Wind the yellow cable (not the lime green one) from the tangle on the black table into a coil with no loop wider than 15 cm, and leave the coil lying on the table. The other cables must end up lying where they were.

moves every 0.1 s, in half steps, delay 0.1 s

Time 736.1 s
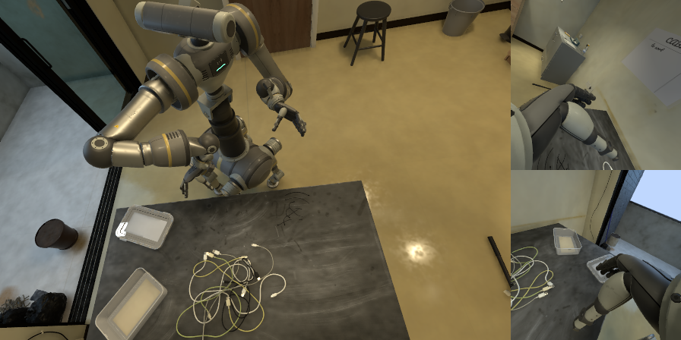C559 R417708352508593463402500478081t513490603i518589604m503590605r489590602l476588586e370637354 L504677390486515402402487512081t513510603i518411604m503411605r489410602l476412586e502724490

hold
L527494508509506485500
L571484519523516462500
L602476528532522446500e631410570
L608474532536522442500e625392579
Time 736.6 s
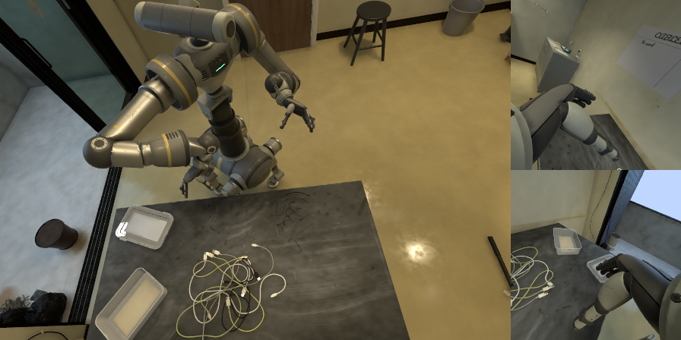C559 R417708352508593463402500478081t513490603i518589604m503590605r489590602l476588586e370637354 L511676392483525404401499517081t513510603i518411604m503411605r489410602l476412586e512719494

L604472532536522442500e600386582
L604472530534522442500e577386578
L606474530534522444500
L604474530536522444500
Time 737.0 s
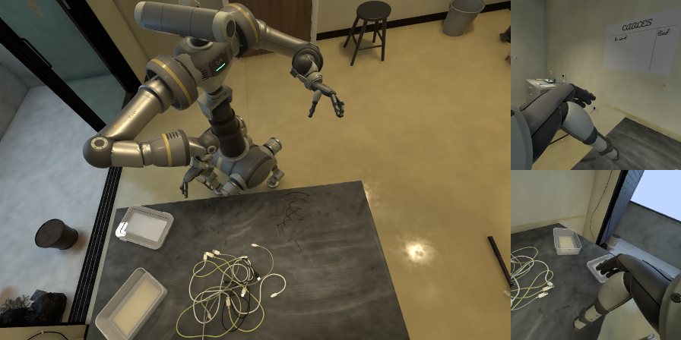C559 R417708352508593463402500478081t513490603i518589604m503590605r489590602l476588586e370637354 L538670400488559420417538540081t513510603i518411604m503410605r489410602l476412586e535694511

L602472529536522442500
L602472529534524442500
L604474528534524444500
L604476528534522442500
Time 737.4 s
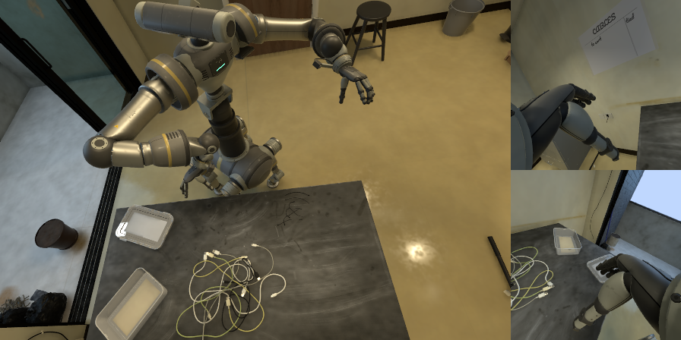C559 R417708352508593463402500478081t513490603i518589604m503590605r489590602l476588586e370637354 L562665406506579439447554565081t513510603i518411604m503410605r489410602l476412586e543674522

L575482521525516456500
L531492510
L506498502504502496500
hold
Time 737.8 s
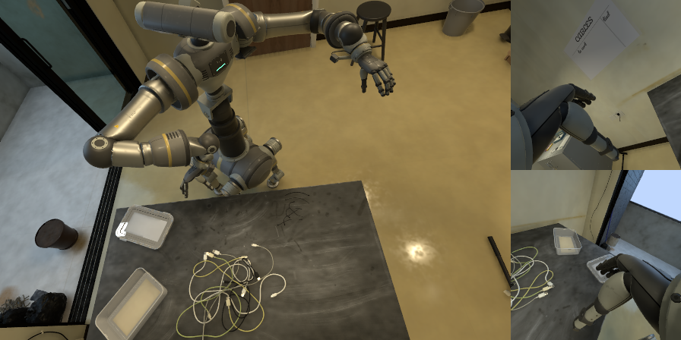C559 R417708352508593463402500478081t513490603i518589604m503590605r489590602l476588586e370637354 L575662410521584449467555577081t513510603i518411604m503410605r489410602l476412586e545665523

hold
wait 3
Ri499500500m500493500r500498500
Ri497500500m500474495r500479500l501492504
Ri496500500m501455478r501454487l503466504
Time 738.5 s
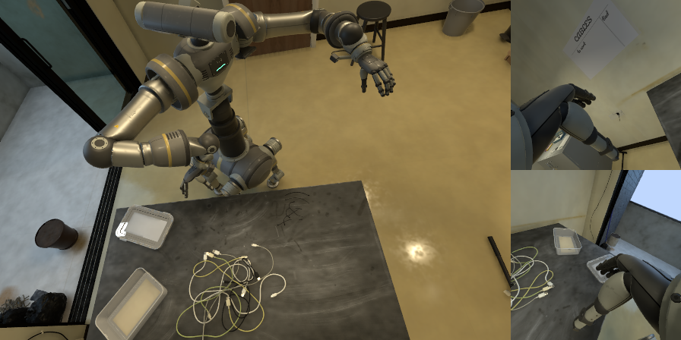C559 R417708352508593463402500478081t513490603i518589604m503588605r489589602l476588586e370637354 L575662410521584450467554577081t513510603i518411604m503410605r489410602l476412586e545665523

Ri496500500m502456461r502450465l506447486
Rm501474463r502466454l505456465
Rm500491479r501489469l503478463
Rm501498492r501498486l500497478
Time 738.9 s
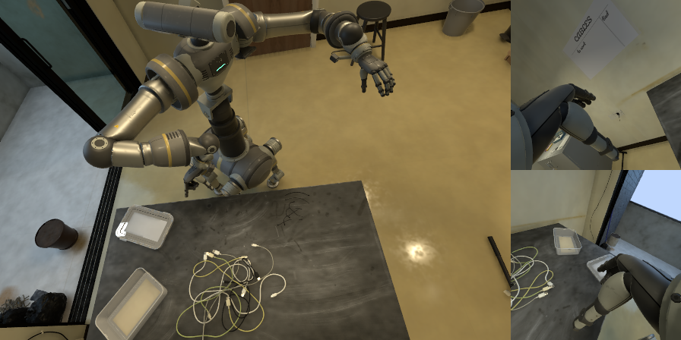C559 R417708352508593463402500478062t513490603i514588604m504540577r491539580l481543583e370637354 L575662410521584450467554577081t513510603i518411604m503410605r489410602l476412586e545665523

Rr500500496l500500491
Rr500500498
R500502502502502498500r500500498l501500497
R502508506504504496500r500500499
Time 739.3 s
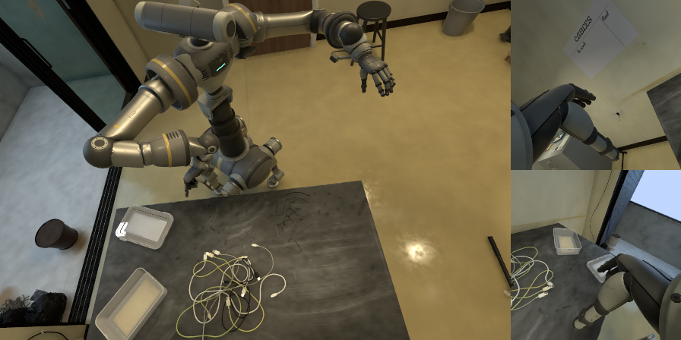C559 R417708352508593463402500478060t513489603i513588604m506536563r492534556l482532551e370637354 L575662410521584450467554577081t513510603i518411604m503410605r489410602l476412586e545665523

R503514512509508493500
R505518518515512487500
R508524527521518482500
R512526533526524478500e484506505
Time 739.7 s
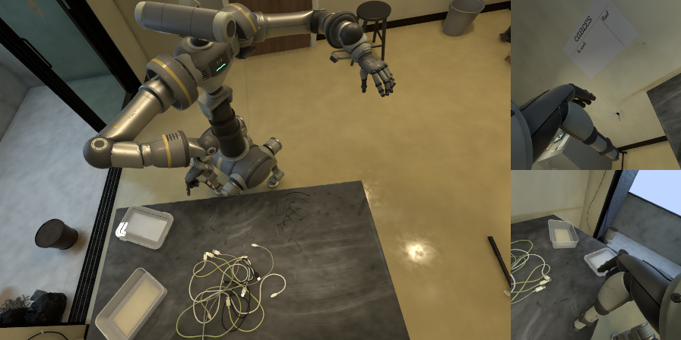C559 R418711355512594469401507484060t513489603i513588604m506536562r492534555l482533550e369638354 L575662410521584450467554577081t513510603i518411604m503410605r489410602l476412586e545665523

R517528539528528474500
R525526546532534470500
R532522552536542469500
R540516555541548465500 L498500500
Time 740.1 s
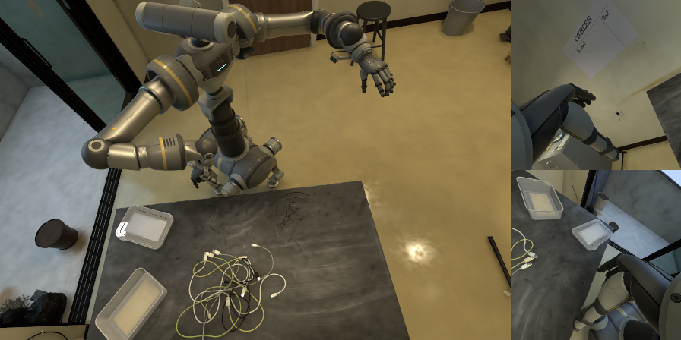C559 R423717364526595485404527509060t513489603i513588604m506536562r492534555l482533550e364641356 L575662410521584450467554577081t513510603i518411604m503410605r489410602l476412586e545665523

R552508552543554461500e467520514
R563496549545562459500e469516514
R571480539549570459500e471520516
R578466526551576458500
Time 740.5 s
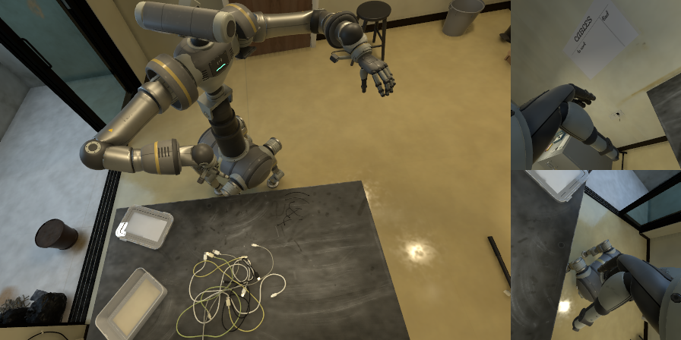C559 R435718376549587498429542557060t513489603i513588604m506536562r492534555l482533550e359645358 L575662410521584450467554577081t513510603i518411604m503410605r489410602l476412586e545665523

R584454504553582458500
R582442482557586458500
R575434457559590460500
R565432431561594462500
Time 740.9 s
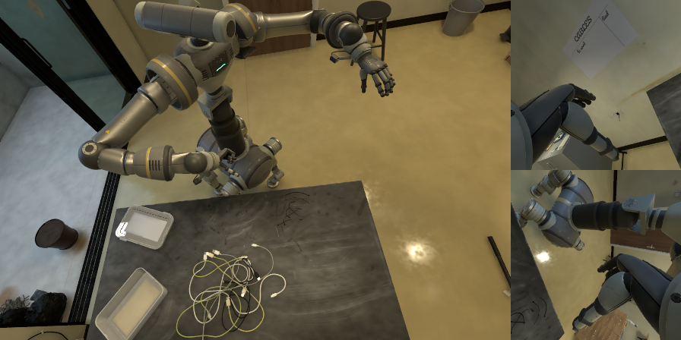C559 R453708377572569491490523597060t513489603i513588604m506536562r492534555l482533550e352651363 L575662410521584450467554577081t513510603i518411604m503410605r489410602l476412586e545665523

R549432405563596464500
R526438386565596465500e466534530
R501448370567596467500e468528530
R476460358564596469500
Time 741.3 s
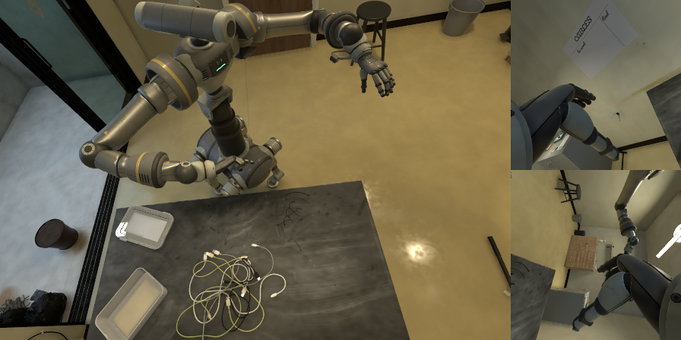C559 R464694360575559470550479584060t513489603i513588604m506536562r492534555l482533550e345657368 L575662410521584450467554577081t513510603i518411604m503410605r489410602l476412586e545665523

R453464350552594468500
R429460346537592467500e473542536
R404460353526588472500e475546538
R387474369523582482500e479544537
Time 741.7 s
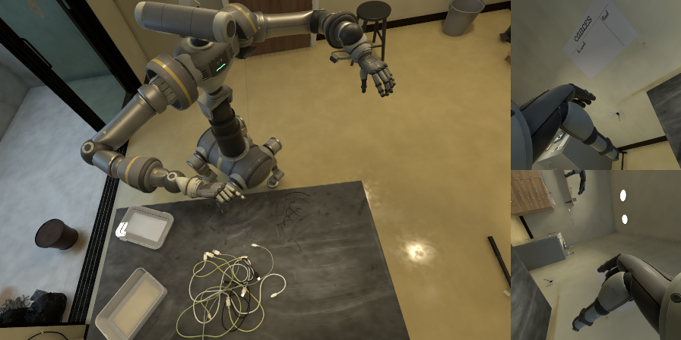C559 R453684324557559443576435508060t513489603i513588604m506536562r492534555l482533550e339664375 L575662410521584450467554577081t513510603i518411604m503410605r489410602l476412586e545665523

R379492393527574488500e486544533
R382510419531566490500e490544531
R388526442534556494500e492542529
R398534465536548497500e496538526
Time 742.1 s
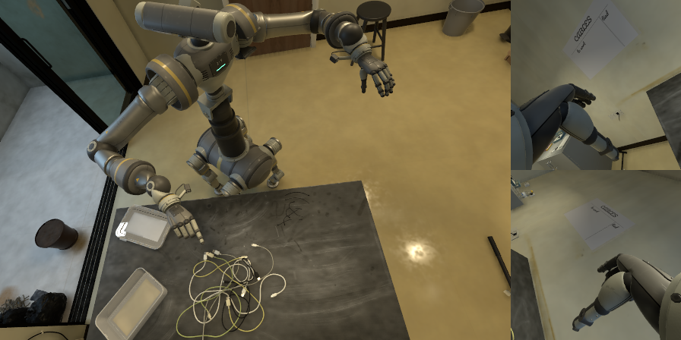C559 R427683300528568433557432454060t513489603i513588604m506536562r492534555l482533550e335673383 L575662410521584450467554577081t513510603i518411604m503410605r489410602l476412586e545665523

R413542482536538497500e498536524 L500500500
R428540495536530497500e501532520
R442540504534522498500e501526516
R455536509528516498500e501522514
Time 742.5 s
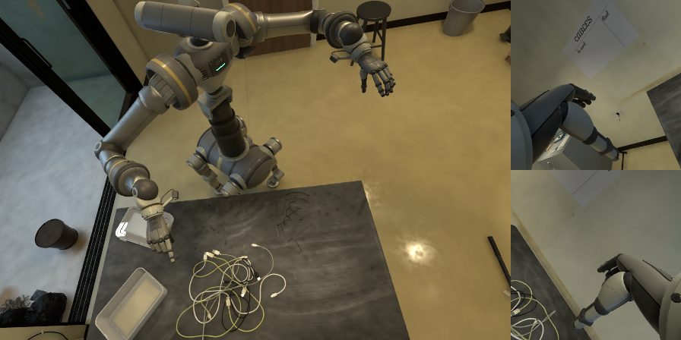C559 R408691295513583446538445426060t513489603i513588604m506536562r492534555l482533550e335681388 L575662410521584450467554577081t513510603i518411604m503410605r489410602l476412586e545665523

R465528511522512498500e501520514
R475522512518508497500e503514508
R485516509514506499500e502508504
R492508503e502504500
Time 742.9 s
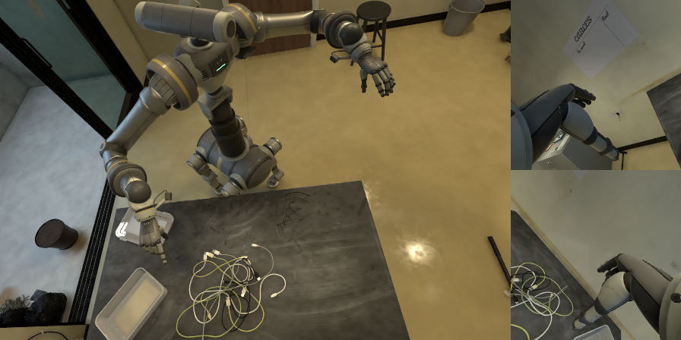C559 R399698298510592463528461412060t513489603i513588604m506536562r492534555l482533550e335685391 L575662410521584450467554577081t513510603i518411604m503410605r489410602l476412586e545665523

R498502500502500500500
hold
hold
hold
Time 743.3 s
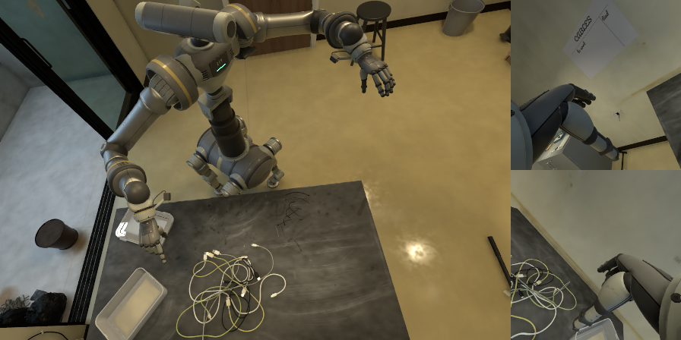C559 R398700299510594467526466410060t513489603i513588604m506536562r492534555l482533550e335686391 L575662410521584450467554577081t513510603i518411604m503410605r489410602l476412586e545665522

R500502500 L500502500
R500510500e510520501 L502512498e502512498
R502522500502500502500e518544501 L502526498e504534494
R504536498e522560502 L504542496502500502500e511554491
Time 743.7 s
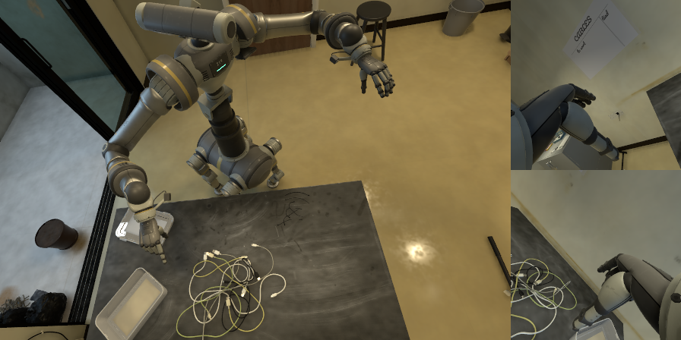C559 R397701299510594467526466410060t513489603i513588604m506536562r492534555l482533550e336688391 L575663410521584450467554577081t513510603i518411604m503410605r489410602l476412586e545666522

R504546498e524566506 L504550494e515562491
R500554498502500500500e523570510 L502556496e514566495
R500552498e522564508 L502554500500500500500e514564497
R500550500500500502500e520558507 L502552500e516560497
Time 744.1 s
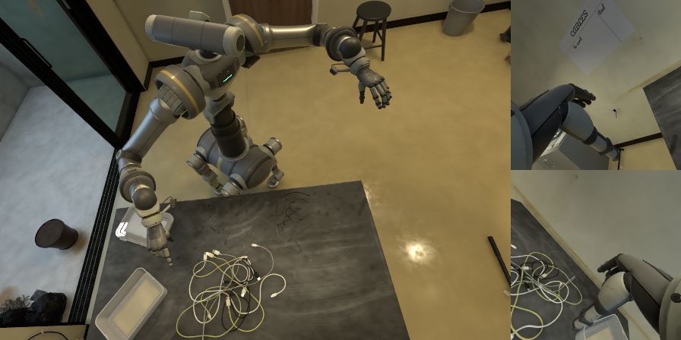C559 R398712299509595469527468409060t513489603i513588604m506536562r492534555l482533550e341702392 L576676409520585451466553578081t513510603i518411604m503410605r489410602l476412586e547679521

R500548500e517554509 L502550498500500502500e516556497
R500542500e516548507 L500542498e516552497
R500538500e516544505 L500538500500500500500e516548497
R500540500e516544507 L500540502e516548497
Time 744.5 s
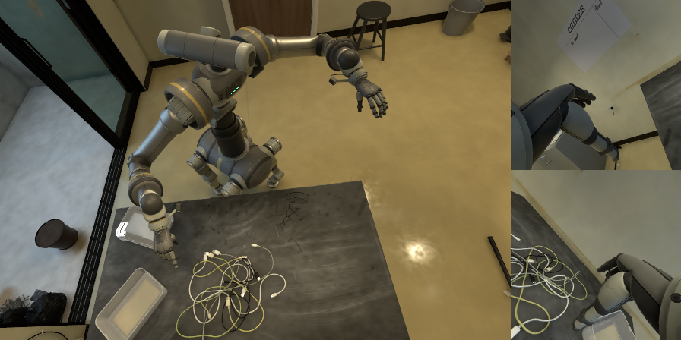C559 R398723299508595469527468409060t513489603i513588604m506536562r492534555l482533550e345714394 L576686409520585451466553578081t513510603i518411604m503410605r489410602l476412586e551692520

R500542500e516544507 L500542500e516548497
R500538500e516542507 L500540500e518546497
R500538500e515542509 L500538500e518546497
R500538500e515540509 L498536502e516546499
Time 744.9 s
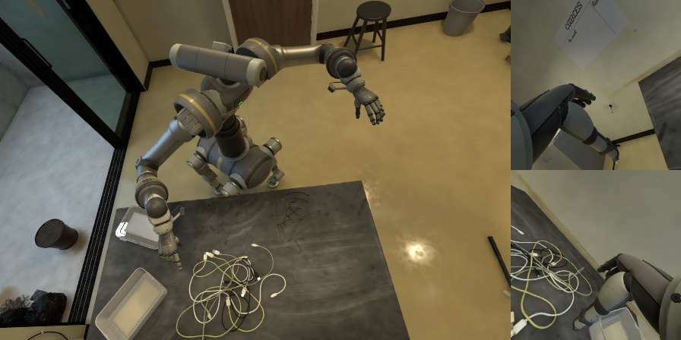C559 R398732299508595469527468409060t513489603i513588604m506536562r492534555l482533550e348723396 L576696409520585451466553578081t513510603i518411604m503410605r489410602l476412586e555703520

R498536500e513536509 L498532502e516542499
R498536502500500498500e513536511 L498532502e516542499
R500534502e513536511 L498530502498500498500e516542499
R500526500498500498500e513534509 L496522502e518540497
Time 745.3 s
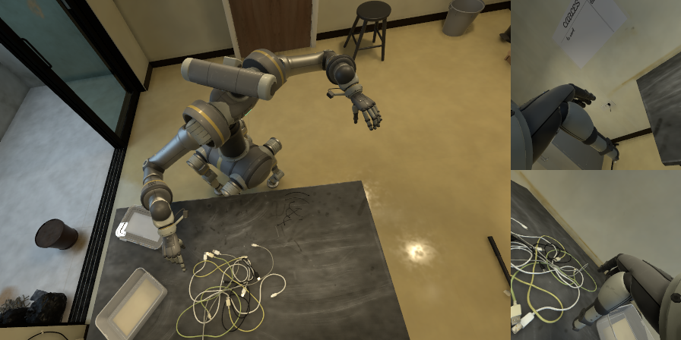C559 R398740299508595469527467409060t513489603i513588604m506536562r492534555l482533550e351732398 L576703409520585451466553578081t513510603i518411604m503410605r489410602l476412586e558713520

R498514500e510524507 L496508504498500498500e514528497
R498502502498500498500 L496496504e504512498
hold
hold
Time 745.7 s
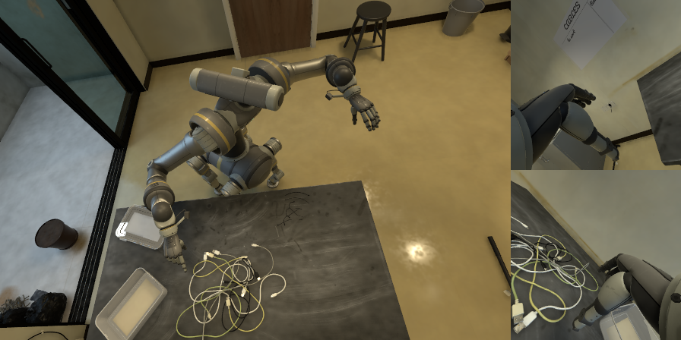C559 R398742299510594467526466410060t513489603i513588604m506536562r492534555l482533550e353737400 L575704410522584450467555577081t513510603i518411604m503410605r489410602l476412586e561719519

L502508498
hold
R500504500t500502501i500498501
R500522500508494503500t500505501i500495501
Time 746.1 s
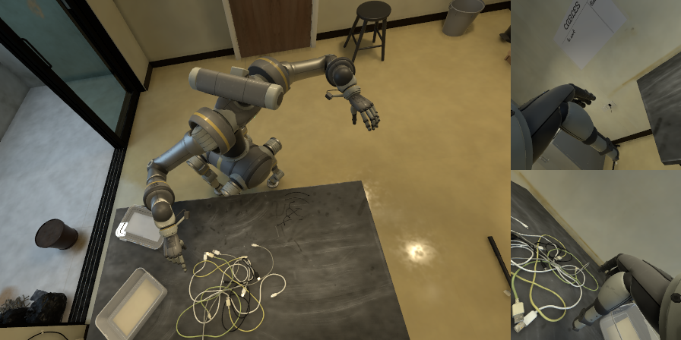C559 R397742299510594467526466410060t513489603i513588604m506536562r492534555l482533550e353737400 L575704410521584450467554577081t513510603i518411604m503410605r489410602l476412586e561718519

R502544498518490507500t500508501i500492498
R502552498521488510500t500510497i500490493
R502554500521486510500t500510494i500490489
R502554500521486510500i500491488
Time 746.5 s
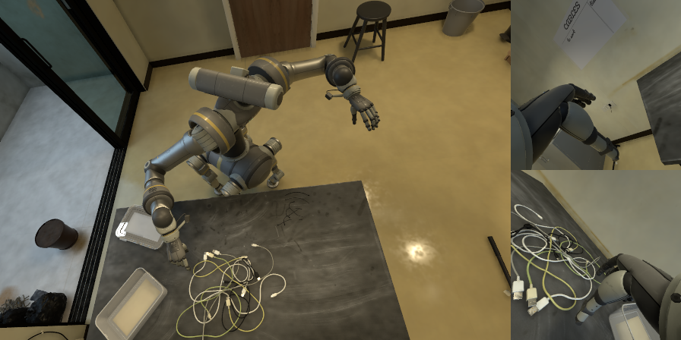C559 R398751300507598480535479409045t512498603i513576601m506536562r492534555l482533550e352734397 L575704410521584450467554577081t513510603i518411604m503410605r489410602l476412586e561718519

R502552500521486510500i500491492
R502552500521486510500i501490496
R502548500520488507500t499495491i501490499
R502530500512494505500t499499488i501489500
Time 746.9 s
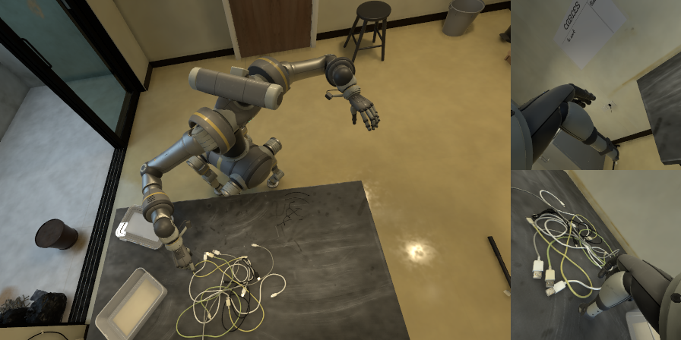C559 R398763300501600496545496411031t514506602i513564591m506536562r492534555l482533550e351730392 L575704410521584450467554577081t513510603i518411604m503410605r489410602l476412586e561718519

R500510500504498502500t499505491i500495501
Rt500509494i500496501
Rt501510497i500498500
Rt501510499
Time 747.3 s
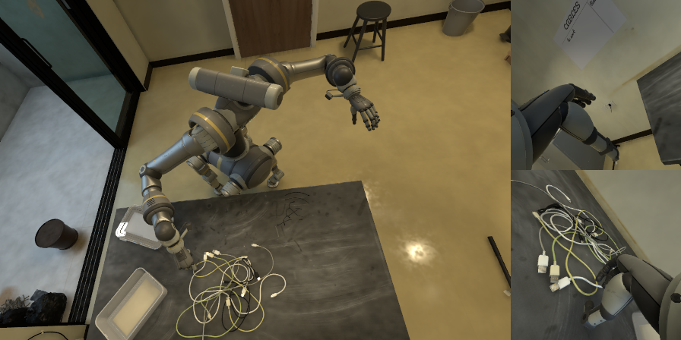C559 R398765300500600500547500412024t513510592i514557592m506536562r492534555l482533550e351729389 L575704410521584450467554577081t513510603i518411604m503410605r489410602l476412586e561718519

Rt501510499
Rt500503499i500498499
Rt501506498i502491496m500500498r500500498l500501499
Rt500498500i500501500m500501500r500500501l500501500
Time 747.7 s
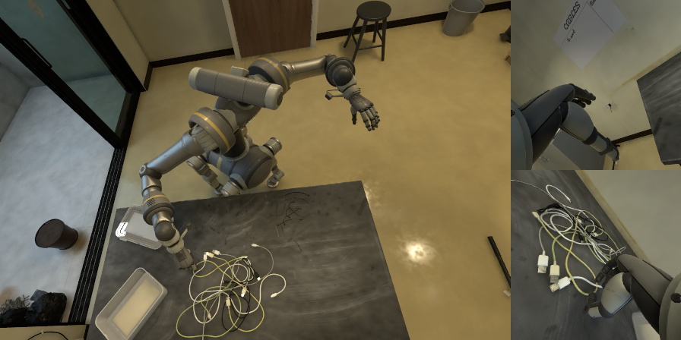C559 R398765300500600500547500412012t514521590i515554591m506536562r492534555l482533550e351729389 L575704410521584450467554577081t513510603i518411604m503410605r489410602l476412586e561718519

R502518500500498500500t500502500i499503501r500500501
R504544500500494500500t500501500i499505502r500500501l500500501
R502548500500494500500t501503501
R500534500
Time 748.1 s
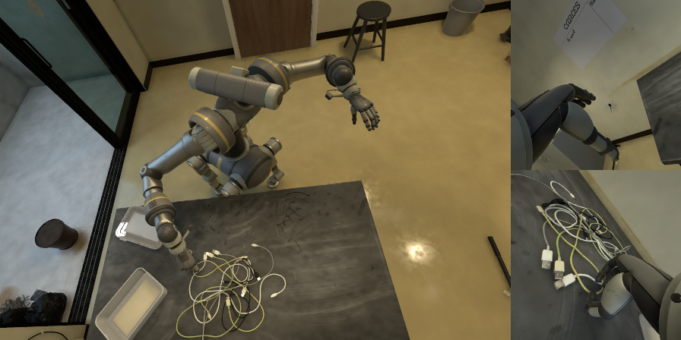C559 R399770300500600500549500413011t514523590i515555591m506537562r492534556l482533550e351730390 L575704410521584450467554577081t513510603i518411604m503410605r489410602l476412586e561718519

R500522500t500501500 L500500500
R500518500
R500514500
hold
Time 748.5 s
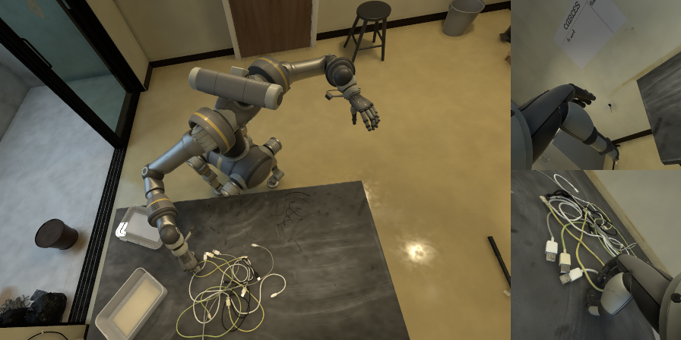C559 R399776300500600500550500413009t514524590i515555591m506537562r492534556l482533550e352731390 L575705410521584450467554577081t513510603i518411604m503410605r489410602l476412586e561718519

hold
R500504500
R500506500
R500508500
Ri499501501
Ri499501502
Rt500499501
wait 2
R500506502i499502502
R500504502t501501501i500500502
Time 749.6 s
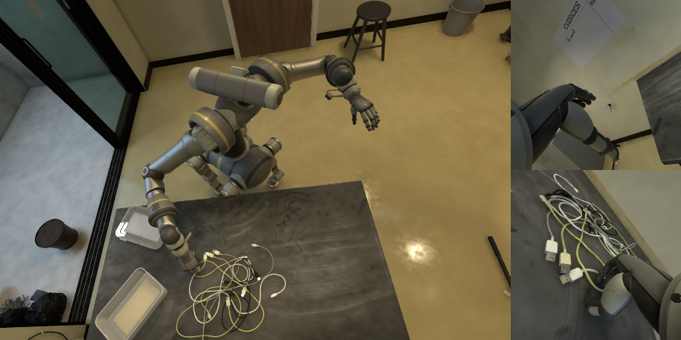C559 R399776300500600499550499413009t514524590i515554591m506537562r492534556l482533550e352732390 L575705410521584450467554577081t513510603i518411604m503410605r489410602l476412586e561718519

Rt500505500i500496501
hold
Ri501495500
Rt500502500i501495500
hold
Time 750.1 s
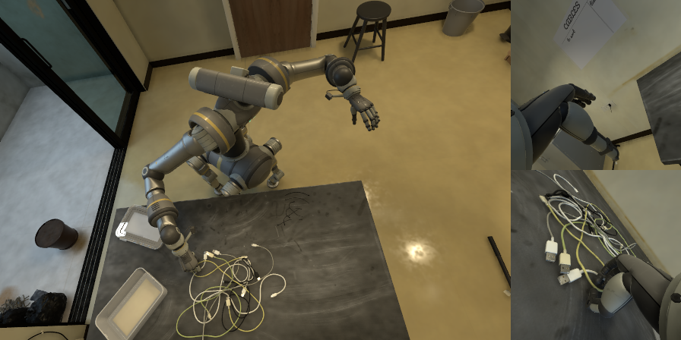C559 R399776300500600499550499413003t514529590i515551592m506537562r492534556l482533550e352732390 L575705410521584450467554577081t513510603i518411604m503410605r489410602l476412586e561718519

Rt500501500i500495500
Rt500503500i500495500
Rt500503500
Rt500504500i500496500
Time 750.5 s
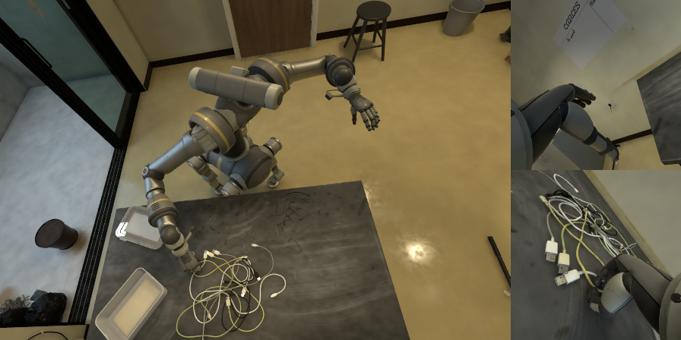C559 R399776300500600499550499413000t514531591i516546592m506537562r492534556l482533550e352732390 L575705410521584450467554577081t513510603i518411604m503410605r489410602l476412586e561718519

Rt500504500i501496500
Rt500504500i501495500
Rt500505500i500499500
Rt500502499i500498499
Rt501505497i501495497m500500498r500500498l500500499
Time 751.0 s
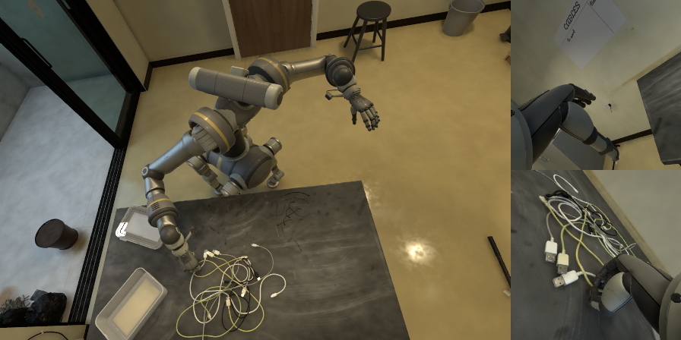C559 R399776300500600499550499413000t514533592i516545593m506537562r492534556l482533550e352732390 L575705410521584450467554577081t513510603i518411604m503410605r489410602l476412586e561718519

Ri501494497m500500497l500500498
Rt501505497r500500497
Rm500500497l501500498
Rr500500498l501500498
Rm500500497r500500498
Rr500500498l500500498
R498504500m500500497r500500498l500500498
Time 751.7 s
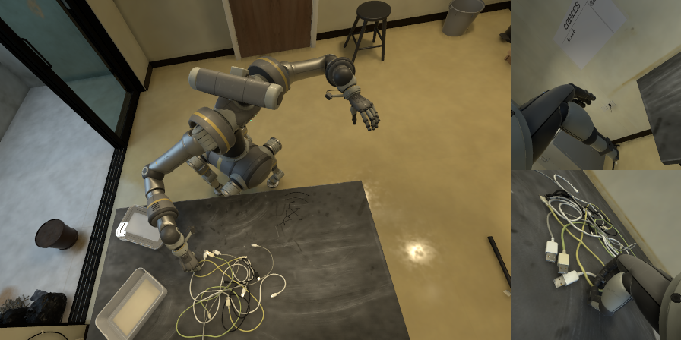C559 R399776300500600499550499413000t514533591i516545592m506537557r492534552l483533547e352732390 L575705410521584450467554577081t513510603i518411604m503410605r489410602l476412586e561718519

R498498500r500500498
R498492502r500501498l500501498
R500486500
R502482498
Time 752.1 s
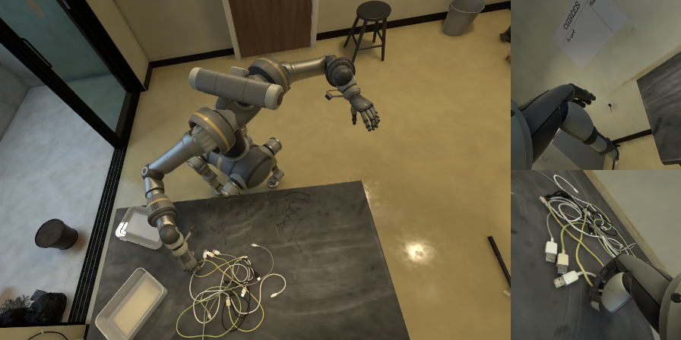C559 R399775300500600500550500413000t514533591i516545592m506537555r492534549l482534544e352731390 L575705410521584450467554577081t513510603i518411604m503410605r489410602l476412586e561718519

R504478498r500501499
R504474498
R502472496
R504474496
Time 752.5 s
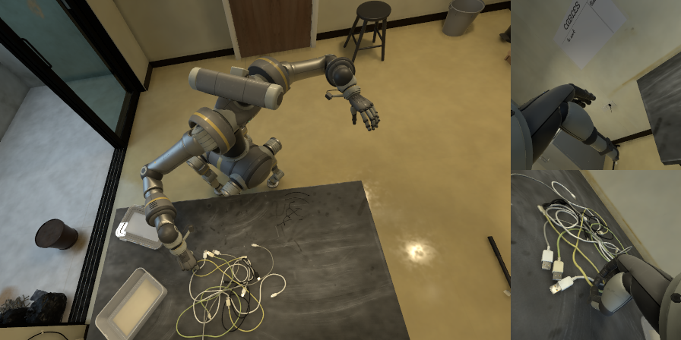C559 R399770300500600500550500413000t514533591i516545592m506537555r492535548l482534544e352730389 L575704410521584450467554577081t513510603i518411604m503410605r489410602l476412586e561718519

R504484496
R502494498
hold
R500500500
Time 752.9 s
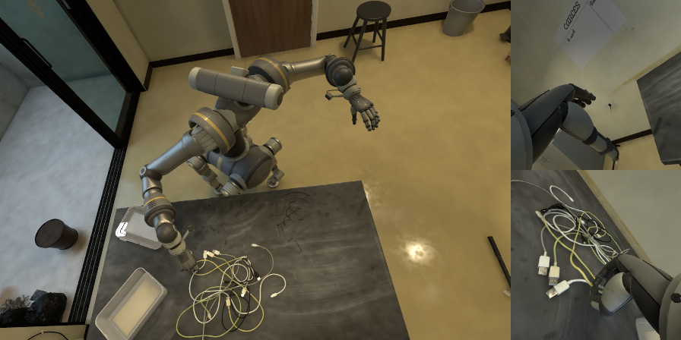C559 R400767299500600500550500413000t514533591i516545592m506537555r492535548l482534544e352729388 L575705410521584450467554577081t513510603i518411604m503410605r489410602l476412586e561718519

hold
hold
hold
hold
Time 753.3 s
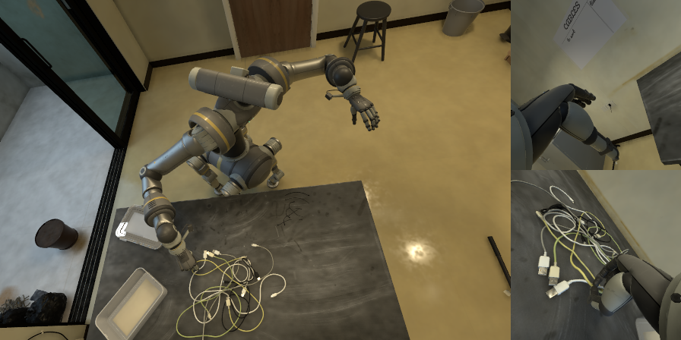C559 R400767299500600500550500413000t514533591i516545592m506537555r492535548l482534544e352729388 L575705410521584450467554577081t513510603i518411604m503410605r489410602l476412586e561718519

hold
hold
R513504493496502498500
R523500486492504495500
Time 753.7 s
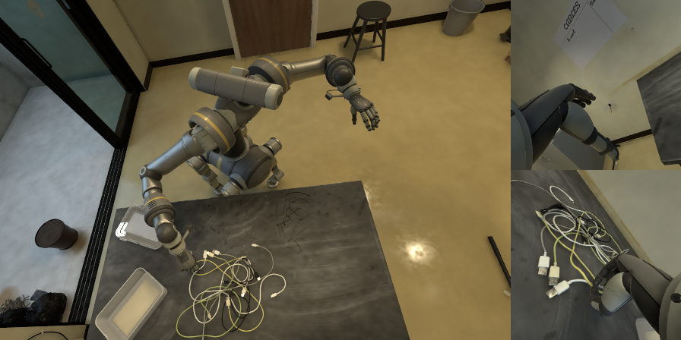C559 R400767299500600500550500413000t514533591i516545592m506537555r492535548l482534544e352729388 L575705410521584450467554577081t513510603i518411604m503410605r489410602l476412586e561718519

R527464484490504495500
R529434484490504495500
R527466486492504495500
R525506486492504495500
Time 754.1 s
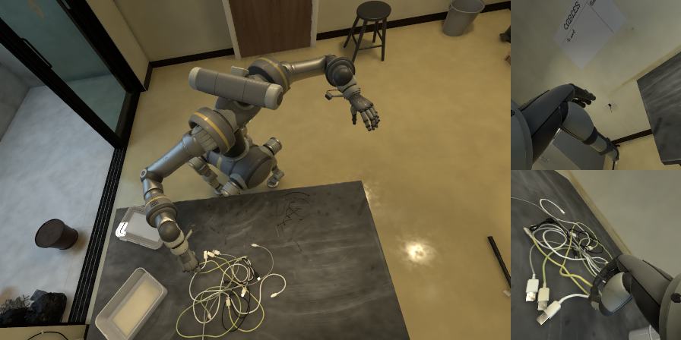C559 R406759295504600492547491412000t514532591i516545592m506537555r492535548l482534544e353730385 L575704410521584450467554577081t513510603i518411604m503410605r489410602l476412586e561718519

R525466484492506495500
R527412484492506495500
R527444488492504497500
R525498488492504497500
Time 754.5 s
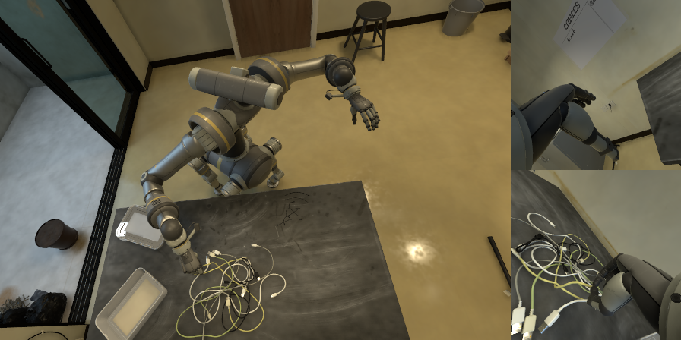C559 R412749292507599486543485411000t514532591i516544592m506537555r492535548l482534544e354729380 L575704410521584450467554577081t513510603i518411604m503410605r489410602l476412586e561718519

R523466486492504495500
R523410486492504495500e507476462
R525442488492504497500e504478470
R525496490494504498500
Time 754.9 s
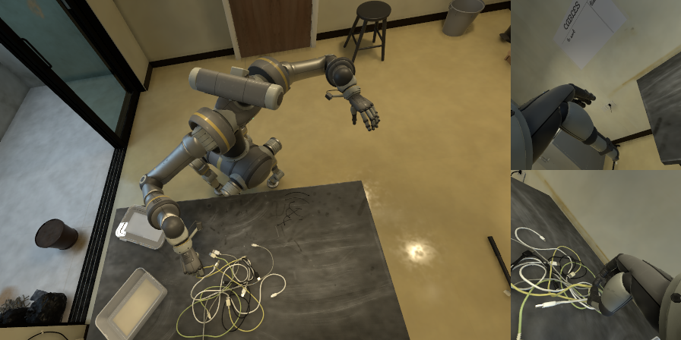C559 R417739288509598480540478411000t514532591i516544592m506537555r492535548l482534544e356727375 L575704410521584450467554577081t513510603i518411604m503410605r489410602l476412586e561719519

R521464487494504498500
R521410487492504497500
R523442490492504497500
R523494490494504498500
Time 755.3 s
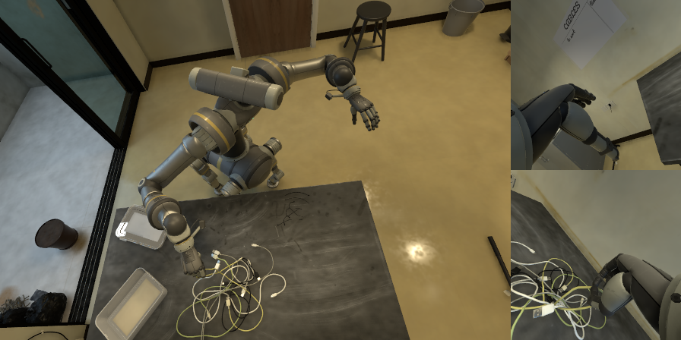C559 R423728286510596475536473411000t514532591i516544592m506537555r492535548l482534544e357724369 L575704410521584450467554577081t513510603i518411604m503410605r489410602l476412586e561718519

R521464487494506498500
R519406489494504498500
R512422495496502498500
R502472498
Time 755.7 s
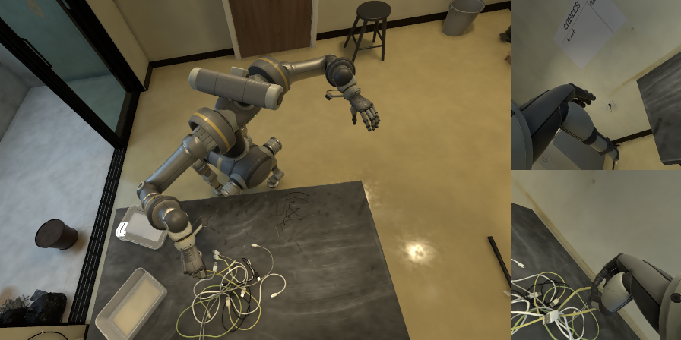C559 R427716283511595470533468411000t514532591i516544592m506537555r492535548l482534544e360720362 L575704410521584450467554577081t513510603i518411604m503410605r489410602l476412586e561719519

hold
hold
hold
hold
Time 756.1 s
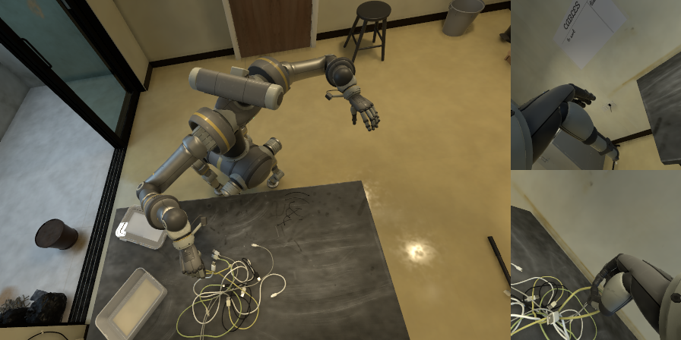C559 R427716283511595471533469411000t514532591i516544592m506537555r492535548l482534544e360719361 L575705410521584450467554577081t513510603i518411604m503410605r489410602l476412586e561719519

hold
hold
hold
hold
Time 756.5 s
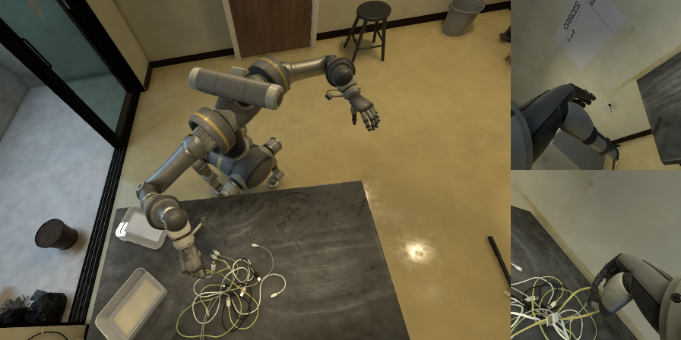C559 R427716283511595470533469411000t514532591i516544592m506537555r492535548l482534544e360719361 L575705410521584450467554577081t513510603i518411604m503410605r489410602l476412586e561719519

hold
hold
hold
hold
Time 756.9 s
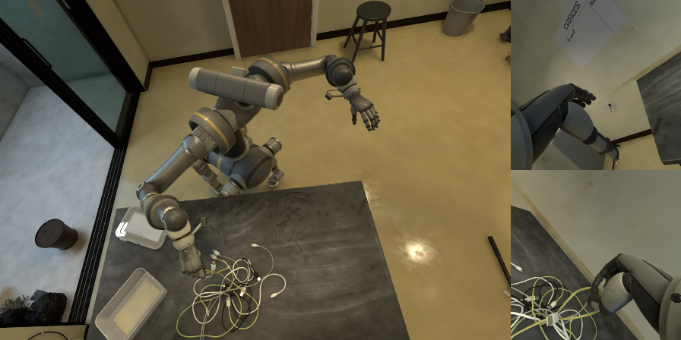C559 R427716283511595470533469411000t514532591i516544592m506537555r492535548l482534544e360719361 L575705410521584450467554577081t513510603i518411604m503410605r489410602l476412586e561718519

R502498500497488516500
R502504500494476534500
R500536502491472539500
R500558502489472537500e489496513
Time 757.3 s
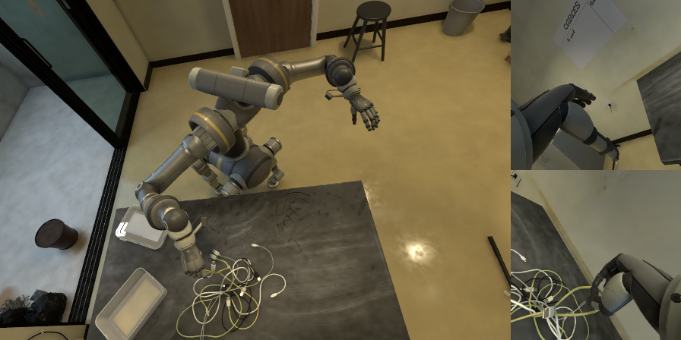C559 R427717283499595468547472416000t514532591i516544592m506537555r492535548l482534544e360717360 L575705410521584450467554577081t513510603i518411604m503410605r489410602l476412586e561718519

R500508502489470537500
R500454502491470537500
R500486502491470537500
R500540502491470537500
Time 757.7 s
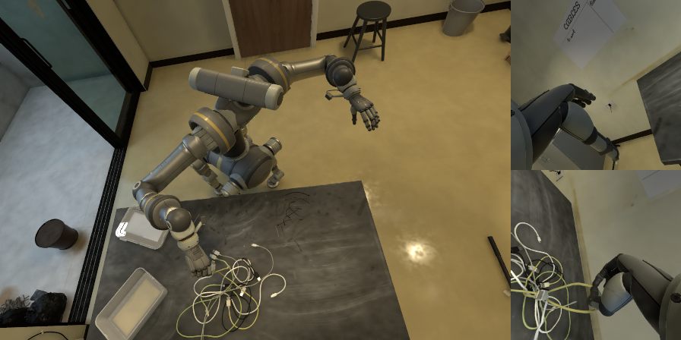C559 R426717283481589459571484432000t514532591i516544592m506537555r492535548l482534544e360713359 L575704410521584450467554577081t513510603i518411604m503410605r489410602l476412586e561719519

R500508500491470537500
R500454502489470535500
R500486504489468535500
R500540502489468537500
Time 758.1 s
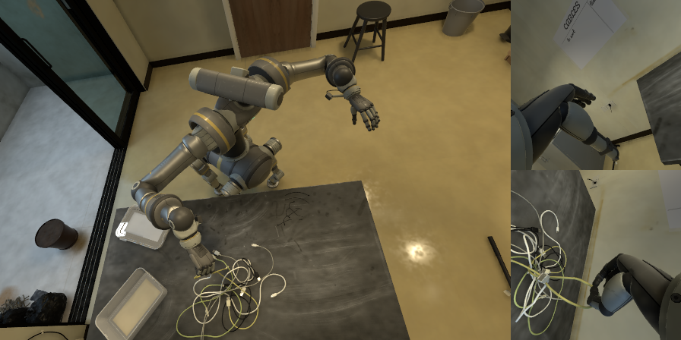C559 R426716283469580448586500448000t514532591i516544592m506537555r492535548l482534544e360711358 L575705410521584450467554577081t513510603i518411604m503410605r489410602l476412586e561719519

R500508500489468537500
R500454502489468535500
R500486504489468535500
R500540502491468535500e489496511
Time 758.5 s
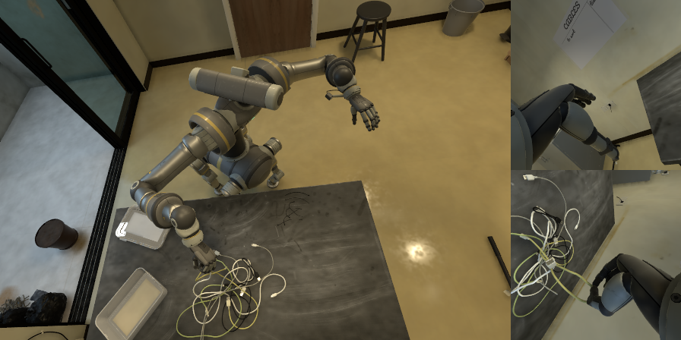C559 R425714283463563432593525472000t514532591i516544592m506537555r492535548l482534544e360709357 L575704410521584450467554577081t513510603i518411604m503410605r489410602l476412586e561719519

R500508500491466535500
R500454502489466535500
R500486504487466535500
R498540502489466535500
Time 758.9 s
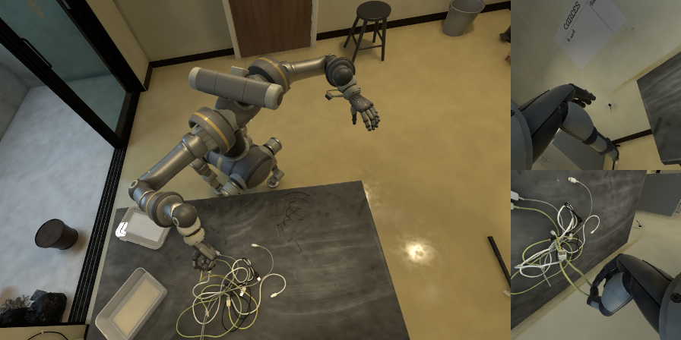C559 R426713283467548419587549493000t514532591i516544592m506537555r492535548l482534544e360707357 L575704410521584450467554577081t513510603i518411604m503410605r489410602l476412586e561718519

R496508500489466535500
R500452502487466535500
R500484504487464535500
R498538502489464535500
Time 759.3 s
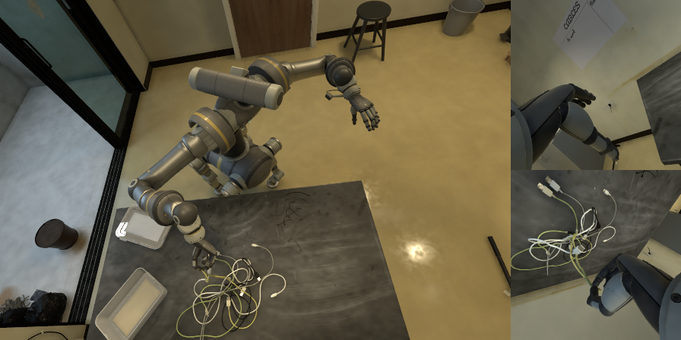C559 R426712283479532408570571509000t514532591i516544592m506537555r492535548l482534544e359707358 L575704410521584450467554577081t513510603i518411604m503410605r489410602l476412586e561718519

R498508500489466535500
R500454502487464535500
R500484504487464535500e493492508
R496538502489464535500e484498521
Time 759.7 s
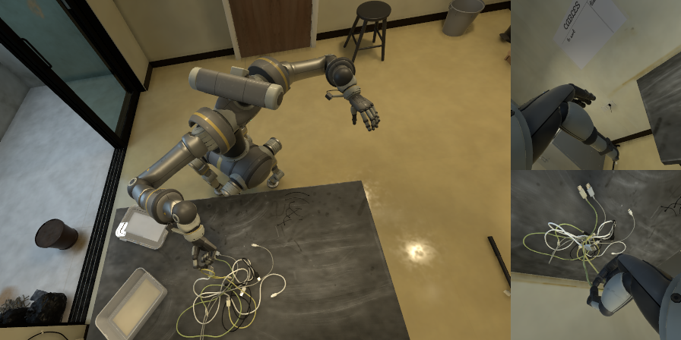C559 R426711283498521402545588518000t515532591i516544592m506537555r492535548l482534544e358707360 L575705410521584450467554577081t513510603i518411604m503410605r489410602l476412586e561718519

R496506500489464535500e489498513
R498444502488466531500
R500448504493480520500
R502484500
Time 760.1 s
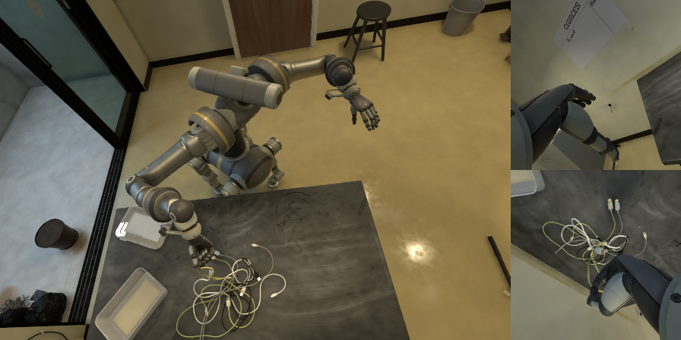C559 R426708284518515403517597518000t515532591i516544592m506537555r492535548l482534544e357706362 L575704410521584450467554577081t513510603i518411604m503410605r489410602l476412586e561718519

hold
R498498500500500500500
hold
hold
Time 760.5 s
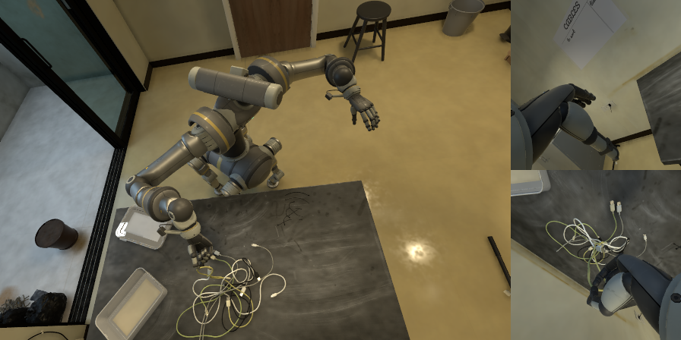C559 R426707284519516403515597519000t515532591i516544592m506537555r492535548l482534544e357706361 L575705410521584450467554577081t513510603i518411604m503410605r489410602l476412586e561718519

hold
hold
R502532500
R502548500498500500500
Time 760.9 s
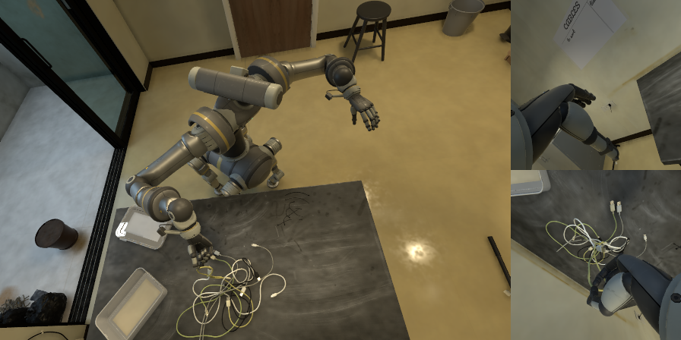C559 R426708283519515403515597518000t515532591i516544592m506537555r492535548l482534544e357706361 L575705410521584450467554577081t513510603i518411604m503410605r489410602l476412586e561718519

R500486498
R500422498498500498500
R502460500
R502520500
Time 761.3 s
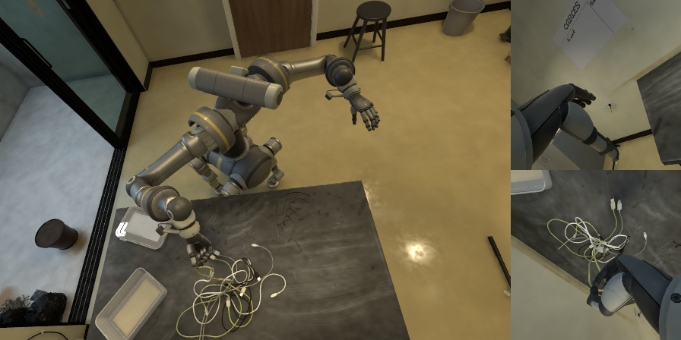C559 R426703283519514403516597517000t515532591i516544592m506537555r492535548l482534544e358706360 L575704410521584450467554577081t513510603i518411604m503410605r489410602l476412586e561718519

R500486498498500500500
R502424498
R504460500
R502518500
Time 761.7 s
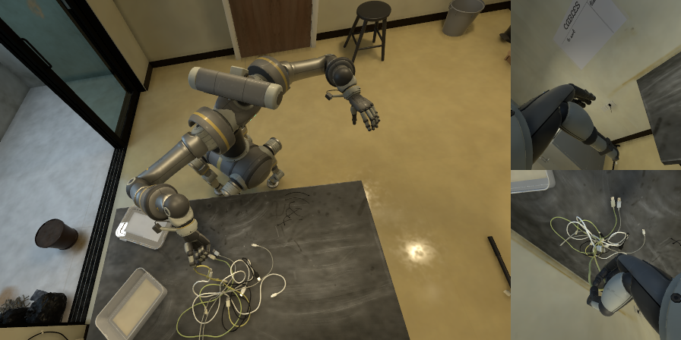C559 R427699283519513403516597516000t515532591i516544592m506537555r492535548l482534544e359705358 L575705410521584450467554577081t513510603i518411604m503410605r489410602l476412586e561718519

R500484498498500500500
R502418498
R502428502
hold
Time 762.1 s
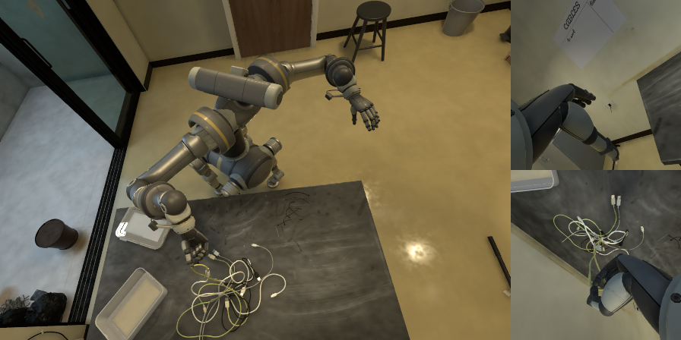C559 R427689283519512403517597515000t515532591i516544592m506537555r492535548l482534544e361703355 L575704410521584450467554577081t513510603i518411604m503410605r489410602l476412586e561718519

R498498498
hold
hold
hold
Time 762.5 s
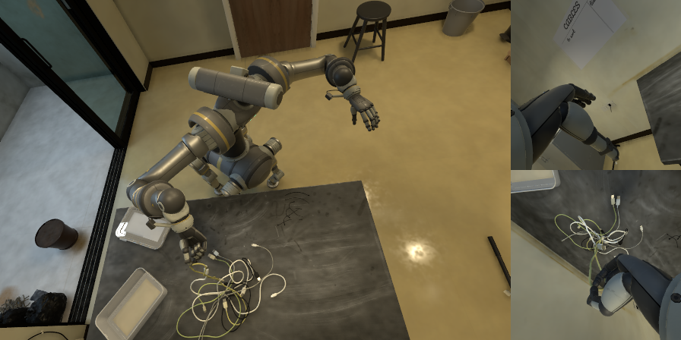C559 R427689283519512403516597515000t515532591i516544592m506537555r492535548l482534544e362702354 L575705410521584450467554577081t513510603i518411604m503410605r489410602l476412586e561718519

hold
R496504504502504496500
R469526512510526475500e478512530
R440548522518548451500e464530552
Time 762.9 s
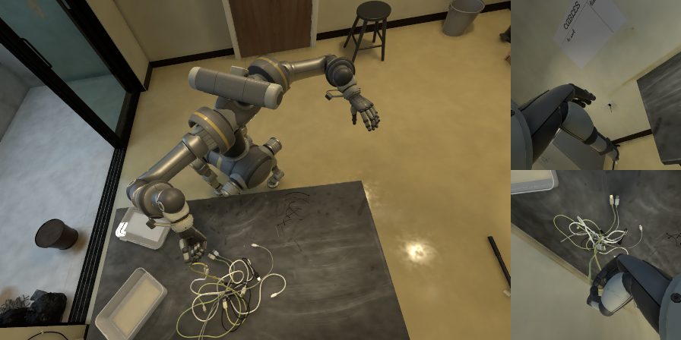C559 R426690283516513402521596516000t515532591i516544592m506537555r492535548l482534544e362702354 L575705410521584450467554577081t513510603i518411604m503410605r489410602l476412586e561718519

R430556525522558441500
R434556523522558439500
R442558522522558439500
R448560520524560442500
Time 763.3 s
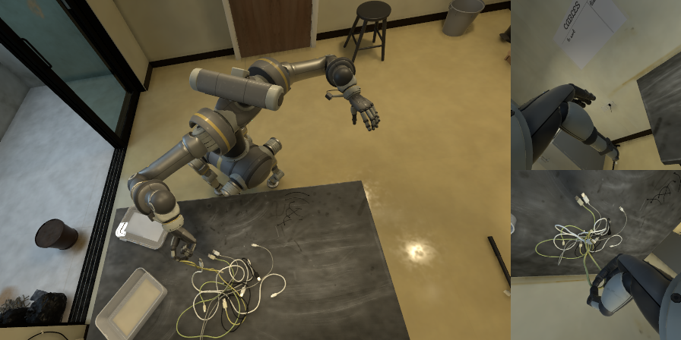C559 R410703289483529406566574511000t515532591i516544592m506537555r492535548l482534544e355711366 L575704410521584450467554577081t513510603i518411604m503410605r489410602l476412586e561719519

R457560517524560442500
R465560513524560440500
R469566514525564436500
R473572512525566434500
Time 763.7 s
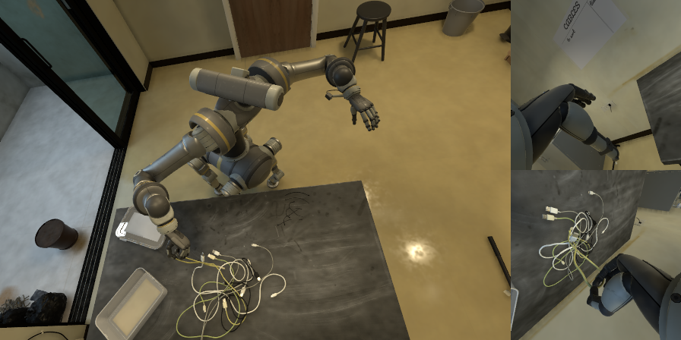C559 R400717293463558427591537483000t515532591i516544592m506537555r492535548l482534544e352720376 L575705410521584450467554577081t513510603i518411604m503410605r489410602l476412586e561719519

R477576510527568432500
R479576511527568432500
R483568509525564438500
R485556507522556443500
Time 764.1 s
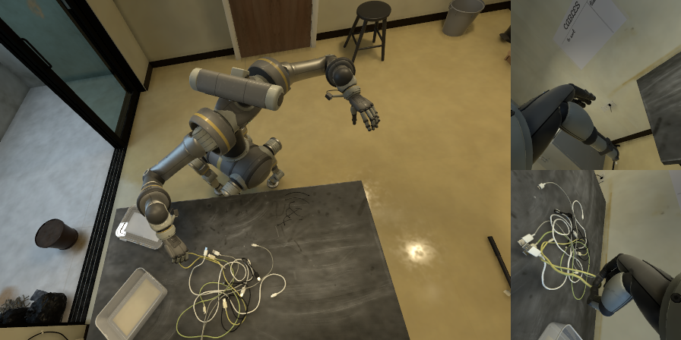C559 R396733297469584456584502445000t514532591i516544592m506537555r492535548l482534544e354732385 L575705410521584450467554577081t513510603i518411604m503410605r489410602l476412586e561719519

R492532503517544455500
R498506502512534467500
R504474498510528475500
R508444497508524478500
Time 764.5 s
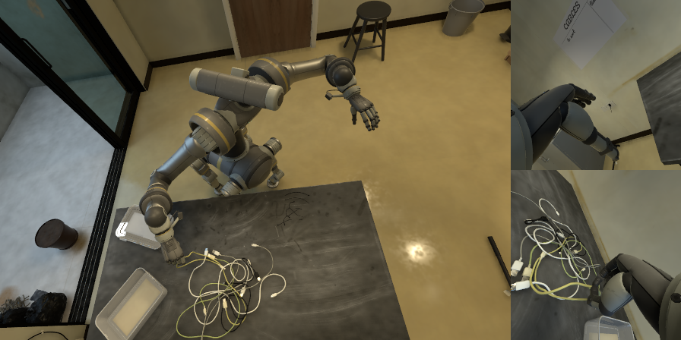C559 R395740298489596475557485419000t514532591i516544592m506537555r492535548l482534544e358741388 L575705410521584450467554577081t513510603i518411604m503410605r489410602l476412586e561719519

R517418493507520480500
R523402492507516482500
R525394490505514486500
R527394490505510490500
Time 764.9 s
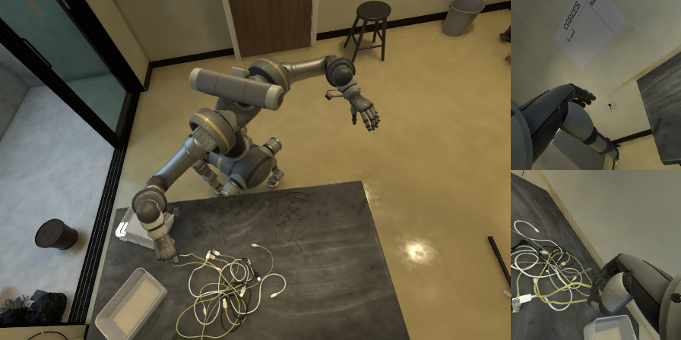C559 R399721297502598482539483410000t514532591i516544592m506537555r492535548l482534544e358735377 L575705410521584450467554577081t513510603i518411604m503410605r489410602l476412586e561719519

R531402490503506492500
R535412489500504496500
R541424485496502498500
R547432481492500497500
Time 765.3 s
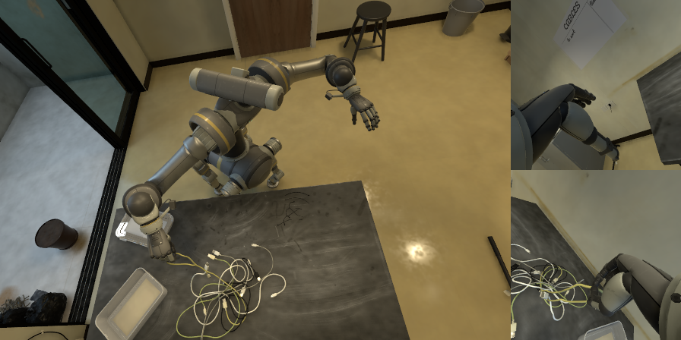C559 R407700294506598483534482408000t514532591i516544592m506537555r492535548l482534544e360722363 L575705410521584450467554577081t513510603i518411604m503410605r489410602l476412586e561719519

R556436478490500497500
R558442478488500495500
R535466487
R510490497
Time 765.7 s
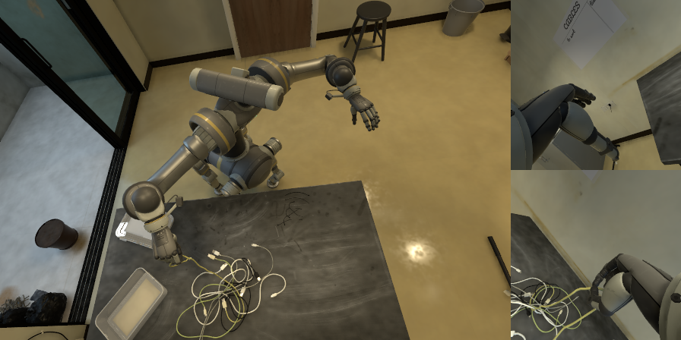C559 R418687289509597476533474409000t514532591i516544592m506537555r492535548l482534544e364710353 L575705410521584450467554577081t513510603i518411604m503410605r489410602l476412586e561719519

hold
hold
hold
hold
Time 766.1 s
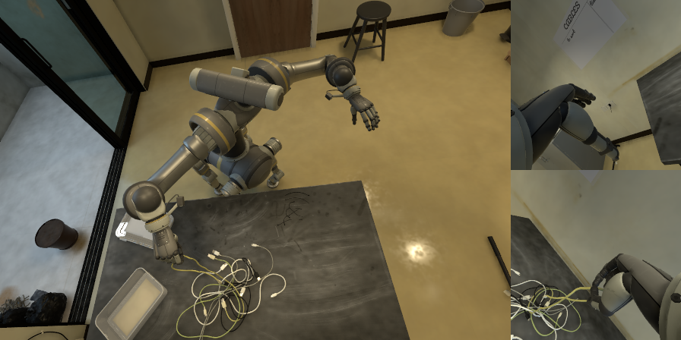C559 R419687289509597476533474409000t514532591i516544592m506537555r492535548l482534544e365709352 L575705410521584450467554577081t513510603i518411604m503410605r489410602l476412586e561719519

hold
hold
hold
hold
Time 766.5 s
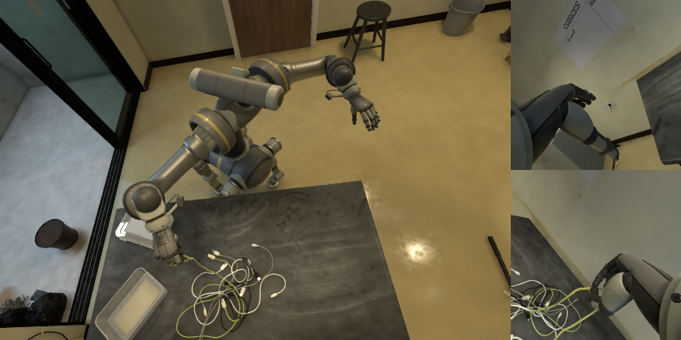C559 R418687289509597476533474409000t514532591i516544592m506537555r492535548l482534544e365709352 L575705410521584450467554577081t513510603i518411604m503410605r489410602l476412586e561719519

hold
hold
hold
hold
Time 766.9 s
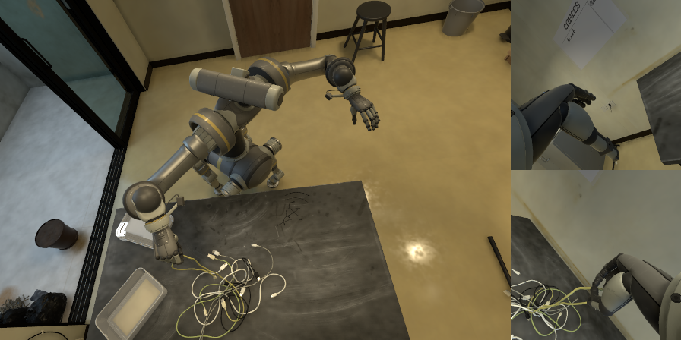C559 R418687289509597476533474409000t514532591i516544592m506537555r492535548l482534544e365709352 L575705410521584450467554577081t513510603i518411604m503410605r489410602l476412586e561719519

hold
hold
hold
hold
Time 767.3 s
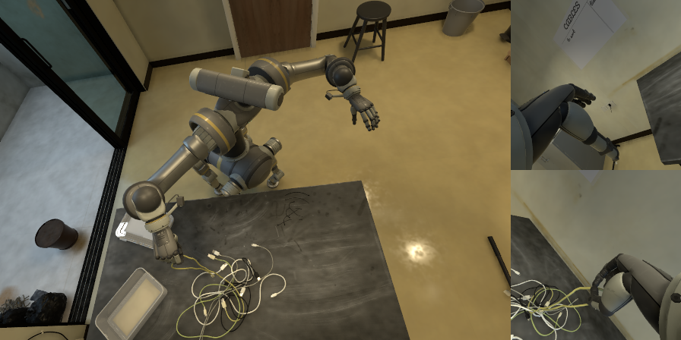C559 R418687289509597476533474409000t514532591i516544592m506537555r492535548l482534544e365709352 L575705410521584450467554577081t513510603i518411604m503410605r489410602l476412586e561719519

hold
hold
hold
hold
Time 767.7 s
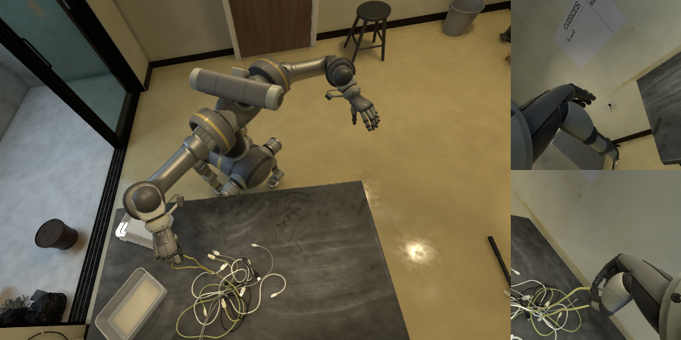C559 R418687289509597476533474409000t514532591i516544592m506537555r492535548l482534544e365709352 L575705410521584450467554577081t513510603i518411604m503410605r489410602l476412586e561719519

hold
hold
hold
hold
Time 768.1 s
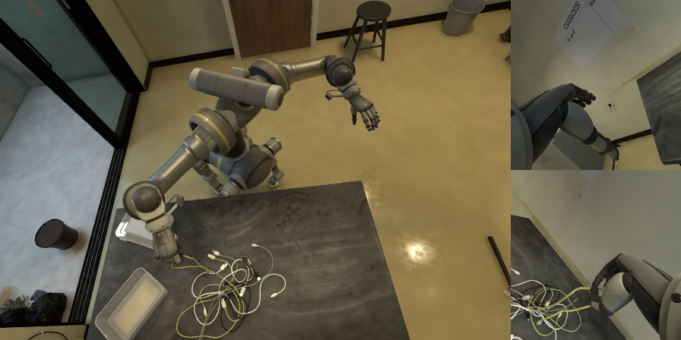C559 R418687289509597476533474409000t514532591i516544592m506537555r492535548l482534544e365709352 L575705410521584450467554577081t513510603i518411604m503410605r489410602l476412586e561719519

hold
hold
hold
hold
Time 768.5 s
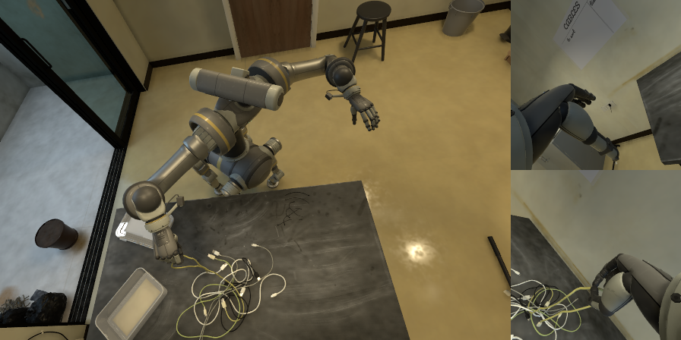C559 R418687289509597476533474409000t514532591i516544592m506537555r492535548l482534544e365709352 L575705410521584450467554577081t513510603i518411604m503410605r489410602l476412586e561719519

hold
hold
hold
hold
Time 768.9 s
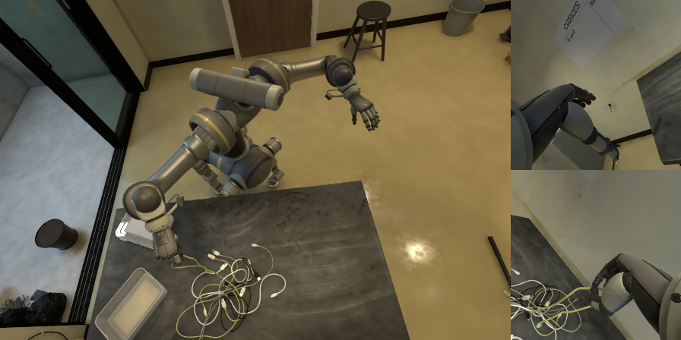C559 R418687289509597476533474409000t514532591i516544592m506537555r492535548l482534544e365709352 L575705410521584450467554577081t513510603i518411604m503410605r489410602l476412586e561719519

hold
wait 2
R521492484498500500500
R545494467
R553536462498500500500
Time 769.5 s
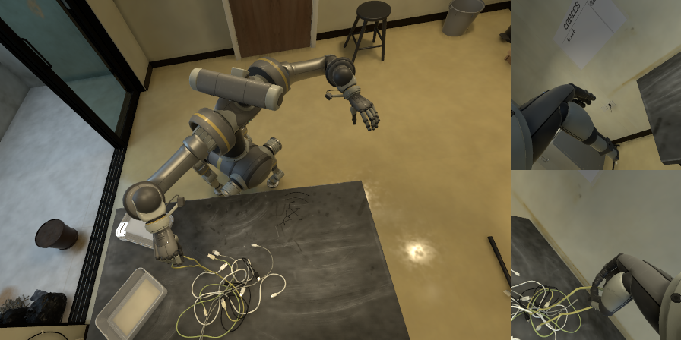C559 R419687289509597476533474409000t514532591i516544592m506537555r492535548l482534544e365708351 L575705410521584450467554577081t513510603i518411604m503410605r489410602l476412586e561719519

R549566465496500498500
R543494467494500498500
R542414469494500498500
R542458475494500498500
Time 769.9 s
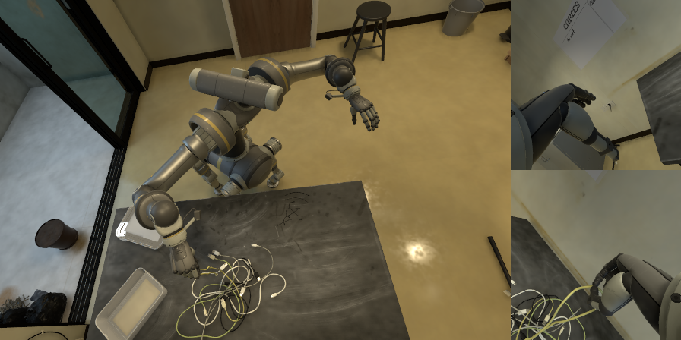C559 R431691279510596473533471410000t514532591i516544592m506537555r492535548l482534544e368704348 L575705410521584450467554577081t513510603i518411604m503410605r489410602l476412586e561719519

R536532475492500497500
R528488472492500497500
R528410480492500497500
R525448490492500495500
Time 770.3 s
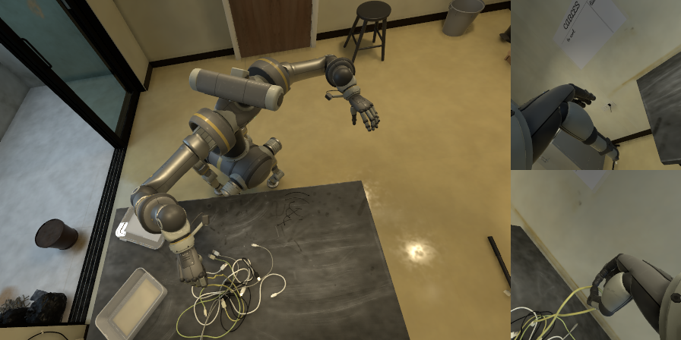C559 R439685273511594468532466412000t514532591i516544592m506537555r492535548l482534544e372696344 L575705410521584450467554577081t513510603i518411604m503410605r489410602l476412586e561719519

R517526489492500495500
R509488485492500497500
R509408493490500497500
R506442504488500495500
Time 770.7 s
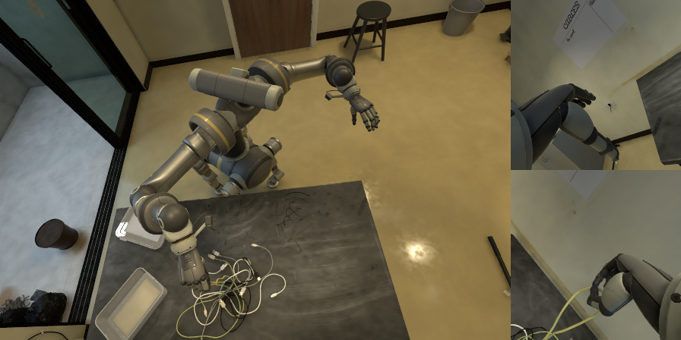C559 R442681270513592464531462413000t514532591i516544592m506537555r492535548l482534544e375692341 L575705410521584450467554577081t513510603i518411604m503410605r489410602l476412586e561719519

R500518502488500495500
R496478494488500495500
R500394500486500495500
R503428508484500495500
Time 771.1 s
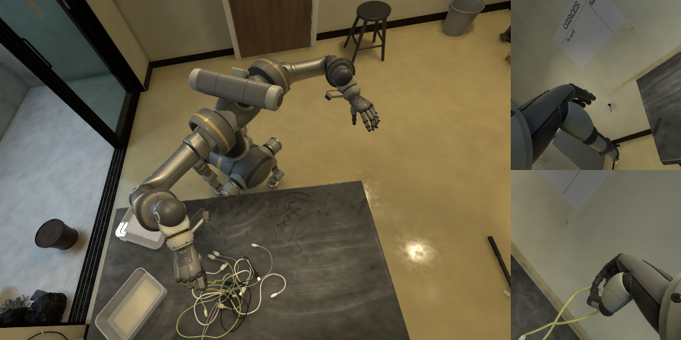C559 R443669269517588455530452418000t514532591i516544592m506537555r492535548l482534544e376689341 L575705409521584450467554577081t513510603i518411604m503410605r489410602l476412586e561719519

R498508502486500495500
R497474492486500495500
R500394500486500495500
R497432514486500495500
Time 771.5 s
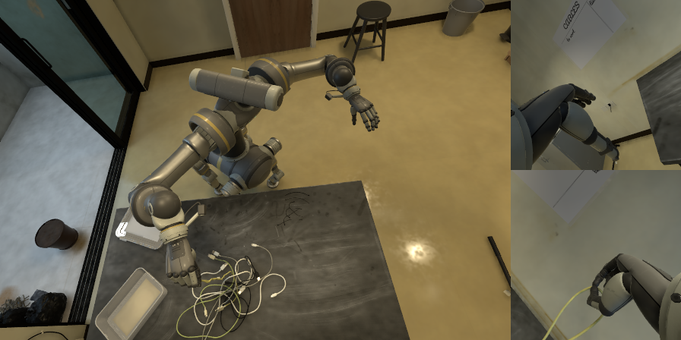C559 R443657268520582446528442423000t514532591i516544592m506537555r492535548l482534544e377687341 L575705409521584450467554577081t513510603i518411604m503410605r489410602l476412586e561719519

R489516509486500495500
R484482501488500495500
R485400511488500495500
R482434525486500495500
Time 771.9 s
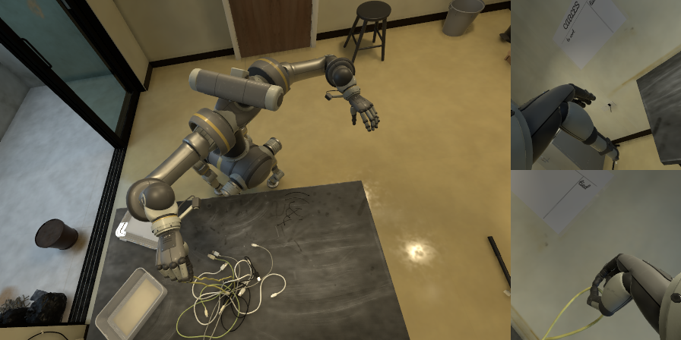C559 R442647270523575438526434430000t514532591i516544592m506537555r492535548l482534544e377685341 L575705409521584450467554577081t513510603i518411604m503410605r489410602l476412586e561719519

R477516518488500495500
R476482504490500495500
R483400513488500495500e516456495
R486434527486500495500e504486498
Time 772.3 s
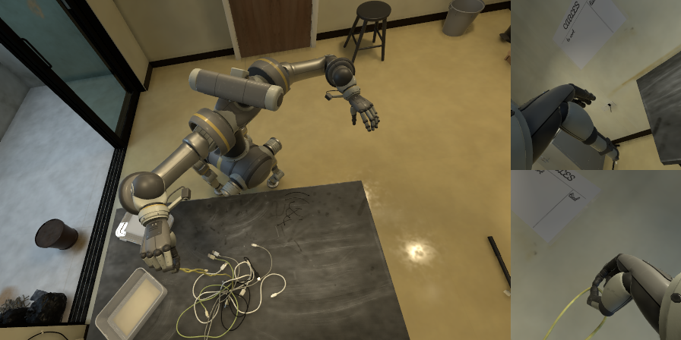C559 R437637272525568431523427436000t514532591i516544592m506537555r492535548l482534544e376685342 L575705409521584450467554577081t513510603i518411604m503410605r489410602l476412586e561719519

R483518515486500495500
R480480501488500495500
R485400509488500495500
R486434525486500495500
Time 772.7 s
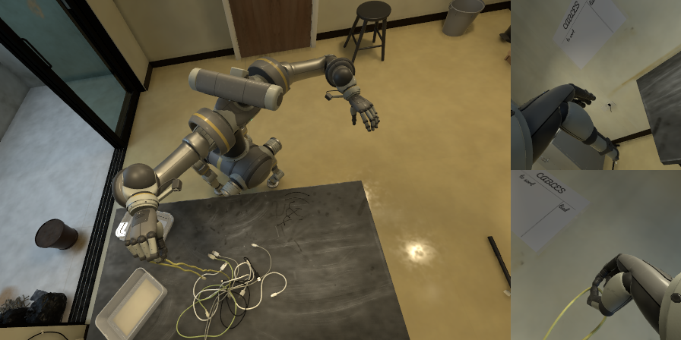C559 R433627275528560425521420444000t514532591i516544592m506537555r492535548l482534544e376684342 L575705409521584450467554577081t513510603i518411604m503410605r489410602l476412586e561719519

R481514517488500495500
R480478501488500495500
R487394509488500495500
R494400522
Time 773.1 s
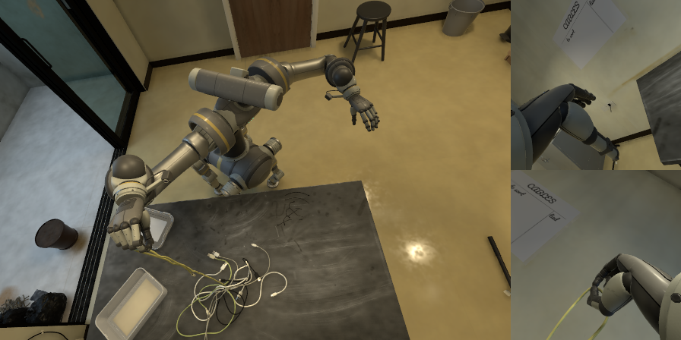C559 R430618278530552420518414451000t514532591i516544592m506537555r492535548l482534544e376682342 L575705409521584450467554577081t513510603i518411604m503410605r489410602l476412586e561719519

R495464508
hold
R502502496498500500500
hold
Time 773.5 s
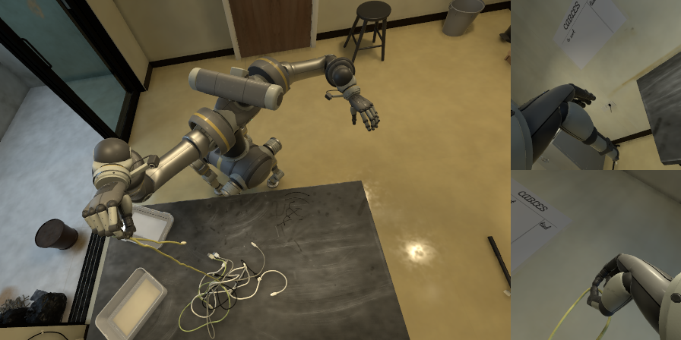C559 R429605280530549418517413454000t514532591i516544592m506537555r492535548l482534544e379674342 L575705410521584450467554577081t513510603i518411604m503410605r489410602l476412586e561719519

hold
hold
hold
hold
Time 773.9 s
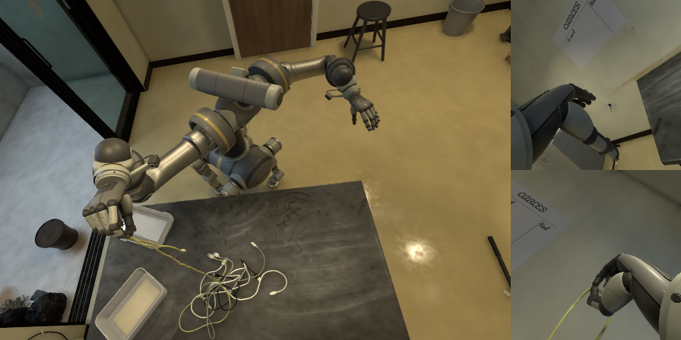C559 R429605280530548418517412455000t514532591i516544592m506537555r492535548l482534544e379674342 L575705410521584450467554577081t513510603i518411604m503410605r489410602l476412586e561719519

R500500500
hold
hold
hold
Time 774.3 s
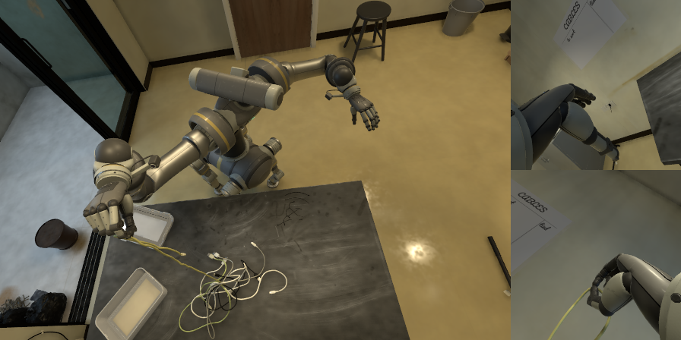C559 R429605280530548418517412455000t514532591i516544592m506537555r492535548l482534544e379674342 L575705410521584450467554577081t513510603i518411604m503410605r489410602l476412586e561719519

hold
hold
hold
hold
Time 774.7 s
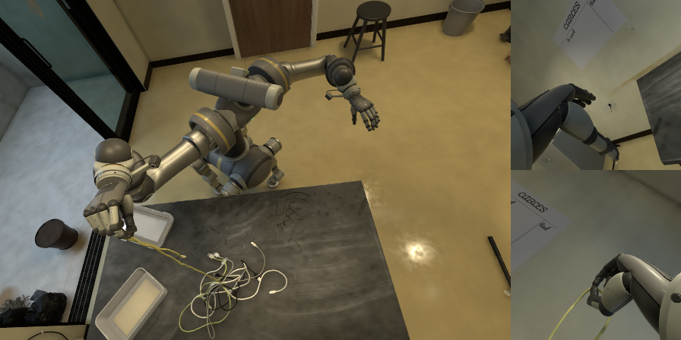C559 R429605280530548418517412455000t514532591i516544592m506537555r492535548l482534544e379674342 L575705410521584450467554577081t513510603i518411604m503410605r489410602l476412586e561719519

hold
hold
R500598478494500498500t501507496i501494496m500500499
R499700456490500495500t501508496i501493496r499501499
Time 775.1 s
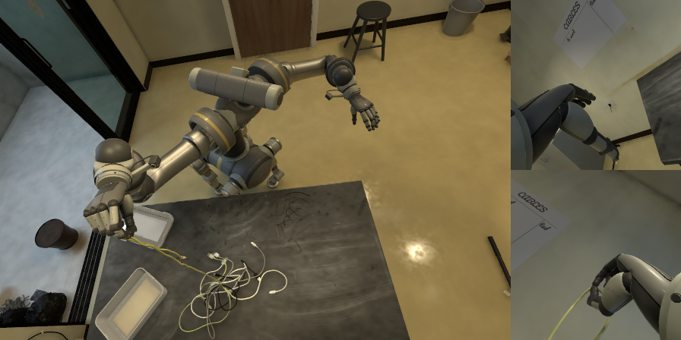C559 R429605280530548418517412455000t514532591i516544592m506537555r492535548l482534544e379674342 L575705410521584450467554577081t513510603i518411604m503410605r489410602l476412586e561719519

R496748442488500495500t501508495l500501499e432684547
R501712452486500495500m500501499e445644562
R501534462486498495500
R499354456488498495500
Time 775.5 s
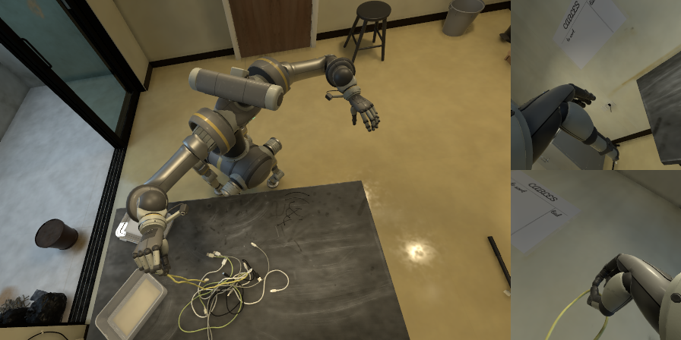C559 R429645271531541414514409462000t514533591i516544592m506537554r491536547l482535543e366708351 L575705410521584450467554577081t513510603i518411604m503410605r489410602l476412586e561718519

R503284456490500497500
R503288462490500497500e573348457
R498410474492500495500
R501598488
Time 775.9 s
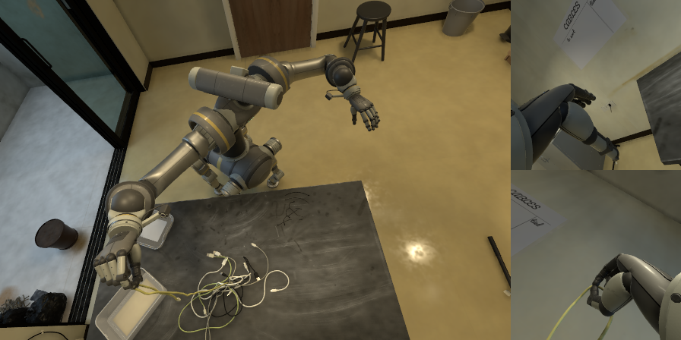C559 R428612260533531411511405471000t514533591i516544592m506538553r491536547l482535543e377682341 L575705410521584450467554577081t513510603i518411604m503410605r489410602l476412586e561718519

R495716492
R496744496
R502614504
R502414504
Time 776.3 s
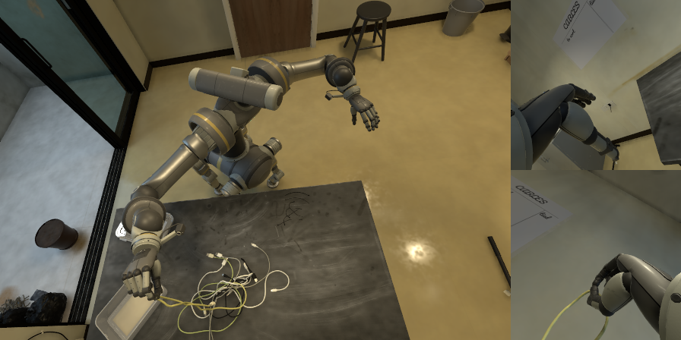C559 R428647258533529410510404473000t514533591i516544592m506538553r491536547l482535543e368705348 L575705410521584450467554577081t513510603i518411604m503410605r489410602l476412586e561719519

R502286502
R504258504i501493496
R502386502
R500586502t501508495
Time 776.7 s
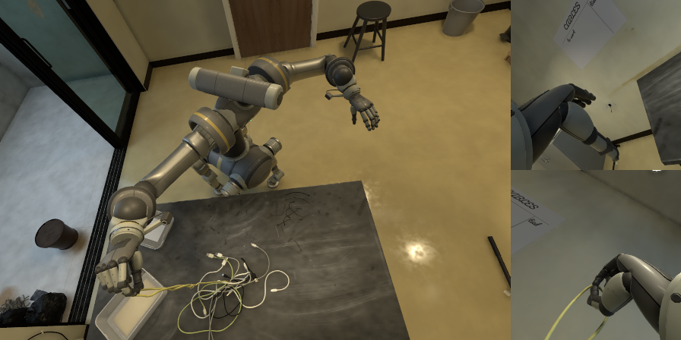C559 R428620259533529410509404473000t514533591i516543592m506538553r491536547l482535543e377683341 L575704410521584450467554577081t513510603i518411604m503410605r489410602l476412586e561718519

R493718489t501507497
R497746492500500500500i501495497e434644559
R504614504
R502412506t501507496i501494496
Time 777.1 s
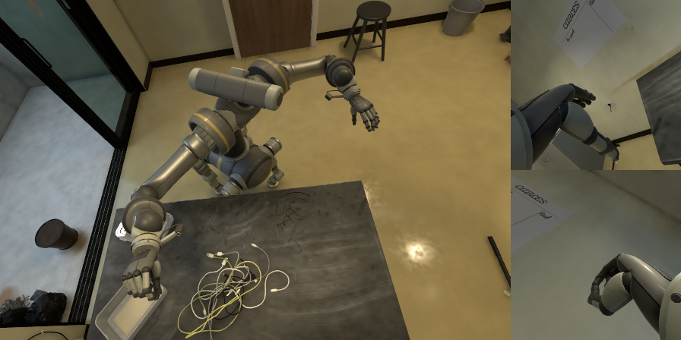C559 R428647258533529410510404473000t514535590i516542591m506538553r491536547l482535543e368704348 L575705410521584450467554577081t513510603i518411604m503410605r489410602l476412586e561719519

R502286502
R502260502i501494496
R502322504t501505498i499496498m500500499r500501499l500500499
R502420504t501502499i499499499m500499501r500500501l500499500
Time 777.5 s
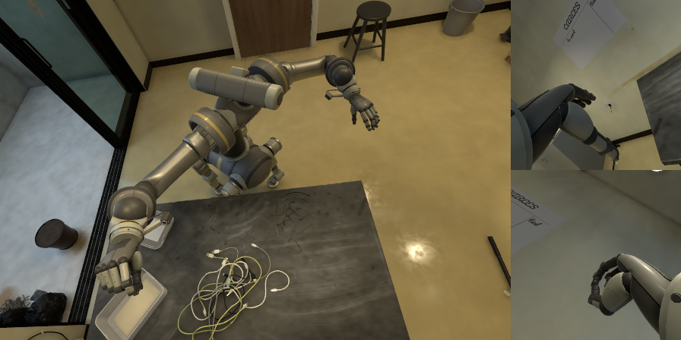C559 R429620258533529410510404473000t514535590i518542591m506538553r491536547l482535543e377683341 L575704410521584450467554577081t513510603i518411604m503410605r489410602l476412586e561719519

Rm500499502r500499502l501499502
R496502496m500499503r500499503
Rm500500503r500499502l501499502
R500498502l500500502
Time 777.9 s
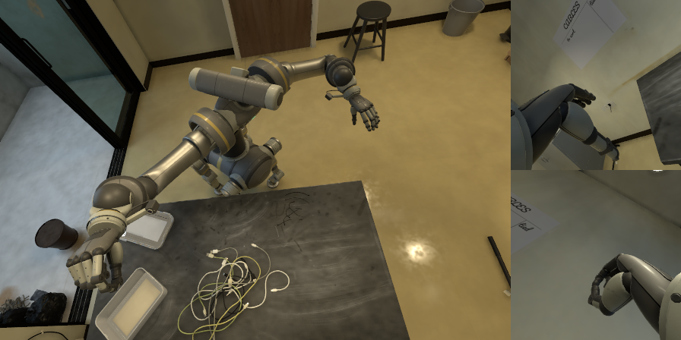C559 R429603259533529410510404472000t514534590i516543591m506537555r491535549l482534544e381676340 L575705410521584450467554577081t513510603i518411604m503410605r489410602l476412586e561719519

Rt501502499r500500501l500500501
Ri501498499r500500501l500500501
hold
hold
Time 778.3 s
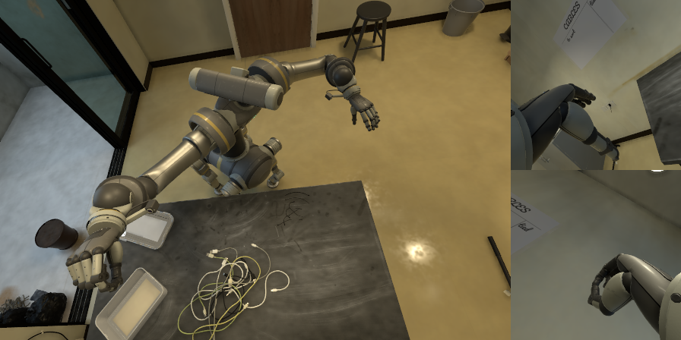C559 R429603259533529410510404473000t514534590i516543591m506537557r491535550l482534546e381676340 L575705410521584450467554577081t513510603i518411604m503410605r489410602l476412586e561719519

Ri500499499
hold
hold
hold
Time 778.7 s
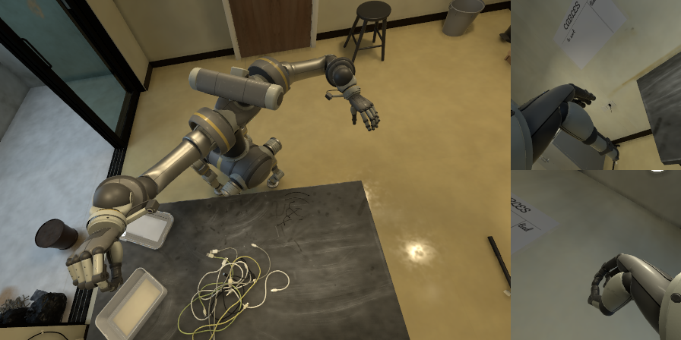C559 R429603259533529410510404473000t514534590i517543591m506537557r491535551l482534546e381676340 L575705410521584450467554577081t513510603i518411604m503410605r489410602l476412586e561719519

Rt501501499
Rt501499501i499502503m499499503
Rt500490509i498515512m499497514
Rt498473515i499533515m498514537r500500502l501500501
Rt499461511i502539509m499542544l500500501
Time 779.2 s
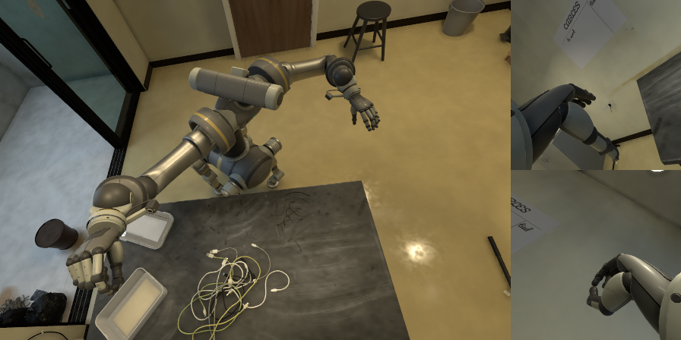C559 R429603259533529410510404473000t514532593i516547596m505535561r491535551l482534546e381676340 L575705410521584450467554577081t513510603i518411604m503410605r489410602l476412586e561719519

Rt498467505i504531501m500553533r500500503l500500502
Rt500479499i505516498l500500502
Rt500490498i503506498m501519501
Rm501507499r500500501l500500501
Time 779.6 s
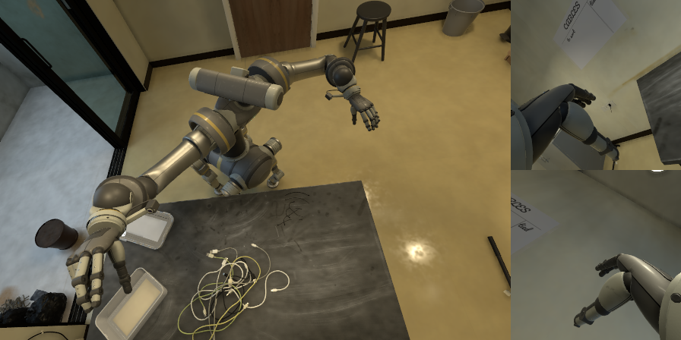C559 R429603259533529410510404473081t513492604i519588605m505586606r491535554l482534548e381676340 L575705410521584450467554577081t513510603i518411604m503410605r489410602l476412586e561719519

Rl500500501
Rr500499501
hold
R502516502t500508501i500493501m500497500r500499501l501499501
R509568511504500502500t500511501i500489501m500494500
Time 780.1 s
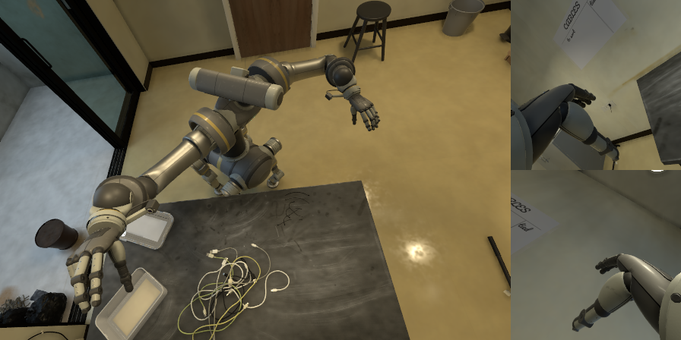C559 R429603259533529410510404473081t513489603i520590604m505590605r491534555l482534549e381676340 L575705410521584450467554577081t513510603i518411604m503410605r489410602l476412586e561719519

R515614515508498503500t500513501i500487501m500491500
R517630517510496503500t500512500i500489500m500490500
R519628519512496505500t500511500i500489500m500489500
R519626519512494505500t500512500i500489500m500489500
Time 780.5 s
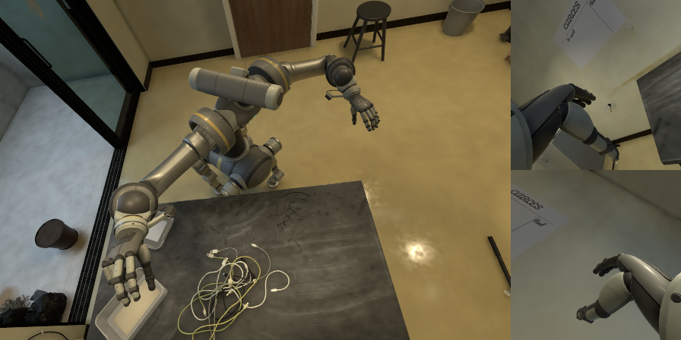C559 R431620261533533412511405469067t513501604i520577605m505583605r491534556l482533550e374690342 L575705410521584450467554577081t513510603i518411604m503410605r489410602l476412586e561719519

R517626519514492505500t500512500i500489500m500489500e466560530
R517626517514492507500t500512500i500489500m500489500
R517622517514492507500t500510500i500490500m500488500
R517620517516490507500t500502500i500496500m500488500
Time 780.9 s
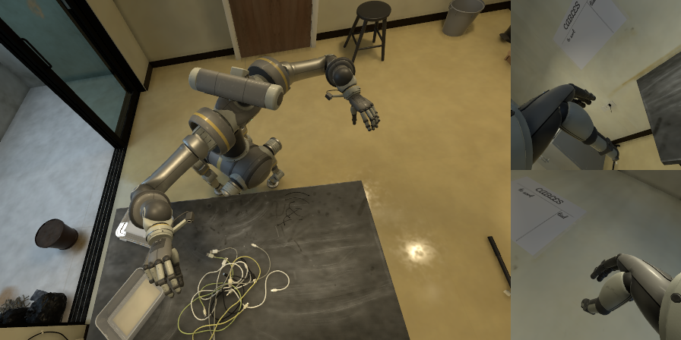C559 R435649266536542417516409461039t513515604i520564605m505569605r491534556l482533550e367704349 L575705410521584450467554577081t513510603i518411604m503410605r489410602l476412586e561719519

R515618515517490509500t500502500i500497500m500495500
R515616515515488509500t500502500m500496500
R515616515515488509500i500498500m500499500r500500499l500500499e482530533
R515616515517488509500t500499500i500501500r500501500l500501500e482520531
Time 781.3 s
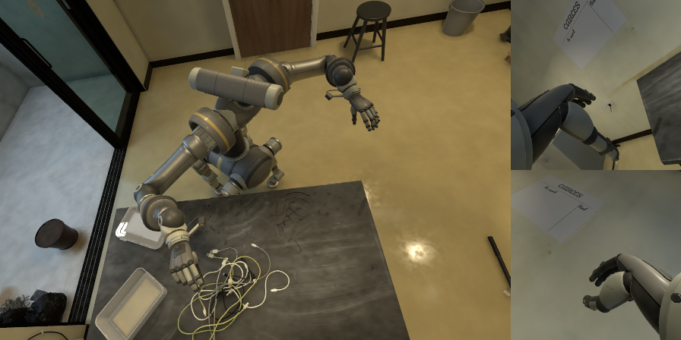C559 R439675270538553425524415453024t513520604i520557605m505558605r491534556l482533550e362714356 L575705410521584450467554577081t513510603i518411604m503410605r489410602l476412586e561719519

R515614513517488509500t500501500i500499500m500499500r500501500l500501500e484514527
R515612513517488511500t500505499i500498500m500497499r500500499l501500500e486506521
R517614513519484513500t499500500i500501500m500499500r500499500l500499500
R521616510523480518500t499500500i500501500
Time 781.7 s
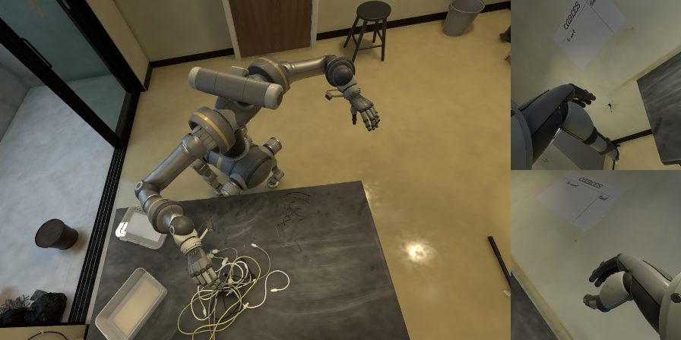C559 R442701273541565435534424445022t513522604i520556605m505556605r492534555l482533550e359717362 L575704410521584450467554577081t513510603i518411604m503410605r489410602l476412586e561718519

R524614508525476520500i500501500
R524612506526474522500
R524608504524474524500i500499500
R524602502520476522500
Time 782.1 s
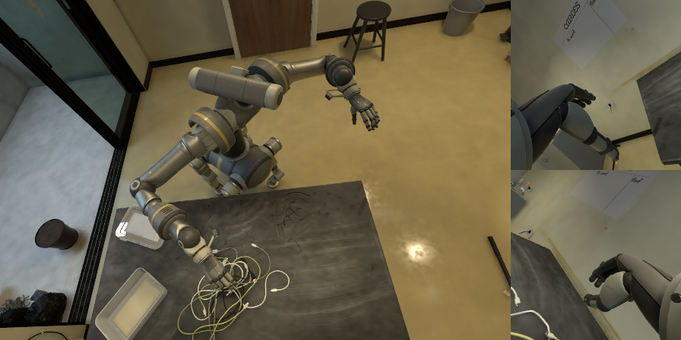C559 R447730276539582458556443440020t512523604i520556605m505555605r492533555l482532550e358709360 L575704410521584450467554577081t513510603i518411604m503410605r489410602l476412586e561718519

R520594501515482515500t501500500
R512582499507490509500
R504572498504496504500
R502562498
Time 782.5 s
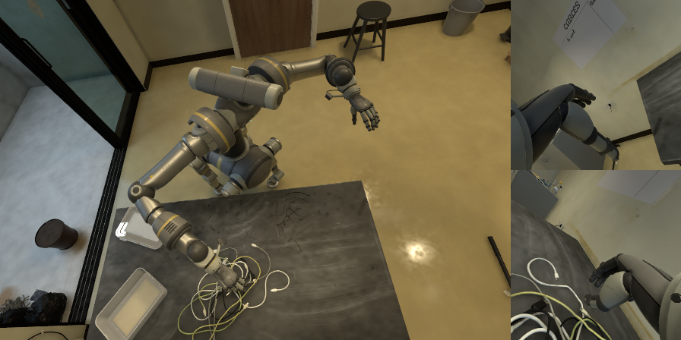C559 R451752277534590473570457443020t513523604i520555605m505555605r492533555l482532550e364702352 L575705410521584450467554577081t513510603i518411604m503410605r489410602l476412586e561718519

R500550498
R500526498
hold
hold
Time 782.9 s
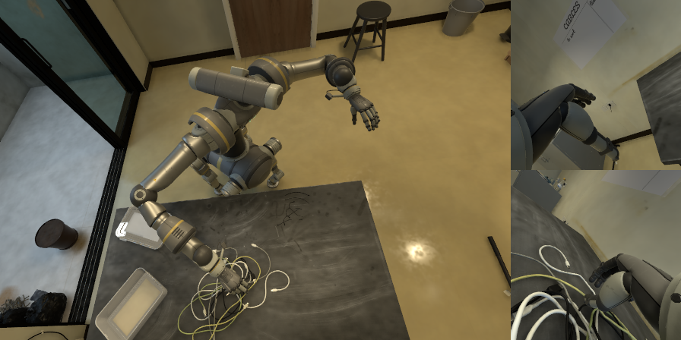C559 R451762277533591474570458443020t513523604i520555605m505555605r492533555l482532550e367702348 L575705410521584450467554577081t513510603i518411604m503410605r489410602l476412586e561718519

hold
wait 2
R500498502
hold
hold
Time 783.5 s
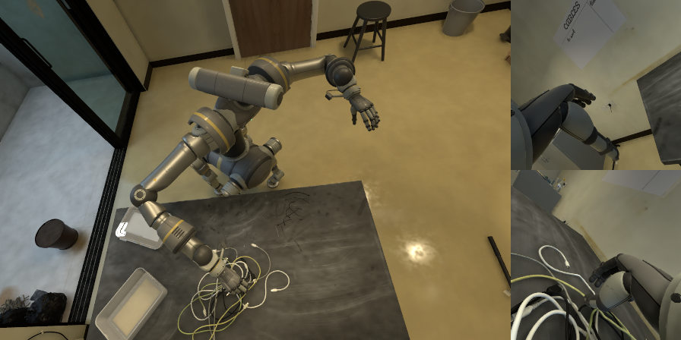C559 R452762277533591473570458443020t513523604i520555605m505555605r492533555l482532550e367702349 L575705410521584450467554577081t513510603i518411604m503410605r489410602l476412586e561718519

R506516494
R511532491
R511532491e519512487
R509524493
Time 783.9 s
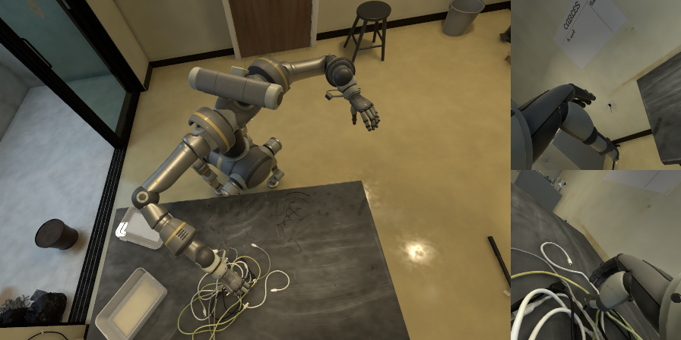C559 R453766275533591474571458443020t513523604i520555605m505555605r492533555l482532550e369702347 L575705410521584450467554577081t513510603i518411604m503410605r489410602l476412586e561718519

R506518494
R506514496
R504510498
hold
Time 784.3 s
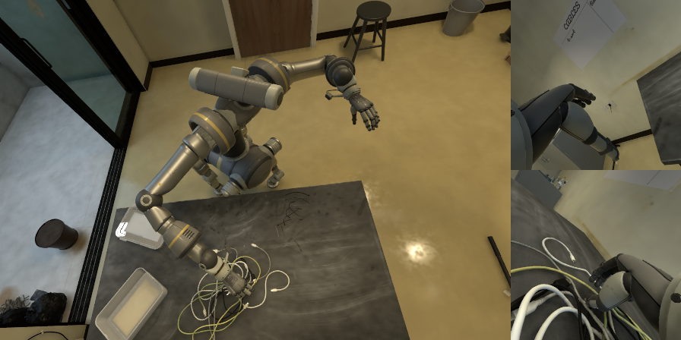C559 R455770274533591473570457443020t513523604i520555605m505555605r492533555l482532550e371705345 L575704410521584450467554577081t513510603i518411604m503410605r489410602l476412586e561719519

hold
Rt500501500i500499500m500499500
Rt500504500i500496500m500495500
Ri500496500
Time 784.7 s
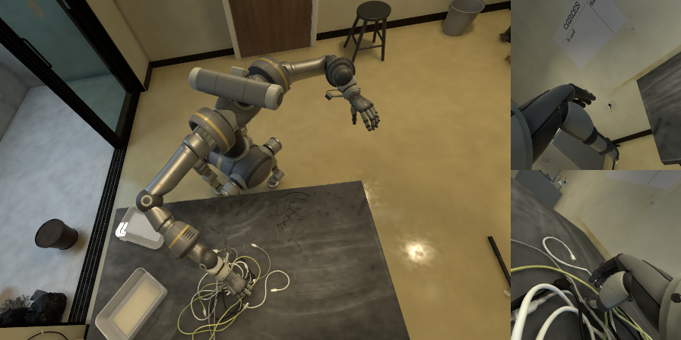C559 R455770274533591474570458443019t513523604i520555605m505555605r492533555l482532550e371706345 L575705410521584450467554577081t513510603i518411604m503410605r489410602l476412586e561719519

Rt500504500i500496500m500495500
Rt500504500i500495500m500495500
Rt500504500m500495500
Rt500504500i500495500m500495500
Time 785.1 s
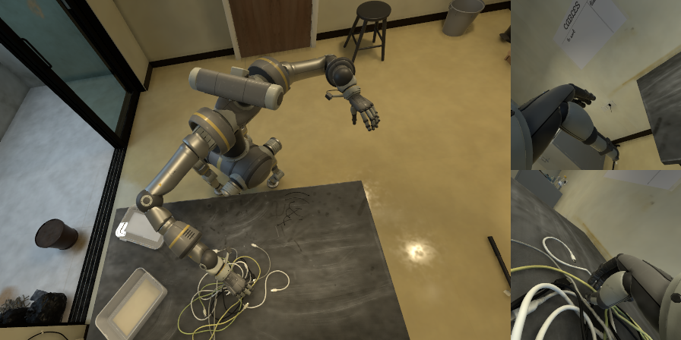C559 R455770274533591474570458443008t513528604i520549605m505548605r492533555l482532550e371706345 L575705410521584450467554577081t513510603i518411604m503410605r489410602l476412586e561719519

Rt499504500i500495500m500495500
Rt499504500i500495500m500495500
Rt500505500i500495500m500494500
Rt500506500i500494499m500494499
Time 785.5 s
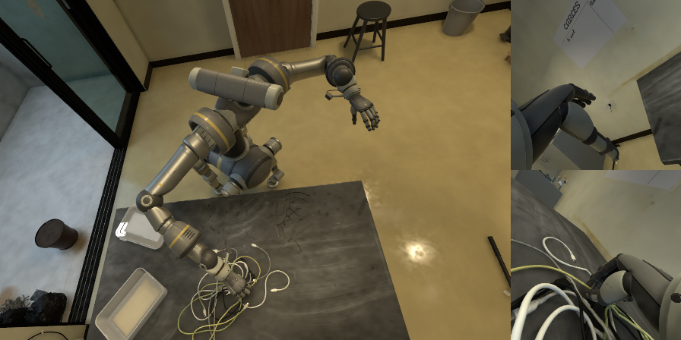C559 R455770274533591473570458443001t513530605i520545606m505544606r492533555l482532550e371706345 L575705410521584450467554577081t513510603i518411604m503410605r489410602l476412586e561719519

Ri499494498
Rt500511497i498495498m499494497
Rt501517494i497492497m498490495r500500498l501501498
Rt501522492i496490496m498488494
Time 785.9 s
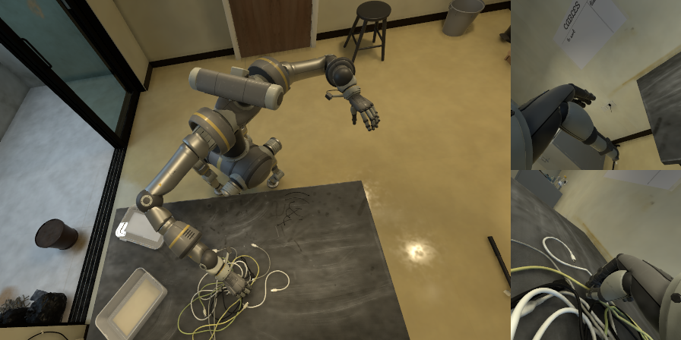C559 R455770274533591473570458443000t513531606i521543606m506543607r492533555l482532550e371706345 L575705410521584450467554577081t513510603i518411604m503410605r489410602l476412586e561719519

Rr500500497
Rm500489494l500500498
Rr500500498l500500498
Rr500500498
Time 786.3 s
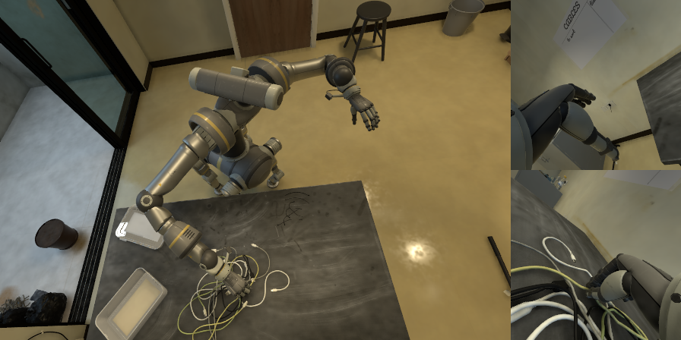C559 R455770274533591473570458443000t513532606i519542606m506541607r492533552l482533547e371706345 L575705410521584450467554577081t513510603i518411604m503410605r489410602l476412586e561719519

Rr500500498l500500498
Rr500500498
Rr500500498l500501498
Rr500501498
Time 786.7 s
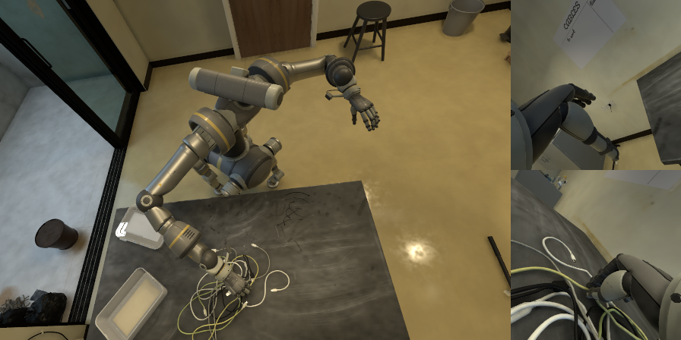C559 R455770274533591473570458443000t512532606i519542606m505541607r492533550l482533545e371706345 L575705410521584450467554577081t513510603i518411604m503410605r489410602l476412586e561719519

Rl500501498
Rr500501499
R498492498r500501499l500501499
R498478498
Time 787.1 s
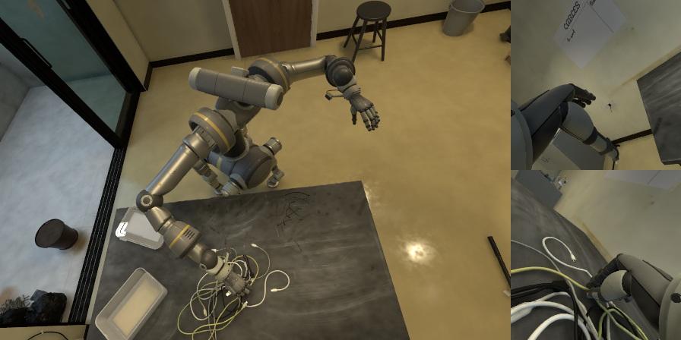C559 R454770274533591473570458443000t512532606i519542606m505541607r492534548l482535543e371706345 L575705410521584450467554577081t513510603i518411604m503410605r489410602l476412586e561719519

R500470502r500501499
R502468502
R500460504498500500500r500501499
R493450508498502500500
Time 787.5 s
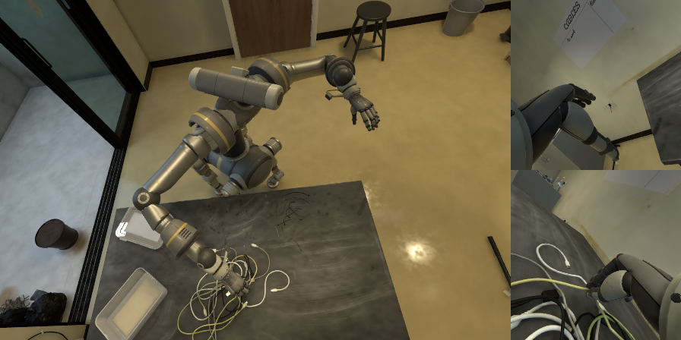C559 R454763274533590473570457443000t512532606i519542605m505541607r492535547l482535543e370702345 L575705410521584450467554577081t513510603i518411604m503410605r489410602l476412586e561719519

R485446515496506498500e463530541
R480448523492510497500e458548551
R474452532490514497500e460558559
R467452538488516497500
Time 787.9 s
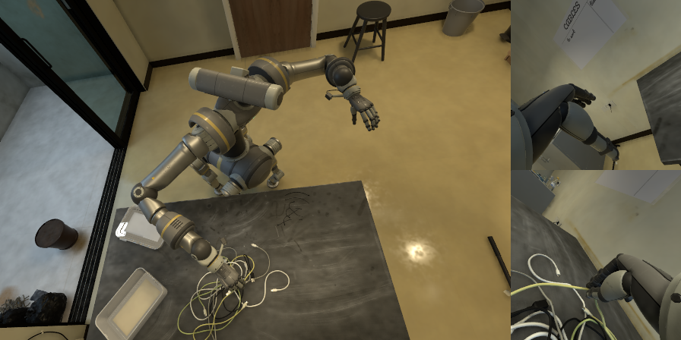C559 R452753277533589469567455442000t512532606i519542605m505541607r492536547l482535543e363708353 L575705410521584450467554577081t513510603i518411604m503410605r489410602l476412586e561719519

R465452542486518497500
R465454542486520497500
R465456542484522499500
R467454542484522499500
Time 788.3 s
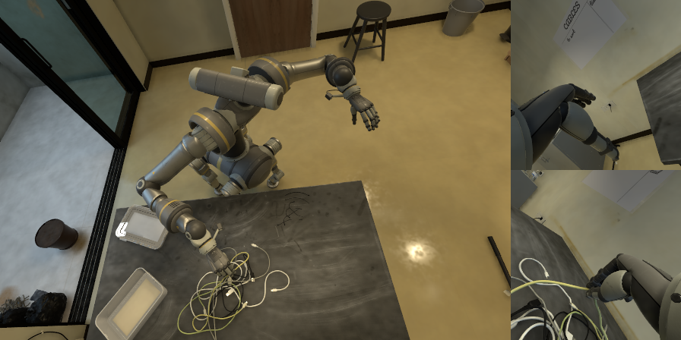C559 R443741287528584454557446437000t512532606i519542605m505542607r492536547l482535543e356722369 L575705410521584450467554577081t513510603i518411604m503410605r489410602l476412586e561719519

R469452538484522501500
R474454532484522501500
R482452523486522501500
R489450515488520503500
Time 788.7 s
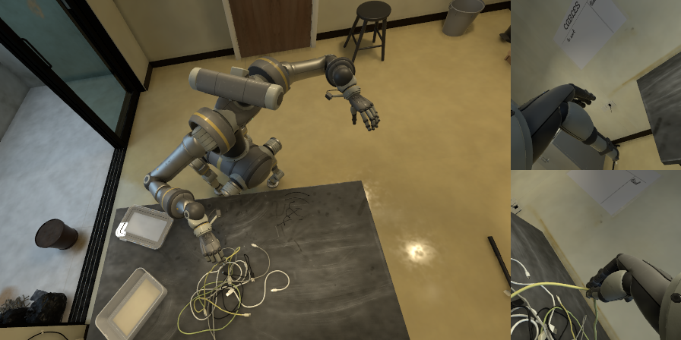C559 R436731294519577440546439436000t512532606i519542605m505542607r492536547l482535543e356733380 L575705410521584450467554577081t513510603i518411604m503410605r489410602l476412586e561719519

R493446510488518503500
R496444504488516503500e508492475
R496444500488516503500e506484468
R494444498490516505500
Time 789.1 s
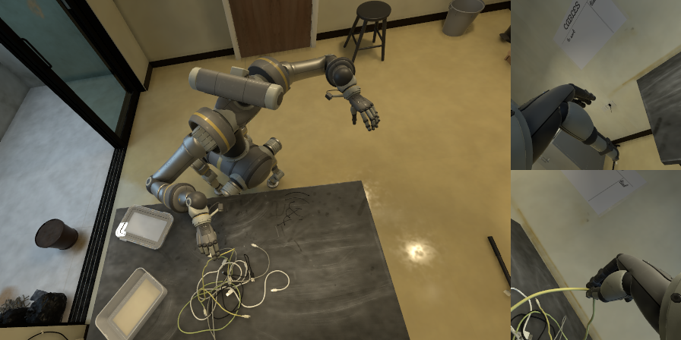C559 R435720296509572432539434436000t512532606i519542605m505542607r492536547l482535543e358735377 L575705410521584450467554577081t513510603i518411604m503410605r489410602l476412586e561718519

R492444493490518505500
R493440491490518505500
R491438491490516505500
R491438491490516505500
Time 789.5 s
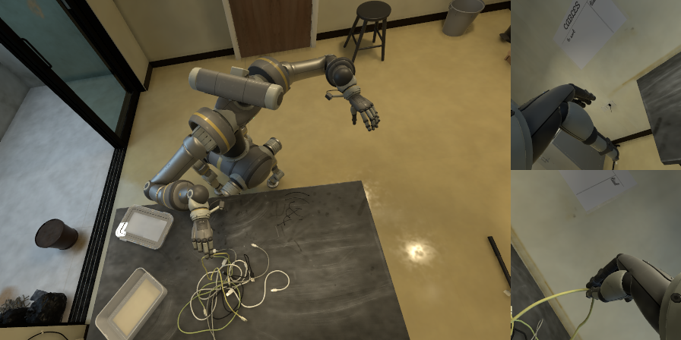C559 R433707294497567426533430436000t512532606i519542605m505542607r492536547l482535543e360730369 L575705410521584450467554577081t513510603i518411604m503410605r489410602l476412586e561719519

R489438487490518505500
R487436485490518505500
R487436485492516505500
R489436485492516505500
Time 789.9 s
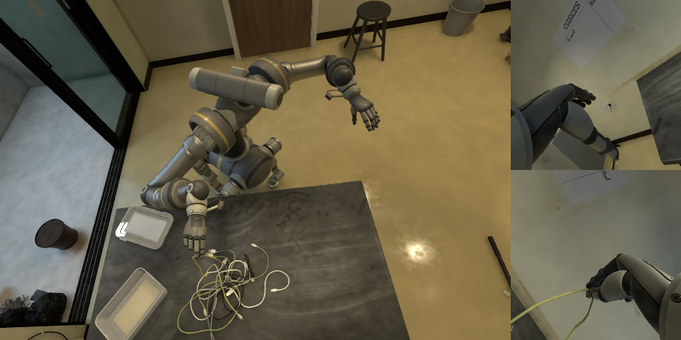C559 R429691291484560421527426438000t512532606i519542605m505542607r492536547l482535543e363723360 L575705410521584450467554577081t513510603i518411604m503410605r489410602l476412586e561719519

R493456489494512506500
R496482496
hold
hold
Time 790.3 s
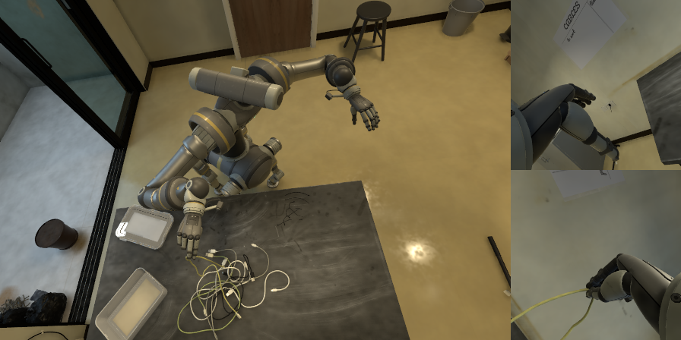C559 R428683290477556421526425439000t512532606i519542605m505542607r492536547l482535543e365716354 L575705410521584450467554577081t513510603i518411604m503410605r489410602l476412586e561719519

hold
hold
hold
R500502500
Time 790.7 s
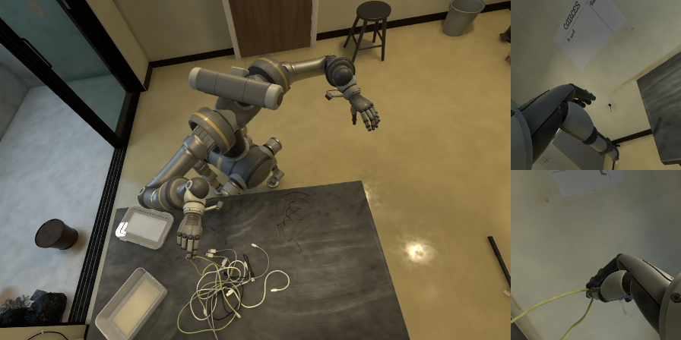C559 R428683289477556421526425439000t512532606i519542605m505542607r492536547l482535543e365716354 L575705410521584450467554577081t513510603i518411604m503410605r489410602l476412586e561719519

hold
hold
hold
hold
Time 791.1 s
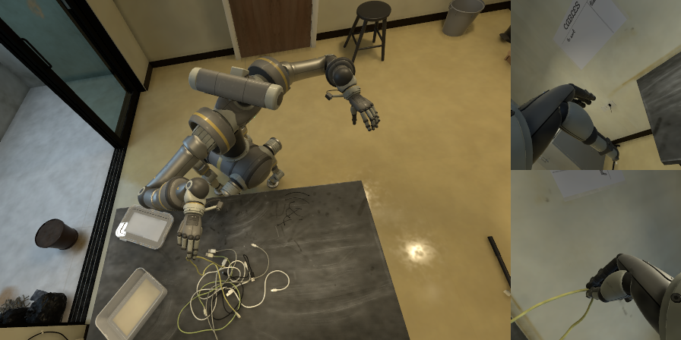C559 R428684289477556421526425439000t512532606i519542605m505542607r492536547l482535543e365717354 L575705410521584450467554577081t513510603i518411604m503410605r489410602l476412586e561719519

hold
hold
R498554500508474501500e478550551
R498608502516448501500e465594600
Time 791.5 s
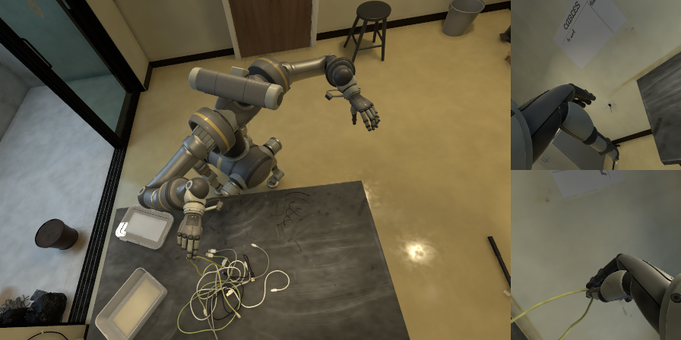C559 R428684289477556421526425439000t512532606i519542605m505542607r492536547l482535543e365717354 L575705410521584450467554577081t513510603i518411604m503410605r489410602l476412586e561719519

R494614504518442503500e462580610
R500596506516446505500e465538592
R502570506514452505500
R498548506514460503500
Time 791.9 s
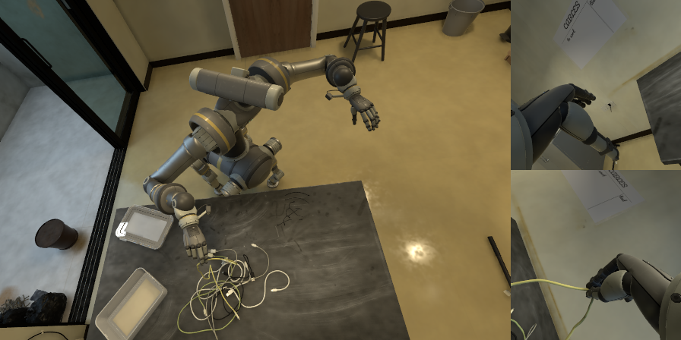C559 R429707290505566425551434445000t512532606i519542605m505541607r492536547l482535543e357731375 L575705410521584450467554577081t513510603i518411604m503410605r489410602l476412586e561719519

R500524504512470505500
R506504504510478505500
R508486507510482505500
R505470508510486507500
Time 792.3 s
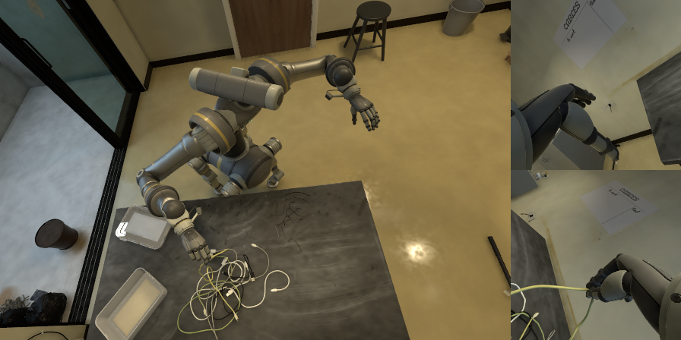C559 R429712292521573435566441454000t512532606i519542605m505541607r492536547l482535543e352725380 L575705410521584450467554577081t513510603i518411604m503410605r489410602l476412586e561719519

R507452511508488507500
R511434511506488506500
R511414511506490504500
R509396511506492504500
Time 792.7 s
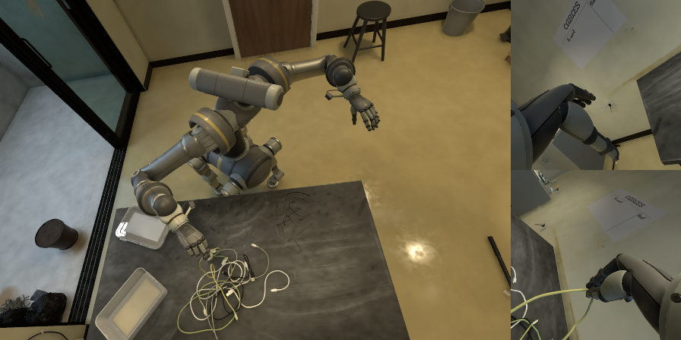C559 R431703294523577441572446457000t512532606i519542605m505541607r492536547l482535543e352717375 L575705410521584450467554577081t513510603i518411604m503410605r489410602l476412586e561719519

R511376511506494504500e527446434
R511370513
R507416511502500502500
R504474502
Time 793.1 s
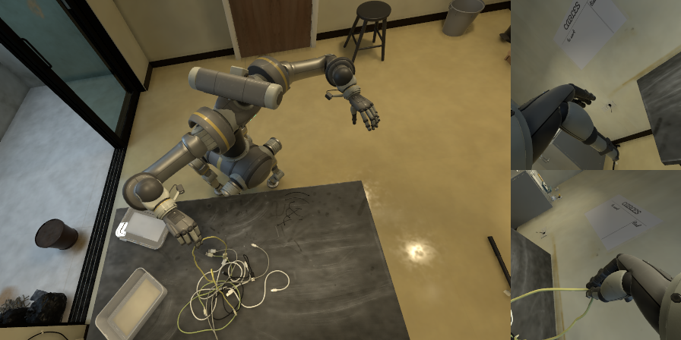C559 R434674297524580445576449459000t512532606i519542605m505541607r492536547l482535543e358707360 L575704410521584450467554577081t513510603i518411604m503410605r489410602l476412586e561718519

hold
R498500500
hold
hold
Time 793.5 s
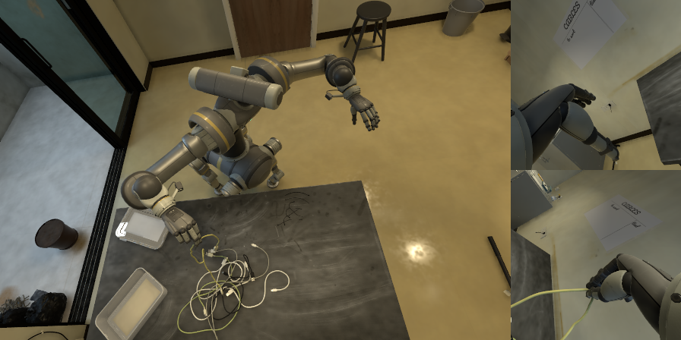C559 R434673297523580445576450458000t512532606i519542605m505541607r492536547l482535543e359705358 L575705410521584450467554577081t513510603i518411604m503410605r489410602l476412586e561718519

hold
hold
hold
hold
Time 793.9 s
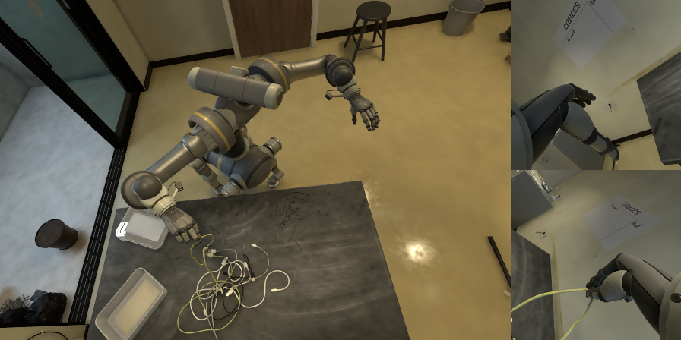C559 R434673297523580445576450458000t512532606i519542605m505541607r492536547l482535543e359705358 L575705410521584450467554577081t513510603i518411604m503410605r489410602l476412586e561718519

hold
hold
hold
hold
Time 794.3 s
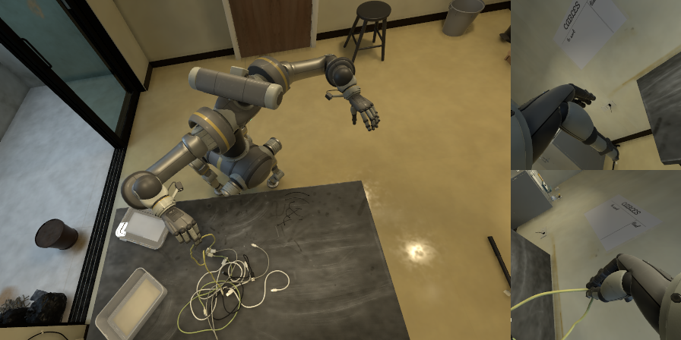C559 R434673297523580445576450458000t512532606i519542605m505541607r492536547l482535543e359705358 L575705410521584450467554577081t513510603i518411604m503410605r489410602l476412586e561718519

hold
hold
hold
hold
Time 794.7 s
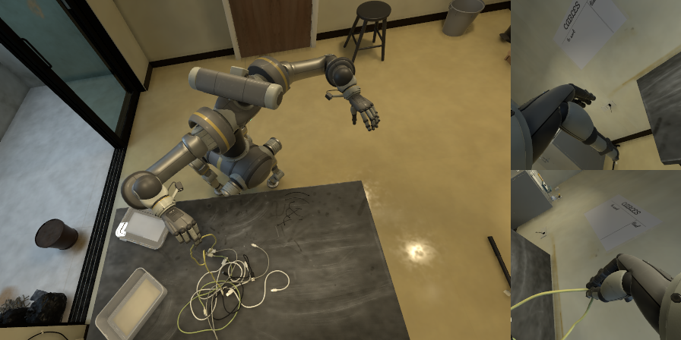C559 R434673297523580445576450458000t512532606i519542605m505541607r492536547l482535543e359705358 L575705410521584450467554577081t513510603i518411604m503410605r489410602l476412586e561718519

hold
hold
hold
hold
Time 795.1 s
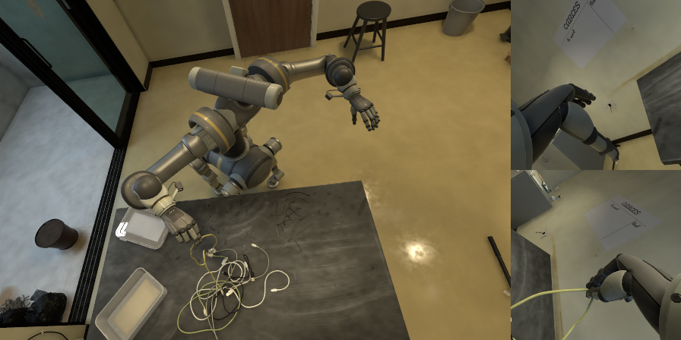C559 R434673297523580445576450458000t512532606i519542605m505541607r492536547l482535543e359705358 L575705410521584450467554577081t513510603i518411604m503410605r489410602l476412586e561718519

hold
hold
hold
hold
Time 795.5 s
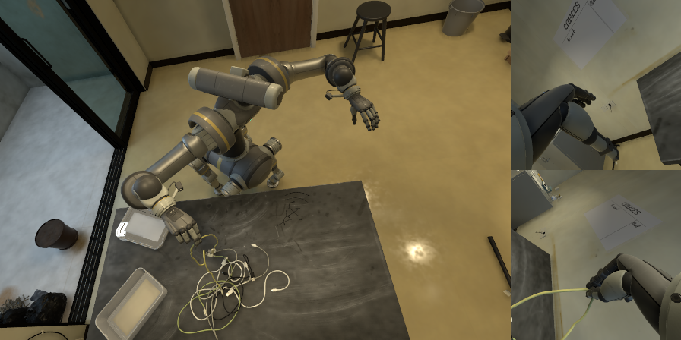C559 R434673297523580445576450458000t512532606i519542605m505541607r492536547l482535543e359705358 L575705410521584450467554577081t513510603i518411604m503410605r489410602l476412586e561718519

hold
hold
hold
hold
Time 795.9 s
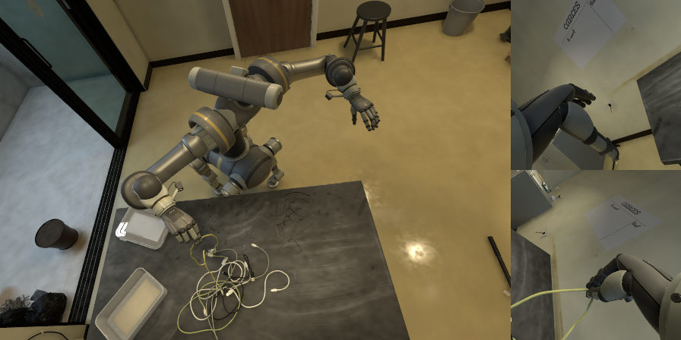C559 R434673297523580445576450458000t512532606i519542605m505541607r492536547l482535543e359705358 L575705410521584450467554577081t513510603i518411604m503410605r489410602l476412586e561718519

hold
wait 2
Re509514489
Re517522483 Le504506496
Re519522483
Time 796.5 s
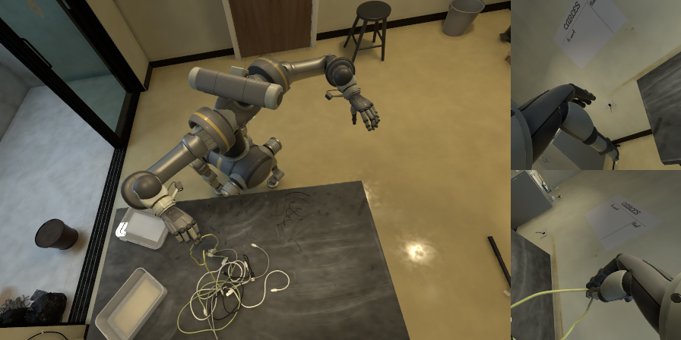C559 R434673297523580445576450458000t512532606i519542605m505541607r492536547l482535543e360706357 L575704410521584450467554577081t513510603i518411604m503410605r489410602l476412586e561719519

Re519516483
R498498502e517518485
Re517520485 L502506498500500500500
Re517518485
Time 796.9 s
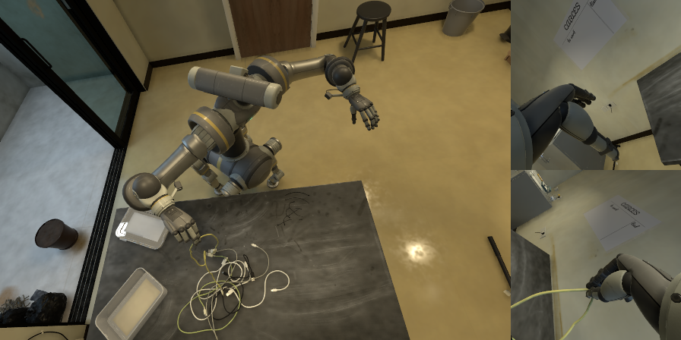C559 R433673297523580445576450459000t512532606i519542605m505541607r492536547l482535543e364710354 L575704410521584450467554577081t513510603i518411604m503410605r489410602l476412586e561719519

Re521518484
Re519518485
Re521518485
Re523520484
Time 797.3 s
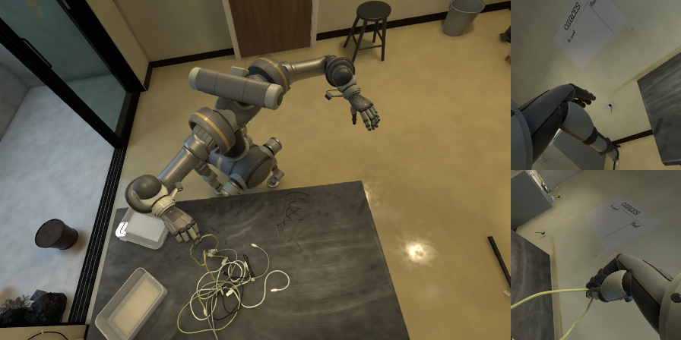C559 R434673297523580445576450459000t512532606i519542605m505541607r492536547l482535543e368714350 L575704410522584450467555577081t513510603i518411604m503410605r489410602l476412586e561719519

Re527518482
Re525518484
R500500500e527516484
Re531518482
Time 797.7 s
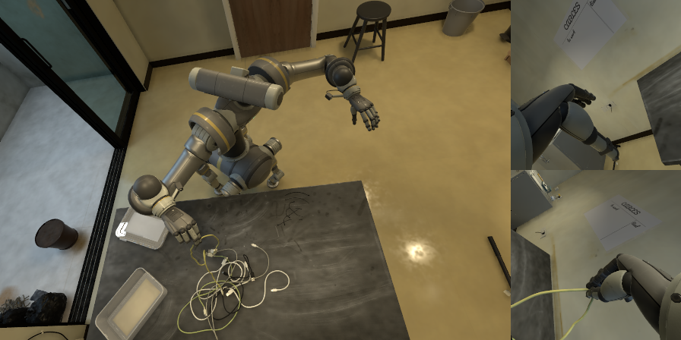C559 R434673297523580445576450459000t512532606i519542605m505541607r492536547l482535543e374718346 L575705410521584450467555577081t513510603i518411604m503410605r489410602l476412586e561719519

Re536518481
Re538516481
Re539516481
Re544516479
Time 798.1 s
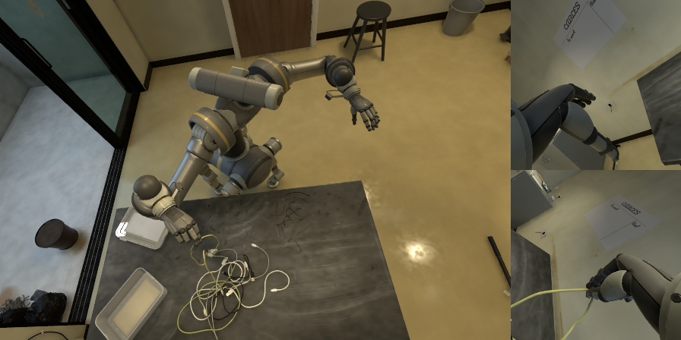C559 R434674297523580445576450459000t512532606i519542605m505541607r492536547l482535543e381722342 L575705410521584450467555577081t513510603i518411604m503410605r489410602l476412586e561719519

Re548514479
Re550512480
Re554510480
Re556508480
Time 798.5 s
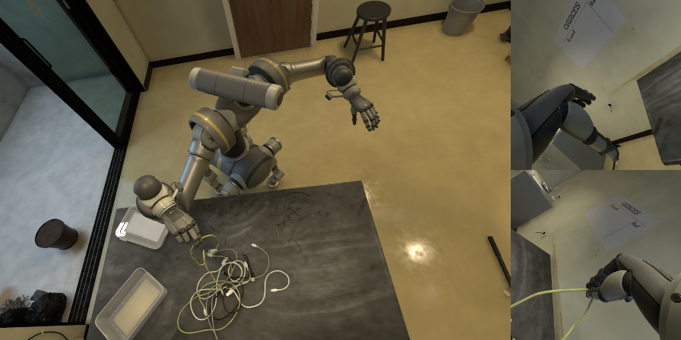C559 R434673297523580445576450459000t512532606i519542605m505541607r492536547l482535543e391725338 L575705410521584450467555577081t513510603i518411604m503410605r489410602l476412586e561719519

R500492500
R500480500498502496500
R500462500499504492500e468470502
R508448499499506488500e456456503
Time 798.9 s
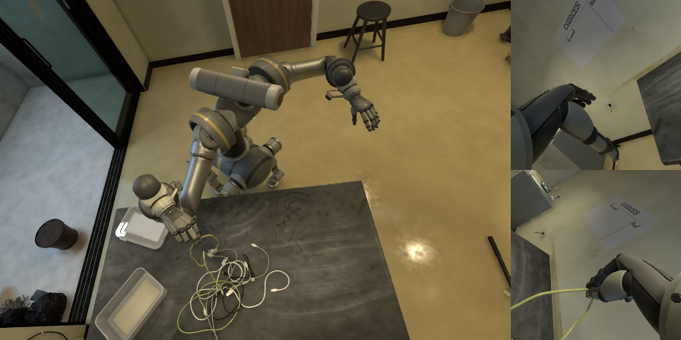C559 R434671297524580445575449458000t512532606i519542605m505542607r492536547l482535543e398725334 L575705410521584450467555577081t513510603i518411604m503410605r489410602l476412586e561719519

R514436499499508484500
R520430499497508482500
R530436498499508480500
R540448499502510478500
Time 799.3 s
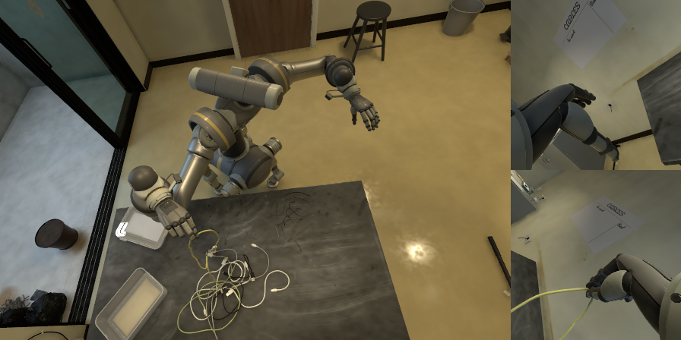C559 R437658296529576442567441455000t512532606i519542605m505542607r492536547l482535543e390713334 L575705410521584450467555577081t513510603i518411604m503410605r489410602l476412586e561719519

R558460498502510476500
R576468500502508474500e511470491
R590474499504506476500e527470484
R600478499504506476500e542472479
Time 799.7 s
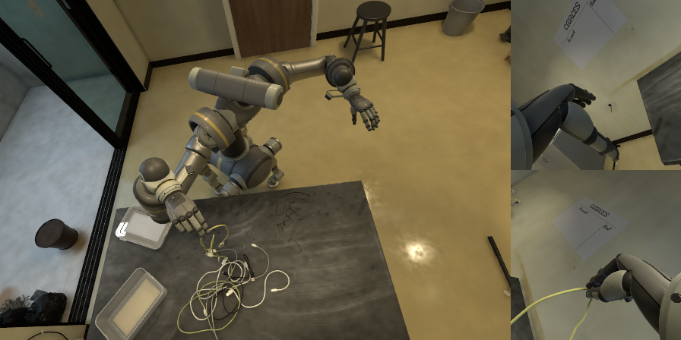C559 R447649296537572441554432450000t512532606i519542605m505541607r492536547l482535543e388704334 L575705410521584450467555577081t513510603i518411604m503410605r489410602l476412586e561719519

R606482500506506476500
R620488499506506478500
R626492499505506480500
R620494501505504480500
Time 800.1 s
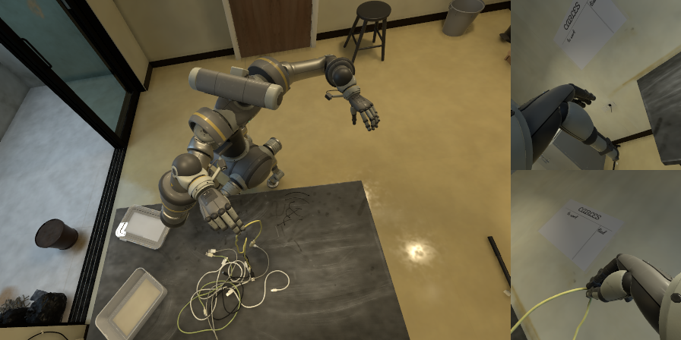C559 R470644296546567442539426445000t512532606i519542605m505542607r492536547l482535543e404700327 L575705410521584450467555577081t513510603i518411604m503410605r489410602l476412586e561719519

R614496500507504480500e615510492
R610502498507504480500
R610508498507504482500
R608508498507504484500
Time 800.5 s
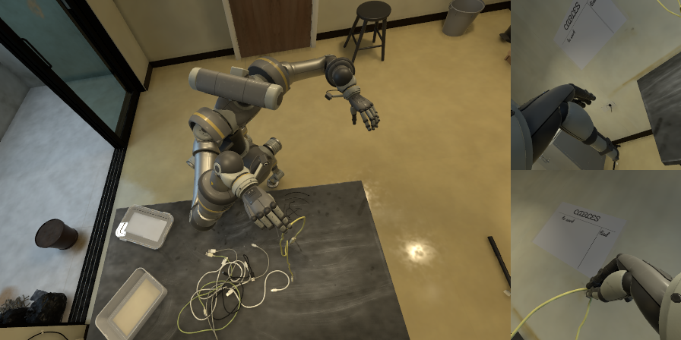C559 R500643295555562444524424439000t512532606i519542605m505542607r492536547l482535543e430701325 L575705410521584450467555577081t513510603i518411604m503410605r489410602l476412586e561719519

R610510500507504484500
R612514500507502484500
R610518498505502484500
R606520500505502486500
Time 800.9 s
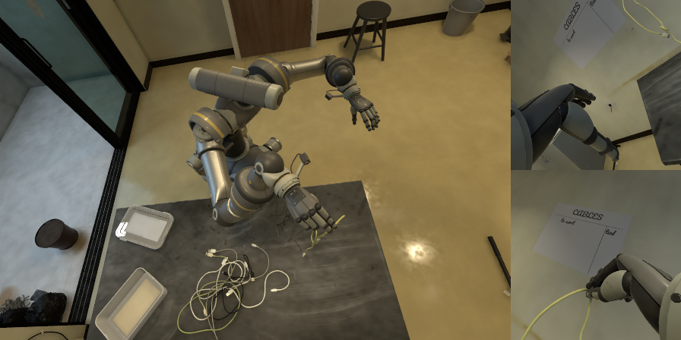C559 R525645294560559446513426434000t512532606i519542605m505542607r492536547l482535543e449703328 L575705410521584450467555577081t513510603i518411604m503410605r489410602l476412586e561719519

R598520501505502486500e564500529
R588520500505502488500e554496526
R574518497505502490500
R564518499505502492500
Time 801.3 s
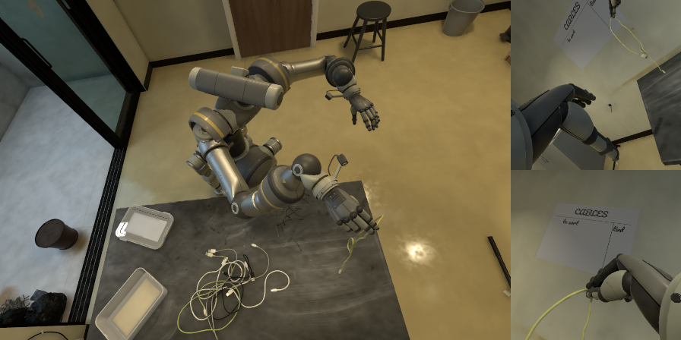C559 R547650294565555447505428431000t512532606i519542605m505542607r492536547l482535543e464703334 L575705410521584450467555577081t513510603i518411604m503410605r489410602l476412586e561719519

R548514499
R532510500502500496500
R516506499
hold
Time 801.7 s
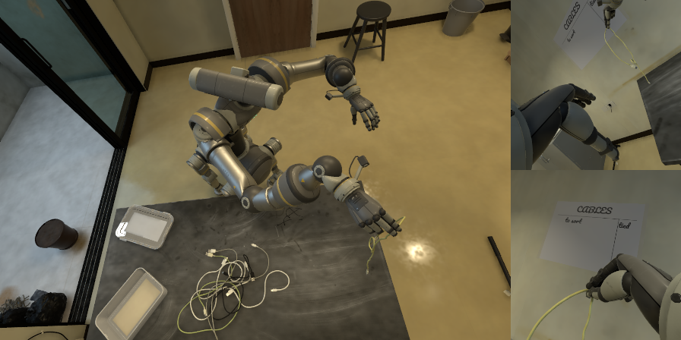C559 R558653294567553448501429429000t512532606i519542605m505542607r492536547l482535543e471702338 L575705410521584450467555577081t513510603i518411604m503410605r489410602l476412586e561719519

hold
R500500500
hold
hold
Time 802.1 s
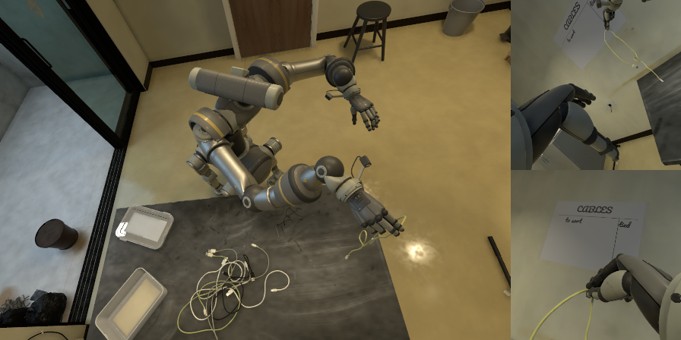C559 R559653294567553448501430429000t512532606i519542605m505542607r492536547l482535543e472702339 L575705410521584450467555577081t513510603i518411604m503410605r489410602l476412586e561719519

hold
hold
hold
hold
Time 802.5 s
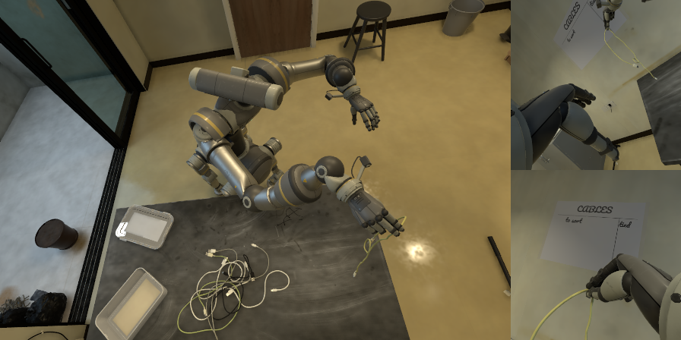C559 R559653294567553448501430429000t512532606i519542605m505542607r492536547l482535543e472702339 L575705410521584450467555577081t513510603i518411604m503410605r489410602l476412586e561719519

hold
hold
hold
hold
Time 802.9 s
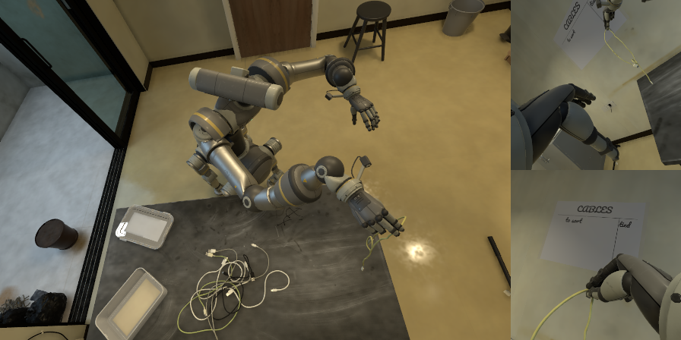C559 R559653294567553448501430429000t512532606i519542605m505542607r492536547l482535543e472702339 L575705410521584450467555577081t513510603i518411604m503410605r489410602l476412586e561719519

hold
hold
hold
hold
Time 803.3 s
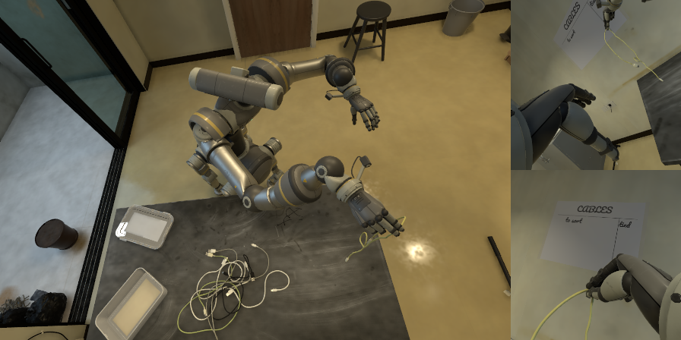C559 R559653294567553448501430429000t512532606i519542605m505542607r492536547l482535543e472702339 L575705410521584450467555577081t513510603i518411604m503410605r489410602l476412586e561719519

hold
hold
hold
hold
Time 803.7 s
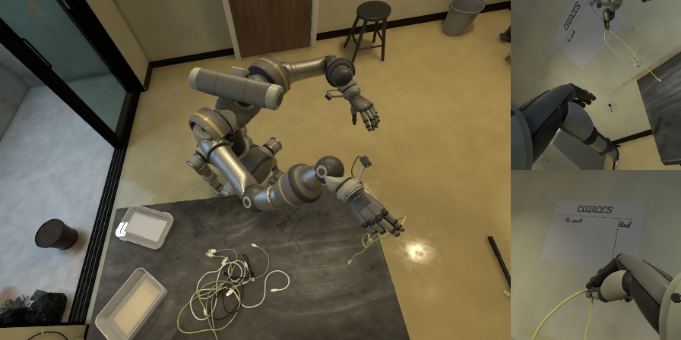C559 R559653294567553448501430429000t512532606i519542605m505542607r492536547l482535543e472702339 L575705410521584450467555577081t513510603i518411604m503410605r489410602l476412586e561719519

hold
hold
hold
hold
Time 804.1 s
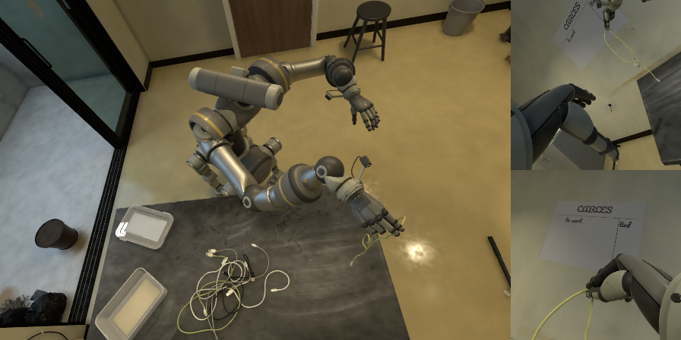C559 R559653294567553448501430429000t512532606i519542605m505542607r492536547l482535543e472702339 L575705410521584450467555577081t513510603i518411604m503410605r489410602l476412586e561719519

hold
hold
hold
hold
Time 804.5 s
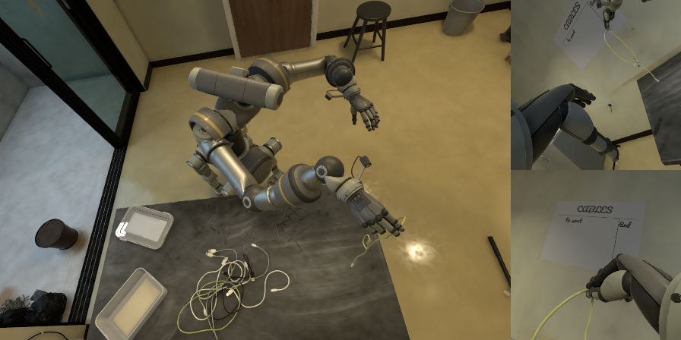C559 R559653294567553448501430429000t512532606i519542605m505542607r492536547l482535543e472702339 L575705410521584450467555577081t513510603i518411604m503410605r489410602l476412586e561719519

hold
hold
hold
R499500486496504506500
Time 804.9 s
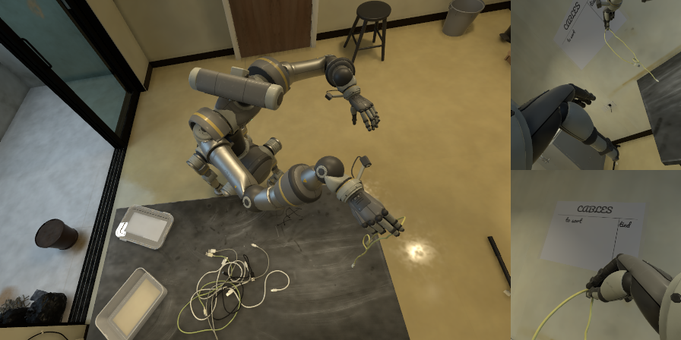C559 R559653294567553448501430429000t512532606i519542605m505542607r492536547l482535543e472702339 L575705410521584450467555577081t513510603i518411604m503410605r489410602l476412586e561719519

R498502470491512513500
R498506452486518523500
R499510438484524531500
R497516428483530537500
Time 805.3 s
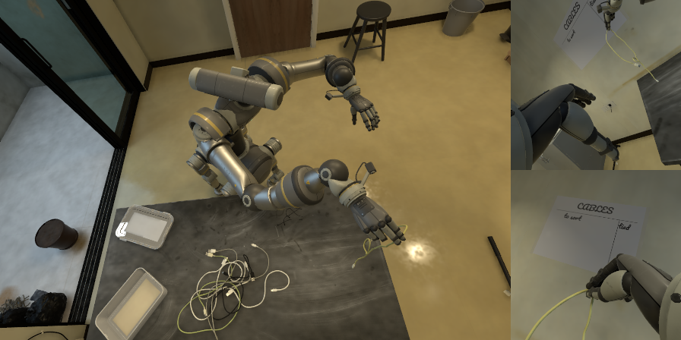C559 R558654287557556440503426433000t512532606i519542605m505542607r492536547l482535543e473699339 L575705410521584450467555577081t513510603i518411604m503410605r489410602l476412586e561719519

R497520428483530541500
R497526434485528541500
R496530442487526539500
R495534456492524533500
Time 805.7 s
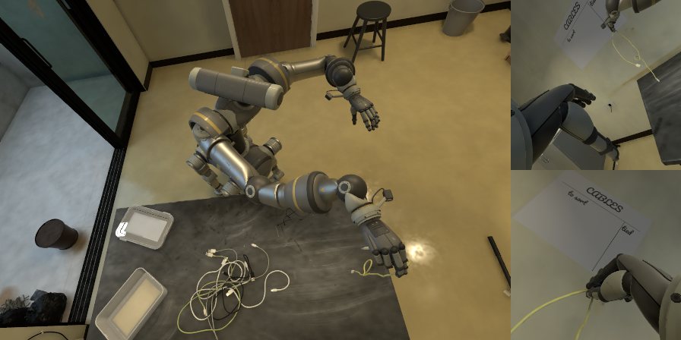C559 R556659271524560424513420441000t512532606i519542605m505542607r492536547l482535543e477690343 L575705410521584450467555577081t513510603i518411604m503410605r489410602l476412586e561719519

R496538466494520528500
R498540476497512520500
R497542486497508514500
R498546500
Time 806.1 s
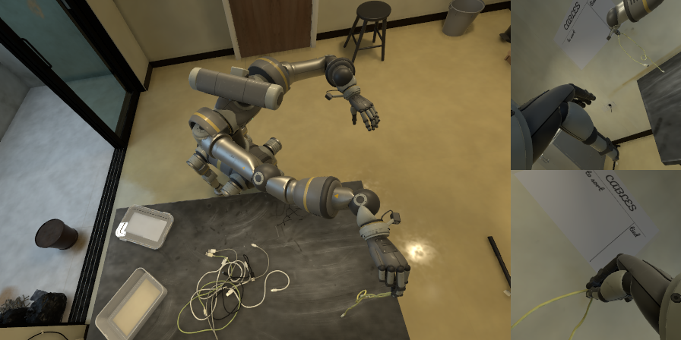C559 R555666263501559420521421442000t512532606i519542605m505542607r492536547l482535543e484684349 L575705410521584450467555577081t513510603i518411604m503410605r489410602l476412586e561719519

R499552514 L500500500
R496560532502496498500e459572459
R492568552502494496500e451582458
R489574565502492496500e452586468
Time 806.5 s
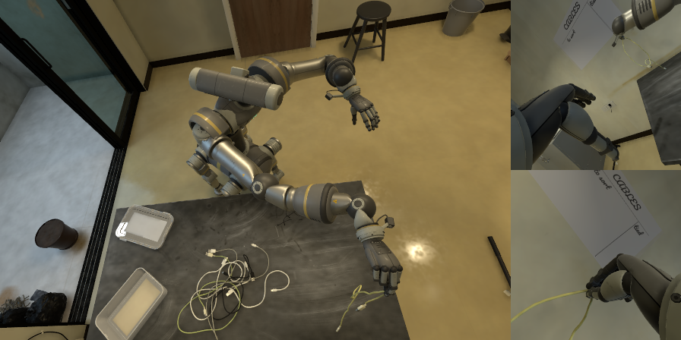C559 R554678266498559419523422442000t512532606i519542605m505542607r492536547l482535543e479696344 L575705410521584450467555577081t513510603i518411604m503410605r489410602l476412586e561719519

R491576574502490496500e455582481
R490576576502490494500e461574489
R491574574502490494500
R493572568504492496500
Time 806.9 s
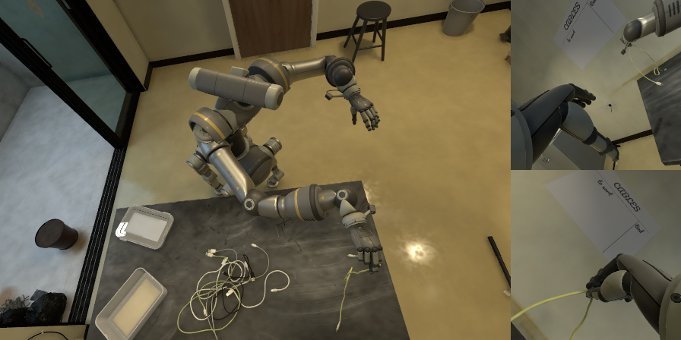C559 R552694281506560420524421443000t512532606i519542605m505542607r492536547l482535543e469714339 L575704410521584450467555577081t513510603i518411604m503410605r489410602l476412586e561719519

R493568564504492496500
R494564562504490496500
R494564562506490496500e475544506
R494564562506490496500e477540506
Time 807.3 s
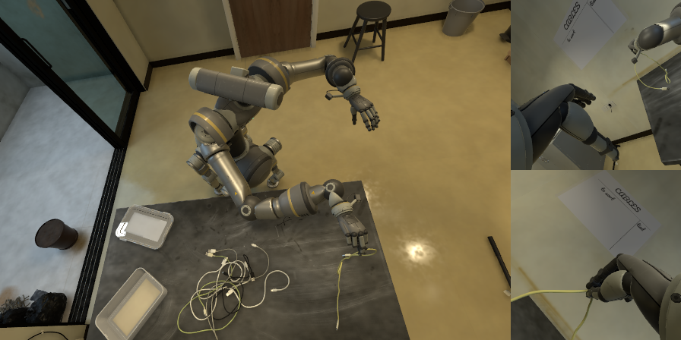C559 R551710296513562422526422443000t512532606i519542605m505542607r492536547l482535543e463727340 L575705410521584450467555577081t513510603i518411604m503410605r489410602l476412586e561719519

R492566560508490497500e477542510
R490566559508490497500e477542512
R488564559508490497500
R484564557508490497500
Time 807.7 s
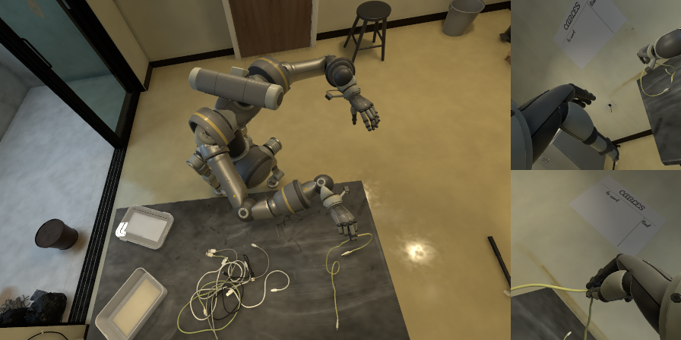C559 R550724309521565427528424441000t512532606i519542605m505542607r492536547l482535543e458736342 L575705410521584450467555577081t513510603i518411604m503410605r489410602l476412586e561719519

R484560549508490499500
R490538529506494498500
R497512510
hold
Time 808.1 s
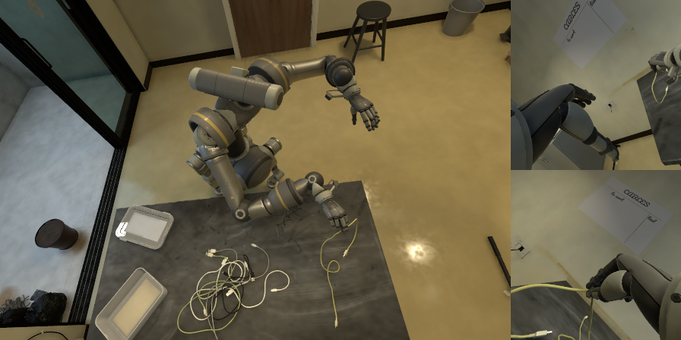C559 R547736320527568433531427439000t512532606i519542605m505542607r492536547l482535543e452744345 L575705410521584450467555577081t513510603i518411604m503410605r489410602l476412586e561719519

hold
R500500500
hold
hold
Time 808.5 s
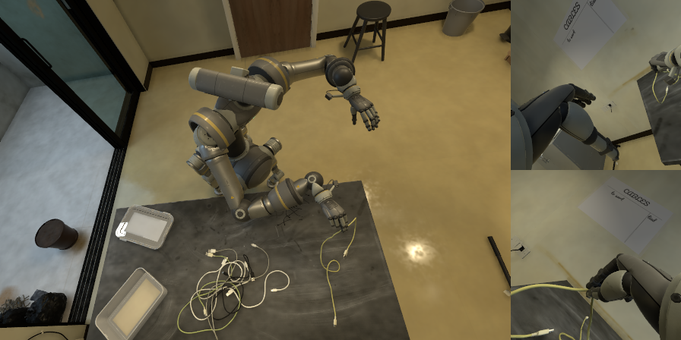C559 R547736320528569433531427438000t512532606i519542605m505542607r492536547l482535543e452744345 L575705410521584450467555577081t513510603i518411604m503410605r489410602l476412586e561719519

hold
hold
hold
hold
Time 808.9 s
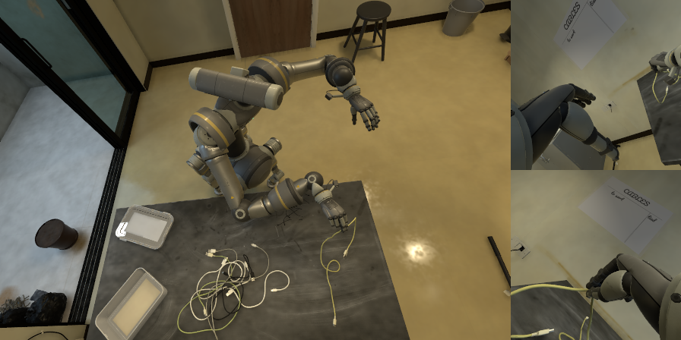C559 R547736320527569433531427438000t512532606i519542605m505542607r492536547l482535543e452744345 L575705410521584450467555577081t513510603i518411604m503410605r489410602l476412586e561719519

hold
hold
hold
hold
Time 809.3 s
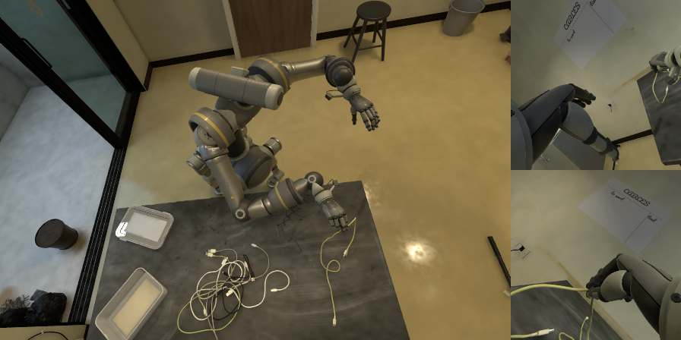C559 R547736320527569433531427438000t512532606i519542605m505542607r492536547l482535543e452744345 L575705410521584450467555577081t513510603i518411604m503410605r489410602l476412586e561719519

hold
hold
Re499476482
Re498452466
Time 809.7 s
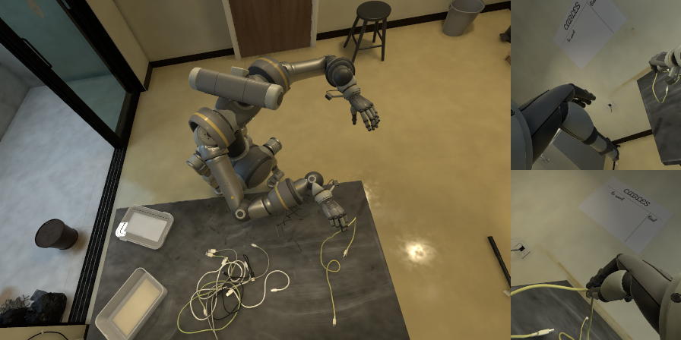C559 R547736320527569433531427438000t512532606i519542605m505542607r492536547l482535543e452744345 L575705410521584450467555577081t513510603i518411604m503410605r489410602l476412586e561719519

Re501444464
Re502444468
Re504444472
Re506442476
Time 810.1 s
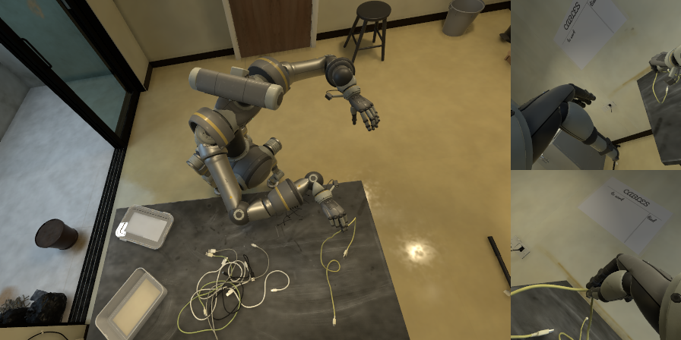C559 R547736320528568432531427439000t512532606i519542605m505542607r492536547l482535543e452732338 L575705410521584450467555577081t513510603i518411604m503410605r489410602l476412586e561719519

Re506442478
Re507446482
hold
hold
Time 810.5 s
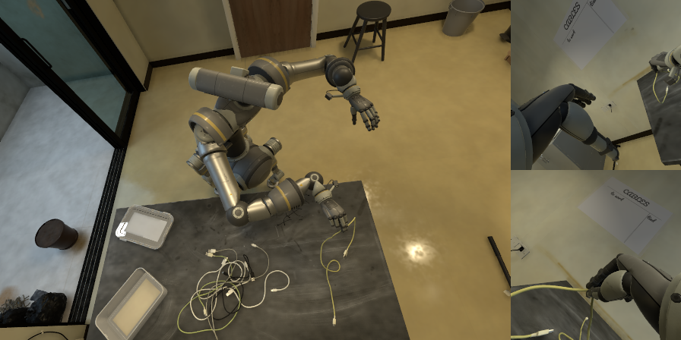C559 R547736320528568432531427439000t512532606i519542605m505542607r492536547l482535543e454720333 L575705410521584450467555577081t513510603i518411604m503410605r489410602l476412586e561719519

hold
hold
hold
R497508510502498502500
R494520522504496502500e498502500
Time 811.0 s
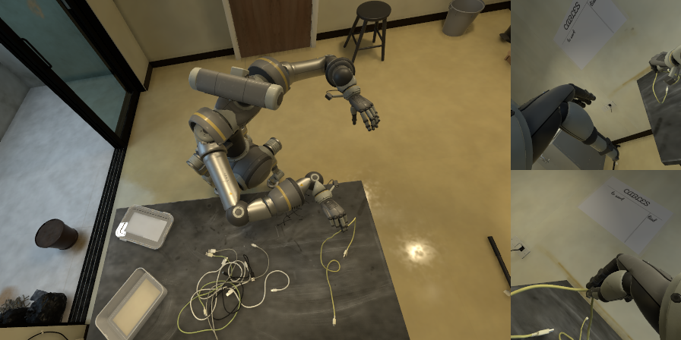C559 R547736320527569433531427438000t512532606i519542605m505542607r492536547l482535543e454719333 L575705410521584450467555577081t513510603i518411604m503410605r489410602l476412586e561719519

R491532535506494502500
R489538545506492502500
R486544553508492503500
R486542555508492501500
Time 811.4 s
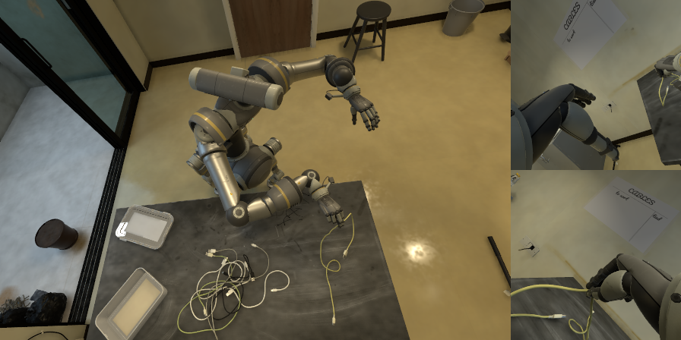C559 R545743327529572437535430437000t512532606i519542605m505542607r492536547l482535543e453722334 L575705410521584450467555577081t513510603i518411604m503410605r489410602l476412586e561719519

R486540557506492502500e499522508
R484538557506492502500e503518508
R484534559508492503500e503520510
R486532561508492503500e503522512
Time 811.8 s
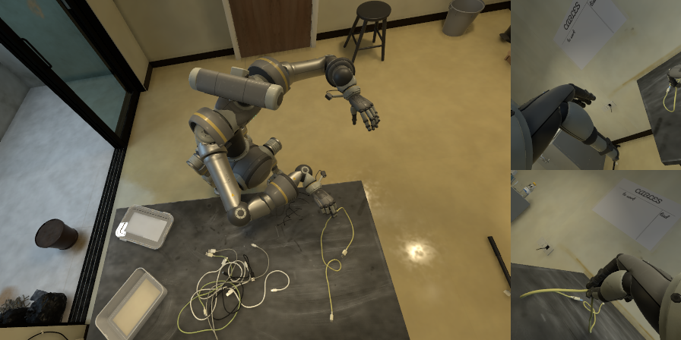C559 R543751338532575442539434436000t512532606i519542605m505542607r492536547l482535543e453727335 L575705410521584450467555577081t513510603i518411604m503410605r489410602l476412586e561719519

R486528561508492503500e505522514
R484526557508492503500e505522512
R489520545506494502500e505516510
R494514532504496502500
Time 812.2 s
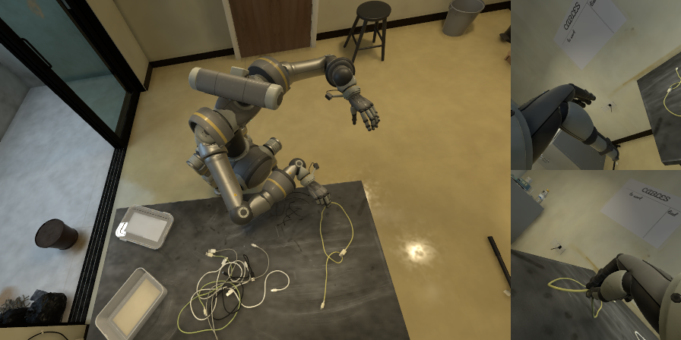C559 R539758354534579449545439435000t512532606i519542605m505542607r492536547l482535543e454732338 L575705410521584450467555577081t513510603i518411604m503410605r489410602l476412586e561719519

R497506516
R498502504
hold
R500500500
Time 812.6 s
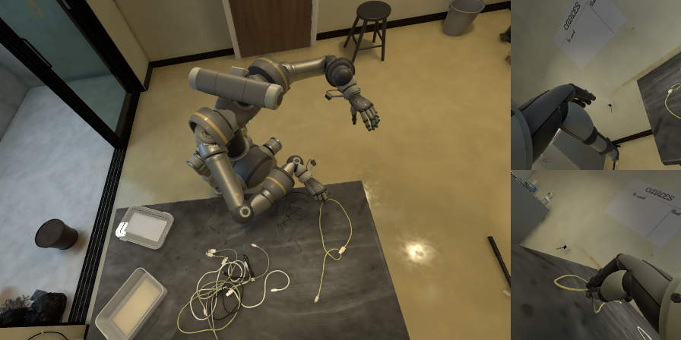C559 R538760358534580451546440435000t512532606i519542605m505542607r492536547l482535543e454734339 L575705410521584450467555577081t513510603i518411604m503410605r489410602l476412586e561719519

hold
hold
hold
Rt502516494i499494498m499492495r500500501
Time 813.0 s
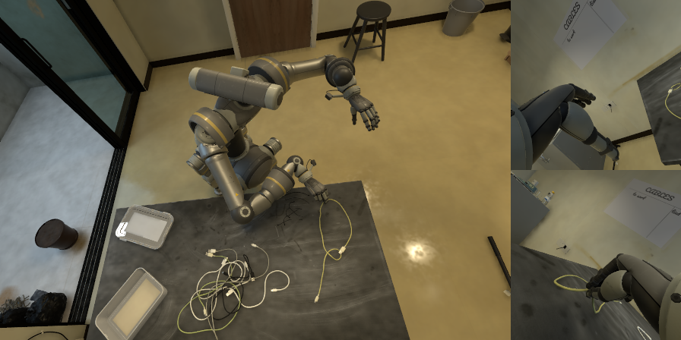C559 R538760358534580451546440435000t512532606i519542605m505542607r492536547l482535543e454734339 L575705410521584450467555577081t513510603i518411604m503410605r489410602l476412586e561719519

Rt501503497i501504500m500503497r500498502l501498502
Rt500490499i501515500m501516499r500499505l500499504
Rt500486499i501518500m501518499r500499504l501498506
Rt500484500i500518498m501516499
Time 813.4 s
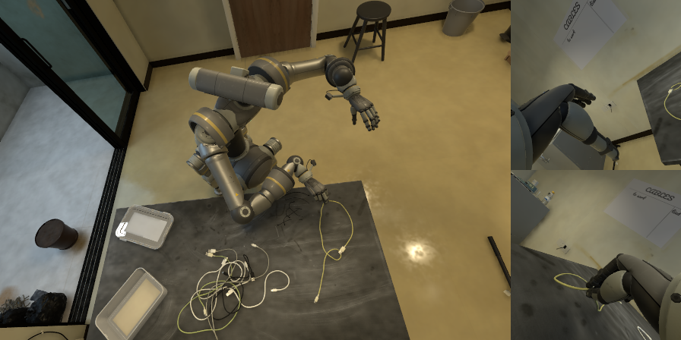C559 R538760358534580451546440435002t513531604i520545606m505546605r492534549l482534545e454734339 L575705410521584450467555577081t513510603i518411604m503410605r489410602l476412586e561719519

Rt500491500i500509499m500507499r500500502l500499503
Rt500497500m500502500
Rr500500502l500500501
R498498504508498505500
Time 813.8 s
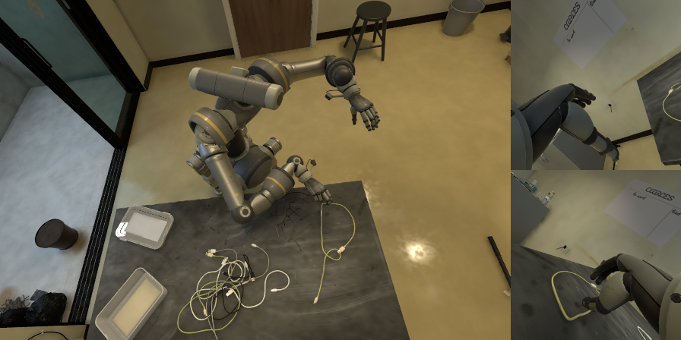C559 R538760358534580451546440435031t513517604i520561605m505561605r492534553l482533549e454734339 L575705410521584450467555577081t513510603i518411604m503410605r489410602l476412586e561719519

R493494510521496514500r500500502
R491486509527494520500
R489478509526492522500
R489468507521490518500e495472484
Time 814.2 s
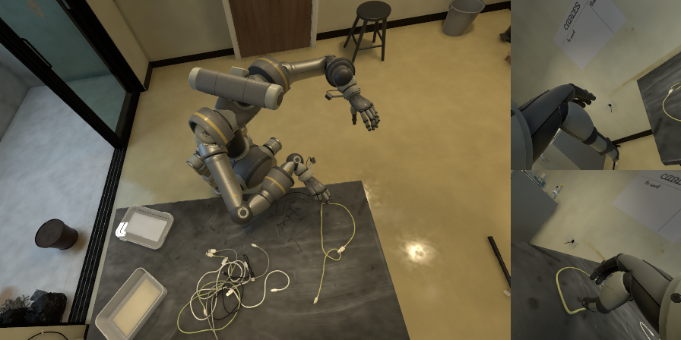C559 R537759360528588463553453429031t513518604i520561605m505561605r492534555l482533550e453733338 L575705410521584450467555577081t513510603i518411604m503410605r489410602l476412586e561719519

R490458503515490511500e495468482
R494464500510494507500
R498484500
hold
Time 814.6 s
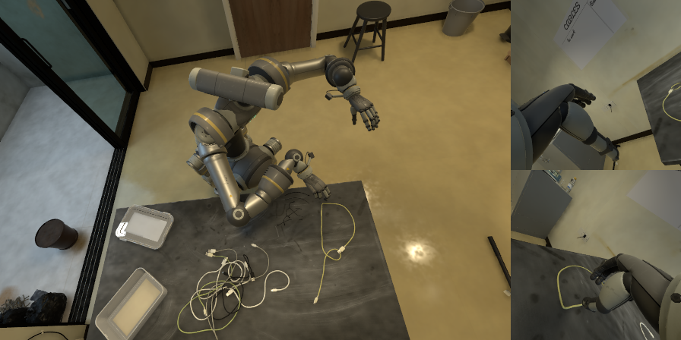C559 R534751361521595476561468428031t513518604i520561605m505561605r492534555l482533550e452727335 L575705410521584450467555577081t513510603i518411604m503410605r489410602l476412586e561719519

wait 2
Rt500499501i500501501m500499499
R500500500t500493501i499509502m499490494
Rt500483501i496519501m499479480
Rt500476499i494524498m500477469
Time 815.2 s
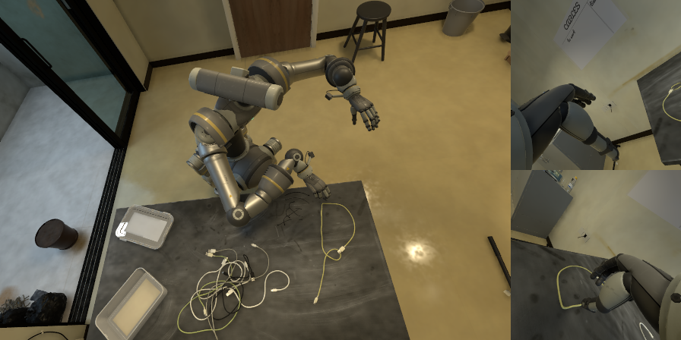C559 R534751361521595476561468428032t512516605i520564606m505558604r492534555l482533550e452727335 L575705410521584450467555577081t513510603i518411604m503410605r489410602l476412586e561719519

Rt500478498i495519497m501487468
Ri496510497m501497479
Rm500499490
Rm500499495
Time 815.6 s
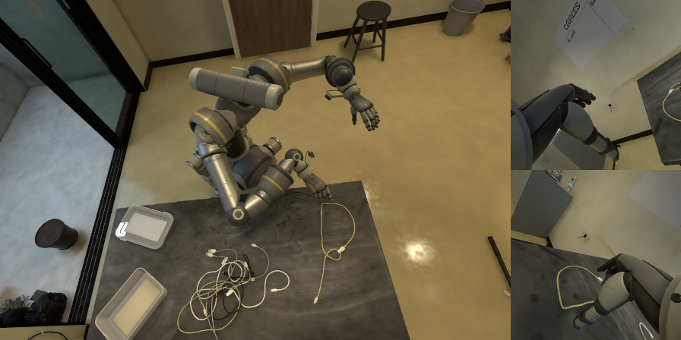C559 R534751361521595476561468428060t512491604i514588604m505537567r492534555l482533550e452727335 L575705410521584450467555577081t513510603i518411604m503410605r489410602l476412586e561719519

Rm500499497
hold
hold
R497496484496498498500t500506501i500493501
R494492466494496496500t500509500i500489498
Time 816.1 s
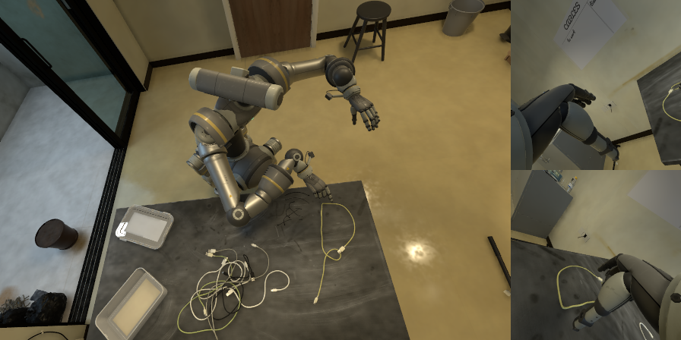C559 R534751361521595476561468428061t512489603i513589604m505536563r492534555l482533550e452727335 L575705410521584450467555577081t513510603i518411604m503410605r489410602l476412586e561719519

R488486441492496493500t500511496i500488494
R486482419489494489500t500512490i500489489e428474473
R483482403489492489500t500511487i500491489e414466472
R482482394493490491500t500510490i500491493e409466477
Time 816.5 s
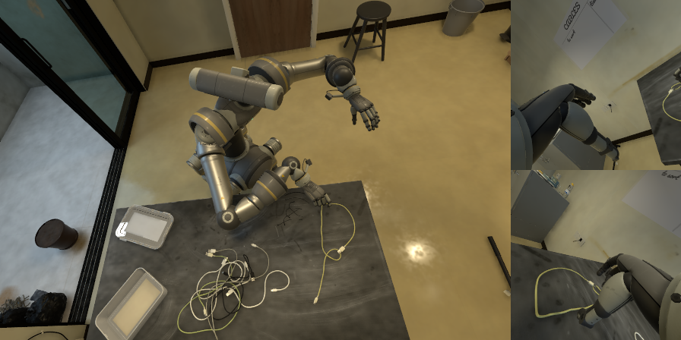C559 R532748349527592470562460432040t513502600i513574598m505536563r492534555l482533550e441724331 L575705410521584450467555577081t513510603i518411604m503410605r489410602l476412586e561719519

R482484390494490494500t501510495i501490497e415468484
R482488390496490496500t501511498i501490499e425470488
R482492392498490498500t501510500i500495500e434472493
R482496392500490500500t500503500i500495500e446474498
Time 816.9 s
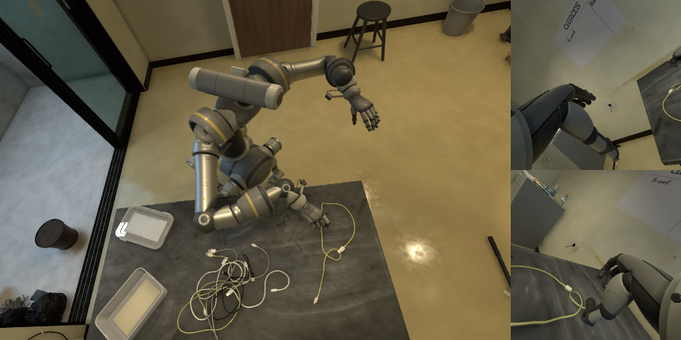C559 R528745325533589468565454439021t513515591i514562591m505536563r492534555l482533550e423716327 L575705410521584450467555577081t513510603i518411604m503410605r489410602l476412586e561719519

R484498393504490504500t500499500i500497500e462474499
R484502395507492509500t500498500e478472496
R486506395511492515500t500502500i500499500
R486508395515490519500
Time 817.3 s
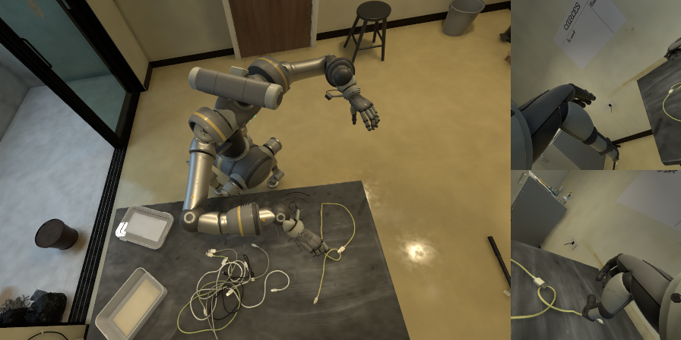C559 R524745301532591473570458443016t514518591i514557591m505536563r492534555l482533550e414710326 L575705410521584450467555577081t513510603i518411604m503410605r489410602l476412586e561719519

R486508395518490523500t500502499i500497499m500500499
R485510397520492528500t500501500i500499500
R489512405520492530500t500501500i500499500
R490514417520492530500i500501500
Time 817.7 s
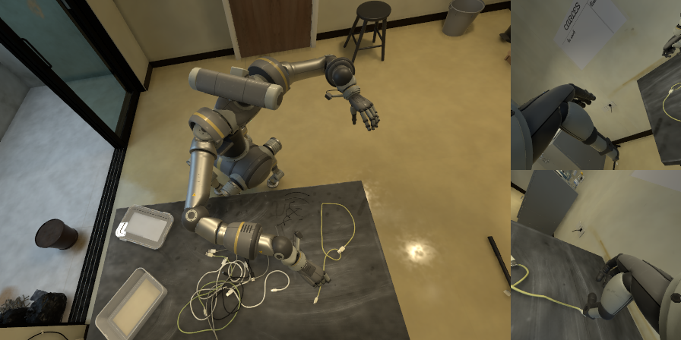C559 R520747278517598487580479444013t514521590i514556591m505536562r492534555l482533550e421704325 L575704410521584450467555577081t513510603i518411604m503410605r489410602l476412586e561719519

R492510441514494523500i500501500
R495508464509496515500
R497504482
R498502494
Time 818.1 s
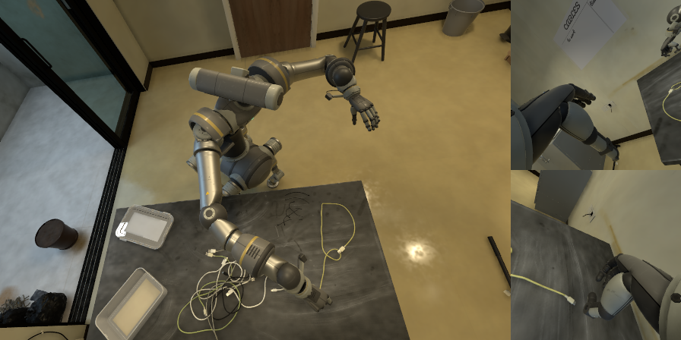C559 R518749266502600499584498446012t514522591i514557591m505536562r492534555l482533550e436703325 L575705410521584450467555577081t513510603i518411604m503410605r489410602l476412586e561719519

R498500498500502502500
hold
R502500500500500500500
hold
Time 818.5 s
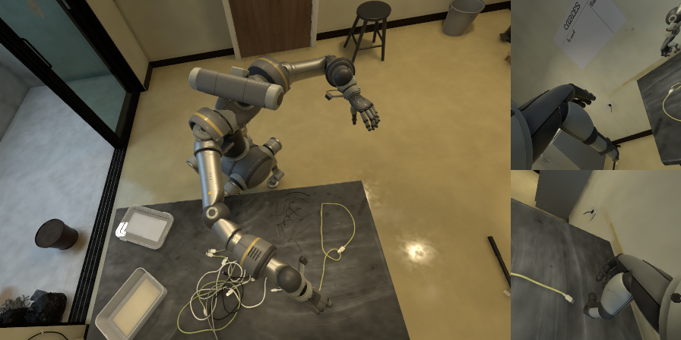C559 R518749264499600500584501446012t514522591i514557591m505536562r492534555l482533550e438703326 L575705410521584450467555577081t513510603i518411604m503410605r489410602l476412586e561719519

R500504500 L500502500
R500522500502500502500e500530496 L502516498502500502500e504514496
R500546500e499572490 L504538496e508534495
R502564500502500502500e495598488 L506556494502500502500e510548497
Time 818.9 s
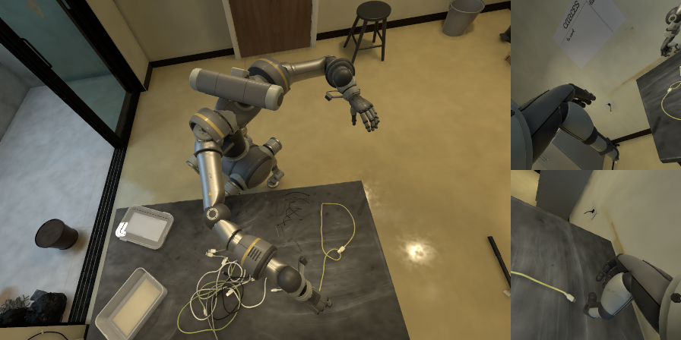C559 R518753265499600501584502446012t514522591i514557591m505536562r492534555l482533550e438706325 L575707410521584450466554577081t513510603i518411604m503410605r489410602l476412586e561720519

R500558498500500502500e495598488 L504556496e508546501
R498540500e497586490 L498542502e508538503
R498530500e497574490 L498532504e510532503
R500526500500500498500e499572492 L498530502e510528505
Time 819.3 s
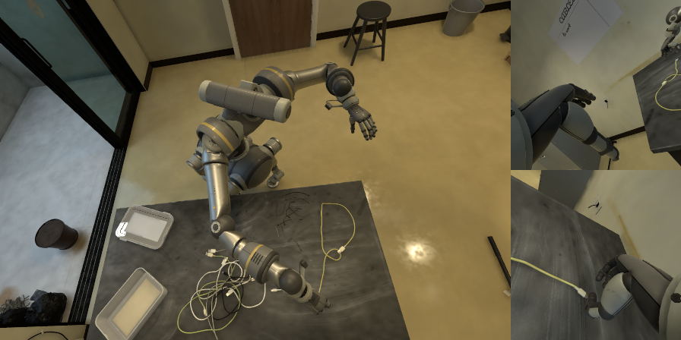C559 R518765265498600501584503446012t514522591i514557591m505536562r492534555l482533550e437727323 L576719409520585451466553578081t513510603i518411604m503410605r489410602l476412586e563730519

R500516500498500498500e500570494 L496522502498500498500e510522505
R500498500498500498500e506554496 L496506504e508510505
R500490500498500498500e508526501 L498496504498500498500
hold
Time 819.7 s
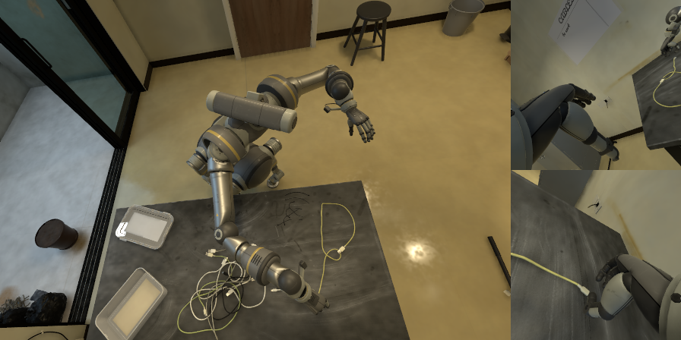C559 R518767264499600501584501446012t514522591i514557591m505536562r492534555l482533550e437741322 L575722410521584450467554577081t513510603i518411604m503410605r489410602l476412586e565735520

hold
L500504498
R502506500
Re494490496 L500500500
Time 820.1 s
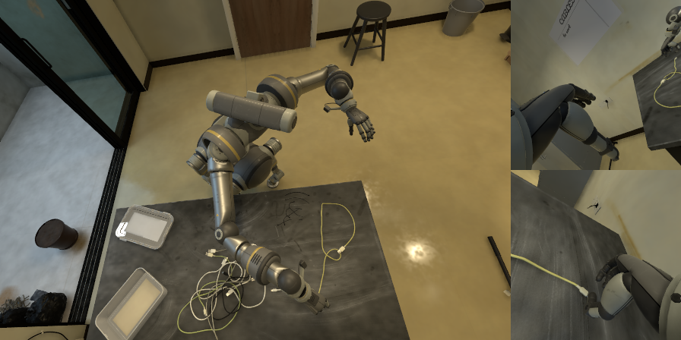C559 R518767264499600500584501446012t514522591i514557591m505536562r492534555l482533550e438742322 L575722410522584450467555577081t513510603i518411604m503410605r489410602l476412586e565734520

Re487474489
Re483466487
Re485464489
R500500500e487462489
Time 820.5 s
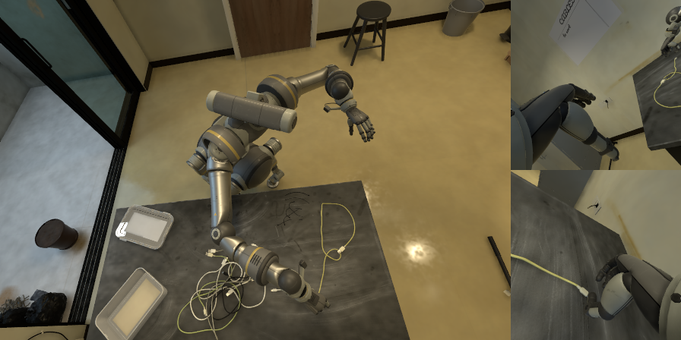C559 R518767264499600500584501446012t514522591i514557591m505536562r492534555l482533550e435737320 L575722410521584450467554577081t513510603i518411604m503410605r489410602l476412586e565735520

Re489462491
Re490466493
Re492466493
Re494464494
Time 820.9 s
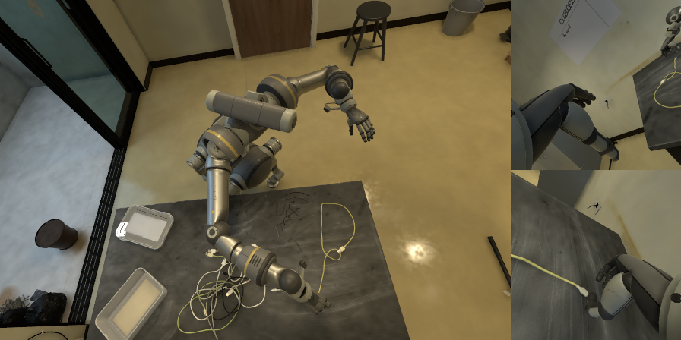C559 R518767264499600500584501446012t514522591i514557591m505536562r492534555l482533550e432729318 L575722410522584450467555577081t513510603i518411604m503410605r489410602l476412586e565734520

Re494464496
Re496466496
Re498466496
Re500466498
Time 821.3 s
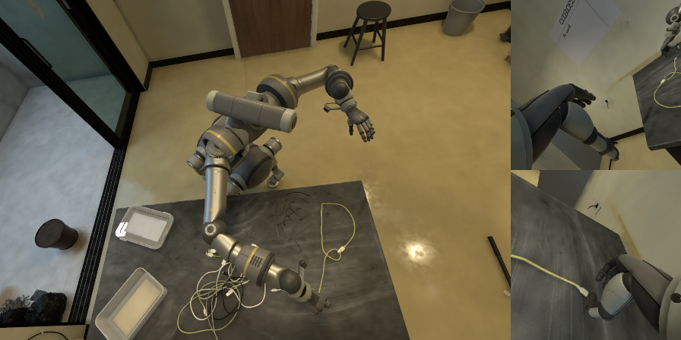C559 R518767265499600500584501446012t514522591i514557591m505536562r492534555l482533550e431721317 L575722410521584450467554577081t513510603i518411604m503410605r489410602l476412586e565735520

Re500466500
Re504466500
Re506468500
Re506468500
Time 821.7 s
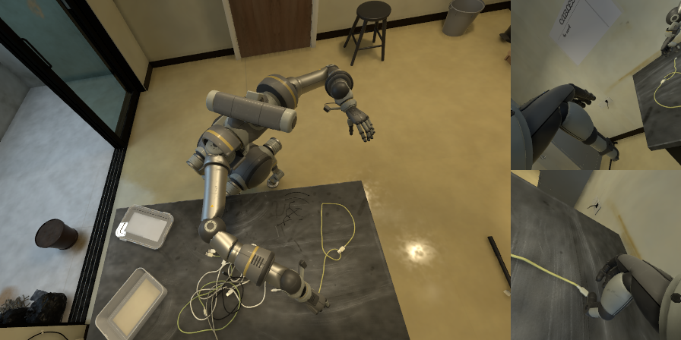C559 R518767264499600500584500446012t514522591i514557591m505536562r492534555l482533550e432714317 L575722410522584450467555577081t513510603i518411604m503410605r489410602l476412586e565734520

hold
hold
hold
R498518500
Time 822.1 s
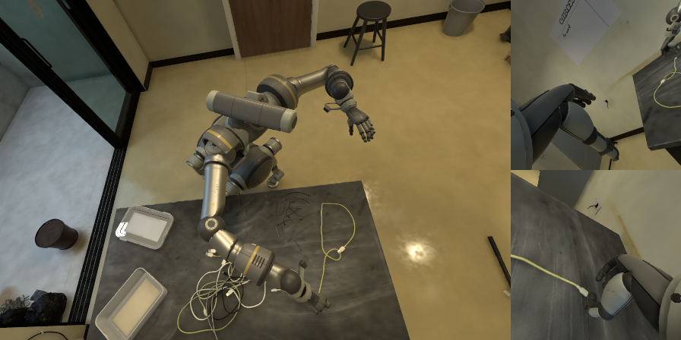C559 R518767264500600500584500446012t514522591i514557591m505536562r492534555l482533550e432710317 L575722410521584450467554577081t513510603i518411604m503410605r489410602l476412586e565735520

R498534500
R500538500
R502532500500500498500e506508500
R500526500
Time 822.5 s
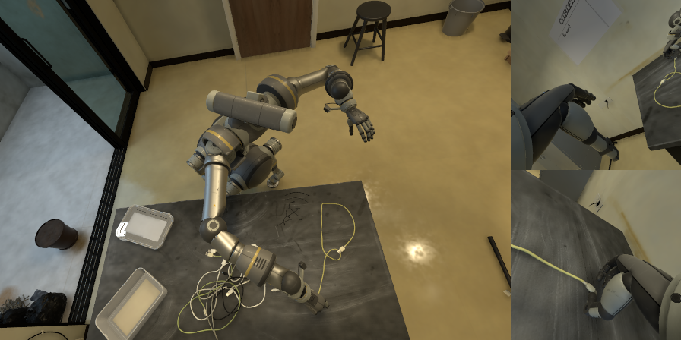C559 R518773264500600500584501446012t514522591i514557591m505536562r492534555l482533550e433712317 L575722410521584450467554577081t513510603i518411604m503410605r489410602l476412586e565735520

R500518500
R500512500
hold
Rt501502500i500499501
Rt501505500i500496501
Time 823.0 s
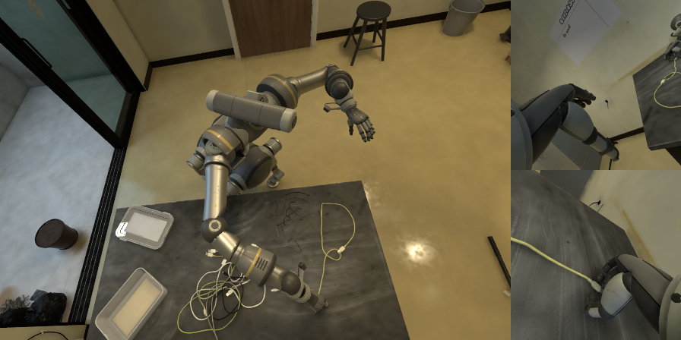C559 R518776265500600500584500446012t514522590i514557591m505536562r492534555l482533550e434713317 L575722410521584450467555577081t513510603i518411604m503410605r489410602l476412586e565734520

hold
Ri500495500
Rt500502500i501495500
hold
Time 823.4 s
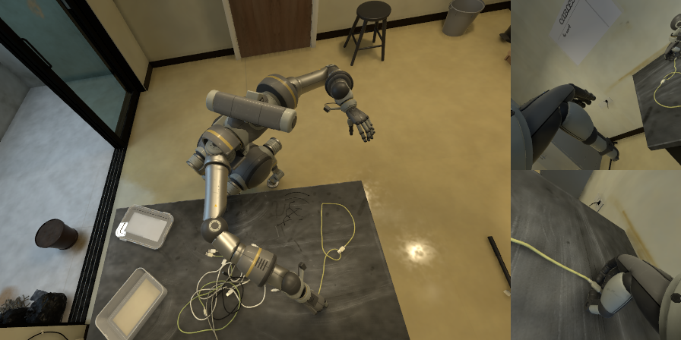C559 R518776265500600500584500446006t515526591i515553591m505536562r492534555l482533550e434713317 L575722410521584450467554577081t513510603i518411604m503410605r489410602l476412586e565734520

Rt500502500i501496501
Rt500502500i500496501
Rt500498500i499500500
Rt500500499i500499499
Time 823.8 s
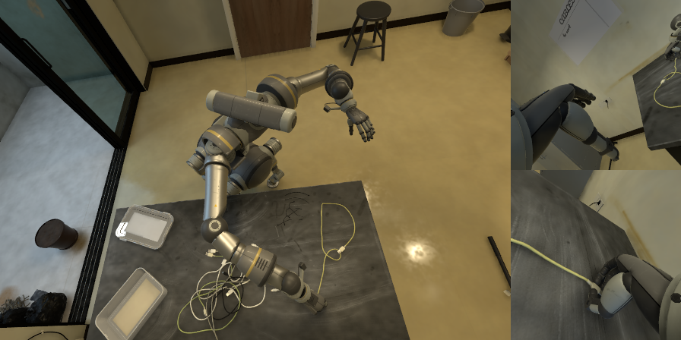C559 R518776265500600500584500446002t515527591i516548592m505536562r492534555l482533550e434713317 L575722410521584450467554577081t513510603i518411604m503410605r489410602l476412586e565734520

Rt500503498i500498498m500500498r500500497l500500498
Rm500500497
Rt500504499i500496499l501500498
Rm500500497r500500498l501500498
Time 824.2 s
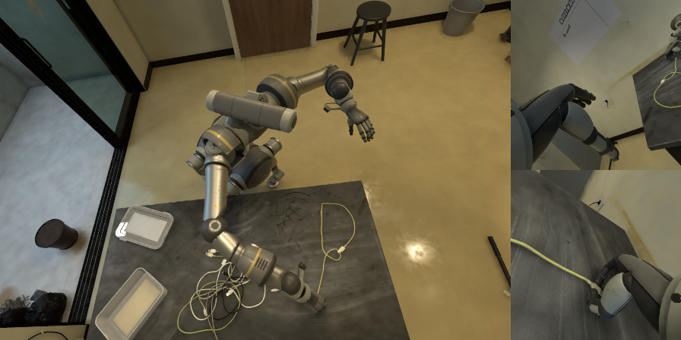C559 R518777265500600500584500446002t515528590i515548590m505536560r492534553l482533548e434713317 L575722410521584450467554577081t513510603i518411604m503410605r489410602l476412586e565734520

Rm500500497r500500498
R498500504500502500500t501505498i501495498r500500498l500500498
R490490525500514500500t501507497i501494497m500500497r499500498l500500498
R480480551500524500500i501493497r499500498
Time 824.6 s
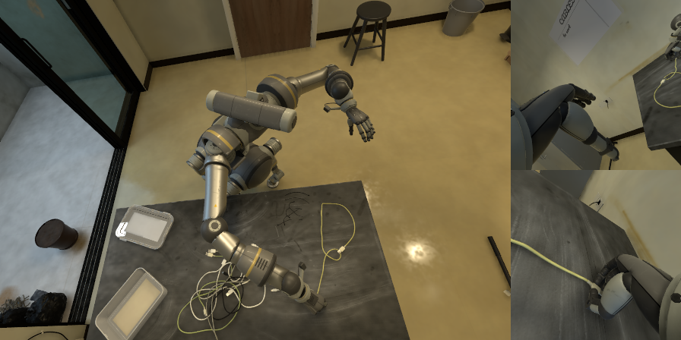C559 R518777265500600500584500445001t514528590i515547591m505536557r492534551l483533546e433713317 L575722410521584450467554577081t513510603i518411604m503410605r489410602l476412586e565734520

R473478568500528500500t501507497m500500498r500500498l500501498
R466490576500528500500m500501498r500501498
R462496577500530500500e445504506
R462494579502530500500
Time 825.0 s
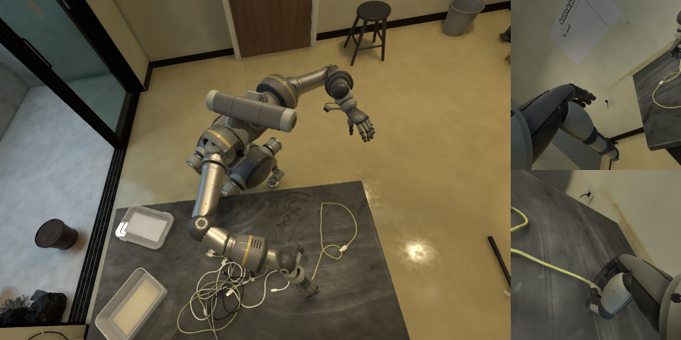C559 R512773279500600500572500430001t515528590i515547591m505536554r492534548l482534544e422709318 L575722410521584450467555577081t513510603i518411604m503410605r489410602l476412586e565734520

R468494578502528500500
R477496572500524500500
R489500563500518500500
R506502557502512500500
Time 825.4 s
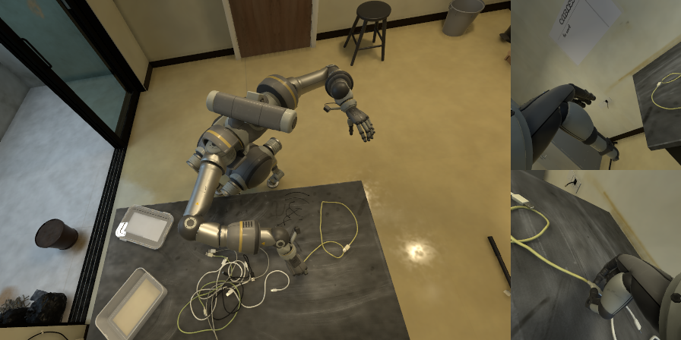C559 R505772294500600500557500418001t515528590i515547591m505537553r492535548l482534544e414710319 L575722410521584450467554577081t513510603i518411604m503410605r489410602l476412586e565735520

R526502552502502502500
R540500551500494502500e545490493
R548500554500488500500e551490494
R552500558502482500500i502492496m500501499r500501499l500501499e551494494
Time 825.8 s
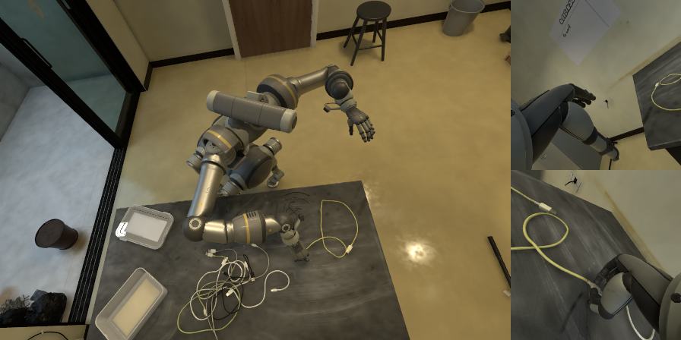C559 R510772307500600500553500415001t515528590i515547591m505537553r492535548l482534544e420710318 L575722410521584450467554577081t513510603i518411604m503410605r489410602l476412586e565734520

R554504556502476500500e550496496
R556500552500472500500
R557498544500468500500
R564502533500462500500
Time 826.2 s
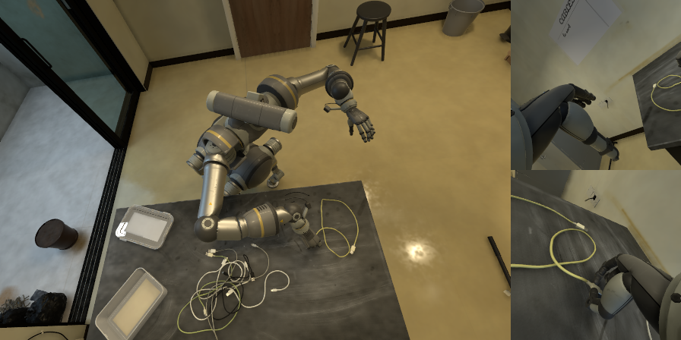C559 R520772318500600500564500424001t515528590i517547592m505538552r492536547l482535543e431708317 L575722410521584450467554577081t513510603i518411604m503410605r489410602l476412586e565735520

R573506519500454500500
R575508513500452498500e556496506
R571516513500454498500
R561522514500460500500
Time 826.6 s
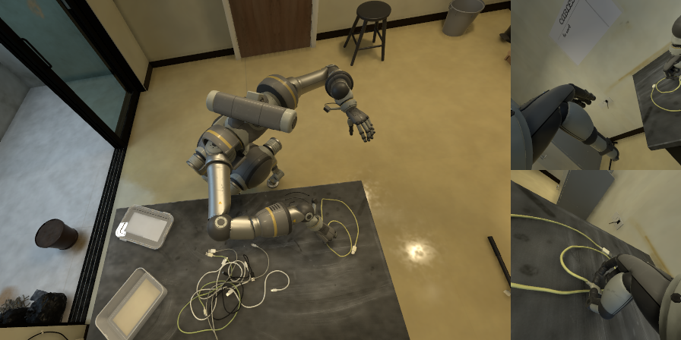C559 R535773324500600500585501447001t515528590i518547592m505538552r492536547l482535543e442708318 L575722410522584450467554577081t513510603i518411604m503410605r489410602l476412586e565734520

R535518509500476500500
hold
hold
L500500500
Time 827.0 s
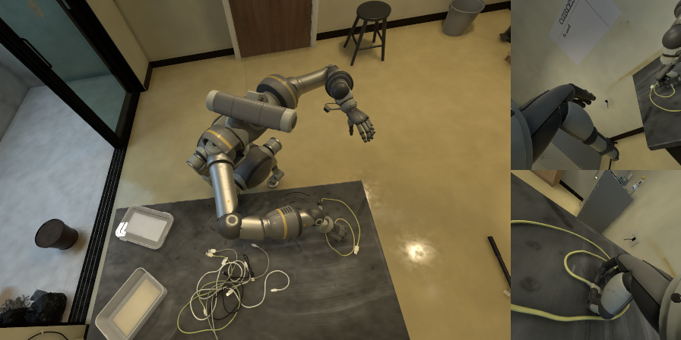C559 R546776327500600500595500469001t515528590i518546592m505538552r492536547l482535543e449709319 L575722410521584450467554577081t513510603i518411604m503410605r489410602l476412586e565734520

hold
hold
hold
hold
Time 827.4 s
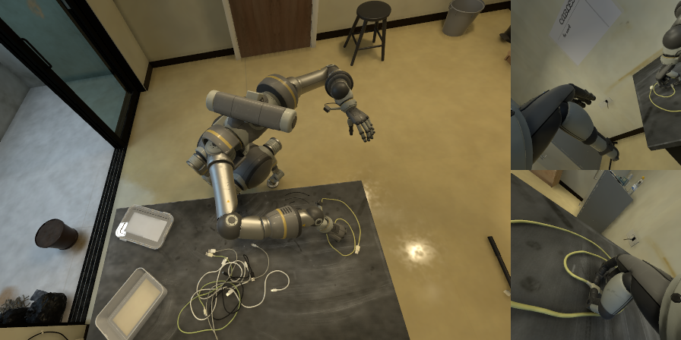C559 R546776327500600500595500469001t515528590i518546592m505538552r492536547l482535543e449709319 L575722410521584450467554577081t513510603i518411604m503410605r489410602l476412586e565734520

hold
Rt502507498i500493495
hold
hold
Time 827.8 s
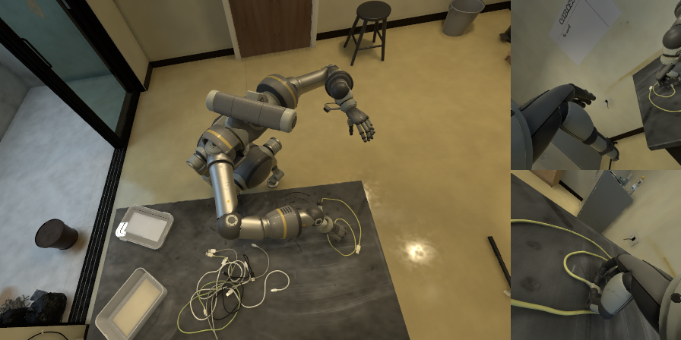C559 R546776327500600500595500468001t515528590i518546592m505538552r492536547l482535543e449709318 L575722410521584450467554577081t513510603i518411604m503410605r489410602l476412586e565734520

hold
hold
R508502503500474500500
R514502505500446500500e512486503
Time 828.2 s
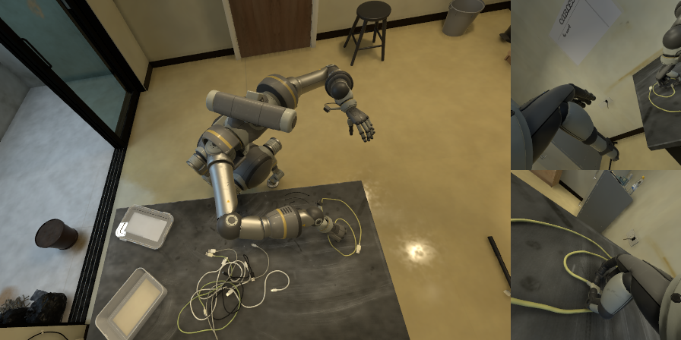C559 R546776326500600500595500468002t515528590i518546591m505538552r492536547l482535543e449709318 L575722410521584450467554577081t513510603i518411604m503410605r489410602l476412586e565734520

R518502505500438500500
R518502507500438500500
R517502511500438500500e514554501
R517502517500432500500e522566506
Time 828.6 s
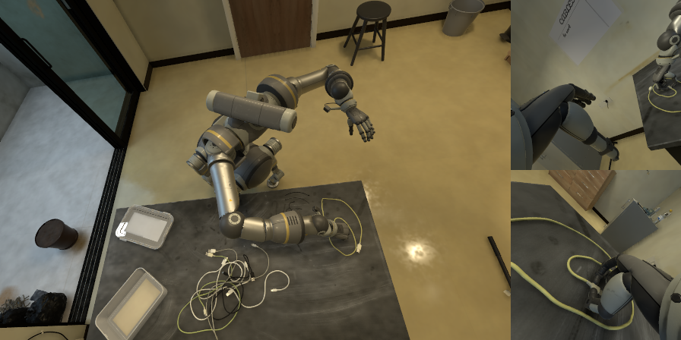C559 R549776328500600500599500511002t515528590i518546591m505538552r492536547l482535543e452709319 L575722410521584450467554577081t513510603i518411604m503410605r489410602l476412586e565735520

R516502527500422500500e539554513
R517502541500416500500e557538520
R518502553500414500500e568528527
R515502563500414500500e574520533
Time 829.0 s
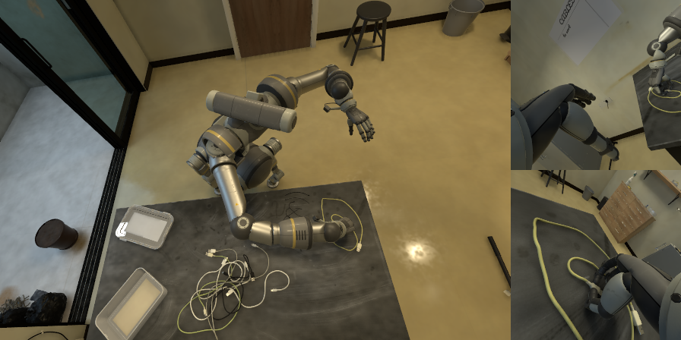C559 R553777334499600500578500562002t515528590i518546591m505538552r492536547l482535543e460721321 L575722410522584450467554577081t513510603i518411604m503410605r489410602l476412586e565735520

R511502567500414500500e575514538
R510502561498414500500e579508544
R508502553498416500500e579502550
R503502536498416500500t500508497i499493497e574498556
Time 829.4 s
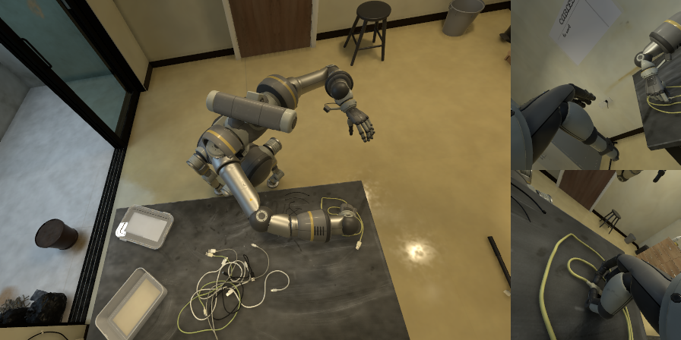C559 R556777347500600500524500597002t515528590i518546591m505538552r492536547l482535543e476724329 L575722410521584450467554577081t513510603i518411604m503410605r489410602l476412586e565735520

R499502516496416500500e570490555
R490502495496414500500e557484548
R480502478494414498500e540486533
R482502473494418498500e528488528
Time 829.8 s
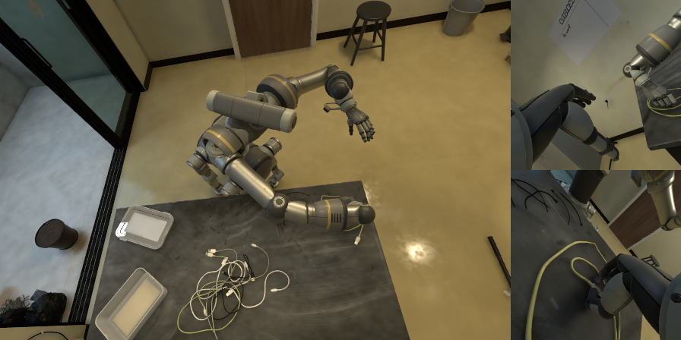C559 R555776352501600499460502592002t515528590i516546591m505538552r492536547l482535543e491722340 L575722410521584450467554577081t513510603i518411604m503410605r489410602l476412586e565735520

R495502480492422495500e528488530
R521502489492428493500e541490547
R548502496494438494500e560500583
R550502502496454496500e560506591
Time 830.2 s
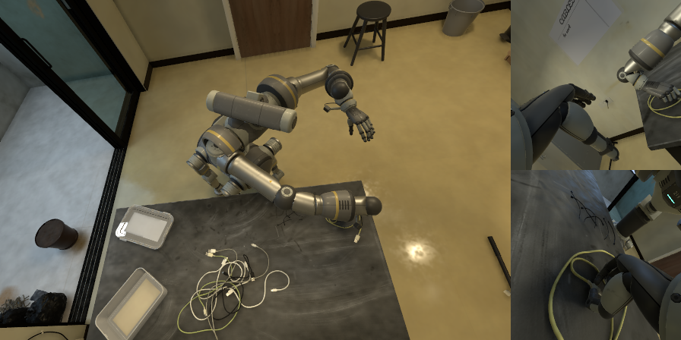C559 R555776348506600497416507554002t515528590i515547592m505538552r492536547l482535543e499720348 L575722410522584450467555577081t513510603i518411604m503410605r489410602l476412586e565735520

R528502502496476498500
hold
hold
hold
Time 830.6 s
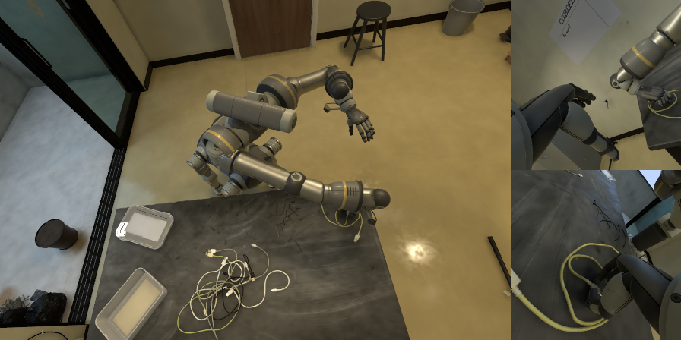C559 R561776348508600497407509535002t515528590i515547592m505538552r492536547l482535543e507721360 L575722410522584450467554577081t513510603i518411604m503410605r489410602l476412586e565735520

R505502508500498500500
R511502517
R515502521500498498500
R513502521
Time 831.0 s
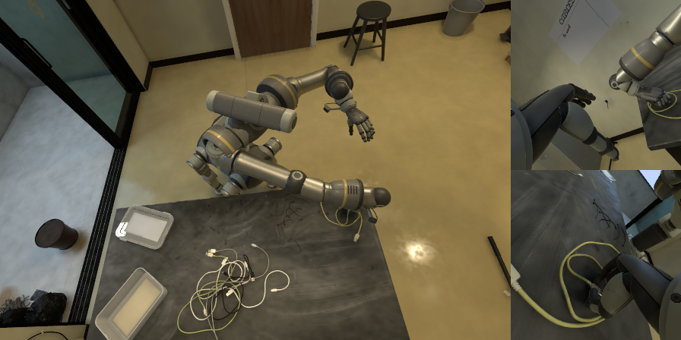C559 R563776350508600497406509534002t515528590i515547592m505538552r492536547l482535543e508721363 L575722410521584450467554577081t513510603i518411604m503410605r489410602l476412586e565735520

R511502521500498500500
R510502523
R510502523
R507502521
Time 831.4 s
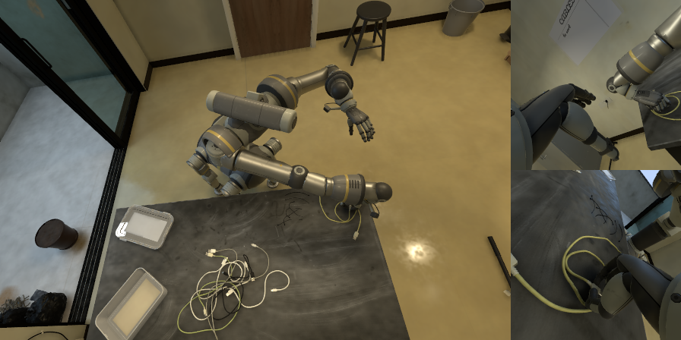C559 R565776355509600497406509532002t515528590i515547592m505538552r492536547l482535543e510721368 L575722410521584450467554577081t513510603i518411604m503410605r489410602l476412586e565735520

R505502514
hold
hold
hold
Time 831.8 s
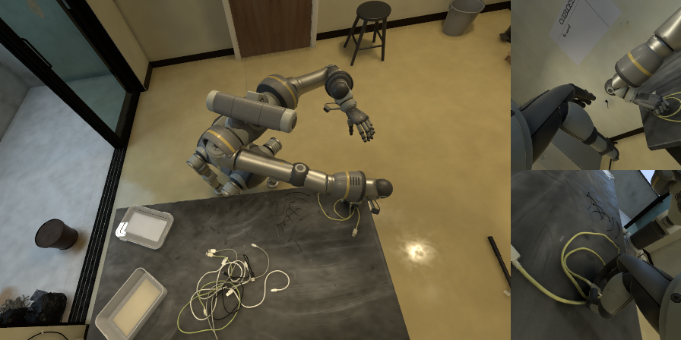C559 R566776358509600497406509532002t515528590i515547592m505538552r492536547l482535543e511722370 L575722410521584450467554577081t513510603i518411604m503410605r489410602l476412586e565735520

R498502494
R497504490
hold
R500506496
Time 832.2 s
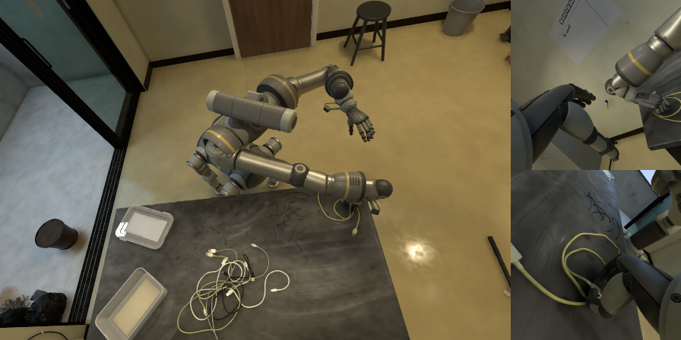C559 R566776357509600497406509532002t515528590i515547592m505538552r492536547l482535543e511721369 L575722410521584450467555577081t513510603i518411604m503410605r489410602l476412586e565735520

R502506500
R502506504
R504506504
Rt501507497i501494497
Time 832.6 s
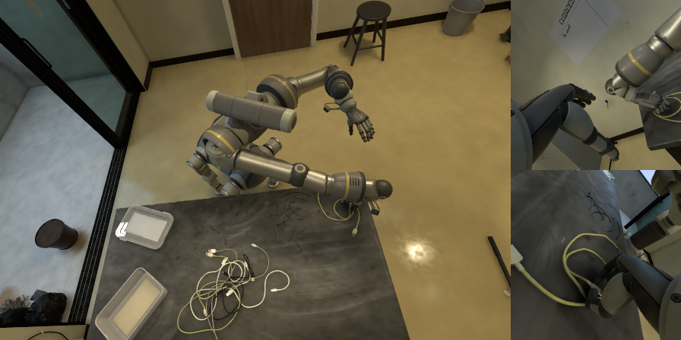C559 R566776357509600497406509532002t515528590i516546591m505538552r492536547l482535543e511722369 L575722410521584450467554577081t513510603i518411604m503410605r489410602l476412586e565735520

R502506502t500502499i500498499
Rt500499500i500501500
hold
Ri500502501
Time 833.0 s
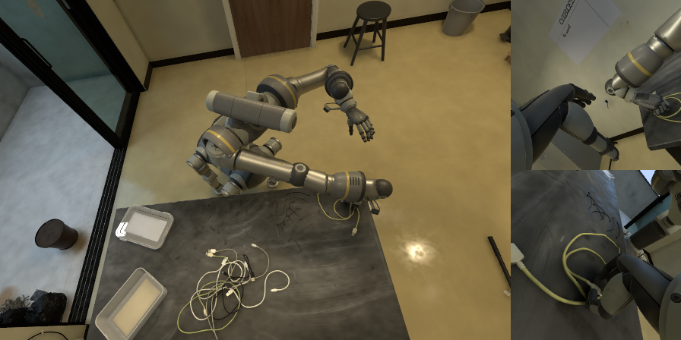C559 R566776357509600497406509532003t515527590i516546591m505538552r492536547l482535543e511722370 L575722410521584450467554577081t513510603i518411604m503410605r489410602l476412586e565735520

Rt500499500
Rt500497500i499505501
Rt500495501i498510501m500499503r500500501l500500501
Rt500495500i498511501m500499505r500499503l500499503
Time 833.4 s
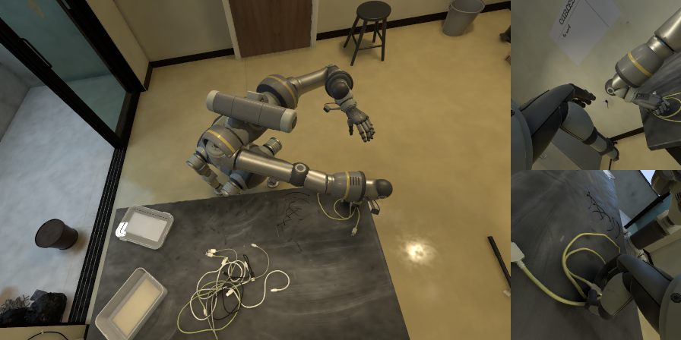C559 R566776357509600497406509532005t515525590i516547590m505538552r492536547l482535543e511722370 L575722410521584450467554577081t513510603i518411604m503410605r489410602l476412586e565735520

Ri498511502r500497504l501498504
Rt499499500m500500505r500499505l501499504
Rt500501500i499506503m500500505l500500503
Rt500503500i499505503r500500503l500500502
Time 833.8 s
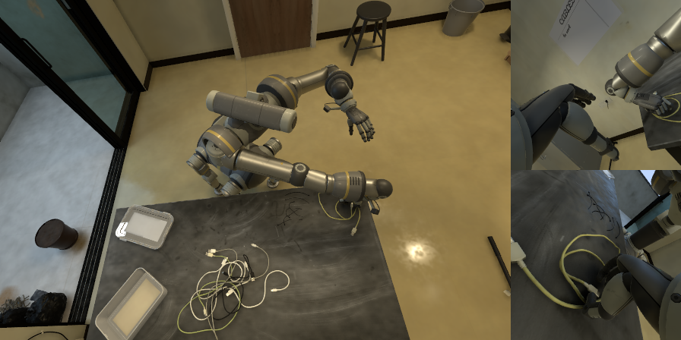C559 R566776357509600497406509532013t515521590i515555590m505537557r492534550l482533546e511722370 L575722410521584450467555577081t513510603i518411604m503410605r489410602l476412586e565735520

Rm500500503
Ri498505503r500500502l500500501
Ri498504504l500500501
Rt500499500i499505503
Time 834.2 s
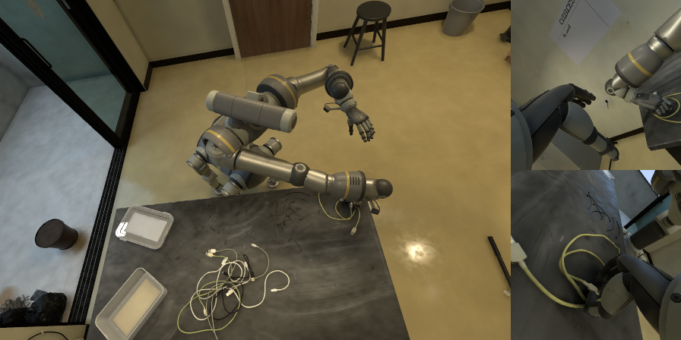C559 R566776357509600497406509532011t514523590i515556590m505537562r492534554l482533549e511722370 L575722410521584450467555577081t513510603i518411604m503410605r489410602l476412586e565735520

R500502500t500499500i499505503r500500501
R502498498
R502490498
R500480500500504498500l500500501
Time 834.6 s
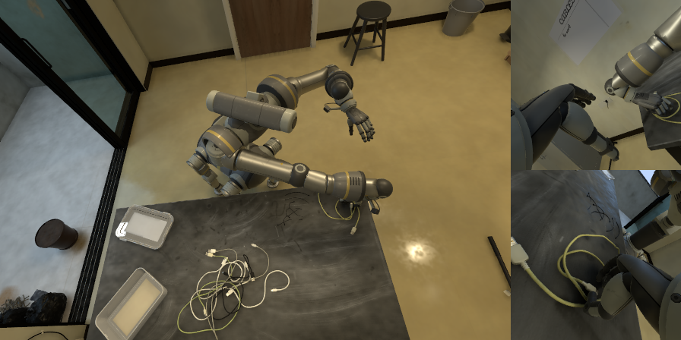C559 R566776357509600497406509532012t514523590i514558592m505537562r492534555l482533549e511721370 L575722410521584450467554577081t513510603i518411604m503410605r489410602l476412586e565735520

R497468492504514496500i500499500
R495462484512526495500t500498500i501498498
R490464469521542489500t499495500i500501498
R485474453527556484500
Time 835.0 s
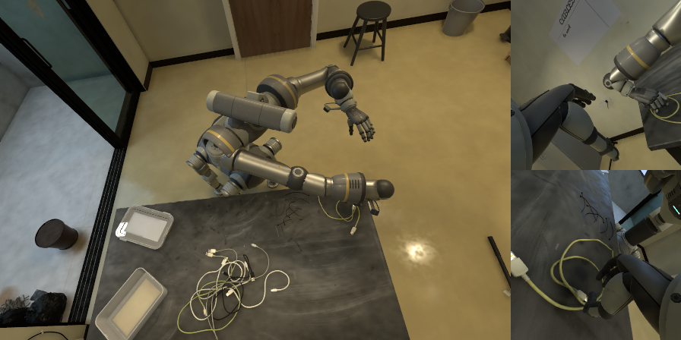C559 R566770356511599500410510542014t514522590i514559593m505537562r492534556l482533550e509718363 L575722410521584450467555577081t513510603i518411604m503410605r489410602l476412586e565735520

R485486431532564478500e425504394
R492498419532568472500t500499500e415514402
R498508416528562468500
R502518420522550470500
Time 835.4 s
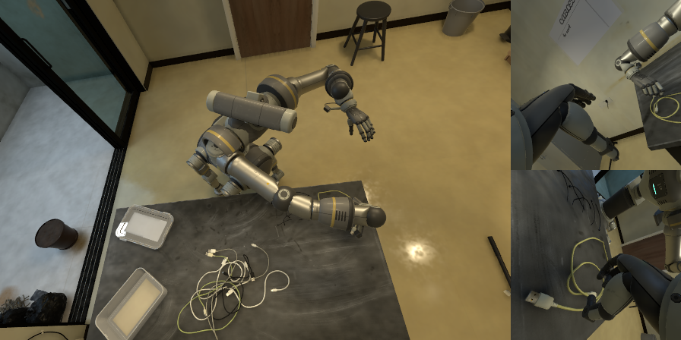C559 R564766343530595512441509580019t513518590i514562592m505537562r492534556l482533550e493719342 L575722410521584450467555577081t513510603i518411604m503410605r489410602l476412586e565735520

R506524440514534477500
R509524465507522486500
R505516482503512492500
R502506494
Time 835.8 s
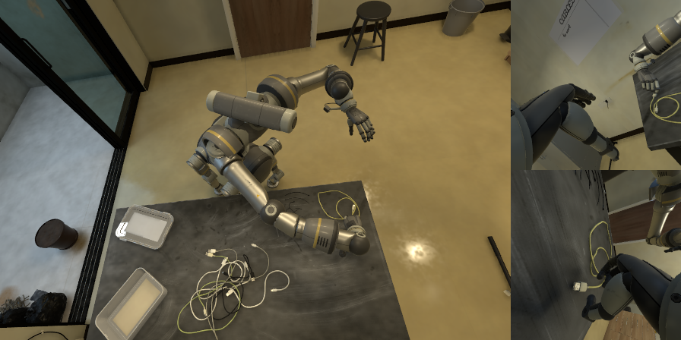C559 R565770330549586511467507594019t514518590i514562592m505537562r492534556l482533550e484725334 L575722410521584450467554577081t513510603i518411604m503410605r489410602l476412586e565735520

hold
hold
R500502500
Lm500502500
Li498500500m500517498r500511501l500503502
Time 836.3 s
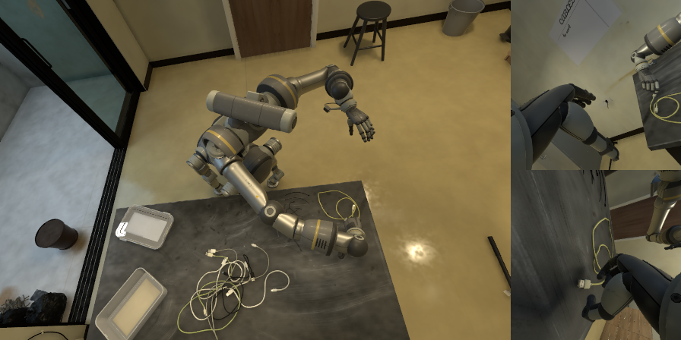C559 R566771329551585510469507595019t514518590i514562592m505537562r492534556l482533550e483726334 L575722410521584450467554577081t513510603i518411604m503410605r489410602l476412586e565735520

Li496500500m500540486r500539494l501520506
Li496500500m501548466r501552474l505547495
Li497500500m502534461r502542458l506552471
Lm502514471r502520461l504533461
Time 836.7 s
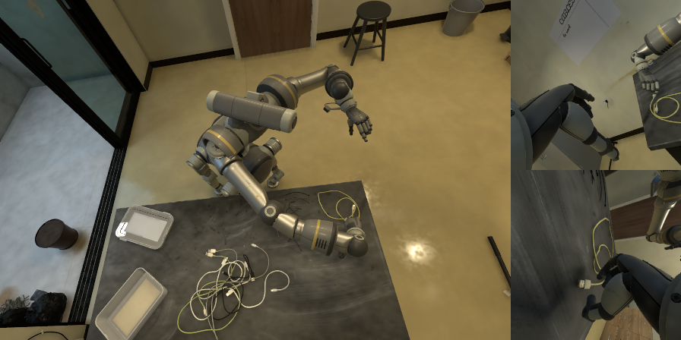C559 R566771329551586510469507595019t514518590i514562592m505537562r492534556l482533550e483726334 L575722410521584450467554577064t513510603i514411604m504457583r490456588l480447589e565735520

Lr500504478l501510469
Lr500500492
Rt500501500i500499500 Lt500499500r500500497l500499495
R500508502504498496500t500502499i500498499l501500499 L500504494502506500500t500496501i500504501
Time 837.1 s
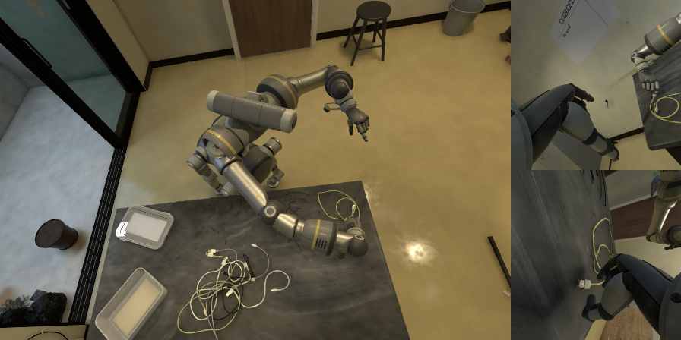C559 R566771329551586510469507595019t514518590i514562592m505537562r492534556l482533550e483726334 L575722410521584450467554577061t513511603i513411604m506463563r491466557l482468551e565735520

R502518504509494491500t500501500i500499500l501500500 L499510488506514500500t500493501i500507501
R502522504509494489500 L500520476510526501500t500491501i500509501
R502518502507496488500 L500528466514540501500t500489500i500510500
R500514500504498494500 L501534456518552497500t500489500i500510500
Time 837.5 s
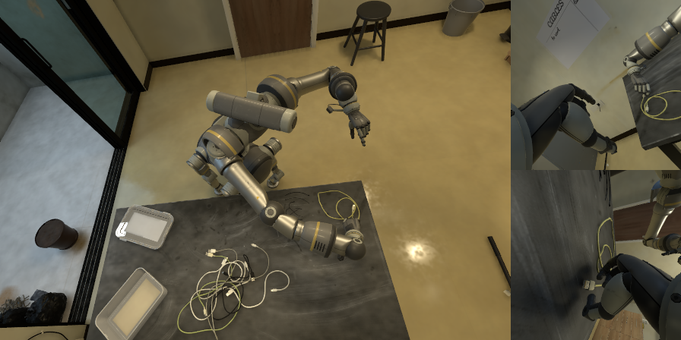C559 R566773330555582516466505594017t514519590i514560591m505537562r492534556l483533550e483729335 L575725407516586452475551582050t513504604i513418605m506463563r491467556l482467550e566735517

R500510498i500499500 L500542448523562494500t500489500i500511500
Rt501503500i501496500 L496546442523570490500t500489500i500511500
Rt501504500i501495500 L494546439519572487500t500488500i500511500
Rt501504500i501495500 L497546438517574485500t500490500
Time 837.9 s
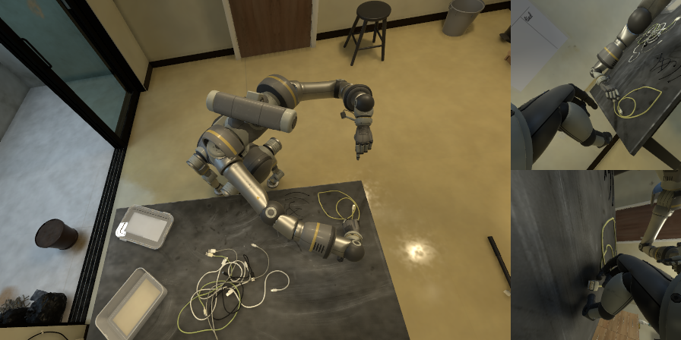C559 R566775330557580518466504594015t514520590i514559591m505537562r492534556l483533550e483730335 L573735395498593464524535590028t513489604i513433605m506463563r491467556l482467550e573742500

Rt500503500i500495500 L496546440515574481500t500493500
Ri500495500 L494546439509574481500t500499500i500504500
R500502500t500502500i500499500 L494546439505574480500i499500500
Rt500499500i500499500 L494546439502576478500t500496499i500505499m500500499r500500499
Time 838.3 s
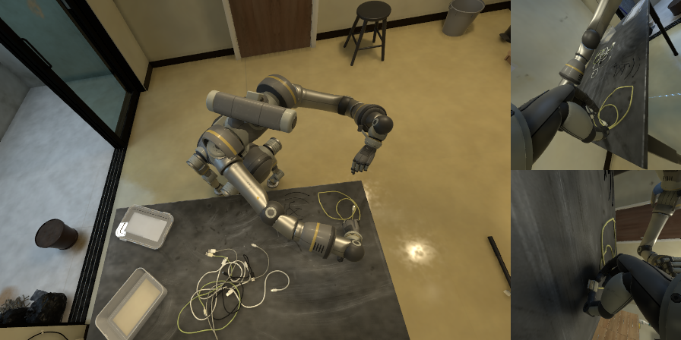C559 R566775330557580518466504594010t514523591i515554592m505537562r492534556l483533550e483730335 L572745382494597476574521565017t513482605i513440605m506463563r491467556l482467550e576745474

Rt500501499i500497499m500500499r500500499l500500499 L494546439500576478500t500498500i500501500m499500500
Rt500504498i501495498m500500497r500500497l500500498 L496544442495574480500t500497500i500503500
Ri501495498 L496542444493574483500t500501501i500498501e481470404
Rt500505498i501494498m500500497l500500498 L496538450491568485500t500501500i500499500e484458419
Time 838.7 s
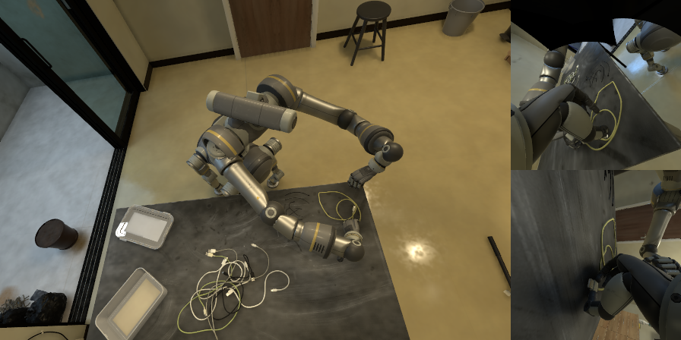C559 R566776330557580518466504594008t514524590i515552591m505537560r492534554l482533549e483730335 L571755369495597477599508513014t513479604i513442605m505463562r491467555l482467550e574742450

Rm500500497r500500498l500500498 L497532458491558489500i499500500e485458433
Rr500500498 L500524470492542493500i500501500e488464451
Rt501502500i501496499m500500497r500500498l500500498 L500516478494528496500e490476467
Rt501503500r500500498 L501506488496516496500
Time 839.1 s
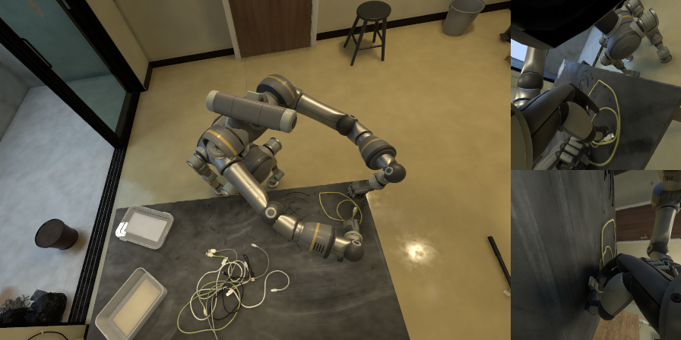C559 R566775330557580518466504594006t514526589i515552591m505537557r492534551l482533547e483730335 L570762360491596474596501473016t513480604i513441605m505463562r491467555l482467550e570733434

Ri501495498m500500498r500500498l500501498
Rt500504499m500500498r500500498 L500502498
Rr500501498l500501498 L500502500
Rt500505498i501493497m500501498
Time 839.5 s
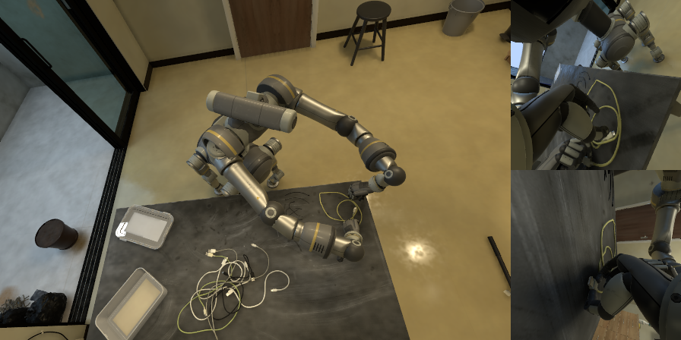C559 R566775330557580518466504594007t515525590i515552591m505537554r492534549l482534545e483730335 L570762359492596474595500469016t513480604i513441605m505463562r491467555l482467550e569732432

Rt500505499 L503506488496508502500t500498500i500502500m501500500
L502518472490520503500t500493499i500507499m501500499r500499499l501500499
Rt500504499i501494497r499501499l500501499 L501526462488524503500t500499500i500501500m501500500r500500501l501500500e473478452
Rt500505499 L505532464488524503500r500500501e468476448
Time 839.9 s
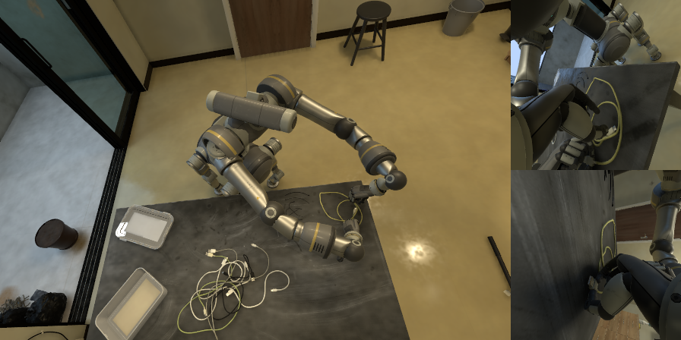C559 R566775330557580518466504594007t515525590i515551591m505538553r492535548l482535544e483730335 L570764356488595471593500462013t513478604i513443605m505463562r491466555l482467550e567731428

L506530474490516501500e471488458
Rr500501499 L501532486e482502479
L500524496i499500500m499500500e490506493
L500518498
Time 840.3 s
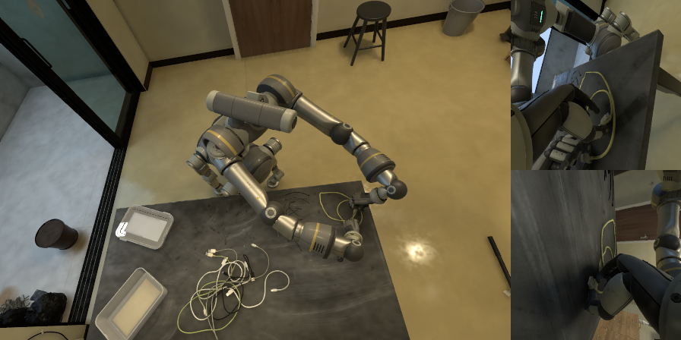C559 R566775330557580518466504594007t515525590i515551591m505538553r491536547l482536543e483730335 L570771351483593467587499452013t513479604i513443605m506463562r491466556l482467550e561728419

hold
Rt500503499i501495498 L500504500
Rt500502499i501496498m500500501r500500501l500499501 L500504500i500501500
Rt500503499i501495498 Lt500496500i501504500
Li501505500
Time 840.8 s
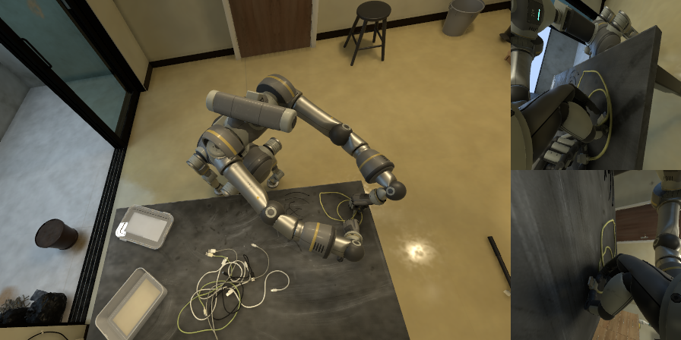C559 R566775330557580518466504594007t515525590i515551591m505538553r492536547l482535543e483730335 L570773351483593466587498452013t513479604i512443605m505463562r491466556l482467550e560729419

Rt500504499i501494497 Lt500496500i501505500
Rt500505499i501493497 Lt500496500i501506500
Rm500500499r500500499l501500499 Lt500496500i501507500
Lt500496500i501507499
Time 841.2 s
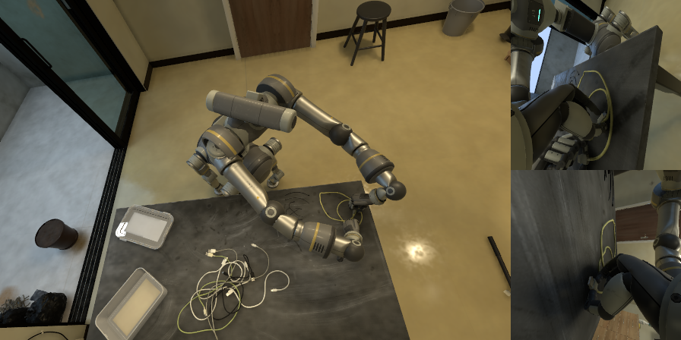C559 R566775330557580518466504594007t515525590i515551591m505538554r492536548l481535544e484730335 L570772351483593466587498452007t513474604i513446606m505463562r491466556l482467550e560729419

Lt500496500i501509499
Lt500496500i501504499
Lt500495500
Lt500494500
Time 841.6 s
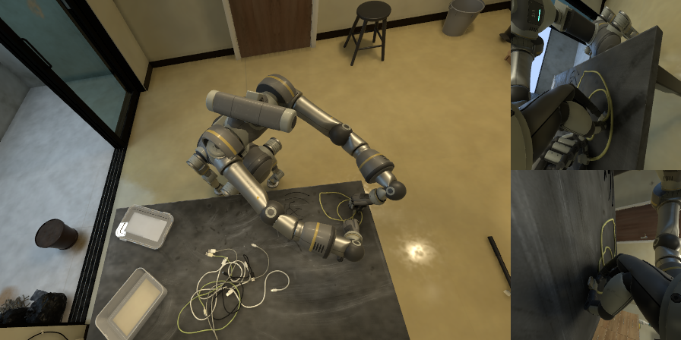C559 R566775330557580518466504594007t515525590i515551592m505538553r492536547l482535543e483730335 L570772351483593466587498452003t513472605i513449606m505463562r491466556l482467550e560729419

Lt500493499i500503499
Lt500495499i501506499
Lt501490497i502511497m500500499r500500499l500500499
Lt501486495i502516495m500500497r500500497l500500498
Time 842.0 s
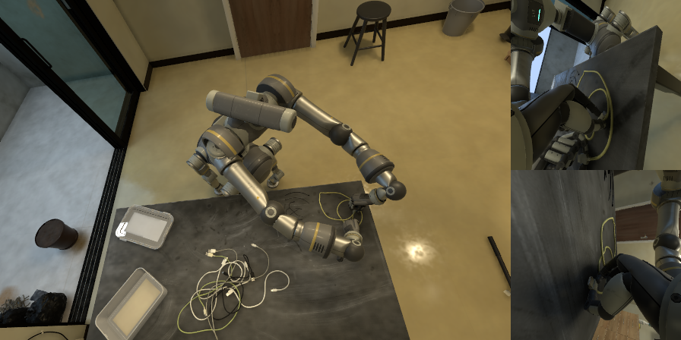C559 R566775330557580518466504594007t515525590i515551592m505538553r492536547l482535543e483730335 L570772351483593466587498452002t512470606i513448606m505463562r491466556l482467550e560729419

Lt502484494i503517494
Lt501485494m500500497l501500498
Lm500500497r500500498l501500498
Lr500500498
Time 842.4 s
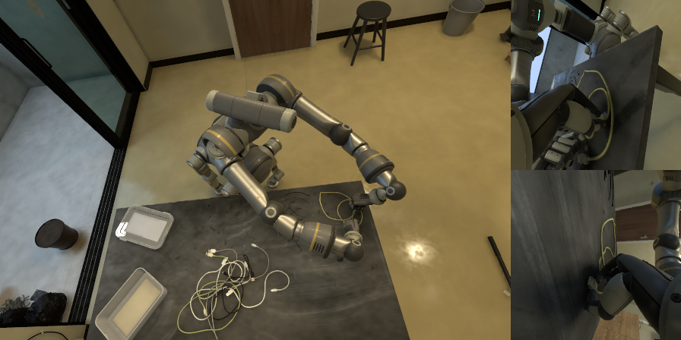C559 R566775330557580518466504594007t515525590i515551592m505538553r492536547l482535543e483730335 L570772351483593466587498452000t513470605i513450606m505463560r492467553l482467548e560729419

Rl500501500 L500506502500498500500t501485495m500500497r500500498l500500498
R502504496500502500500t500506498i502493496 L495506510500488500500r500500498l500500498
R500504494500506500500 L489508519500476500500m500500498r500500498
R501504492500510500500 L482508529500466500500m500500498r500500498l500499498
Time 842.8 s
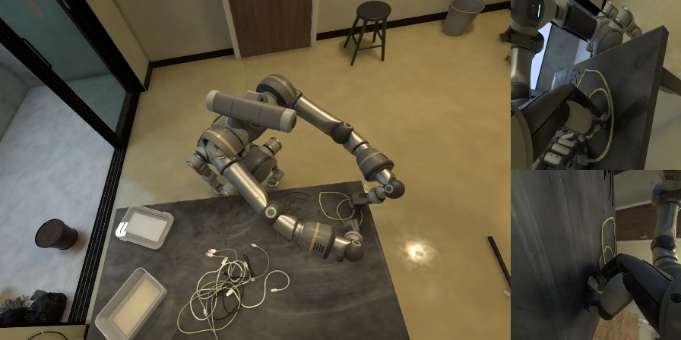C559 R566775330557580517467504594007t515525590i515551592m505538553r492536547l482535543e484730335 L569772352485593465590498457001t512471605i514452605m505463556r492467550l482467545e563731422

R499504488502512500500 L475506534502456500500m500500498r500499498
R499504486502514500500 L471506542502444500500t503487497i501507498r500499499
R497504482500516500500 L467506544502434502500r500498500l500499500e532540617
R495504482500514500500 L467506540500430502500m500500501l500500501e522528608
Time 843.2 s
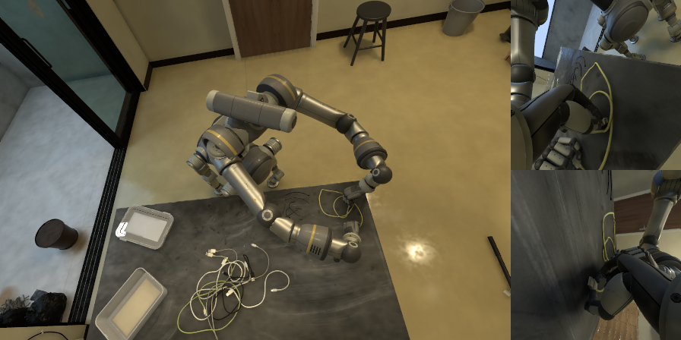C559 R566775328559580513474503597007t515525590i516551591m505538553r492536547l482535543e480731333 L565772358497593462599497486000t509466604i515458604m505463554r492466548l482466544e572741442

R495504482500512500500 L472508532500430502500e513520591
R495504484500510500500 L474508524502430502500t505491497i500504498m500500502r500500501
R491504485500506500500 L475506516502430502500t506490497i501506498m500500501
R491504485500504500500 L471506508500430502500t506489496i501507497m500500499r500500499
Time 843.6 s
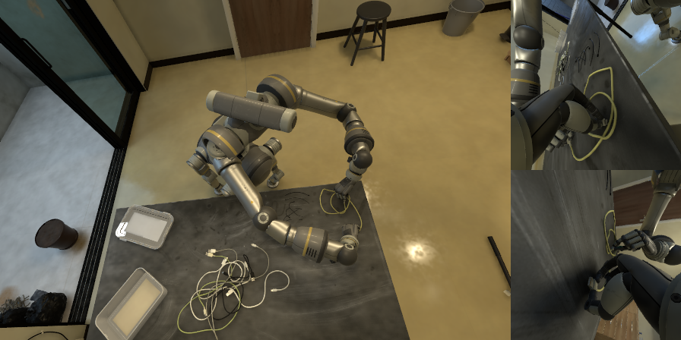C559 R565775324559580508483503599007t514525590i516551591m505538553r492536547l482535543e476732331 L559772365519593467590497544000t507466604i514458604m505463555r492465549l482466545e575745462

R491504485e490494493 L470508502500428502500
R489504485 L468508498500428502500t506487496i501508497l500499499
R487504483 L467506492500430502500
R487504485500502500500 L467506486500430502500m500499499r499499499l500499499
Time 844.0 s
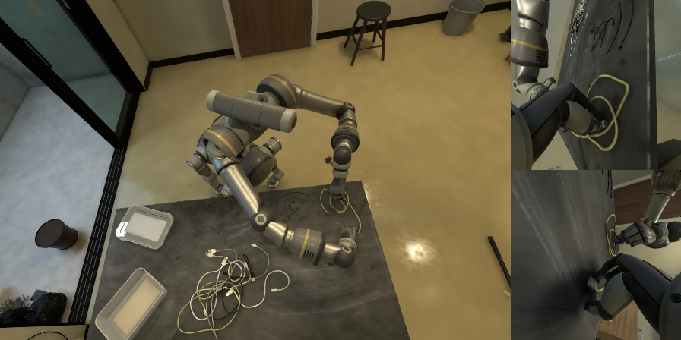C559 R562775321560580507484503599007t515525590i516551591m505538553r492536547l482535543e474731329 L554773366533592481555498584000t506467604i514460604m505463554r492465548l482466544e575747466

R489504485 L471506480500436502500
L481504487500460502500
hold
hold
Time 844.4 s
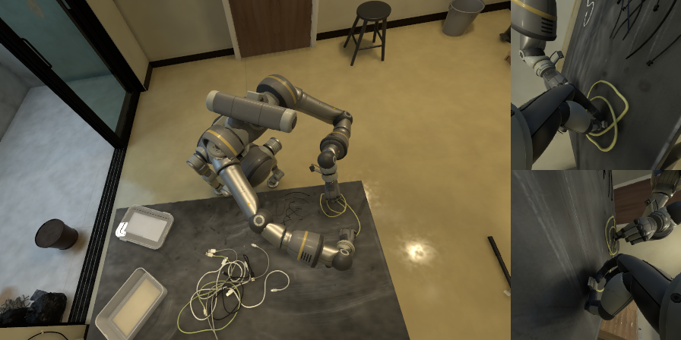C559 R561775320560580507485502599007t515525590i516551591m505538553r492536547l482535543e473731328 L549773364537593494521498598000t506467604i515460604m505462553r491464548l481465544e571752457

R498504496500502500500
R490504495500510500500t501505499
R478504494502520500500
R469504492502530500500
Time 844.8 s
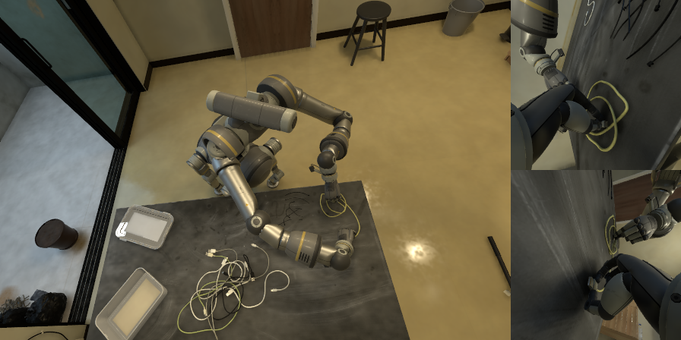C559 R560775319560580505488503599007t515525590i516551591m505538553r492536547l482535543e470732327 L549773364537593494521498598000t506467604i515460604m505462553r491464548l481465544e571752457

R464502493502536500500
R458502499502540500500e408498471
R453502507502542500500e404490475
R453502517502540500500
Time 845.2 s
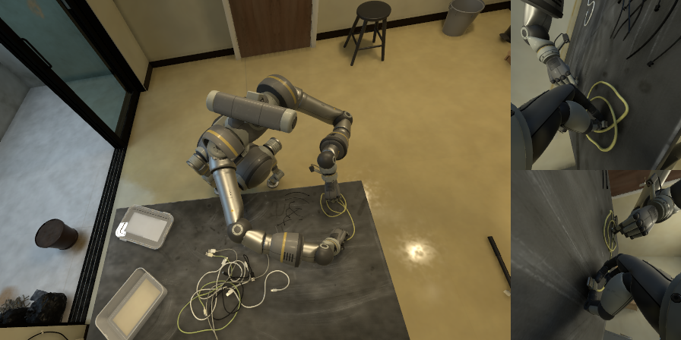C559 R553775318559580490514501599007t515525590i516551591m505538553r492536547l482535543e452733321 L549773364537593494521498598000t506467604i515460604m505462553r491464548l481465544e571752457

R456502525502534500500
R456500531502530500500
R455500533500526498500 Lm500500499r500500499l500500499
R455500537500520498500t501503499i500494497e444478498 L498500500t508491497i501502498m500501501r500501501l500501501
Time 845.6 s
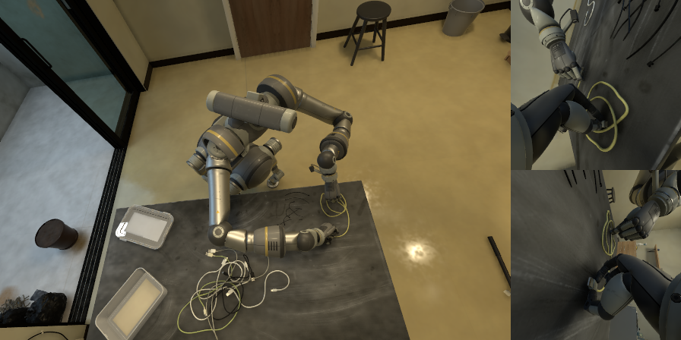C559 R541775324554580474543501590007t515525590i516551591m505538553r492536547l482535543e435730318 L549773364537593494521498598000t506467604i515460604m505462553r491464548l481465544e571752457

R459500535502516500500t500502500i499496498m500500501r500500501l500499501e454478499 L498494500t507496499i500498500m500500505r501502503l501502504
R474500522m500499502r500500502 L498484500t507503500i499492501m500501505r501503506l501502506
Rl500499502 L502472502t505509500i498488501m500501507r500501506
R500500500500500500500m500499502r500499502 L505456510493496510500t503512500i498487501m500502504l500500503
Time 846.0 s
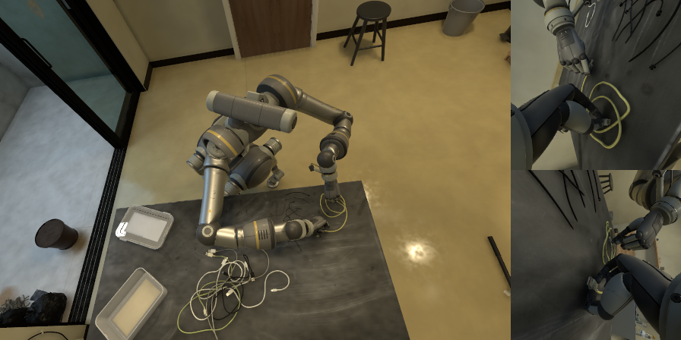C559 R534775330552580469551500586007t515525591i515551592m505537554r492536548l482535543e425726318 L549770364537593494521498598000t511467604i514455604m505463558r492467552l482467548e572752456

L510442523487492519500t501508500m500501503r500499503
Rl501500501 L519438545480486525500t500504500i500496500m500500502
L527440564474482528500i500499500r500500501
L535446575472482528500e506490613
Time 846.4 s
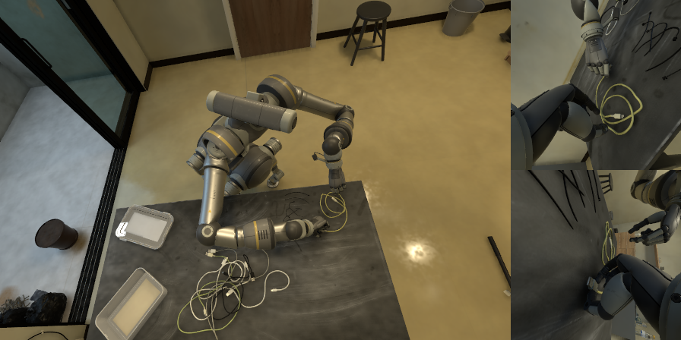C559 R534775329552580469551500586007t515524591i515551592m505537555r492535550l482534545e425726318 L552757371524596485512512598010t513477604i513444605m505464562r492466555l482467550e574749463

L535456571476484522500e500484612
L521474544485490513500e497490568
hold
hold
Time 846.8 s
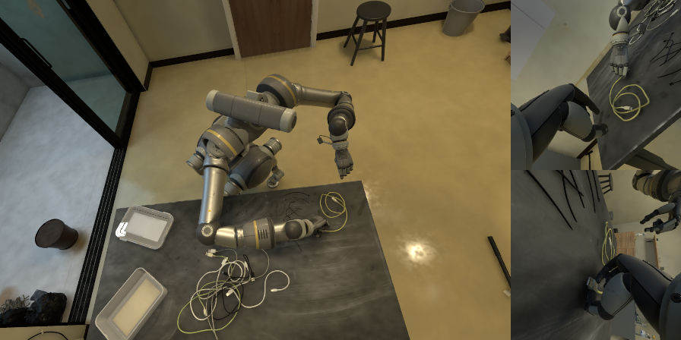C559 R534775330552580469551500586007t515524591i515551592m505537555r492535550l482534545e425726318 L557749382512595472500528596011t513477604i513444605m505464563r492466555l482467550e575747484

R500500500
L500500502t500503500i500497500
R498502504500506500500 L507498509498498500500t500505500i500495500
R497500508500512500500 L515496517494494500500
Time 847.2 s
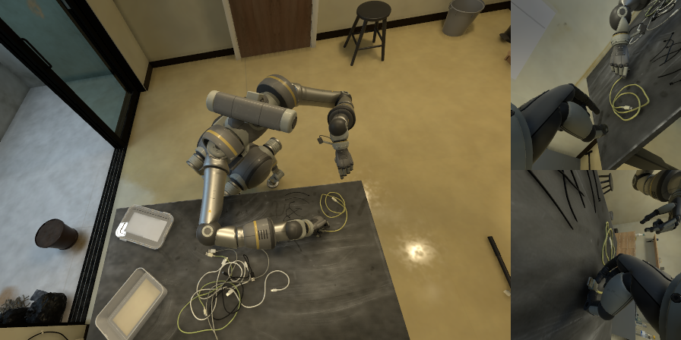C559 R534775330551580469552500586007t515524591i515551592m505537555r492535550l482534545e425726318 L557750382512595472500528596012t513478604i513443605m505464563r492466555l482467550e575747484

R497498518500518500500 L526490530488490499500
R496500524500526500500 L537488541484484497500
R496500532500534502500e498516502 L548484552480480497500
R495496536500540500500e504534506 L554482560478478494500
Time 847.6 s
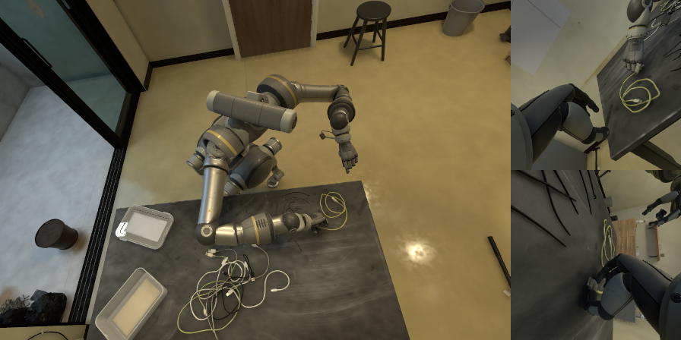C559 R533775333545580461565501576007t515524591i515551591m505537555r492535550l482534545e424725318 L564747389517592464491537592018t513482604i513439605m505464563r492466555l482467550e573746495

R495498538500546500500 L557480564476476494500
R495498538500550500500 L557480564476474492500
R497498538500552500500m500500501 L558480562477474490500
R499498536500552498500 L556480562477476490500e462400581
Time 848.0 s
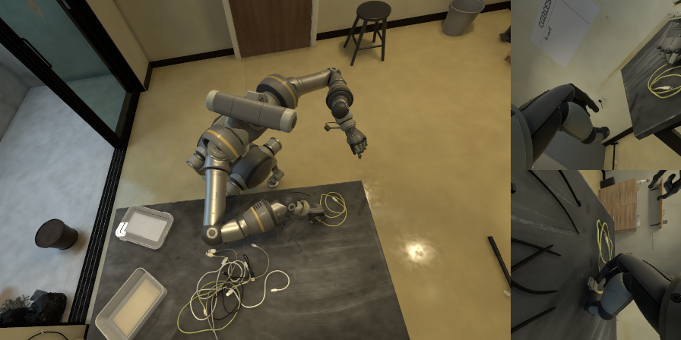C559 R532775342529580448587501549007t515524591i515551591m505537555r492535550l482534545e427733319 L578742403529583453477554581018t513482604i513439605m505464563r492466555l482467550e566737517

R500498532498548498500t501504499i501496498 L550482556481478491500e469368564
R500500528498542500500m500500499r500500499l500500499 L541484545484482493500
R502500528500542500500t500503499i500497498 L539486543484482493500
R502502532500546502500e581530522 L539488543485482491500
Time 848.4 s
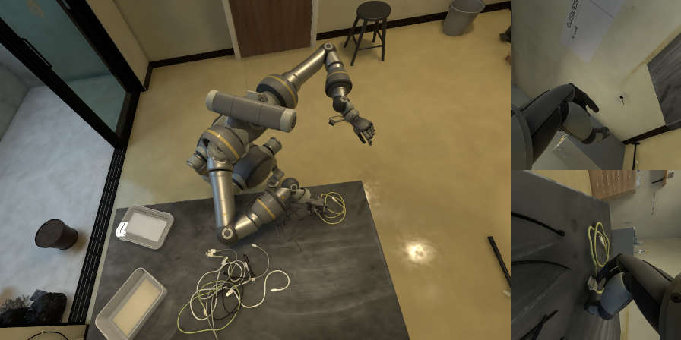C559 R531774347512580441598500520007t515525591i515551591m505537556r492535550l482534545e439741322 L587738413541575448470565570018t513482604i513439605m505464563r492466555l482467550e559712531

R504502532500550502500t500504498e586528528 L535486539485484491500
R504500532498550500500i501496498e584528534 L526490528488488495500
R502500530498544500500t500505498i501495498r500501500e574526535 L517494517494494498500
R502502522500538502500t500505498i501494498m500501499r500501499e560518532 L507498509498498498500
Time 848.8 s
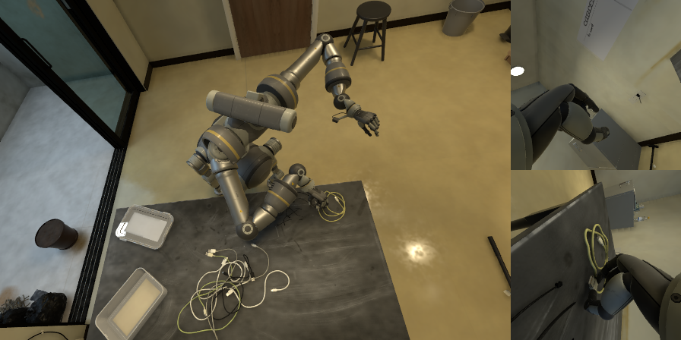C559 R531774355488580441598499480006t515525590i515551591m505537555r492535549l482534544e457748328 L595735421551566445467574559018t513482604i513439605m505464563r492466555l482467550e555701534

R505502518500530502500t500503499i501496499l500501499e551494520
R505500516500518500500e546450499
R502500506500512500500m500500501r500500501l500500501e535432487
Ri500495498
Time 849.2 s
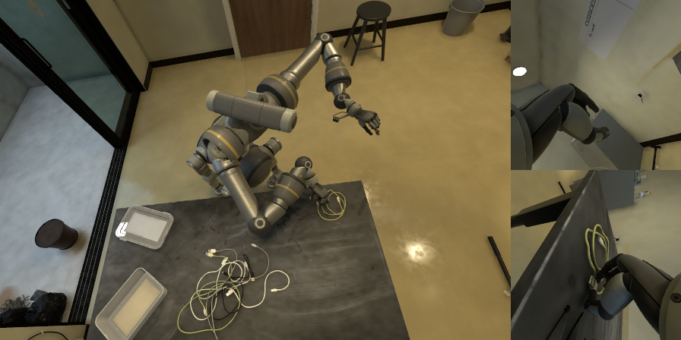C559 R532774359477580445592500461006t515526590i515551592m505538554r492536548l482535544e469745331 L596735422552566445467574558018t513482604i513439605m505464563r492466555l482467550e554700534

Ri500496498
hold
hold
R498496500500502500500e506486498
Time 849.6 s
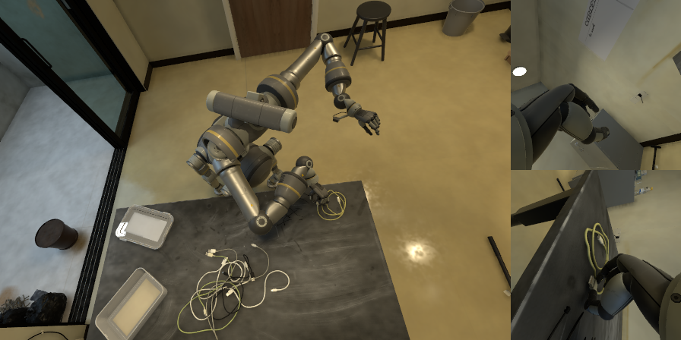C559 R531775359476580445592500460006t515525590i515551592m505537555r492536549l482535545e471740330 L596735422552566445467574558018t513482604i513439605m505464563r492466555l482467550e554700534

R500492502500506500500e514472499
R502488506500508500500e524454500
R502488506500512500500e530438500 L500500500
R504492504500516500500e534442506
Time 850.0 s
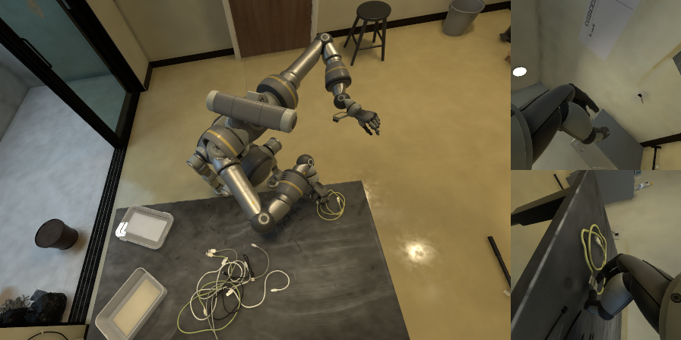C559 R531773360473580446589500455006t515525590i515551592m505537555r492536549l482535545e474735330 L596735422552566445467574558018t513482604i513439605m505464563r492466555l482467550e554700534

R508498507500518500500e535452513
R509500511500520498500e537458519
R513500513502520498500e535464521
R515500515502520498500e534470525
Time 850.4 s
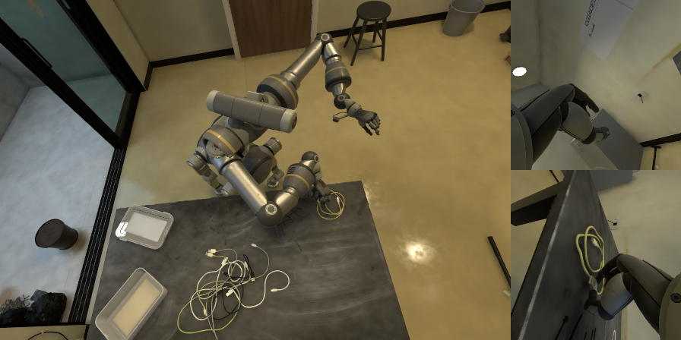C559 R533772362466580451582499443006t515525590i515551592m505537555r492536549l482535545e481723332 L596735422552566445467574558018t513482604i513439605m505464563r492466555l482467550e554700534

R517502517502520498500e536474527
R519502519500520496500e536478529
R521504520500520496500e534484529
R521504518502516496500e528490526
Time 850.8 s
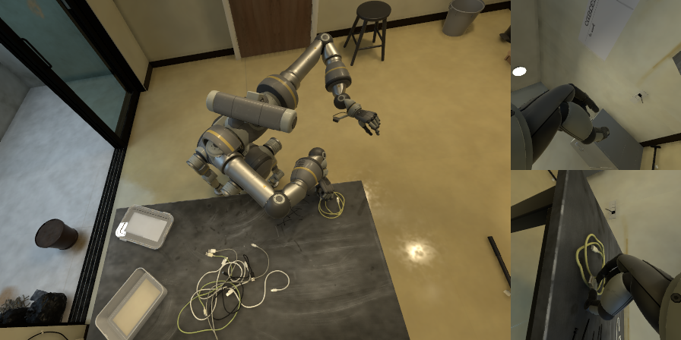C559 R536773366461581457572498431006t515525590i515551592m505537555r492536549l482535545e489717338 L596735422552566445467574558018t513482604i513439605m505464563r492466555l482467550e554700534

R519504515502514496500e522492524
R515502511500510496500e519492519
R509502509500506498500e513490515
hold
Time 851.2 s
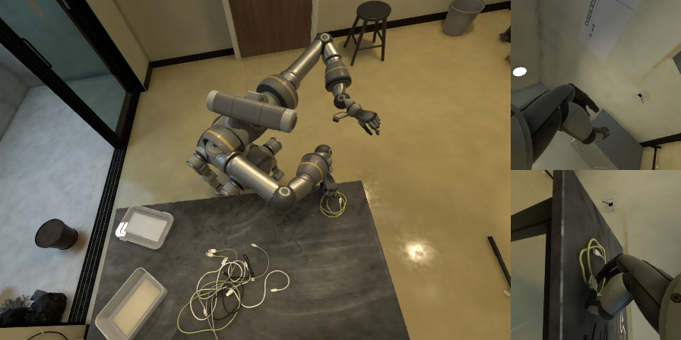C559 R540774369459583461565497424006t515525590i515551592m505537555r492536549l482535545e495715343 L596735422552566445467574558018t513482604i513439605m505464563r492466555l482467550e554700534

hold
hold
hold
R506502500500508498500e508498507
R510502503498514496500e513494515
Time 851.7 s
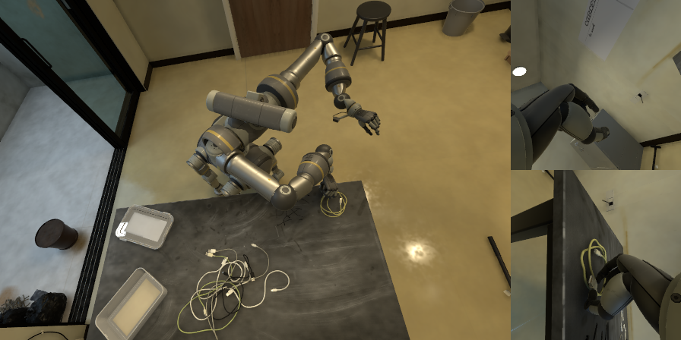C559 R540774369459583462565497424006t515525590i515551592m505537555r492536549l482535545e495714344 L596735422552566445467574558018t513482604i513439605m505464563r492466555l482467550e554700534

R512502503498516498500e513494517
R510500503500514498500t500502500i501497499m500500501e511494515
R506502502500508498500t500501500i500499500m500500501e507496509
Rt500499500i500501500m500500499
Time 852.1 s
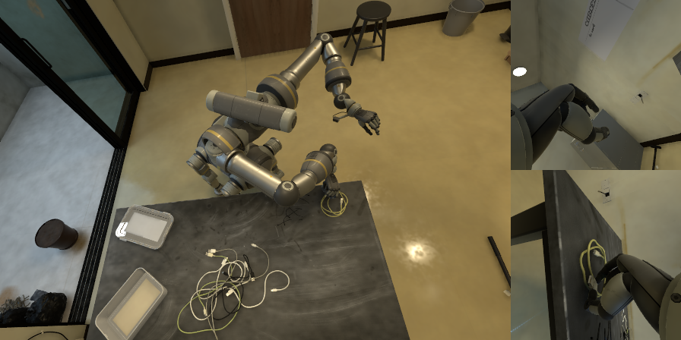C559 R542774370457584466556495417006t515525590i515551592m505537556r492536549l482535545e498713347 L596735422552566445467574558018t513482604i513439605m505464563r492466555l482467550e554700534

Rm500500499
Rt500499500
Rt500498500i500501500
Rt500496500i500503500
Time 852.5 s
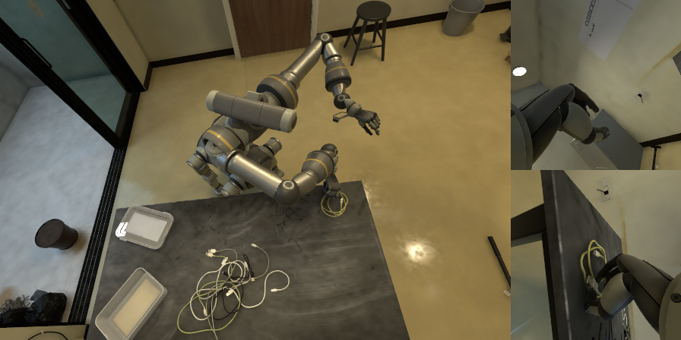C559 R543774370457584466555495417008t515524590i515552592m505537555r492536549l482535545e498713348 L596735422552566445467574558018t513482604i513439605m505464563r492466555l482467550e554700534

Rt499494501i499507499m500500502r500500501l500500501
Rt499496500m500499504
Rt499499500m500499506r500500502
Rr500498503l501498503
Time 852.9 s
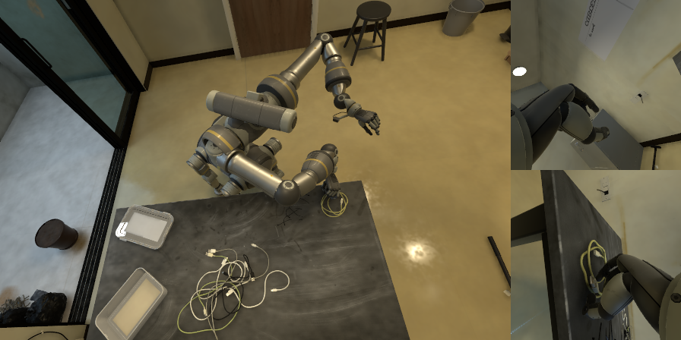C559 R543774370457584466555495417016t514519591i514558592m505537557r492536550l482534546e498713348 L596735422552566445467574558018t513482604i513439605m505464563r492466555l482467550e554700534

R500496500m500500503r500498503e502490502
R500492500r500498503l500499503e502482502
R500486500m500500501r500500502e502476504
R500482500r500500502l500500501e502472504
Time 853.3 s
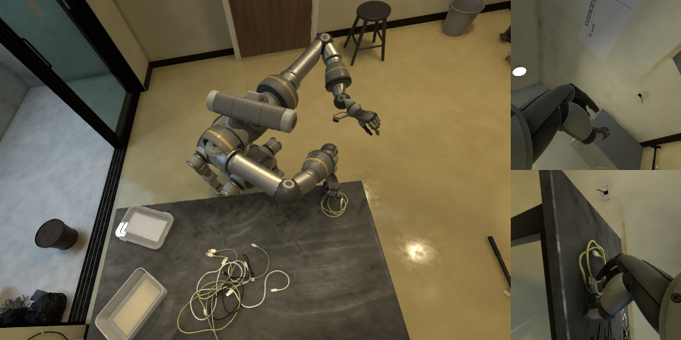C559 R543773370457584466555495417016t514520590i514559591m505536562r492534553l482533549e499711348 L596735422552566445467574558018t513482604i513439605m505464563r492466555l482467550e554700534

R500476500e502462506
R500472500e499456508
R500468500e498464506
R500470502e496480500
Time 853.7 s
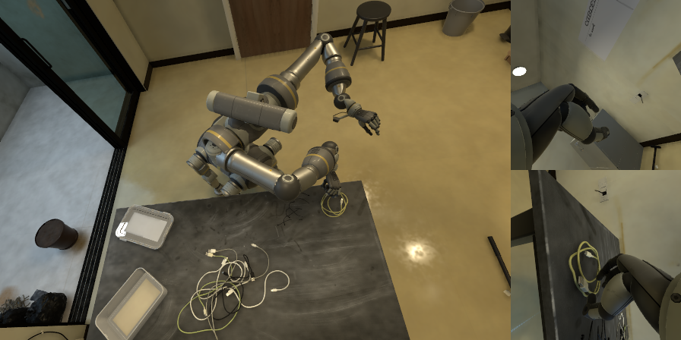C559 R543768370457584466555495417016t514520590i514559591m505536562r492534555l482533550e499703349 L596735422552566445467574558018t513482604i513439605m505464563r492466555l482467550e554700534

R500484500e498488500
Re500492502
R500498500
hold
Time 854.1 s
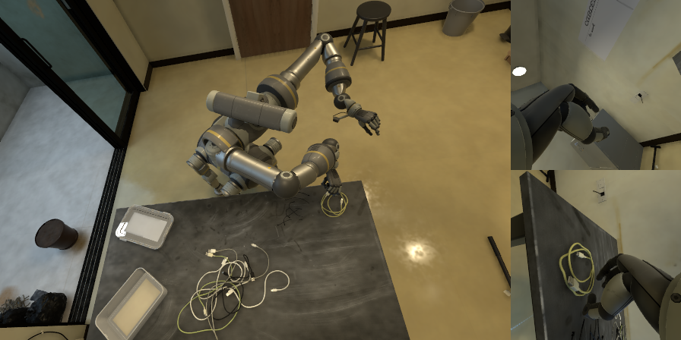C559 R543764370457584466555495417016t514520590i514559591m505536562r492534555l482533550e498700349 L596735422552566445467574558018t513482604i513439605m505464563r492466555l482467550e554700534

hold
Rt500498504i499503505
Rt500490511i498512512
Rt500479514i499523513
Rt501475509i500522507
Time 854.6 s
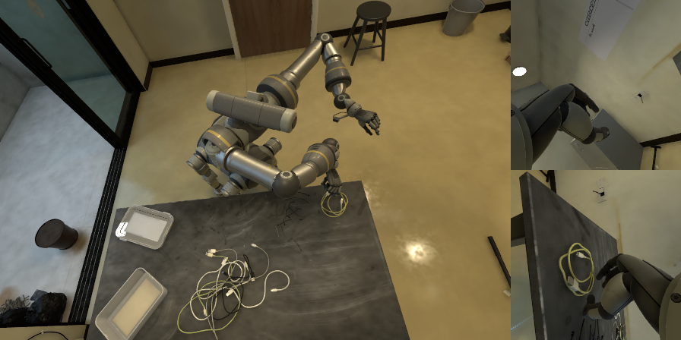C559 R543764370457584466555495417021t514517595i513564597m505536562r492534555l482533550e498699349 L596735422552566445467574558018t513482604i513439605m505464563r492466555l482467550e554700534

Rt499480502i501516500
hold
Rt498495499i500504499
Rt499498500
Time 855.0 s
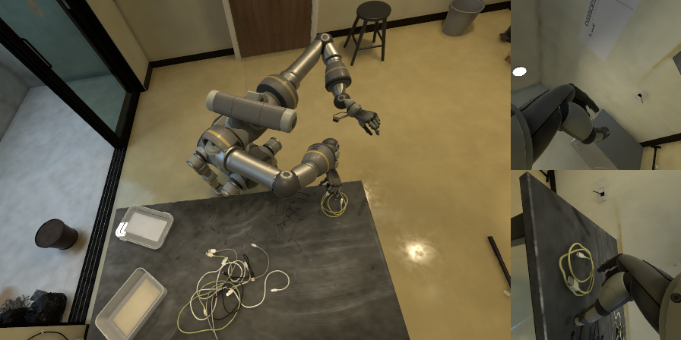C559 R543764370457584466555495417057t513492604i513587604m505536562r492534555l482533550e498699349 L596735422552566445467574558018t513482604i513439605m505464563r492466555l482467550e554700534

Rt500499500
Rt500504501i500496501
R498496498498500498500i500490502
R498490496496496494500t500504501
R497482492495490488500t500506501i500493501
R493476487491486481500t500506500i500495500
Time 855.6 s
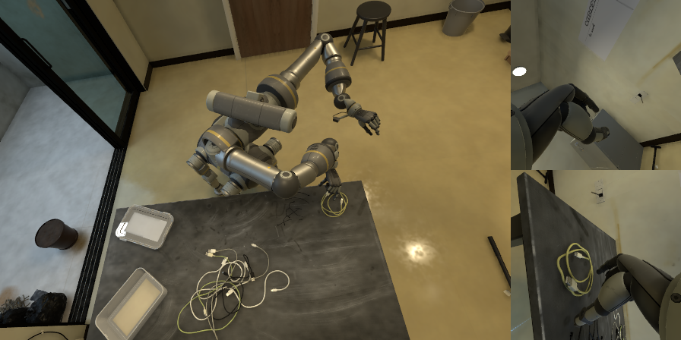C559 R543763369459584465556493417053t513493604i513581605m505536562r492534555l482533550e498699349 L596735422552566445467574558018t513482604i513439605m505464563r492466555l482467550e554700534

R487468479488484477500i500496500
R484464471486482473500t500504500i500496500
R481462461486482469500t500505500i500496500
R476464450486486467500t500505500i500496500
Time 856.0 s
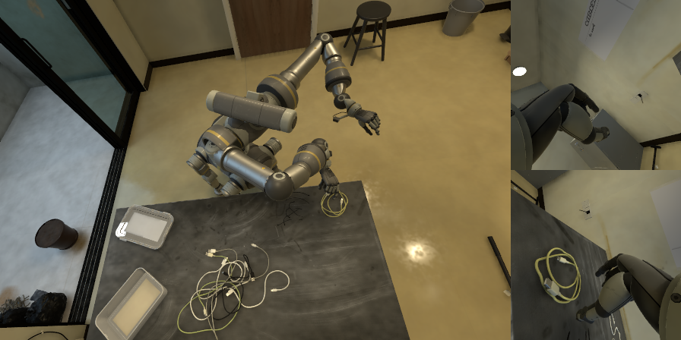C559 R541758366475586455562478425044t513499604i513576606m505536562r492534555l482533550e491692344 L596735422552566445467574558018t513482604i513439605m505464563r492466555l482467550e554700534

R468466438485490465500t500504500i500496500e435472455
R463468423483492463500t500504500i500496500e425472454
R456468411483492463500t500504500i500496500e402504437
R451470400483494465500i500496500e376544419
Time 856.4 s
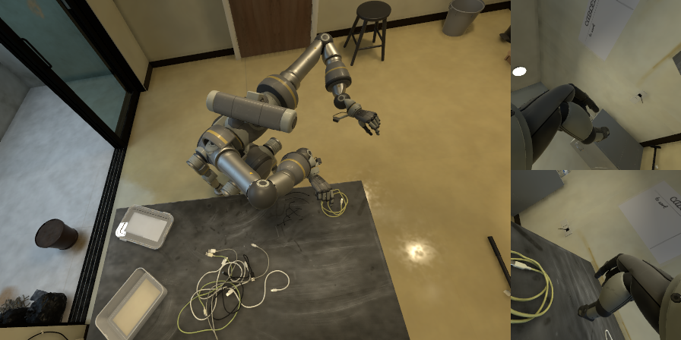C559 R535749351506581442559450436036t513505605i513571606m505536562r492534555l482533550e477686334 L596735422552566445467574558018t513482604i513439605m505464563r492466555l482467550e554700534

R444478392482494467500t500504500i500496500e355572423
R440480387482496469500t500504500i500495500e332582436
R436482389486498475500t500504500i500495500e326586461
R432486391487500481500t500504500i500495500e332574488
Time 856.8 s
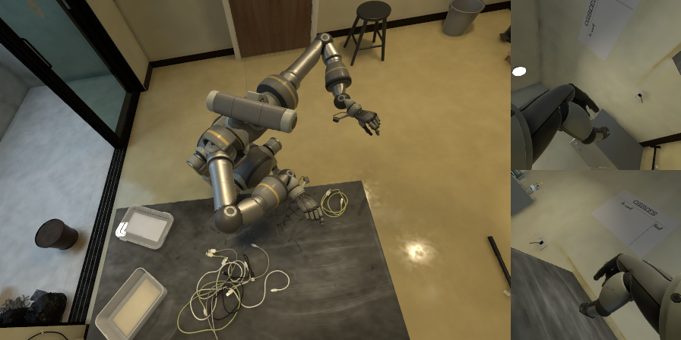C559 R524743327529569433546429447029t513509605i513566606m505536562r492534555l482533550e445700319 L596735422551566445467574558018t513482604i513439605m505464563r492466555l482467550e554700534

R429492399491504487500t500504500i500494500e351552507
R428496409494508496500t500504500i500494500e374536519
R426500418500514502500t500504500i500494500e398518523
R419506422506520506500t500505500i500494500e416508526
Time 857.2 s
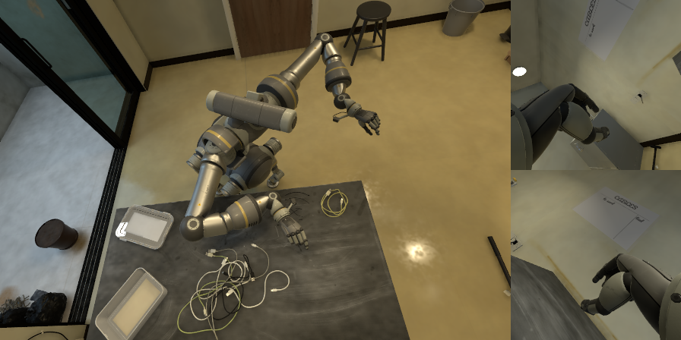C559 R510740308533562429538422450022t513513605i513560606m505536562r492534555l482533550e412712320 L596735422552566445467574558018t513482604i513439605m505464563r492466555l482467550e554700534

R417506426509528511500t500505500i500494500e434504525
R413506429511534515500t500505500i500494500e448502522
R411510433515538517500t500505500i501494500
R410514435519540519500t500505500i501494500
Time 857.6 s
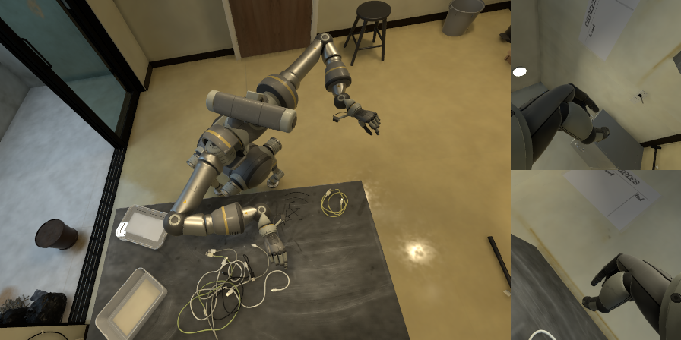C559 R491741291517567427534427441013t513519605i513553606m505536562r492534555l482533550e397713325 L596735422552566445467574558018t513482604i513439605m505464563r492466555l482467550e554700534

R412514437523540520500t500505500i501494500
R412514441523540520500t500505500i501494499
R416516446525536520500t500505500
R421520450525532518500t500505500i500497499
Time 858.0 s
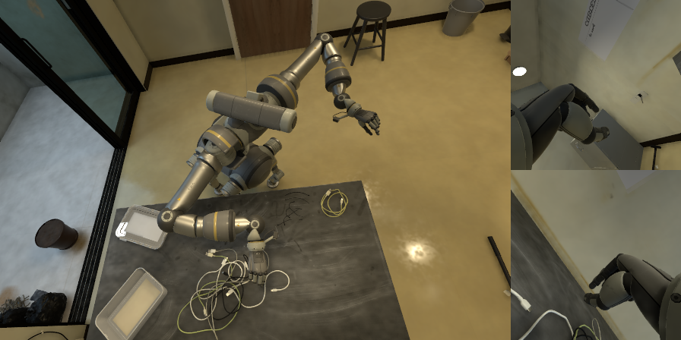C559 R470745277486577438522441422004t513524605i514546606m505536562r492534555l482533550e391713329 L596735422552566445467574558018t513482604i513439605m505464563r492466555l482467550e554700534

R425524454525530516500t500506500
R429532461527528514500t500506500
R436536467529524512500t500506500
R444538474527520512500t500506500
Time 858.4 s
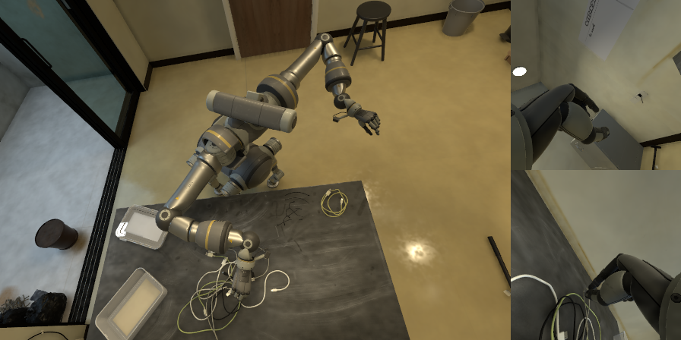C559 R450751267461585464506463407000t513531605i514543605m505536562r492534555l482533550e390714329 L596735422552566445467574558018t513482604i513439605m505464563r492466555l482467550e554700534

R453536479523516510500t500505498i501496499
R461532483522512508500t500508497i501492498m500500497r500500498l500500498
R473522490516508505500t500505498i501493498
R482514495510506505500r500500497
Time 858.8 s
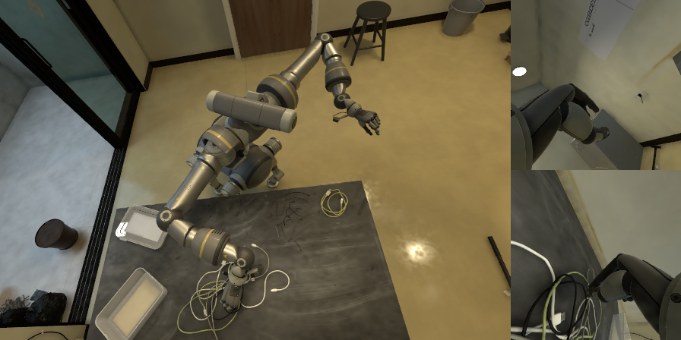C559 R438759263452586486496482402000t513534605i514543606m505536562r492534555l482533549e390714329 L596735422552566445467574558018t513482604i513439605m505464563r492466555l482467550e554700534

R490508497m500500498l500501498
Ri501497499r500501498
R500500500500500500500l500501499
Rt501505498r500501500
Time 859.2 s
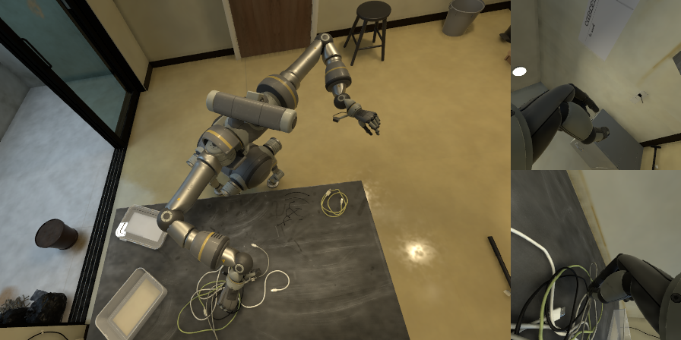C559 R436761262449586491493486401000t512533605i514542605m505536558r492534552l482534546e391714329 L596735422552566445467574558018t513482604i513439605m505464563r492466555l482467550e554700534

Ri500498499m500500501l501500501
hold
hold
Rt500504499i500500499m500500501r500499501
Rm500500501l500499501
Ri500501500m500500501r500499502
Rt500504499m500500501l500500501
Rm500500501l500500501
Rm500500501
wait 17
R500512500
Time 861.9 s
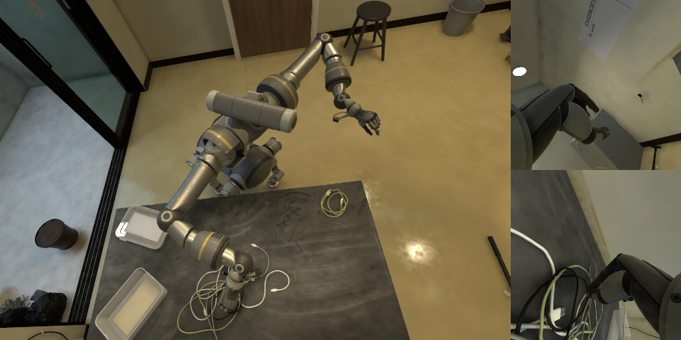C559 R436761262449586491494486401000t512532605i514541605m505536561r492534554l482533549e391714329 L596735422552566445467574558018t513482604i513439605m505464563r492466555l482467550e554700534

R500526500
R500536498
R498538500
R500534500
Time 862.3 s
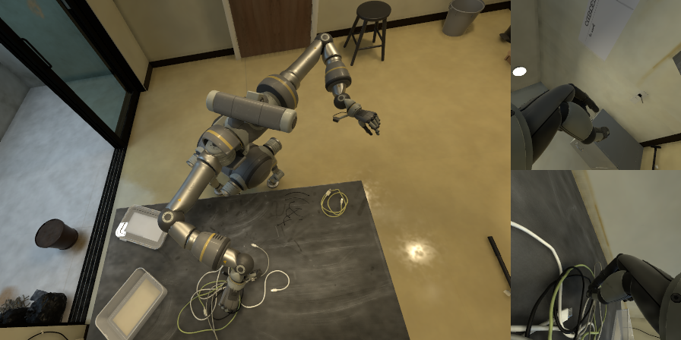C559 R436765262449586491494486401000t512532605i514541605m505536561r492534554l482533549e392715328 L596735422552566445467574558018t513482604i513439605m505464563r492466555l482467550e554700534

R502528498t500504498m500500499
R504520494r499501499
R507512490i501499499
R513506485t501506498i501498499m500500499l500500499e517494491
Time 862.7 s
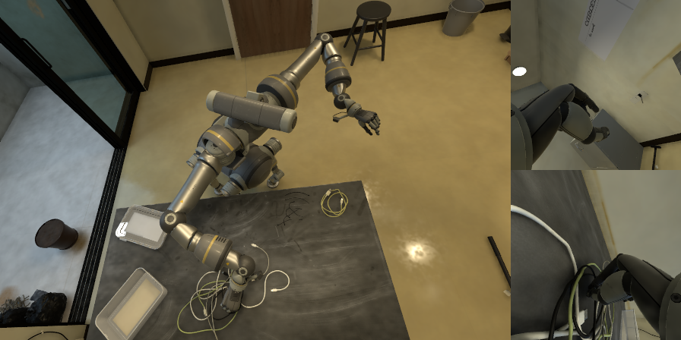C559 R436772261449586491493486401000t512532604i514542605m505536560r492534554l482533549e393716327 L596735422552566445467574558018t513482604i513439605m505464563r492466555l482467550e554700534

R517502481m500500498r500500498l500500498e527492486
R522500478t501505499i500500499
R520500475l500501499
R518502475t502508498i501496498
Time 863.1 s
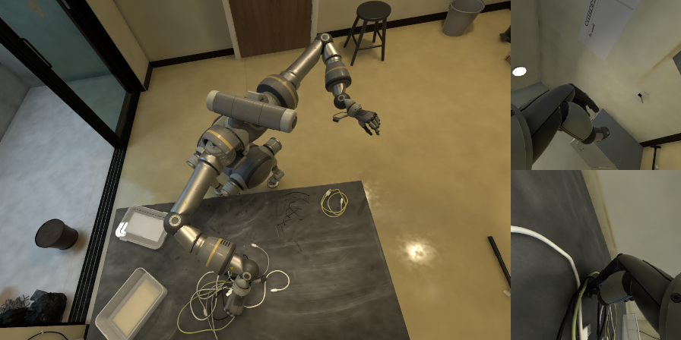C559 R440773257449586491493486401000t511532604i515541605m505536559r491534552l482533547e398715325 L596735422552566445467574558018t513482604i513439605m505464563r492466555l482467550e554700534

R520502477t502510497i501494497m500501498r500501498l500501499
R520500479m500500498l500501498
R517500481m500500497
R511500483t503510497m500500498r500501498l500500498
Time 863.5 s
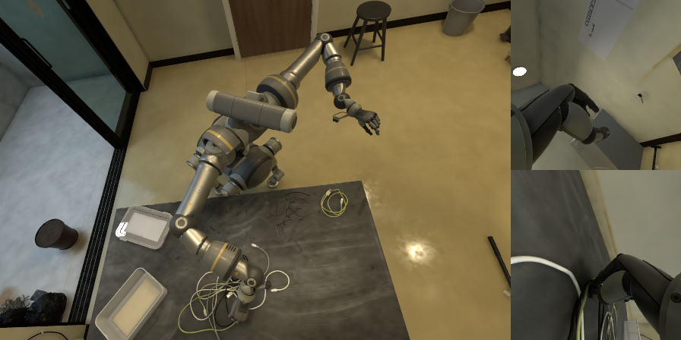C559 R444773253449586491493486401000t511533604i516539604m505537557r492535551l482534546e404715322 L596735422552566445467574558018t513482604i513439605m505464563r492466555l482467550e554700534

R509500489i500495497
R502500498t503511497m500501499
R496496506i500494497
R491488509
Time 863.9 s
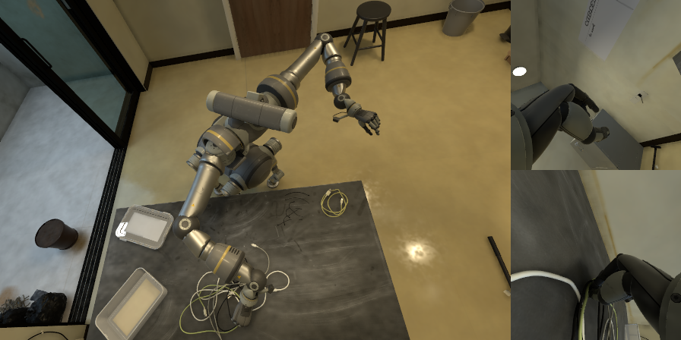C559 R446773250449586491493486401000t511532605i516539604m505537555r492536549l482534544e407715321 L596735422552566445467574558018t513482604i513439605m505464563r492466555l482467550e554700534

R489478511t503512497
R491468509
R494462506
R496462504t503510497i502494498
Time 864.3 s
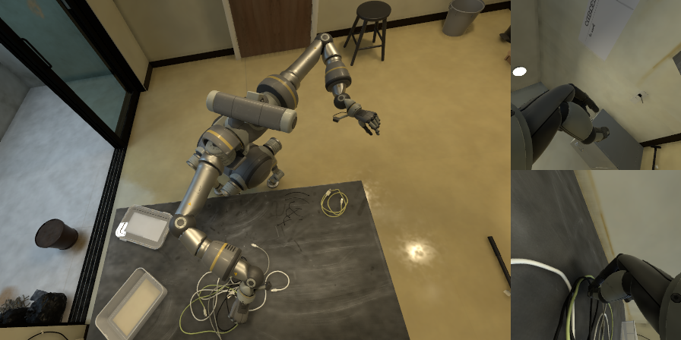C559 R444768252450586491494486401000t511534605i514541605m505538554r492536549l481534544e403714323 L596735422552566445467574558018t513482604i513439605m505464563r492466555l482467550e554700534

R498466502t502506498i501497499m500500501
R500478500t502505498m500499502r500499501l501500501
R500492500t502503499i500498499m500499503r500499502l501500502
Rt502503499i500499500m500499503r500499503l501499503
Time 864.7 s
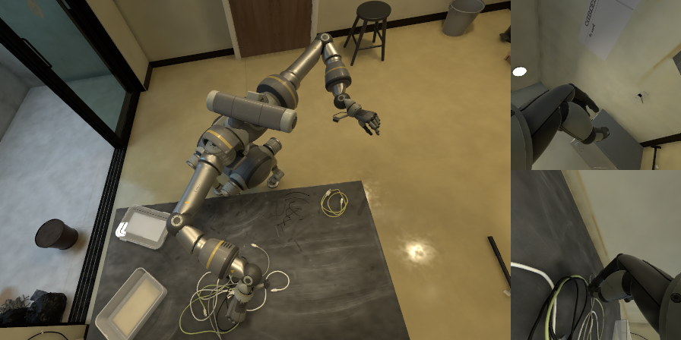C559 R443761253450586491494486401000t511534605i515542605m505537555r492535549l482534544e401713324 L596735422552566445467574558018t513482604i513439605m505464563r492466555l482467550e554700534

Rt502502499i500501500m500500504r500499504l500499503
Rl500499503
Rt501505498i500498499m500500502
Rt501504499i500499500
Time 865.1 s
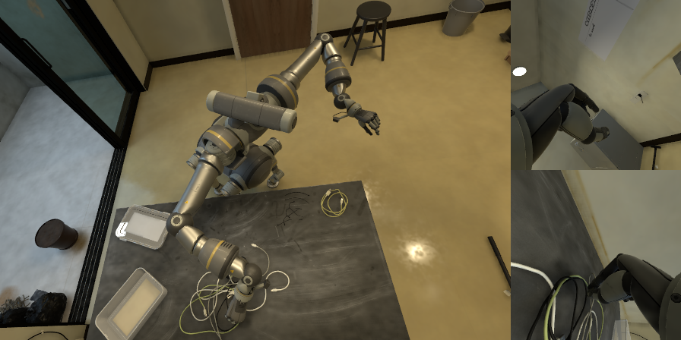C559 R443761253449586491493486401000t511533605i515541605m505537560r492534553l482533548e401713323 L596735422552566445467574558018t513482604i513439605m505464563r492466555l482467550e554700534

hold
hold
Rt502506498i501497499m500500499r500500499l500500499
R498500498500500498500m500500498l500501498
R495500490499498492500r500501498
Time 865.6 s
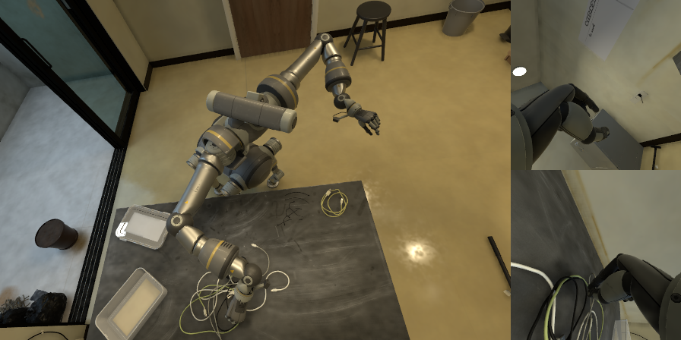C559 R443761253449586491493486401000t511534604i515542605m505537560r492534553l482533549e401713323 L596735422552566445467574558018t513482604i513439605m505464563r492466555l482467550e554700534

R491500481497498484500m500500498
R488500471494496475500
R485500465492494469500
R483502463494496469500t501504499
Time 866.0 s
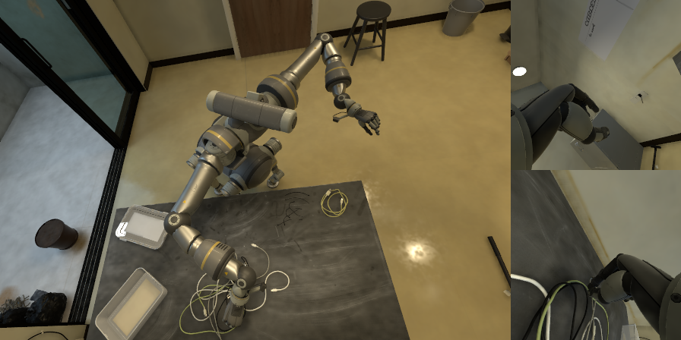C559 R442761248460591488494484401000t511535604i516543606m505537558r492535552l482534547e398713325 L596735422552566445467574558018t513482604i513439605m505464563r492466555l482467550e554700534

R483504463494496473500
R485516463494494475500r500500499
R484526467496496478500i500497498
R488528475497498484500
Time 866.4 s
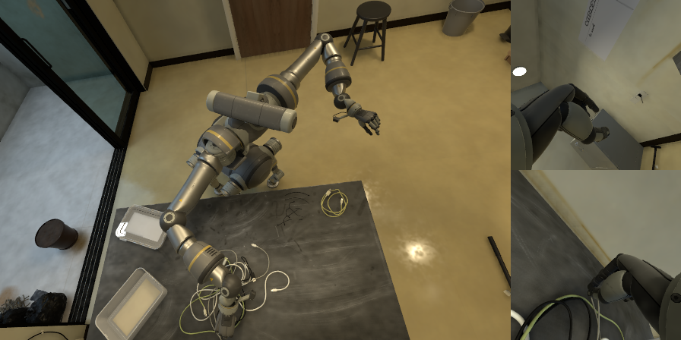C559 R439762241478596483493481402000t511535604i516542605m505537557r492535551l482534547e393714327 L596735422552566445467574558018t513482604i513439605m505464563r492466555l482467550e554700534

R491526483497498492500t501504498
R493526491498498496500i500497499
R488524495
R478516496t501503499
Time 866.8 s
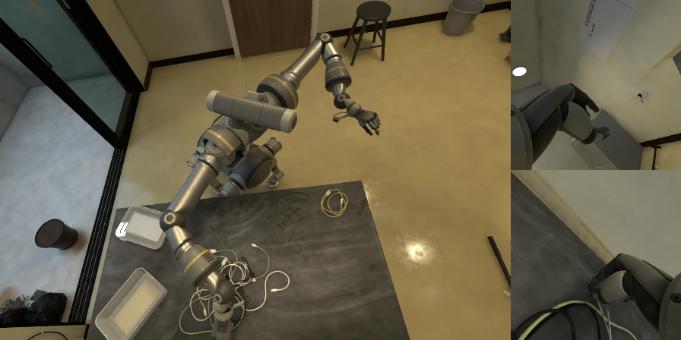C559 R437769236488597480493480402000t511535604i516543605m505537557r492535551l482534547e393715328 L596735422552566445467574558018t513482604i513439605m505464563r492466555l482467550e554700534

R466506496
R458502495
R452500493
R452500493t501504499i500494498
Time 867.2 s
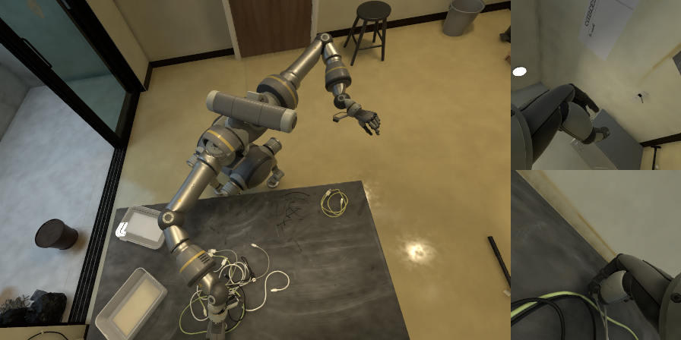C559 R431771235488597480494480402000t511535603i516543605m505537557r492535551l482534547e390716329 L596735422552566445467574558018t513482604i513439605m505464563r492466555l482467550e554700534

R450500494t502507498i501491497m500500499r500500499l500500499
R450500494t502508498i500491497m500500498l500500498
R452500493r500501498
R460500493t502508498m500501498l500501498
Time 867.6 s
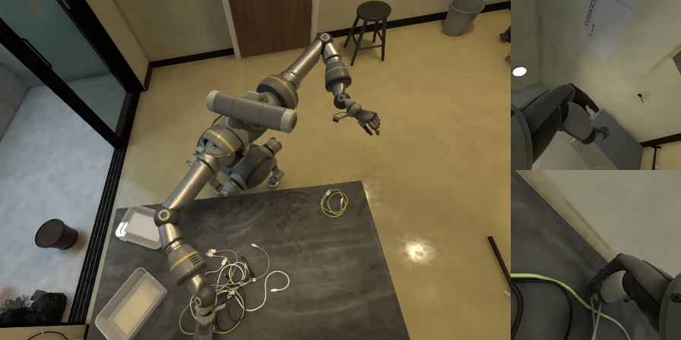C559 R421771234488597480494480402000t511535604i517541605m505537557r492535550l482534546e386716332 L596735422552566445467574558018t513482604i513439605m505464563r492466555l482467550e554700534

R466500496
R476500498i500492497
R488498499t503509498i500491497
R504492500
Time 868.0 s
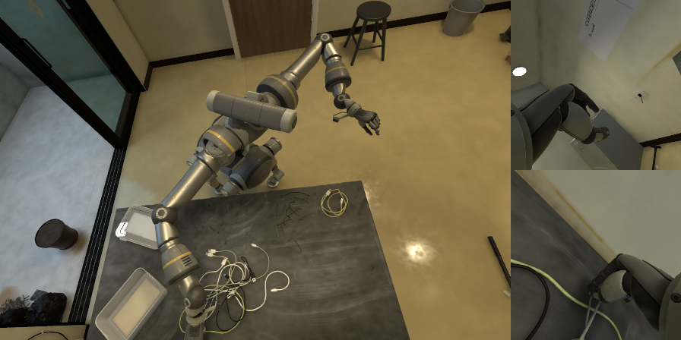C559 R412771233489597480494480402000t510535604i515541605m505538555r492536549l481535544e384716334 L596735422552566445467574558018t513482604i513439605m505464563r492466555l482467550e554700534

R512484503
R512472505498500502500t504510497r500500499
R506460506496500504500
R507448513495502508500
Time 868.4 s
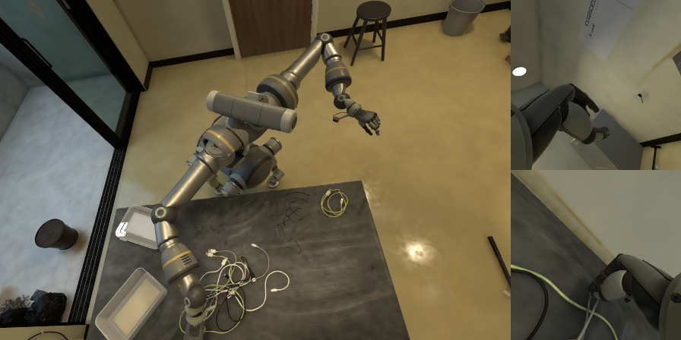C559 R413769233488597480494479402000t509535605i514541605m505538555r492536549l481535544e383715334 L596735422552566445467574558018t513482604i513439605m505464563r492466555l482467550e554700534

R510442529495502512500t504509497i501492497
R510448561499500516500t504503499i501498499m500499502r500500501l501499502e466506528 Le500500502
R504458588501498520500t503494500i499508501m500499506r500498506
R502470606500494522500t503489500i498515501m500499507r500499504l501498505
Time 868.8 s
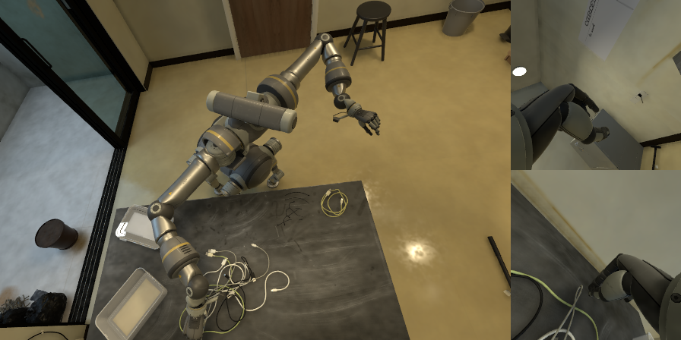C559 R415757238481595477495476403000t509535605i514542605m505538555r492536548l481535544e378715338 L596735422552566445467574558018t513482604i513439605m505464563r492466555l482467550e554700534

R502484614502494524500m500500505l500499503
R504496609505494520500i499509499m500500503r500500502
R505510599509494517500i500503499l500500502e471508536
R505526593515496515500e482508525
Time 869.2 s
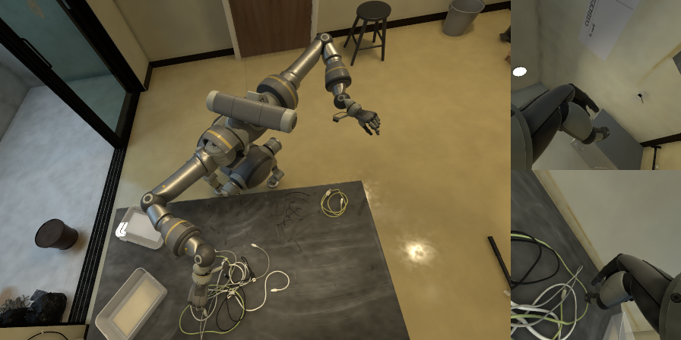C559 R415751264465591477503476403008t512525605i513554606m505537562r492534552l482533548e368717349 L596735422552566445467574558018t513482604i513439605m505464563r492466555l482467550e554700534

R508538589521496516500r500500502e485502519
R506544581523494514500e493498512
R505546569523494510500e493500510
R504538548520496507500
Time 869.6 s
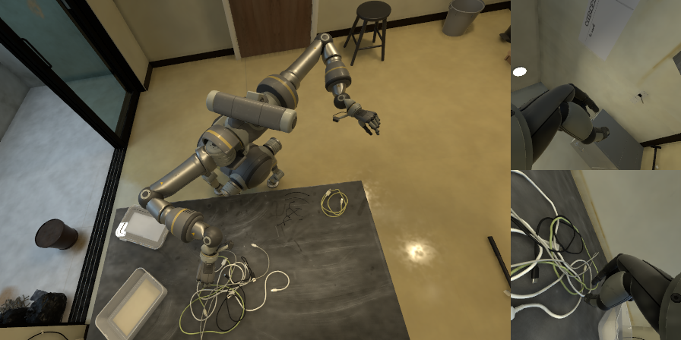C559 R416758284456589487509490401009t512524605i513554605m505536563r492534555l482533550e365718354 L596735422552566445467574558018t513482604i513439605m505464563r492466555l482467550e554700534

R504524530512498503500
R503514514506500500500
hold
hold
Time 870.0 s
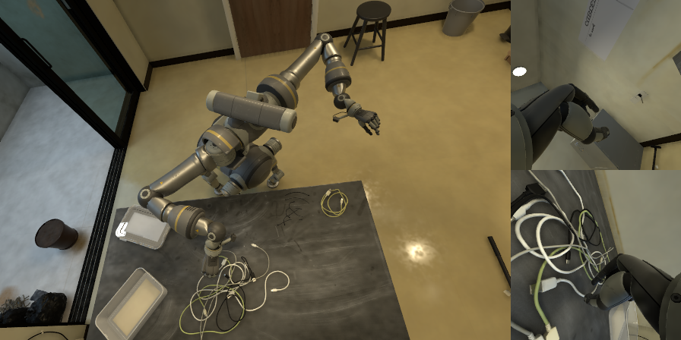C559 R417764292454588495511500401009t512524605i513554605m505536563r492534555l482533550e364717354 L596735422552566445467574558018t513482604i513439605m505464563r492466555l482467550e554700534

hold
hold
R500514498
R500528498
R500534500
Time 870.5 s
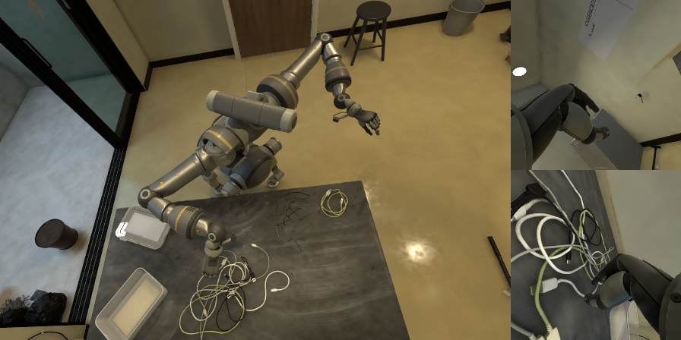C559 R417765292454589495511500401009t512524605i513554605m505536563r492534555l482533550e364717354 L596735422552566445467574558018t513482604i513439605m505464563r492466555l482467550e554700534

R500532500
R500524500
R498516500t500502500i500499500
R500508500t500506500i500495500
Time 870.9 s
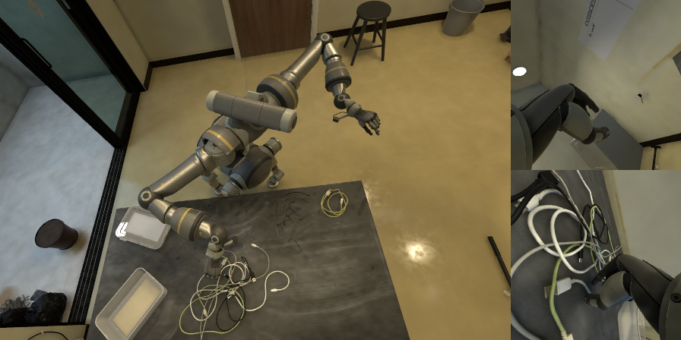C559 R417772292454588495511500401009t512524605i513554605m505536563r492534555l482533550e365717353 L596735422552566445467574558018t513482604i513439605m505464563r492466555l482467550e554700534

hold
Rt501506500i501495500
Rt501505500i501493500
Rt500505500i501493500
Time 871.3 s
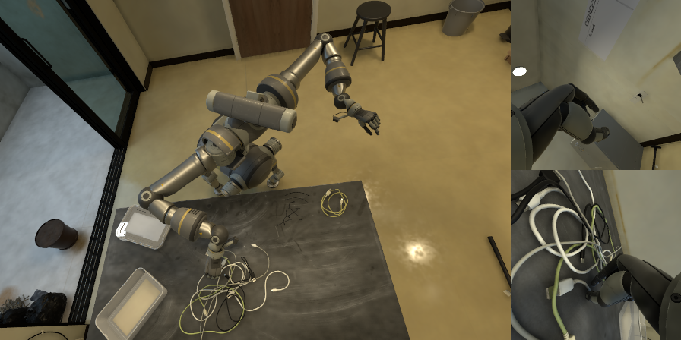C559 R417773291454589495511500401002t512529605i513552606m505536563r492534555l482533550e365717353 L596735422552566445467574558018t513482604i513439605m505464563r492466555l482467550e554700534

Rt500505500i501492499
Ri501492498
R498504500t501506498i502489497m500500499
R494502496t501510496i502486495m500500497r500500497l500500498
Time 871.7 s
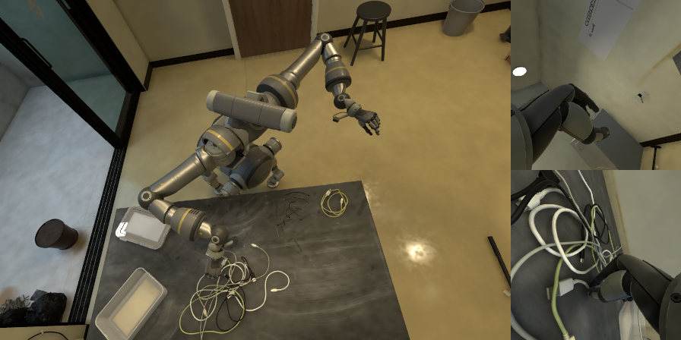C559 R417773291454589495511499401000t513535605i513547606m505536563r492534555l482533550e365717353 L596735422552566445467574558018t513482604i513439605m505464563r492466555l482467550e554700534

R487502491t501512495i503485495l501500498
R479498484500498500500m500500497
R474496478500494500500i502488495m500500497r500500498l501500498e489504517
R472498478502492500500t499514495i499488495r500500498e486508521
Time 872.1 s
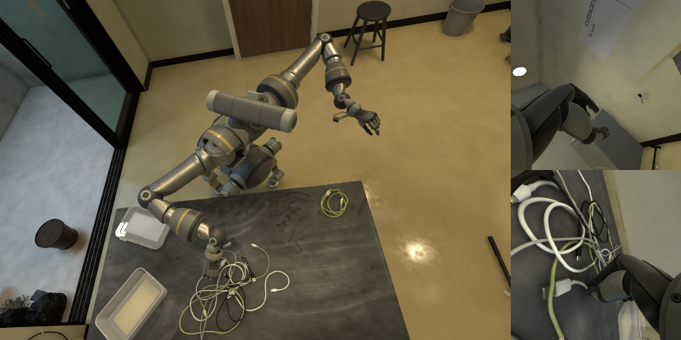C559 R415772289454589494512500401000t515535605i517542605m505536560r492534553l483533548e364717354 L596735422552566445467574558018t513482604i513439605m505464563r492466555l482467550e554700534

R475498486500490500500m500500497r500500498l500500498
R476498494498484500500t499510497i499491496r500500498l500500498
R478498502500476500500t500507498i500494498m500500497r500500498
R479500509500468500500m500501499r499501499l500501499
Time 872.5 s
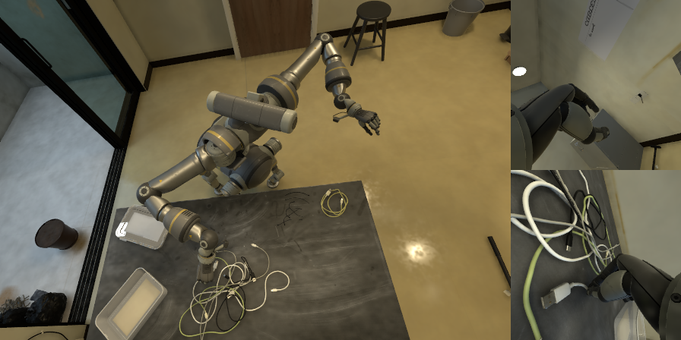C559 R410772286454588492518500402000t513535605i515542605m505537557r492534551l483533546e361717359 L596735422552566445467574558018t513482604i513439605m505464563r492466555l482467550e554700534

R479500511500464500500
R479500513500462500500t501508497i501492497e474494556
R479500515500460500500t501510497i501491497r500501499e478492555
R479500515500462500500t502511496i502489496m500500499l500501499e482482549
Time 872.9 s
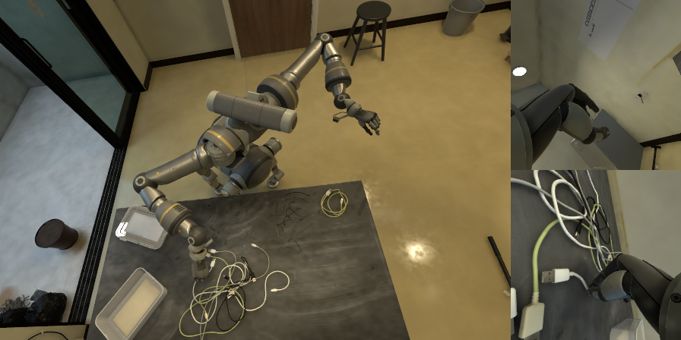C559 R405772288457588481541500409000t512535605i514543605m505537555r491535549l482534545e356716371 L596735422552566445467574558018t513482604i513439605m505464563r492466555l482467550e554700534

R481500515500466500500t502512496i502488496m500500498r500501498e487478543
R489502515500472500500t502513495i502487495l500501499e492482531
R495504514500480500500i502487495l500500499
R499504514500488500500l500500499
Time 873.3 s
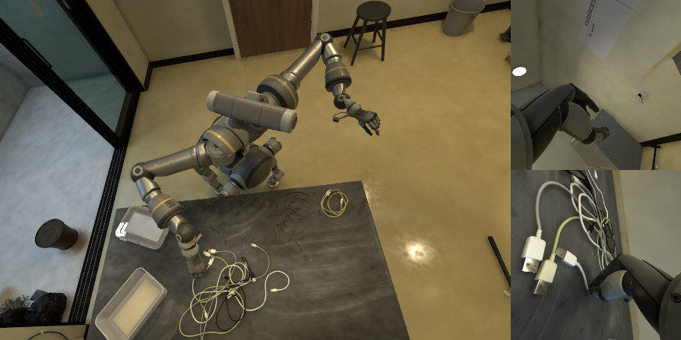C559 R401772291464588470565500424000t512535605i514542605m505537554r492536548l482535544e353712380 L596735422552566445467574558018t513482604i513439605m505464563r492466555l482467550e554700534

R503506512500494498500t503514495
R503506508t503514495i499488494
Rr500501499
Rt504510497i499491496
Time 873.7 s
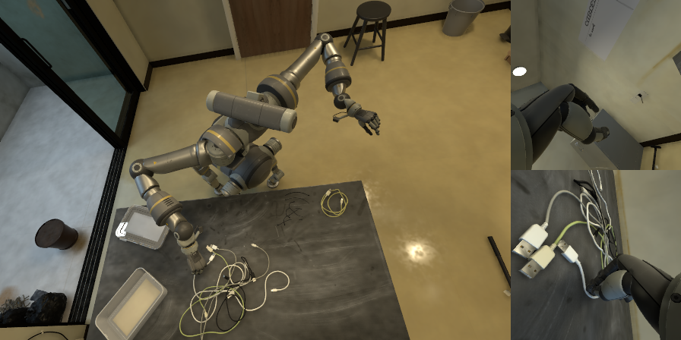C559 R402772293467588467571500430000t509540603i517537604m505537553r492536547l482535543e352711382 L596735422552566445467574558018t513482604i513439605m505464563r492466555l482467550e554700534

hold
hold
Rt507511497m500500499
hold
hold
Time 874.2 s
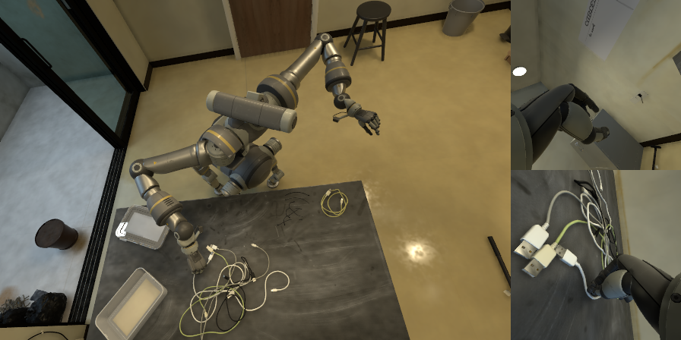C559 R402773293467588467571500429000t507540603i516536603m505538553r492537547l482535543e352711382 L596735422552566445467574558018t513482604i513439605m505464563r492466555l482467550e554700534

hold
hold
Rt507513496i501490495
hold
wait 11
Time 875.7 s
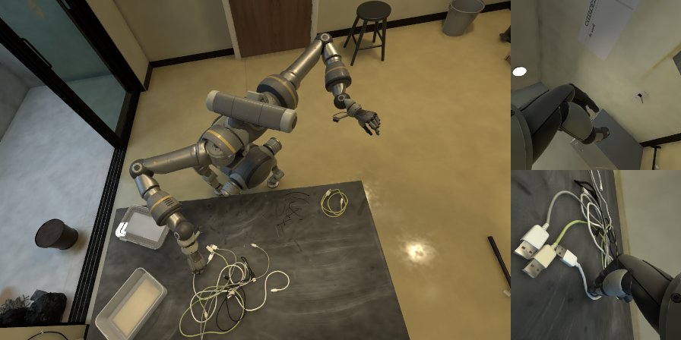C559 R402773293467588467571500429000t507539604i515536603m505539553r492537547l482535543e352711382 L596735422552566445467574558018t513482604i513439605m505464563r492466555l482467550e554700534

hold
hold
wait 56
R500498500
R500494500t507508498i501497498m500499501r500499501l500500501
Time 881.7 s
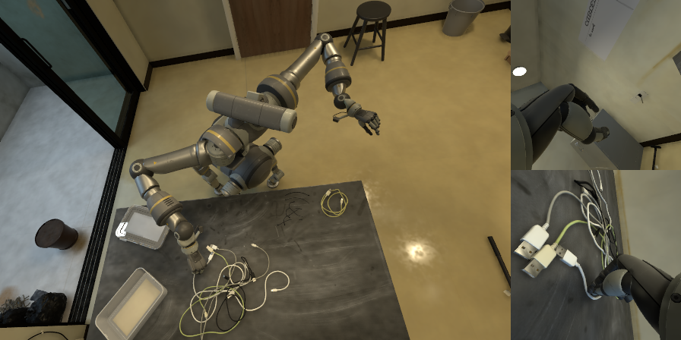C559 R402773293467588467571500429000t507539604i515536603m505539553r492537547l482535543e352711382 L596735422552566445467574558018t513482604i513439605m505464563r492466555l482467550e554700534

R500492500t506496500i498508501m500498504r500498505l500499502
R500486500t506487500i498515502m500498508r500497506l501498506
R500476500498500498500i497515502m500499505r500498507l501499504
R502468498496504494500m500500505
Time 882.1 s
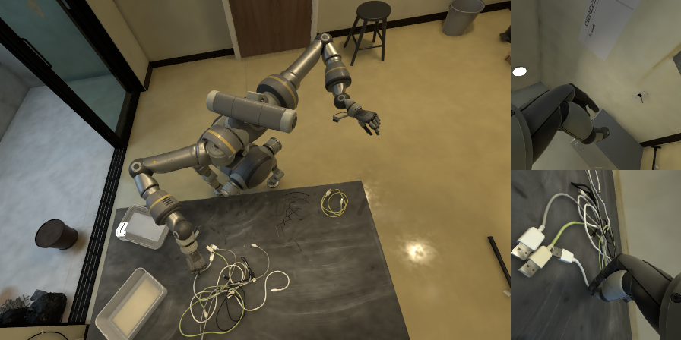C559 R402770293467588467571500429000t508535603i515543603m505537559r492534552l482533547e352709382 L596735422552566445467574558018t513482604i513439605m505464563r492466555l482467550e554700534

R506460494495510490500m500500502l500500501e497508510
R511454491493516485500t501502500i500499500m500499503l500499502e497520508
R519458481489526483500t500505500i500496500e501534492
R530468472487536481500e506544470
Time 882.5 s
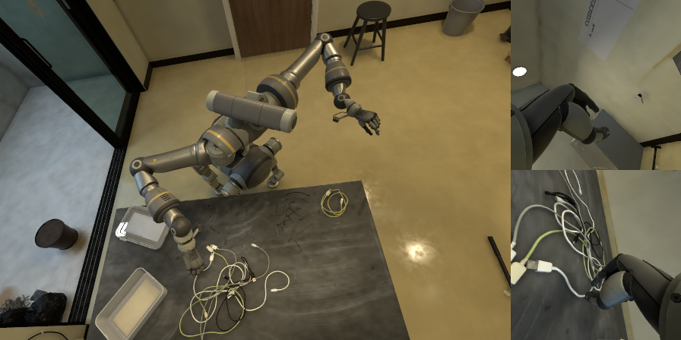C559 R403762292471589465565492425005t513527604i513552605m505537562r492533555l482533548e352711385 L596735422552566445467574558018t513482604i513439605m505464563r492466555l482467550e554700534

R541478463487542481500t500504500i501496500e518546441
R545482457487546485500t500503500i501496500e526538424
R547488455489548489500t500503500i501496500
R547494455492546493500t500503500i500496500
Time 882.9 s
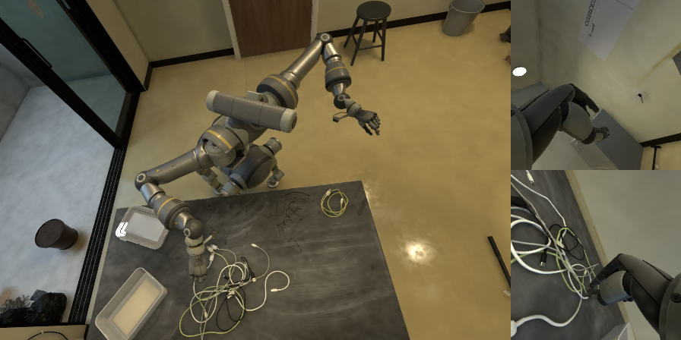C559 R412756283472590466533476409000t513533604i514546605m505536563r492533555l482532550e355720373 L596735422552566445467574558018t513482604i513439605m505464563r492466555l482467550e554700534

R547504457500544498500t500503501i500496500
R543516459508542501500t500503499i500496499m500500499
R543526459512540503500t501509497i502490497m500500498r500501498l500501499
R539530463516536501500t500507498i501493498m500500497r500500497l501500498
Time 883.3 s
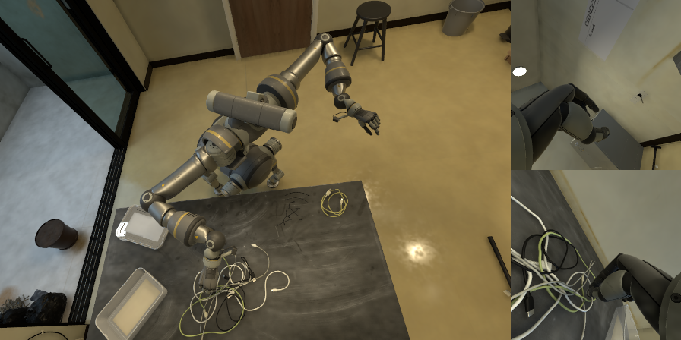C559 R422758274464591478501477403000t512534605i514543605m505536562r492533555l482532550e367718350 L596735422552566445467574558018t513482604i513439605m505464563r492466555l482467550e554700534

R530526472514526499500t501507498i501496498m500500497l501500498
R519522481510516499500r500501498l500501498
R511526489506508500500t501505498i500498499r500501500l500501500
R508536495t500503499i500501500m500500501r500500501l500500501
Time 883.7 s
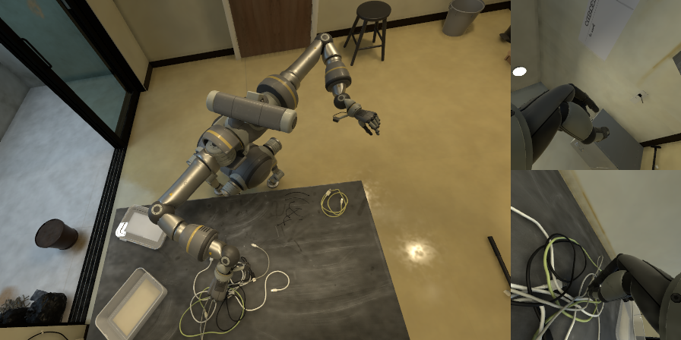C559 R428764269461592493483486402000t512534605i515542605m505536559r492534552l482533547e380716337 L596735422552566445467574558018t513482604i513439605m505464563r492466555l482467550e554700534

R504538498t500503499m500500502r500500502l500499502
R502532500t500504499r500500502
R502522500i500500499m500500502l500500501
R506516500r500500501
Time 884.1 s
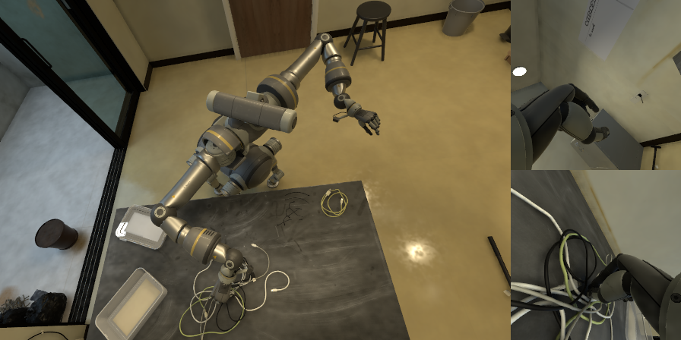C559 R429771268461592494483486402000t512533605i515542605m505536561r492534554l482533549e382716335 L596735422552566445467574558018t513482604i513439605m505464563r492466555l482467550e554700534

R512508499
R518504499t501510497i501493497m500500499r500500499
R524502498t503515495i502488495m500500497r500500498l501500498
R524502498t503516495i502487495
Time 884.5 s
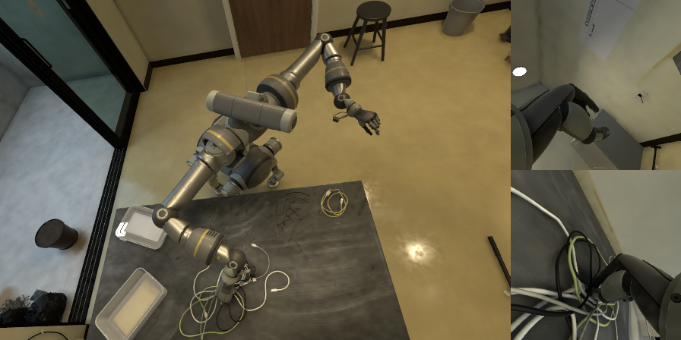C559 R432773268461592494483486402000t510534605i515541605m505536561r492534554l482533549e385716333 L596735422552566445467574558018t513482604i513439605m505464563r492466555l482467550e554700534

R522502498t504517495i502488495m500500497r500500498
R518500499m500500497r500500498l501500498
R506496500r500500498
R494492500i502488495m500500497r500500498l500500498
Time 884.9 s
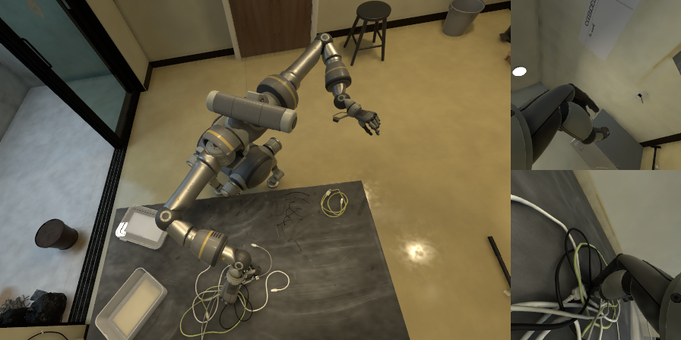C559 R436773268461592494483486402000t508536605i515539604m505536557r492534552l483533547e388716330 L596735422552566445467574558018t513482604i513439605m505464563r492466555l482467550e554700534

R486482501r500500498l500500498
R486474501t506516495m500500498r500500498
R488464501m500501498r500500498l500501498
R490462501
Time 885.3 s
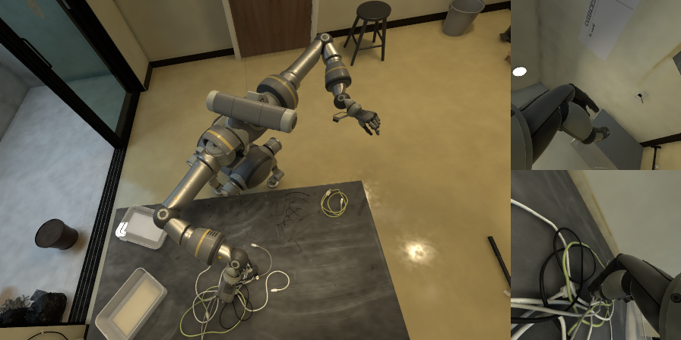C559 R433768268461592494483486402000t508535605i515539604m505536555r492534549l482533545e386715332 L596735422552566445467574558018t513482604i513439605m505464563r492466555l482467550e554700534

R494474502t505502500i500503501m500501500r499501500l500501500
Rt504501499m500499504r499501503l500500503
Rt503501499i500502501m500499506r500500504l500499504
Rt502503498i501498499r500500504l500499504
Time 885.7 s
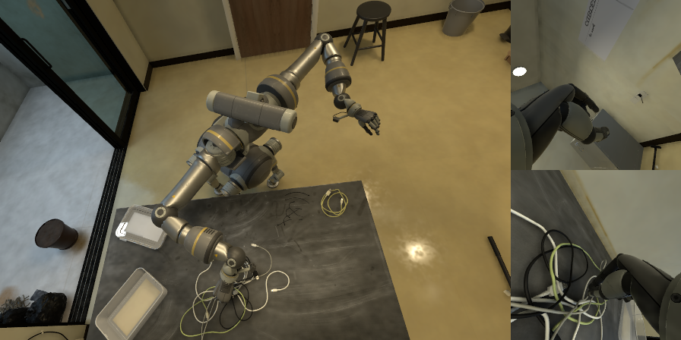C559 R432764268461592494483486402000t510535605i514544606m505537556r491535550l482534545e384715333 L596735422552566445467574558018t513482604i513439605m505464563r492466555l482467550e554700534

Rt502504498i501496498m500500503
Rt502506498i501496498m500500501r500500501
Rt502503499i500501500
Rm500500501r500500501
Rt502503499l500500501
Rm500500502r500500501
hold
Ri500501500
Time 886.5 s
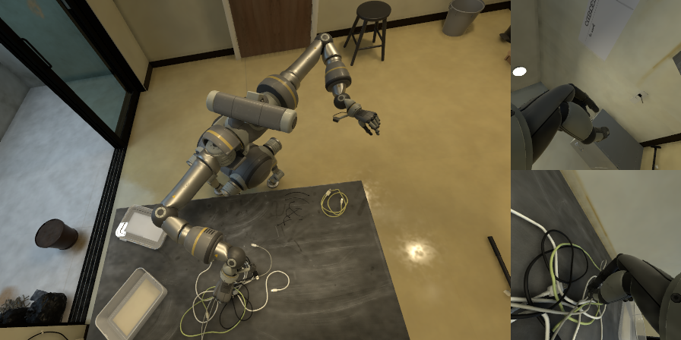C559 R432764268461592494483486402000t510533604i515541605m505536562r492534554l482533549e384715333 L596735422552566445467574558018t513482604i513439605m505464563r492466555l482467550e554700534

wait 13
Ri500502500
hold
hold
Rm500500499
hold
hold
hold
hold
Rt501503499
hold
Lt500502500i500499500
R498492500496500500500i500501500 Lt500505500i500495500
R496482502492500497500i501501500 Lt500508500i500492500
R494466504484500497500t501497501i500508502 Lt500511500i500490500
R489450507478498496500t501476503i499528504m500500501 Lt500512500i500489500
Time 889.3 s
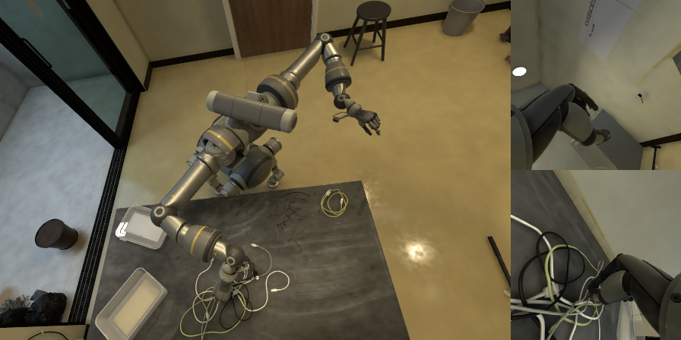C559 R432761268462592490483482403000t510533604i516541605m505536561r492534554l482533549e383715334 L596735422552566445467574558026t513488604i513433605m505464563r492466555l482467550e554700534

R483440509472498496500t501459499i499544500r500500501 Lt500512500i500489500
R477436512470498496500t501460497i498543497l501500501 Lt500512500i500488500
R475436514468496496500 Lt500511500i500489500
R471436516466496496500t501489497e457514541 Lt500510499i500490499
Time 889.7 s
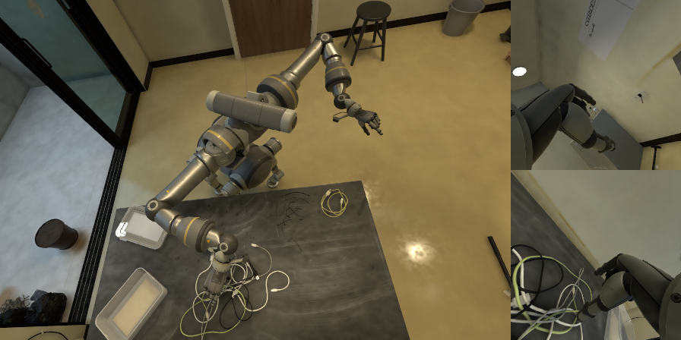C559 R428747270465589470484462409052t511495605i514582606m505536562r492534555l482533550e376715340 L596735422552566445467574558049t513502604i513418605m505464563r492466555l482467550e554700534

R466438520466496498500
R464440523468496498500t501499500i500502499
R462444525468496498500
R458446527466498498500i499501499
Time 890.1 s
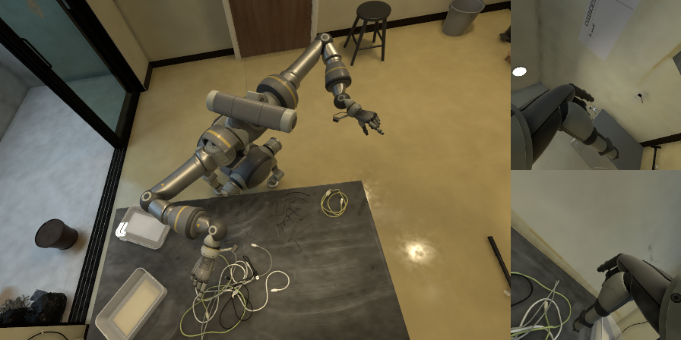C559 R421733274468579447486441421061t512488603i514588604m505536562r492534555l483533550e367718350 L596735422552566445467574558060t513510603i513411604m505464563r492466555l482467550e554700534

R458450527468498498500t500501500i499502499
R460456525472496500500
R468468520478496500500
R477480514486498499500e488512533
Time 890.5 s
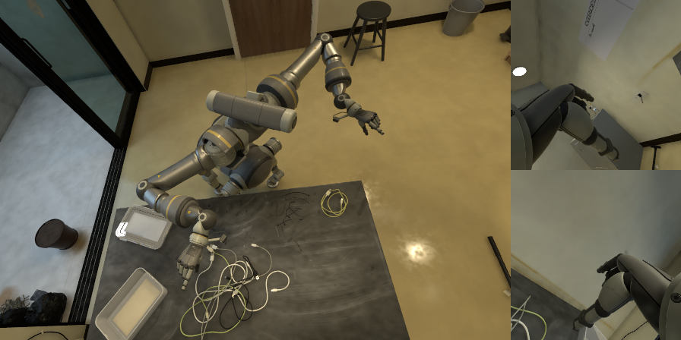C559 R412722279470565430487424436059t513489603i513586605m505536562r492534555l483533550e359720363 L596735422552566445467574558060t513510603i513411604m505464563r492466555l482467550e554700534

R487490507492500499500
R496496502
hold
hold
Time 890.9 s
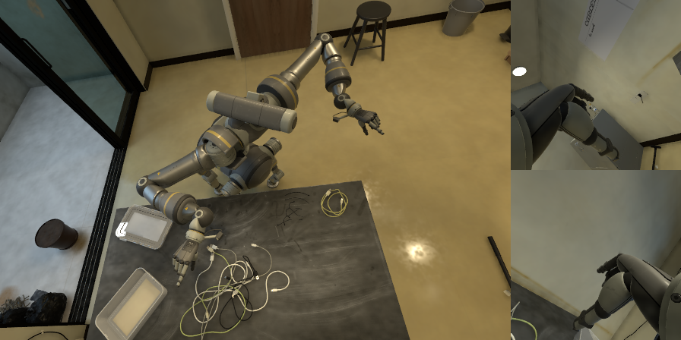C559 R410720281471561426487421440059t512489603i513586605m505536562r492534555l483533550e357721368 L596735422552566445467574558060t513510603i513411604m505464563r492466555l482467550e554700534

hold
hold
hold
hold
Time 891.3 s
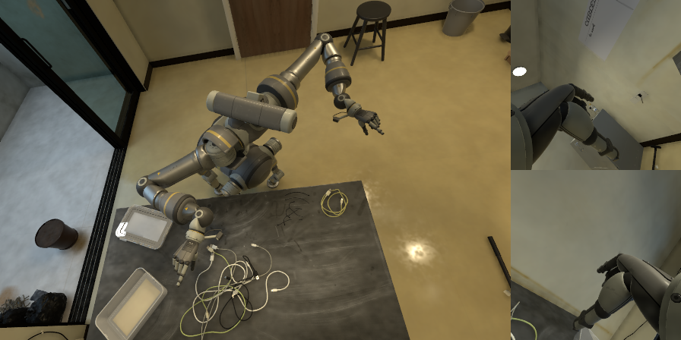C559 R410720281471561427487421440059t512489603i513586605m505536562r492534555l483533550e357721368 L596735422552566445467574558060t513510603i513411604m505464563r492466555l482467550e554700534

R500500500
hold
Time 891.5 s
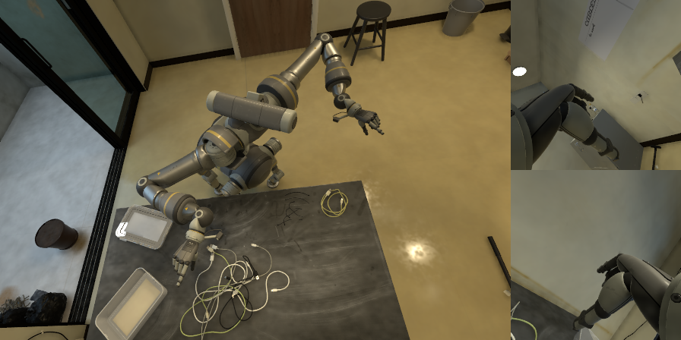C559 R410720281471561427487421440059t512489603i513586605m505536562r492534555l483533550e357721368 L596735422552566445467574558060t513510603i513411604m505464563r492466555l482467550e554700534

hold
hold
hold
hold
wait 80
done
